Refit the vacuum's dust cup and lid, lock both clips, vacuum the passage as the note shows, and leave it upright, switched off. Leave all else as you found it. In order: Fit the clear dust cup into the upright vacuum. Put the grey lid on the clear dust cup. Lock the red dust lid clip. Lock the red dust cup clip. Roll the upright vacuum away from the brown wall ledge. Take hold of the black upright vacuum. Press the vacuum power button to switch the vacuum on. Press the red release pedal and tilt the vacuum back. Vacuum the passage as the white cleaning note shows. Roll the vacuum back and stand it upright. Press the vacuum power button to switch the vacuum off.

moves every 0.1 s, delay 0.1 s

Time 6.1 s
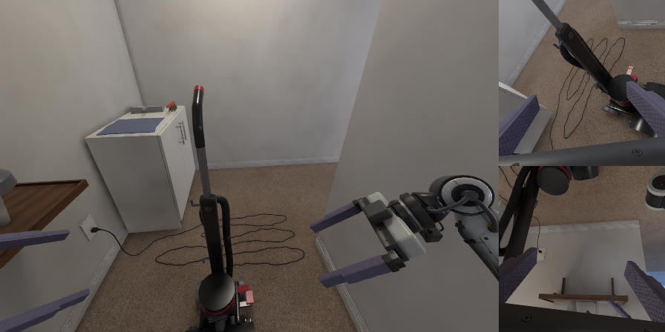C530 R539595319427568508484494402128e617592258 L414590311538560570563539433128e375575194 E489530

hold
E508498
E530493
E560486
E592479
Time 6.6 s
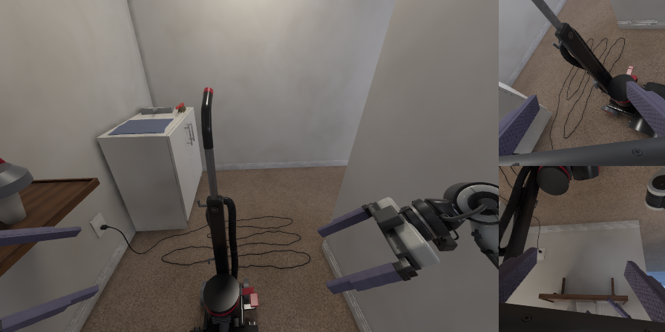C529 R545595316427568513477494403128e619592250 L419591317543560568558539429128e372575202 E493529

E620473
E638469
E646467
E643468
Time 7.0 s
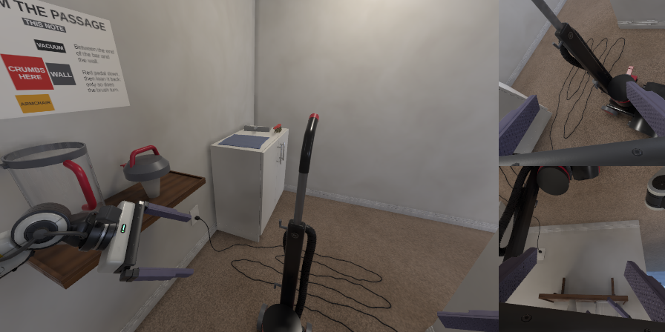C522 R582598282444568547432494427128e613594188 L473593345571560537515539409128e376577269 E523522

E629471
E604477
E571484
hold
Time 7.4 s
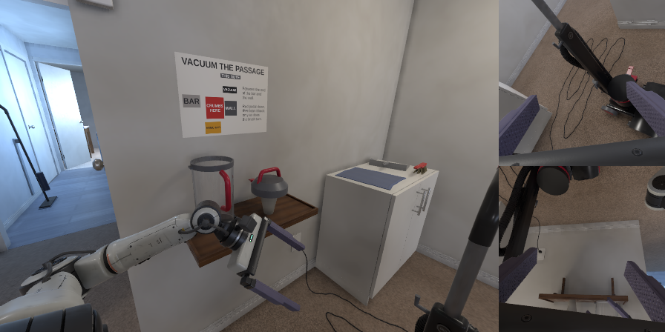C515 R598600232476568570404494473128e576597136 L537596342580560495466539414128e415580328 E554515

hold
hold
hold
hold
hold
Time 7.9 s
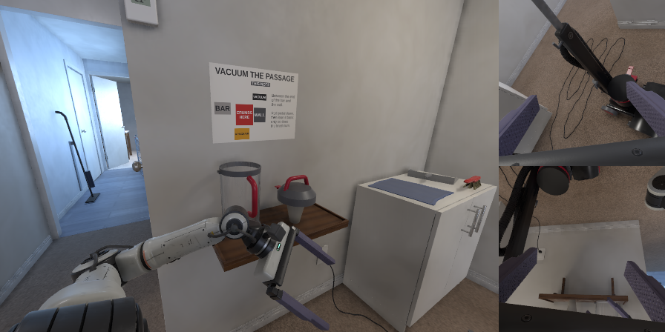C514 R598601223482568572402494482128e567597129 L547596338579560488458539418128e424580335 E559514

hold
B500500503
B501500511
B503500524
R500500501 B505500537
L499500501 B506500549
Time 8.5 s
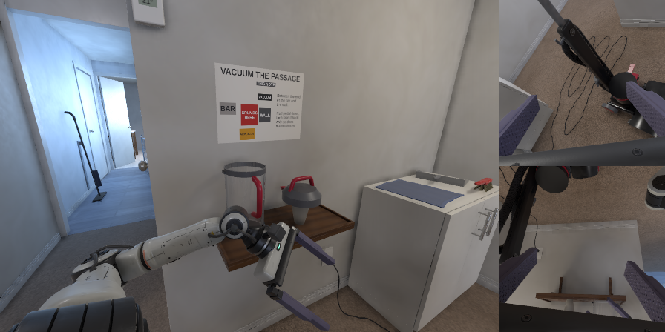C514 R598601223483567572402494482128e567597130 L547596339579560488458539418128e424580335 E559514

R500500501 B507500558
B508501566
B508501571
B508501573
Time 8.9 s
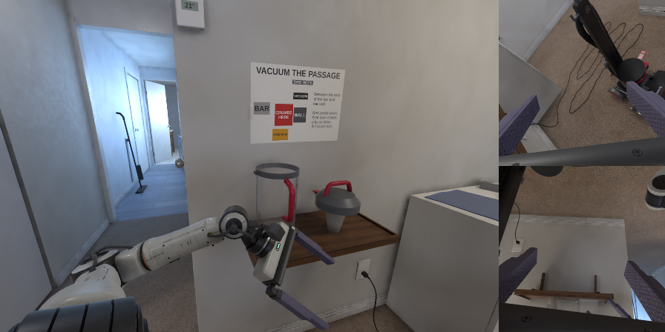C514 R598601224482568572402494482128e567597130 L547596339579560488458539418128e423581335 E559514

L499500500 B509500573
B509500571
B508501565
B506501557
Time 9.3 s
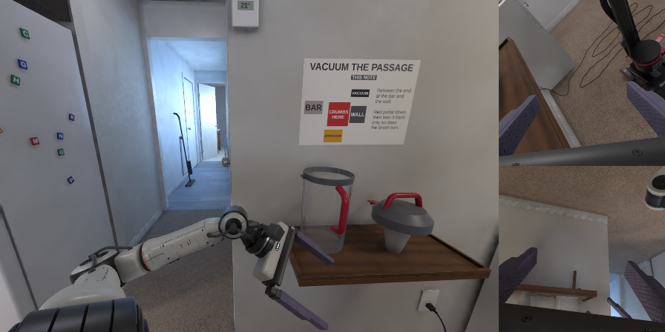C514 R598601223482568572402494482128e567597130 L547596339579560488458539418128e423581334 E559514

B505500548
L501500499 B504500537
B503500524
R500500499 L501500500 B502500511
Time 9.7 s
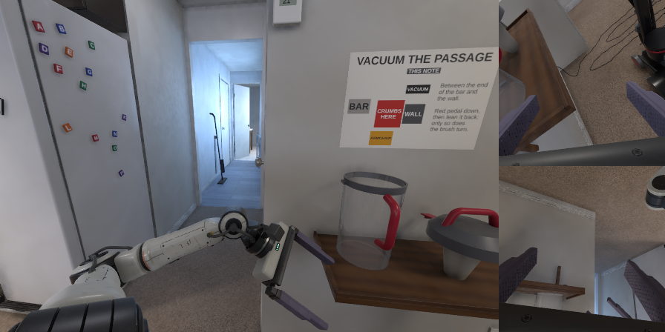C514 R598601223482568571402494482128e567597130 L547596339579560488458538418128e423581335 E559514

B502500509
R500500499 L501500500 B506500521
R500500501 L500500500 B511500539
L500501501 B515501553
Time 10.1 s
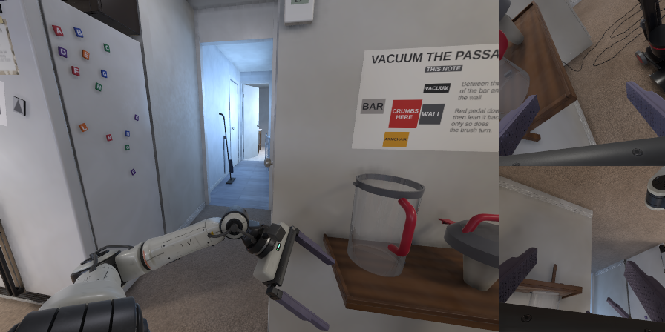C514 R598601223483567572402494482128e567597130 L547596339579560488458539418128e424580335 E559514

R500500501 B516501561
L499500501 B517501563
B516501559
B514501550
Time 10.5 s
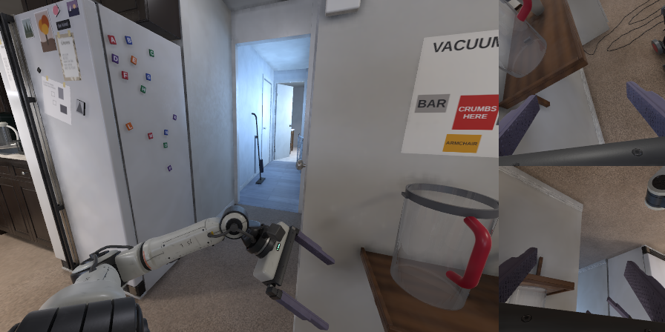C514 R598601223482568572402494482128e567597130 L547596339579560488458539418128e424581335 E559514

L500500499 B510500536
B505500519
R500500499 L501500499
R500500499
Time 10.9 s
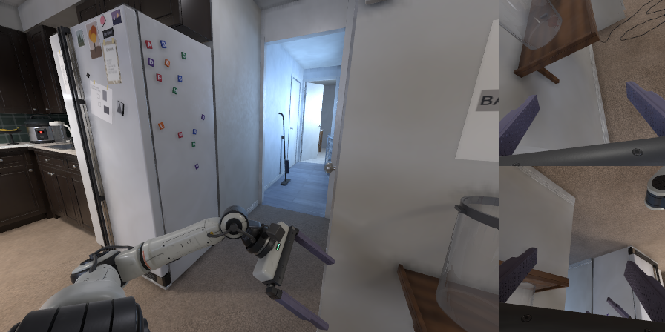C514 R598601223482568571402494482128e567597129 L547596338579560488458538418128e423581335 E559514

R500500499
hold
hold
hold
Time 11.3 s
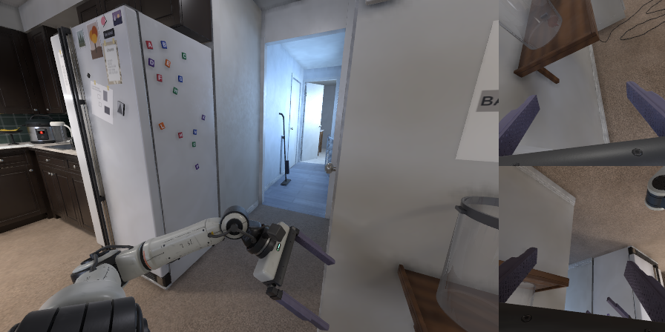C514 R598601223483568572402494482128e567597129 L547596339579560488458539418128e424580335 E559514

E492502
E471508
E441517
E409526
E381534
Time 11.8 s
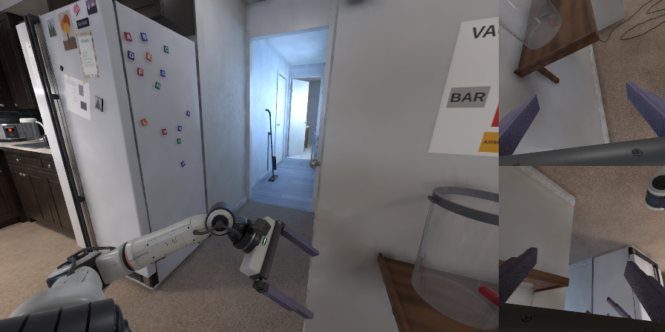C515 R598600233475568569404494471128e577597137 L535595343580560496467539414128e413580326 E553516

E361540
E351542
E352542
E363539
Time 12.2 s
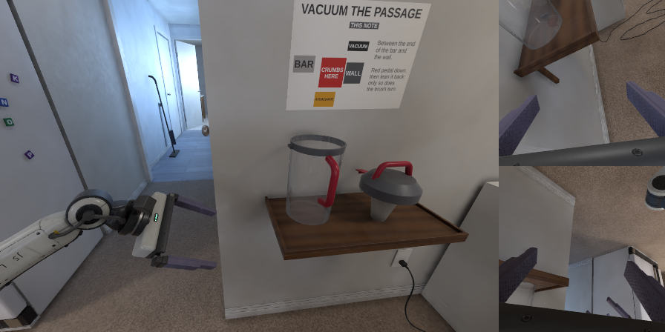C525 R580597285442568545434494425128e615593193 L469592344570560540519539410128e374576264 E520525

E384533
E413525
E447515
hold
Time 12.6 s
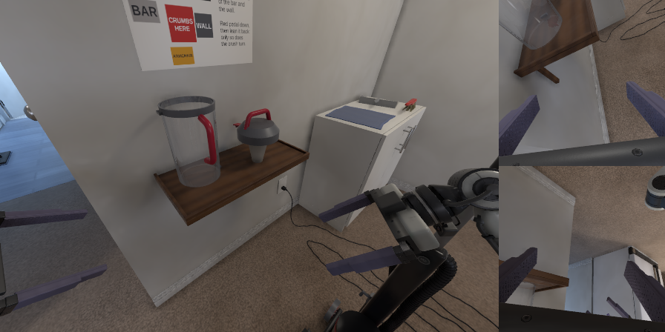C534 R540594319427568509483494402128e617590257 L414589312539560570562539432128e374573195 E489534

hold
hold
hold
hold
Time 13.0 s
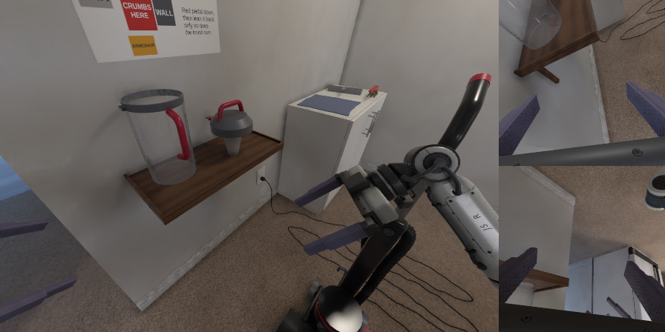C535 R532593322426568502492494401128e614590268 L407588304533560573568539438128e378573184 E484535

hold
R490492509500504499490
R479483519500509498476
R473477525500512498500
R470475528500514498477e481490538
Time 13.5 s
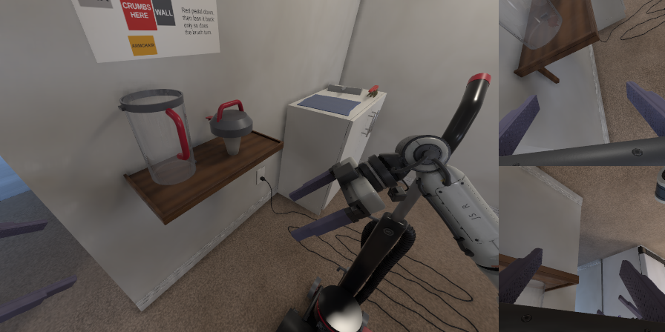C535 R526588328428569508483494402104e613588274 L407588304533560573568539438128e378573184 E484535

R469474529500514498500e474490541
R468474529500514498486
R468474527500515499500
R468474526500515499485
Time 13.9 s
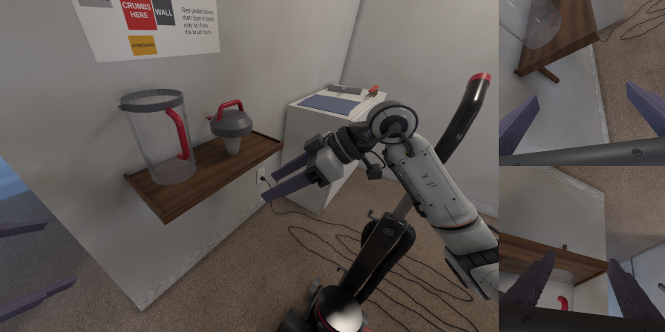C535 R512577341434572523462495408076e602582292 L407588304533560573568539438128e378573184 E484535

R466474524500515498500
R465474522500515498495
R464475519500516498500
R463476517499516498497
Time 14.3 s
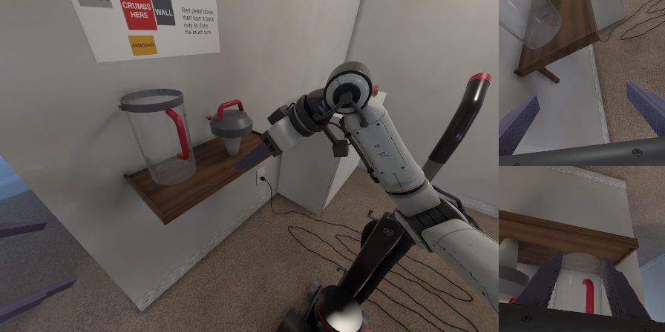C535 R498566351444574537441495419056e586573307 L407588304533560573568539438128e378573184 E484535

R462476514500516498500e457466520
R461476511500516498496e462459516
R461477508500516498500e464454512
R461479507500516498497e460454507
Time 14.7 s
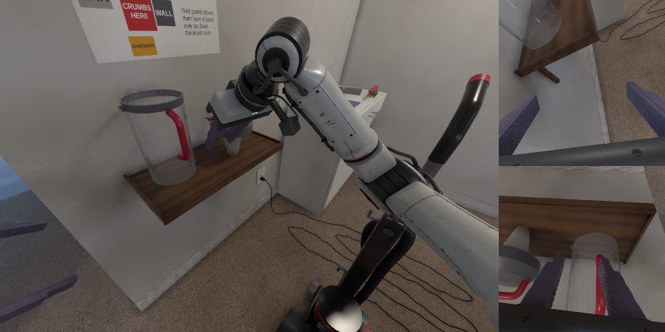C535 R480556357457577548423497436049e566558317 L407589304533560573568539438128e378573184 E484535

R463480505500515498500e459457502
R467481504499514499500e462460496
R474485503499511499500e468469494 Le500500500
R481490502500507499500
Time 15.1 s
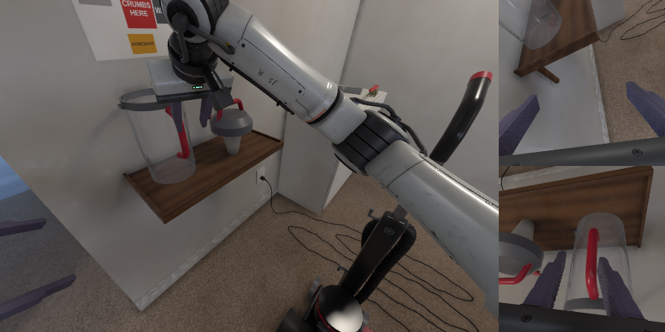C535 R465545360472578556410500455046e548536318 L407587304533560573568539438128e378572184 E484535

R489495501500504500500
hold
hold
hold
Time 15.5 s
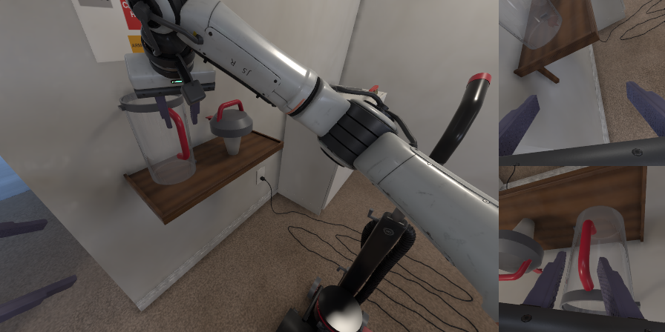C535 R461545360476579557408500460046e541532316 L407588304533560573568539438128e378573184 E484536

R496510507500499501496
R492521515
R492527519
R491525517
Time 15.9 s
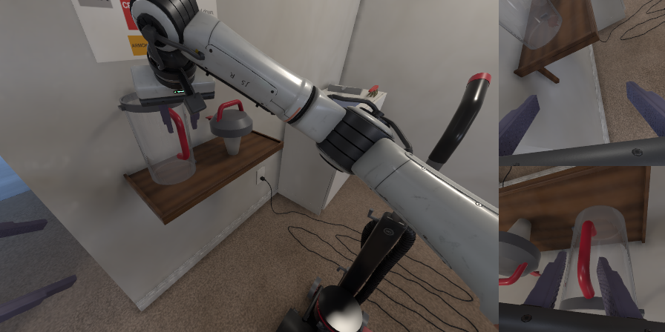C535 R459551365475578557408500460042e541534316 L407588304533560573568539438128e378573184 E484535

R492522515
R494518513
R497511508
hold
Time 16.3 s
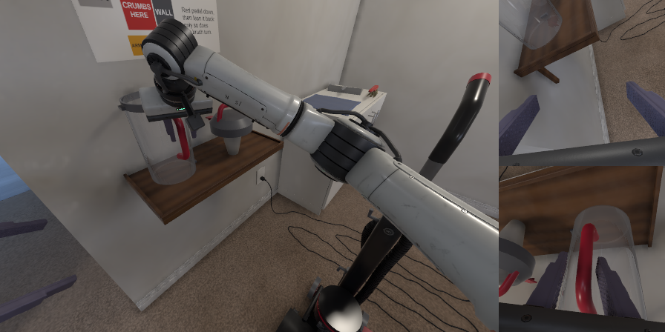C535 R456560371475579556409500460042e539539316 L407588304533560573568539438128e378573184 E484535

hold
R500500500500500500460
R500500500500500500460
R500500500500500500460
hold
R500500500500500500460
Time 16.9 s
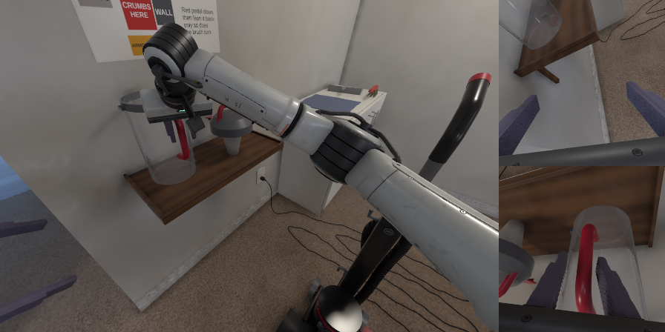C535 R456560371474578557409500459041e539539316 L407588304533560573568539438128e378573184 E484535

hold
hold
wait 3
R500492493
R500486485500501500500
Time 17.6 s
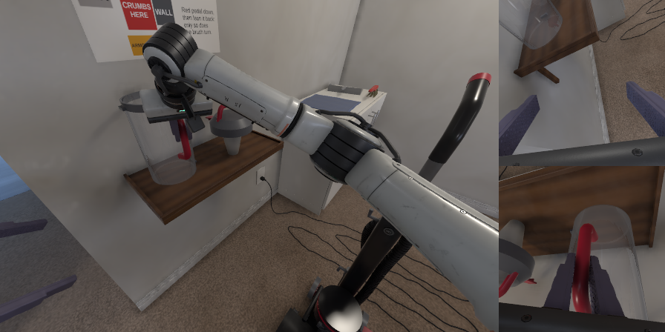C535 R456560371475578557409500459020e539539316 L407588304533560573568539438128e378573184 E484535

R498487477501501501500
R498496474
R499506481
R500511491501501501525
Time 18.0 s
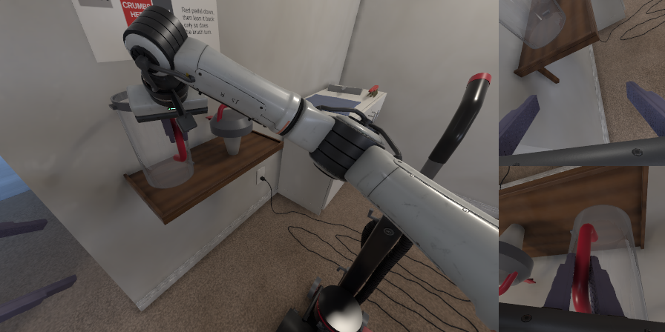C535 R456557362476579557408500460020e539538316 L407588304533560573568538438128e378573184 E484535

R500508497
hold
hold
hold
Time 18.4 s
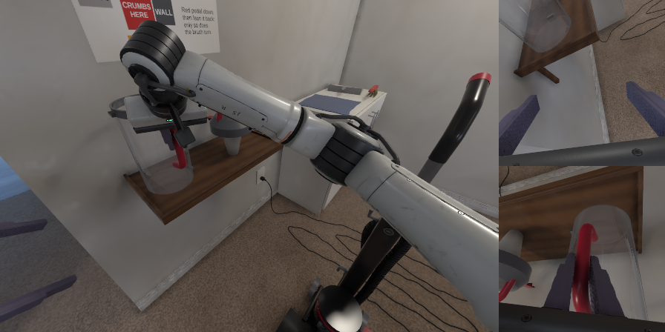C535 R456560360476578557408500461020e539540316 L407588304533560573568539438128e378573184 E484535

hold
hold
hold
R505487490 L506496506501498498493
R510472480500500500505e506481501 L512492514501497495482
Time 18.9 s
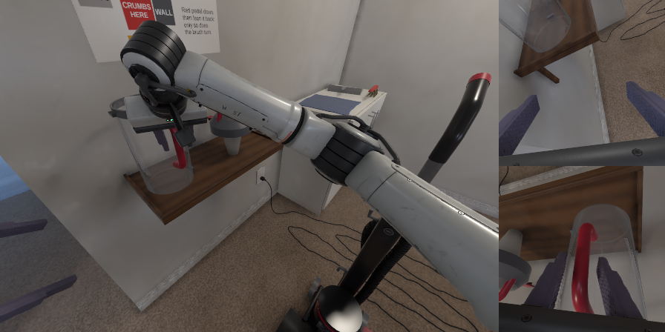C535 R456560360476578558408500461045e539540316 L407588304533560573568539438128e378573184 E484535

R514462476499501501500e513468501 L517488518501496494500
R517463479499502503500e518462500 L520486522502495493477
R521473498498506507500e522477501 L522485523502495492500
R524486519497510511500 L522484523502495492490
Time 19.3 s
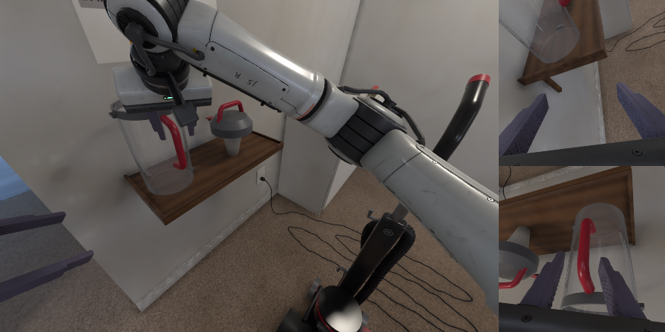C535 R461546350474577558407497463050e545529317 L414584312533556576575533443099e373567190 E484535

R525494531497511513500 L521485523501494492500e497507530
R524496532497511513500 L521484522500494493491
R522497532497511513500 L523484520500494494500
R521498533497512514500 L523484519499493494496
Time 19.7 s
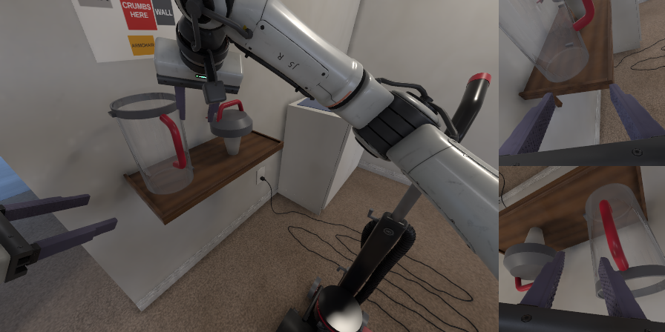C535 R472541361470575559405479478050e556530318 L424577322532551580583525450080e371568204 E484535

R519500532496512514500 L522483519498492495500
R517500531496511513500 L522483519497491496496
R515501531497511513500 L522483517496491496500
R514502532497511513500 L522483516496491496497
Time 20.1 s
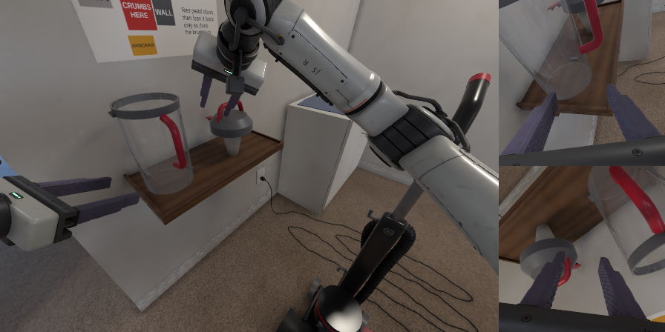C535 R481540375465571561409458497050e564535319 L434570330526551582590517460072e377576226 E484535

R512503531497511513500 L521483515495491496500
R510504531496512513500 L520484514495490497497
R508504530496512513500 L520484514495490497500
R507504530497512513500 L520485513495491497497
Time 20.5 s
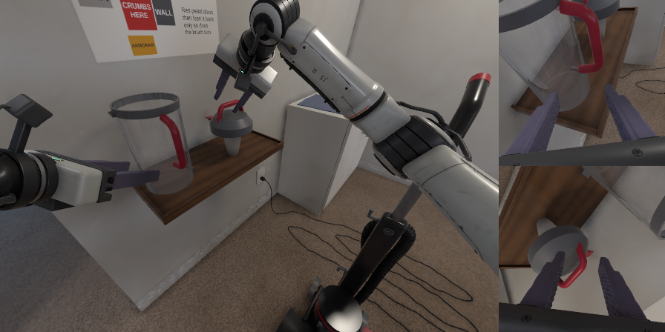C535 R486542389462568563420441515050e567539319 L443562337517556581596509473066e386574249 E484535

R507505530497511513500 L520485512495491497500
R507505530497511513500 L520486512495491497500e517471531
R506506529496511513500 L517487511496492498500e510467523
R505505527497510512500 L513489509497493498497e508470517
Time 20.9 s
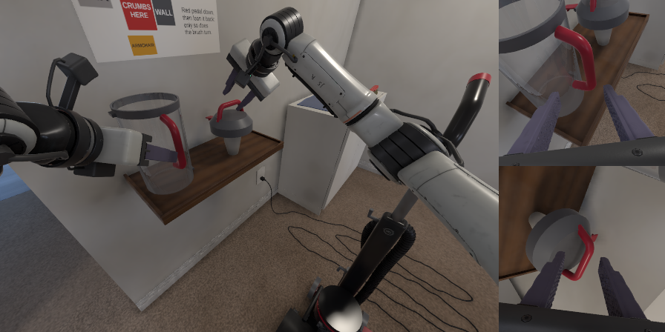C535 R490544402460563566438428531050e566542319 L452556342509562578599503487063e396564266 E484535

R504503521498508509500 L511491507498495498500e507478512
R503502515498506507500 L508493505498497498500e508486509
R502501508 L505496502499498499500e505494505
R501501503 Le500497501
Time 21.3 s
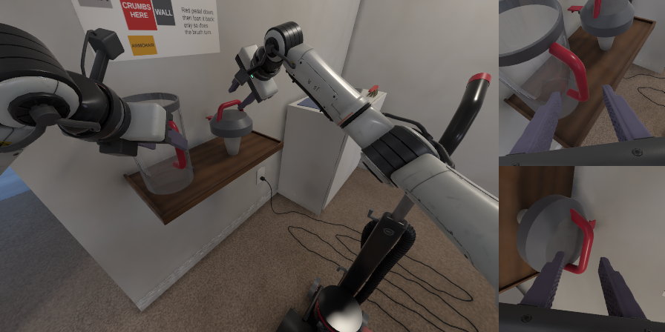C535 R492546412459560568454422541050e563543319 L457552346504565576600500495060e400554272 E484536

hold
hold
R495504506 L499507509500501500497
R489509513 L499514518500501500494
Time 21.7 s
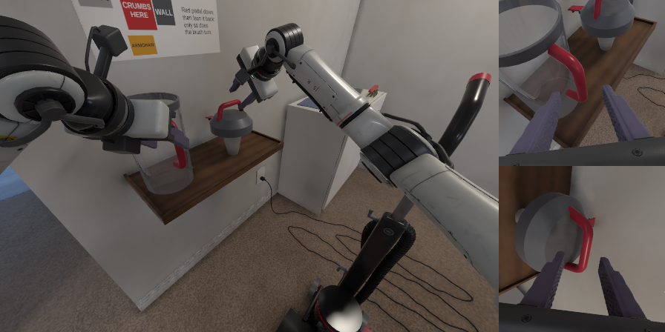C535 R492546413459560569454421542050e563543319 L458551346503565576600500496060e400553272 E484535

R487513517501500500500 L499518522500500499500
R488513517501500501495 L500517521500500499488
R489513517 L501517520
R489513516500500500492 L501517520501500500497
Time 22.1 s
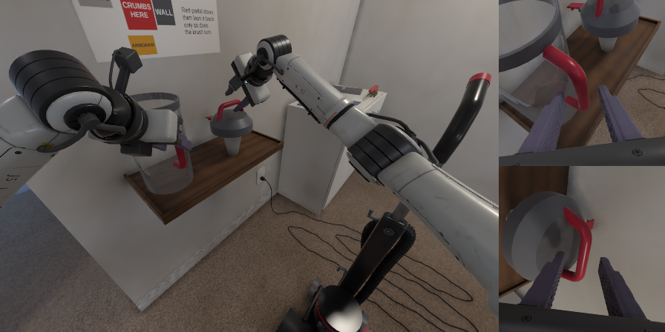C535 R487551420459560569455421541050e556542319 L457558354504565576600499496048e401556272 E484535

R491512514 L500515518
R494510511 L500512514
R497506506 L501507508
hold
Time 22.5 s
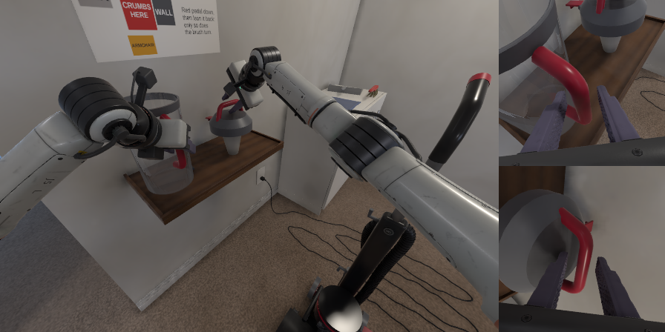C535 R483555426458559569455421541041e547539318 L458565362504565576600499496045e403559273 E484536

hold
R501507501500501499460 L500500501500500500460
L499500501500500500460
L499500501500500500460
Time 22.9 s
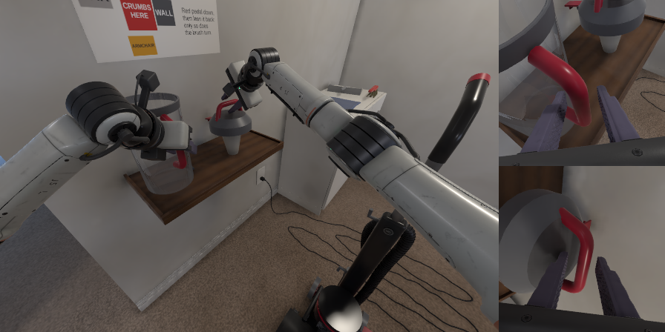C535 R482555426458559570455420540041e547539318 L458565363504565576600500496045e403560273 E484535

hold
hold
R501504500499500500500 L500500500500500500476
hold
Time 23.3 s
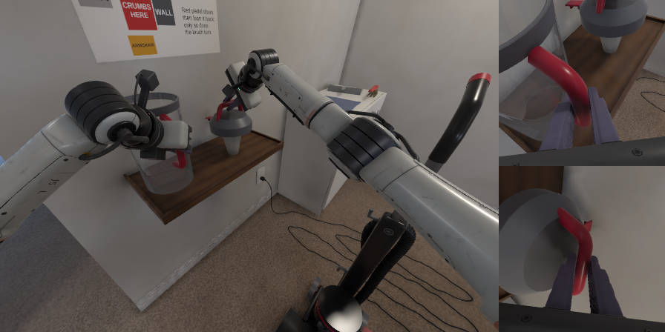C535 R482555426459558570455420540017e547539318 L458565363504565576600500495020e403560273 E484536

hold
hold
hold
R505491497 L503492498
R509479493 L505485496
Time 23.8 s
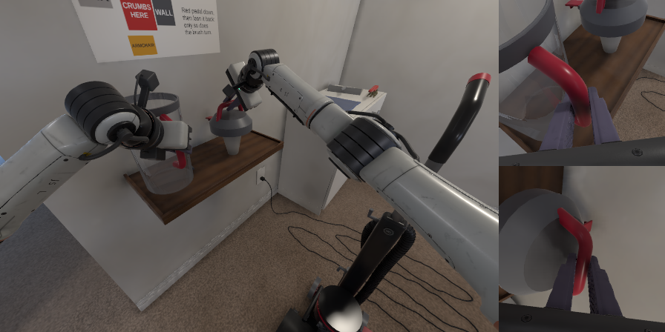C535 R483556426459559570455420541017e547539318 L458565363504565576600500495020e403559273 E484535

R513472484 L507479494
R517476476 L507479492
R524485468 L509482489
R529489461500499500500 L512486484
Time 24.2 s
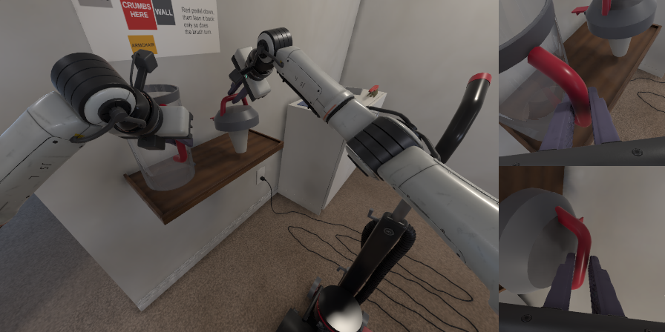C535 R489546418459559569455421541021e556539319 L461558360504566575600499496020e405555275 E484535

R532491458500498500500 L515489479
R532491458500497500500 L517492475e503492503
R534490459499497500500 L520494475501502502500e499486502
R535488461499496500500 L521494479501504501500e500483502
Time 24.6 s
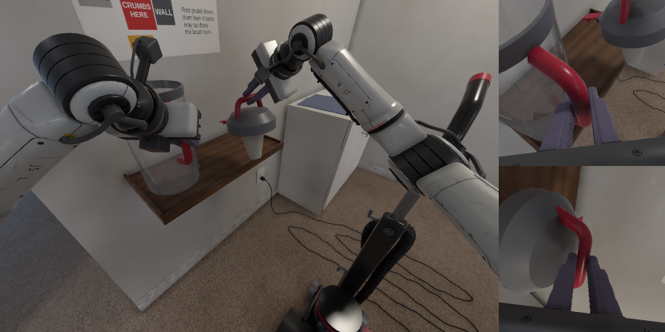C535 R503542400457559568454421540017e576546317 L468554350504565576600499496020e407552276 E484535

R535488461500495500500 L517495494501507501500e497485500
R534489461500495500500 L513496510501510501500e497490499
R534490462499495500500e535503483 L508496519501510501500
R535489462499495500500e532503482 L506496521501509501500
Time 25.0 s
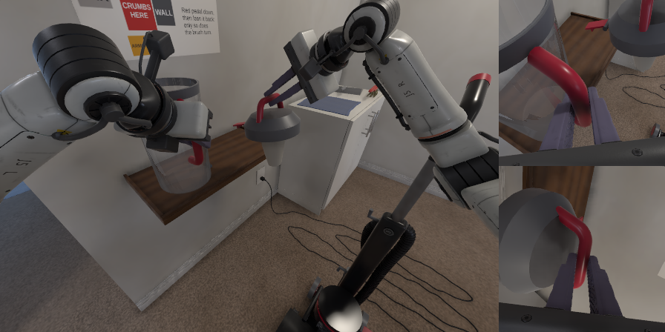C535 R518538383453560565451421537017e594549311 L475553350513565575599499483020e406547277 E484536

R534490463500496499500e532501480 L505496519501508501500
R531489466500496499500 L504496516501507501500
R525491472 L503497512501506501500
R518494479500498500500 L502497510502504501500
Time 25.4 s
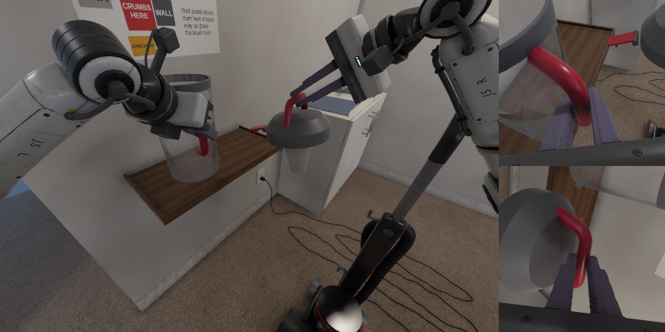C535 R532533368450561562448422535017e607549302 L477552358522566572596499471020e406547277 E484535

R509496488500498500500 L501497505502502501500
R503498496 L500498501
hold
hold
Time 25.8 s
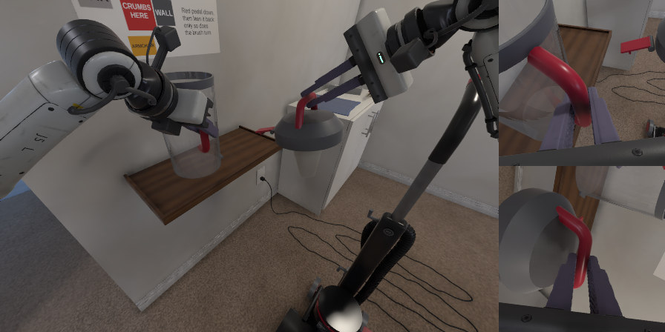C535 R535532364449561560448422534017e612548298 L478551360524565572595499468020e407547277 E484535

hold
hold
B496500495
B485500482
B471501464
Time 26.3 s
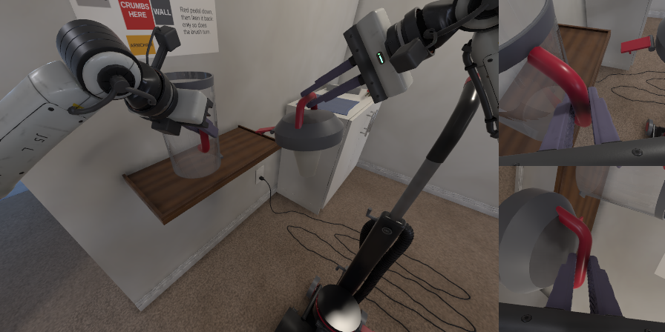C535 R535533364449561560447422534017e612548299 L478552359524565572595499468020e407547277 E484536

R503497497 L503497498 B459502450
B453502443
R501499498 B454502443
B461502451
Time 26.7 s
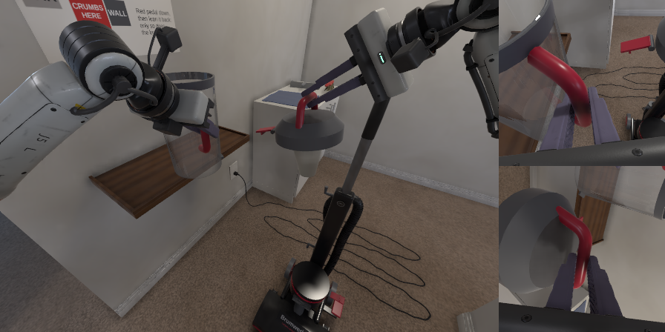C535 R536532364449561561448422534017e609549303 L478551360524565572595499468020e405547278 E484535

B472502465
R498500501 L498499500 B487501483
B499500490
R497501503 L497500502 B503500479
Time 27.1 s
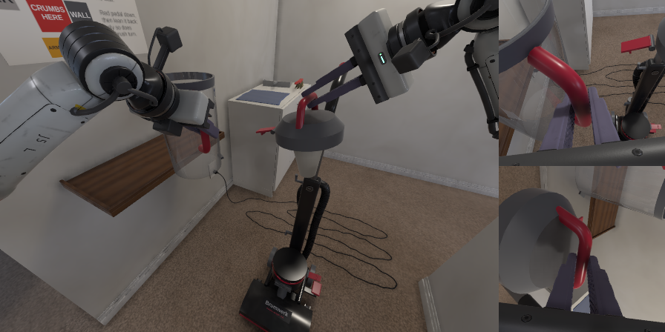C535 R536532364449560561448422534017e612549299 L478551360524565572595500469020e407547278 E484535

R500500501 L500499501 B501500461
R503498498 L503498499 B500500446
R503498498 B499500439
B499500440
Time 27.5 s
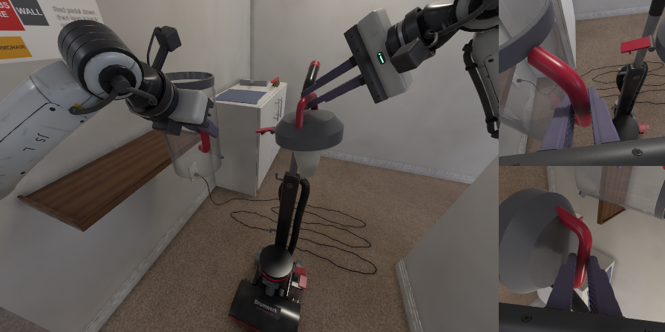C535 R536532364449561561448422534017e610549301 L478551360524565572595499468020e406547275 E484535

B500500448
B500500461
B500500478
L498498499
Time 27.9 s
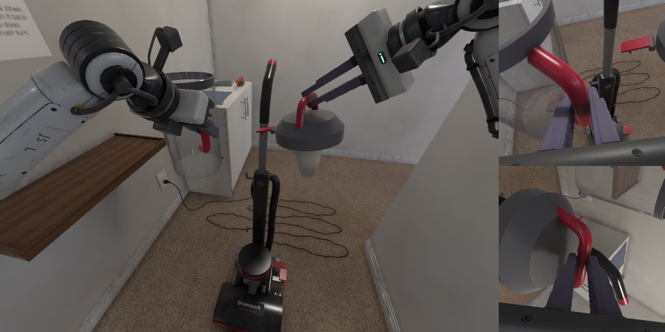C535 R536532364449561561448422534017e612548299 L478551360524565572595500468020e407547277 E484536

R498499500 L497498499
hold
hold
hold
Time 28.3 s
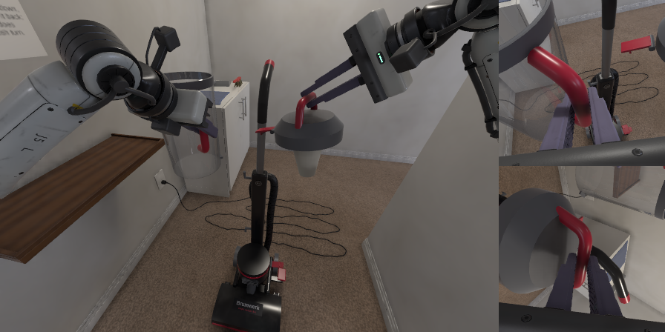C535 R535532364449561561448422534017e612548298 L478551360524565572595499468020e407547277 E484535

R500501499 L500500499
R500505499e500505500 L500504499e500505500
R500510500e499511501 L500510500e500511500
R500516500e499517501 L500515500e500516500
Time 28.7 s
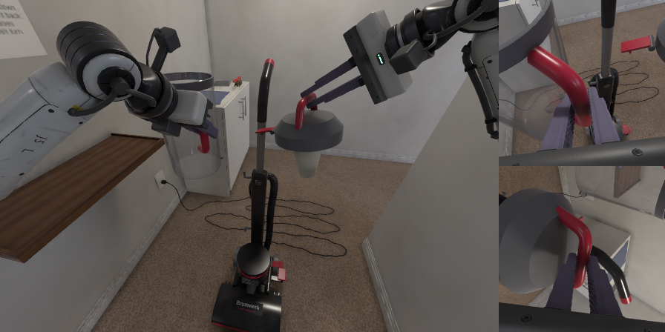C535 R535533364449561561448422534017e612548298 L478552359524565572595500468020e407546277 E484535

R500520500e500520500 L500519500e500520500
R500524499e502523498 L499524500e499524499
R500524499e502522498 L499523500e499523499
R500522500e501521499 L500521499e499521500
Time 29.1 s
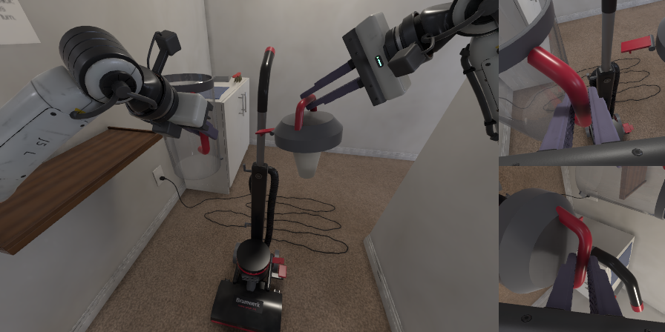C535 R535534364449561561448422534017e613548298 L477553360524565572595499468020e407546277 E484535

R500520500e499521501 L500519499e500520500
R501519499e500520500 L500519500e500520500
R500520499e500520500 L500519500e500520500
R500520499e500521500 L500519499e500520500
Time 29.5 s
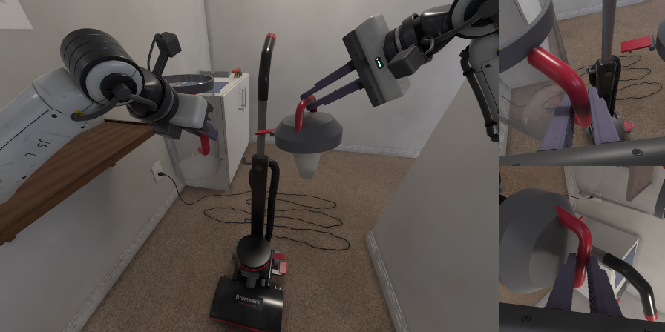C535 R535534364449561561448422534017e613548298 L478553360524565572595499468020e407547277 E484536

R500519500e499520501 L500518499e500519500
R500520500e500520500 L500519500e500520500
R500520500e500520500 L499519500e500520500
R500519499e500519500 L499518500e500520500
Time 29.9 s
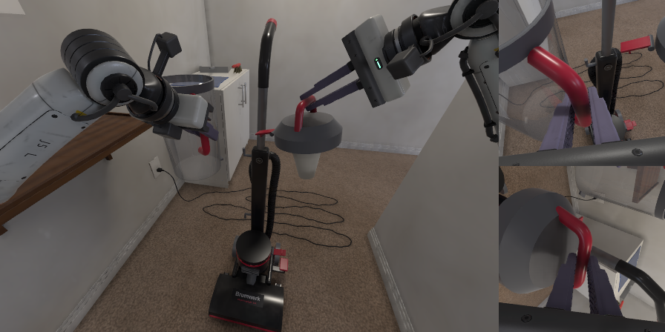C535 R535535364449561561448422534017e613548298 L478553360524565572595499468020e407547277 E484535

R500518499e500519500 L500518499e500519500
R500517499e499518501 L500517499e500518500
R501518500e499519501 L500518500e500519500
R500519500e500520501 L499518500e500519500
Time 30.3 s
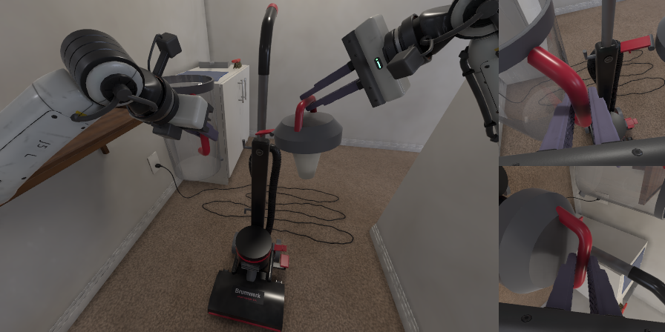C535 R535534364449561561448422534017e613548298 L478553359524565572595499468020e407547277 E484536

R500516500e498519502 L500516500e501518501
R500511499e497515503 L500510500e501513501
R500505499 Le501507501
L500500500
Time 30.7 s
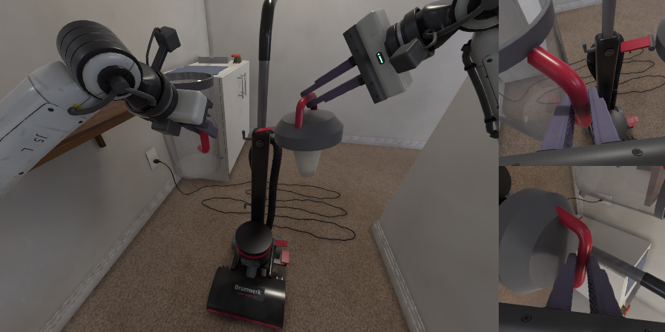C535 R535532364449561560448422534017e612548298 L478551360524565572595499468020e407546277 E484536

hold
hold
hold
L500502498501501501500
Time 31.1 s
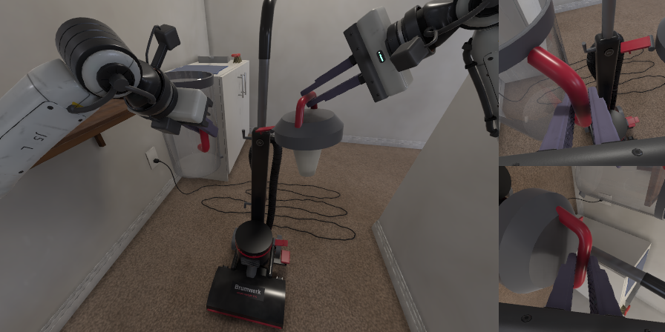C535 R535532364449561561448422534017e612548299 L478551360524565572595499468020e407546278 E484535

L506514494501505501500
L512529489501509501500
L515540485501512500500
L517544483501514501500
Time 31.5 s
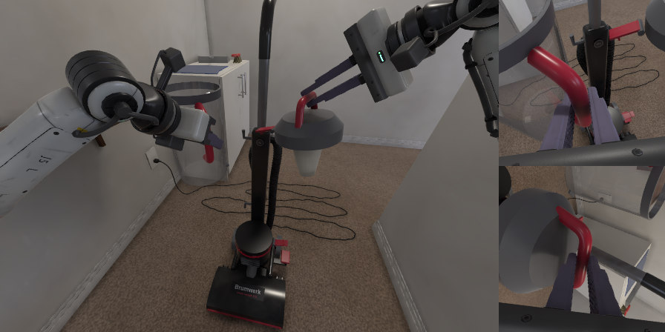C535 R535532364449561561448422534017e612548299 L481560356531565569591500459020e405551276 E484536

L518546482501515501500
L519546482501515501500
L518546481500514501500
L518546481500514501500
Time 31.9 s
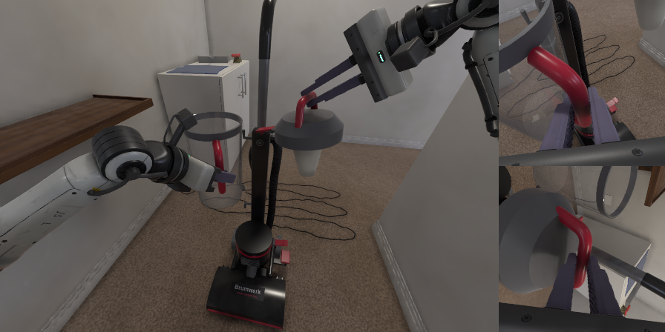C535 R535532364449561561448422534017e612548299 L490581348546565560579500439020e401565269 E484535

L518546482501514501500
L517546482501514500500
L517546483501514500500
L516547486501513501500
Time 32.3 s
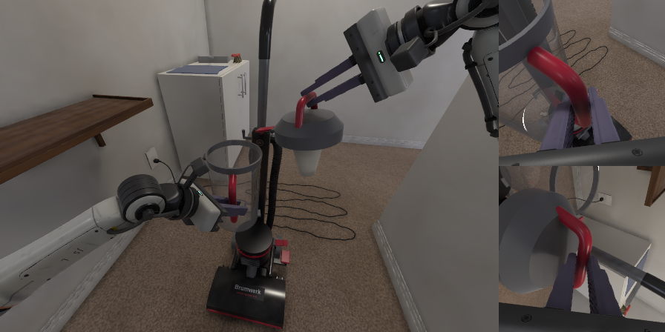C535 R535532364449561561448422534017e612548299 L497602340559565548563500423020e400575263 E484535

L515547492501512501500
L513547500501510501500
L510545510501505501500
L507539518
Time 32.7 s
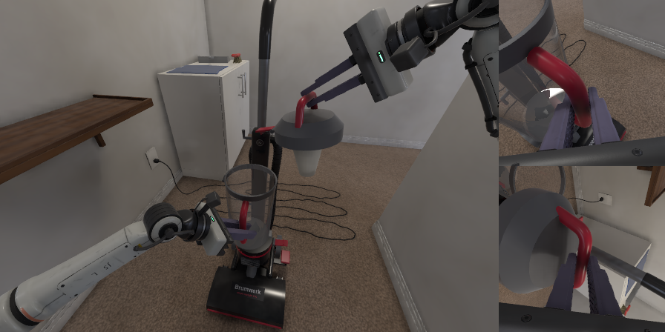C535 R535532364449561561448422534017e612548299 L504624338566565537549500413020e404582261 E484535

L503529519502500500500
L502521514
L501510508
L500501503
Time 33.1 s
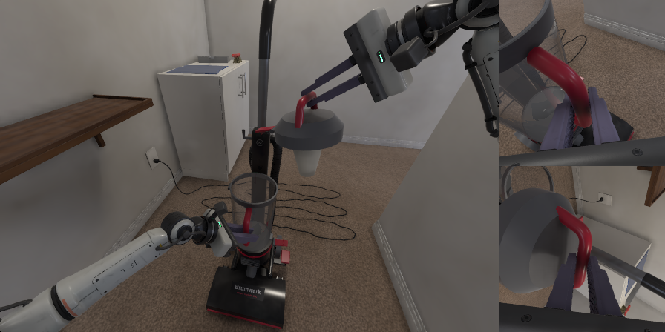C535 R535532364449561561448422534017e612548299 L506636345566565537549500413020e412586263 E484535

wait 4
L500498501
hold
L500498501
hold
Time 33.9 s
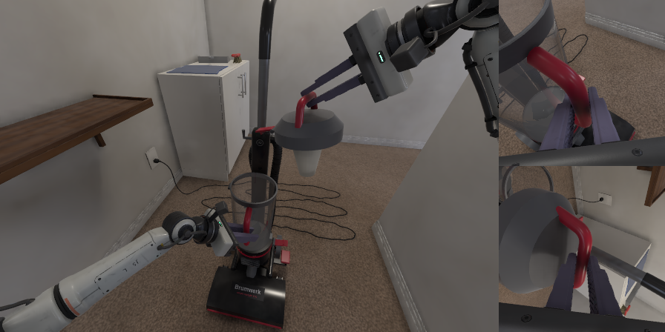C535 R535532364449561561448422534017e612548299 L506636345566565537549500413020e412587263 E484535

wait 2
L501505504502501499500
L502511508502501498500
L502513508
L502510507502500499500
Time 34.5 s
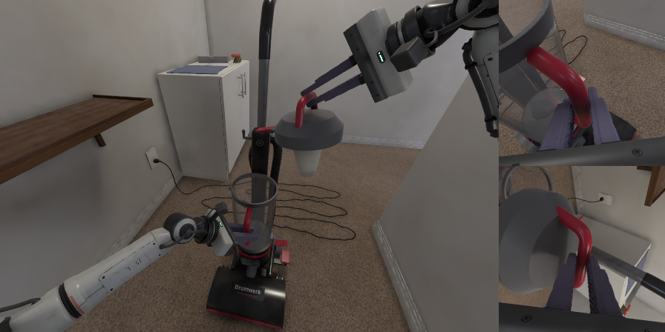C535 R535532364449561561448422534017e612548299 L506639347567564537548500412020e414587264 E484535

L501509504
L500508502
L500507501
L499509501
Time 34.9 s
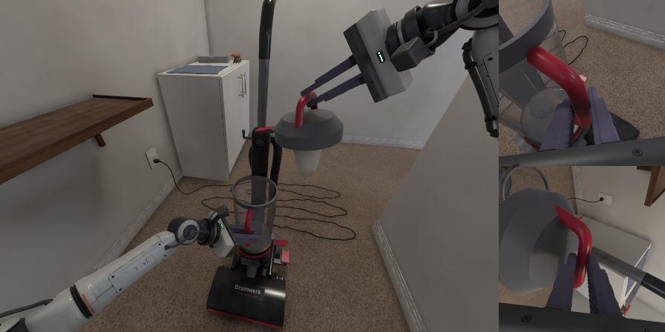C535 R535532364449561561448422534017e612548299 L507643349568563537547500412020e417589264 E484536

L499510501
hold
hold
hold
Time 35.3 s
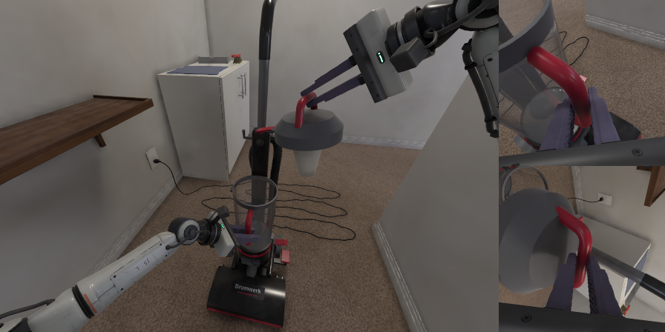C535 R535532364449561561448422534017e612548299 L507643350568563537547501412020e418589264 E484535

L500500500501500500500
hold
hold
hold
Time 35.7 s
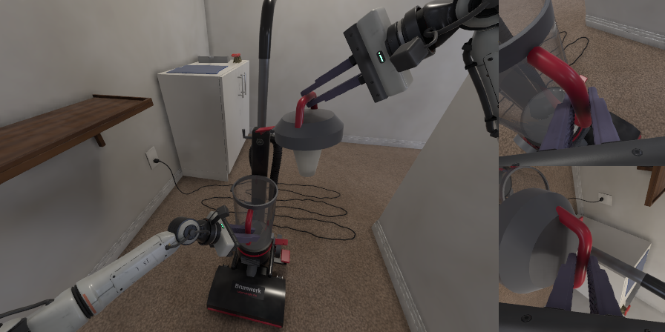C535 R535532364449561561448422534017e612548299 L507643349568563537547501412020e417589264 E484536

L500499500
hold
hold
hold
L500500500500500500530
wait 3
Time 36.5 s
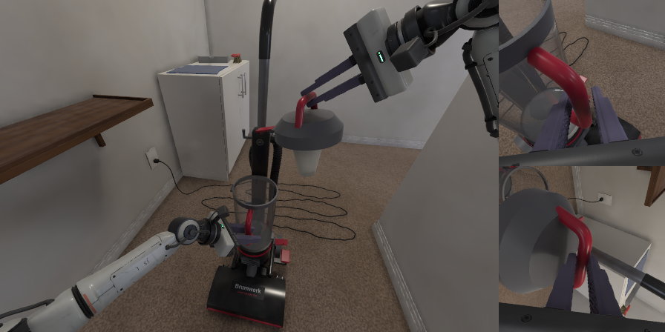C535 R535532364449561561448422534017e612548299 L507643349569562537547501412041e418589264 E484535

hold
hold
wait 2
R492504500501497501500 L487496496499499501500
R484510499501495502500 L475490489
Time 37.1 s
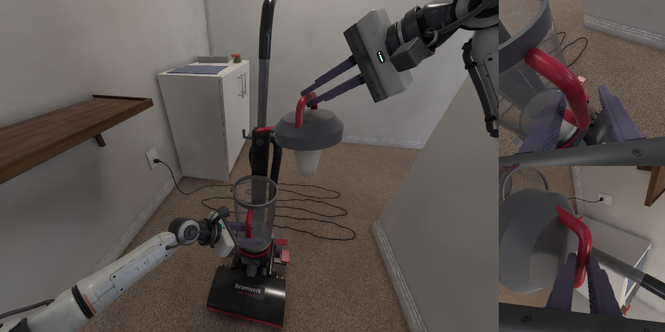C535 R535532364448561561448422534017e612548299 L507642349569563537547500412049e417589264 E484535

R477514498502493503500 L469481485
R474516498502492504500 L468474486500499500492
R473517498502491504500 L467468495500496499500
R473517498502491504500 L467467504500493499480
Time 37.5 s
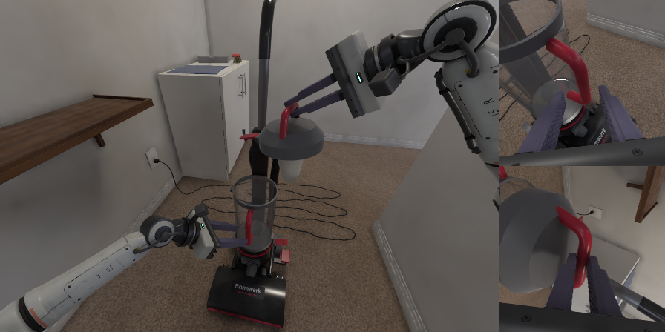C535 R525539363439556556448418526017e611554298 L493633344567563539549501413050e404586258 E484535

R473517498502491504500 L468466513501491498500
R473518498502491504500 L469466519502489498489
R473519499501491504500 L469467522502488498500
R475519501501492504500 L469467522502487497492
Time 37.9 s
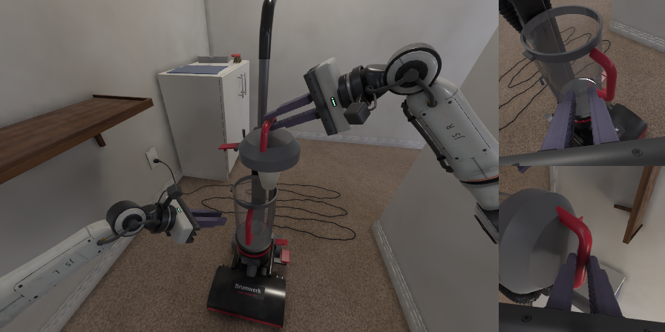C535 R512547363428550548451414516017e609561298 L479618350562561550562501422019e395580255 E484535

R481519506501493504500 L470466522502487497500
R488519511501495503500 L470467521502488498496
R495517514 L471469520502489499500
R501513515 L473472518502489498495
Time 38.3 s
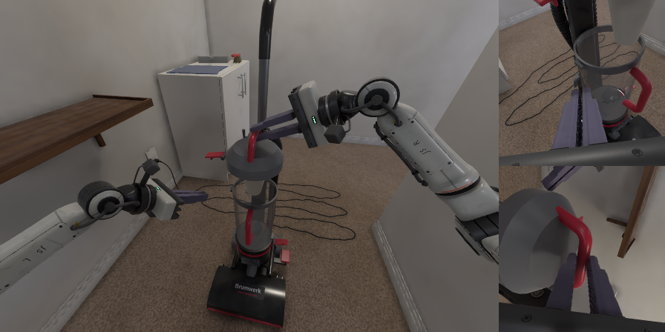C535 R505556366422546541454412510017e605568299 L466603360553557562576500435003e391575254 E484535

R503509513500500500500 L479477514502491499500
R502507510 L485484510501494499500
R501504506 L492491506
L497497502501499500500
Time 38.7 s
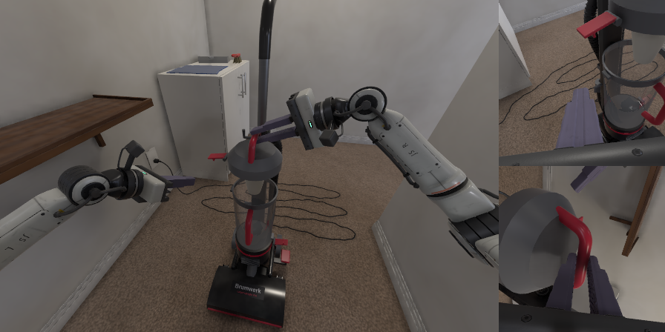C535 R506560372421546541454412510017e603569299 L457594365547555569583500444000e389572255 E484535

hold
hold
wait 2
L500501500
L501501500
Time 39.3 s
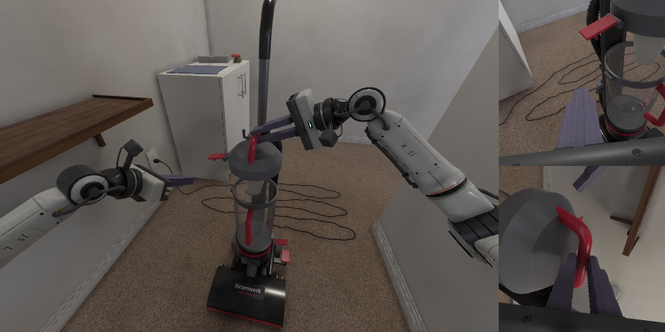C535 R506560372422546541453412510017e603570299 L457594365547554570583500444000e389572254 E484535

hold
hold
L500500499
hold
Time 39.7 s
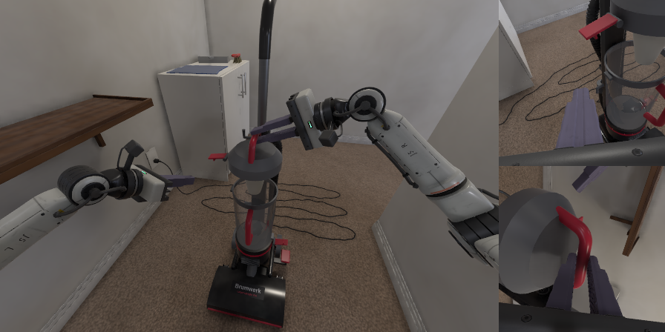C535 R506560372422546541453412510017e603570299 L457594365547554570583501444000e389572254 E484535

R501507501
R501519504
R501529506
R501533506
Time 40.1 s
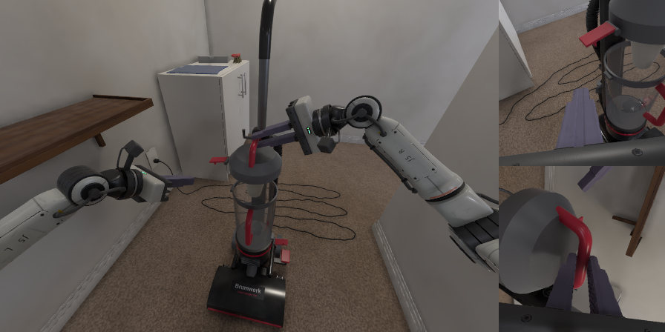C535 R506566373421546541454412510017e604571298 L457594365547554570583500444000e389572254 E484535

R502532505
R502526504
R501522504
R500520503
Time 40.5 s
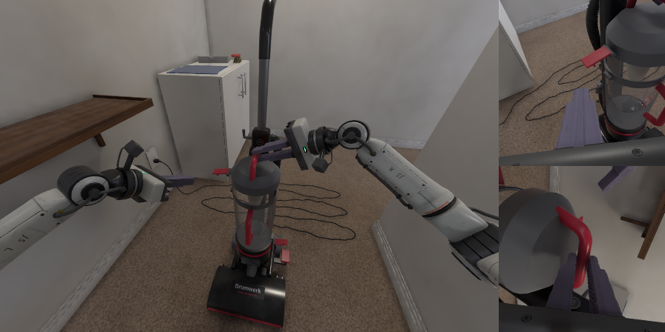C535 R507579375421546541454412510017e604576294 L457594365547554570583500444000e389572254 E484535

R500519503
R501518503
R501516502
R501513500
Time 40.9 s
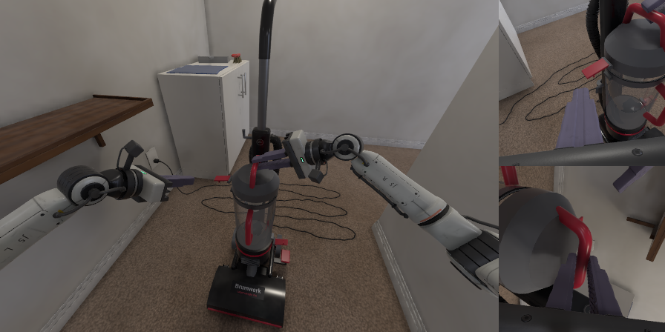C535 R507587377421546541454412510017e604580293 L457594365547554570583500444000e389572254 E484535

R500510500
R500508500
R500507500
hold
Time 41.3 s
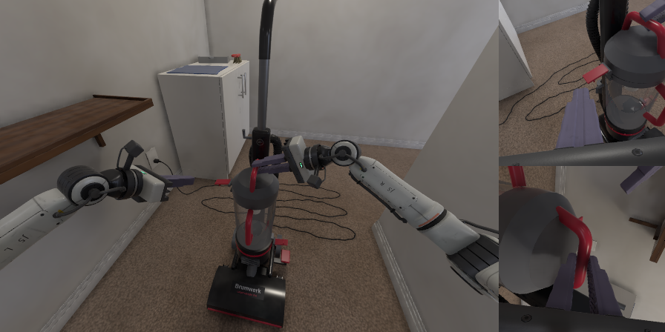C535 R507591377421546542454412510017e604581292 L457594365547554570583501444000e389572254 E484535

hold
L507507512
L515514523
L519518528
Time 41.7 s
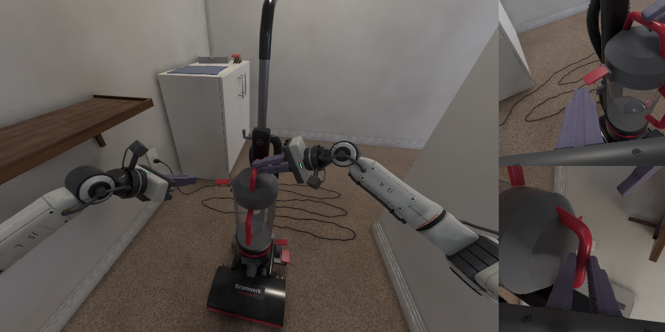C535 R507591377421545542454412510017e603581292 L460596369547554570583500444000e390572256 E484535

L519519529
L519518528500500499500
L517517525
L512517518
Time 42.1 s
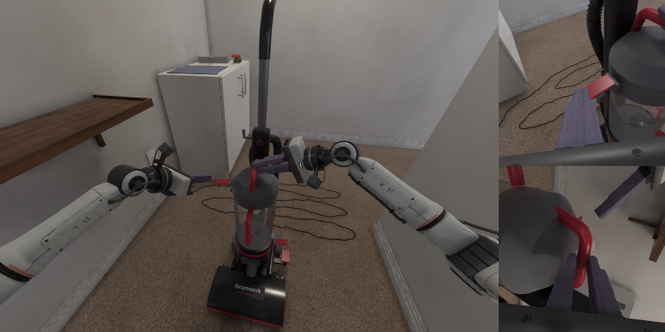C535 R507591377421545542454411510017e603581292 L468604381548554569583499444000e402574266 E484535

L509518510
L507520504
L507522501
L510522498
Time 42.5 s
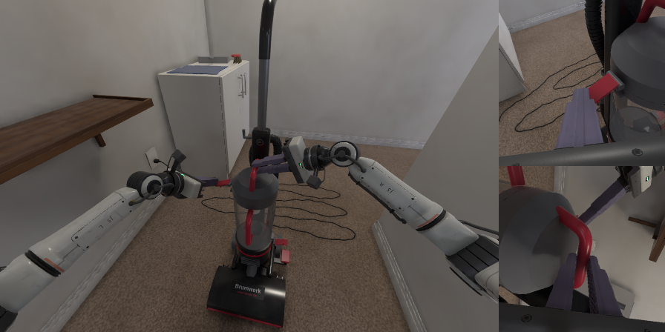C535 R507591377421545542454411510017e603581292 L472612385548554570583500444000e409577269 E484535

L512521497
L513518495
L514516494
L513511495
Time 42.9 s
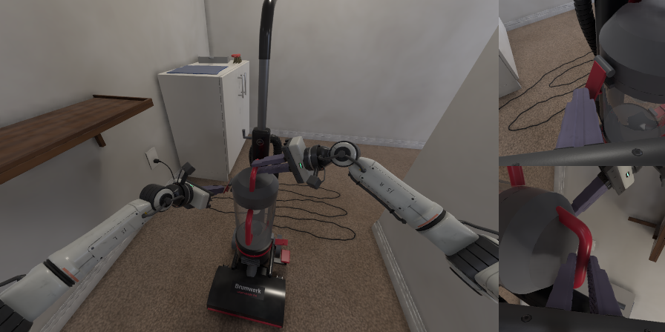C535 R507591377421545542454411510017e603582291 L477621383547554570583500444000e413581268 E484535

L513509495
L513505495
L513505495
L512505495
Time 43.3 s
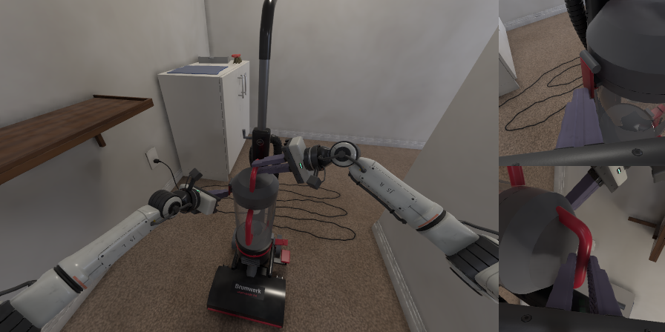C535 R507591377421545542454411510017e603582291 L481624382546553571584500445000e415583268 E484535

L510505496
hold
hold
R501506498499499499531 L507506497
R501504498 L506507497
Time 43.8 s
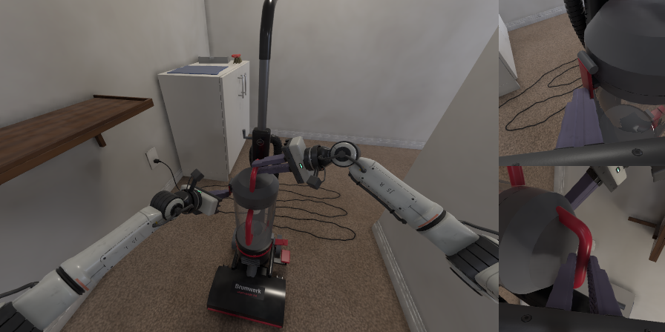C535 R507591377421545542455411510017e603582292 L482624382546553571584500446000e415584268 E484535

R501503498 L504508498
R501502498 L504509498
hold
L505507497
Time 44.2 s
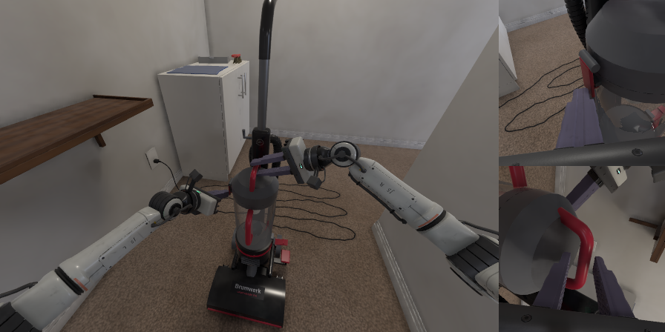C535 R507591377421546541454412510044e603581291 L481624382547552571584500445000e415584267 E484535

hold
hold
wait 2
R514492493
R529483486500501500500
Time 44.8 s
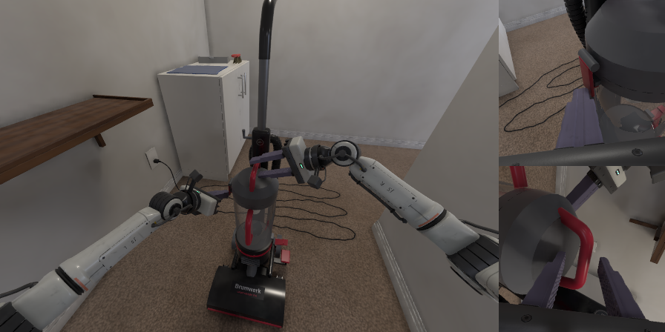C535 R507591377421546541454412510048e603581292 L481624382547553571583500445000e415584267 E484535

R540480484500502500500
R544484484500503500500
R549492487498505499500
R550504490497506498495
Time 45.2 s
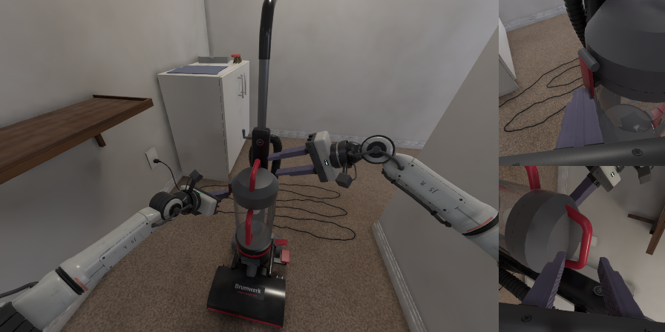C535 R523584370423546544454412511048e617574282 L481624382547553571583500445000e415584267 E484535

R543522492497506498500e525481469
R535538492498506498485e517489472
R527546493498505498500
R522549494498503498491
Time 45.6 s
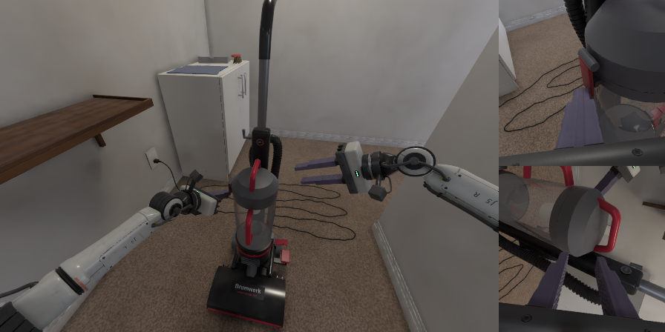C535 R542592365428550549453414519033e629565268 L482624382547553571583500445000e415584267 E484535

R519552494499503499500
R517553494499503499493
R515553494499503499500
R515552494499502499492
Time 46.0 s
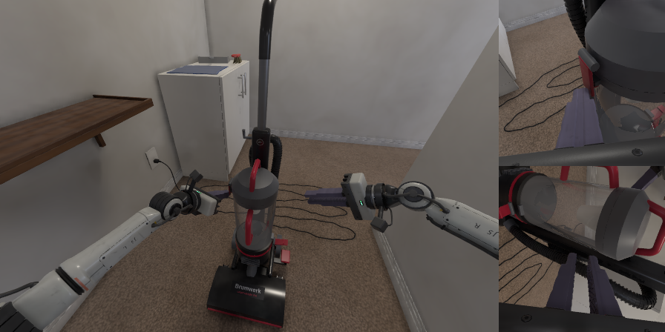C535 R550614363432552551453415523017e629571261 L481624382547553571583500445000e415584267 E484535

R514553494498502498500
R512553495498503498492
R510552497
R507554499499502499500
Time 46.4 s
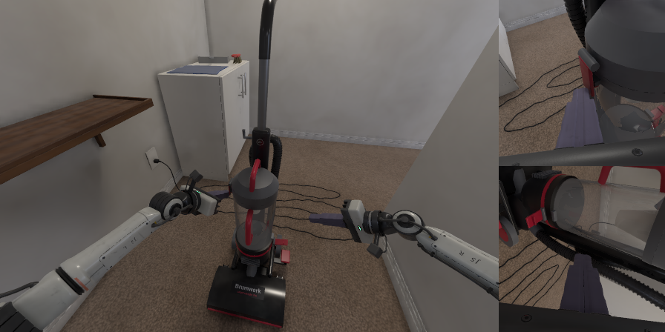C535 R557637360434554553452416526000e624582256 L482624382547553571583500445000e415584267 E484535

R503554502
R499553504e468533503
R494553506500501500500
R491552508
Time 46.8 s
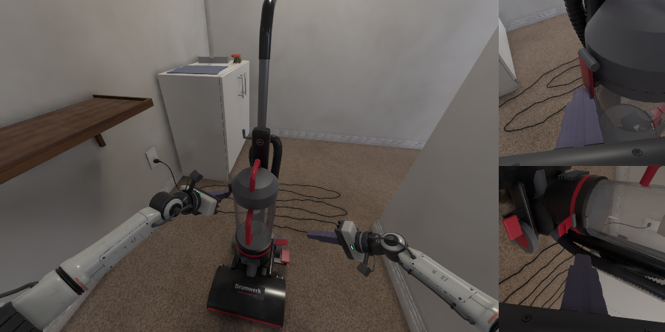C535 R558661361435555553452417527000e612597256 L482624382547553571583500445000e415584267 E484535

R490549510
R490546509
R491538507
R494528505
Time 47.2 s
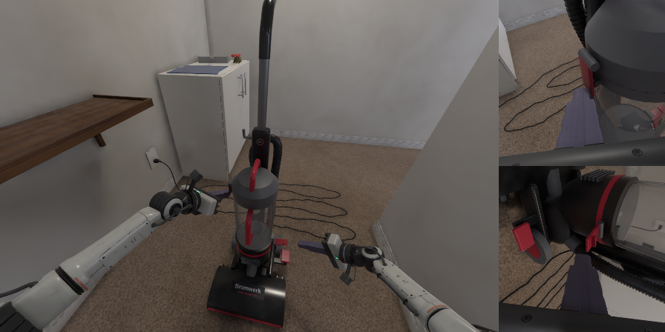C535 R553682365435554554453416527000e595606265 L481624382547553571583500445000e415584267 E484535

R498515503
R500505501
hold
R501501499499500499500
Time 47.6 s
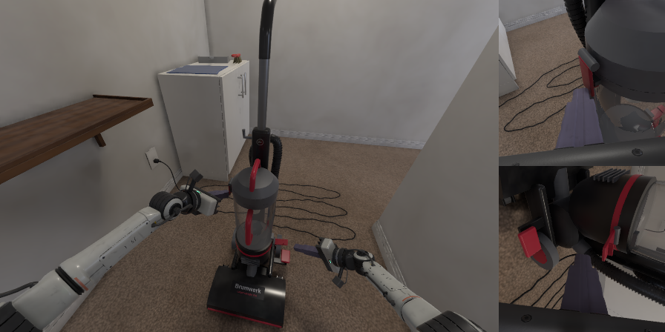C535 R552689366436554554453416527000e588607271 L481624382547553571583500445000e415584267 E484535

hold
hold
R488503504
R478504507
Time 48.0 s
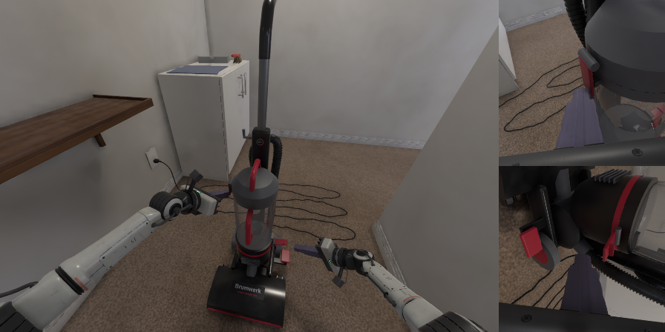C535 R552689366436555554452417528000e588607270 L482624382547553571583500445000e415584267 E484535

R479499506
R486492504
R491485505
R494480506
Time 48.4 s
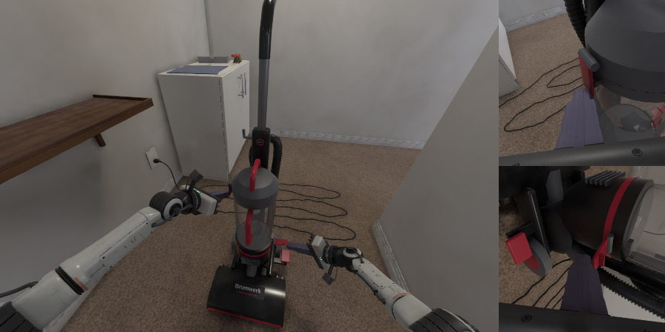C535 R544689369436555554452417528000e585608271 L482624382547553571583500445000e415584267 E484535

R492480506
R489482505
R486485504
R484488504
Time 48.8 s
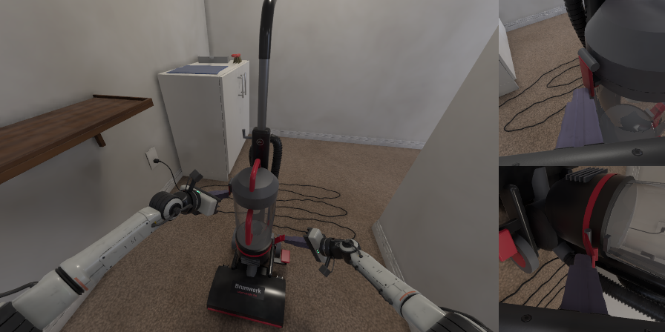C535 R540680371436555554452417528000e590606270 L482624382547553571583500445000e415584267 E484535

R484493504
R486496504
R487498502
R488499502
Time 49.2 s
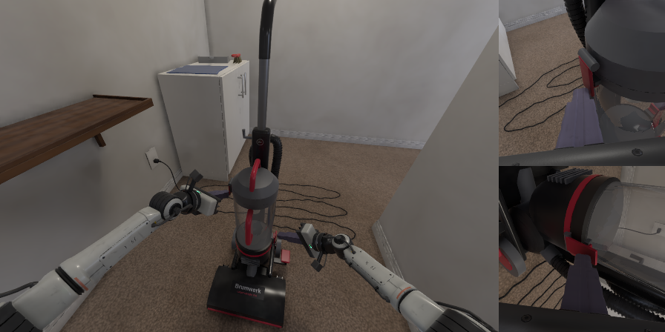C535 R533677373436555554452417528000e590606271 L482624382547553571583500445000e415584267 E484535

R488499502
hold
hold
hold
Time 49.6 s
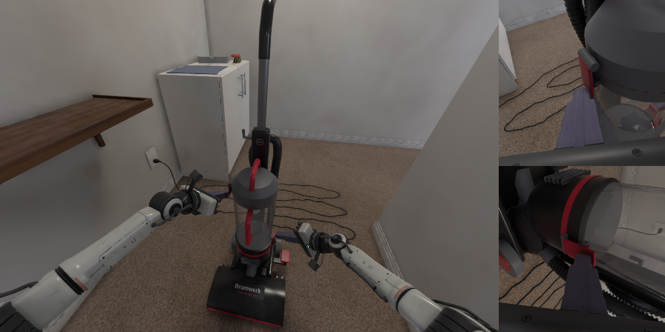C535 R532677373437556554451418529000e590606271 L481624382547553571584500445000e415584267 E484535

R501492494e505501491 L489505491
R510486486501500502510e518499482 L474504483498502501514
R519486478501503502507e525497472 L467497472
R526497472501506502512e524498464 L471494461498501501529
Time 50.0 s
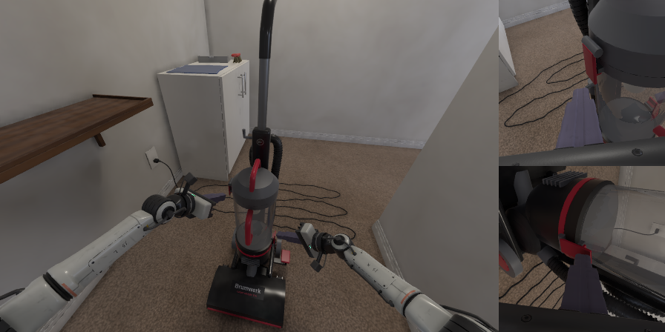C535 R533673370436555554452417528000e594606267 L476625378547554570583500444000e410584264 E484536

R524506469502508504500e513503459 L475494455497502502500
R521515468502510504513e501509456 L477493454497502502521
R519517467501512504500e493510453 L478493453497502502500
R519515466501512504509 L478493452496502502508
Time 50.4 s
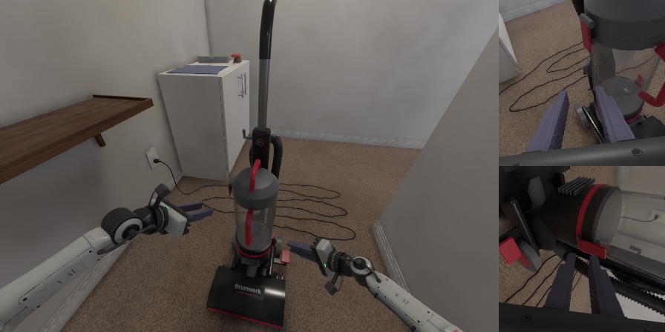C535 R543675357441551562459414532019e600607250 L464623360547557567582500443042e393584250 E484535

R519512464501513503500 L478493453496502502500
R517508463500513501507 L478493453497502502507
R515503465499512501500 L479493455497501502500e475479464
R513500468499511501504 L481494459497501502503e478477467
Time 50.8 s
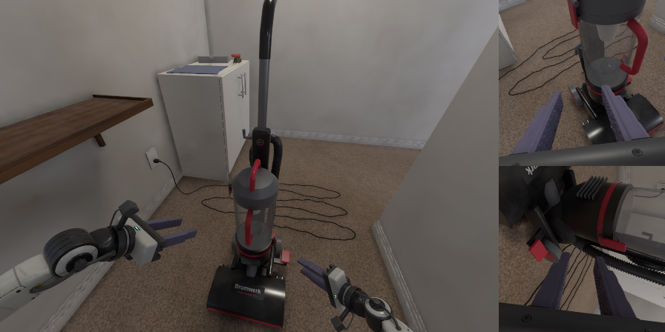C535 R551681341452548573470413538035e596608228 L454620339547562563580500441057e380578234 E484535

R509500474499509501500 L485496467497502501500
R506500482499507500500 L489497476
R503500491 L495498487
L499499496
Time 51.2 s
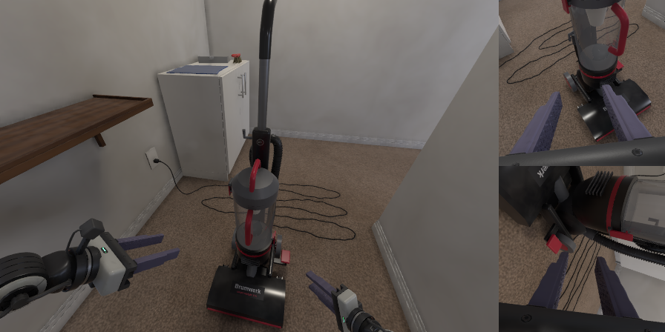C535 R556680329463549579476413543039e593606215 L447617324546565561580500439060e373570221 E484535

R500500500
hold
hold
hold
B499500495
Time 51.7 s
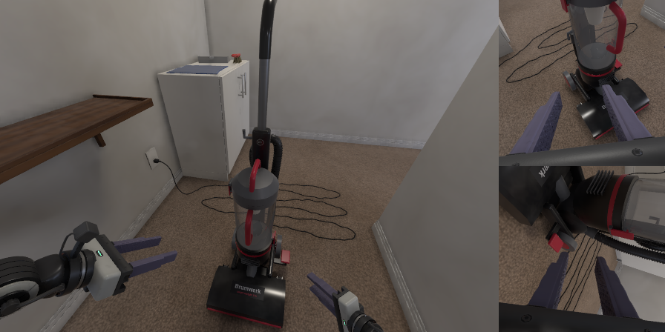C535 R556680328463549579477413544039e593605214 L447617323546565560579500439060e373569221 E484535

B497500481
B495500464
R501500499 B493500455
L501500500 B493500457
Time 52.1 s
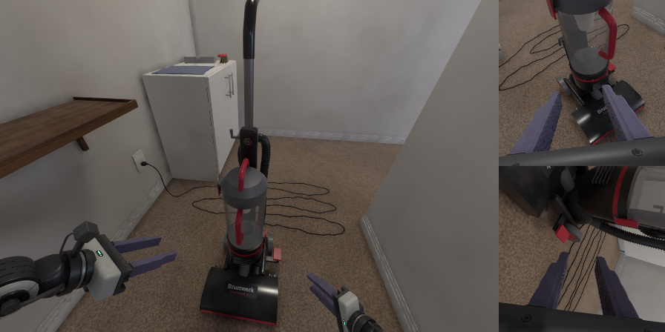C535 R556680328463549579477413544039e593605216 L447617323547565560579499439060e372569218 E484536

R500500500 B495500469
B498500485
L499500500 B500500486
B501500472
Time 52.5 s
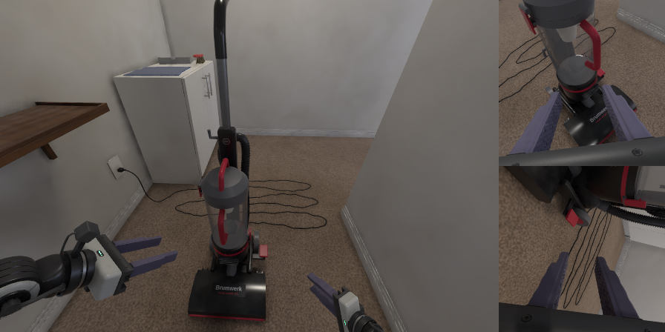C535 R556680328463549579477413543039e593605214 L447617323546565560579500439060e373569220 E484535

B500500457
B500500454
B500500463
B500500481
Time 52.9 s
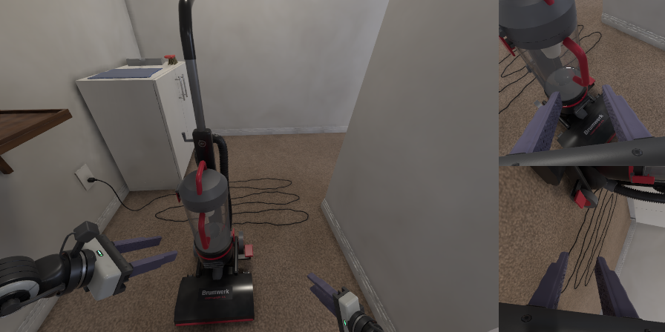C535 R556680328463549579477413544039e593605215 L447617323546565560579500439060e372569219 E484535

hold
R499500501
hold
hold
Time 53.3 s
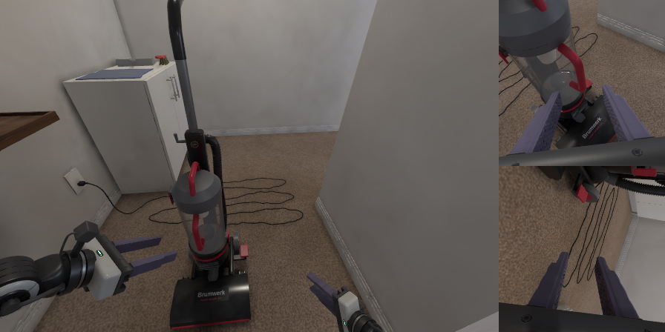C535 R556680329463549579477413544039e593605214 L447617323546565560579500439060e373569221 E484535

hold
E506501
E526503
E555505
E578507
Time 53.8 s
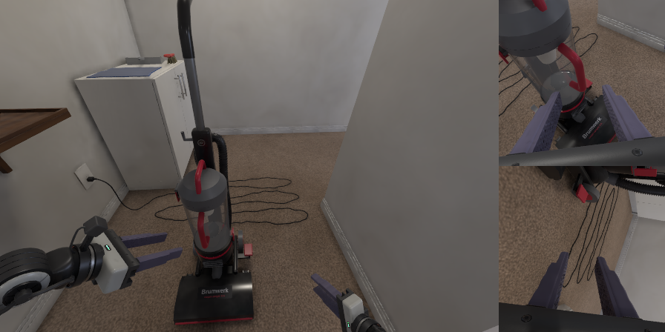C535 R562680325468549581479413545039e592605209 L453617326550565557576500435060e372569228 E488536

E583508
E565506
hold
hold
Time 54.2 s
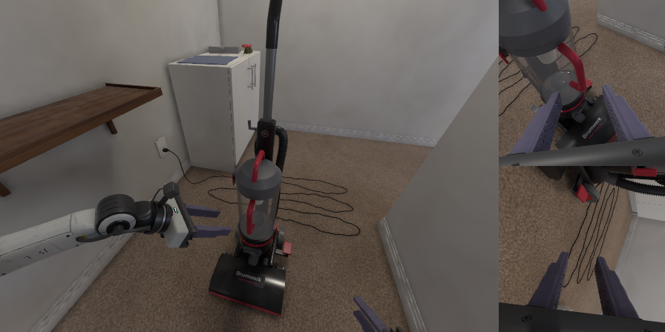C537 R589680301495549587495413549039e580605181 L485616337566565539551500414060e378568269 E506538

hold
hold
hold
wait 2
L511511507500500500493
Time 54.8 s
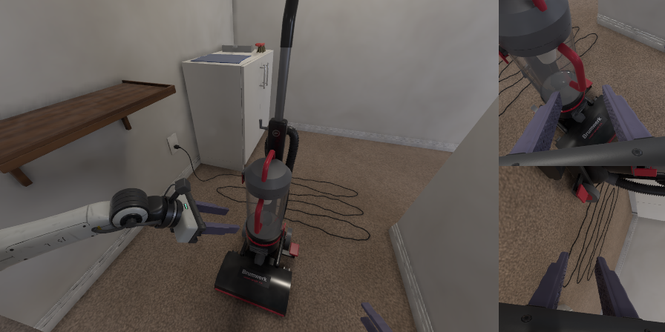C537 R591680298498549587496413549039e578605179 L489616337567565536548500412060e380568273 E508538

L521522514500500500483
L527529517
L529529519501499500479
L527527517
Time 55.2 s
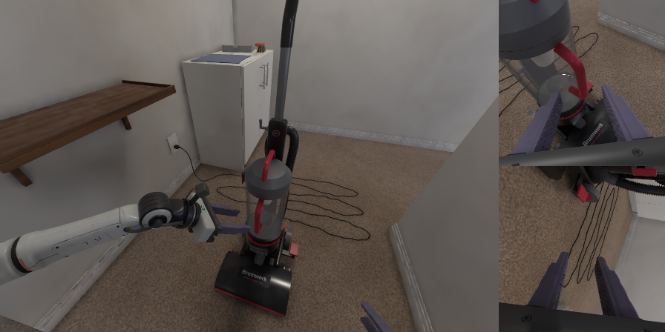C537 R591680298498549587496413549039e579605179 L498626343567565536548499412048e387576279 E508538

L523524514
L521521513
L520520512501500500497
L518518510
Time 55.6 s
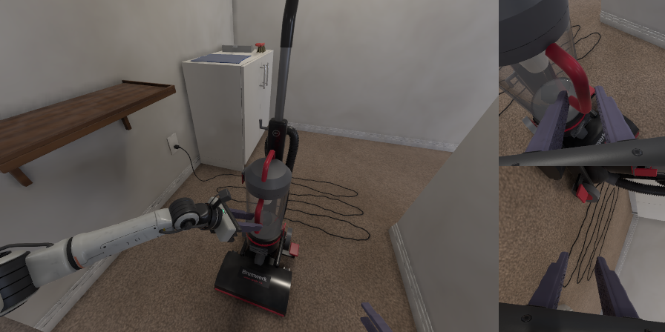C537 R591680298498549587496413549039e579605178 L509636349567565537549500413036e400584284 E508538

L515515508
L509508505
hold
hold
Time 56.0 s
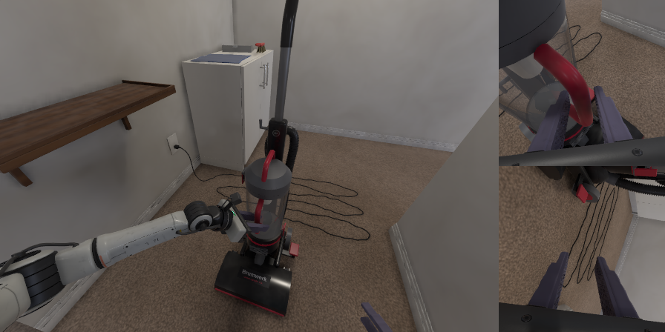C537 R591680298498549587496413549039e579605179 L514642352567564537548501413036e407588286 E508538

L499500500500499500464
hold
hold
L501499500
L499499502500500500500
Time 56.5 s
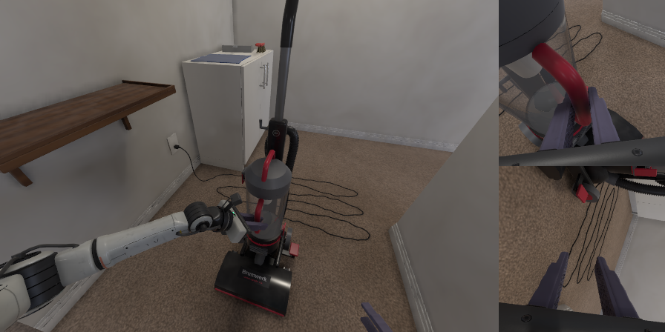C537 R591680298498549587496413549039e578605179 L514642352567564538549500413019e407588285 E508538

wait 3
B500500502
B498500509
B496500520
B493500530
R499499501 B491500540
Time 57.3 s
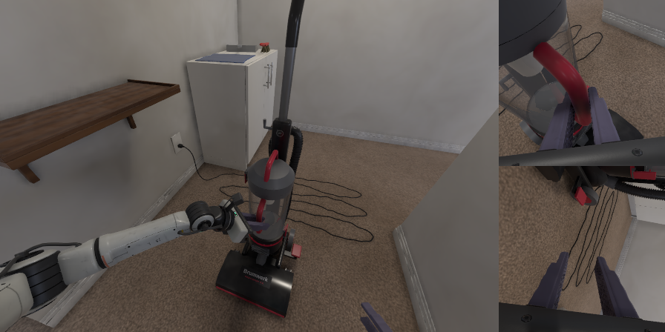C537 R591680298498549587496413549039e578605178 L516642352567564537548500412020e408588286 E508538

B489500548
L493499502 B488499556
R500500500 B487499562
L493499503 B486499568
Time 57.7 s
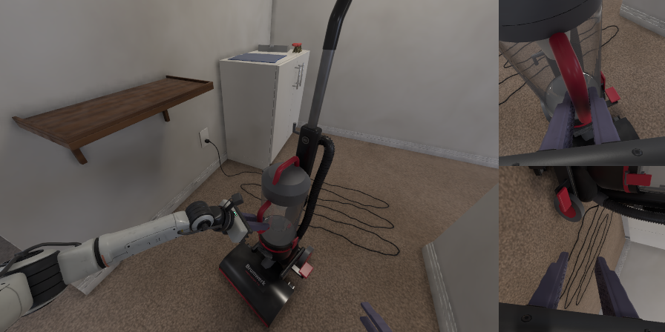C537 R591679298498549587496413549039e579605178 L516642352568564536547500412020e408588286 E508538

B484499573
B483499576
B483499577
B484499578
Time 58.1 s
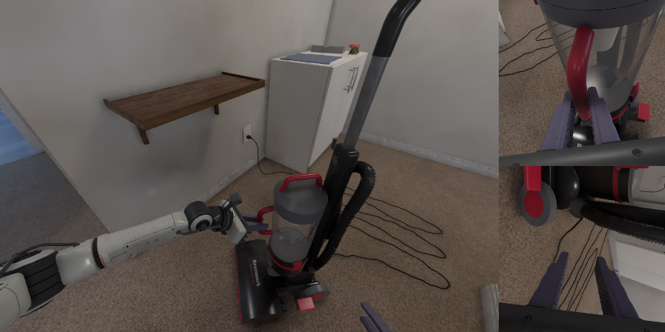C537 R591680298498549587496413549039e579605179 L515642351567564536548499412020e407588286 E508538

B484499578
L496498504 B484499575
B484499571
R500500500 B485499567
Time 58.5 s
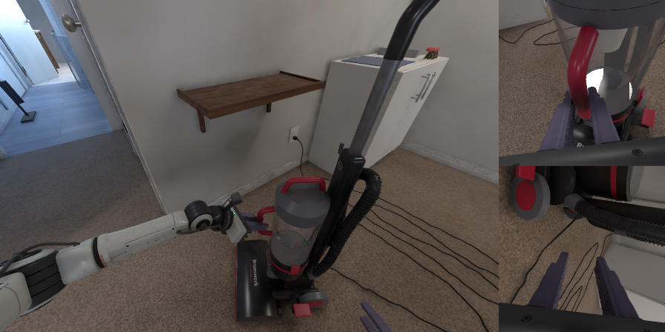C537 R591680298498549587496413549039e579605179 L515642352567565537548500412020e407588286 E508538

B487499562
B489499554
B490499546
B492500537
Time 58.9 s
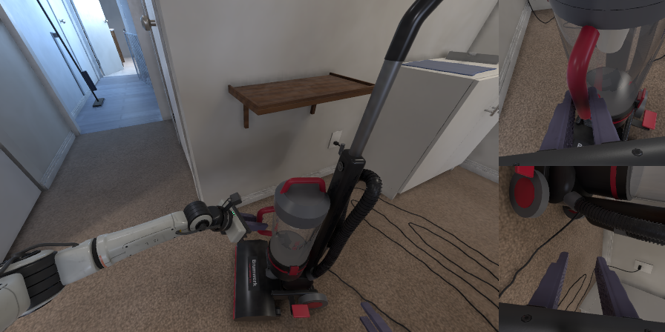C537 R591680298498549587496413549039e579605179 L514642352567564537548500412020e407588286 E508538

B494500528
R501500499 L499498501 B496500518
L499499501 B498500508
L500499500 B499500504
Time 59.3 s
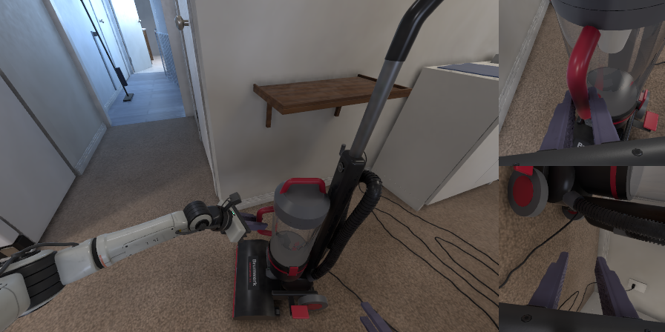C537 R591680298498549587496413549039e579605179 L514642352567564537549500413020e407588286 E508538

B498500508
L499498500 B496500516
B495500524
L495498501 B493500531
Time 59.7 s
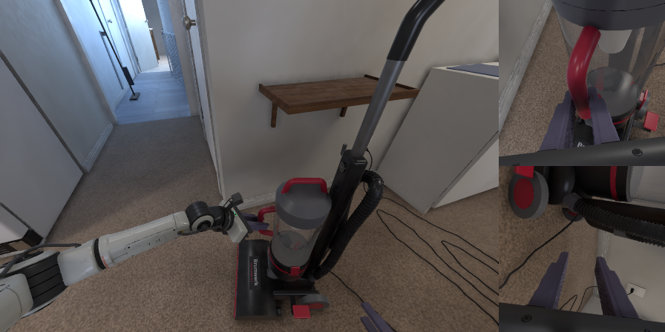C537 R591680298498549587496413549039e579605178 L515642352567564538549500413019e408589285 E508538

B491500537
B490500543
R499500501 B489499549
B487499555
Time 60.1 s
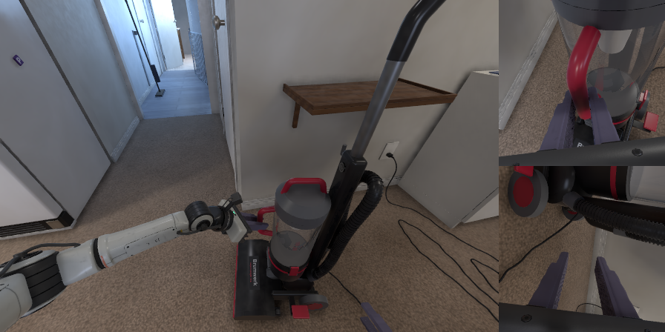C537 R591680298498549587496413549039e578605179 L515642352567564537549500413019e408588286 E508538

L496499501 B486499560
L495499501 B485499565
B484499569
B483499573
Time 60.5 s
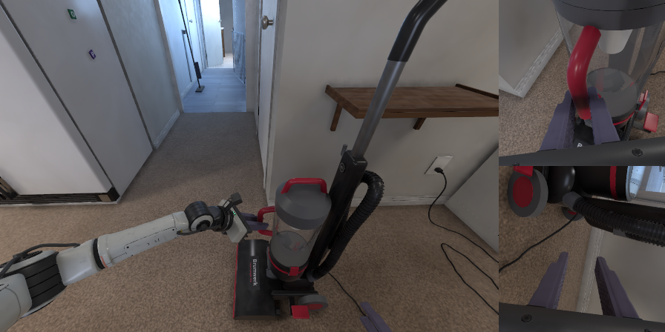C537 R591680298498549587496413549039e579605179 L515642352567564537549500413020e407588286 E508538

L496499501 B483499576
B482499578
B482499580
L496498501500499501500 B481498582
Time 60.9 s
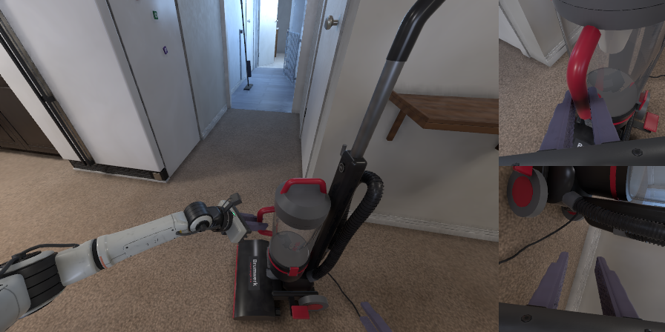C537 R591680298498549587496413549039e579605179 L515642352567564537548500413020e407588285 E508538

B481498582
B481499582
B482499581
B482498580
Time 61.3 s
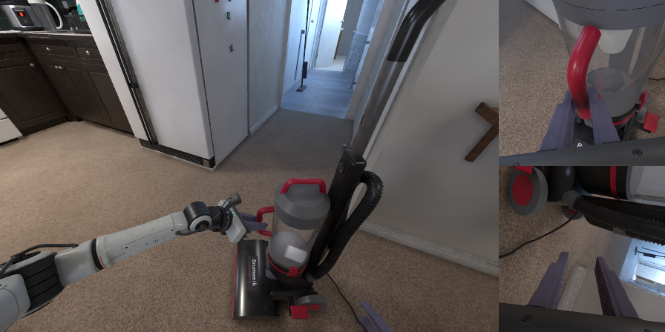C537 R591680298498549587496413549039e579605179 L514642352567564537549500413020e407588285 E508538

B482498578
B482499576
B483499573
B484499569
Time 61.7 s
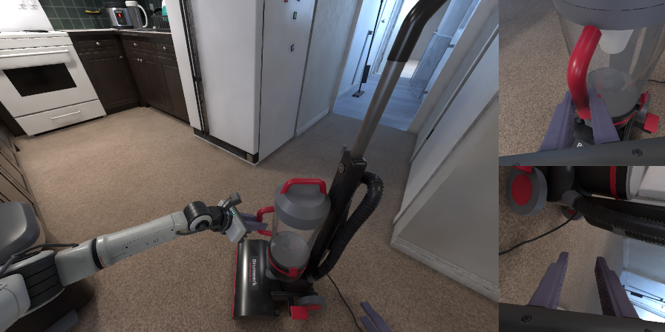C537 R591680298498549587496413549039e579605179 L514642352567564537549500413020e407588285 E508538

B486499564
L499498501 B487499559
B488499555
B488500549
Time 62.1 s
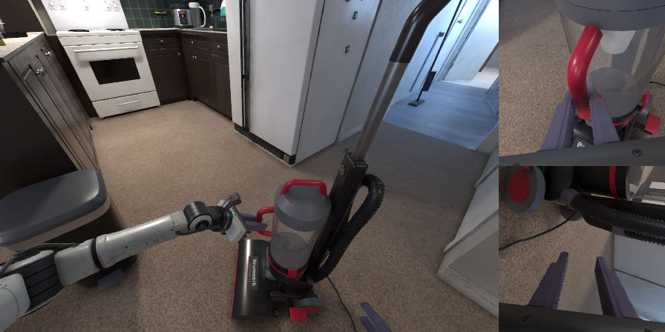C537 R591680298498549587496413549039e579605179 L514642352567564537549500413020e407588285 E508538

B490500543
B492500536
L499498501 B493500530
R501499499 B494500523
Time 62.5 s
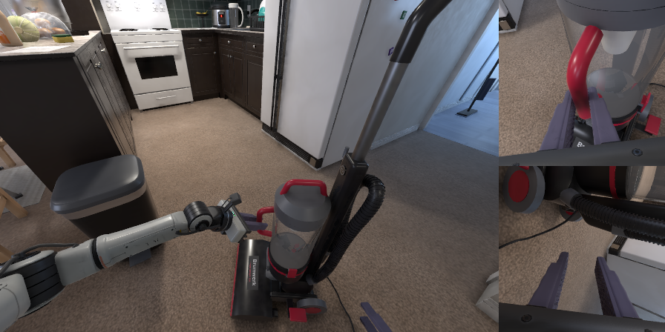C537 R591680298498549587496413549039e579605179 L514642352567564537549500413019e407588286 E508538

B496500516
L500498499 B498500508
R500500500 L501498498 B500500506
B500500516
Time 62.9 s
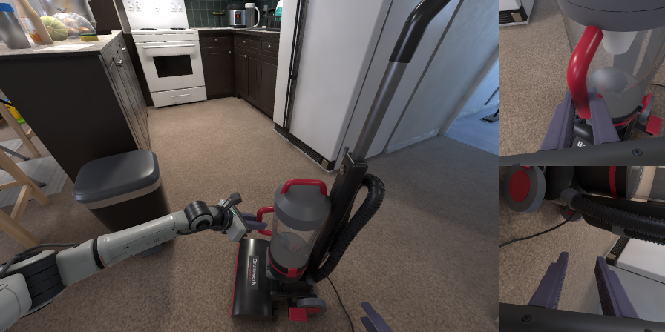C537 R591680298498549587496413549039e579605178 L514642353566565538550500413019e408588286 E508538

L499498499 B500500531
B500500539
L493497503 B500500533
B500500517
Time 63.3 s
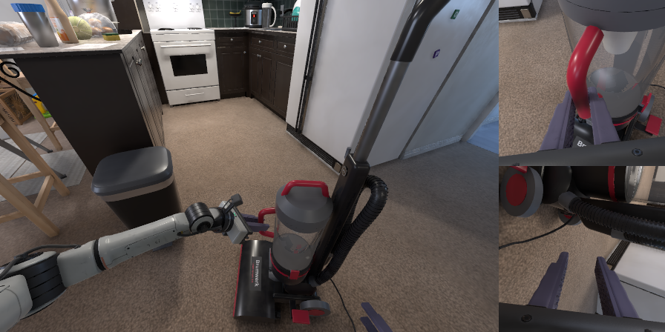C537 R591680298498549587496413549039e579605178 L515642351568564537548499412020e408588285 E508538

L499498502501499500500
L502498501 B500500500
B500500503
B500500505
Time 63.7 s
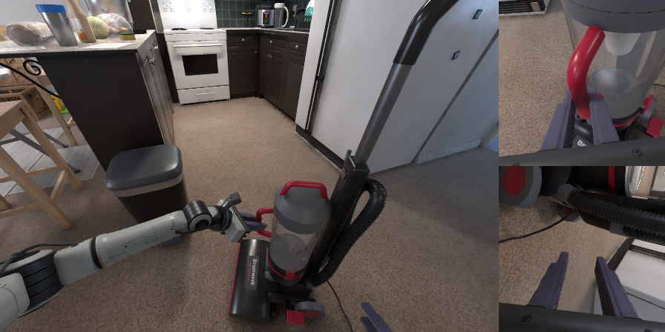C537 R591680298498549587496413549039e579605179 L514642352566565537548500413019e407588286 E508538

B500500507
B500500509
B500500511
B500500512
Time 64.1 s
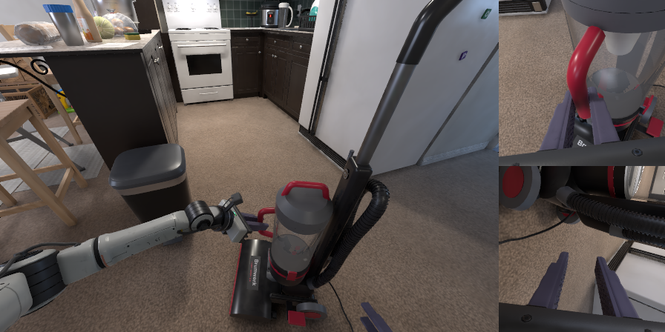C537 R591680298498549587496413549039e579605178 L515642352567565536548500412019e408588286 E508538

B500500513
B500500514
B500500514
B500500515
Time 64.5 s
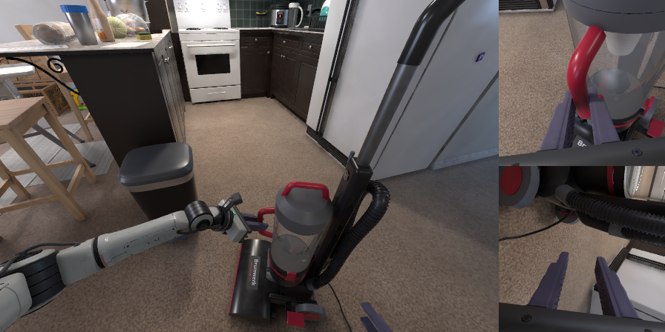C537 R591680298498549587496413549039e579605178 L515642352567565536548500412020e408588286 E508538

B500500516
B500500517
B500500517
B500500517
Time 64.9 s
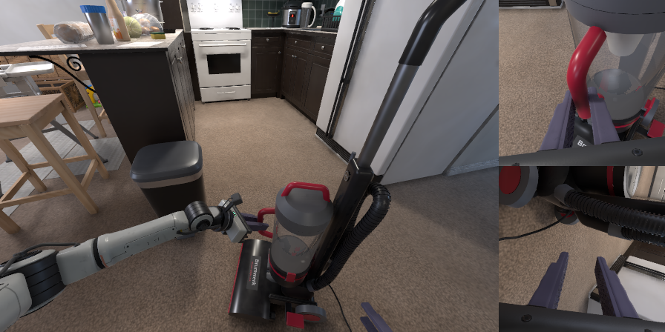C537 R591680298498549587496413549039e579605178 L515642352567565536548500412019e408588286 E508538

B500500517
B500500517
B500500517
B500500516
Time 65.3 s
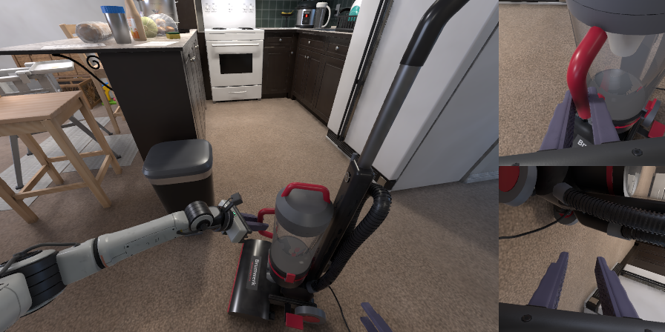C537 R591680298498549587496413549039e579605179 L515642352567564536548500412019e408588286 E508538

B500500516
B500500515
B500500514
B500500513
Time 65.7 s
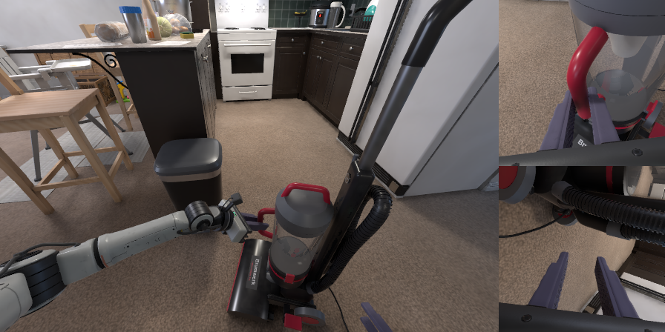C537 R591680298498549587496413549039e579605178 L515642352567564537548500412019e408588286 E508538

B500500511
B500500510
L498498501 B500500509
B500500508
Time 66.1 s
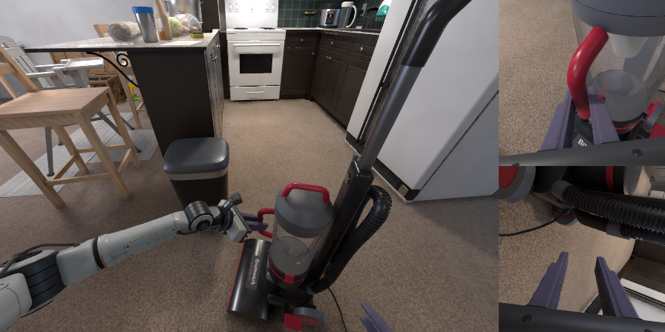C537 R591680298498549587496413549039e579605178 L515642352567564537549500413019e408588286 E508538

B500500506
B500500504
hold
hold
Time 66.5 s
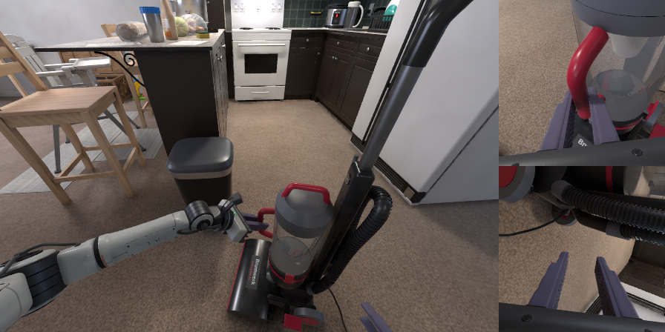C537 R591680298498549587496413549039e579605178 L515642352567565537548500412019e408588286 E508538

B500500501
hold
B500500502
hold
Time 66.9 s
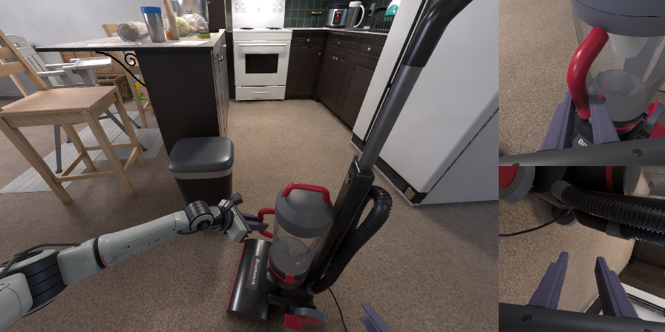C537 R591680298498549587496413549039e579605178 L515642352567565537548500412019e408588286 E508538

B500500503
B500500504
B500500504
B500500504
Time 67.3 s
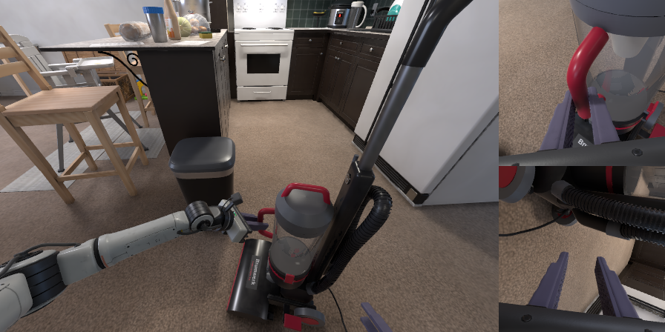C537 R591680298498549587496413549039e579605178 L515642352567565537548500413019e408588286 E508538

B500500505
B500500505
B500500506
B500500506
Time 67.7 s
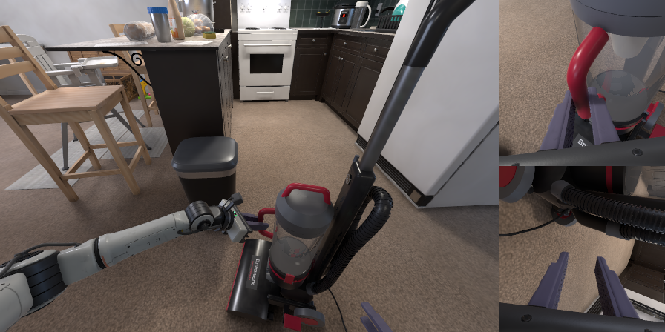C537 R591680298498549587496413549039e579605178 L515642352567564537548500413019e408588286 E508538

B500500506
B500500507
B500500508
B500500508
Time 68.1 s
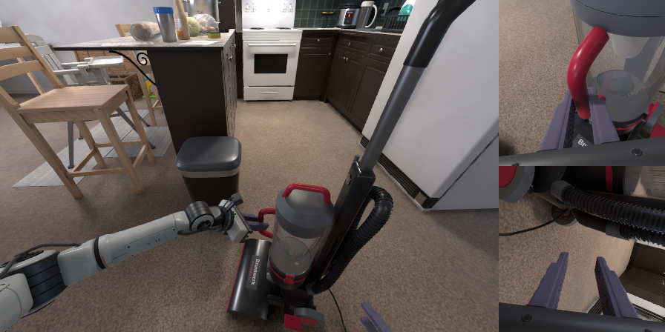C537 R591680298498549587496413549039e579605179 L515642352567565537549500413019e408588286 E508538

B500500508
B500500508
B500500508
B500500508
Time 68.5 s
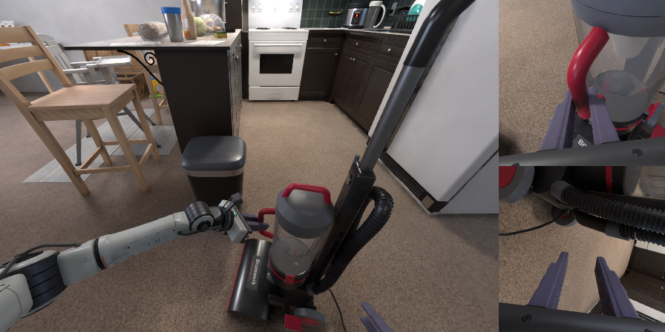C537 R591680298498549587496413549039e579605179 L515642352567564537549500413019e408588286 E508538

B500500509
B500500509
B500500509
B500500509
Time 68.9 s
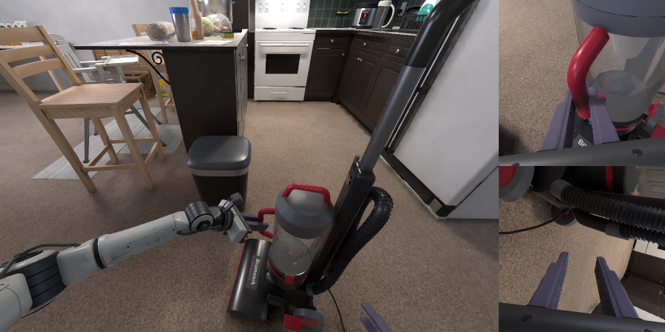C537 R591680298498549587496413549039e579605179 L515642352567564537548500413019e408588286 E508538

B500500509
B500500508
B500500508
B500500508
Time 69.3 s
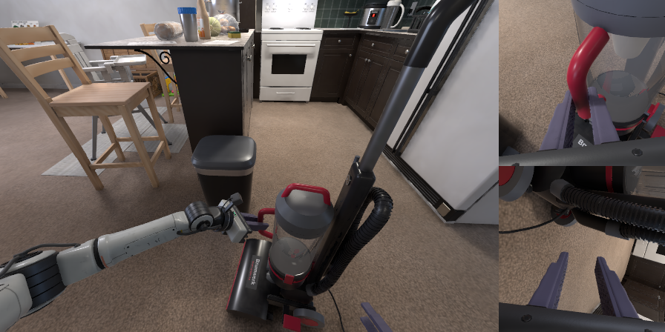C537 R591680298498549587496413549039e579605178 L515642352567564537548500413019e408588286 E508538

B500500508
B500500508
B500500508
B500500508
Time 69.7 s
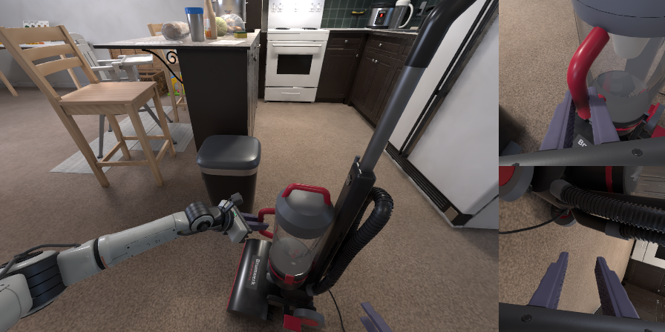C537 R591680298498549587496413549039e579605178 L515642352567564537549500413019e408588286 E508538

B500500507
B500500506
B500500506
B500500506
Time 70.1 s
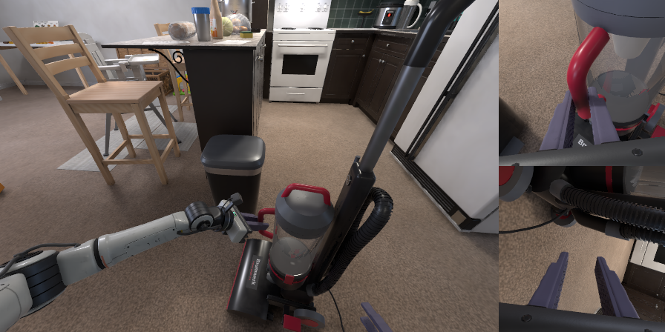C537 R591680298498549587496413549039e579605178 L515642352567564537549500413019e408588286 E508538

B500500506
B500500505
B500500504
B500500503
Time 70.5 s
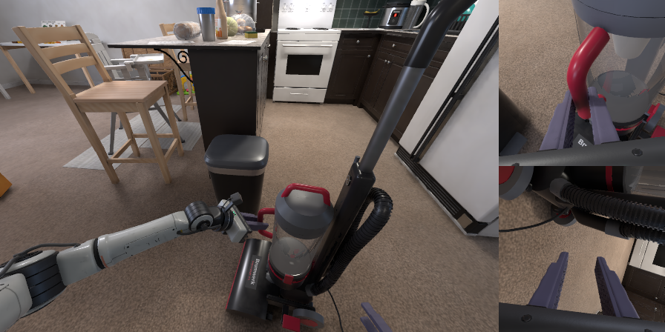C537 R591680298498549587496413549039e579605178 L515642352567564537549500413019e408588286 E508538

B500500503
B500500503
hold
B500500501
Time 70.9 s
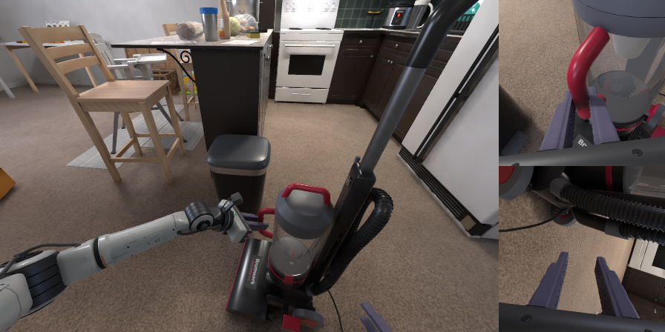C537 R591680298498549587496413549039e579605178 L515642352567564537548500413019e408588286 E508538

hold
B500500503
B500500512
B500500526
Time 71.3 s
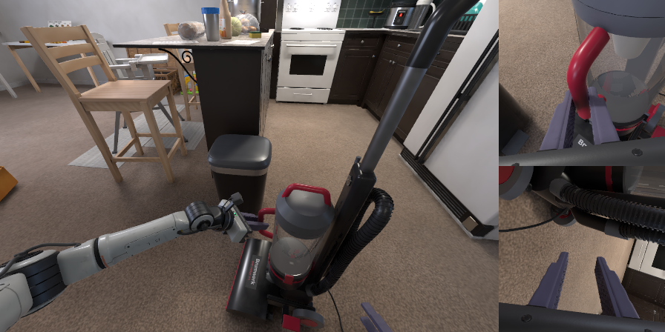C537 R591680298498549587496413549039e578605178 L515642352567564537548500412019e408588286 E508538

L493498502 B500500535
L493498502 B500500530
B500500514
hold
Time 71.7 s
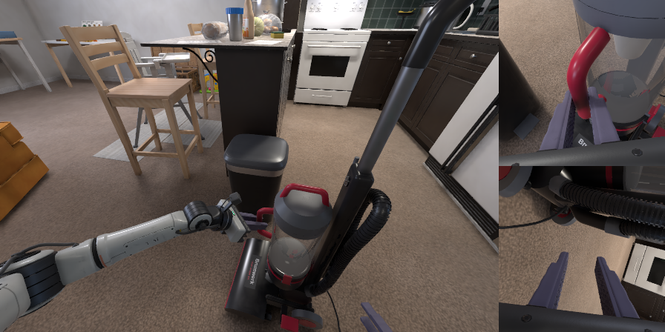C537 R591680298498549587496413549039e578605178 L514642352567564537548500412020e408588286 E508538

L502498499
hold
L502499500
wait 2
L484500501500498500500
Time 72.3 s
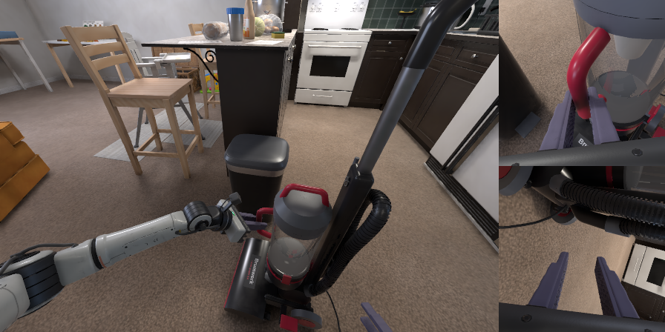C537 R591680298498549587496413549039e579605179 L514642352567565538549500413019e407588286 E508538

L468500502500497500500
L455499503500497501500
L452498505501498502500
L452498507
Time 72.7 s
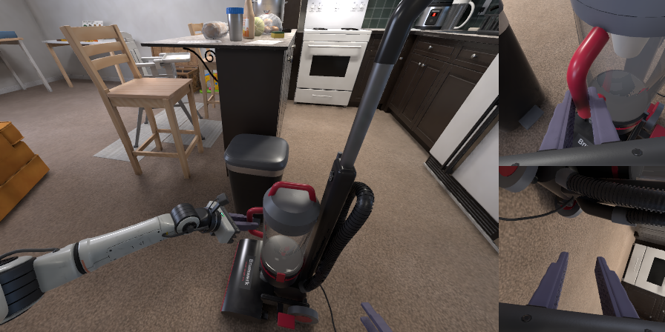C537 R591680298498549587496413549039e579605178 L504642353566564540552499415020e400586282 E508538

L452499509
L453499510
L453500511500500501500
L453500514500501501500
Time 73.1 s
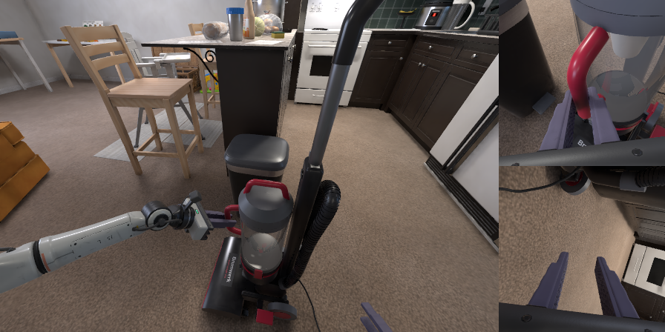C537 R591680298498549587496413549039e579605178 L485642356566564540552500414020e389579278 E508538

L453500516500501502500
L454500518500500502500
L456500519500500501500
L463499516501501501500
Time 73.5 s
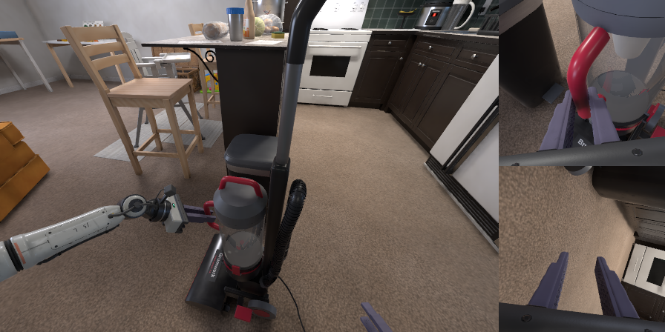C537 R591680298498549587496413549039e579605179 L467642361568564536548499412020e385576275 E508538

L471499513
L484499508
hold
L497499503500499501500
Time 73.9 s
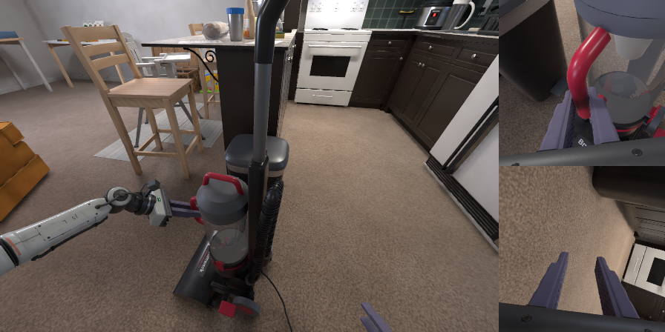C537 R591680298498549587496413549039e579605179 L456642366568564535546500411019e385576274 E508538

hold
hold
hold
L500500500500500500500
hold
hold
hold
L500500500
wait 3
L500500500500500500529
hold
hold
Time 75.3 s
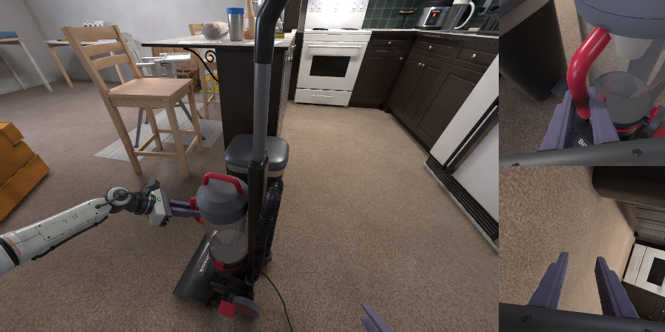C537 R591680298498549587496413549039e579605179 L456642366568564535546500411019e385576275 E508538

hold
hold
hold
hold
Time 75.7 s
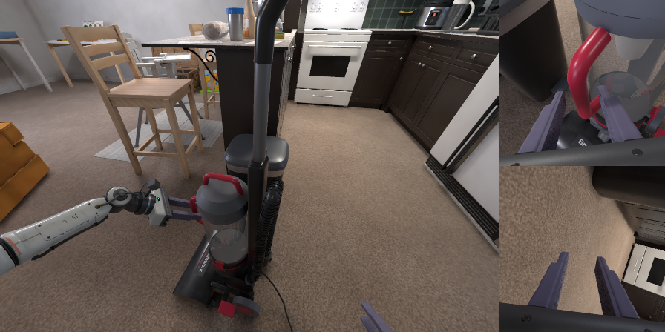C537 R591680298498549587496413549039e579605179 L456642366568564535546500411048e385576275 E508538

hold
R501486511503502501500 L495497499
R501471524506505502500 L490493499500499501500
R501462531508506502500 L488491497
R502459534510506502500 L489490495
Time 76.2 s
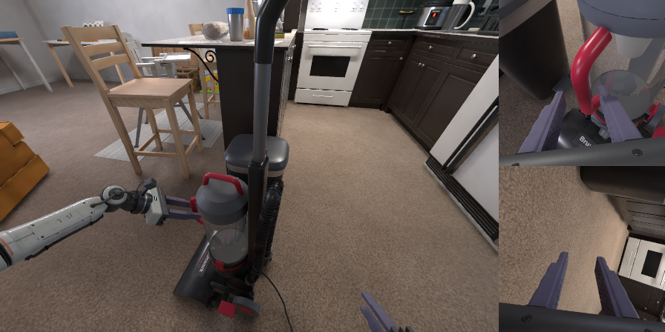C537 R591671305501544590500410544039e581604179 L453640365567565536547500412048e383575274 E508538

R502457535510506502500 L488488493
R502457535510506502500 L487487493
R502457535510507501500 L487487492
R501456534510507501500 L487487492
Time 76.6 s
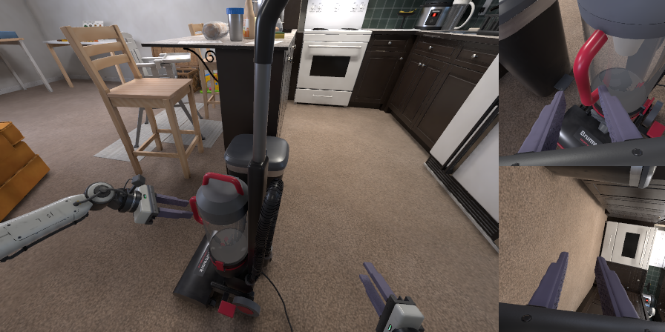C537 R593653320509530595506405530039e587605185 L447635362567565536547500412048e379571270 E508538

R501456533509506501500 L488486493
R501456532509505501500 L491484492500501500496
R500455531509505501500 L494483491
R499454530508505502500 L498482492500501499492
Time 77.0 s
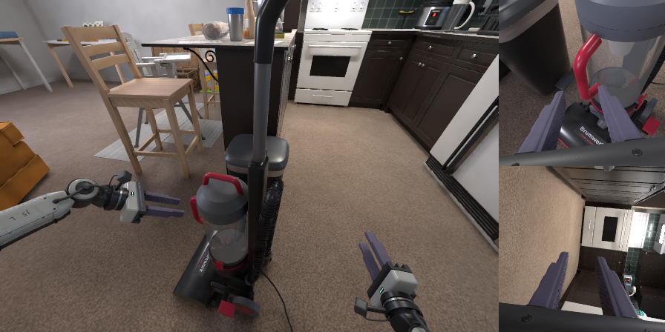C537 R593633335518517597510402515039e590608195 L442628359567565536546501411048e374565266 E508538

R498454529507504502500 L502482493
R497454527507504502503 L504482493500501500496
R496453525507503502500 L505481494501501500500
R495453524506503503505e506499531 L506481494501501499495
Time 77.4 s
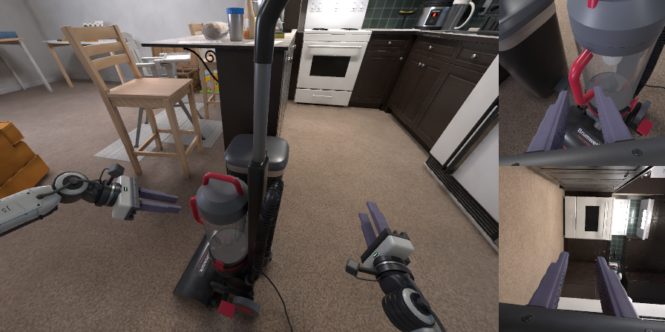C537 R592613347524507597513401504039e592610207 L443620355568564535545501411036e371561264 E508538

R494452522505503503500 L507482494500501499500
R492452520504502503507 L507482493500501500496
R491451518503501503500 L507482493500502500500
R491450517503500503500 L506482494500502499496
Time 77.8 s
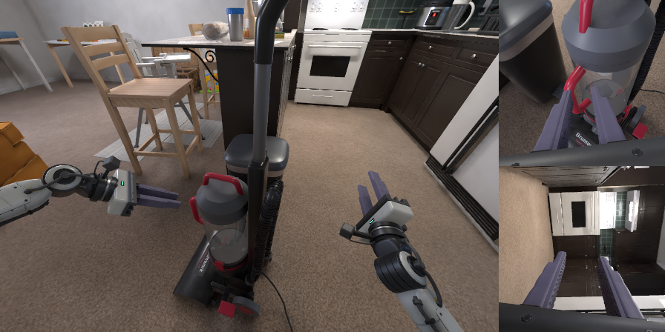C537 R589591357527501596518402496046e594609221 L446612352569564535544501410027e370557262 E508538

R491451515502499503500 L507482494
R491450513502499503503 L508481494501501500495
R491449512502498502500 L509482494501501500500
R491449511501497501503 L509483495500501499496
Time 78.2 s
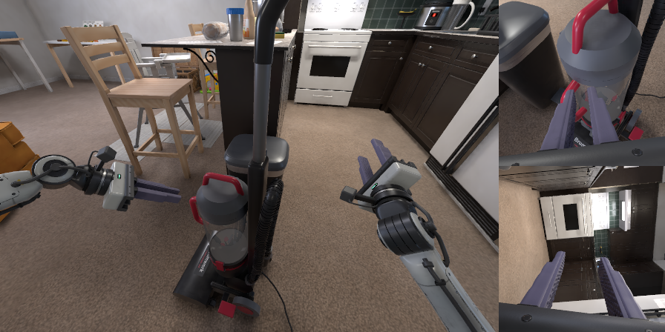C537 R585569363526499596522403493049e596606237 L449604350570563534543502410018e368553261 E508538

R492449510500497501500 L510483496500501499500
R491449509500497500503 L512484496501502499496
R491449508500497500500 L513485496
R491449508500496500503 L514485497500501499500
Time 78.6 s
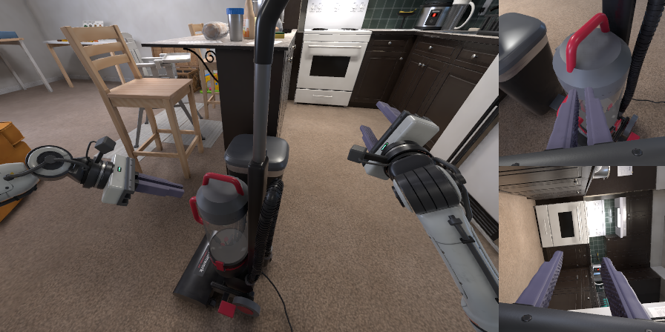C537 R581547368522499597523403494055e598597252 L454597348571562533541502409010e368552261 E508538

R492449507500495500500 L515485498501501498500
R492449506499495499500 L516486499
R492449505499495499500 L516487499501501499500
R491449504499495499505 L517489499501502499503
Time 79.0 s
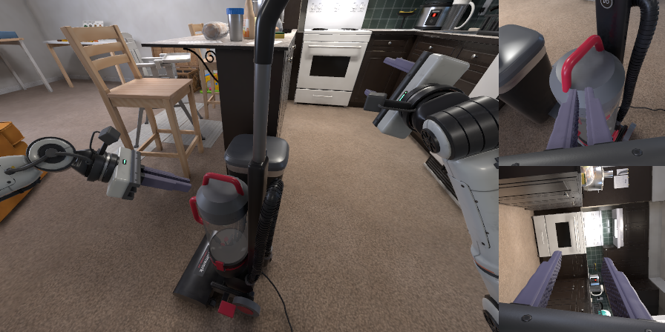C537 R578524371515500599523403497058e600583267 L461590347573561533540502408010e369553263 E508538

R490449503499494498500 L518489500501502498500
R488449502499494498503 L518491501501501498497
R486450499498494497500 L519491502501501498500
R483451496498493496503 L519492502
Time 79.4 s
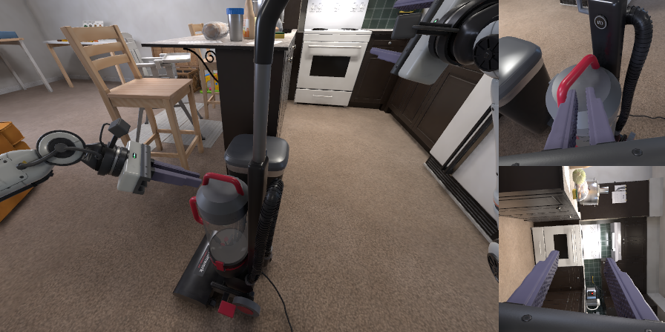C537 R573501372507502600520402501066e599566278 L469586347575558532538503407013e371555267 E508538

R479453491498492494500 L519493502501500498500
R475457486497491492500 L519493503501501498500
R470465479497491491500 L519493503501501498500
R465475472497490489500 L519493503501501498495
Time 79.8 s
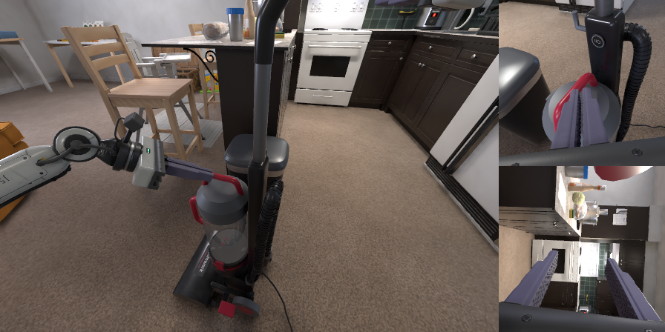C537 R563481367495507600509401507069e597546285 L477582348577556531536503407005e375558272 E508538

R462487467497490488500 L518494502
R462497464498491488500 L516494502501500499500
R462505463498491487500e492489503 L515495502502500499500
R462508462498491487500 L514495502501501499500
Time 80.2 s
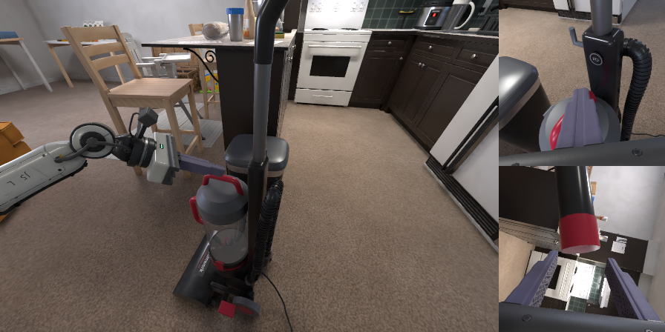C537 R546477352483513598490401511069e594535286 L485580349578554532536503407000e379560277 E508538

R464508464498491488500 L511496502501501499500
R467507467498492489500e496484500 L510496501501500499500
R474506473499493491500e503483496 L508497501500500499500
R482505480499495493500e507484494 L507498501500500499500
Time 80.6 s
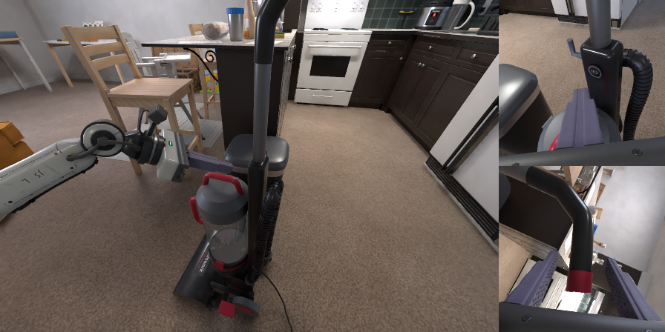C537 R531480337474519595471405511069e591529287 L490578350579553532535504406000e382561280 E508538

R490503490e505490496
R496500497500499499500 L501499500
hold
hold
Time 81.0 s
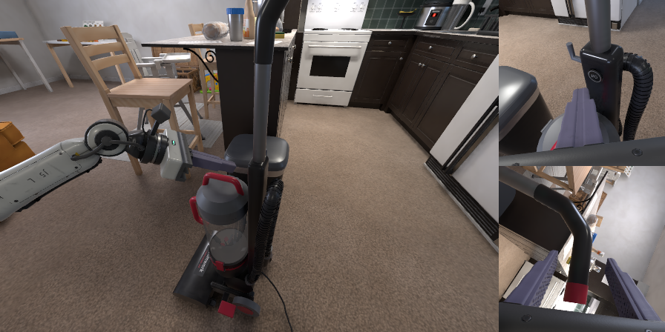C537 R527481333472521594466407510069e592524285 L491577350579552532535504406000e383562281 E508538

hold
hold
R496503511
R491505523500499500500
R489507528
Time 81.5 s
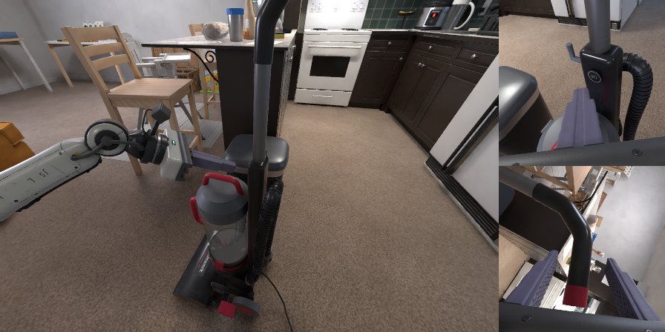C537 R526482337472521594466407510069e592525286 L491577350579552532535504406000e383562282 E508538

R490507528500499500494
R490507529
R491506528500500501490
R491505524
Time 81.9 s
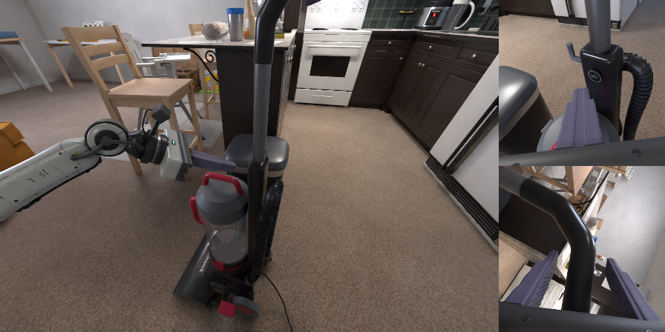C537 R521485350470521593466407510062e589528288 L491577350579552532535504406000e383562282 E508538

R493504519
R497503511
hold
R500499500
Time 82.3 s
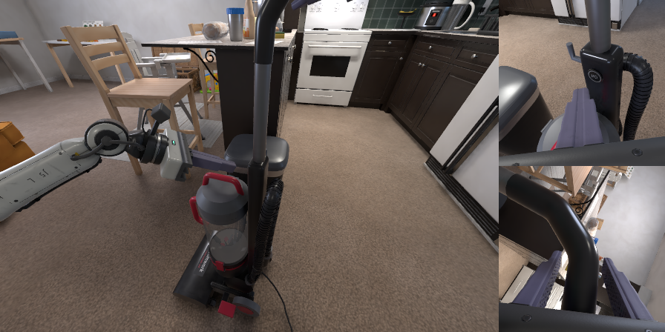C537 R519487357470521593466407511059e587530289 L491577350579552532535504406000e383562281 E508538

R500499499500500500460
R500500500500500500460
R500500500500500500460
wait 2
R500500500500500500460
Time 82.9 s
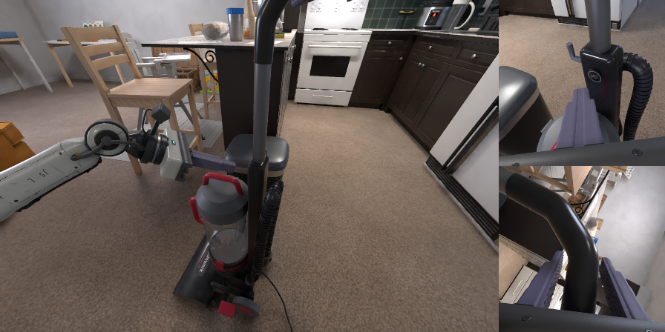C537 R519487356470521593466407511043e587530289 L491577350579552532535504406000e383562281 E508538

R499498499501500500490
R499498500501500500490
R499498500500500500490
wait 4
R500499499 L509504500
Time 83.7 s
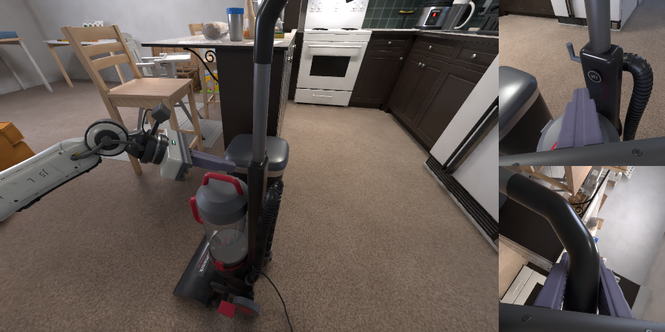C537 R519487356471521593466406511033e587530289 L491577350579552532535504406000e383562281 E508538

L517507500500501499500
L518505499e508503508
L513503498
L511501497501500500500
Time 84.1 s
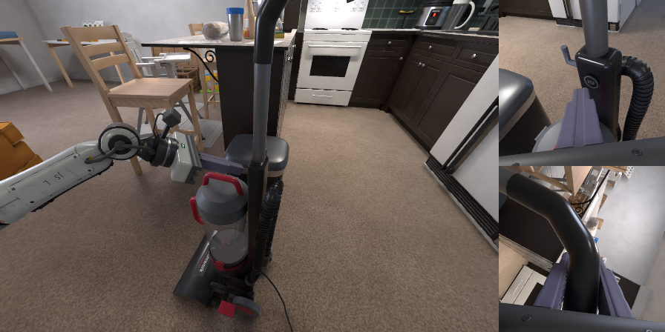C537 R519487356471521593466406511033e587530289 L497579350580552531534503406000e385563284 E508538

L510500497
L506499497
L504499498
hold
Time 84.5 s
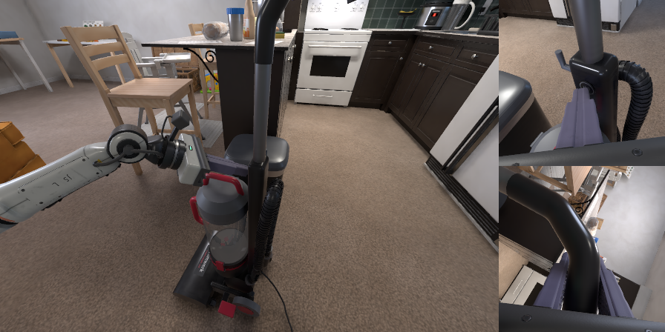C537 R519487356471521593466406511033e587530289 L500580349579552532535504406000e387564285 E508538

hold
L487495495
L474495490499501500500
L477511480498501503500
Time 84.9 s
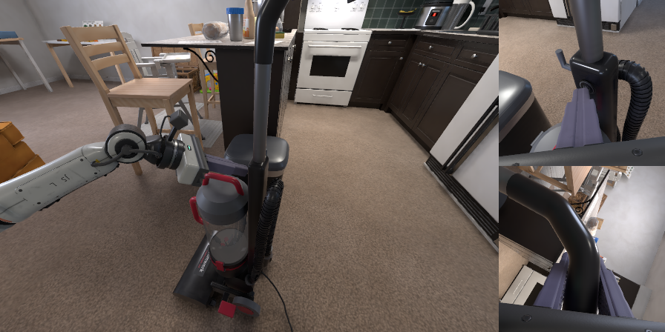C537 R519487356471521593466406511033e587530289 L498579348580551532535504406000e385563284 E508538

L490530469497501506500
L498540465496501507500
L502542465496501506500
L504543466497501506500
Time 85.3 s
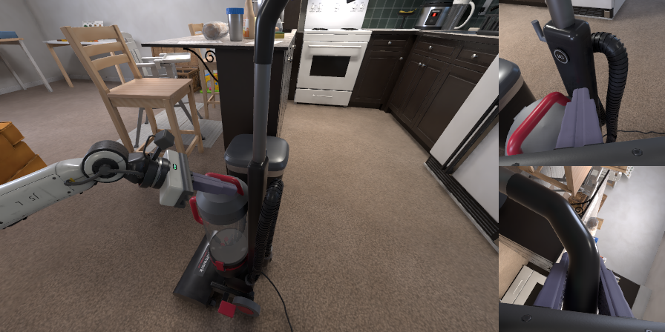C537 R519487356471521593466406511033e587530289 L492590336576558528533503406000e379562276 E508538

L504543467497501507500
L502544469496501507500
L501547473496500507500
L500549477497500507500
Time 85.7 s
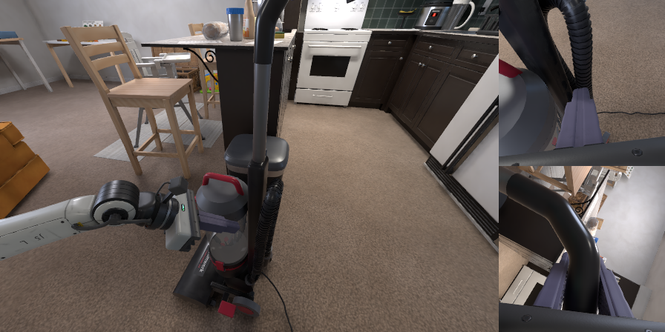C537 R519487356471521593466406511033e587530289 L493609322570567524532501405000e378566273 E508538

L498550480497500507500e505515497
L497551484497499506500e506516497
L497552487497498506500e508519496
L496553490497498506500
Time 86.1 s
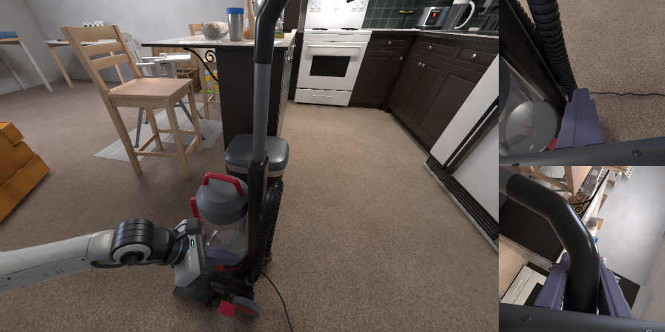C537 R519487356471521593466406511033e587530289 L493631313563575522533500405000e380573271 E508538

L495553492498498506500
L494553495498497506500
L493553497497497506500
L493553498497497505500
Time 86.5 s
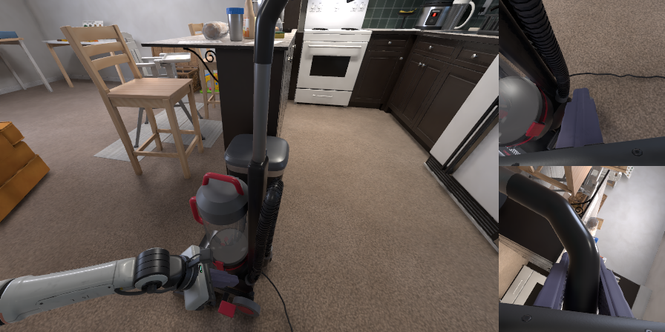C537 R519487356471521593466406511033e587530289 L491655309555581521536500407000e385583269 E508538

L493552500498497505500
L493552501498497505500e517518500
L493553500498497505500e519517502
L493552501498497506500
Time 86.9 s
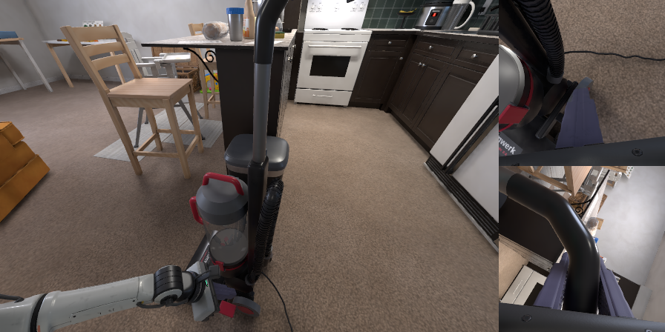C537 R519487356471521593466406511033e587530289 L488679309548586519540498408000e392591268 E508538

L493552500498497505500
L493550501498497505500
L493546500498497505500
L495537500498498504500
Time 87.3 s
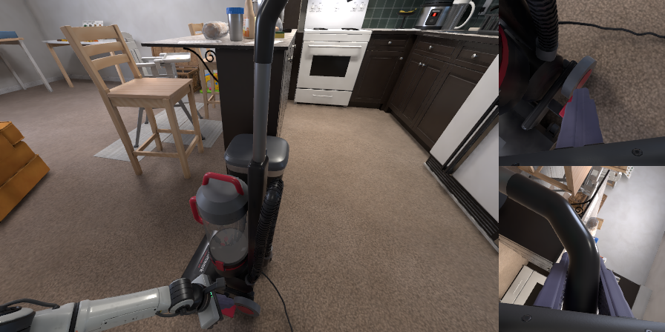C537 R519487356470521593466406511033e587530289 L485702309540590518544499410000e403599267 E508538

L496527500499499503500
L497513501
L499504500
L500500501500499500500
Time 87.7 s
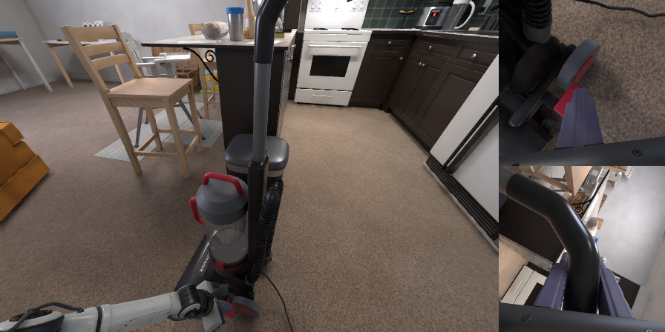C537 R519487356470521593466406511033e587530289 L483714309536592517546499411000e410603268 E508538

hold
L500501501
L502512503
L504523506
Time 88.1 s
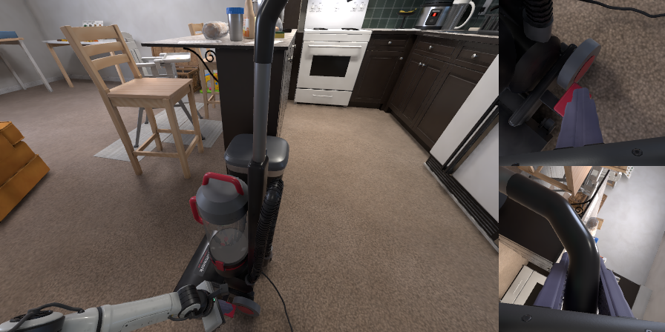C537 R519487356470521593466406511033e587530289 L483715310536592518546499411000e411604268 E508538

L504524506500499501500
L502520504
L502516502
L501513502
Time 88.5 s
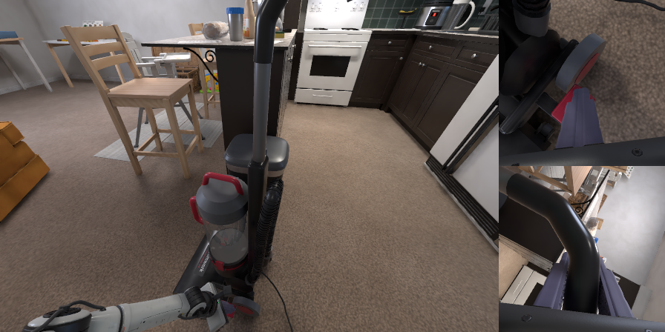C537 R519487356470521593466406511033e587530289 L485725312535592518547499412000e421606269 E508538

L500513501
L499512501
L498510501
hold
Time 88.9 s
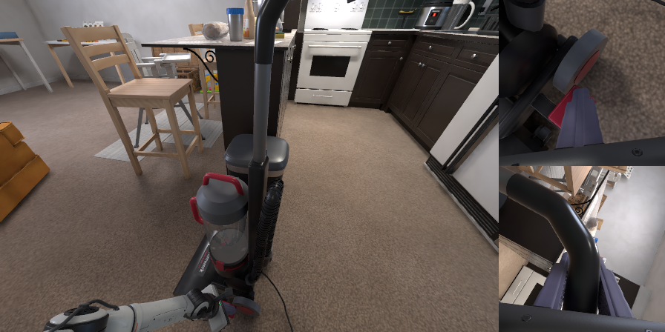C537 R519487357470521593466406510033e587530289 L485729312536592517547498412000e427608270 E508538

hold
R511500496500501501500
R524502492500503503500
R534503490499504504500
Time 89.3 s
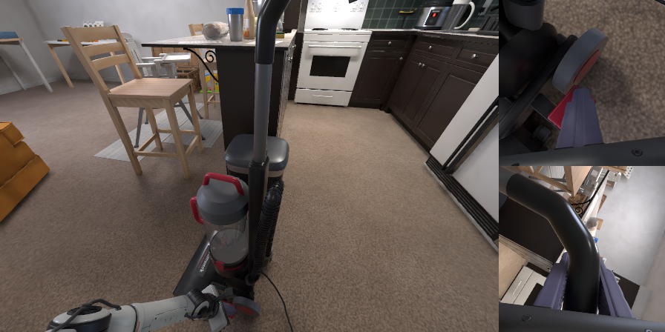C537 R521487356470521593467406510033e588531288 L486730312536592517547498412000e428608270 E508538

R536505490499504504500
R538506490498505505500
R538507491497506505500
R536507492497505504500
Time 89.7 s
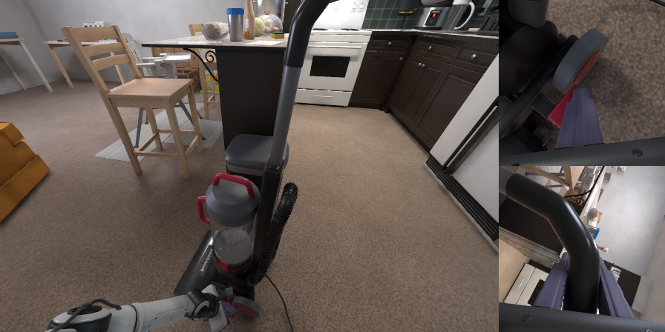C537 R536488351472518594473404510033e599537284 L486729312536592517547498412000e428608271 E508538

R533506492498504504500e515510490
R528505494498504503500
R520504497497504502500
R512502499
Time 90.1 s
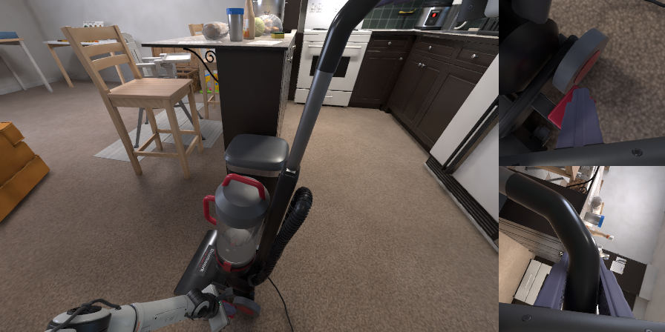C537 R550490347475517595479403512033e606542279 L486729312536592517547498412000e427608271 E508538

R505501501498502500500
hold
hold
R517504498498502502500 L496492499
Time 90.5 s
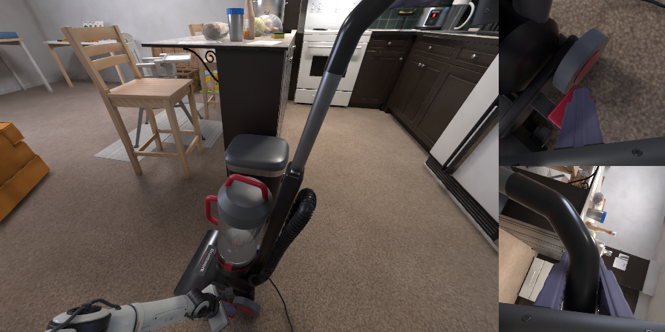C537 R552491346476517596481403513033e608543278 L486729312536592517547498412000e427608271 E508538

R534509493497503504500 L494478498
R544513490497504506500 L493472497
R546515490496505506500 L497466499e469488499
R547517490496505506500 L496470499
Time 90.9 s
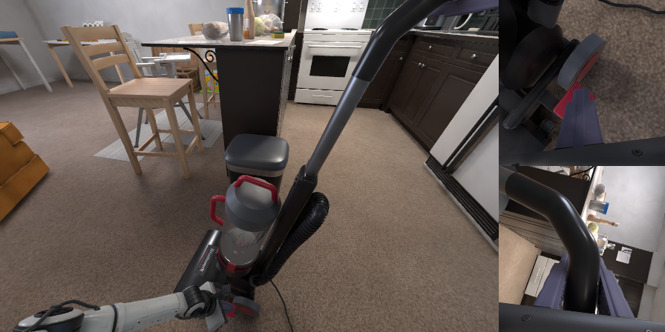C537 R567494342478516596488402514033e615548271 L484719311535592518547499412000e417605269 E508538

R547518490496504506500e517520474 L498478499
R547520490496504506500 L499489499
R546521490496504506500
R545522490496504506500
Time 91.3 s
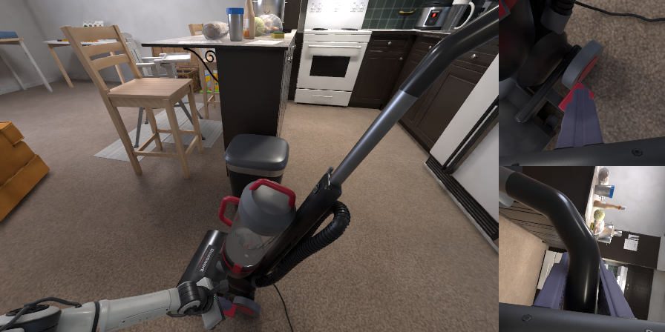C537 R587500335482517597497401516033e623558258 L483711311535592518547499412000e409602269 E508538

R544524490497504506500e505522474
R544525490497504506500e501524477
R544526490496504506500e499522481
R543526490496503506500e497520484
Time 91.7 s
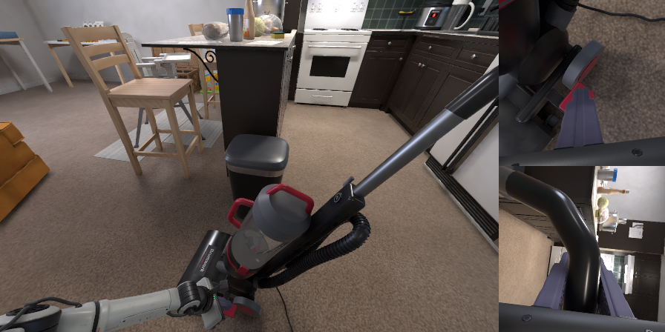C537 R607509329484516597506402517033e626569246 L483711311535592518547499412000e409602269 E508538

R542526490496503506500e495519487
R542527490496503506500e495517489
R542528490496503506500e495514489
R541529490495504506500e496512490
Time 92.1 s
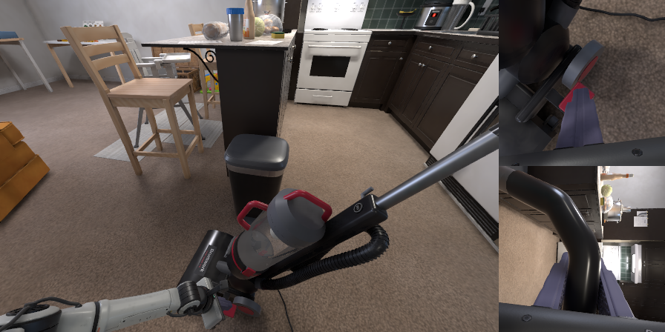C537 R625518323486516598515403519033e623578239 L483711311535592518547499412000e409602269 E508538

R540530490495504506500 L500500500
R539531490495503506500
R539532491495502506500
R538533491495502506500
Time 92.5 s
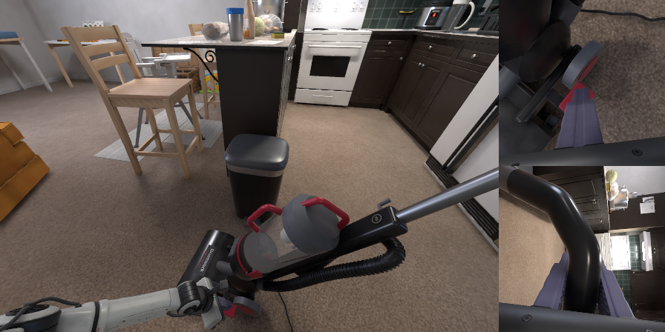C537 R643530317488519598524405521033e621584235 L483711311535592518547499412000e409602269 E508538

R537535491494503506500
R535538492492504506500
R532540494492504506500
R528546496490504507500
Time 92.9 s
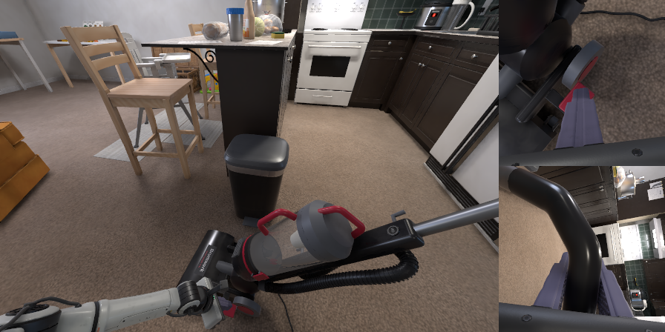C537 R660544312490522597533409525033e620586231 L483711311535592518547499412000e409602269 E508538

R521550501488505507500
R501551510486506505500
R479550520485507504500e483521501
R459543528487507502500e477527505 L499501499
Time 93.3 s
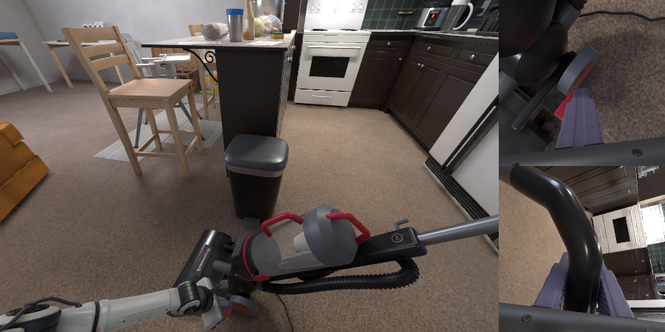C537 R668559312496536593541416534033e621586228 L483711312535592518547499412000e409602270 E508538

R449531530490507500500e477525505
R446521528492506498500e479520505
R448516526494505498500e481517506 L501500500
R447515526495505498500
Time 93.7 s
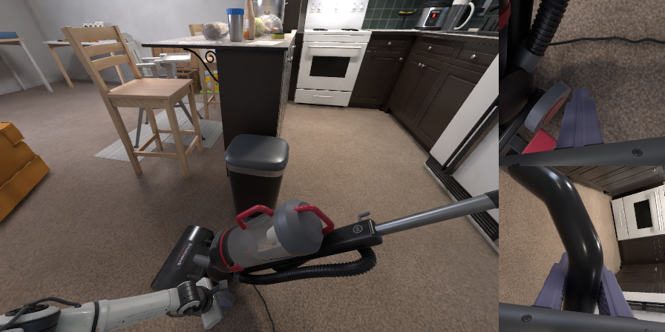C537 R651566321505548588544420541033e615593229 L482711311535592518547499412000e409602270 E508538

R446514527496505498500
R445513526497505498500
R445514526498505498500e482512514
R444515526499505498500e479513517 L500501500
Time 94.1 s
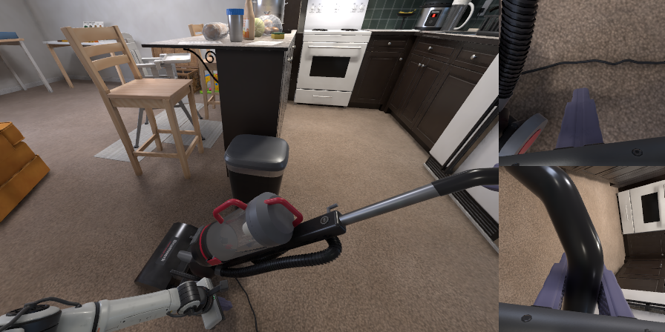C537 R632568330512552585544421542033e611595233 L483711311535592518547499412000e409602270 E508538

R443515525500504498500e478513517
R443514524501504498500e476512517
R444515524501505498500e474512517 L501500500500500499500
R443516524502505499500e471513516 L509498502501500497500
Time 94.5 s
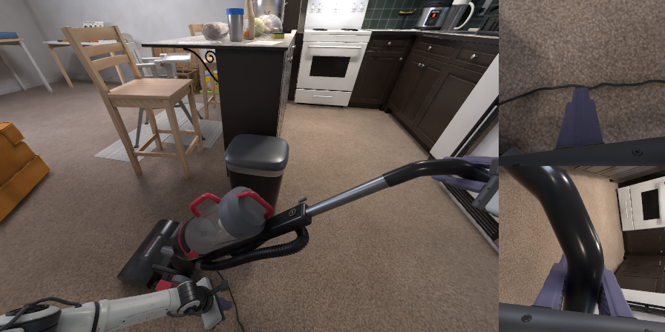C537 R613569339517551584544419540033e605598241 L483711311535592518547499412000e409602270 E508538

R443518524503504499500e468514514 L517495503501500496500
R443519524504504499500e465516511 L525492505502500494500
R443519523506504500500 L530490506502500492500
R442521523507503500500 L531490506502500492500
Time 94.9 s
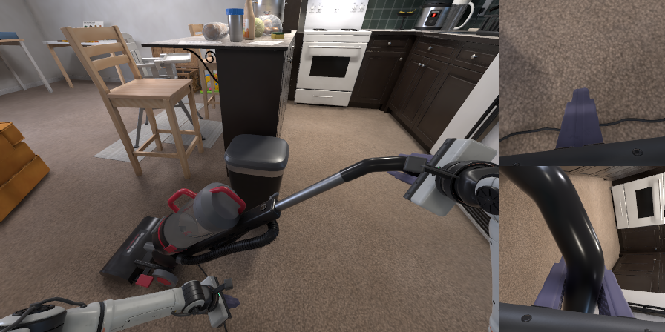C537 R593573347522547585545417534033e595602248 L491708313542588520547498412000e411603270 E508538

R443524522507503501500 L531489507502500492500
R444526521508502501500 L532490506502499492500
R444528521510502502500 L531490506502499492500
R445529520512501502500 L530490505502500492500
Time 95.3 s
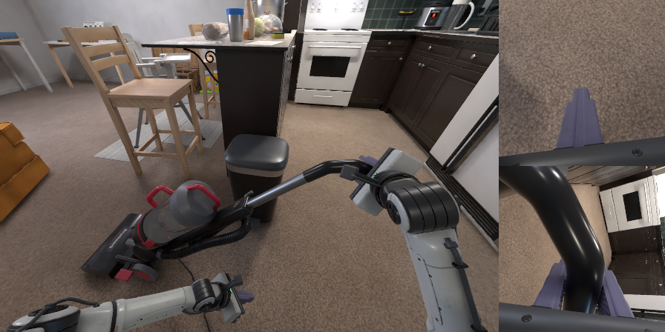C537 R575580356524539589547415524033e582607249 L505703316552582523547495412000e416605270 E508538

R446531519512500502500 L528490506502500492500
R447531518512500502500e474511485 L524492505501500493500
R449530516512499503500e482507489 L521493504501500494500
R455526513511498502500e488504494 L517494503501500495500
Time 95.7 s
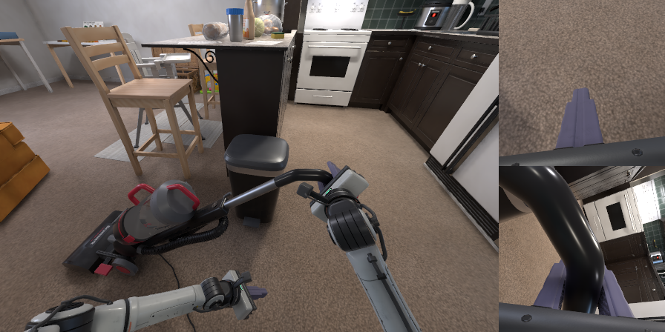C537 R558591363521525594551415511033e573612243 L517699318561575525547492412000e421606271 E508538

R463519510509498501500e491502499 L513495502
R474511505506499500500e493501500 L506498502500500498500
hold
R489502501
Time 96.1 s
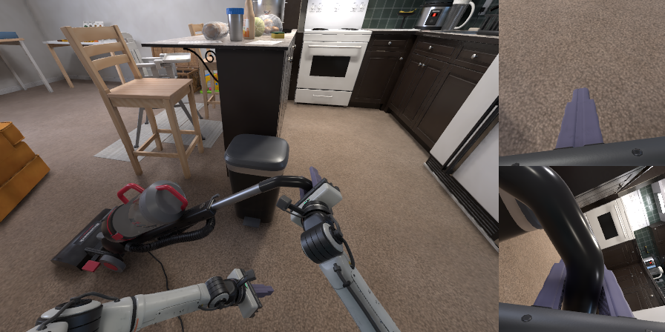C537 R549597366519517597554416504033e572612241 L521698319564572526546490412000e424606272 E508538

hold
L500500499
hold
hold
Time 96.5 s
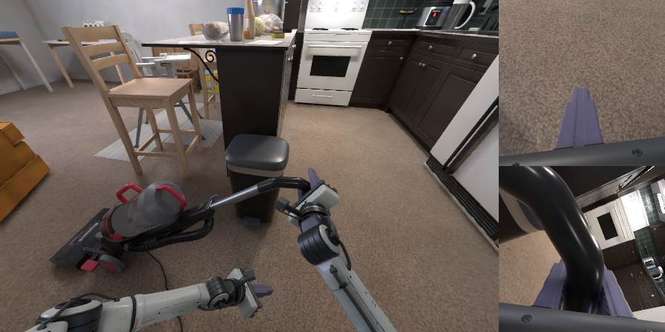C537 R548598366519517597554416504033e571613241 L521697319564572525546490412000e424605272 E508538

hold
hold
hold
hold
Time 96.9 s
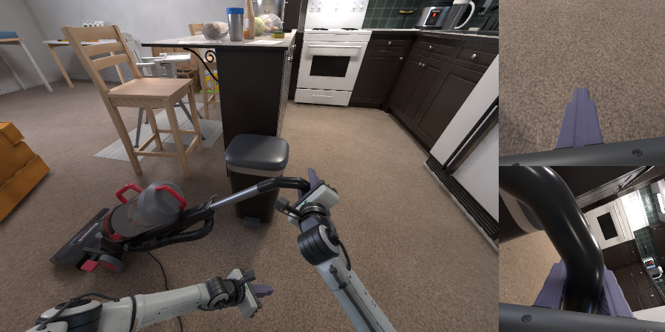C537 R548598366519516597554416504033e571613241 L521698319564572525546490412000e424606272 E508538

hold
hold
hold
hold
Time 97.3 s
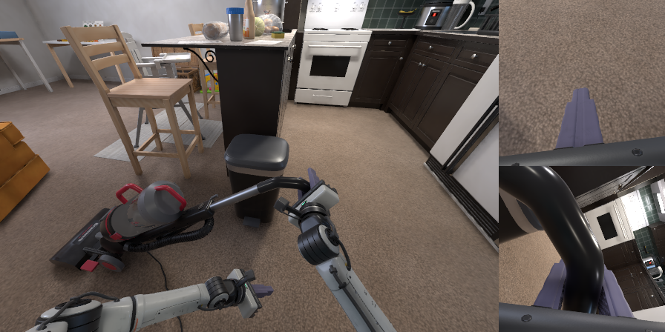C537 R548598366519516597554416504033e571613241 L521698319564572525546490412000e424606272 E508538

hold
hold
hold
hold
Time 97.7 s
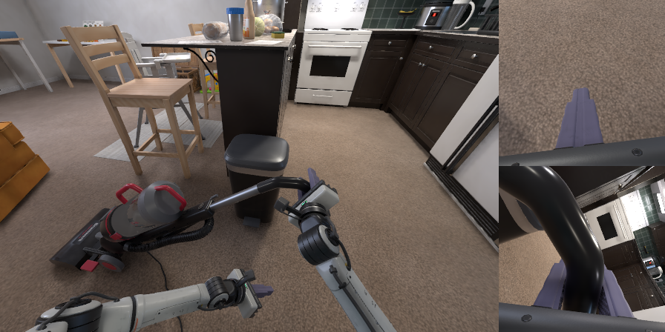C537 R548598366519516597554416504033e571613241 L521698319564572525546490412000e424606272 E508538

hold
hold
hold
hold
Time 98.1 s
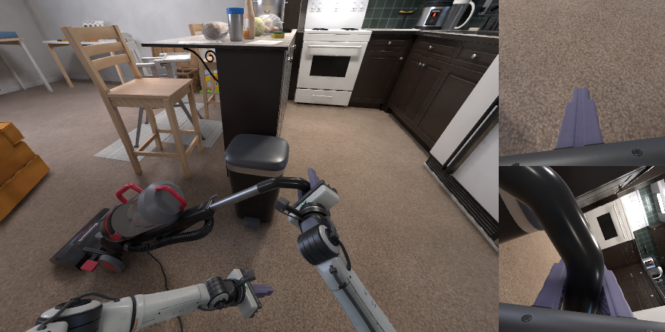C537 R548598366519516597554416504033e571613241 L521698319564572525546490412000e424606272 E508538

hold
hold
hold
B501500503
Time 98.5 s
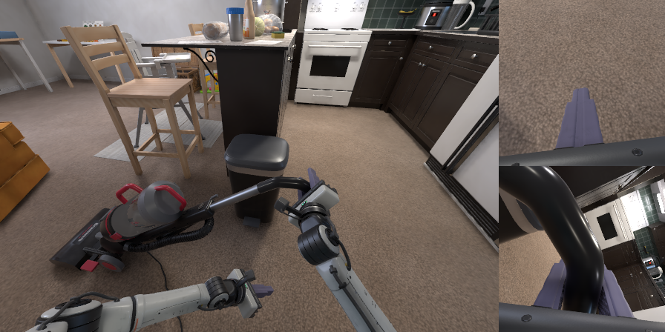C537 R548598366519516597554416504033e571613241 L521698319564572525546490412000e424606272 E508538

B506500514
B514500532
R487501502 L499501500 B521501548
B525502559
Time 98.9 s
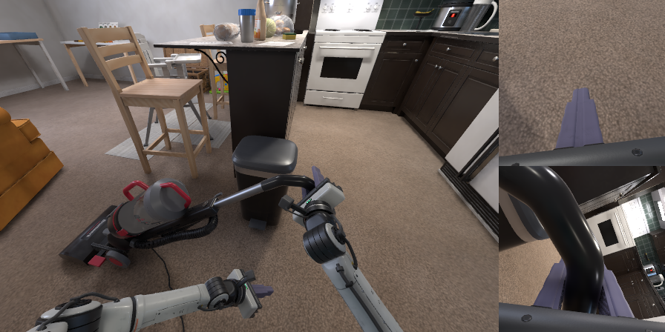C537 R551595367519516597553415503033e573612239 L521697319564572526546491412000e424606273 E508538

R481509502 B527502563
B526502560
B522501550
R488505502 B515501536
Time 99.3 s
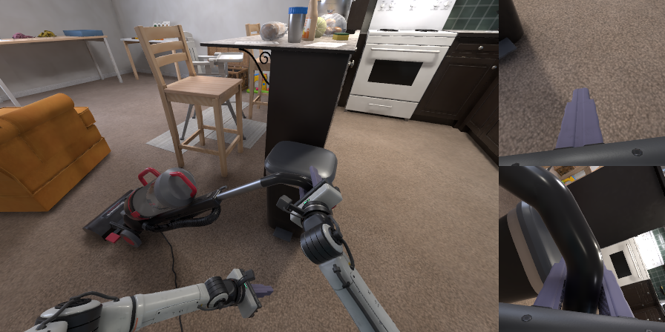C537 R549596366519516597555417503033e572613238 L521698319564572526546490412000e424605273 E508538

R489505502 B507500518
R490504502 B504500510
R492503501 L501500500 B508500518
R491502502 B516501536
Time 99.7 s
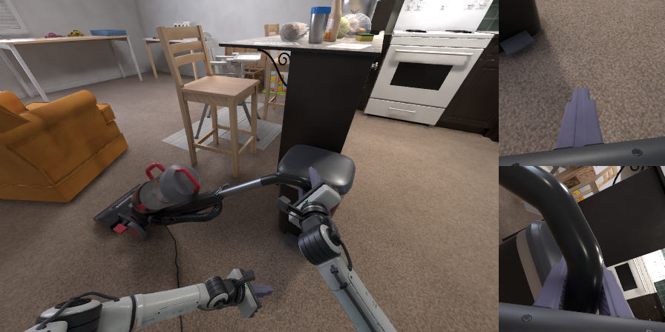C537 R549597366519516597556417502033e571613240 L521697319564572526546490412000e424605273 E508538

L499501500 B523501552
R484509505 B527502562
B529502564
R486508504499500495500 B527501560
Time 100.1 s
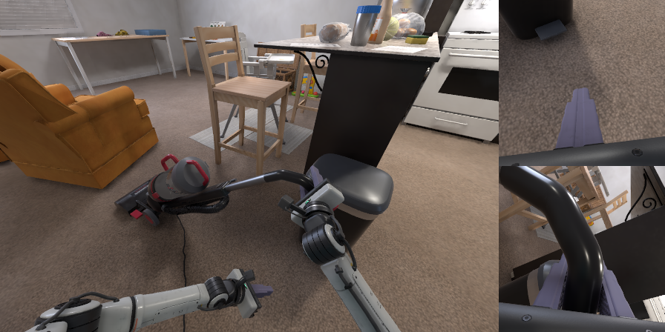C537 R549596366519515597557418502033e573613237 L521697319564572526546490412000e425606273 E508538

B522501550
B516501536
R491505503 B508500519
L501501500
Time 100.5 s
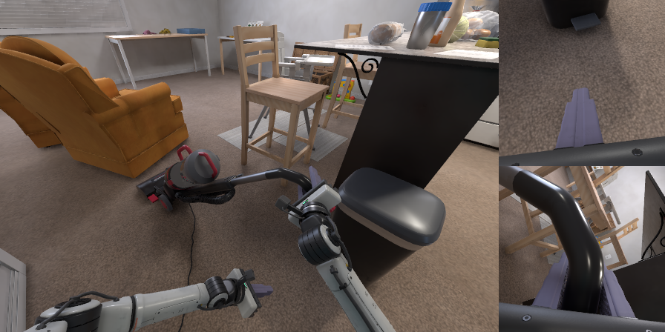C537 R548596366519515597557418501034e571613240 L521697319564572525546490412000e424605273 E508538

R493504502
hold
hold
hold
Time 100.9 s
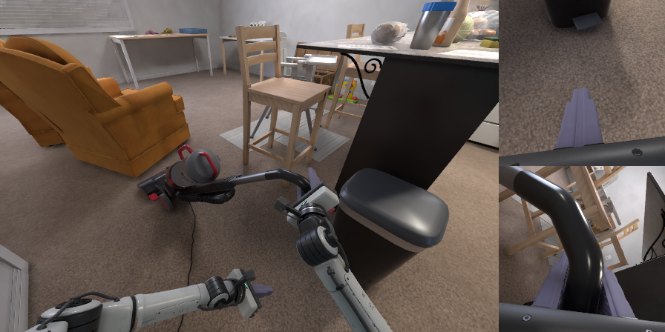C537 R548598366520515597557418501034e570613240 L521698319564572526546490412000e424605273 E508538

R500500500500500500500
hold
hold
hold
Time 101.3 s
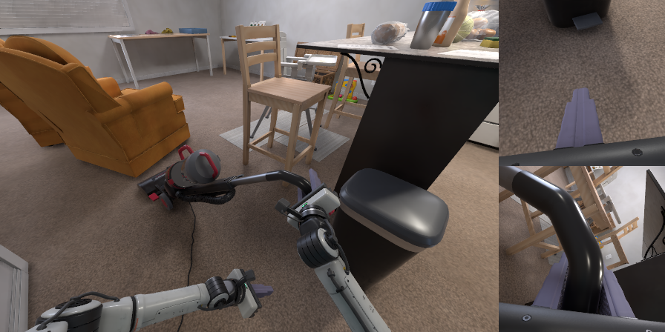C537 R548598366520514597558419500034e570613239 L521698319564572525546490412000e424605272 E508538

hold
hold
hold
hold
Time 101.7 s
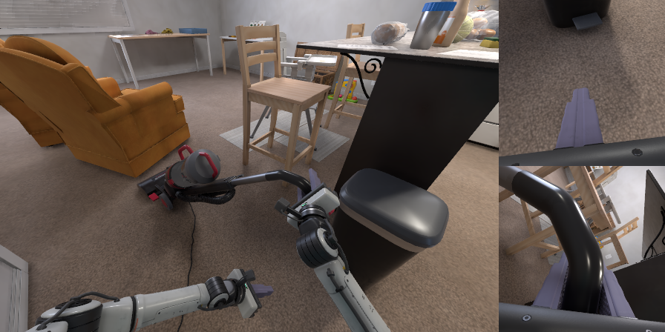C537 R548598366520514597558419500034e570613239 L521698319564572525546490412000e424605272 E508538

hold
hold
hold
R514497497499501498500
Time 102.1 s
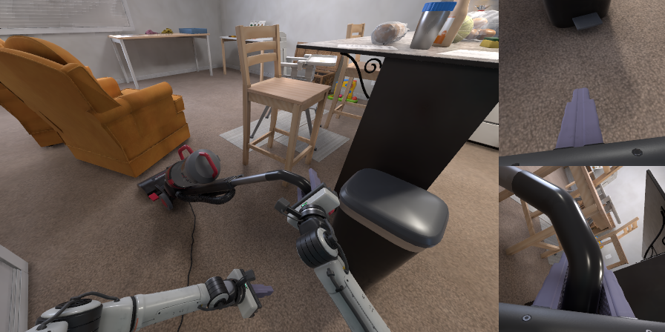C537 R548598366520514597558419500034e570613239 L521698319564572525546490412000e424606272 E508538

R531496492499503497500
R547493488499504497500
R556488484498503497500
R560487482497503497500
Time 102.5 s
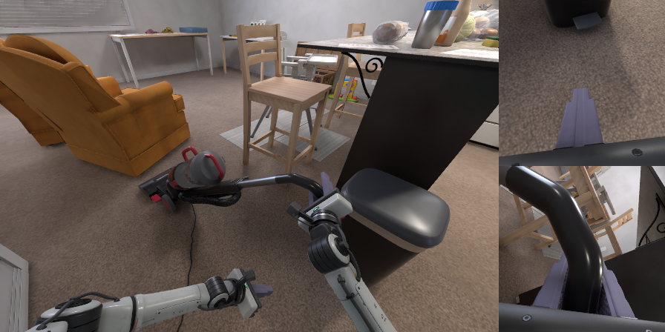C537 R560600363527513596557418495034e572614235 L521698318564572525546490412000e424605272 E508538

R560487482497504497500e543490485
R560487482497504497500
R558488482497504497500
R558487482497504497500
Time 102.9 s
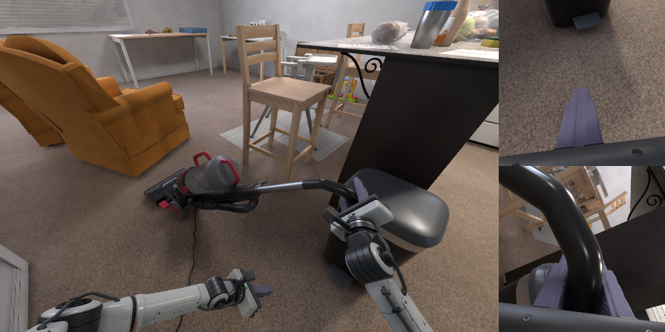C537 R583600356534513593556417491033e584612227 L521698318564572525546490412000e424605272 E508538

R558488483497504497500
R560488483497504497500
R560487482497504497500
R559486482498504497500
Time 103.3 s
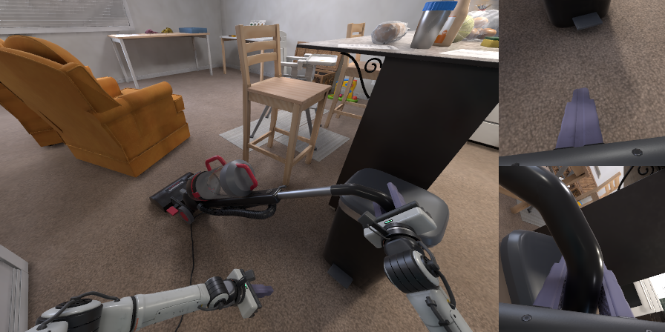C537 R604600350542514590554417488033e594609220 L521698318564572525546490412000e424605272 E508538

R561485481498504497500e539476482
R561486481498504497500
R560486482497504497500
R557487483497504498500
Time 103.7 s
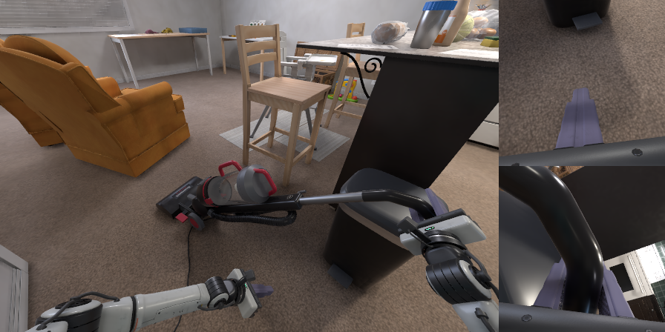C537 R626599343548512587552416483033e602604212 L521698318564572525546490412000e424605272 E508538

R554486484497504498500
R545486486498503499500
R535486488498502499500
R523486492
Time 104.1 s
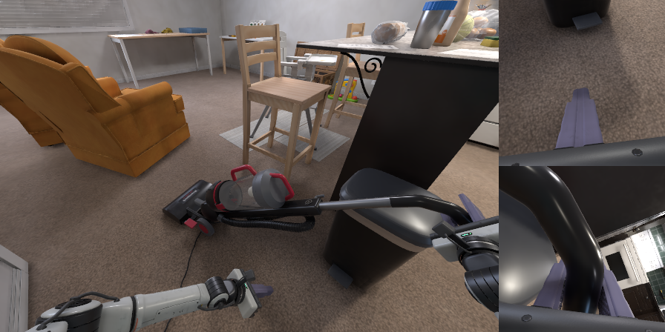C537 R643598338553513584550416481033e608600207 L521698318564572525546490412000e423605272 E508538

hold
R509489497
hold
hold
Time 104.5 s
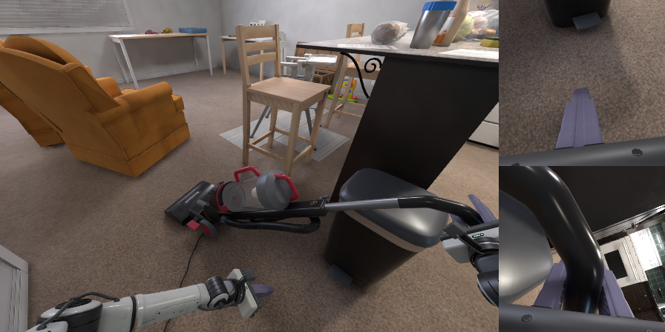C537 R646597337554513583550415481033e610598206 L521698318564572525546490412000e424605272 E508538

hold
hold
hold
B495500497
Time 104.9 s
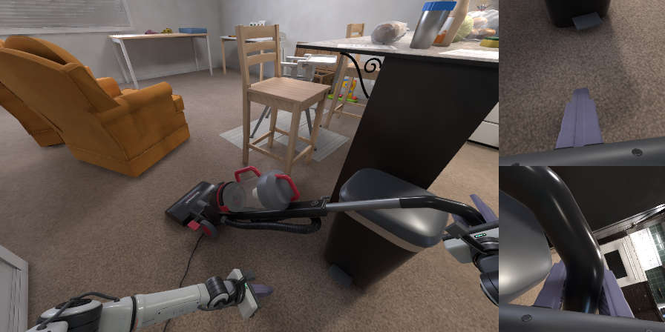C537 R647597337554513583550415481033e611597206 L521698318564572525546490412000e424605272 E508538

B485500489
B473501481
B463501473
R512485495 B454501465
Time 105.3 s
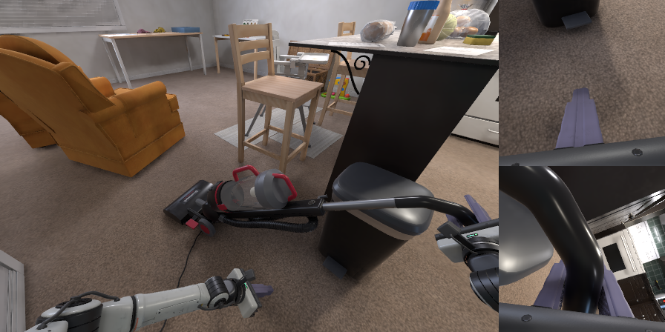C537 R645599337555513583550416480033e609599210 L521698318564572525546490412000e423605273 E508538

B446502460
R512486494498499499500 L501499500 B441502456
L501499500 B437502454
R510487496 B435503452
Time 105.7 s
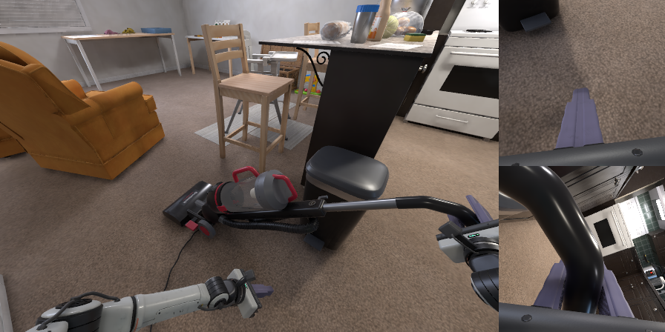C537 R645598337555513582550416480033e609599212 L521698318564572525546490412000e423605274 E508538

B436503452
B438503454
B442502458
B448502462
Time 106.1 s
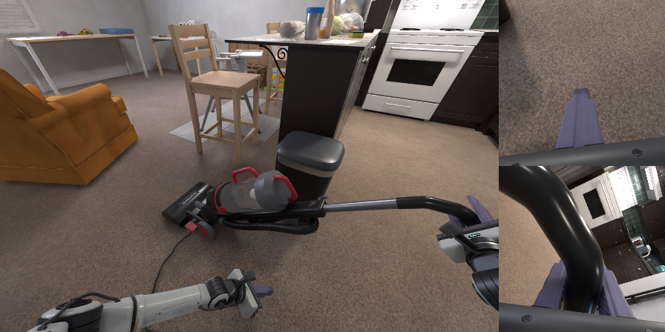C537 R646598337555513582550416480033e609599212 L521698318564572525546490412000e423606274 E508538

B457502467
B466501474
B476500482
R507489499 L499499500 B487500491
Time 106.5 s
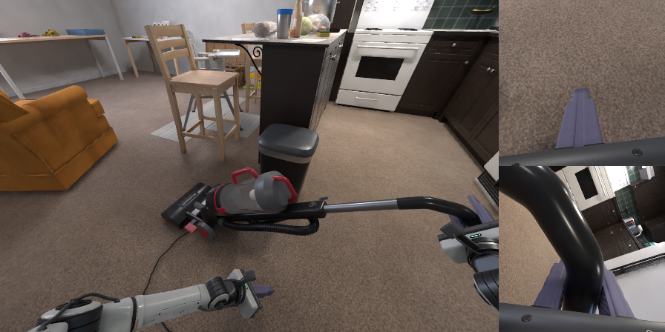C537 R646598337555513582550415481033e609599209 L521698318564572526546490412000e424606273 E508538

B494500496
B492500495
B483500489
B472501482
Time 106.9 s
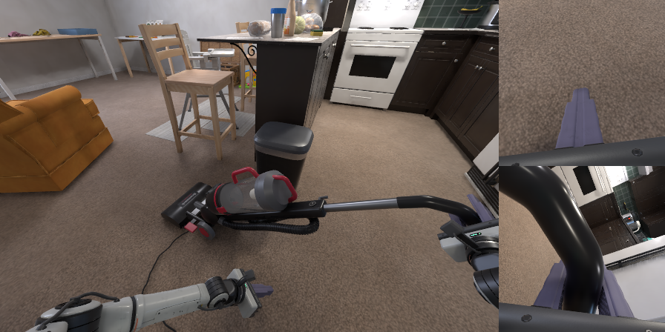C537 R646598337555513583550415481033e609599208 L521698318564572525546490412000e423605272 E508538

B462501476
R512485494 B453501470
B447501465
L501499500 B441502462
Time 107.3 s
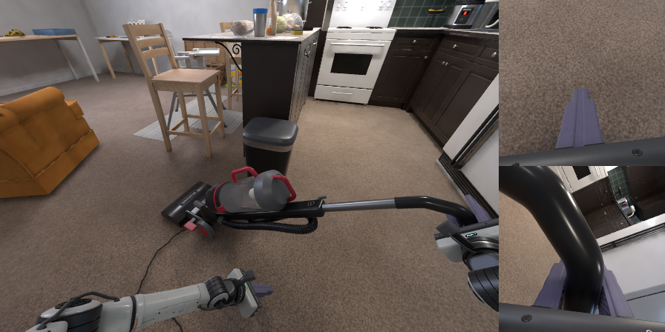C537 R645599337556513582550416480033e608600212 L521698318564572525546490412000e423605274 E508538

R511486496 B437502460
B435502458
B434503457
B434503458
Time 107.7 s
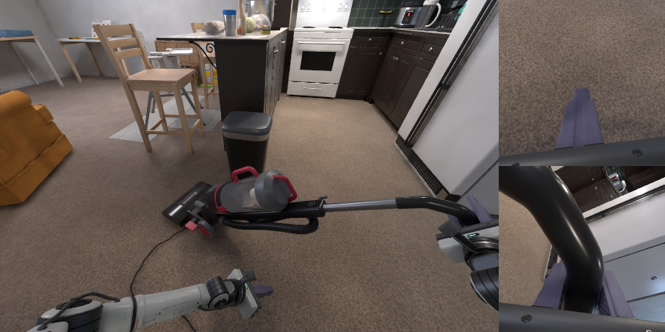C537 R645598337556514582550416480033e609599213 L521698318564572525546490412000e423606274 E508538

R509487496499498499500 B436503459
B440502461
B444502464
B450502468
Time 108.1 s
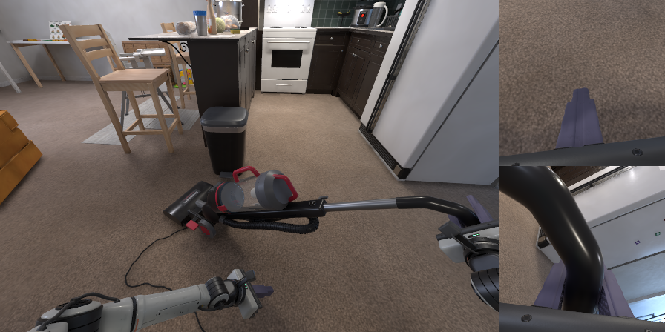C537 R646598337556513582550416480033e609599212 L521698318564572525546490412000e423606274 E508538

B458501472
R508488498 B467501478
B476500484
R507488499 L499499501 B485500490
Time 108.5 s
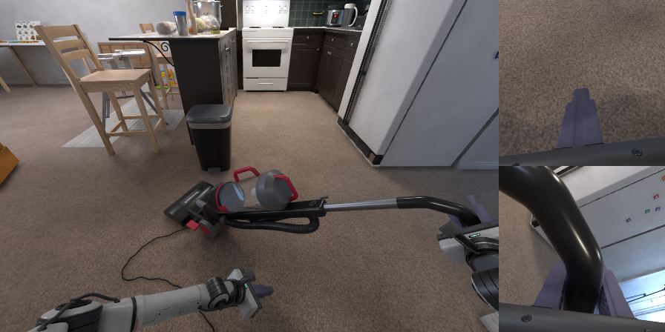C537 R646598337556513582549415480033e609599209 L521698318564572526546490412000e424606273 E508538

R508488498
hold
hold
hold
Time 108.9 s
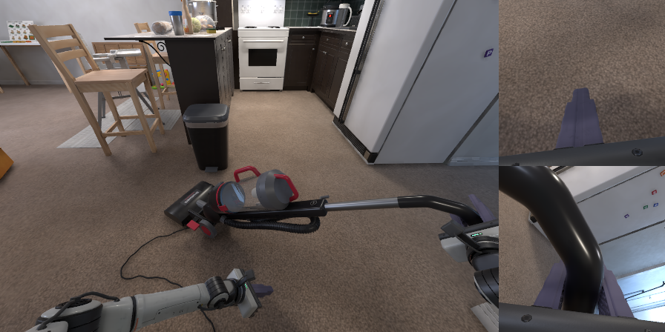C537 R646597337555513582549415480033e609599207 L521698319564572525546490412000e424605272 E508538

hold
hold
hold
hold
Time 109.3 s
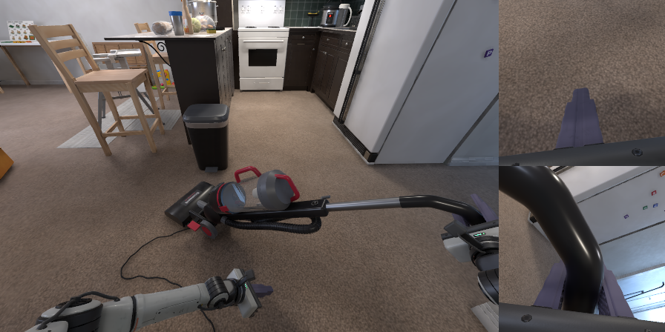C537 R647597337555513582549415481033e610598207 L521698319564572525546490412000e424605272 E508538

hold
hold
R500499500500500500500
hold
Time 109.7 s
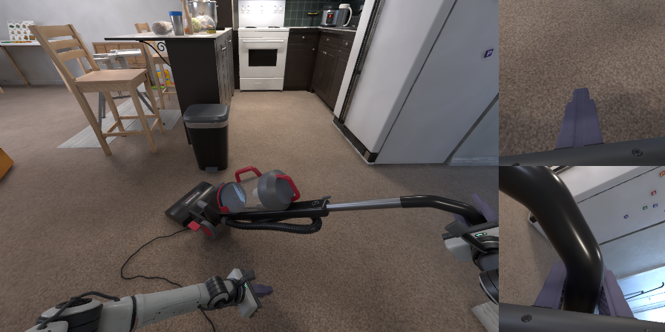C537 R648596337555513582549415481033e610598207 L521698319564572525546490412000e424605272 E508538

hold
hold
hold
hold
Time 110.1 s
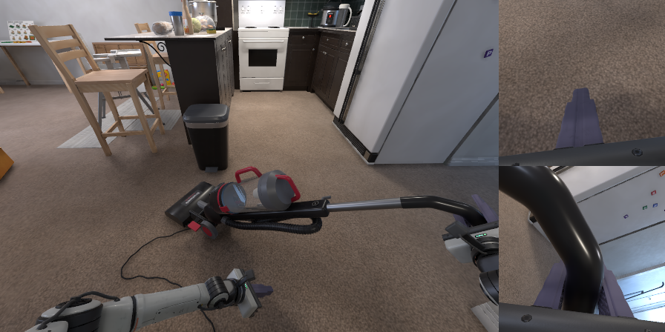C537 R648597337555513582549415480033e610598206 L521698319564572525546490412000e424605273 E508538

hold
hold
hold
hold
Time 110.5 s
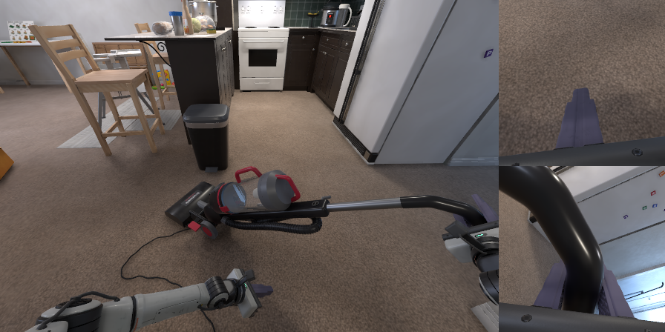C537 R648596337555513582549415480033e610598206 L521698319564572525546490412000e424605273 E508538

hold
R485499503
R470499506
R454503509500500501500
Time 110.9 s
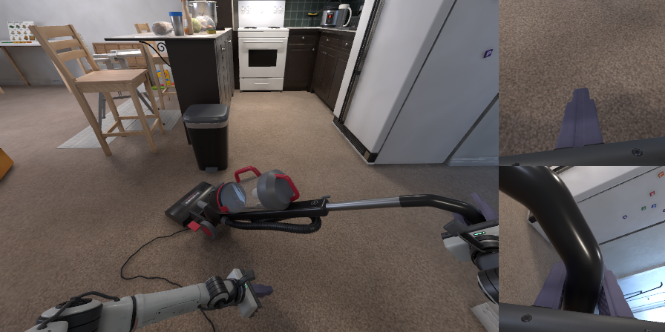C537 R646595337556513582548415480033e610598207 L521698319564572526546490412000e424606273 E508538

R444509512501500502500
R440509514501500503500 L499501500
R441508515
R443508513501500504500e466519522 L501500500
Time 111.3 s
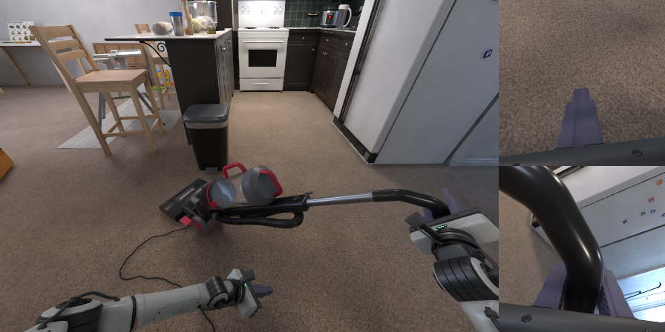C537 R627594341556512582548415479033e602605213 L521698319564572526546490412000e424605273 E508538

R443508513501500504500e465517521
R446508513501500504500e464515520
R450508512501500505500e466513518
R458508510 L500500500
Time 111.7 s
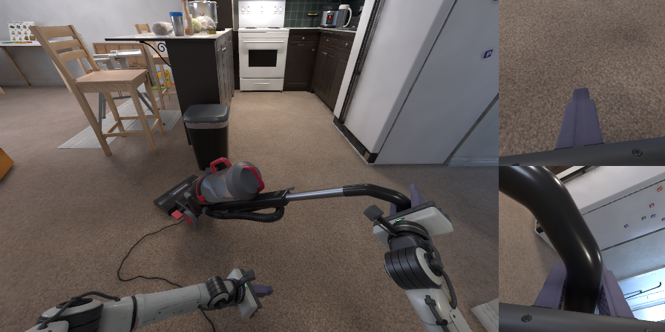C537 R609594344558512581549415478033e590611221 L521698319564572526546490412000e424606273 E508538

R465508508
R477507506
R484508505501499504500
hold
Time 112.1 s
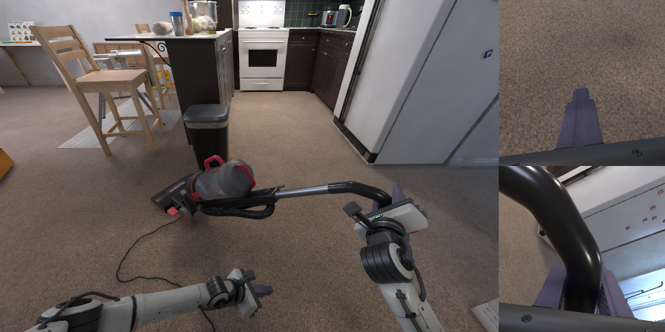C537 R600594346558513581549416478033e583613225 L521698319564572526546490412000e424605273 E508538

hold
hold
hold
hold
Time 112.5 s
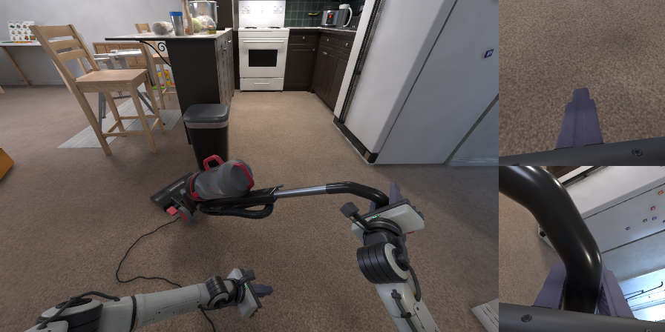C537 R599595346558512581549416478033e582614225 L521698319564572526546490412000e424605273 E508538

hold
B503500501
B508500504
B515500509
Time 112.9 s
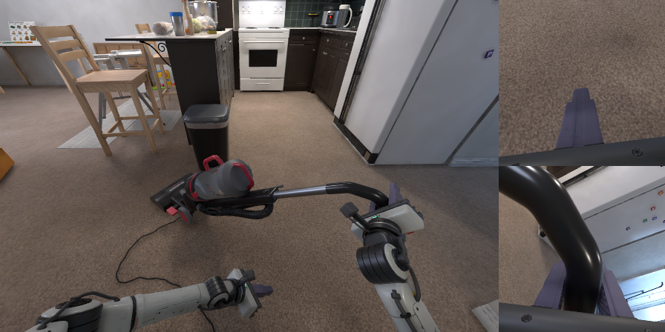C537 R599594346557512581549416478033e582614225 L521698319564572526546490412000e424605272 E508538

B521500514
B528501518
B534501521
R488511506 B540501524
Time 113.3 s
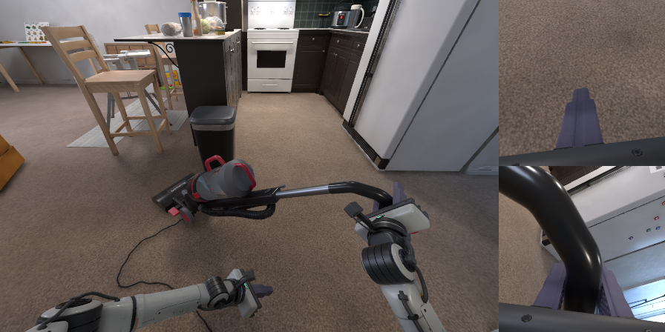C537 R600593346557512581550416478033e583613223 L521698319564572526546490412000e424606272 E508538

B545501528
B550502531
L499501500 B554502534
B558502536
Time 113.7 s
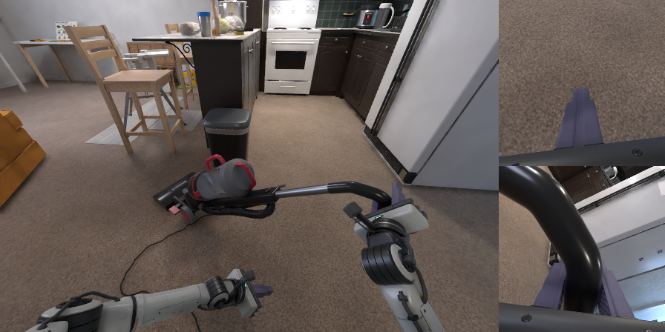C537 R600594346556513582550416478033e583613221 L521698319564572526546490412000e424605271 E508538

B562502538
B565502539
B567503541
B569503543
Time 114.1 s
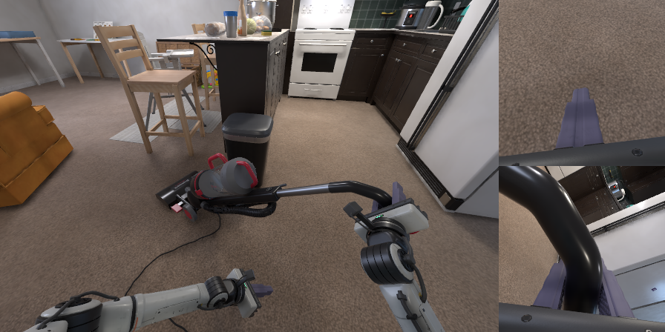C537 R600594346557512581550416478033e582614220 L521698319564572526546490412000e424605270 E508538

B570503544
R489510506 B571503544
B571503543
B570503543
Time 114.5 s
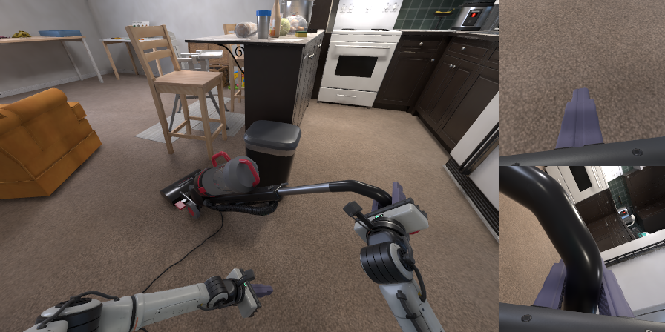C537 R600593346557512581550416478033e582614220 L521698319564572526546490412000e424605270 E508538

B569503542
B568502541
B565502540
B562502538
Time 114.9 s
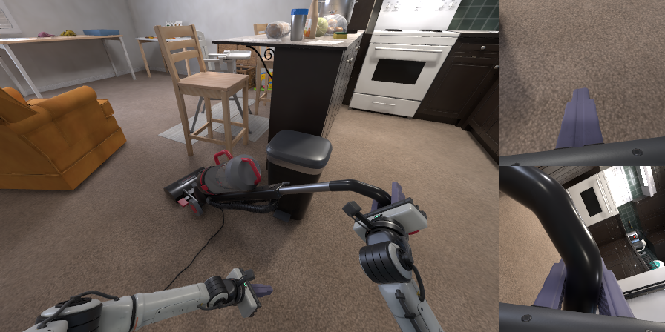C537 R600594346557512581550416477033e582614221 L521698319564572525546490412000e424605271 E508538

B558502536
B554502534
B550502531
B545501527
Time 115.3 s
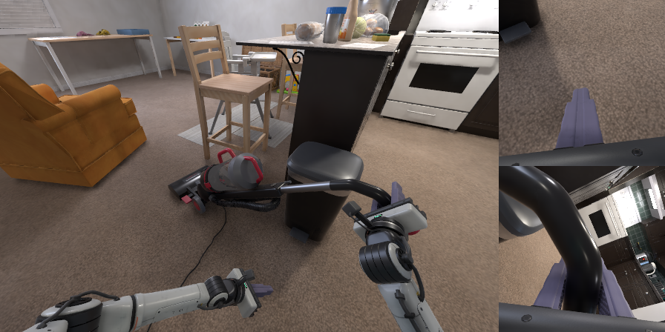C537 R600594346558512581550416477033e582614222 L521698319564572525546490412000e424605271 E508538

B539501524
R492508504 B533501521
B528500517
R492508504 L501501500 B522500513
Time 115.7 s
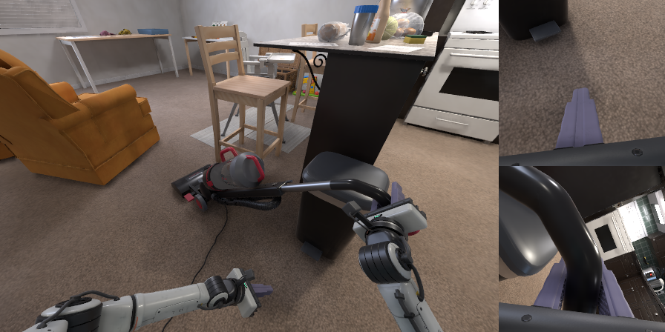C537 R600594346558513581550416477033e582614223 L521698319564572525546490412000e424605272 E508538

B515500509
B508500505
B504500505
B506500514
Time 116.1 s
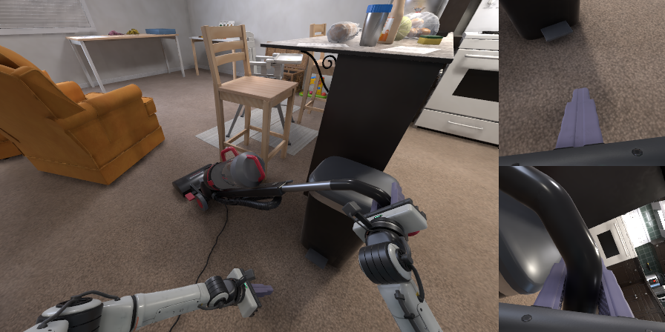C537 R599594346558513581550417477033e582614225 L521698319564572526546490412000e424605273 E508538

R492507505 B513500530
R490510507 L499501500 B522501546
R488512509 B528502558
B530502564
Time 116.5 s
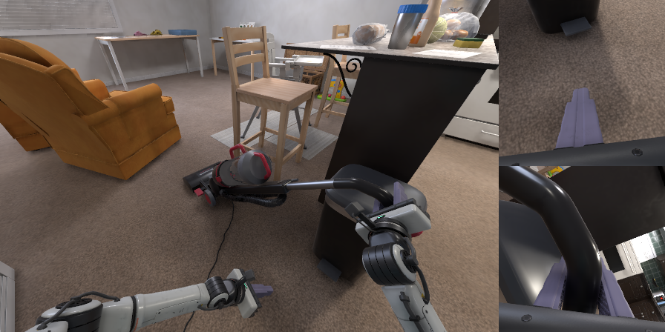C537 R600593346557512581551417477033e583614221 L521698320564572526546491412000e425605273 E508538

B529502564
B526501558
B521501546
R494511505 B514501531
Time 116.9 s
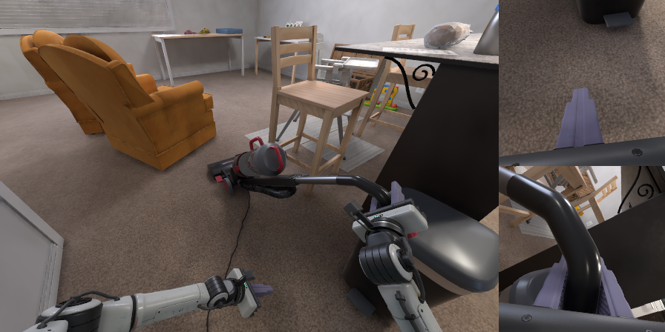C537 R599593346556512582554419475033e582614222 L521698319564572525546490412000e424605273 E508538

B506500513
R496509504 L501500500
hold
R497506503
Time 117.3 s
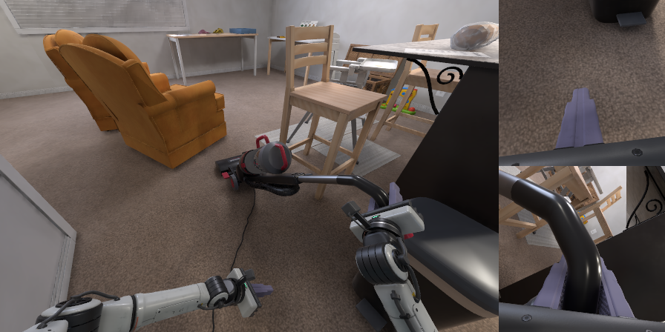C537 R598594346557512581554420474033e580614225 L521697319564572525546490412000e424605273 E508538

hold
hold
hold
R500500500500500500500
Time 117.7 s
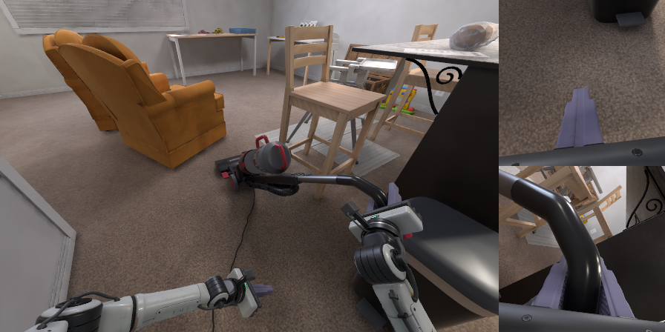C537 R598595347557512581554420474033e580614225 L521697319564572526546490412000e424605273 E508538

hold
hold
hold
hold
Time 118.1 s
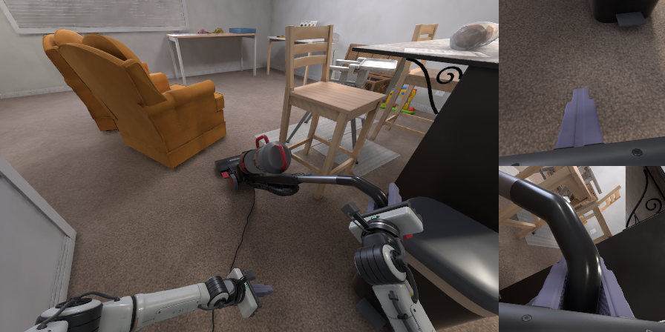C537 R598595346557511581554421473033e580614225 L521698319564572525546490412000e424605273 E508538

hold
hold
hold
hold
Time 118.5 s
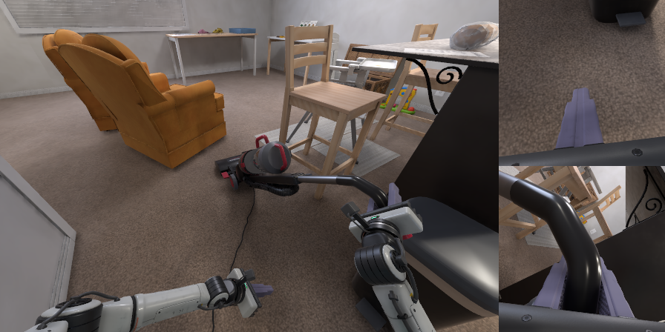C537 R598595346557511581554421473033e580614225 L521698319564572525546490412000e424605273 E508538

hold
hold
hold
hold
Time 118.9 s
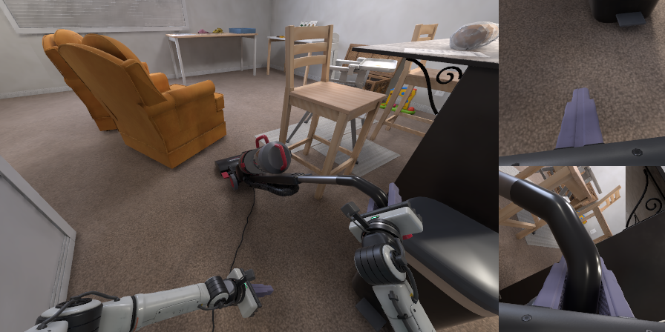C537 R598595346557511581554421473033e580614225 L521698319564572525546490412000e424605273 E508538

hold
hold
hold
hold
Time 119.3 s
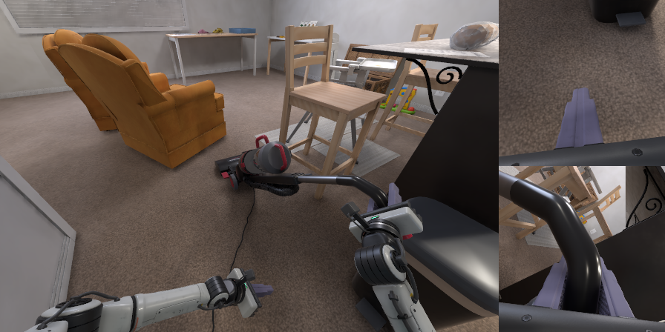C537 R598595346557511581554421473033e580614225 L521698319564572525546490412000e424605273 E508538

hold
hold
hold
hold
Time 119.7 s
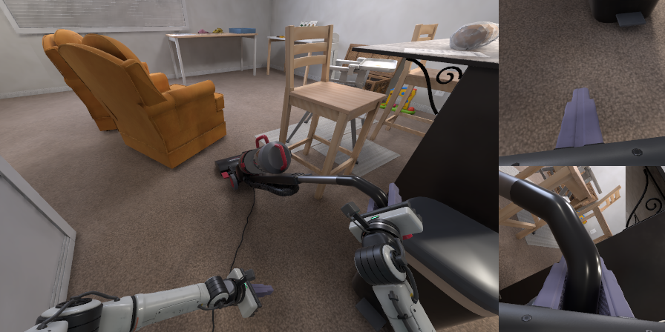C537 R598595346557511581554421473033e580614225 L521698319564572525546490412000e424605273 E508538

hold
B499500500
B494500501
B485500501
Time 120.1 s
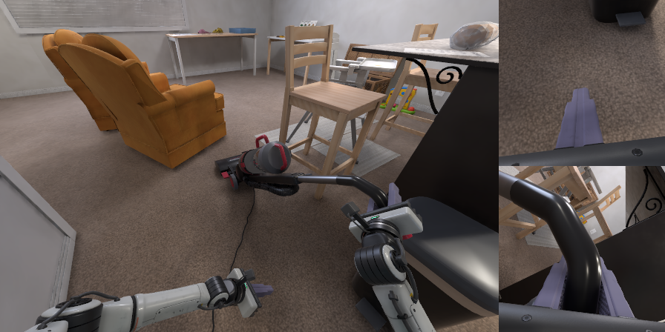C537 R598595346557511581554421473033e580614225 L521698319564572525546490412000e424605273 E508538

B476500502
B467500503
B459500503
B451500503
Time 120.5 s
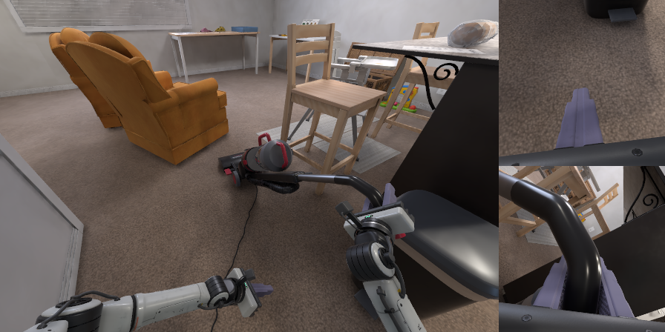C537 R597597348559510580554421470033e578615228 L521698318564573525546490412000e424605274 E508538

B445500504
B440499505
B437499505
B434500506
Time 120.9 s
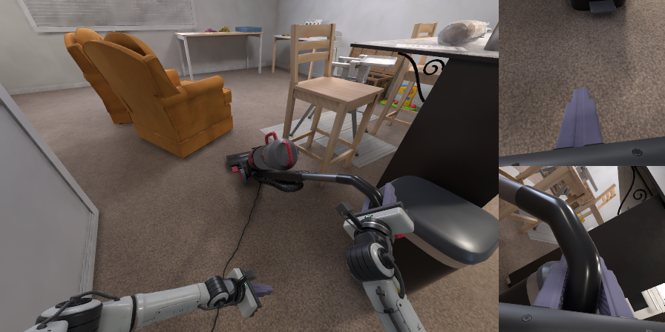C537 R597597348559509580554422469033e578615229 L521698318564572525546490412000e424605276 E508538

B433500506
B433499506
B433499506
B435500506
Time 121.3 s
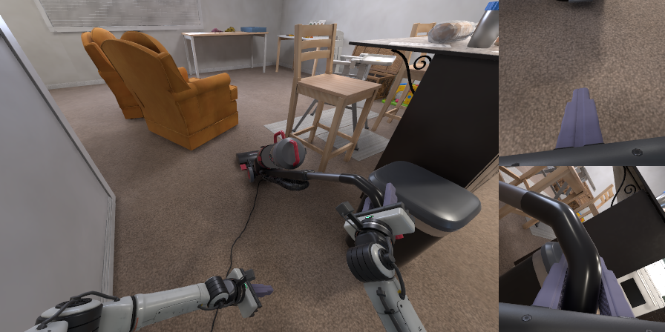C537 R597596348559509580554422469034e578615229 L521698318564572525546490412000e424605276 E508538

B439500506
B444500505
B449500505
B456500504
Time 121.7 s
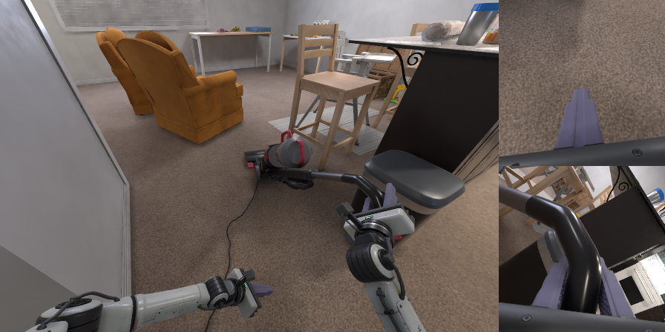C537 R597597348559508580554422469035e578615228 L521698318564572525546490412000e424605275 E508538

B463500503
B472500502
B480500502
B489500501
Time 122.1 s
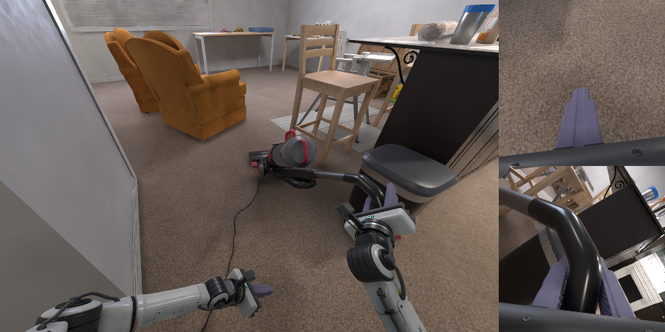C537 R598596348559508580554422468035e577615226 L521698319564572526546490412000e424605273 E508538

B495500499
B491500494
B480500487
B468500480
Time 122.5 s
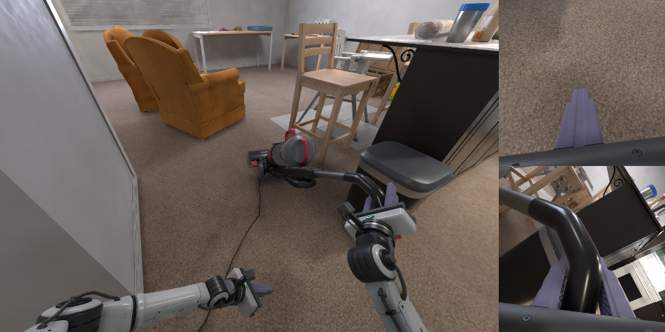C538 R597597348559508580554422469035e578615226 L521698318564573525546490412000e423605273 E508538

R503490491 B458501473
B450502467
L501498500 B443502463
R503491491 B438502460
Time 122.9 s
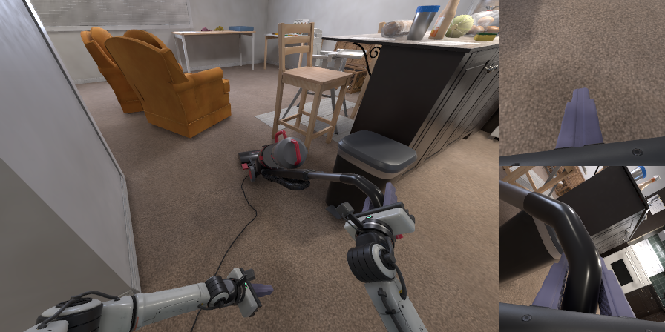C537 R597597348558509581553421470034e578615229 L521698318564573525546490412000e423605274 E508538

B435502458
B435502458
B437502459
B440503461
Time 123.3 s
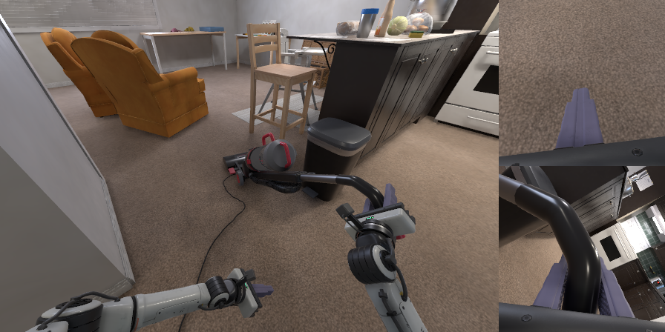C537 R597597348558509581553421471033e578615229 L521698318564572525546490412000e423605274 E508538

B445503464
B452502469
B461501474
B471500480
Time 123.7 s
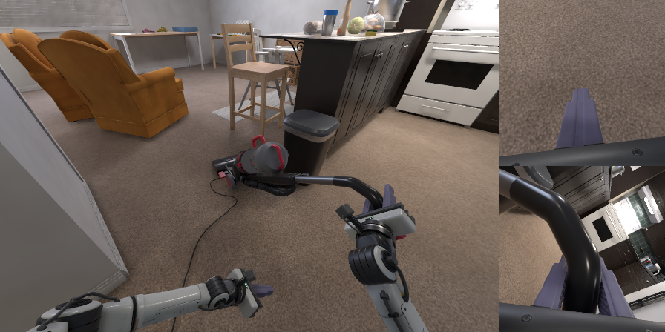C537 R597597348557510581554420472033e579615227 L521698318564572525546490412000e424605273 E508538

R507488493 B481500487
R506488494 L499499500 B492500494
B498500489
B499500475
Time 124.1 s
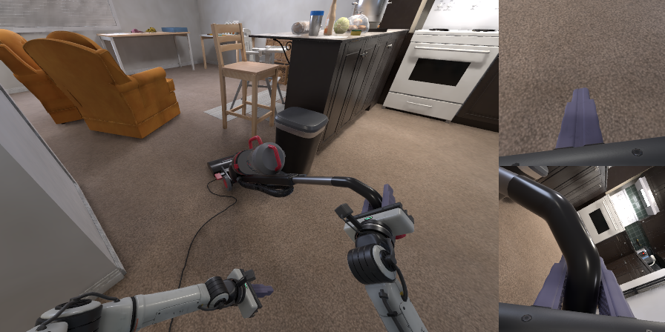C537 R596597348557511581554420473033e578615225 L521698318564572525546490412000e424606272 E508538

R509488492 B498500460
R511485490 L501498500 B497500455
B496500462
B497500480
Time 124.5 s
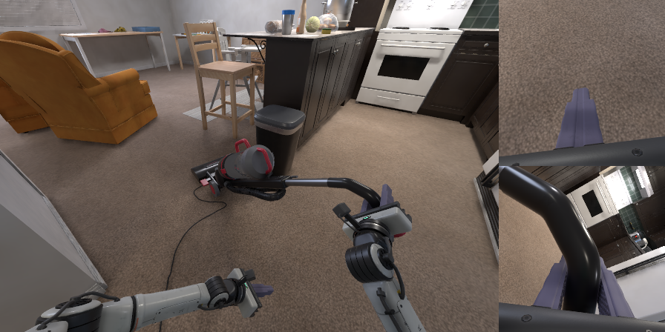C537 R596598348557512581553419475033e578615227 L521698318564572525546490412000e423605271 E508538

hold
R507487495 L499499501
hold
hold
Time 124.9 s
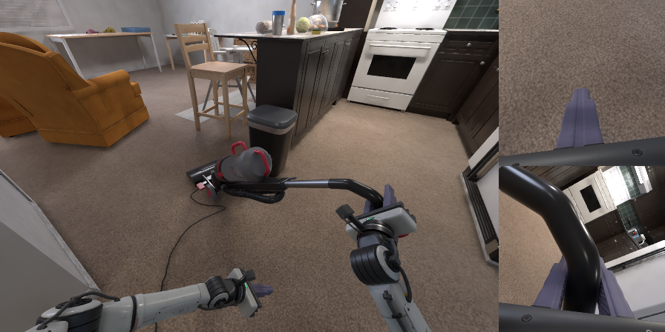C537 R597597347557512581552418476033e580614224 L521698319564572525546490412000e424605272 E508538

hold
R500499499500500500500
hold
hold
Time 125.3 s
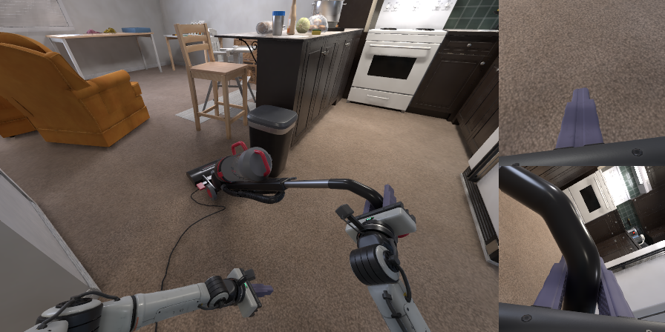C537 R597598347557512581552418475033e579614225 L521698319564572525546490412000e424605273 E508538

hold
R500497500
hold
hold
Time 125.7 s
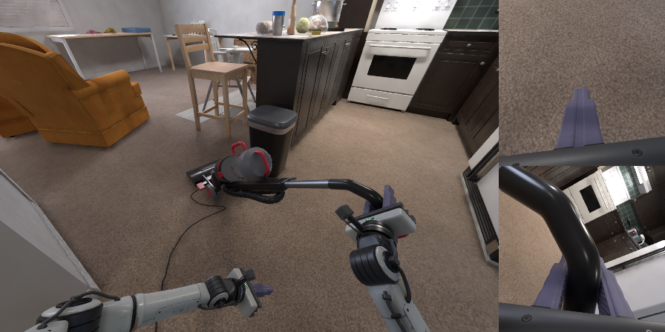C537 R597597347557512581552418475033e579614225 L521698319564572525546490412000e424605273 E508538

hold
B503500497
B512500490
B526499479
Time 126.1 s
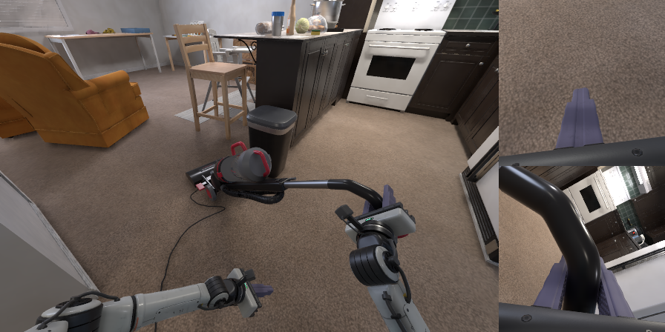C537 R596597347556512582552418476033e579614224 L521698319564572526546490412000e424605272 E508538

R504498500 B539499468
R505496499 L501500500 B549498460
R506494498 B556498454
B560497450
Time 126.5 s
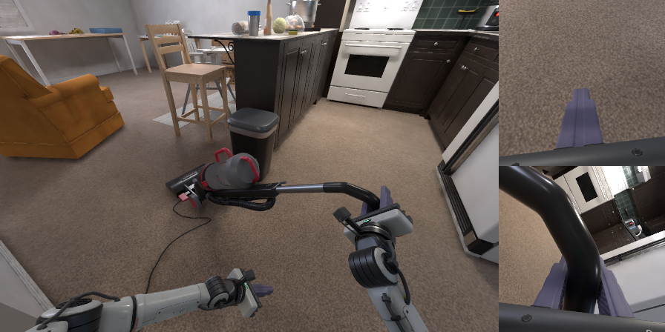C537 R595599347555513583552417478033e579614222 L521698319564572525546490412000e422605268 E508538

R510490497 B561497449
B558497451
B552497455
B544498462
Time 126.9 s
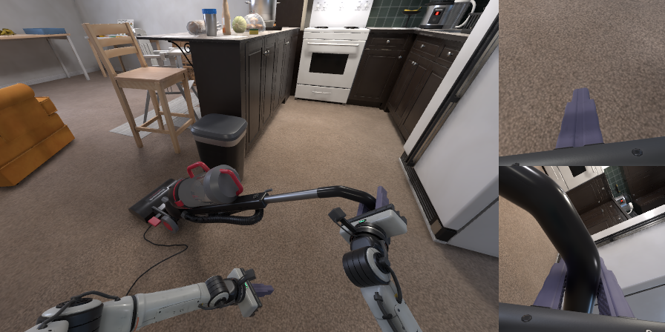C537 R593600348556512582551417477033e578615223 L521698318564572525546490412000e422605268 E508538

B534499472
B521499482
R512487497 L499498500 B508499493
R512487497 B504500503
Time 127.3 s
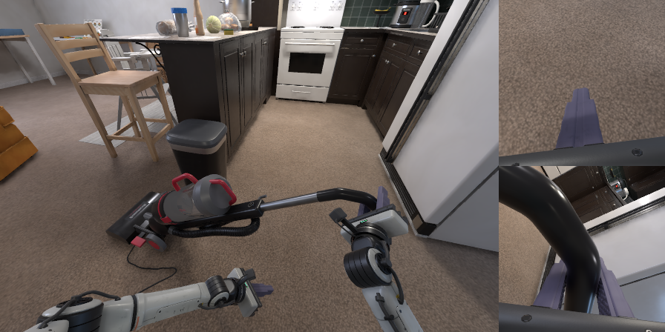C537 R594600347556512582551417478033e579615224 L521698318564573525546490412000e424605272 E508538

B508501511
L500500501 B516501517
B523500523
R498500502 B529501530
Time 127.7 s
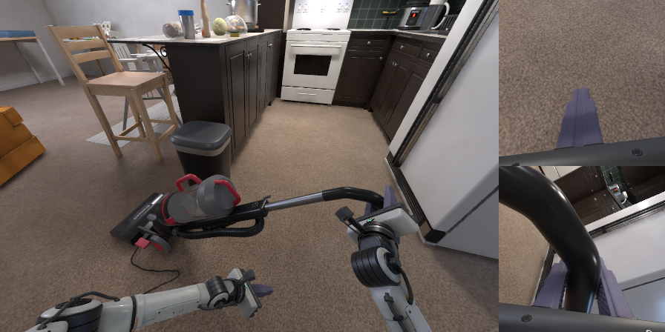C537 R598597347557511582549416477033e580614222 L521698319564572526546490412000e424605272 E508538

B535502536
L499501500 B541502542
R485511505 B547502547
B551503552
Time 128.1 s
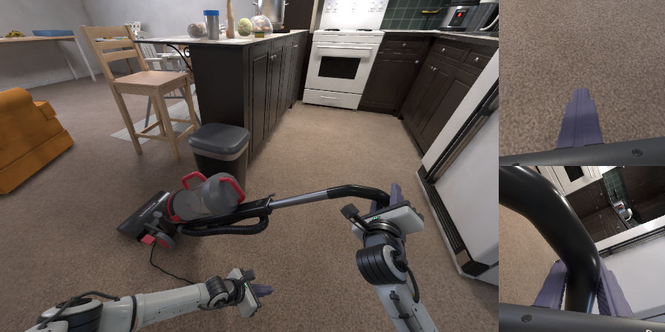C537 R600595347558510581549416475033e581614221 L521698319564572526546490412000e424605272 E508538

B555504556
B559504560
B562504564
R485510505 B565504567
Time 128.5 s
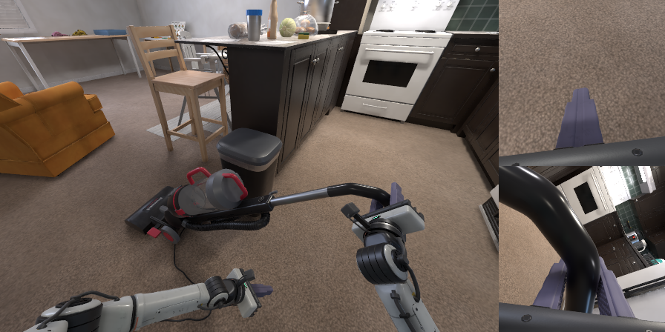C537 R600595347558510581549417475034e581614220 L521698319564572526546490412000e425605271 E508538

B567504569
B569505570
B570505572
B571505573
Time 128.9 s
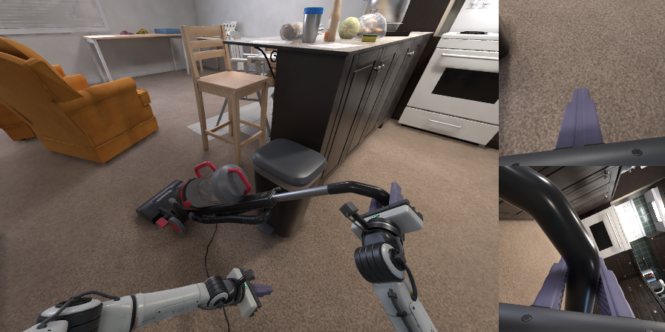C537 R600594347559510580549417475034e580614219 L521697319564572526546490412000e425605271 E508538

B571505573
B570505572
B569504571
B567504569
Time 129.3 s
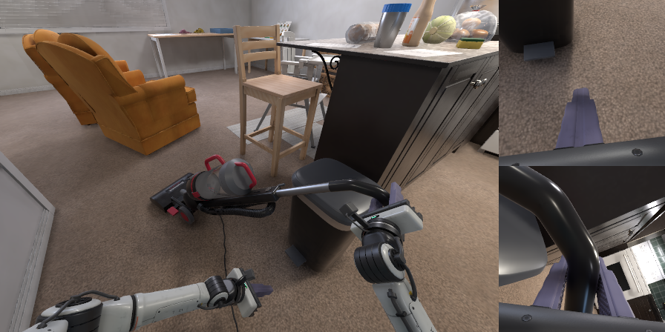C537 R600594347559510580549416475034e580614220 L521697319564572525546490412000e425605271 E508538

B565504566
R486510505501497504500 B562504563
B559504560
B554503556
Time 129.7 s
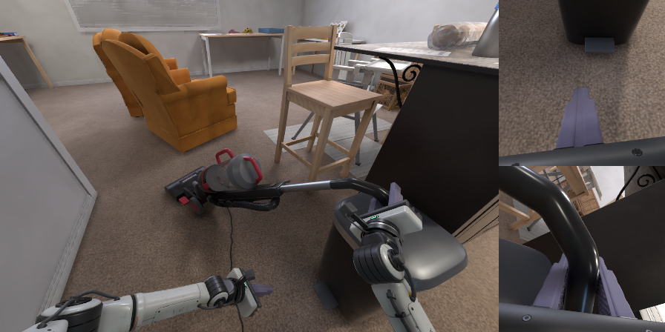C537 R599595346559510580549416475033e580614220 L521697319564572525546490412000e424605272 E508538

B550502551
R489509506 B545502546
B540502540
R489508506 B534501534
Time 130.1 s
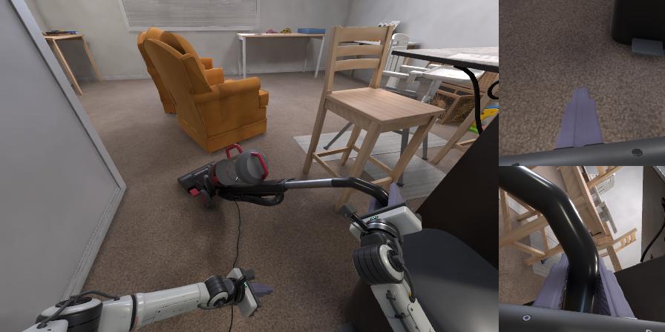C537 R599595346559510580549417475033e580614222 L521697319564572525546490412000e424605272 E508538

B528500528
B521500522
R491508505 B515500516
L501500500 B509500510
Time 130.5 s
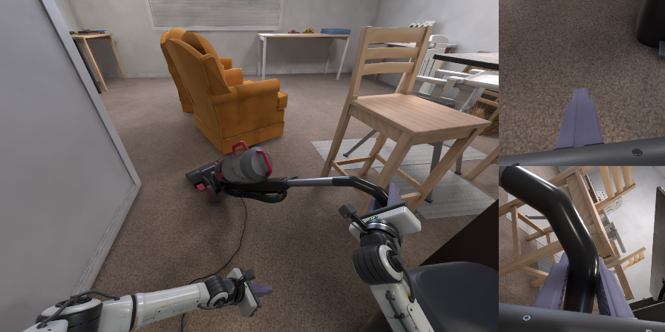C537 R599595346559510580550417474033e580614224 L521697319564572525546490412000e424605273 E508538

hold
hold
hold
hold
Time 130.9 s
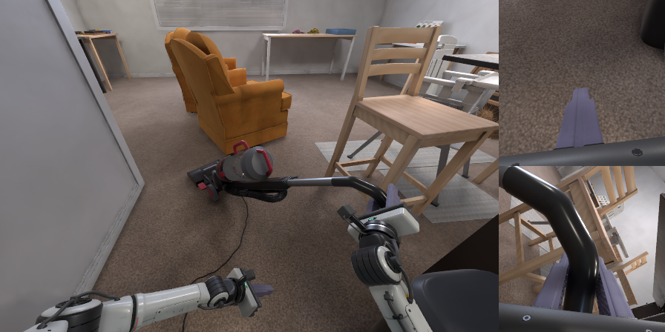C537 R598596347558510581550418474033e580614225 L521697319564572525546490412000e424605273 E508538

hold
R500500500500500500500
hold
hold
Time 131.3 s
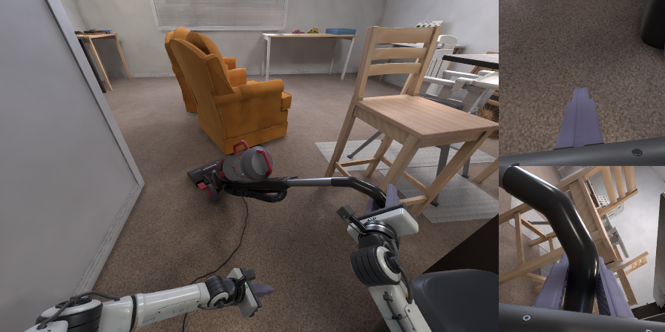C537 R598596346558510581550418474033e580614224 L521697319564572525546490412000e424605273 E508538

hold
hold
hold
hold
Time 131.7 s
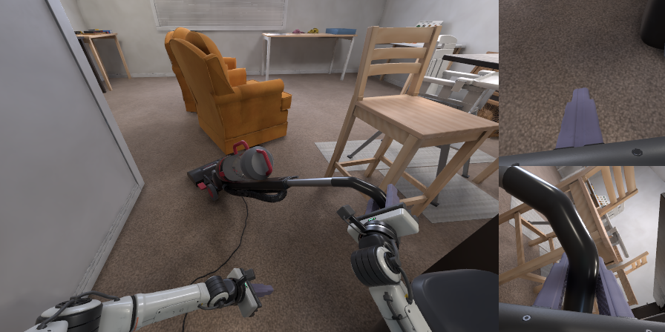C537 R598596346558510581550418474033e580614224 L521697319564572525546490412000e424605273 E508538

hold
hold
hold
hold
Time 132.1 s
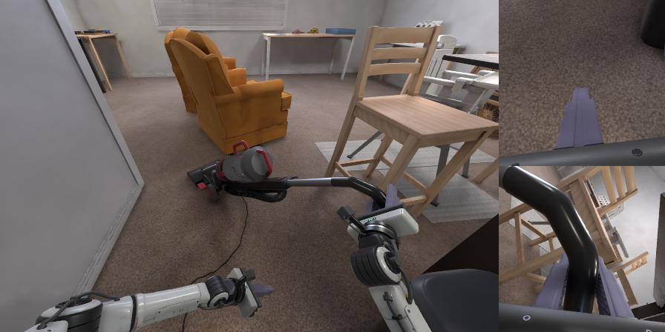C537 R598596346558510581550418474033e580614224 L521697319564572525546490412000e424605273 E508538

hold
Re516495505
Re532488510
Re537484512
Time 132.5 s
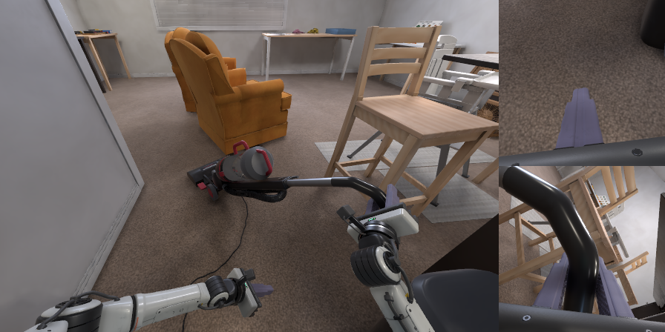C537 R598596346558510581550418474033e582614225 L521697319564572525546490412000e424605273 E508538

Re535482513
Re533481514
R500499501e531479515
Re528478516
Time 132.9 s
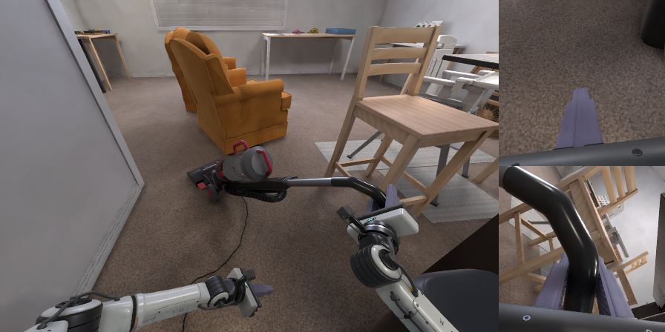C537 R598596346558510581550418474033e598606230 L521697319564572525546490412000e424605273 E508538

Re525477516
R491499499e512486516
R475498497500501502500e490502516
R457499495501502503500e472514517
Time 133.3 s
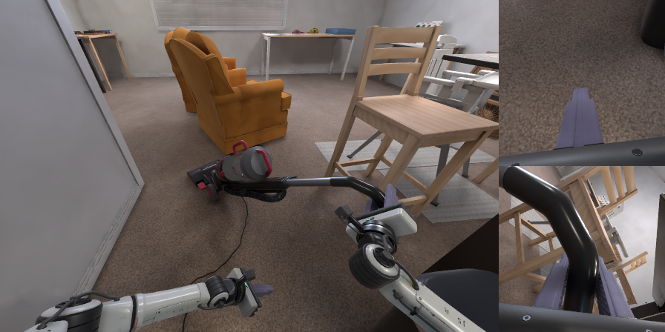C537 R596595346559510580550417474033e607598237 L521697319564572526546490412000e424605273 E508538

R446502496502501505500
R438504498502500507500 L499501500
R435506499503500508500
R437505499504500508500
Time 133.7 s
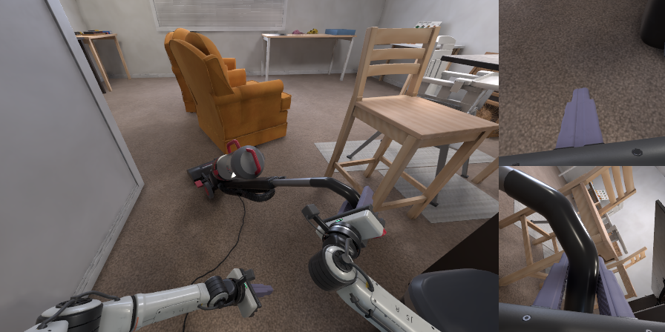C537 R575594342562511578551419472034e594604244 L521698319564572526546490412000e424605273 E508538

R442503499504500509500e453509516
R450503500504500509500e460505514 L501500500
R461502501505500508500
R472503502
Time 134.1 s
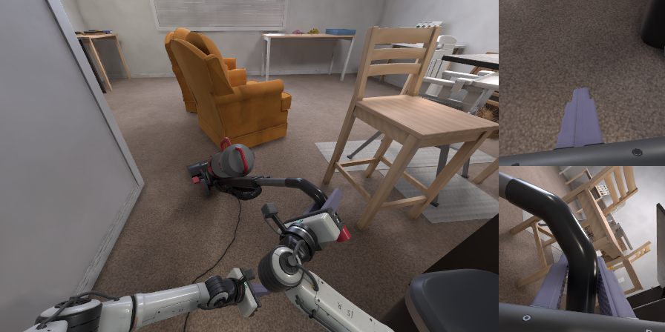C537 R555594340563514576555423468035e574608251 L521697319564572526546490412000e423605273 E508538

hold
hold
R495501504
hold
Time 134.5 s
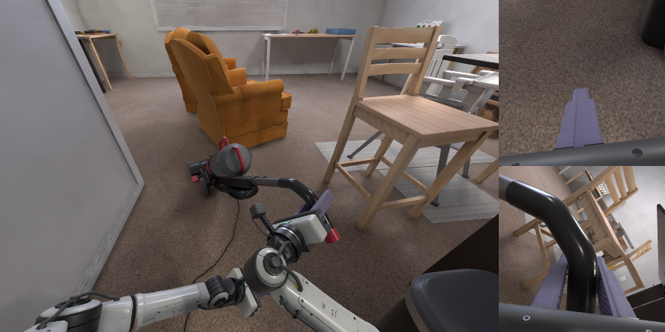C537 R551594340564514576556424467036e569608252 L521697319564572526546490412000e424605273 E508538

hold
hold
hold
B497500502
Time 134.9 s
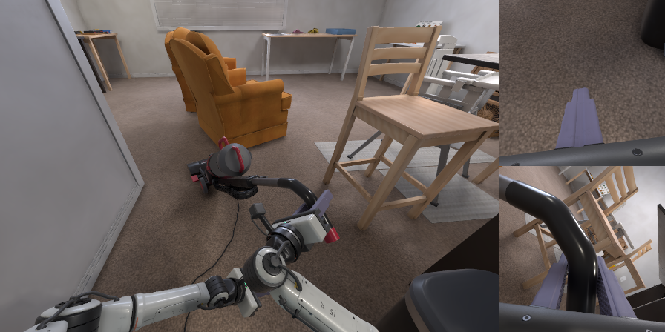C537 R551594340564514576556424467035e569608252 L521697319564572525546490412000e424605273 E508538

B488500510
B475500523
R495498501503498504500 B461499535
R495497500 B450498543
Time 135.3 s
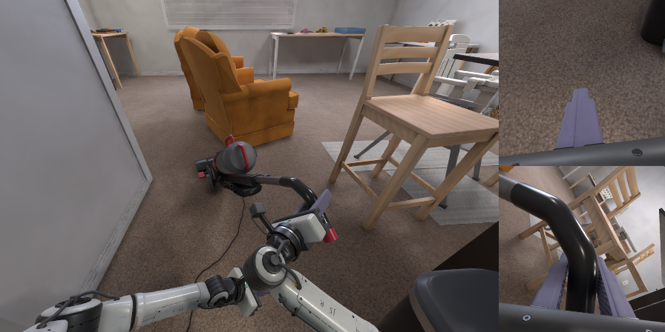C537 R551595340564514576556424467035e570608253 L521697319564572525546490412000e425605276 E508538

B443497548
R498491496 B442497549
B445498547
B453498541
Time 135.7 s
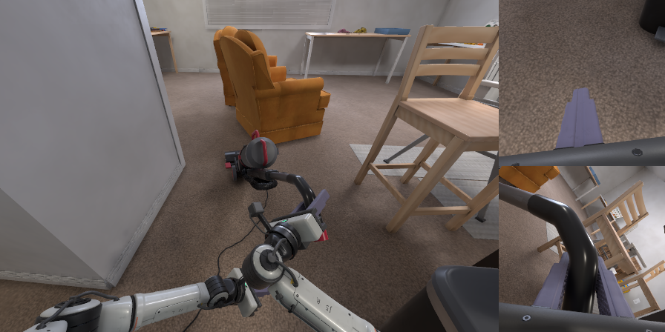C537 R550596342564513576557425465033e569608254 L521697319564572525546490412000e425605277 E508538

B464498532
B478499520
B491500507
R498496494 B498500500
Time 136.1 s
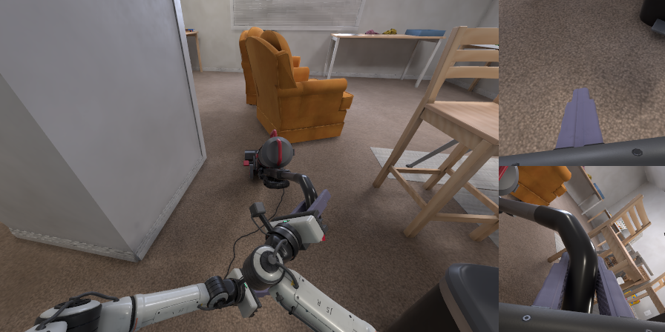C537 R551595342564512576558429462034e568608252 L521697319564572526546490412000e424605273 E508538

B497500499
B492500499
B487500499
B484500499
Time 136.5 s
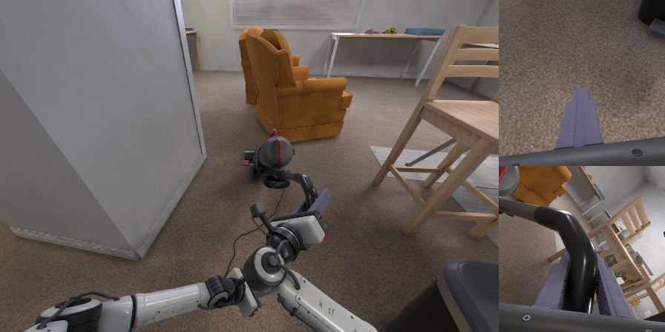C537 R551595341564512576559429462033e569608252 L521697319564572525546490412000e424605273 E508538

B480500499
B477500499
B473500499
B470500498
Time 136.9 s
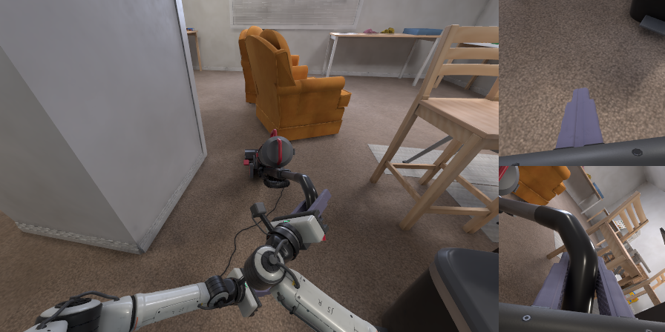C537 R551596342564511576558428462034e569608253 L521697319564572525546490412000e424605274 E508538

B467500498
B465500498
B462500497
B459501497
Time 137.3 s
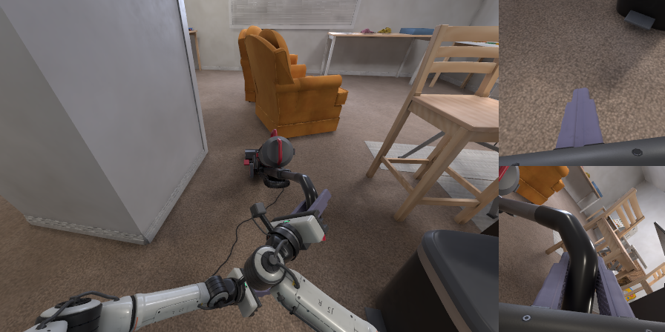C537 R551596342564511576558428462034e569608254 L521697319564572525546490412000e424605274 E508538

B455501497
B453500497
B450500497
B448500497
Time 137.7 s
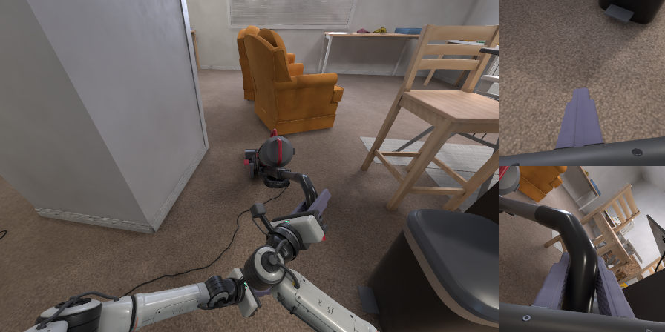C537 R551596342564511576557427462034e569608254 L521697319564572525546490412000e424605275 E508538

B445500496
B443500496
B441500496
B439500496
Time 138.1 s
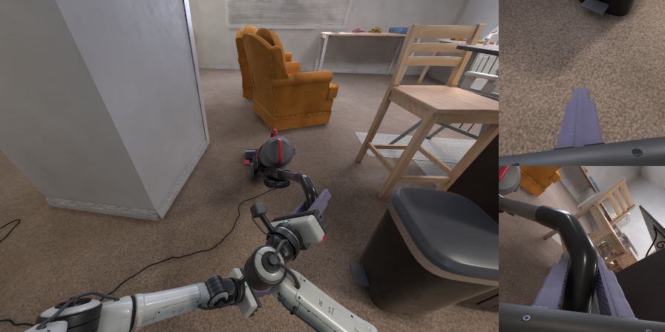C537 R551596342564511576558428463034e569608255 L521697319564572525546490412000e424605275 E508538

B436500496
B434500496
B433501496
B432501496
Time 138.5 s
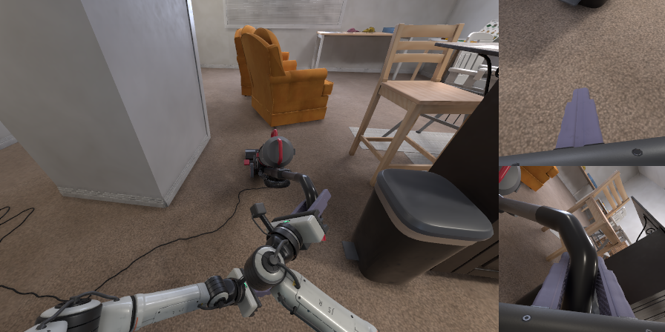C537 R551596342564512576558427463034e569608255 L521697319564572525546490412000e424605276 E508538

B431500496
B429500495
B428500495
B427500495
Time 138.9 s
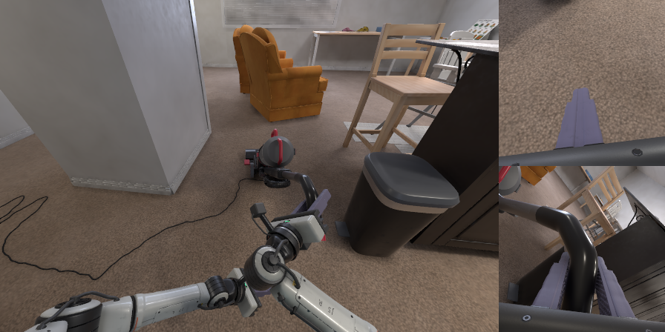C537 R551596342564512576558428463034e569608256 L521697319564572525546490412000e424605276 E508538

B427500495
B426501495
B425501496
B425500496
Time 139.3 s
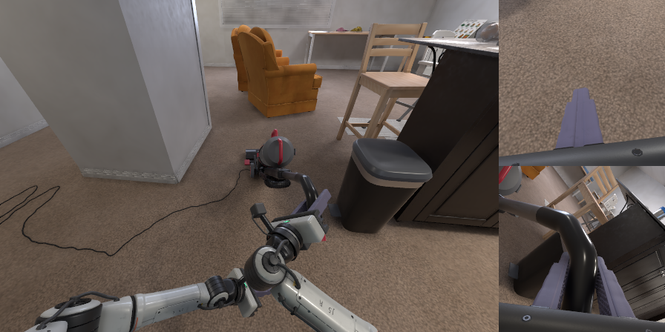C537 R551596342563512576558427463034e569608256 L521697319564572525546490412000e424605276 E508538

B425500495
B425500495
B425501495
B426501495
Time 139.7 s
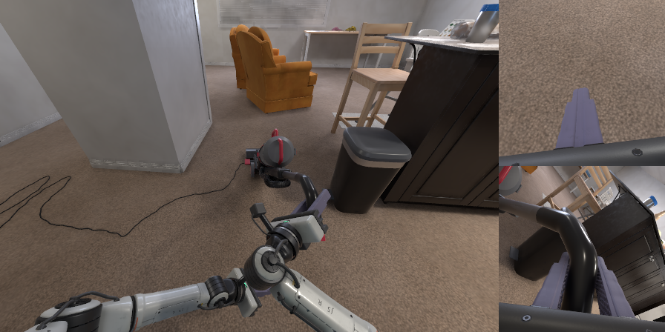C537 R551596342564512576558428463034e569608256 L521697319564572525546490412000e424605276 E508538

R496493492 B427500495
B427500495
B428500495
B429500496
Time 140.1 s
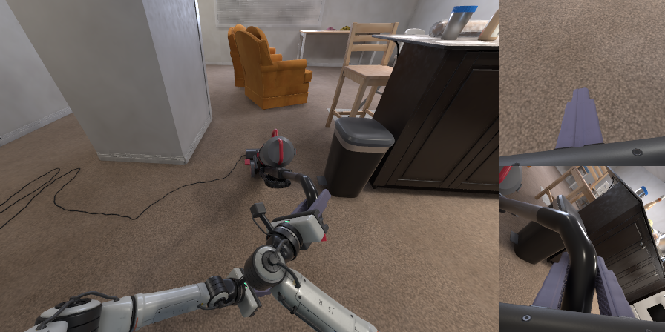C537 R551596342564512576558427463034e569608256 L521697319564572525546490412000e424605276 E508538

B431500496
B432501496
B433501496
B434500496
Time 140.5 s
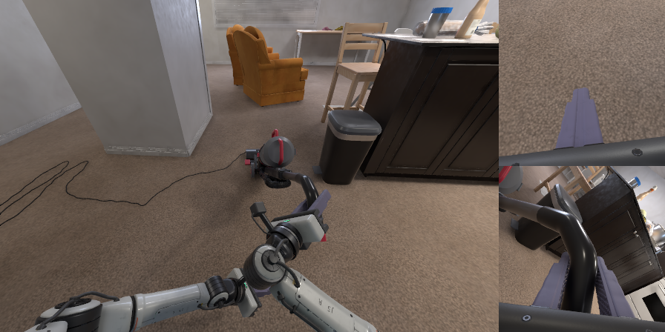C537 R551596342564513576558427464034e569608255 L521697319564572525546490412000e424605276 E508538

B436500496
B439500496
B441500496
B443500496
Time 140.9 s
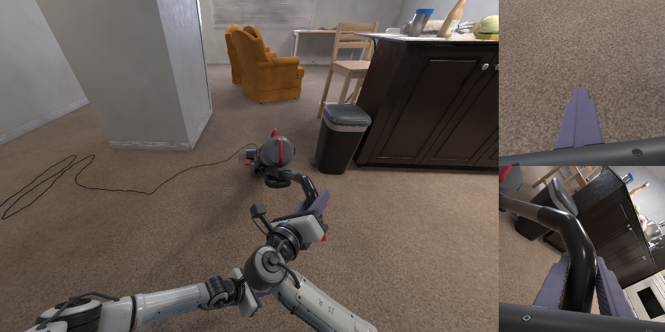C537 R551596342563512577558427464034e569608255 L521697318564572525546490412000e424605275 E508538

B445500496
B448500496
B450500497
B452501497
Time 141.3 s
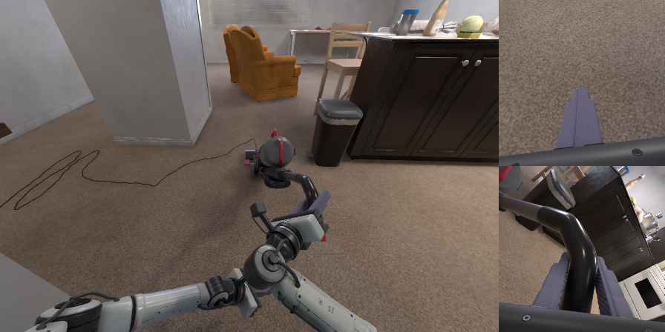C537 R551596342563513576558427464034e569608254 L521697319564572525546490412000e424605275 E508538

B455501497
B459500497
B462500498
B465500498
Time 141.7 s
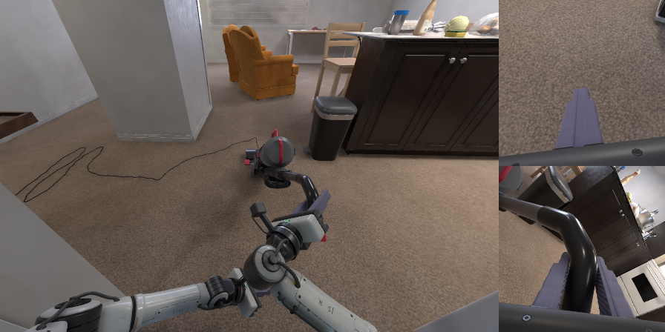C537 R551596342563513576558427464034e569608254 L521697319564572525546490412000e424605274 E508538

B467500498
B470500498
B474500498
B478500499
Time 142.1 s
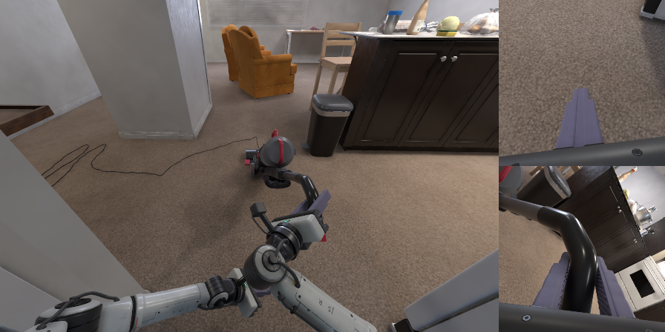C537 R551596342564513576558427464034e569608253 L521697319564572525546490412000e424605274 E508538

B481500499
B484500499
B487500499
B491500499
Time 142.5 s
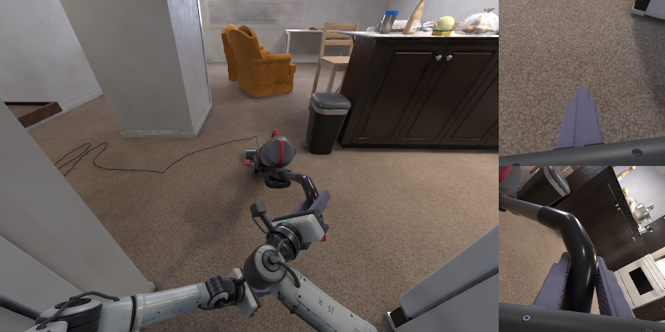C537 R551596342564513576558427464034e568608252 L521697319564572525546490412000e424605273 E508538

B495500500
hold
hold
hold
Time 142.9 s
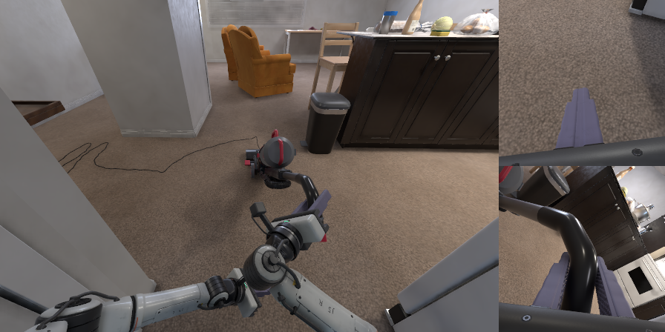C537 R551596341564513576558427464034e568608252 L521697319564572525546490412000e423605272 E508538

hold
R500499499500500500500
hold
hold
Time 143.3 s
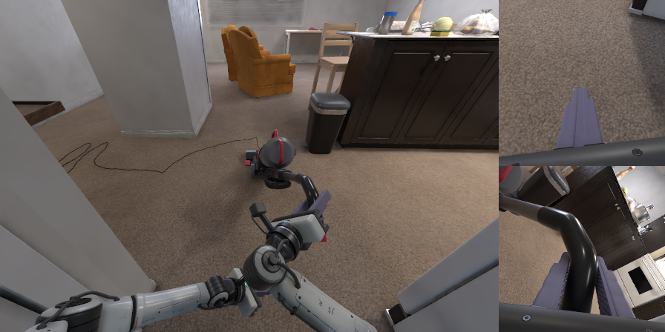C537 R551596341564513576558427464034e568609252 L521697319564572525546490412000e424605273 E508538

hold
hold
hold
hold
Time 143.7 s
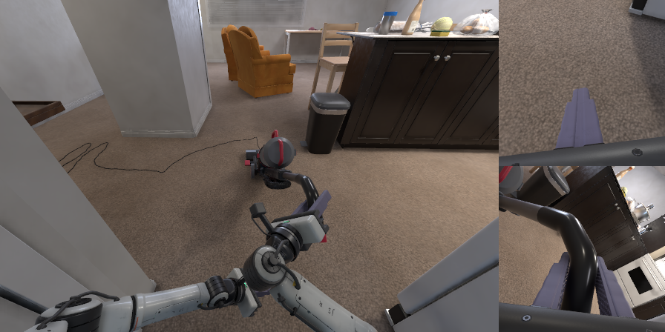C537 R551596341564513576558427464034e568609252 L521697319564572525546490412000e424605273 E508538

hold
hold
hold
hold
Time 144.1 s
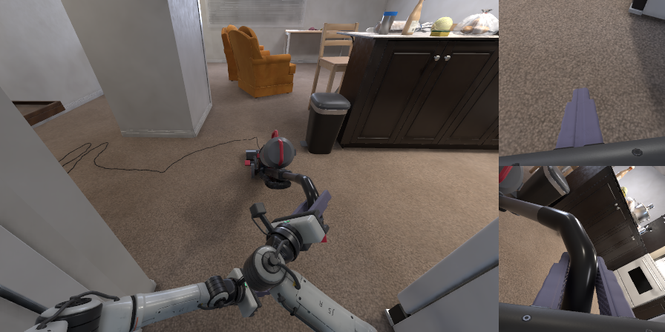C537 R551596341564513576558427464034e568609252 L521697319564572525546490412000e424605273 E508538

hold
hold
hold
hold
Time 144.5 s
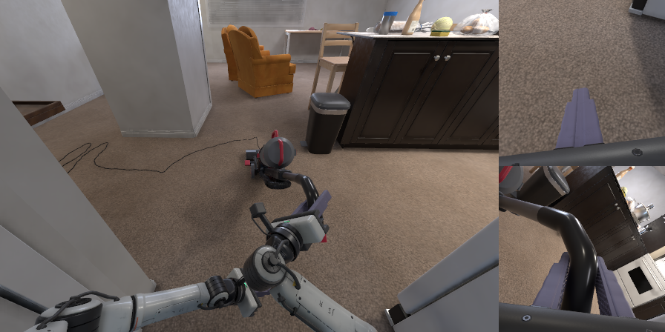C537 R551596341564513576558427464034e568609252 L521697319564572525546490412000e424605273 E508538

hold
hold
hold
hold
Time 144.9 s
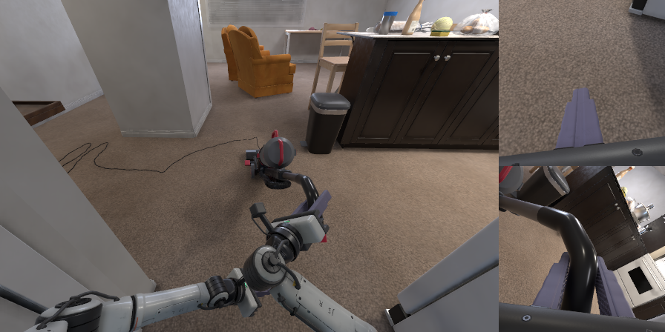C537 R551596341564513576558427464034e568609252 L521697319564572525546490412000e424605273 E508538

hold
hold
hold
hold
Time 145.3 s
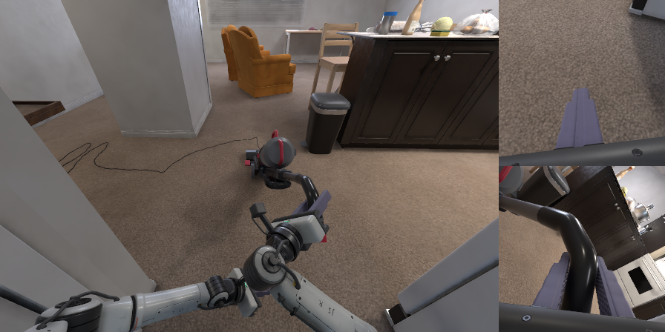C537 R551596341564513576558427464034e568609252 L521697319564572525546490412000e424605273 E508538

hold
hold
hold
hold
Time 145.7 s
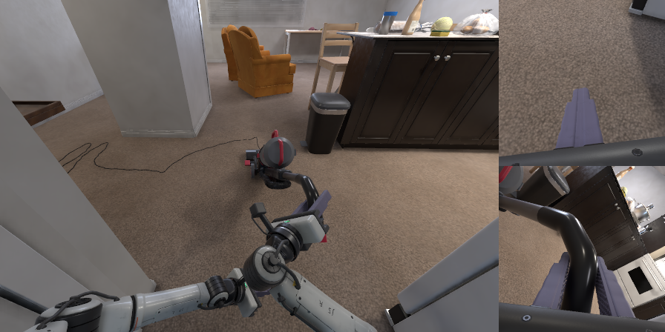C537 R551596341564513576558427464034e568609252 L521697319564572525546490412000e424605273 E508538

hold
hold
hold
hold
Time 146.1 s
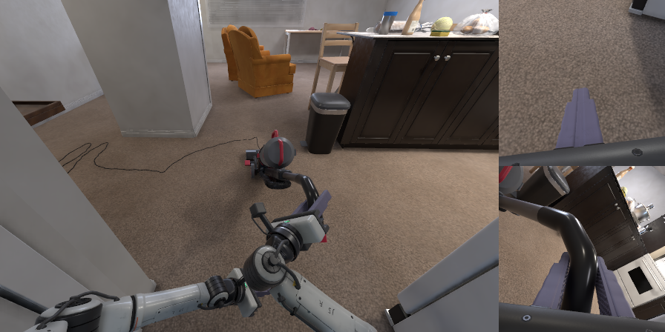C537 R551596341564513576558427464034e568609252 L521697319564572525546490412000e424605273 E508538

hold
hold
hold
hold
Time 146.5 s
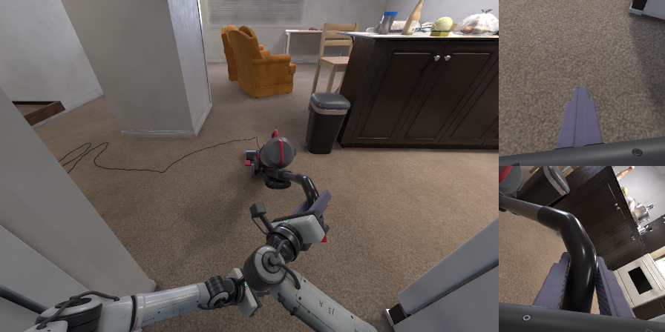C537 R551596341564513576558427464034e568609252 L521697319564572525546490412000e424605273 E508538

hold
hold
hold
hold
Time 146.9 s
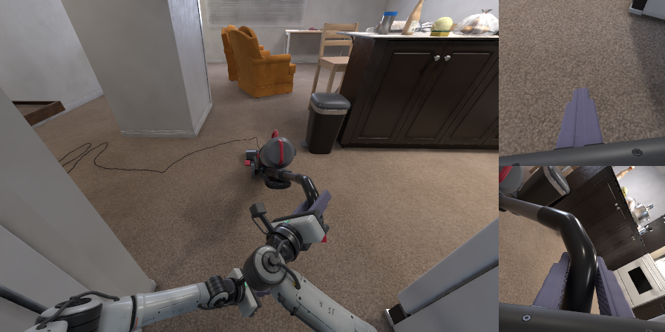C537 R551596341564513576558427464034e568609252 L521697319564572525546490412000e424605273 E508538

hold
hold
hold
hold
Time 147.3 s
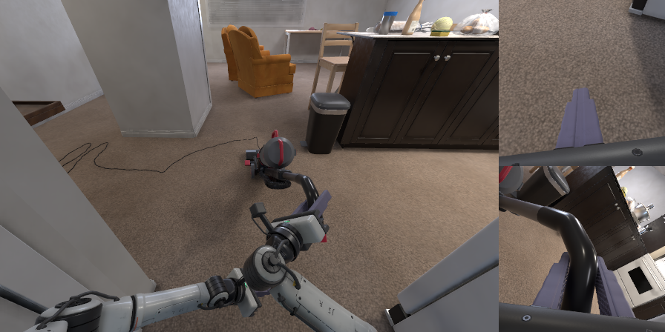C537 R551596341564513576558427464034e568609252 L521697319564572525546490412000e424605273 E508538

hold
hold
hold
R515498494499502498500e502505490
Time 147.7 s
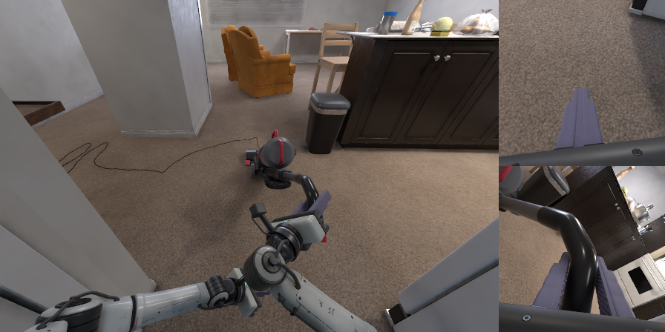C537 R551596341564513576558427464034e568609252 L521697319564572525546490412000e424605273 E508538

R532498489497505497500e504510477
R545496483496507495500e510509475
R549494479495508494500
R551492476495508495500e519503480
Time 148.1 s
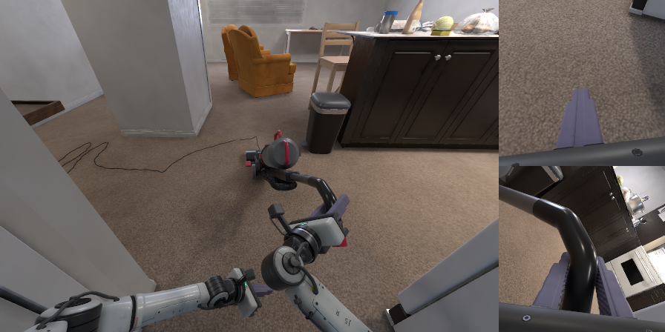C537 R565597337570513570552423463034e570611244 L521697319564572525546490412000e423605272 E508538

R551491475495508496500e515503477
R551491474495509496500
R552491474495510496500
R552490474496510497500
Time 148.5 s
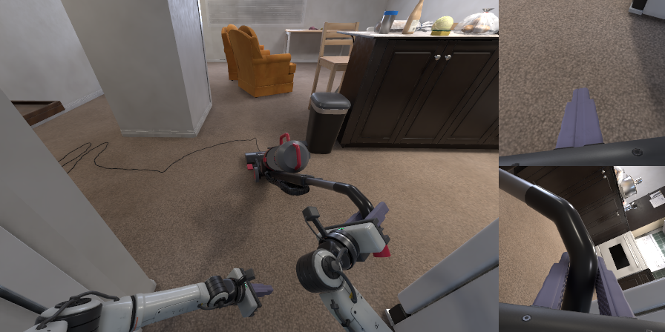C537 R586597330578514561544419462034e578613235 L521697319564572525546490412000e423605272 E508538

R552491473497510497500
R553491473497510498500e527493485
R553489473498510498500e527492486
R551489474498510498500e523492486
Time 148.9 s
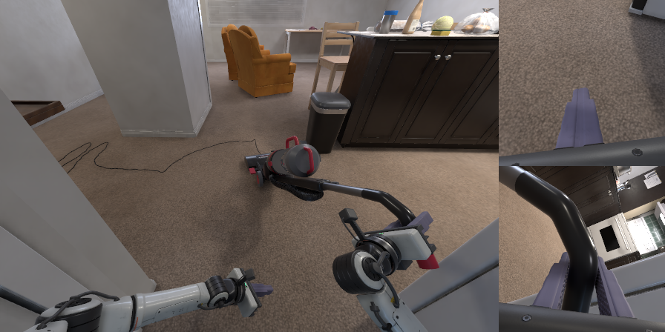C537 R608597322585515551538416460034e588611229 L521697319564572525546490412000e423605272 E508538

R547489476499510498500e520492488
R539489479500509499500
R530489483501507499500
R519488486
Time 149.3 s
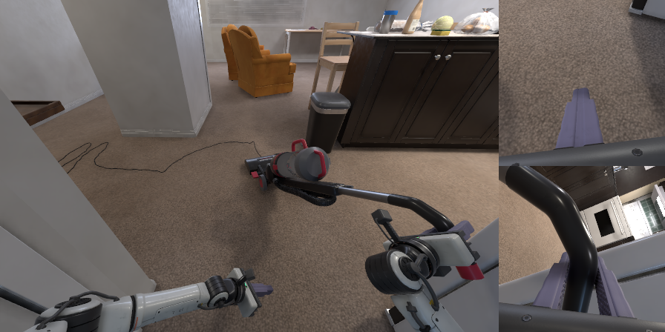C537 R624597316589516542534415459034e596608224 L521697319564573525546490412000e423605272 E508538

hold
hold
R504491493502503499500
hold
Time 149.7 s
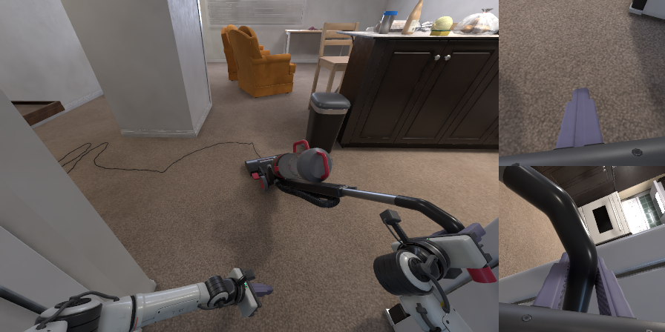C537 R626596314590516540533415459034e598607223 L521697319564572525546490412000e423605272 E508538

hold
R503492496
hold
B504500500
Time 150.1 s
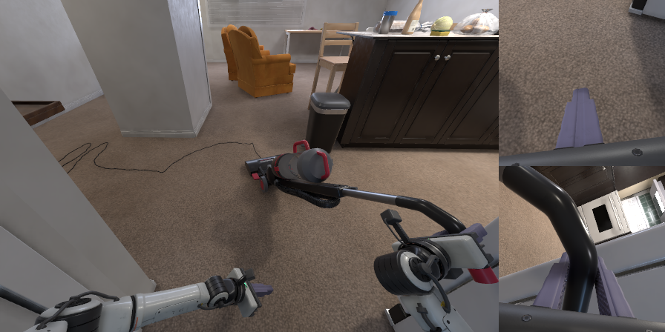C537 R627596314590516540533415459034e598607223 L521697319564572525546490412000e423605272 E508538

B511500500
B520500500
R501497500502502499500 B528500499
B536500499
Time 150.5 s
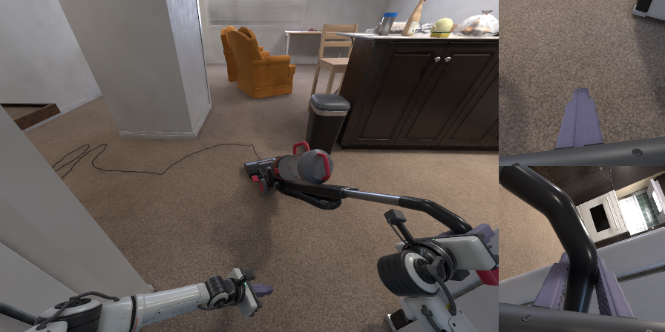C537 R628593312591514539531415458034e598607221 L521697320564572526546490412000e423605271 E508538

B543500500
R497510508 B550500500
B555500500
B560501499
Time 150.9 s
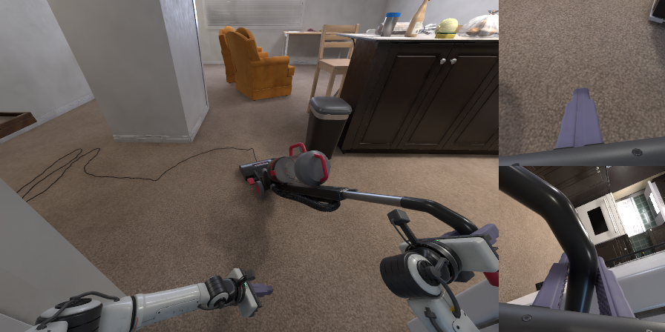C537 R629591311591512539530415457034e599607219 L521697320564572526546490412000e423605270 E508538

B563501499
B566500499
B568499498
B569500498
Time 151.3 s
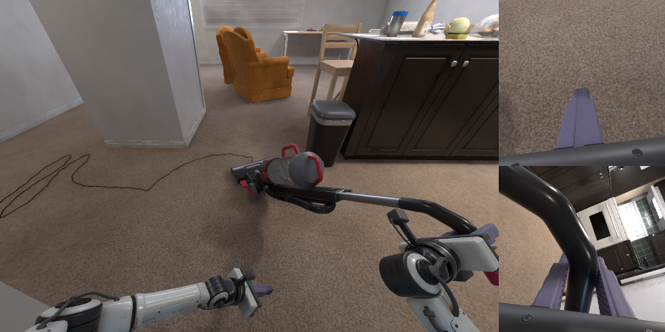C537 R629592312591513539530415457034e599607219 L521697320564572526546490412000e423605269 E508538

B569500498
B567500498
B565500498
B561500499
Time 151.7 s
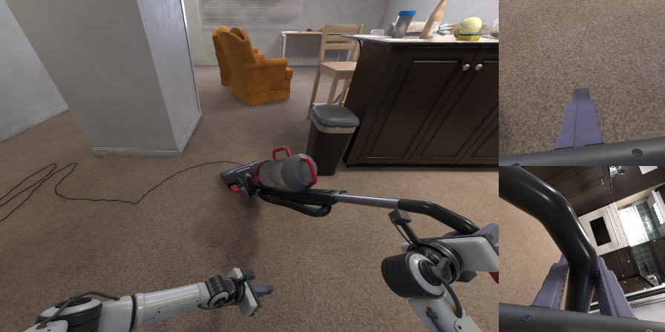C537 R629591311591512539530415457034e599606219 L521697320564572526546490412000e423605270 E508538

B557500498
B552500498
B547500498
B540500499
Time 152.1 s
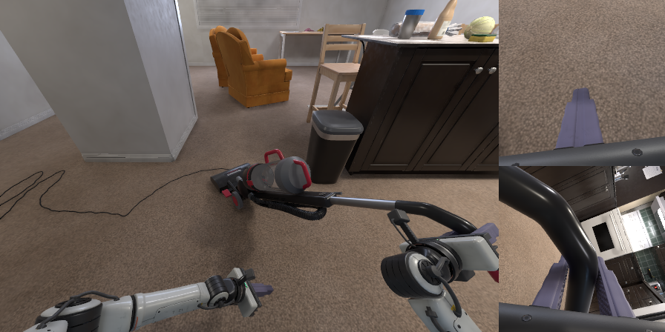C537 R629592312591513539530414458035e599606219 L521697319564572525546490412000e423605270 E508538

B532500499
B524500500
B516500500
B508500500
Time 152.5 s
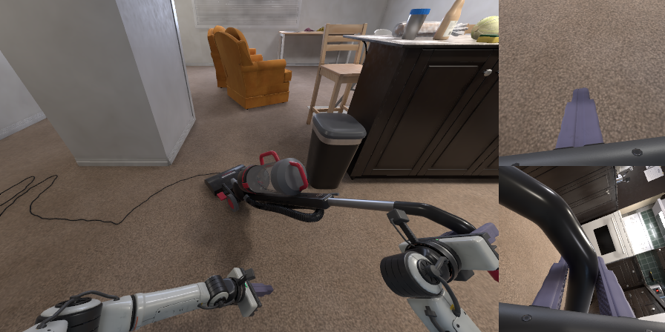C537 R629592312591513539530414458035e599606221 L521697319564572525546490412000e423605272 E508538

R495507505 B506500504
B512500516
B523500531
R492510509 L499501500 B534501546
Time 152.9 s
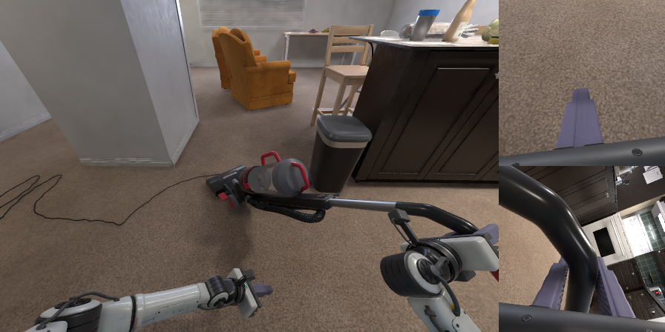C537 R630591311592512537528414457035e599607220 L521697320564572526546491412000e424606273 E508538

R488515514 B543503558
B549504566
L500501500 B551503569
B551503569
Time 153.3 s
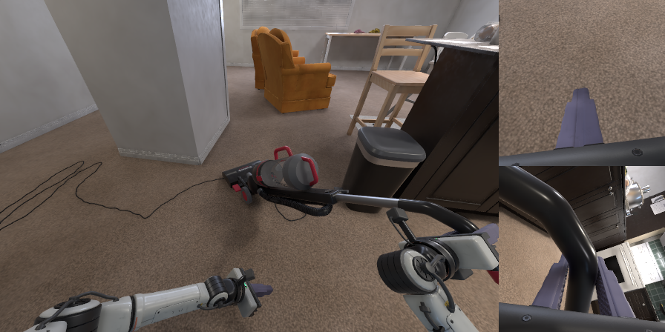C537 R629592311593512536528414456034e598607218 L521697319564572526546490412000e424605272 E508538

B548503566
B543503559
B535502548
B525501534
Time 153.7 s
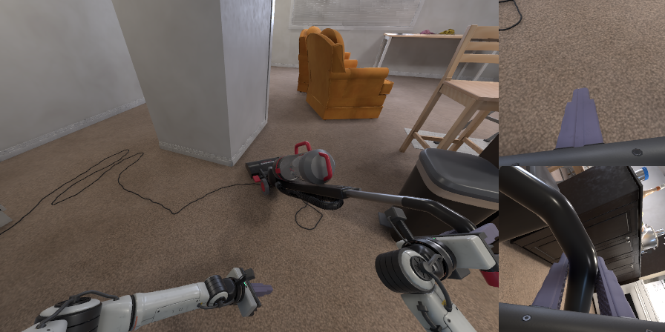C537 R628592312593512536528415456035e598607220 L521697319564572525546490412000e424605272 E508538

R496507506 B513500519
hold
R496510507 L501501500
hold
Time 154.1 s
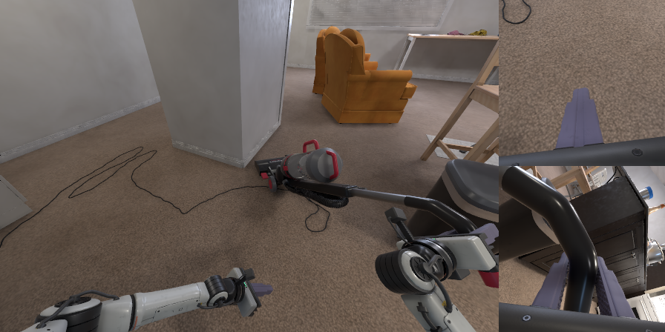C537 R628592312592512536528415455034e598607224 L521697319564572525546490412000e423605273 E508538

R497506506
hold
hold
R500500500500500500500
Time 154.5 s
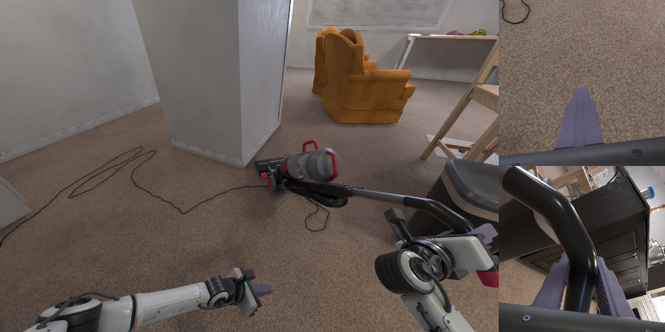C537 R628593312592512537529415455034e598607223 L521697319564572526546490412000e424605273 E508538

hold
R500500501
hold
hold
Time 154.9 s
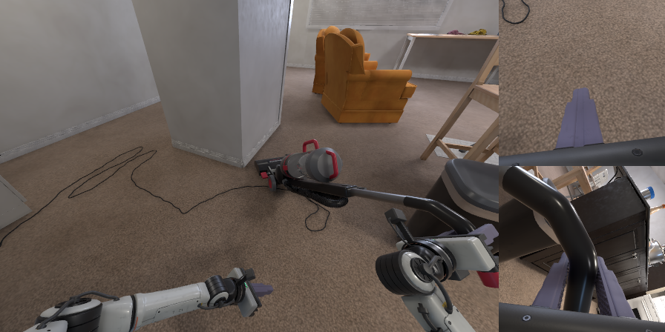C537 R628593312592512537529415455034e598607223 L521697319564572525546490412000e423605273 E508538

hold
hold
hold
hold
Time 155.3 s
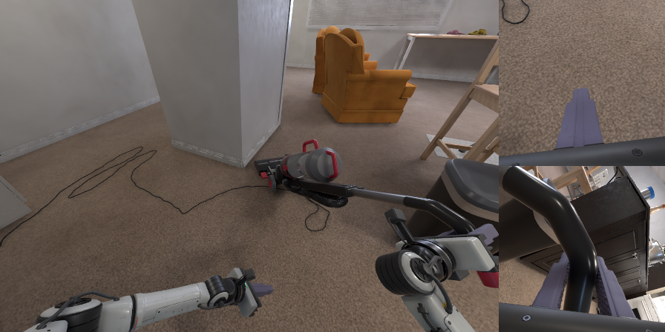C537 R628593312592512537529415455034e598607223 L521697319564572525546490412000e423605273 E508538

hold
hold
hold
hold
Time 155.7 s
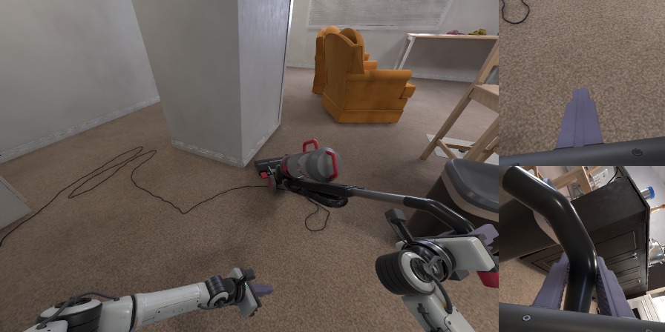C537 R628593312592512537529415455034e598607223 L521697319564572525546490412000e423605273 E508538

hold
hold
hold
hold
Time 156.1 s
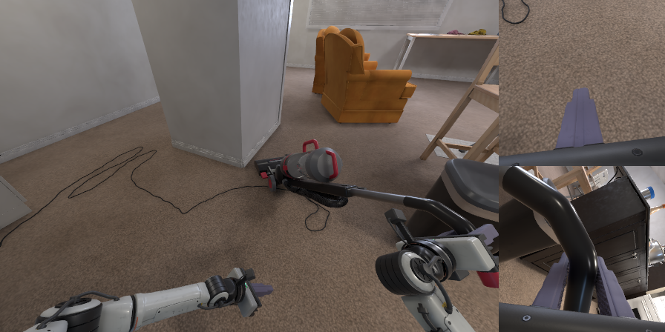C537 R628593312592512537529415455034e598607223 L521697319564572525546490412000e423605273 E508538

hold
hold
hold
hold
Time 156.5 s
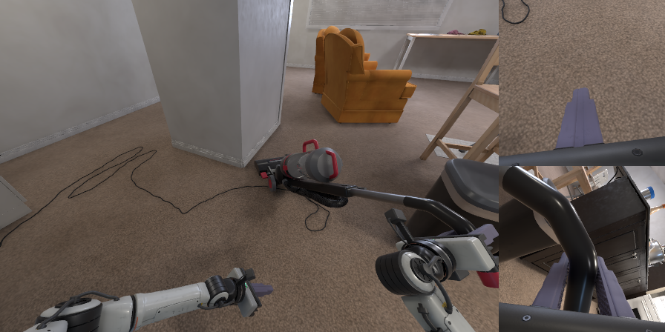C537 R628593312592512537529415455034e598607223 L521697319564572525546490412000e423605273 E508538

hold
hold
hold
hold
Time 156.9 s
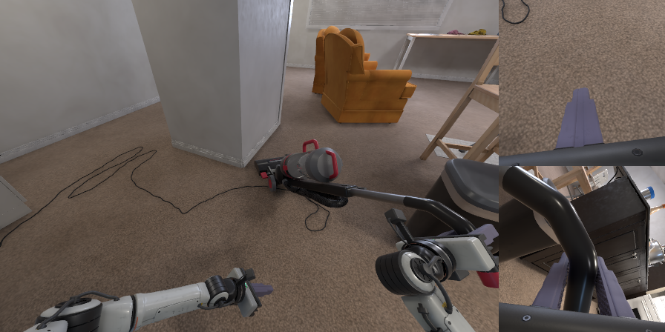C537 R628593312592512537529415455034e598607223 L521697319564572525546490412000e423605273 E508538

hold
hold
hold
hold
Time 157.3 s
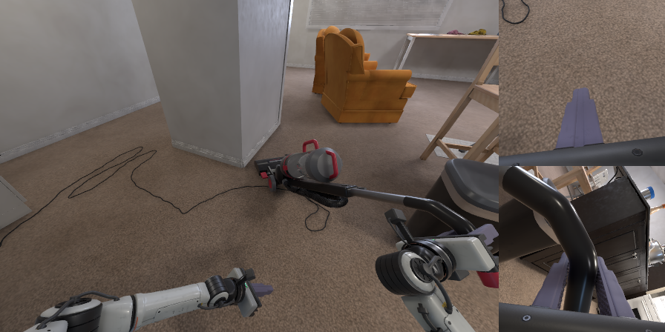C537 R628593312592512537529415455034e598607223 L521697319564572525546490412000e423605273 E508538

hold
hold
hold
hold
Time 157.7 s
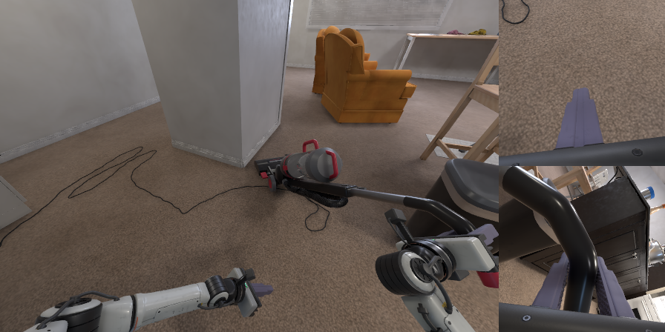C537 R628593312592512537529415455034e598607223 L521697319564572525546490412000e423605273 E508538

R482501507501497503500
R464502514502494507500
R450504521503491511500
R443509526504489513500e460515515
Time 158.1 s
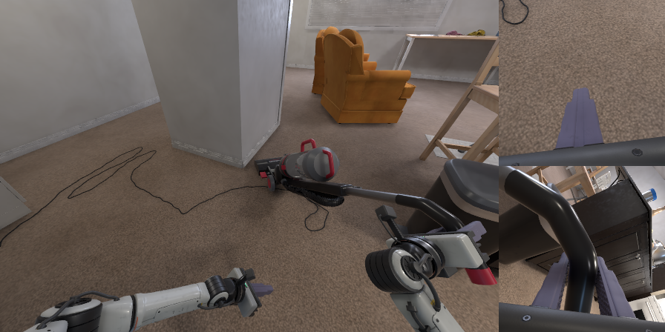C537 R620591314591516539534417455035e595609226 L521697320564572526546490412000e424605273 E508538

R438511530506487513500e456514513 L499501500
R439509530508489514500e461509515
R442506527510490516500e465505516
R442504525511491518500e474501517 L501500500
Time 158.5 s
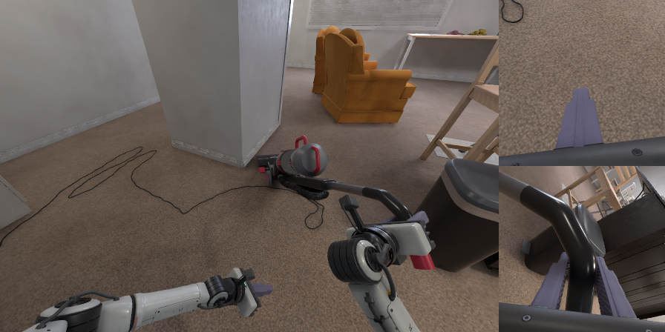C537 R596593323582527551552427456036e578614233 L521697319564572526546490412000e423605273 E508538

R442505526512492519500e486496523
R444505526513494520500e494492528
R446506525513495520500e495490529
R448504524512497520500e492489527
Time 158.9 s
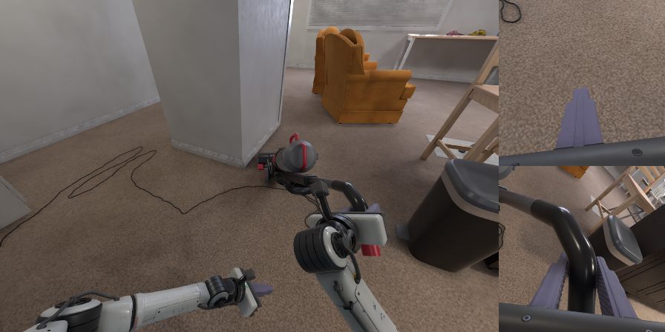C537 R573595330569539561571446454038e570612244 L521697319564572526546490412000e424605273 E508538

R449504523512499521500e485490522
R451504522512500521500e480492518
R454503521511501520500e475495511
R457503520510502519500e466499501
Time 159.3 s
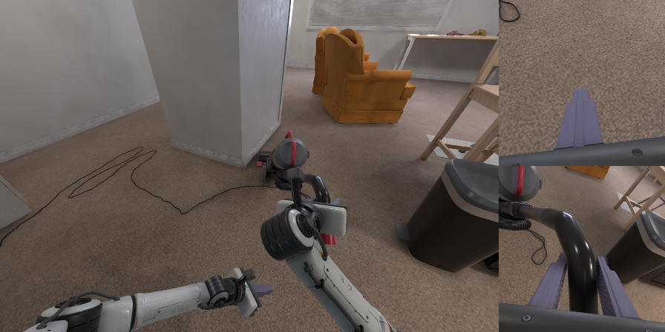C537 R552596337556549567583469453040e564607255 L521697319564572526546490412000e424605273 E508538

R466503517510503517500e465502494
R476502513509504514500e474501494
R488500509e487500496
R496499506
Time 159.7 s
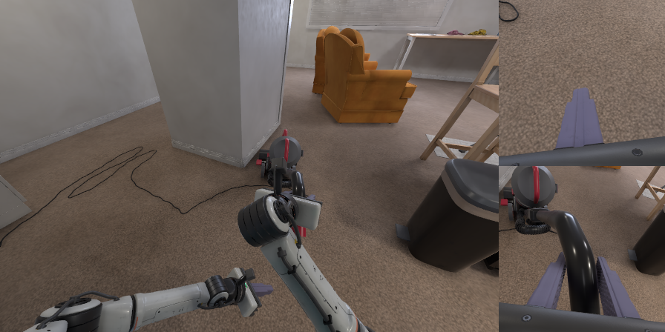C537 R538597342548555569586486452041e551606256 L521697319564572526546490412000e424605273 E508538

hold
hold
hold
hold
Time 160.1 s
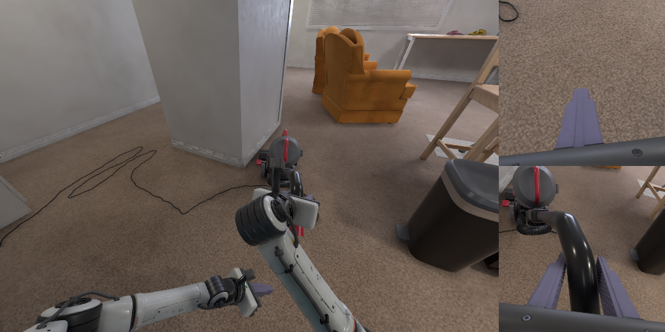C537 R538597342548555569586486451041e549606256 L521697319564572526546490412000e424605273 E508538

hold
hold
B506500506
B518500517
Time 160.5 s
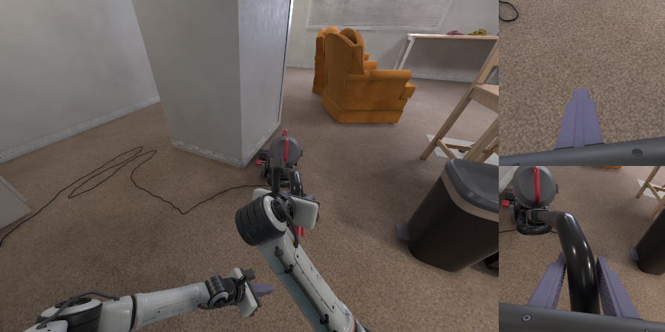C537 R538597342548555569586486451041e549606256 L521697319564572526546490412000e424605273 E508538

B532501529
B544502539
R503507509 L499501500 B552502548
R504508508501503502490 L499501500 B558503553
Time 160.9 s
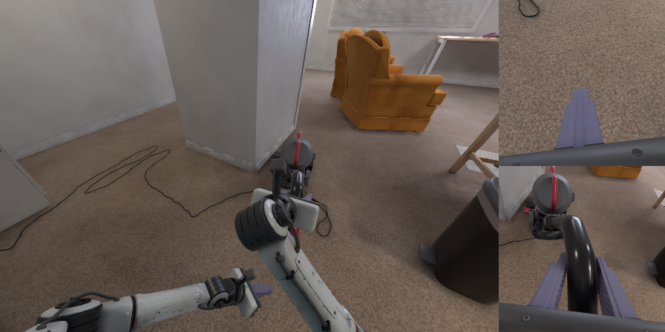C537 R537595342546553571587490451037e550607252 L521697320564572526546490412000e424605272 E508538

R504507507501503502490 B560503555
R505507507501503501490 B559503554
R505507507500503500490 B555502551
R504509507499500499490 B547502544
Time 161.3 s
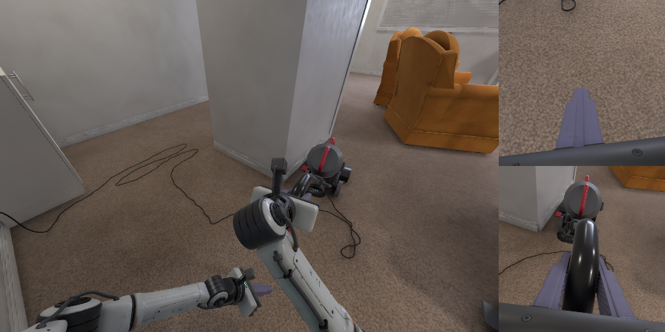C537 R537595342547552571585493448035e549606251 L521697320564572526546490412000e424605272 E508538

R505508506498499499490 B536502534
R504508506498497499490 B524501522
R503507506498495498490 B511500510
R504507506497495498490 L501501500 B504500501
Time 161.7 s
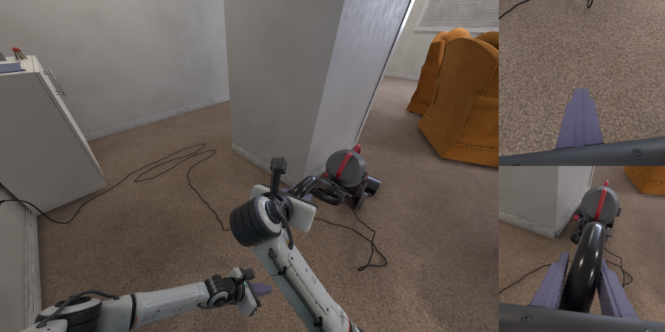C537 R537595342550552569583495444038e547606255 L521697319564572525546490412000e424605273 E508538

B506500496
B514500494
B522500492
R504508506 B529500490
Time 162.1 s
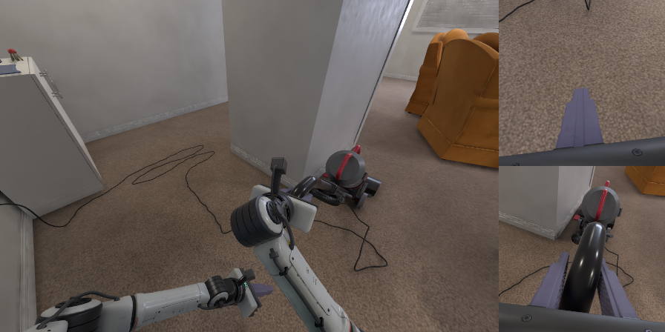C537 R537595342549552570583495445038e547606255 L521697320564572526546490412000e423605272 E508538

B535499487
B541499485
B547499483
B551499482
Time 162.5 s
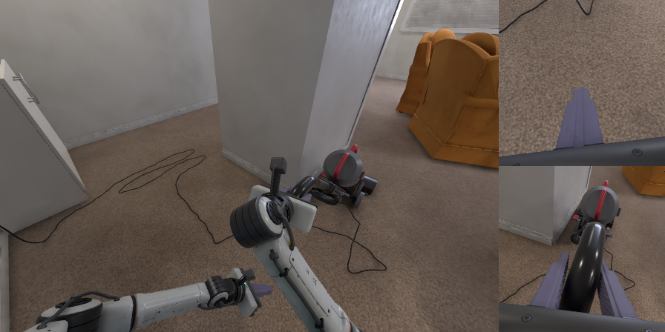C537 R537594342548553570584495446037e547606254 L521697320564572526546490412000e423605270 E508538

B555499480
B559499478
R507510507 B563499477
B566498476
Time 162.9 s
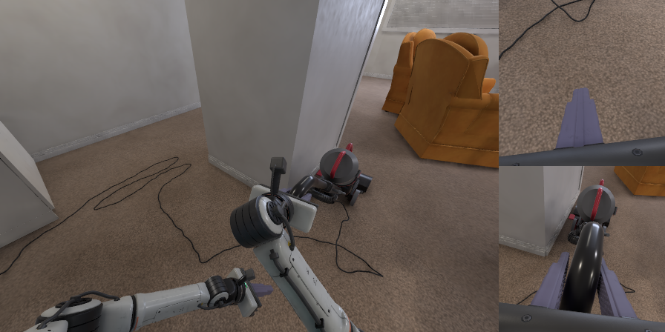C537 R537594342548553570584495446037e547606253 L521697320564572526546490412000e423605269 E508538

B568498475
B569498475
B570499474
R506509507498498498490 B571499474
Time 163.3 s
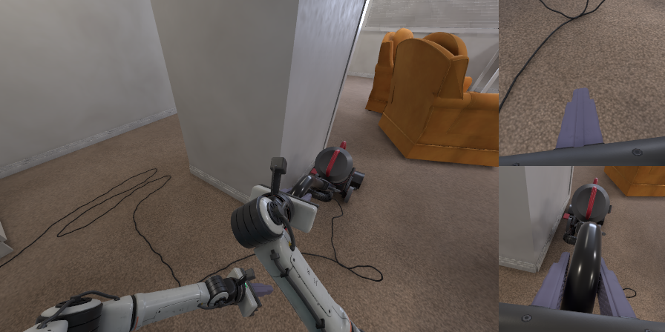C537 R537594342548553570584495446035e547606252 L521697320564572526546490412000e423605269 E508538

B571498474
B570498475
B568498475
B566499476
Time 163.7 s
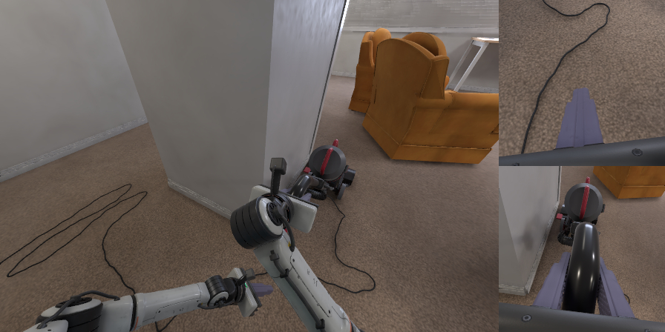C537 R537594342548552570584494446033e547606252 L521697320564572526546490412000e423605269 E508538

R507510507497498499490 B564499477
B560499478
R506509507 B556498479
B552499481
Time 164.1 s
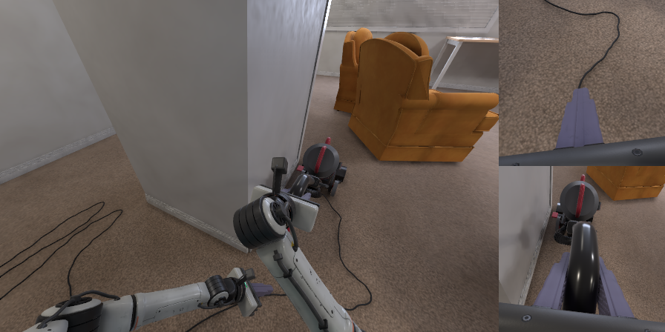C537 R537595342546553571586494449033e548606253 L521697320564572526546490412000e423605270 E508538

B547499483
B541499485
B535500487
R508509505499504500500 B529500489
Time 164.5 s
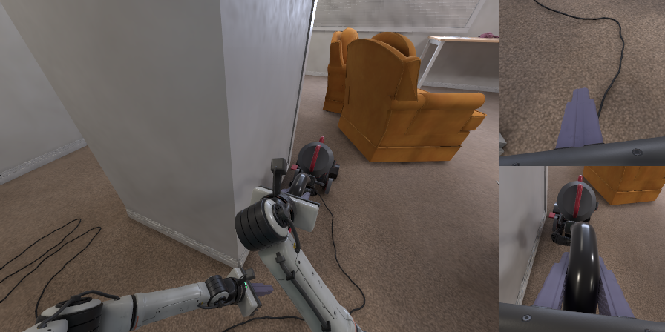C537 R536594342545552572587492451033e549607253 L521697320564572526546490412000e423605271 E508538

B523500491
B517500494
B510500496
hold
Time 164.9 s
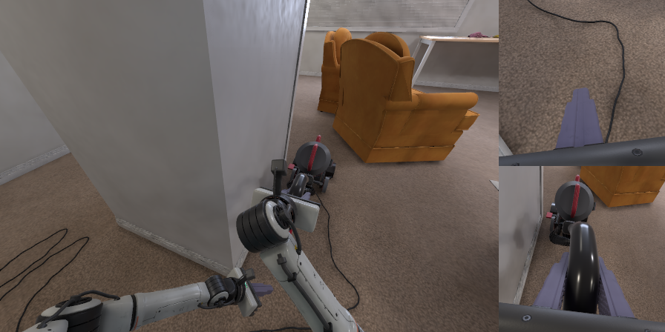C537 R536595342545552573587492452033e550607254 L521697320564572525546490412000e424605272 E508538

hold
hold
L500500500
hold
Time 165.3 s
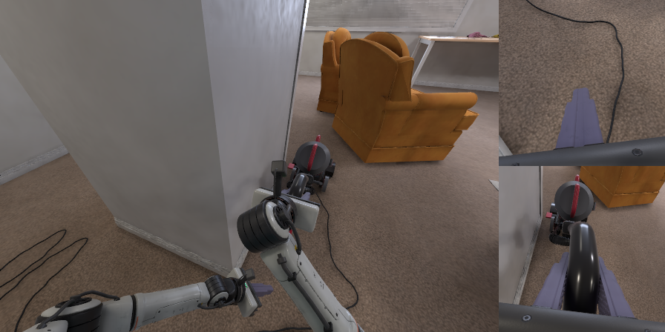C537 R537596343545551573587492452033e551607254 L521697319564572526546490412000e424605273 E508538

hold
R500500500500500500500
hold
hold
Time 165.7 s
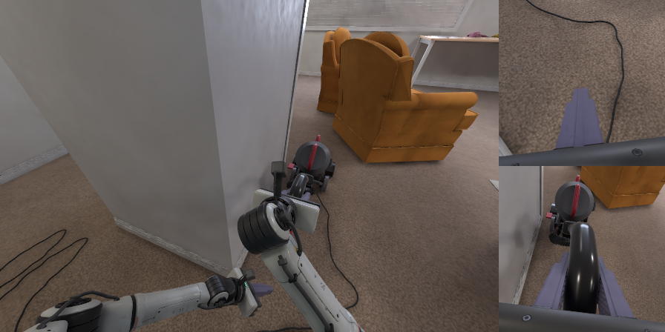C537 R537596343545551574588491453033e551607254 L521697319564572525546490412000e424605273 E508538

hold
hold
hold
hold
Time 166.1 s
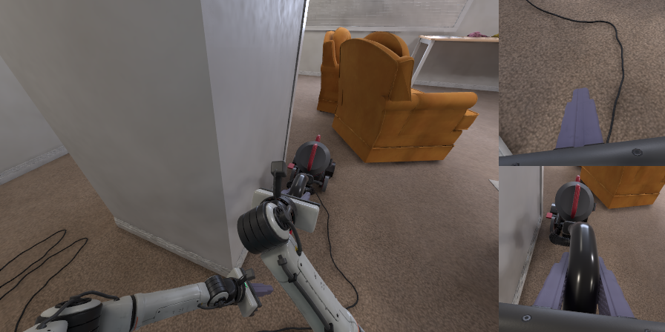C537 R537596343545551574588491453033e551607254 L521697319564572525546490412000e424605273 E508538

hold
hold
hold
hold
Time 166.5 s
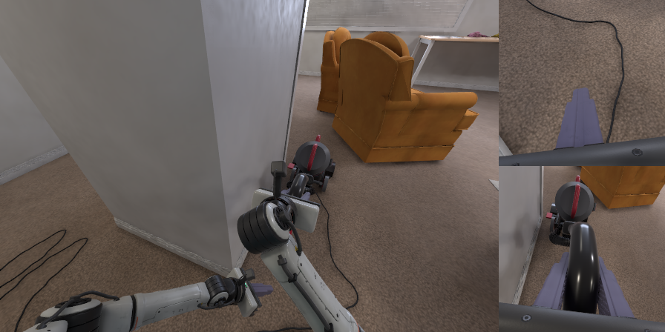C537 R537596343545551574588491453033e551607254 L521697319564572525546490412000e424605273 E508538

hold
hold
hold
hold
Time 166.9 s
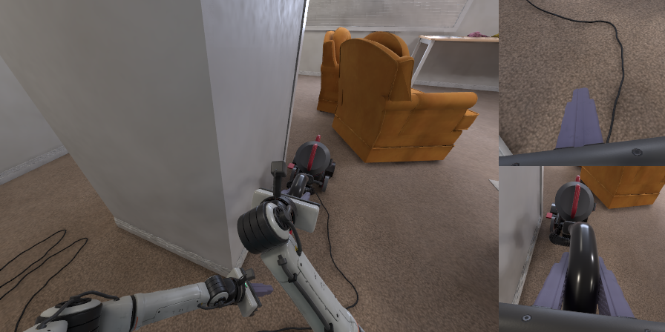C537 R537596343545551574588491453033e551607254 L521697319564572525546490412000e424605273 E508538

hold
hold
hold
hold
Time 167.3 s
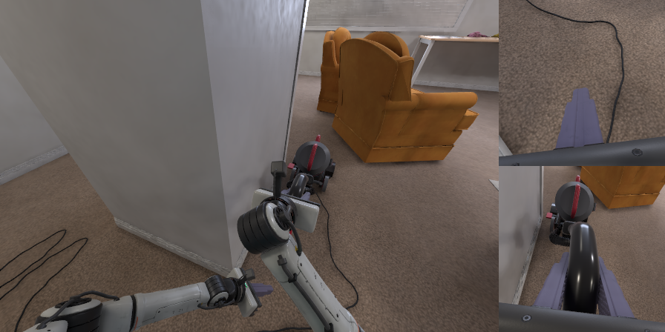C537 R537596343545551574588491453033e551607254 L521697319564572525546490412000e424605273 E508538

hold
hold
hold
hold
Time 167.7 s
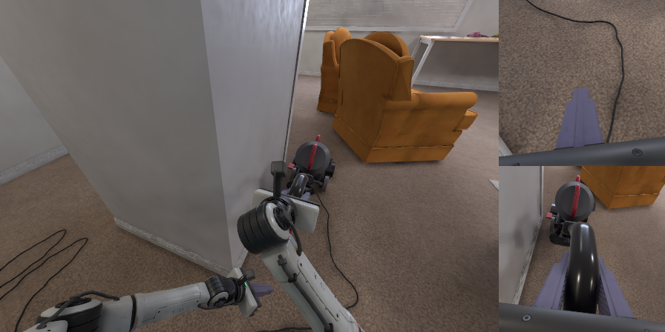C537 R537596343545551574588491453033e551607254 L521697319564572525546490412000e424605273 E508538

hold
hold
hold
hold
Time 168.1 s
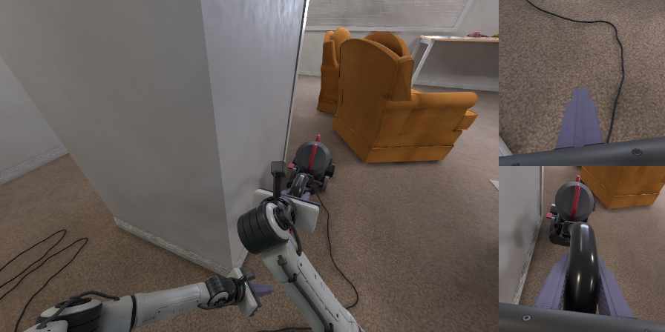C537 R537596343545551574588491453033e551607254 L521697319564572525546490412000e424605273 E508538

hold
hold
hold
hold
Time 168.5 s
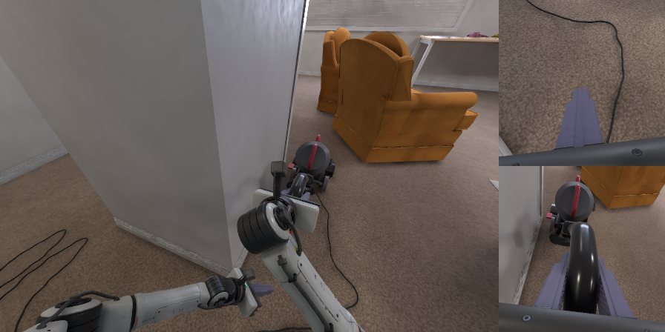C537 R537596343545551574588491453033e551607254 L521697319564572525546490412000e424605273 E508538

hold
hold
hold
R510500498499500496500e513499505
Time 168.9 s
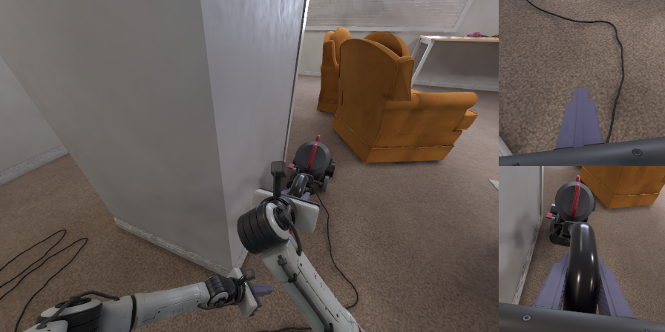C537 R537596343545551574588491453033e551607254 L521697319564572525546490412000e424605273 E508538

R521500496498499490500e529498509
R530500495496499486500e533497507
R533501495495499482500e527499500
R534502495494498480500e520504490
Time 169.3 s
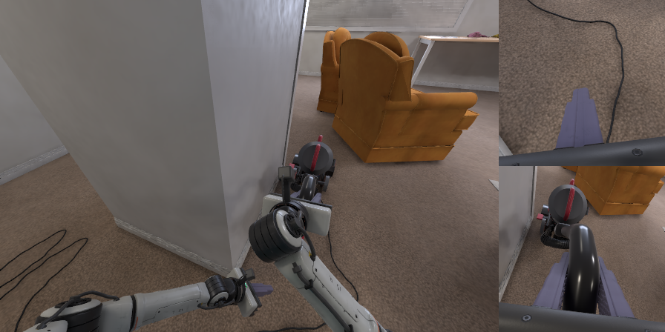C537 R545595341550546573586480454033e560607256 L521697319564572526546490412000e424605273 E508538

R534503495494498480500e519506486
R535502495494498480500e518507484
R536502495493498479500e514508481
R536502495492499479500e511508478
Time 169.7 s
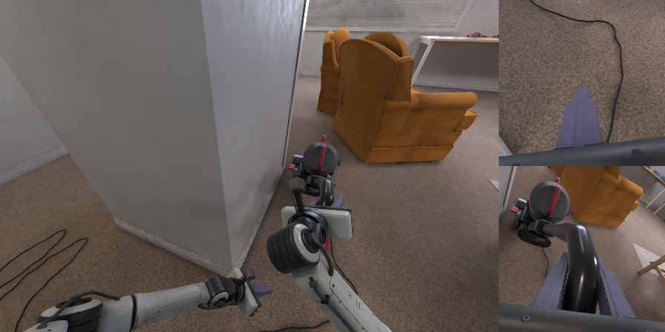C537 R559595337560537571579457456035e567609250 L521697319564572526546490412000e424605273 E508538

R537502494492500480500e512507478
R538502493493500480500e520504482
R540501493493501480500e529500487
R541501493493503481500e531497489
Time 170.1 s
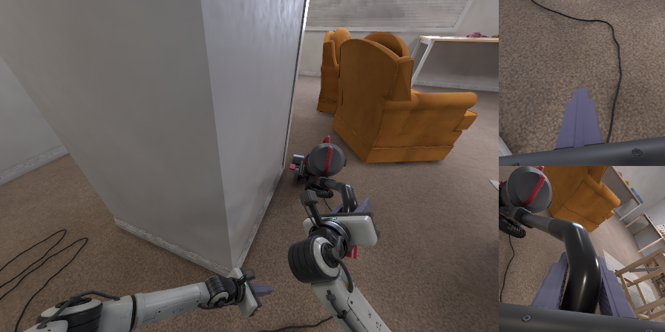C537 R575594333570526567564436458036e572613241 L521697319564572526546490412000e424605273 E508538

R539501493493503483500e529495490
R532501494494503485500e525495491
R524501496495502488500
R514501498
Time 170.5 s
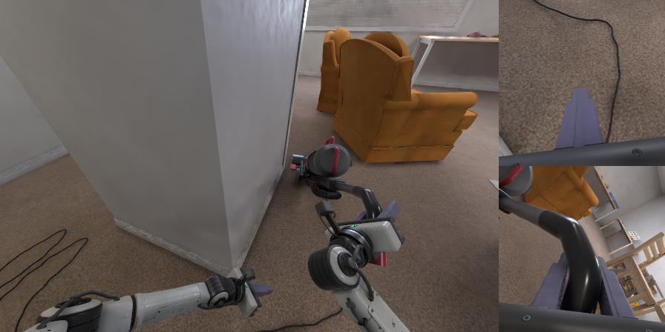C537 R589594330577516561549423459036e582611237 L521697319564572526546490412000e424605273 E508538

hold
hold
hold
hold
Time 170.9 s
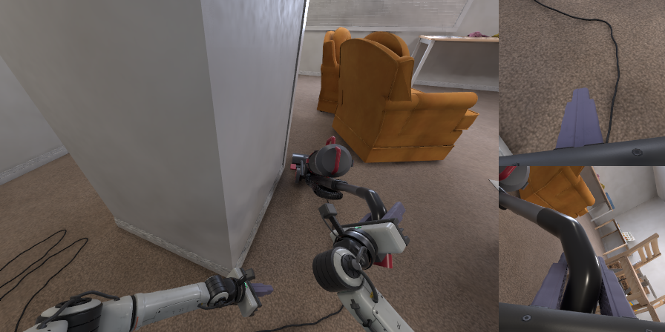C537 R591594329578515561547422459036e585611235 L521697319564572525546490412000e424605273 E508538

R501500501498500497500
hold
hold
B500500492
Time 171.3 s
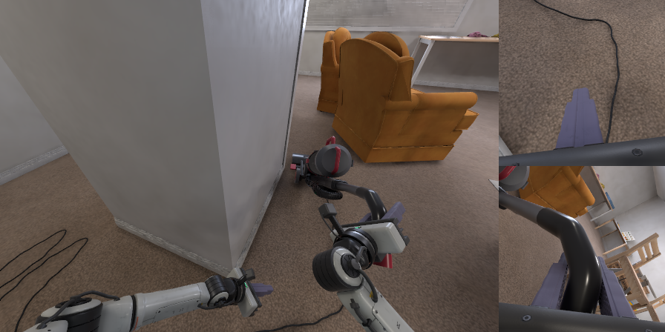C537 R591594329578515561547421459035e585611236 L521697319564572525546490412000e424605273 E508538

B500500477
R503499499 B500500460
L501499500 B500500446
B499500438
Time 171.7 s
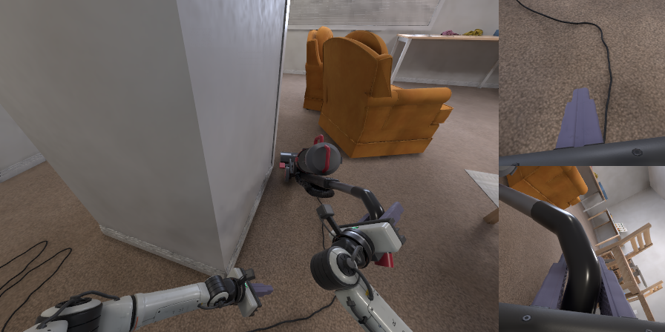C537 R592596330579513560544420460035e584611237 L521697319564572525546490412000e422605271 E508538

R499491492 B499500435
L501499500 B500500437
B500500444
R501491494 L500499500 B500500457
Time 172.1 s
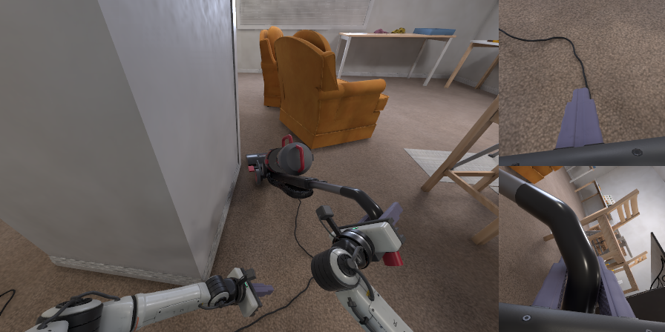C537 R591596330578514561544418462034e584611237 L521697319564572525546490412000e422605271 E508538

B500500473
R501491495 L499499500 B499500489
R501491495 L498499500 B495500492
B489500483
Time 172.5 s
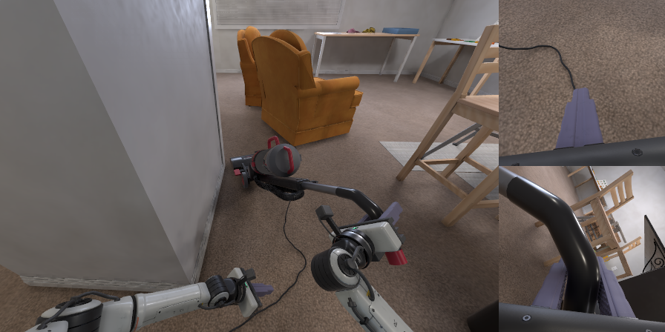C537 R591596330578514561544418463034e585611236 L521697319564573525546490412000e424605272 E508538

L501498501 B482500469
R504489492 B474501457
L501499500 B468502447
R505489492 B463502438
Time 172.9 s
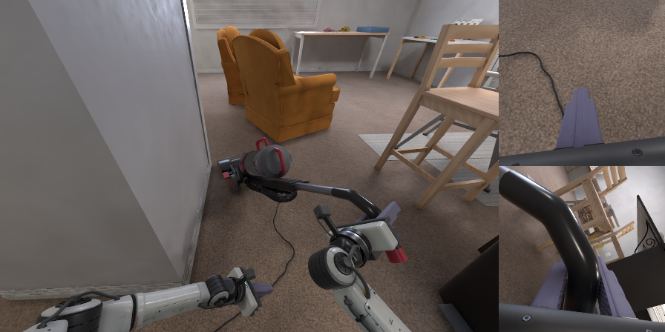C537 R590597330579514560543418462035e584611239 L521697319564572525546490412000e423605272 E508538

B460502432
R506489492503502502500 B457503428
R506490492 B456503425
L501498500 B456503425
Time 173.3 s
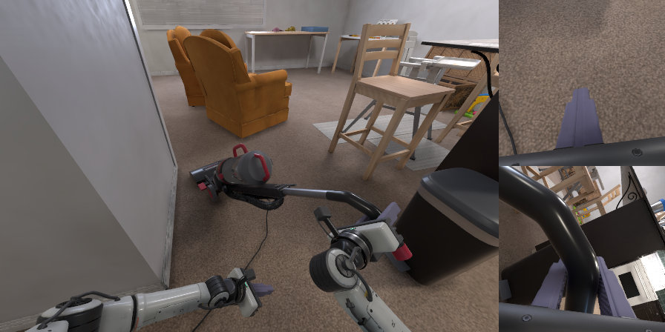C537 R590597330578514561543418464035e584611240 L521698319564572525546490412000e422605272 E508538

R508488493 B458503427
B460503432
B464502438
R506490495 L499499500 B469502447
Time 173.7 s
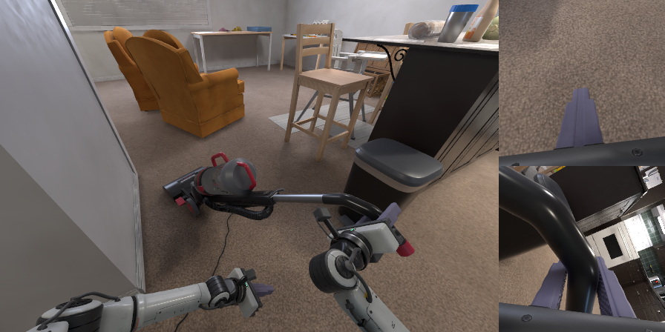C537 R590597330578514561543417464036e584611239 L522697319564572525546490412000e423606272 E508538

B475501457
B481501468
L500499501 B488500480
R507490497 L499499501 B496500492
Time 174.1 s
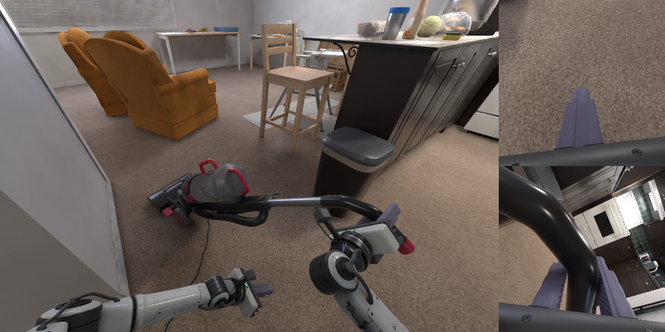C537 R590597330577514562543417464035e585611236 L521697319564572525546490412000e423606272 E508538

R506491497
R505492498503502503500
R504494498
hold
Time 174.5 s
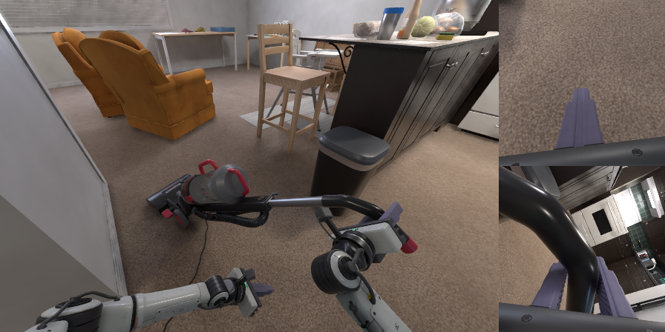C537 R591596329578514561543417464035e585611235 L521697319564572525546490412000e424605272 E508538

hold
hold
R500499500500500500500
hold
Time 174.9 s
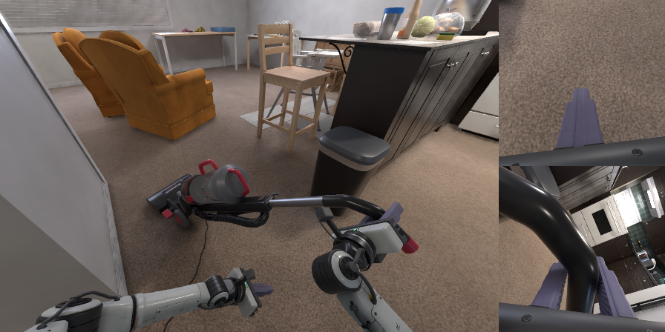C537 R591596329578513561543417464035e586611235 L521697319564572525546490412000e424605273 E508538

hold
hold
hold
R499499500
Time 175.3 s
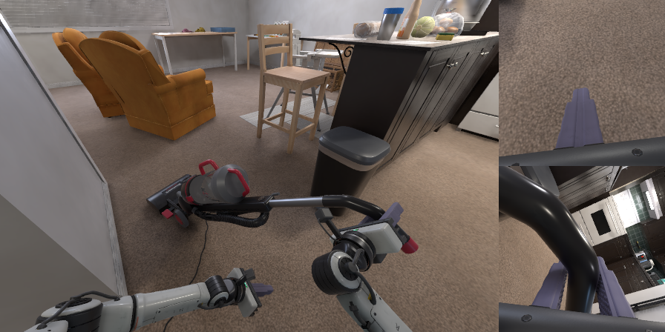C537 R591596329578513561542416465035e586611235 L521697319564572525546490412000e424605273 E508538

hold
hold
hold
hold
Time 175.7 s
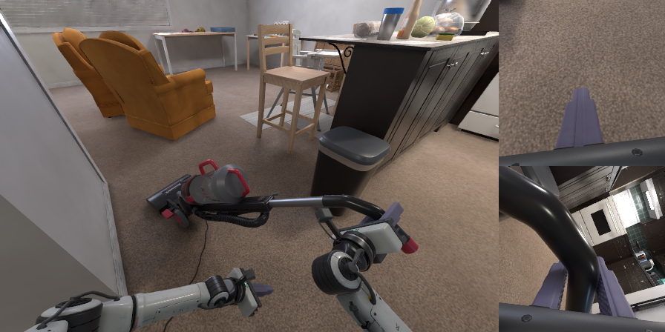C537 R591596329578513561542416465035e586611235 L521697319564572525546490412000e424605273 E508538

hold
hold
hold
hold
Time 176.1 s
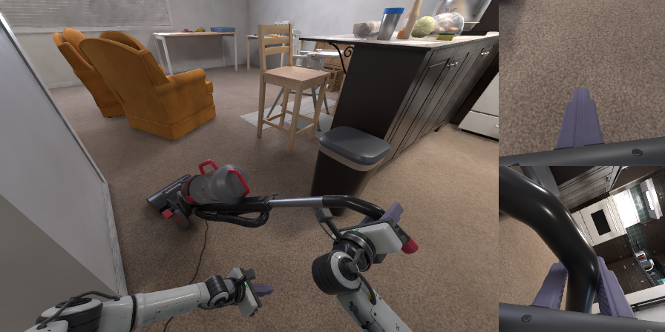C537 R591596329578513561542416465035e586611235 L521697319564572525546490412000e424605273 E508538

hold
hold
hold
hold
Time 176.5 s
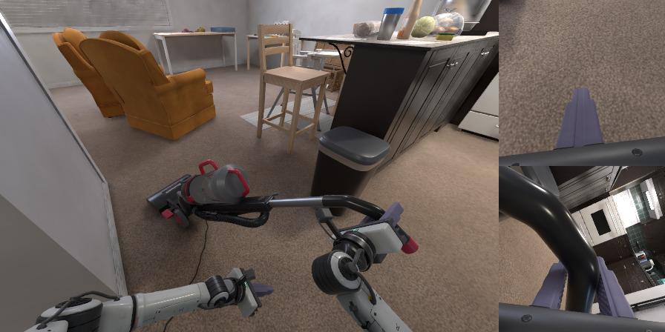C537 R591596329578513561542416465035e586611235 L521697319564572525546490412000e424605273 E508538

hold
hold
hold
hold
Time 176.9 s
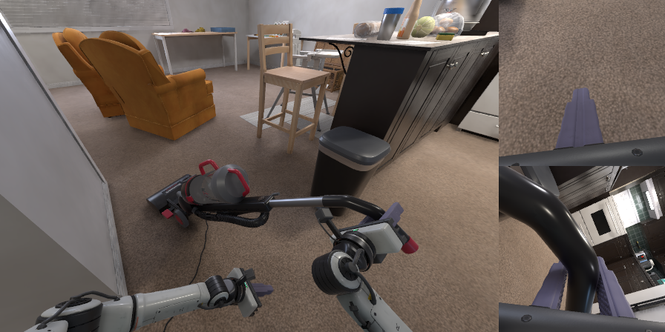C537 R591596329578513561542416465035e586611235 L521697319564572525546490412000e424605273 E508538

hold
hold
hold
hold
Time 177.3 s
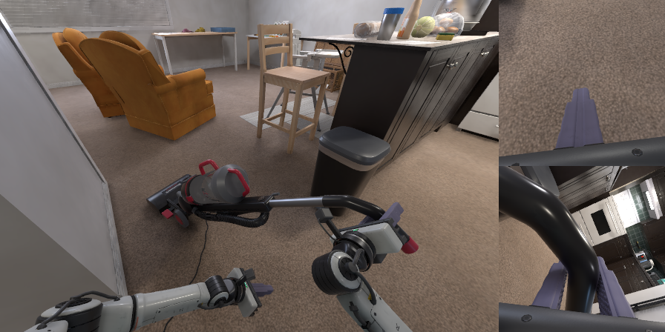C537 R591596329578513561542416465035e586611235 L521697319564572525546490412000e424605273 E508538

hold
R508485503499499500500 L497493502
R518471505498498499500 L493486503501501499500
R528457505498497498500 L490480504
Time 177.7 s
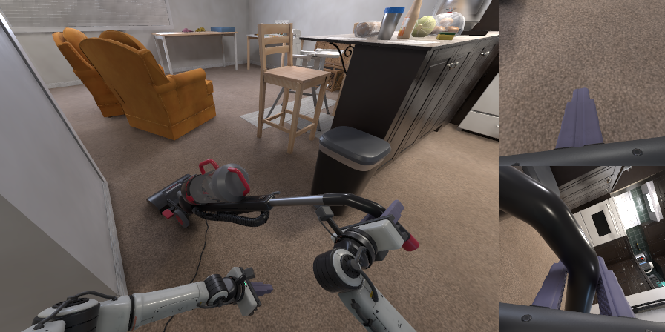C537 R592593331577513562541415467034e586610235 L520695319564572525546490412000e423605272 E508538

R536448503497497497500 L491476505501502499500
R539445501497497497500e531480511 L491474506501502499500
R538447500497497498500e531478511 L489474506501502499500
R537446500497498497500 L488473506502502498500
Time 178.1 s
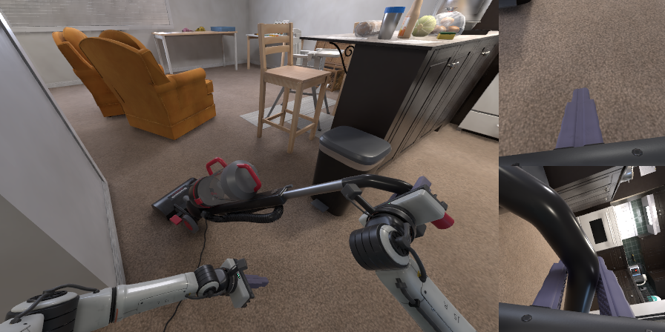C537 R603577334575513565537410476034e595605240 L516685322566571525544491410000e414601274 E508538

R537446499497498497500 L488474506
R537446497496497498500 L487474506501501499500
R538445494496497498500 L487473506501501498500
R541445491495498498500 L488473506501502498500
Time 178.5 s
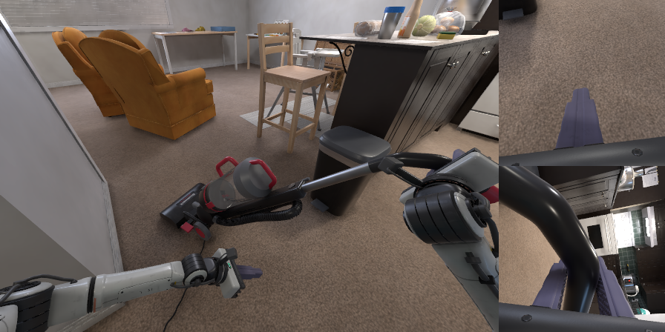C537 R615560336572515568533407486034e605596244 L510674324568569525542492409000e405595275 E508538

R543446489495498498500 L489474505502502499500e484481508
R544449486495497499500 L489474505502502499500e484481506
R545452483494497499500 L488474505e485482504
R547453480494498499500 L488473505501502498500
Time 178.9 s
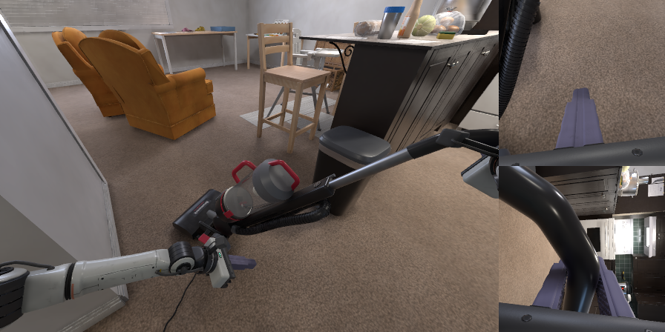C537 R630545334570520569528404499034e615586245 L505663327570568524539493408000e398588278 E508538

R549455477494498500500 L489473506
R549458476494497500500 L489473506501501499500
R553458472495499500500 L488473505502502499500
R555460471496499500500 L488473505502502498500
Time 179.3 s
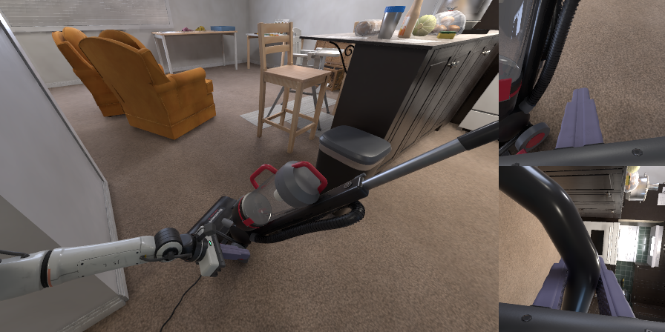C537 R647535328567526570526404511034e623577240 L499651329571566524537493407000e391580279 E508538

R555463473497498499500 L488474506501502498500
R554462477499497498500 L488474506
R548457484500497496500 L488473505502501499500
R527449499502496493500 L488473505502502498500
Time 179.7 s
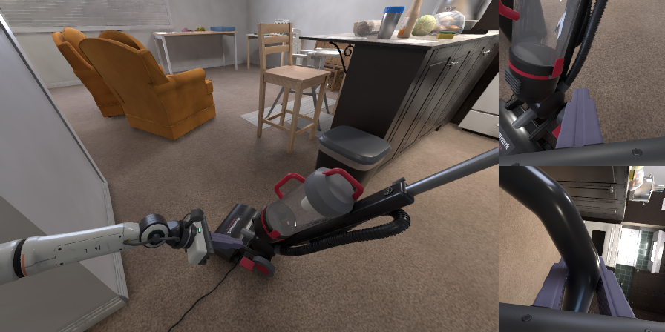C537 R666529322564529571523404518034e628572232 L494640332573565523535494406000e385572278 E508538

R503442511504496490500e508471513 L488474505501502498500
R484444517504496490500e504474520 L488474505501502498500
R475447516503496490500e500476525 L488474505
R470451515502496491500e496479529 L488473506502501499500
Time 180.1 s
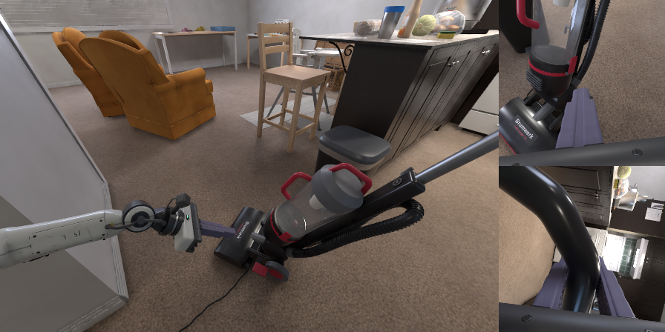C537 R664516332564521574512402517034e630563237 L488629335575563522532495405000e381567276 E508538

R467455515502496491500 L488473505502502498500
R465458515502496492500 L488473505
R463459514501496492500 L488474505501501499500
R462462514501497492500 L488474505502502499500
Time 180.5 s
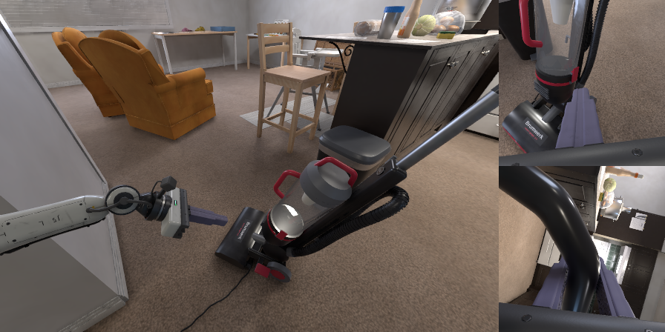C537 R647506342563515576502402518034e626558251 L483617337576561522530496405000e377562274 E508538

R461464515500497492500 L487473505502502498500
R460467515499497493500 L487473505
R460470515500496493500 L487474505501501498500
R459473516500496493500 L488474506501502498500
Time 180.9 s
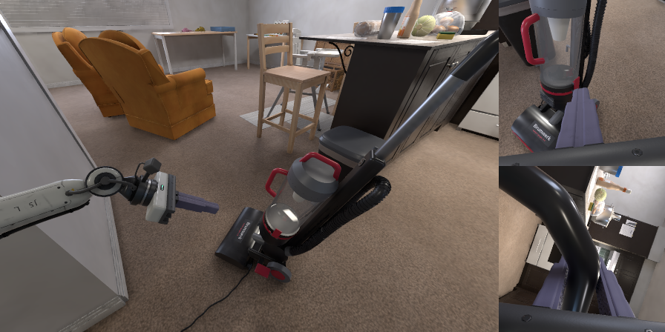C537 R629497351563511577493402520034e618551266 L478606340578559521528497404000e374557271 E508538

R457475517499497493500 L488474506501502499500
R455478517498497493500 L488474505502501499500
R455481517498497493500 L488474505502501498500
R455484517498497493500 L488473505
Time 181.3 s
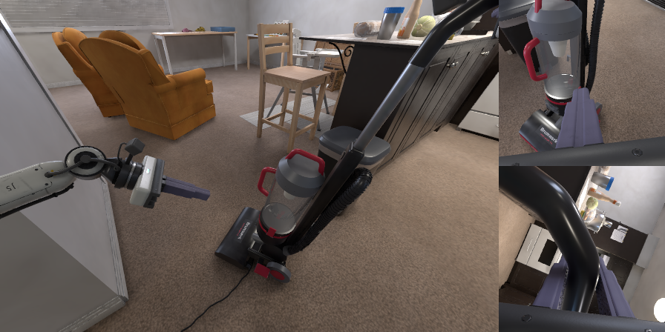C537 R610491360563509577486404523034e607544278 L473595343579557520526498403000e373554270 E508538

R453486517498496493500 L488474505501502499500
R452489518497496493500 L489476505501502499500
R452490518497497493500 L490478504501501499500
R454492518497497493500 L491480504501501499500
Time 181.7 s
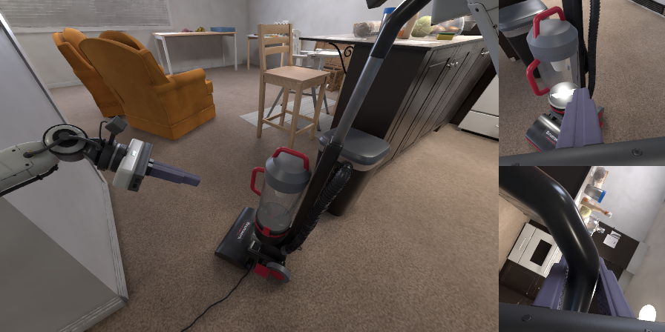C537 R591487369563508578479406526034e594537286 L468584345581556519524499403000e372552269 E508538

R457493516497497493500 L492483504501501499500
R464494513498497494500 L494486503
R473496509498497495500 L495490502
R486497504 L497494500
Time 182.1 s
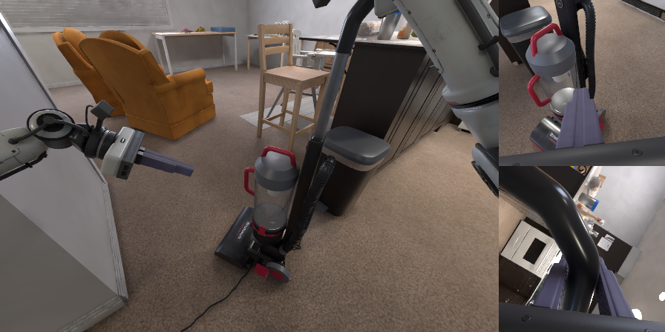C537 R574485376563506577473408529034e579530291 L464578347582554519523500403000e372550270 E508538

R495498500499497497500
hold
L501499500
hold
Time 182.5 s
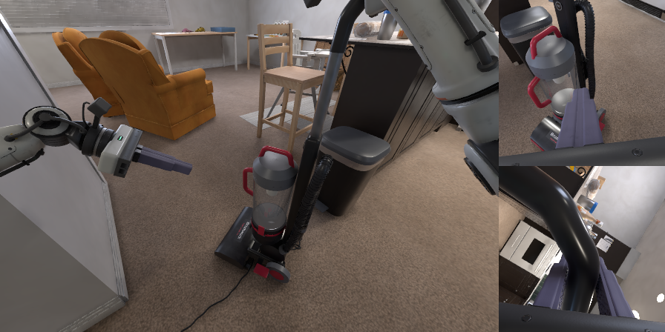C537 R572485377563506578472409530034e577529292 L464577347582554519523500403000e372550269 E508538

hold
hold
hold
hold
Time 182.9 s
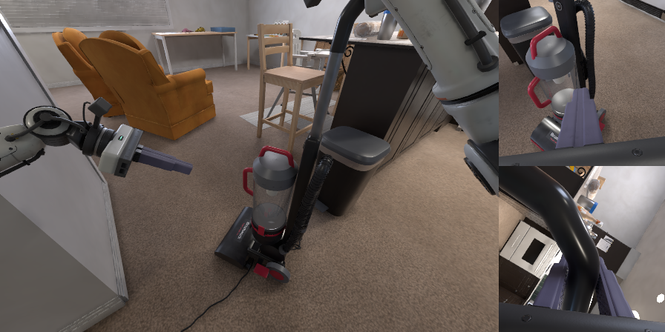C537 R572485377563506578472409530034e577529292 L464577347582554519523500403000e372550270 E508538

hold
hold
hold
hold
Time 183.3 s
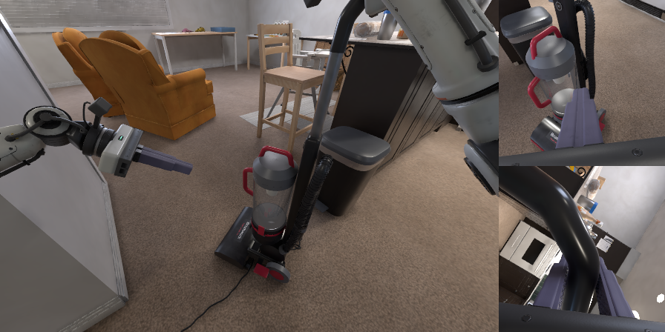C537 R572485377563506578472409530034e577529292 L464577347582554519523500403000e372550270 E508538

hold
hold
L514499507500501499500e506501511
L529499515
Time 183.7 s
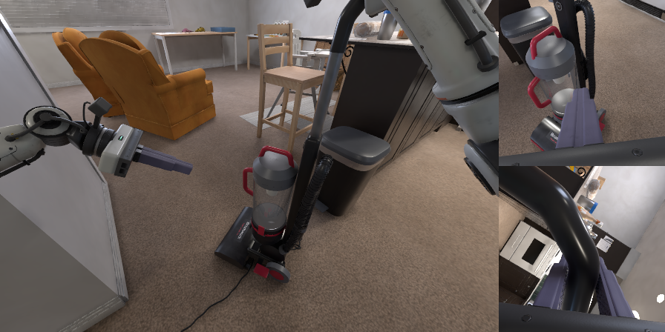C537 R572485377563506578472409530034e577529292 L465577348582554519523500403000e372550270 E508538

L538499519500501500500
L541498521499501500500
L544498522
L544499522500500500500
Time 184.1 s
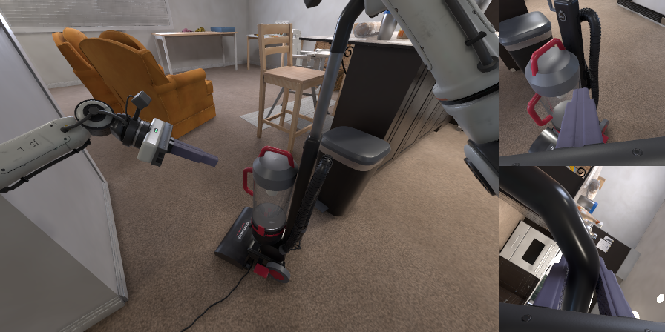C537 R572485377562507578472409530034e577529292 L482577356583554516520498402000e381553283 E508538

L543499522500500500500
L544498522
L544498522
L544499521500500499500
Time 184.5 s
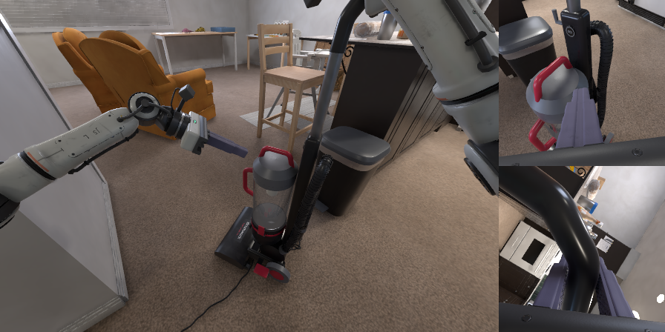C537 R572485377562507578472409530034e577529292 L502576366583554515520498402000e397555297 E508538

L544499522
L543499522500499500500
L541498520
L537499518
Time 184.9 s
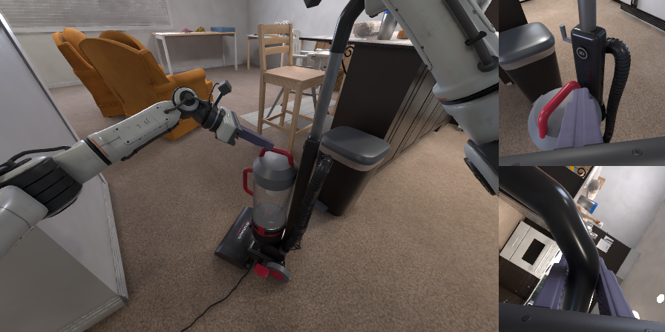C537 R572485377562507578472409530034e577529292 L521576375583554514519496402000e417554307 E508538

L530499515500499499500
L521499512
L511498506
hold
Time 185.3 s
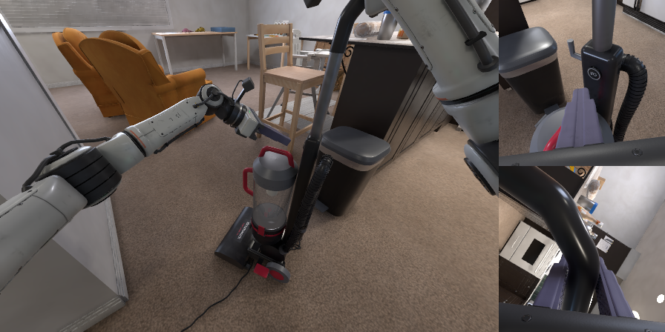C537 R572485377562507578472409530034e577529292 L533576381583554514519496402000e433551311 E508538

hold
L499500500
L501501500
L508505501500498500500
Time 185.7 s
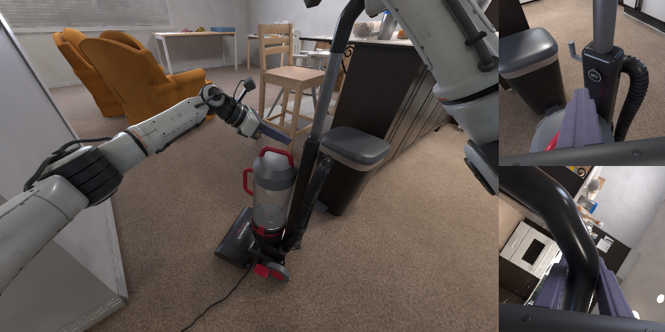C537 R572485377562507578472409530034e577529292 L534576381583553515520496402000e434551311 E508538

L516509501
L516507500501498500500
L513503498
L511501496
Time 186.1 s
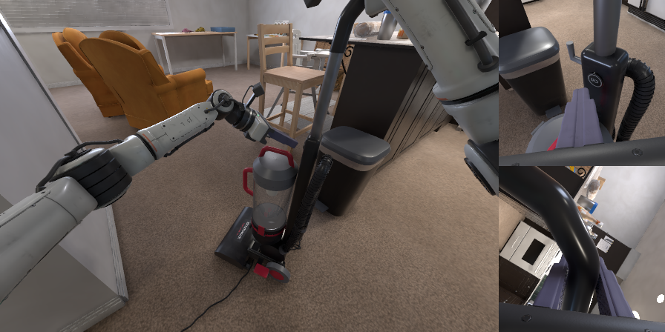C537 R572485377562507578472409530034e577529292 L540579381583553517523497403000e437552311 E508538

L510500495
L506499496
hold
hold
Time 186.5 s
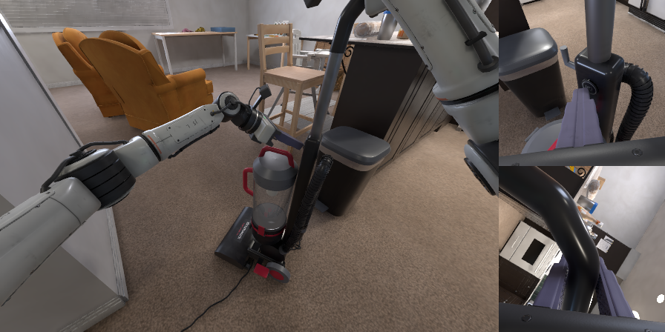C537 R572485377562507578472409530034e577529292 L543580380583553518523497403000e439552311 E508538

hold
hold
L500498500
L500497500
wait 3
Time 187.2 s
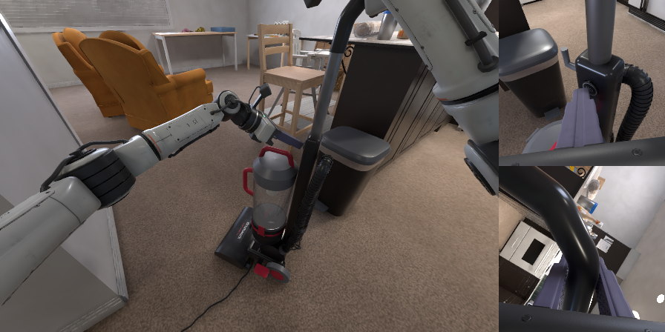C537 R572485377562507578472409530034e577529292 L543579380583553518523497403000e439552311 E508538

L501500498499501501500
L502501497
L502500497
hold
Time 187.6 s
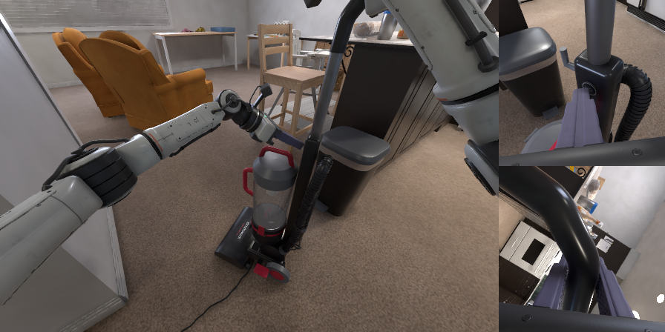C537 R572485377562507578472409530034e577529292 L543579380582554517522496403000e440552311 E508538

L501500498
hold
R500499499500500500500
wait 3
R500499498500500500540
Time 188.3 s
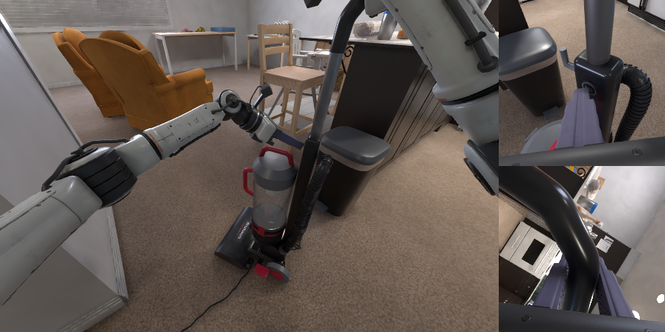C537 R572485377562507578472409530034e577529292 L543579380582554517523496403000e440552311 E508538

R500499498500500500540
R500499498500500500540
R500499498500500500540
R500500499500500500538
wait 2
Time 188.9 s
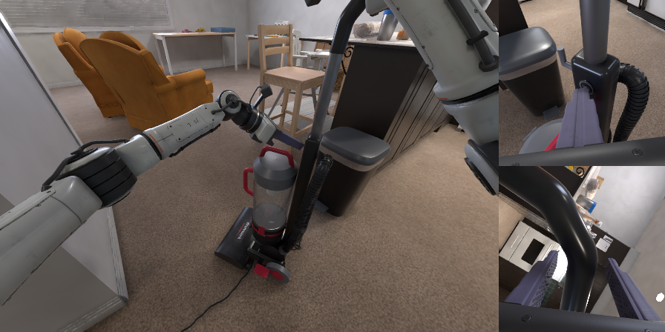C537 R572484377562506578472408529074e577529292 L543579380582554517522496403000e440552311 E508538

R500501500
hold
hold
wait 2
R493499491499498498500 L487493500
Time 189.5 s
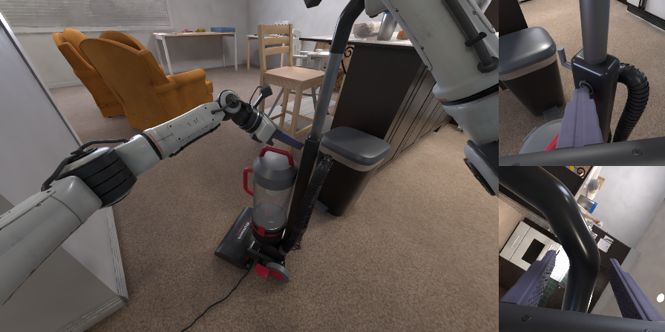C537 R572485377562506578472409530075e577529292 L543579380582554517522496403000e440552311 E508538

R485498482499497497500 L471486501500500500523
R479497477500497498500 L461479499
R476498477500497499500 L458476496500501499540
R474497480501496499500 L460474494500501499540
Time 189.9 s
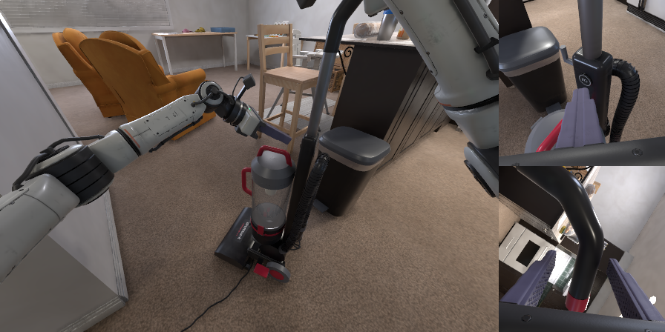C537 R565484369559505581468410529075e577530292 L530573379582554517522496403000e430550311 E508538

R475497485502495499500 L464476493500501500540
R480498490502495500500 L472480493500501500535
R485498493501496500500 L479486495
R491499496 L489493497
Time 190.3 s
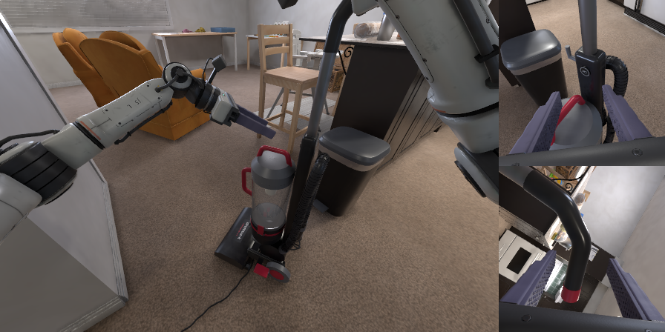C537 R555483363553502585465409524075e575530292 L516563377583554516521497402060e417547308 E508538

R497499499500499500500
L501500500
hold
hold
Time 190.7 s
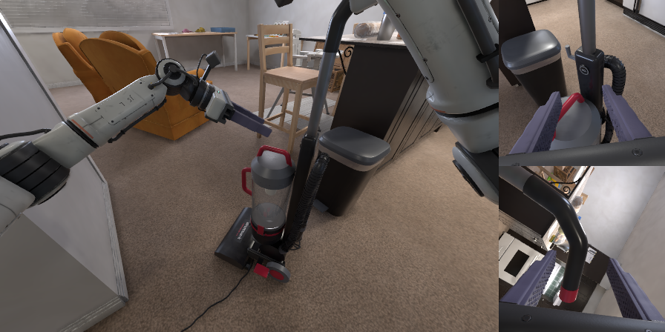C537 R554483363552502586465409523075e574530292 L514562376583554516521496402060e415547308 E508538

hold
hold
L500501501
hold
L500501500
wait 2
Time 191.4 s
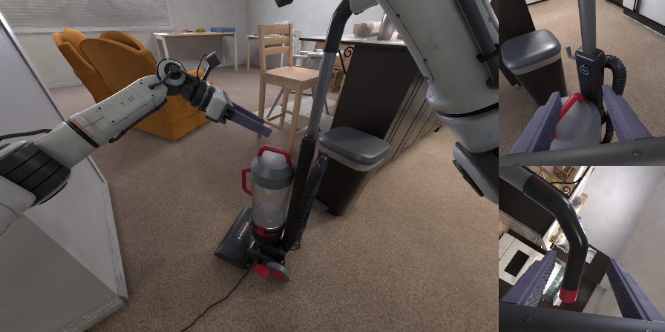C537 R554483363552502586465409523075e574530292 L514562376583554516521496402060e415547308 E508538

hold
hold
hold
hold
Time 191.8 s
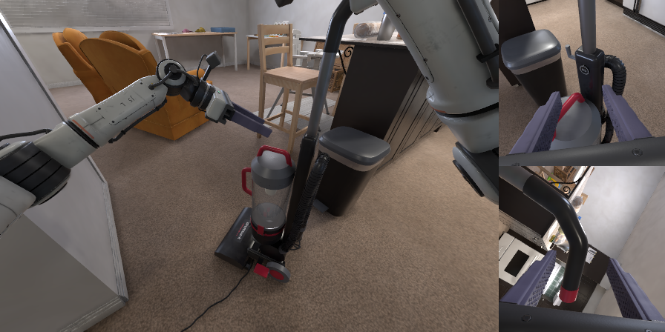C537 R554483363552502586465409523075e574530292 L514562376583554516521496402060e415547308 E508538

hold
hold
hold
hold
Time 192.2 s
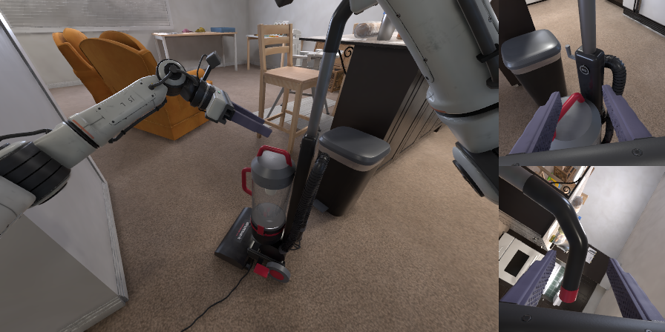C537 R554483363552502586465409523075e574530292 L514562376583554516521496402060e415547308 E508538

done
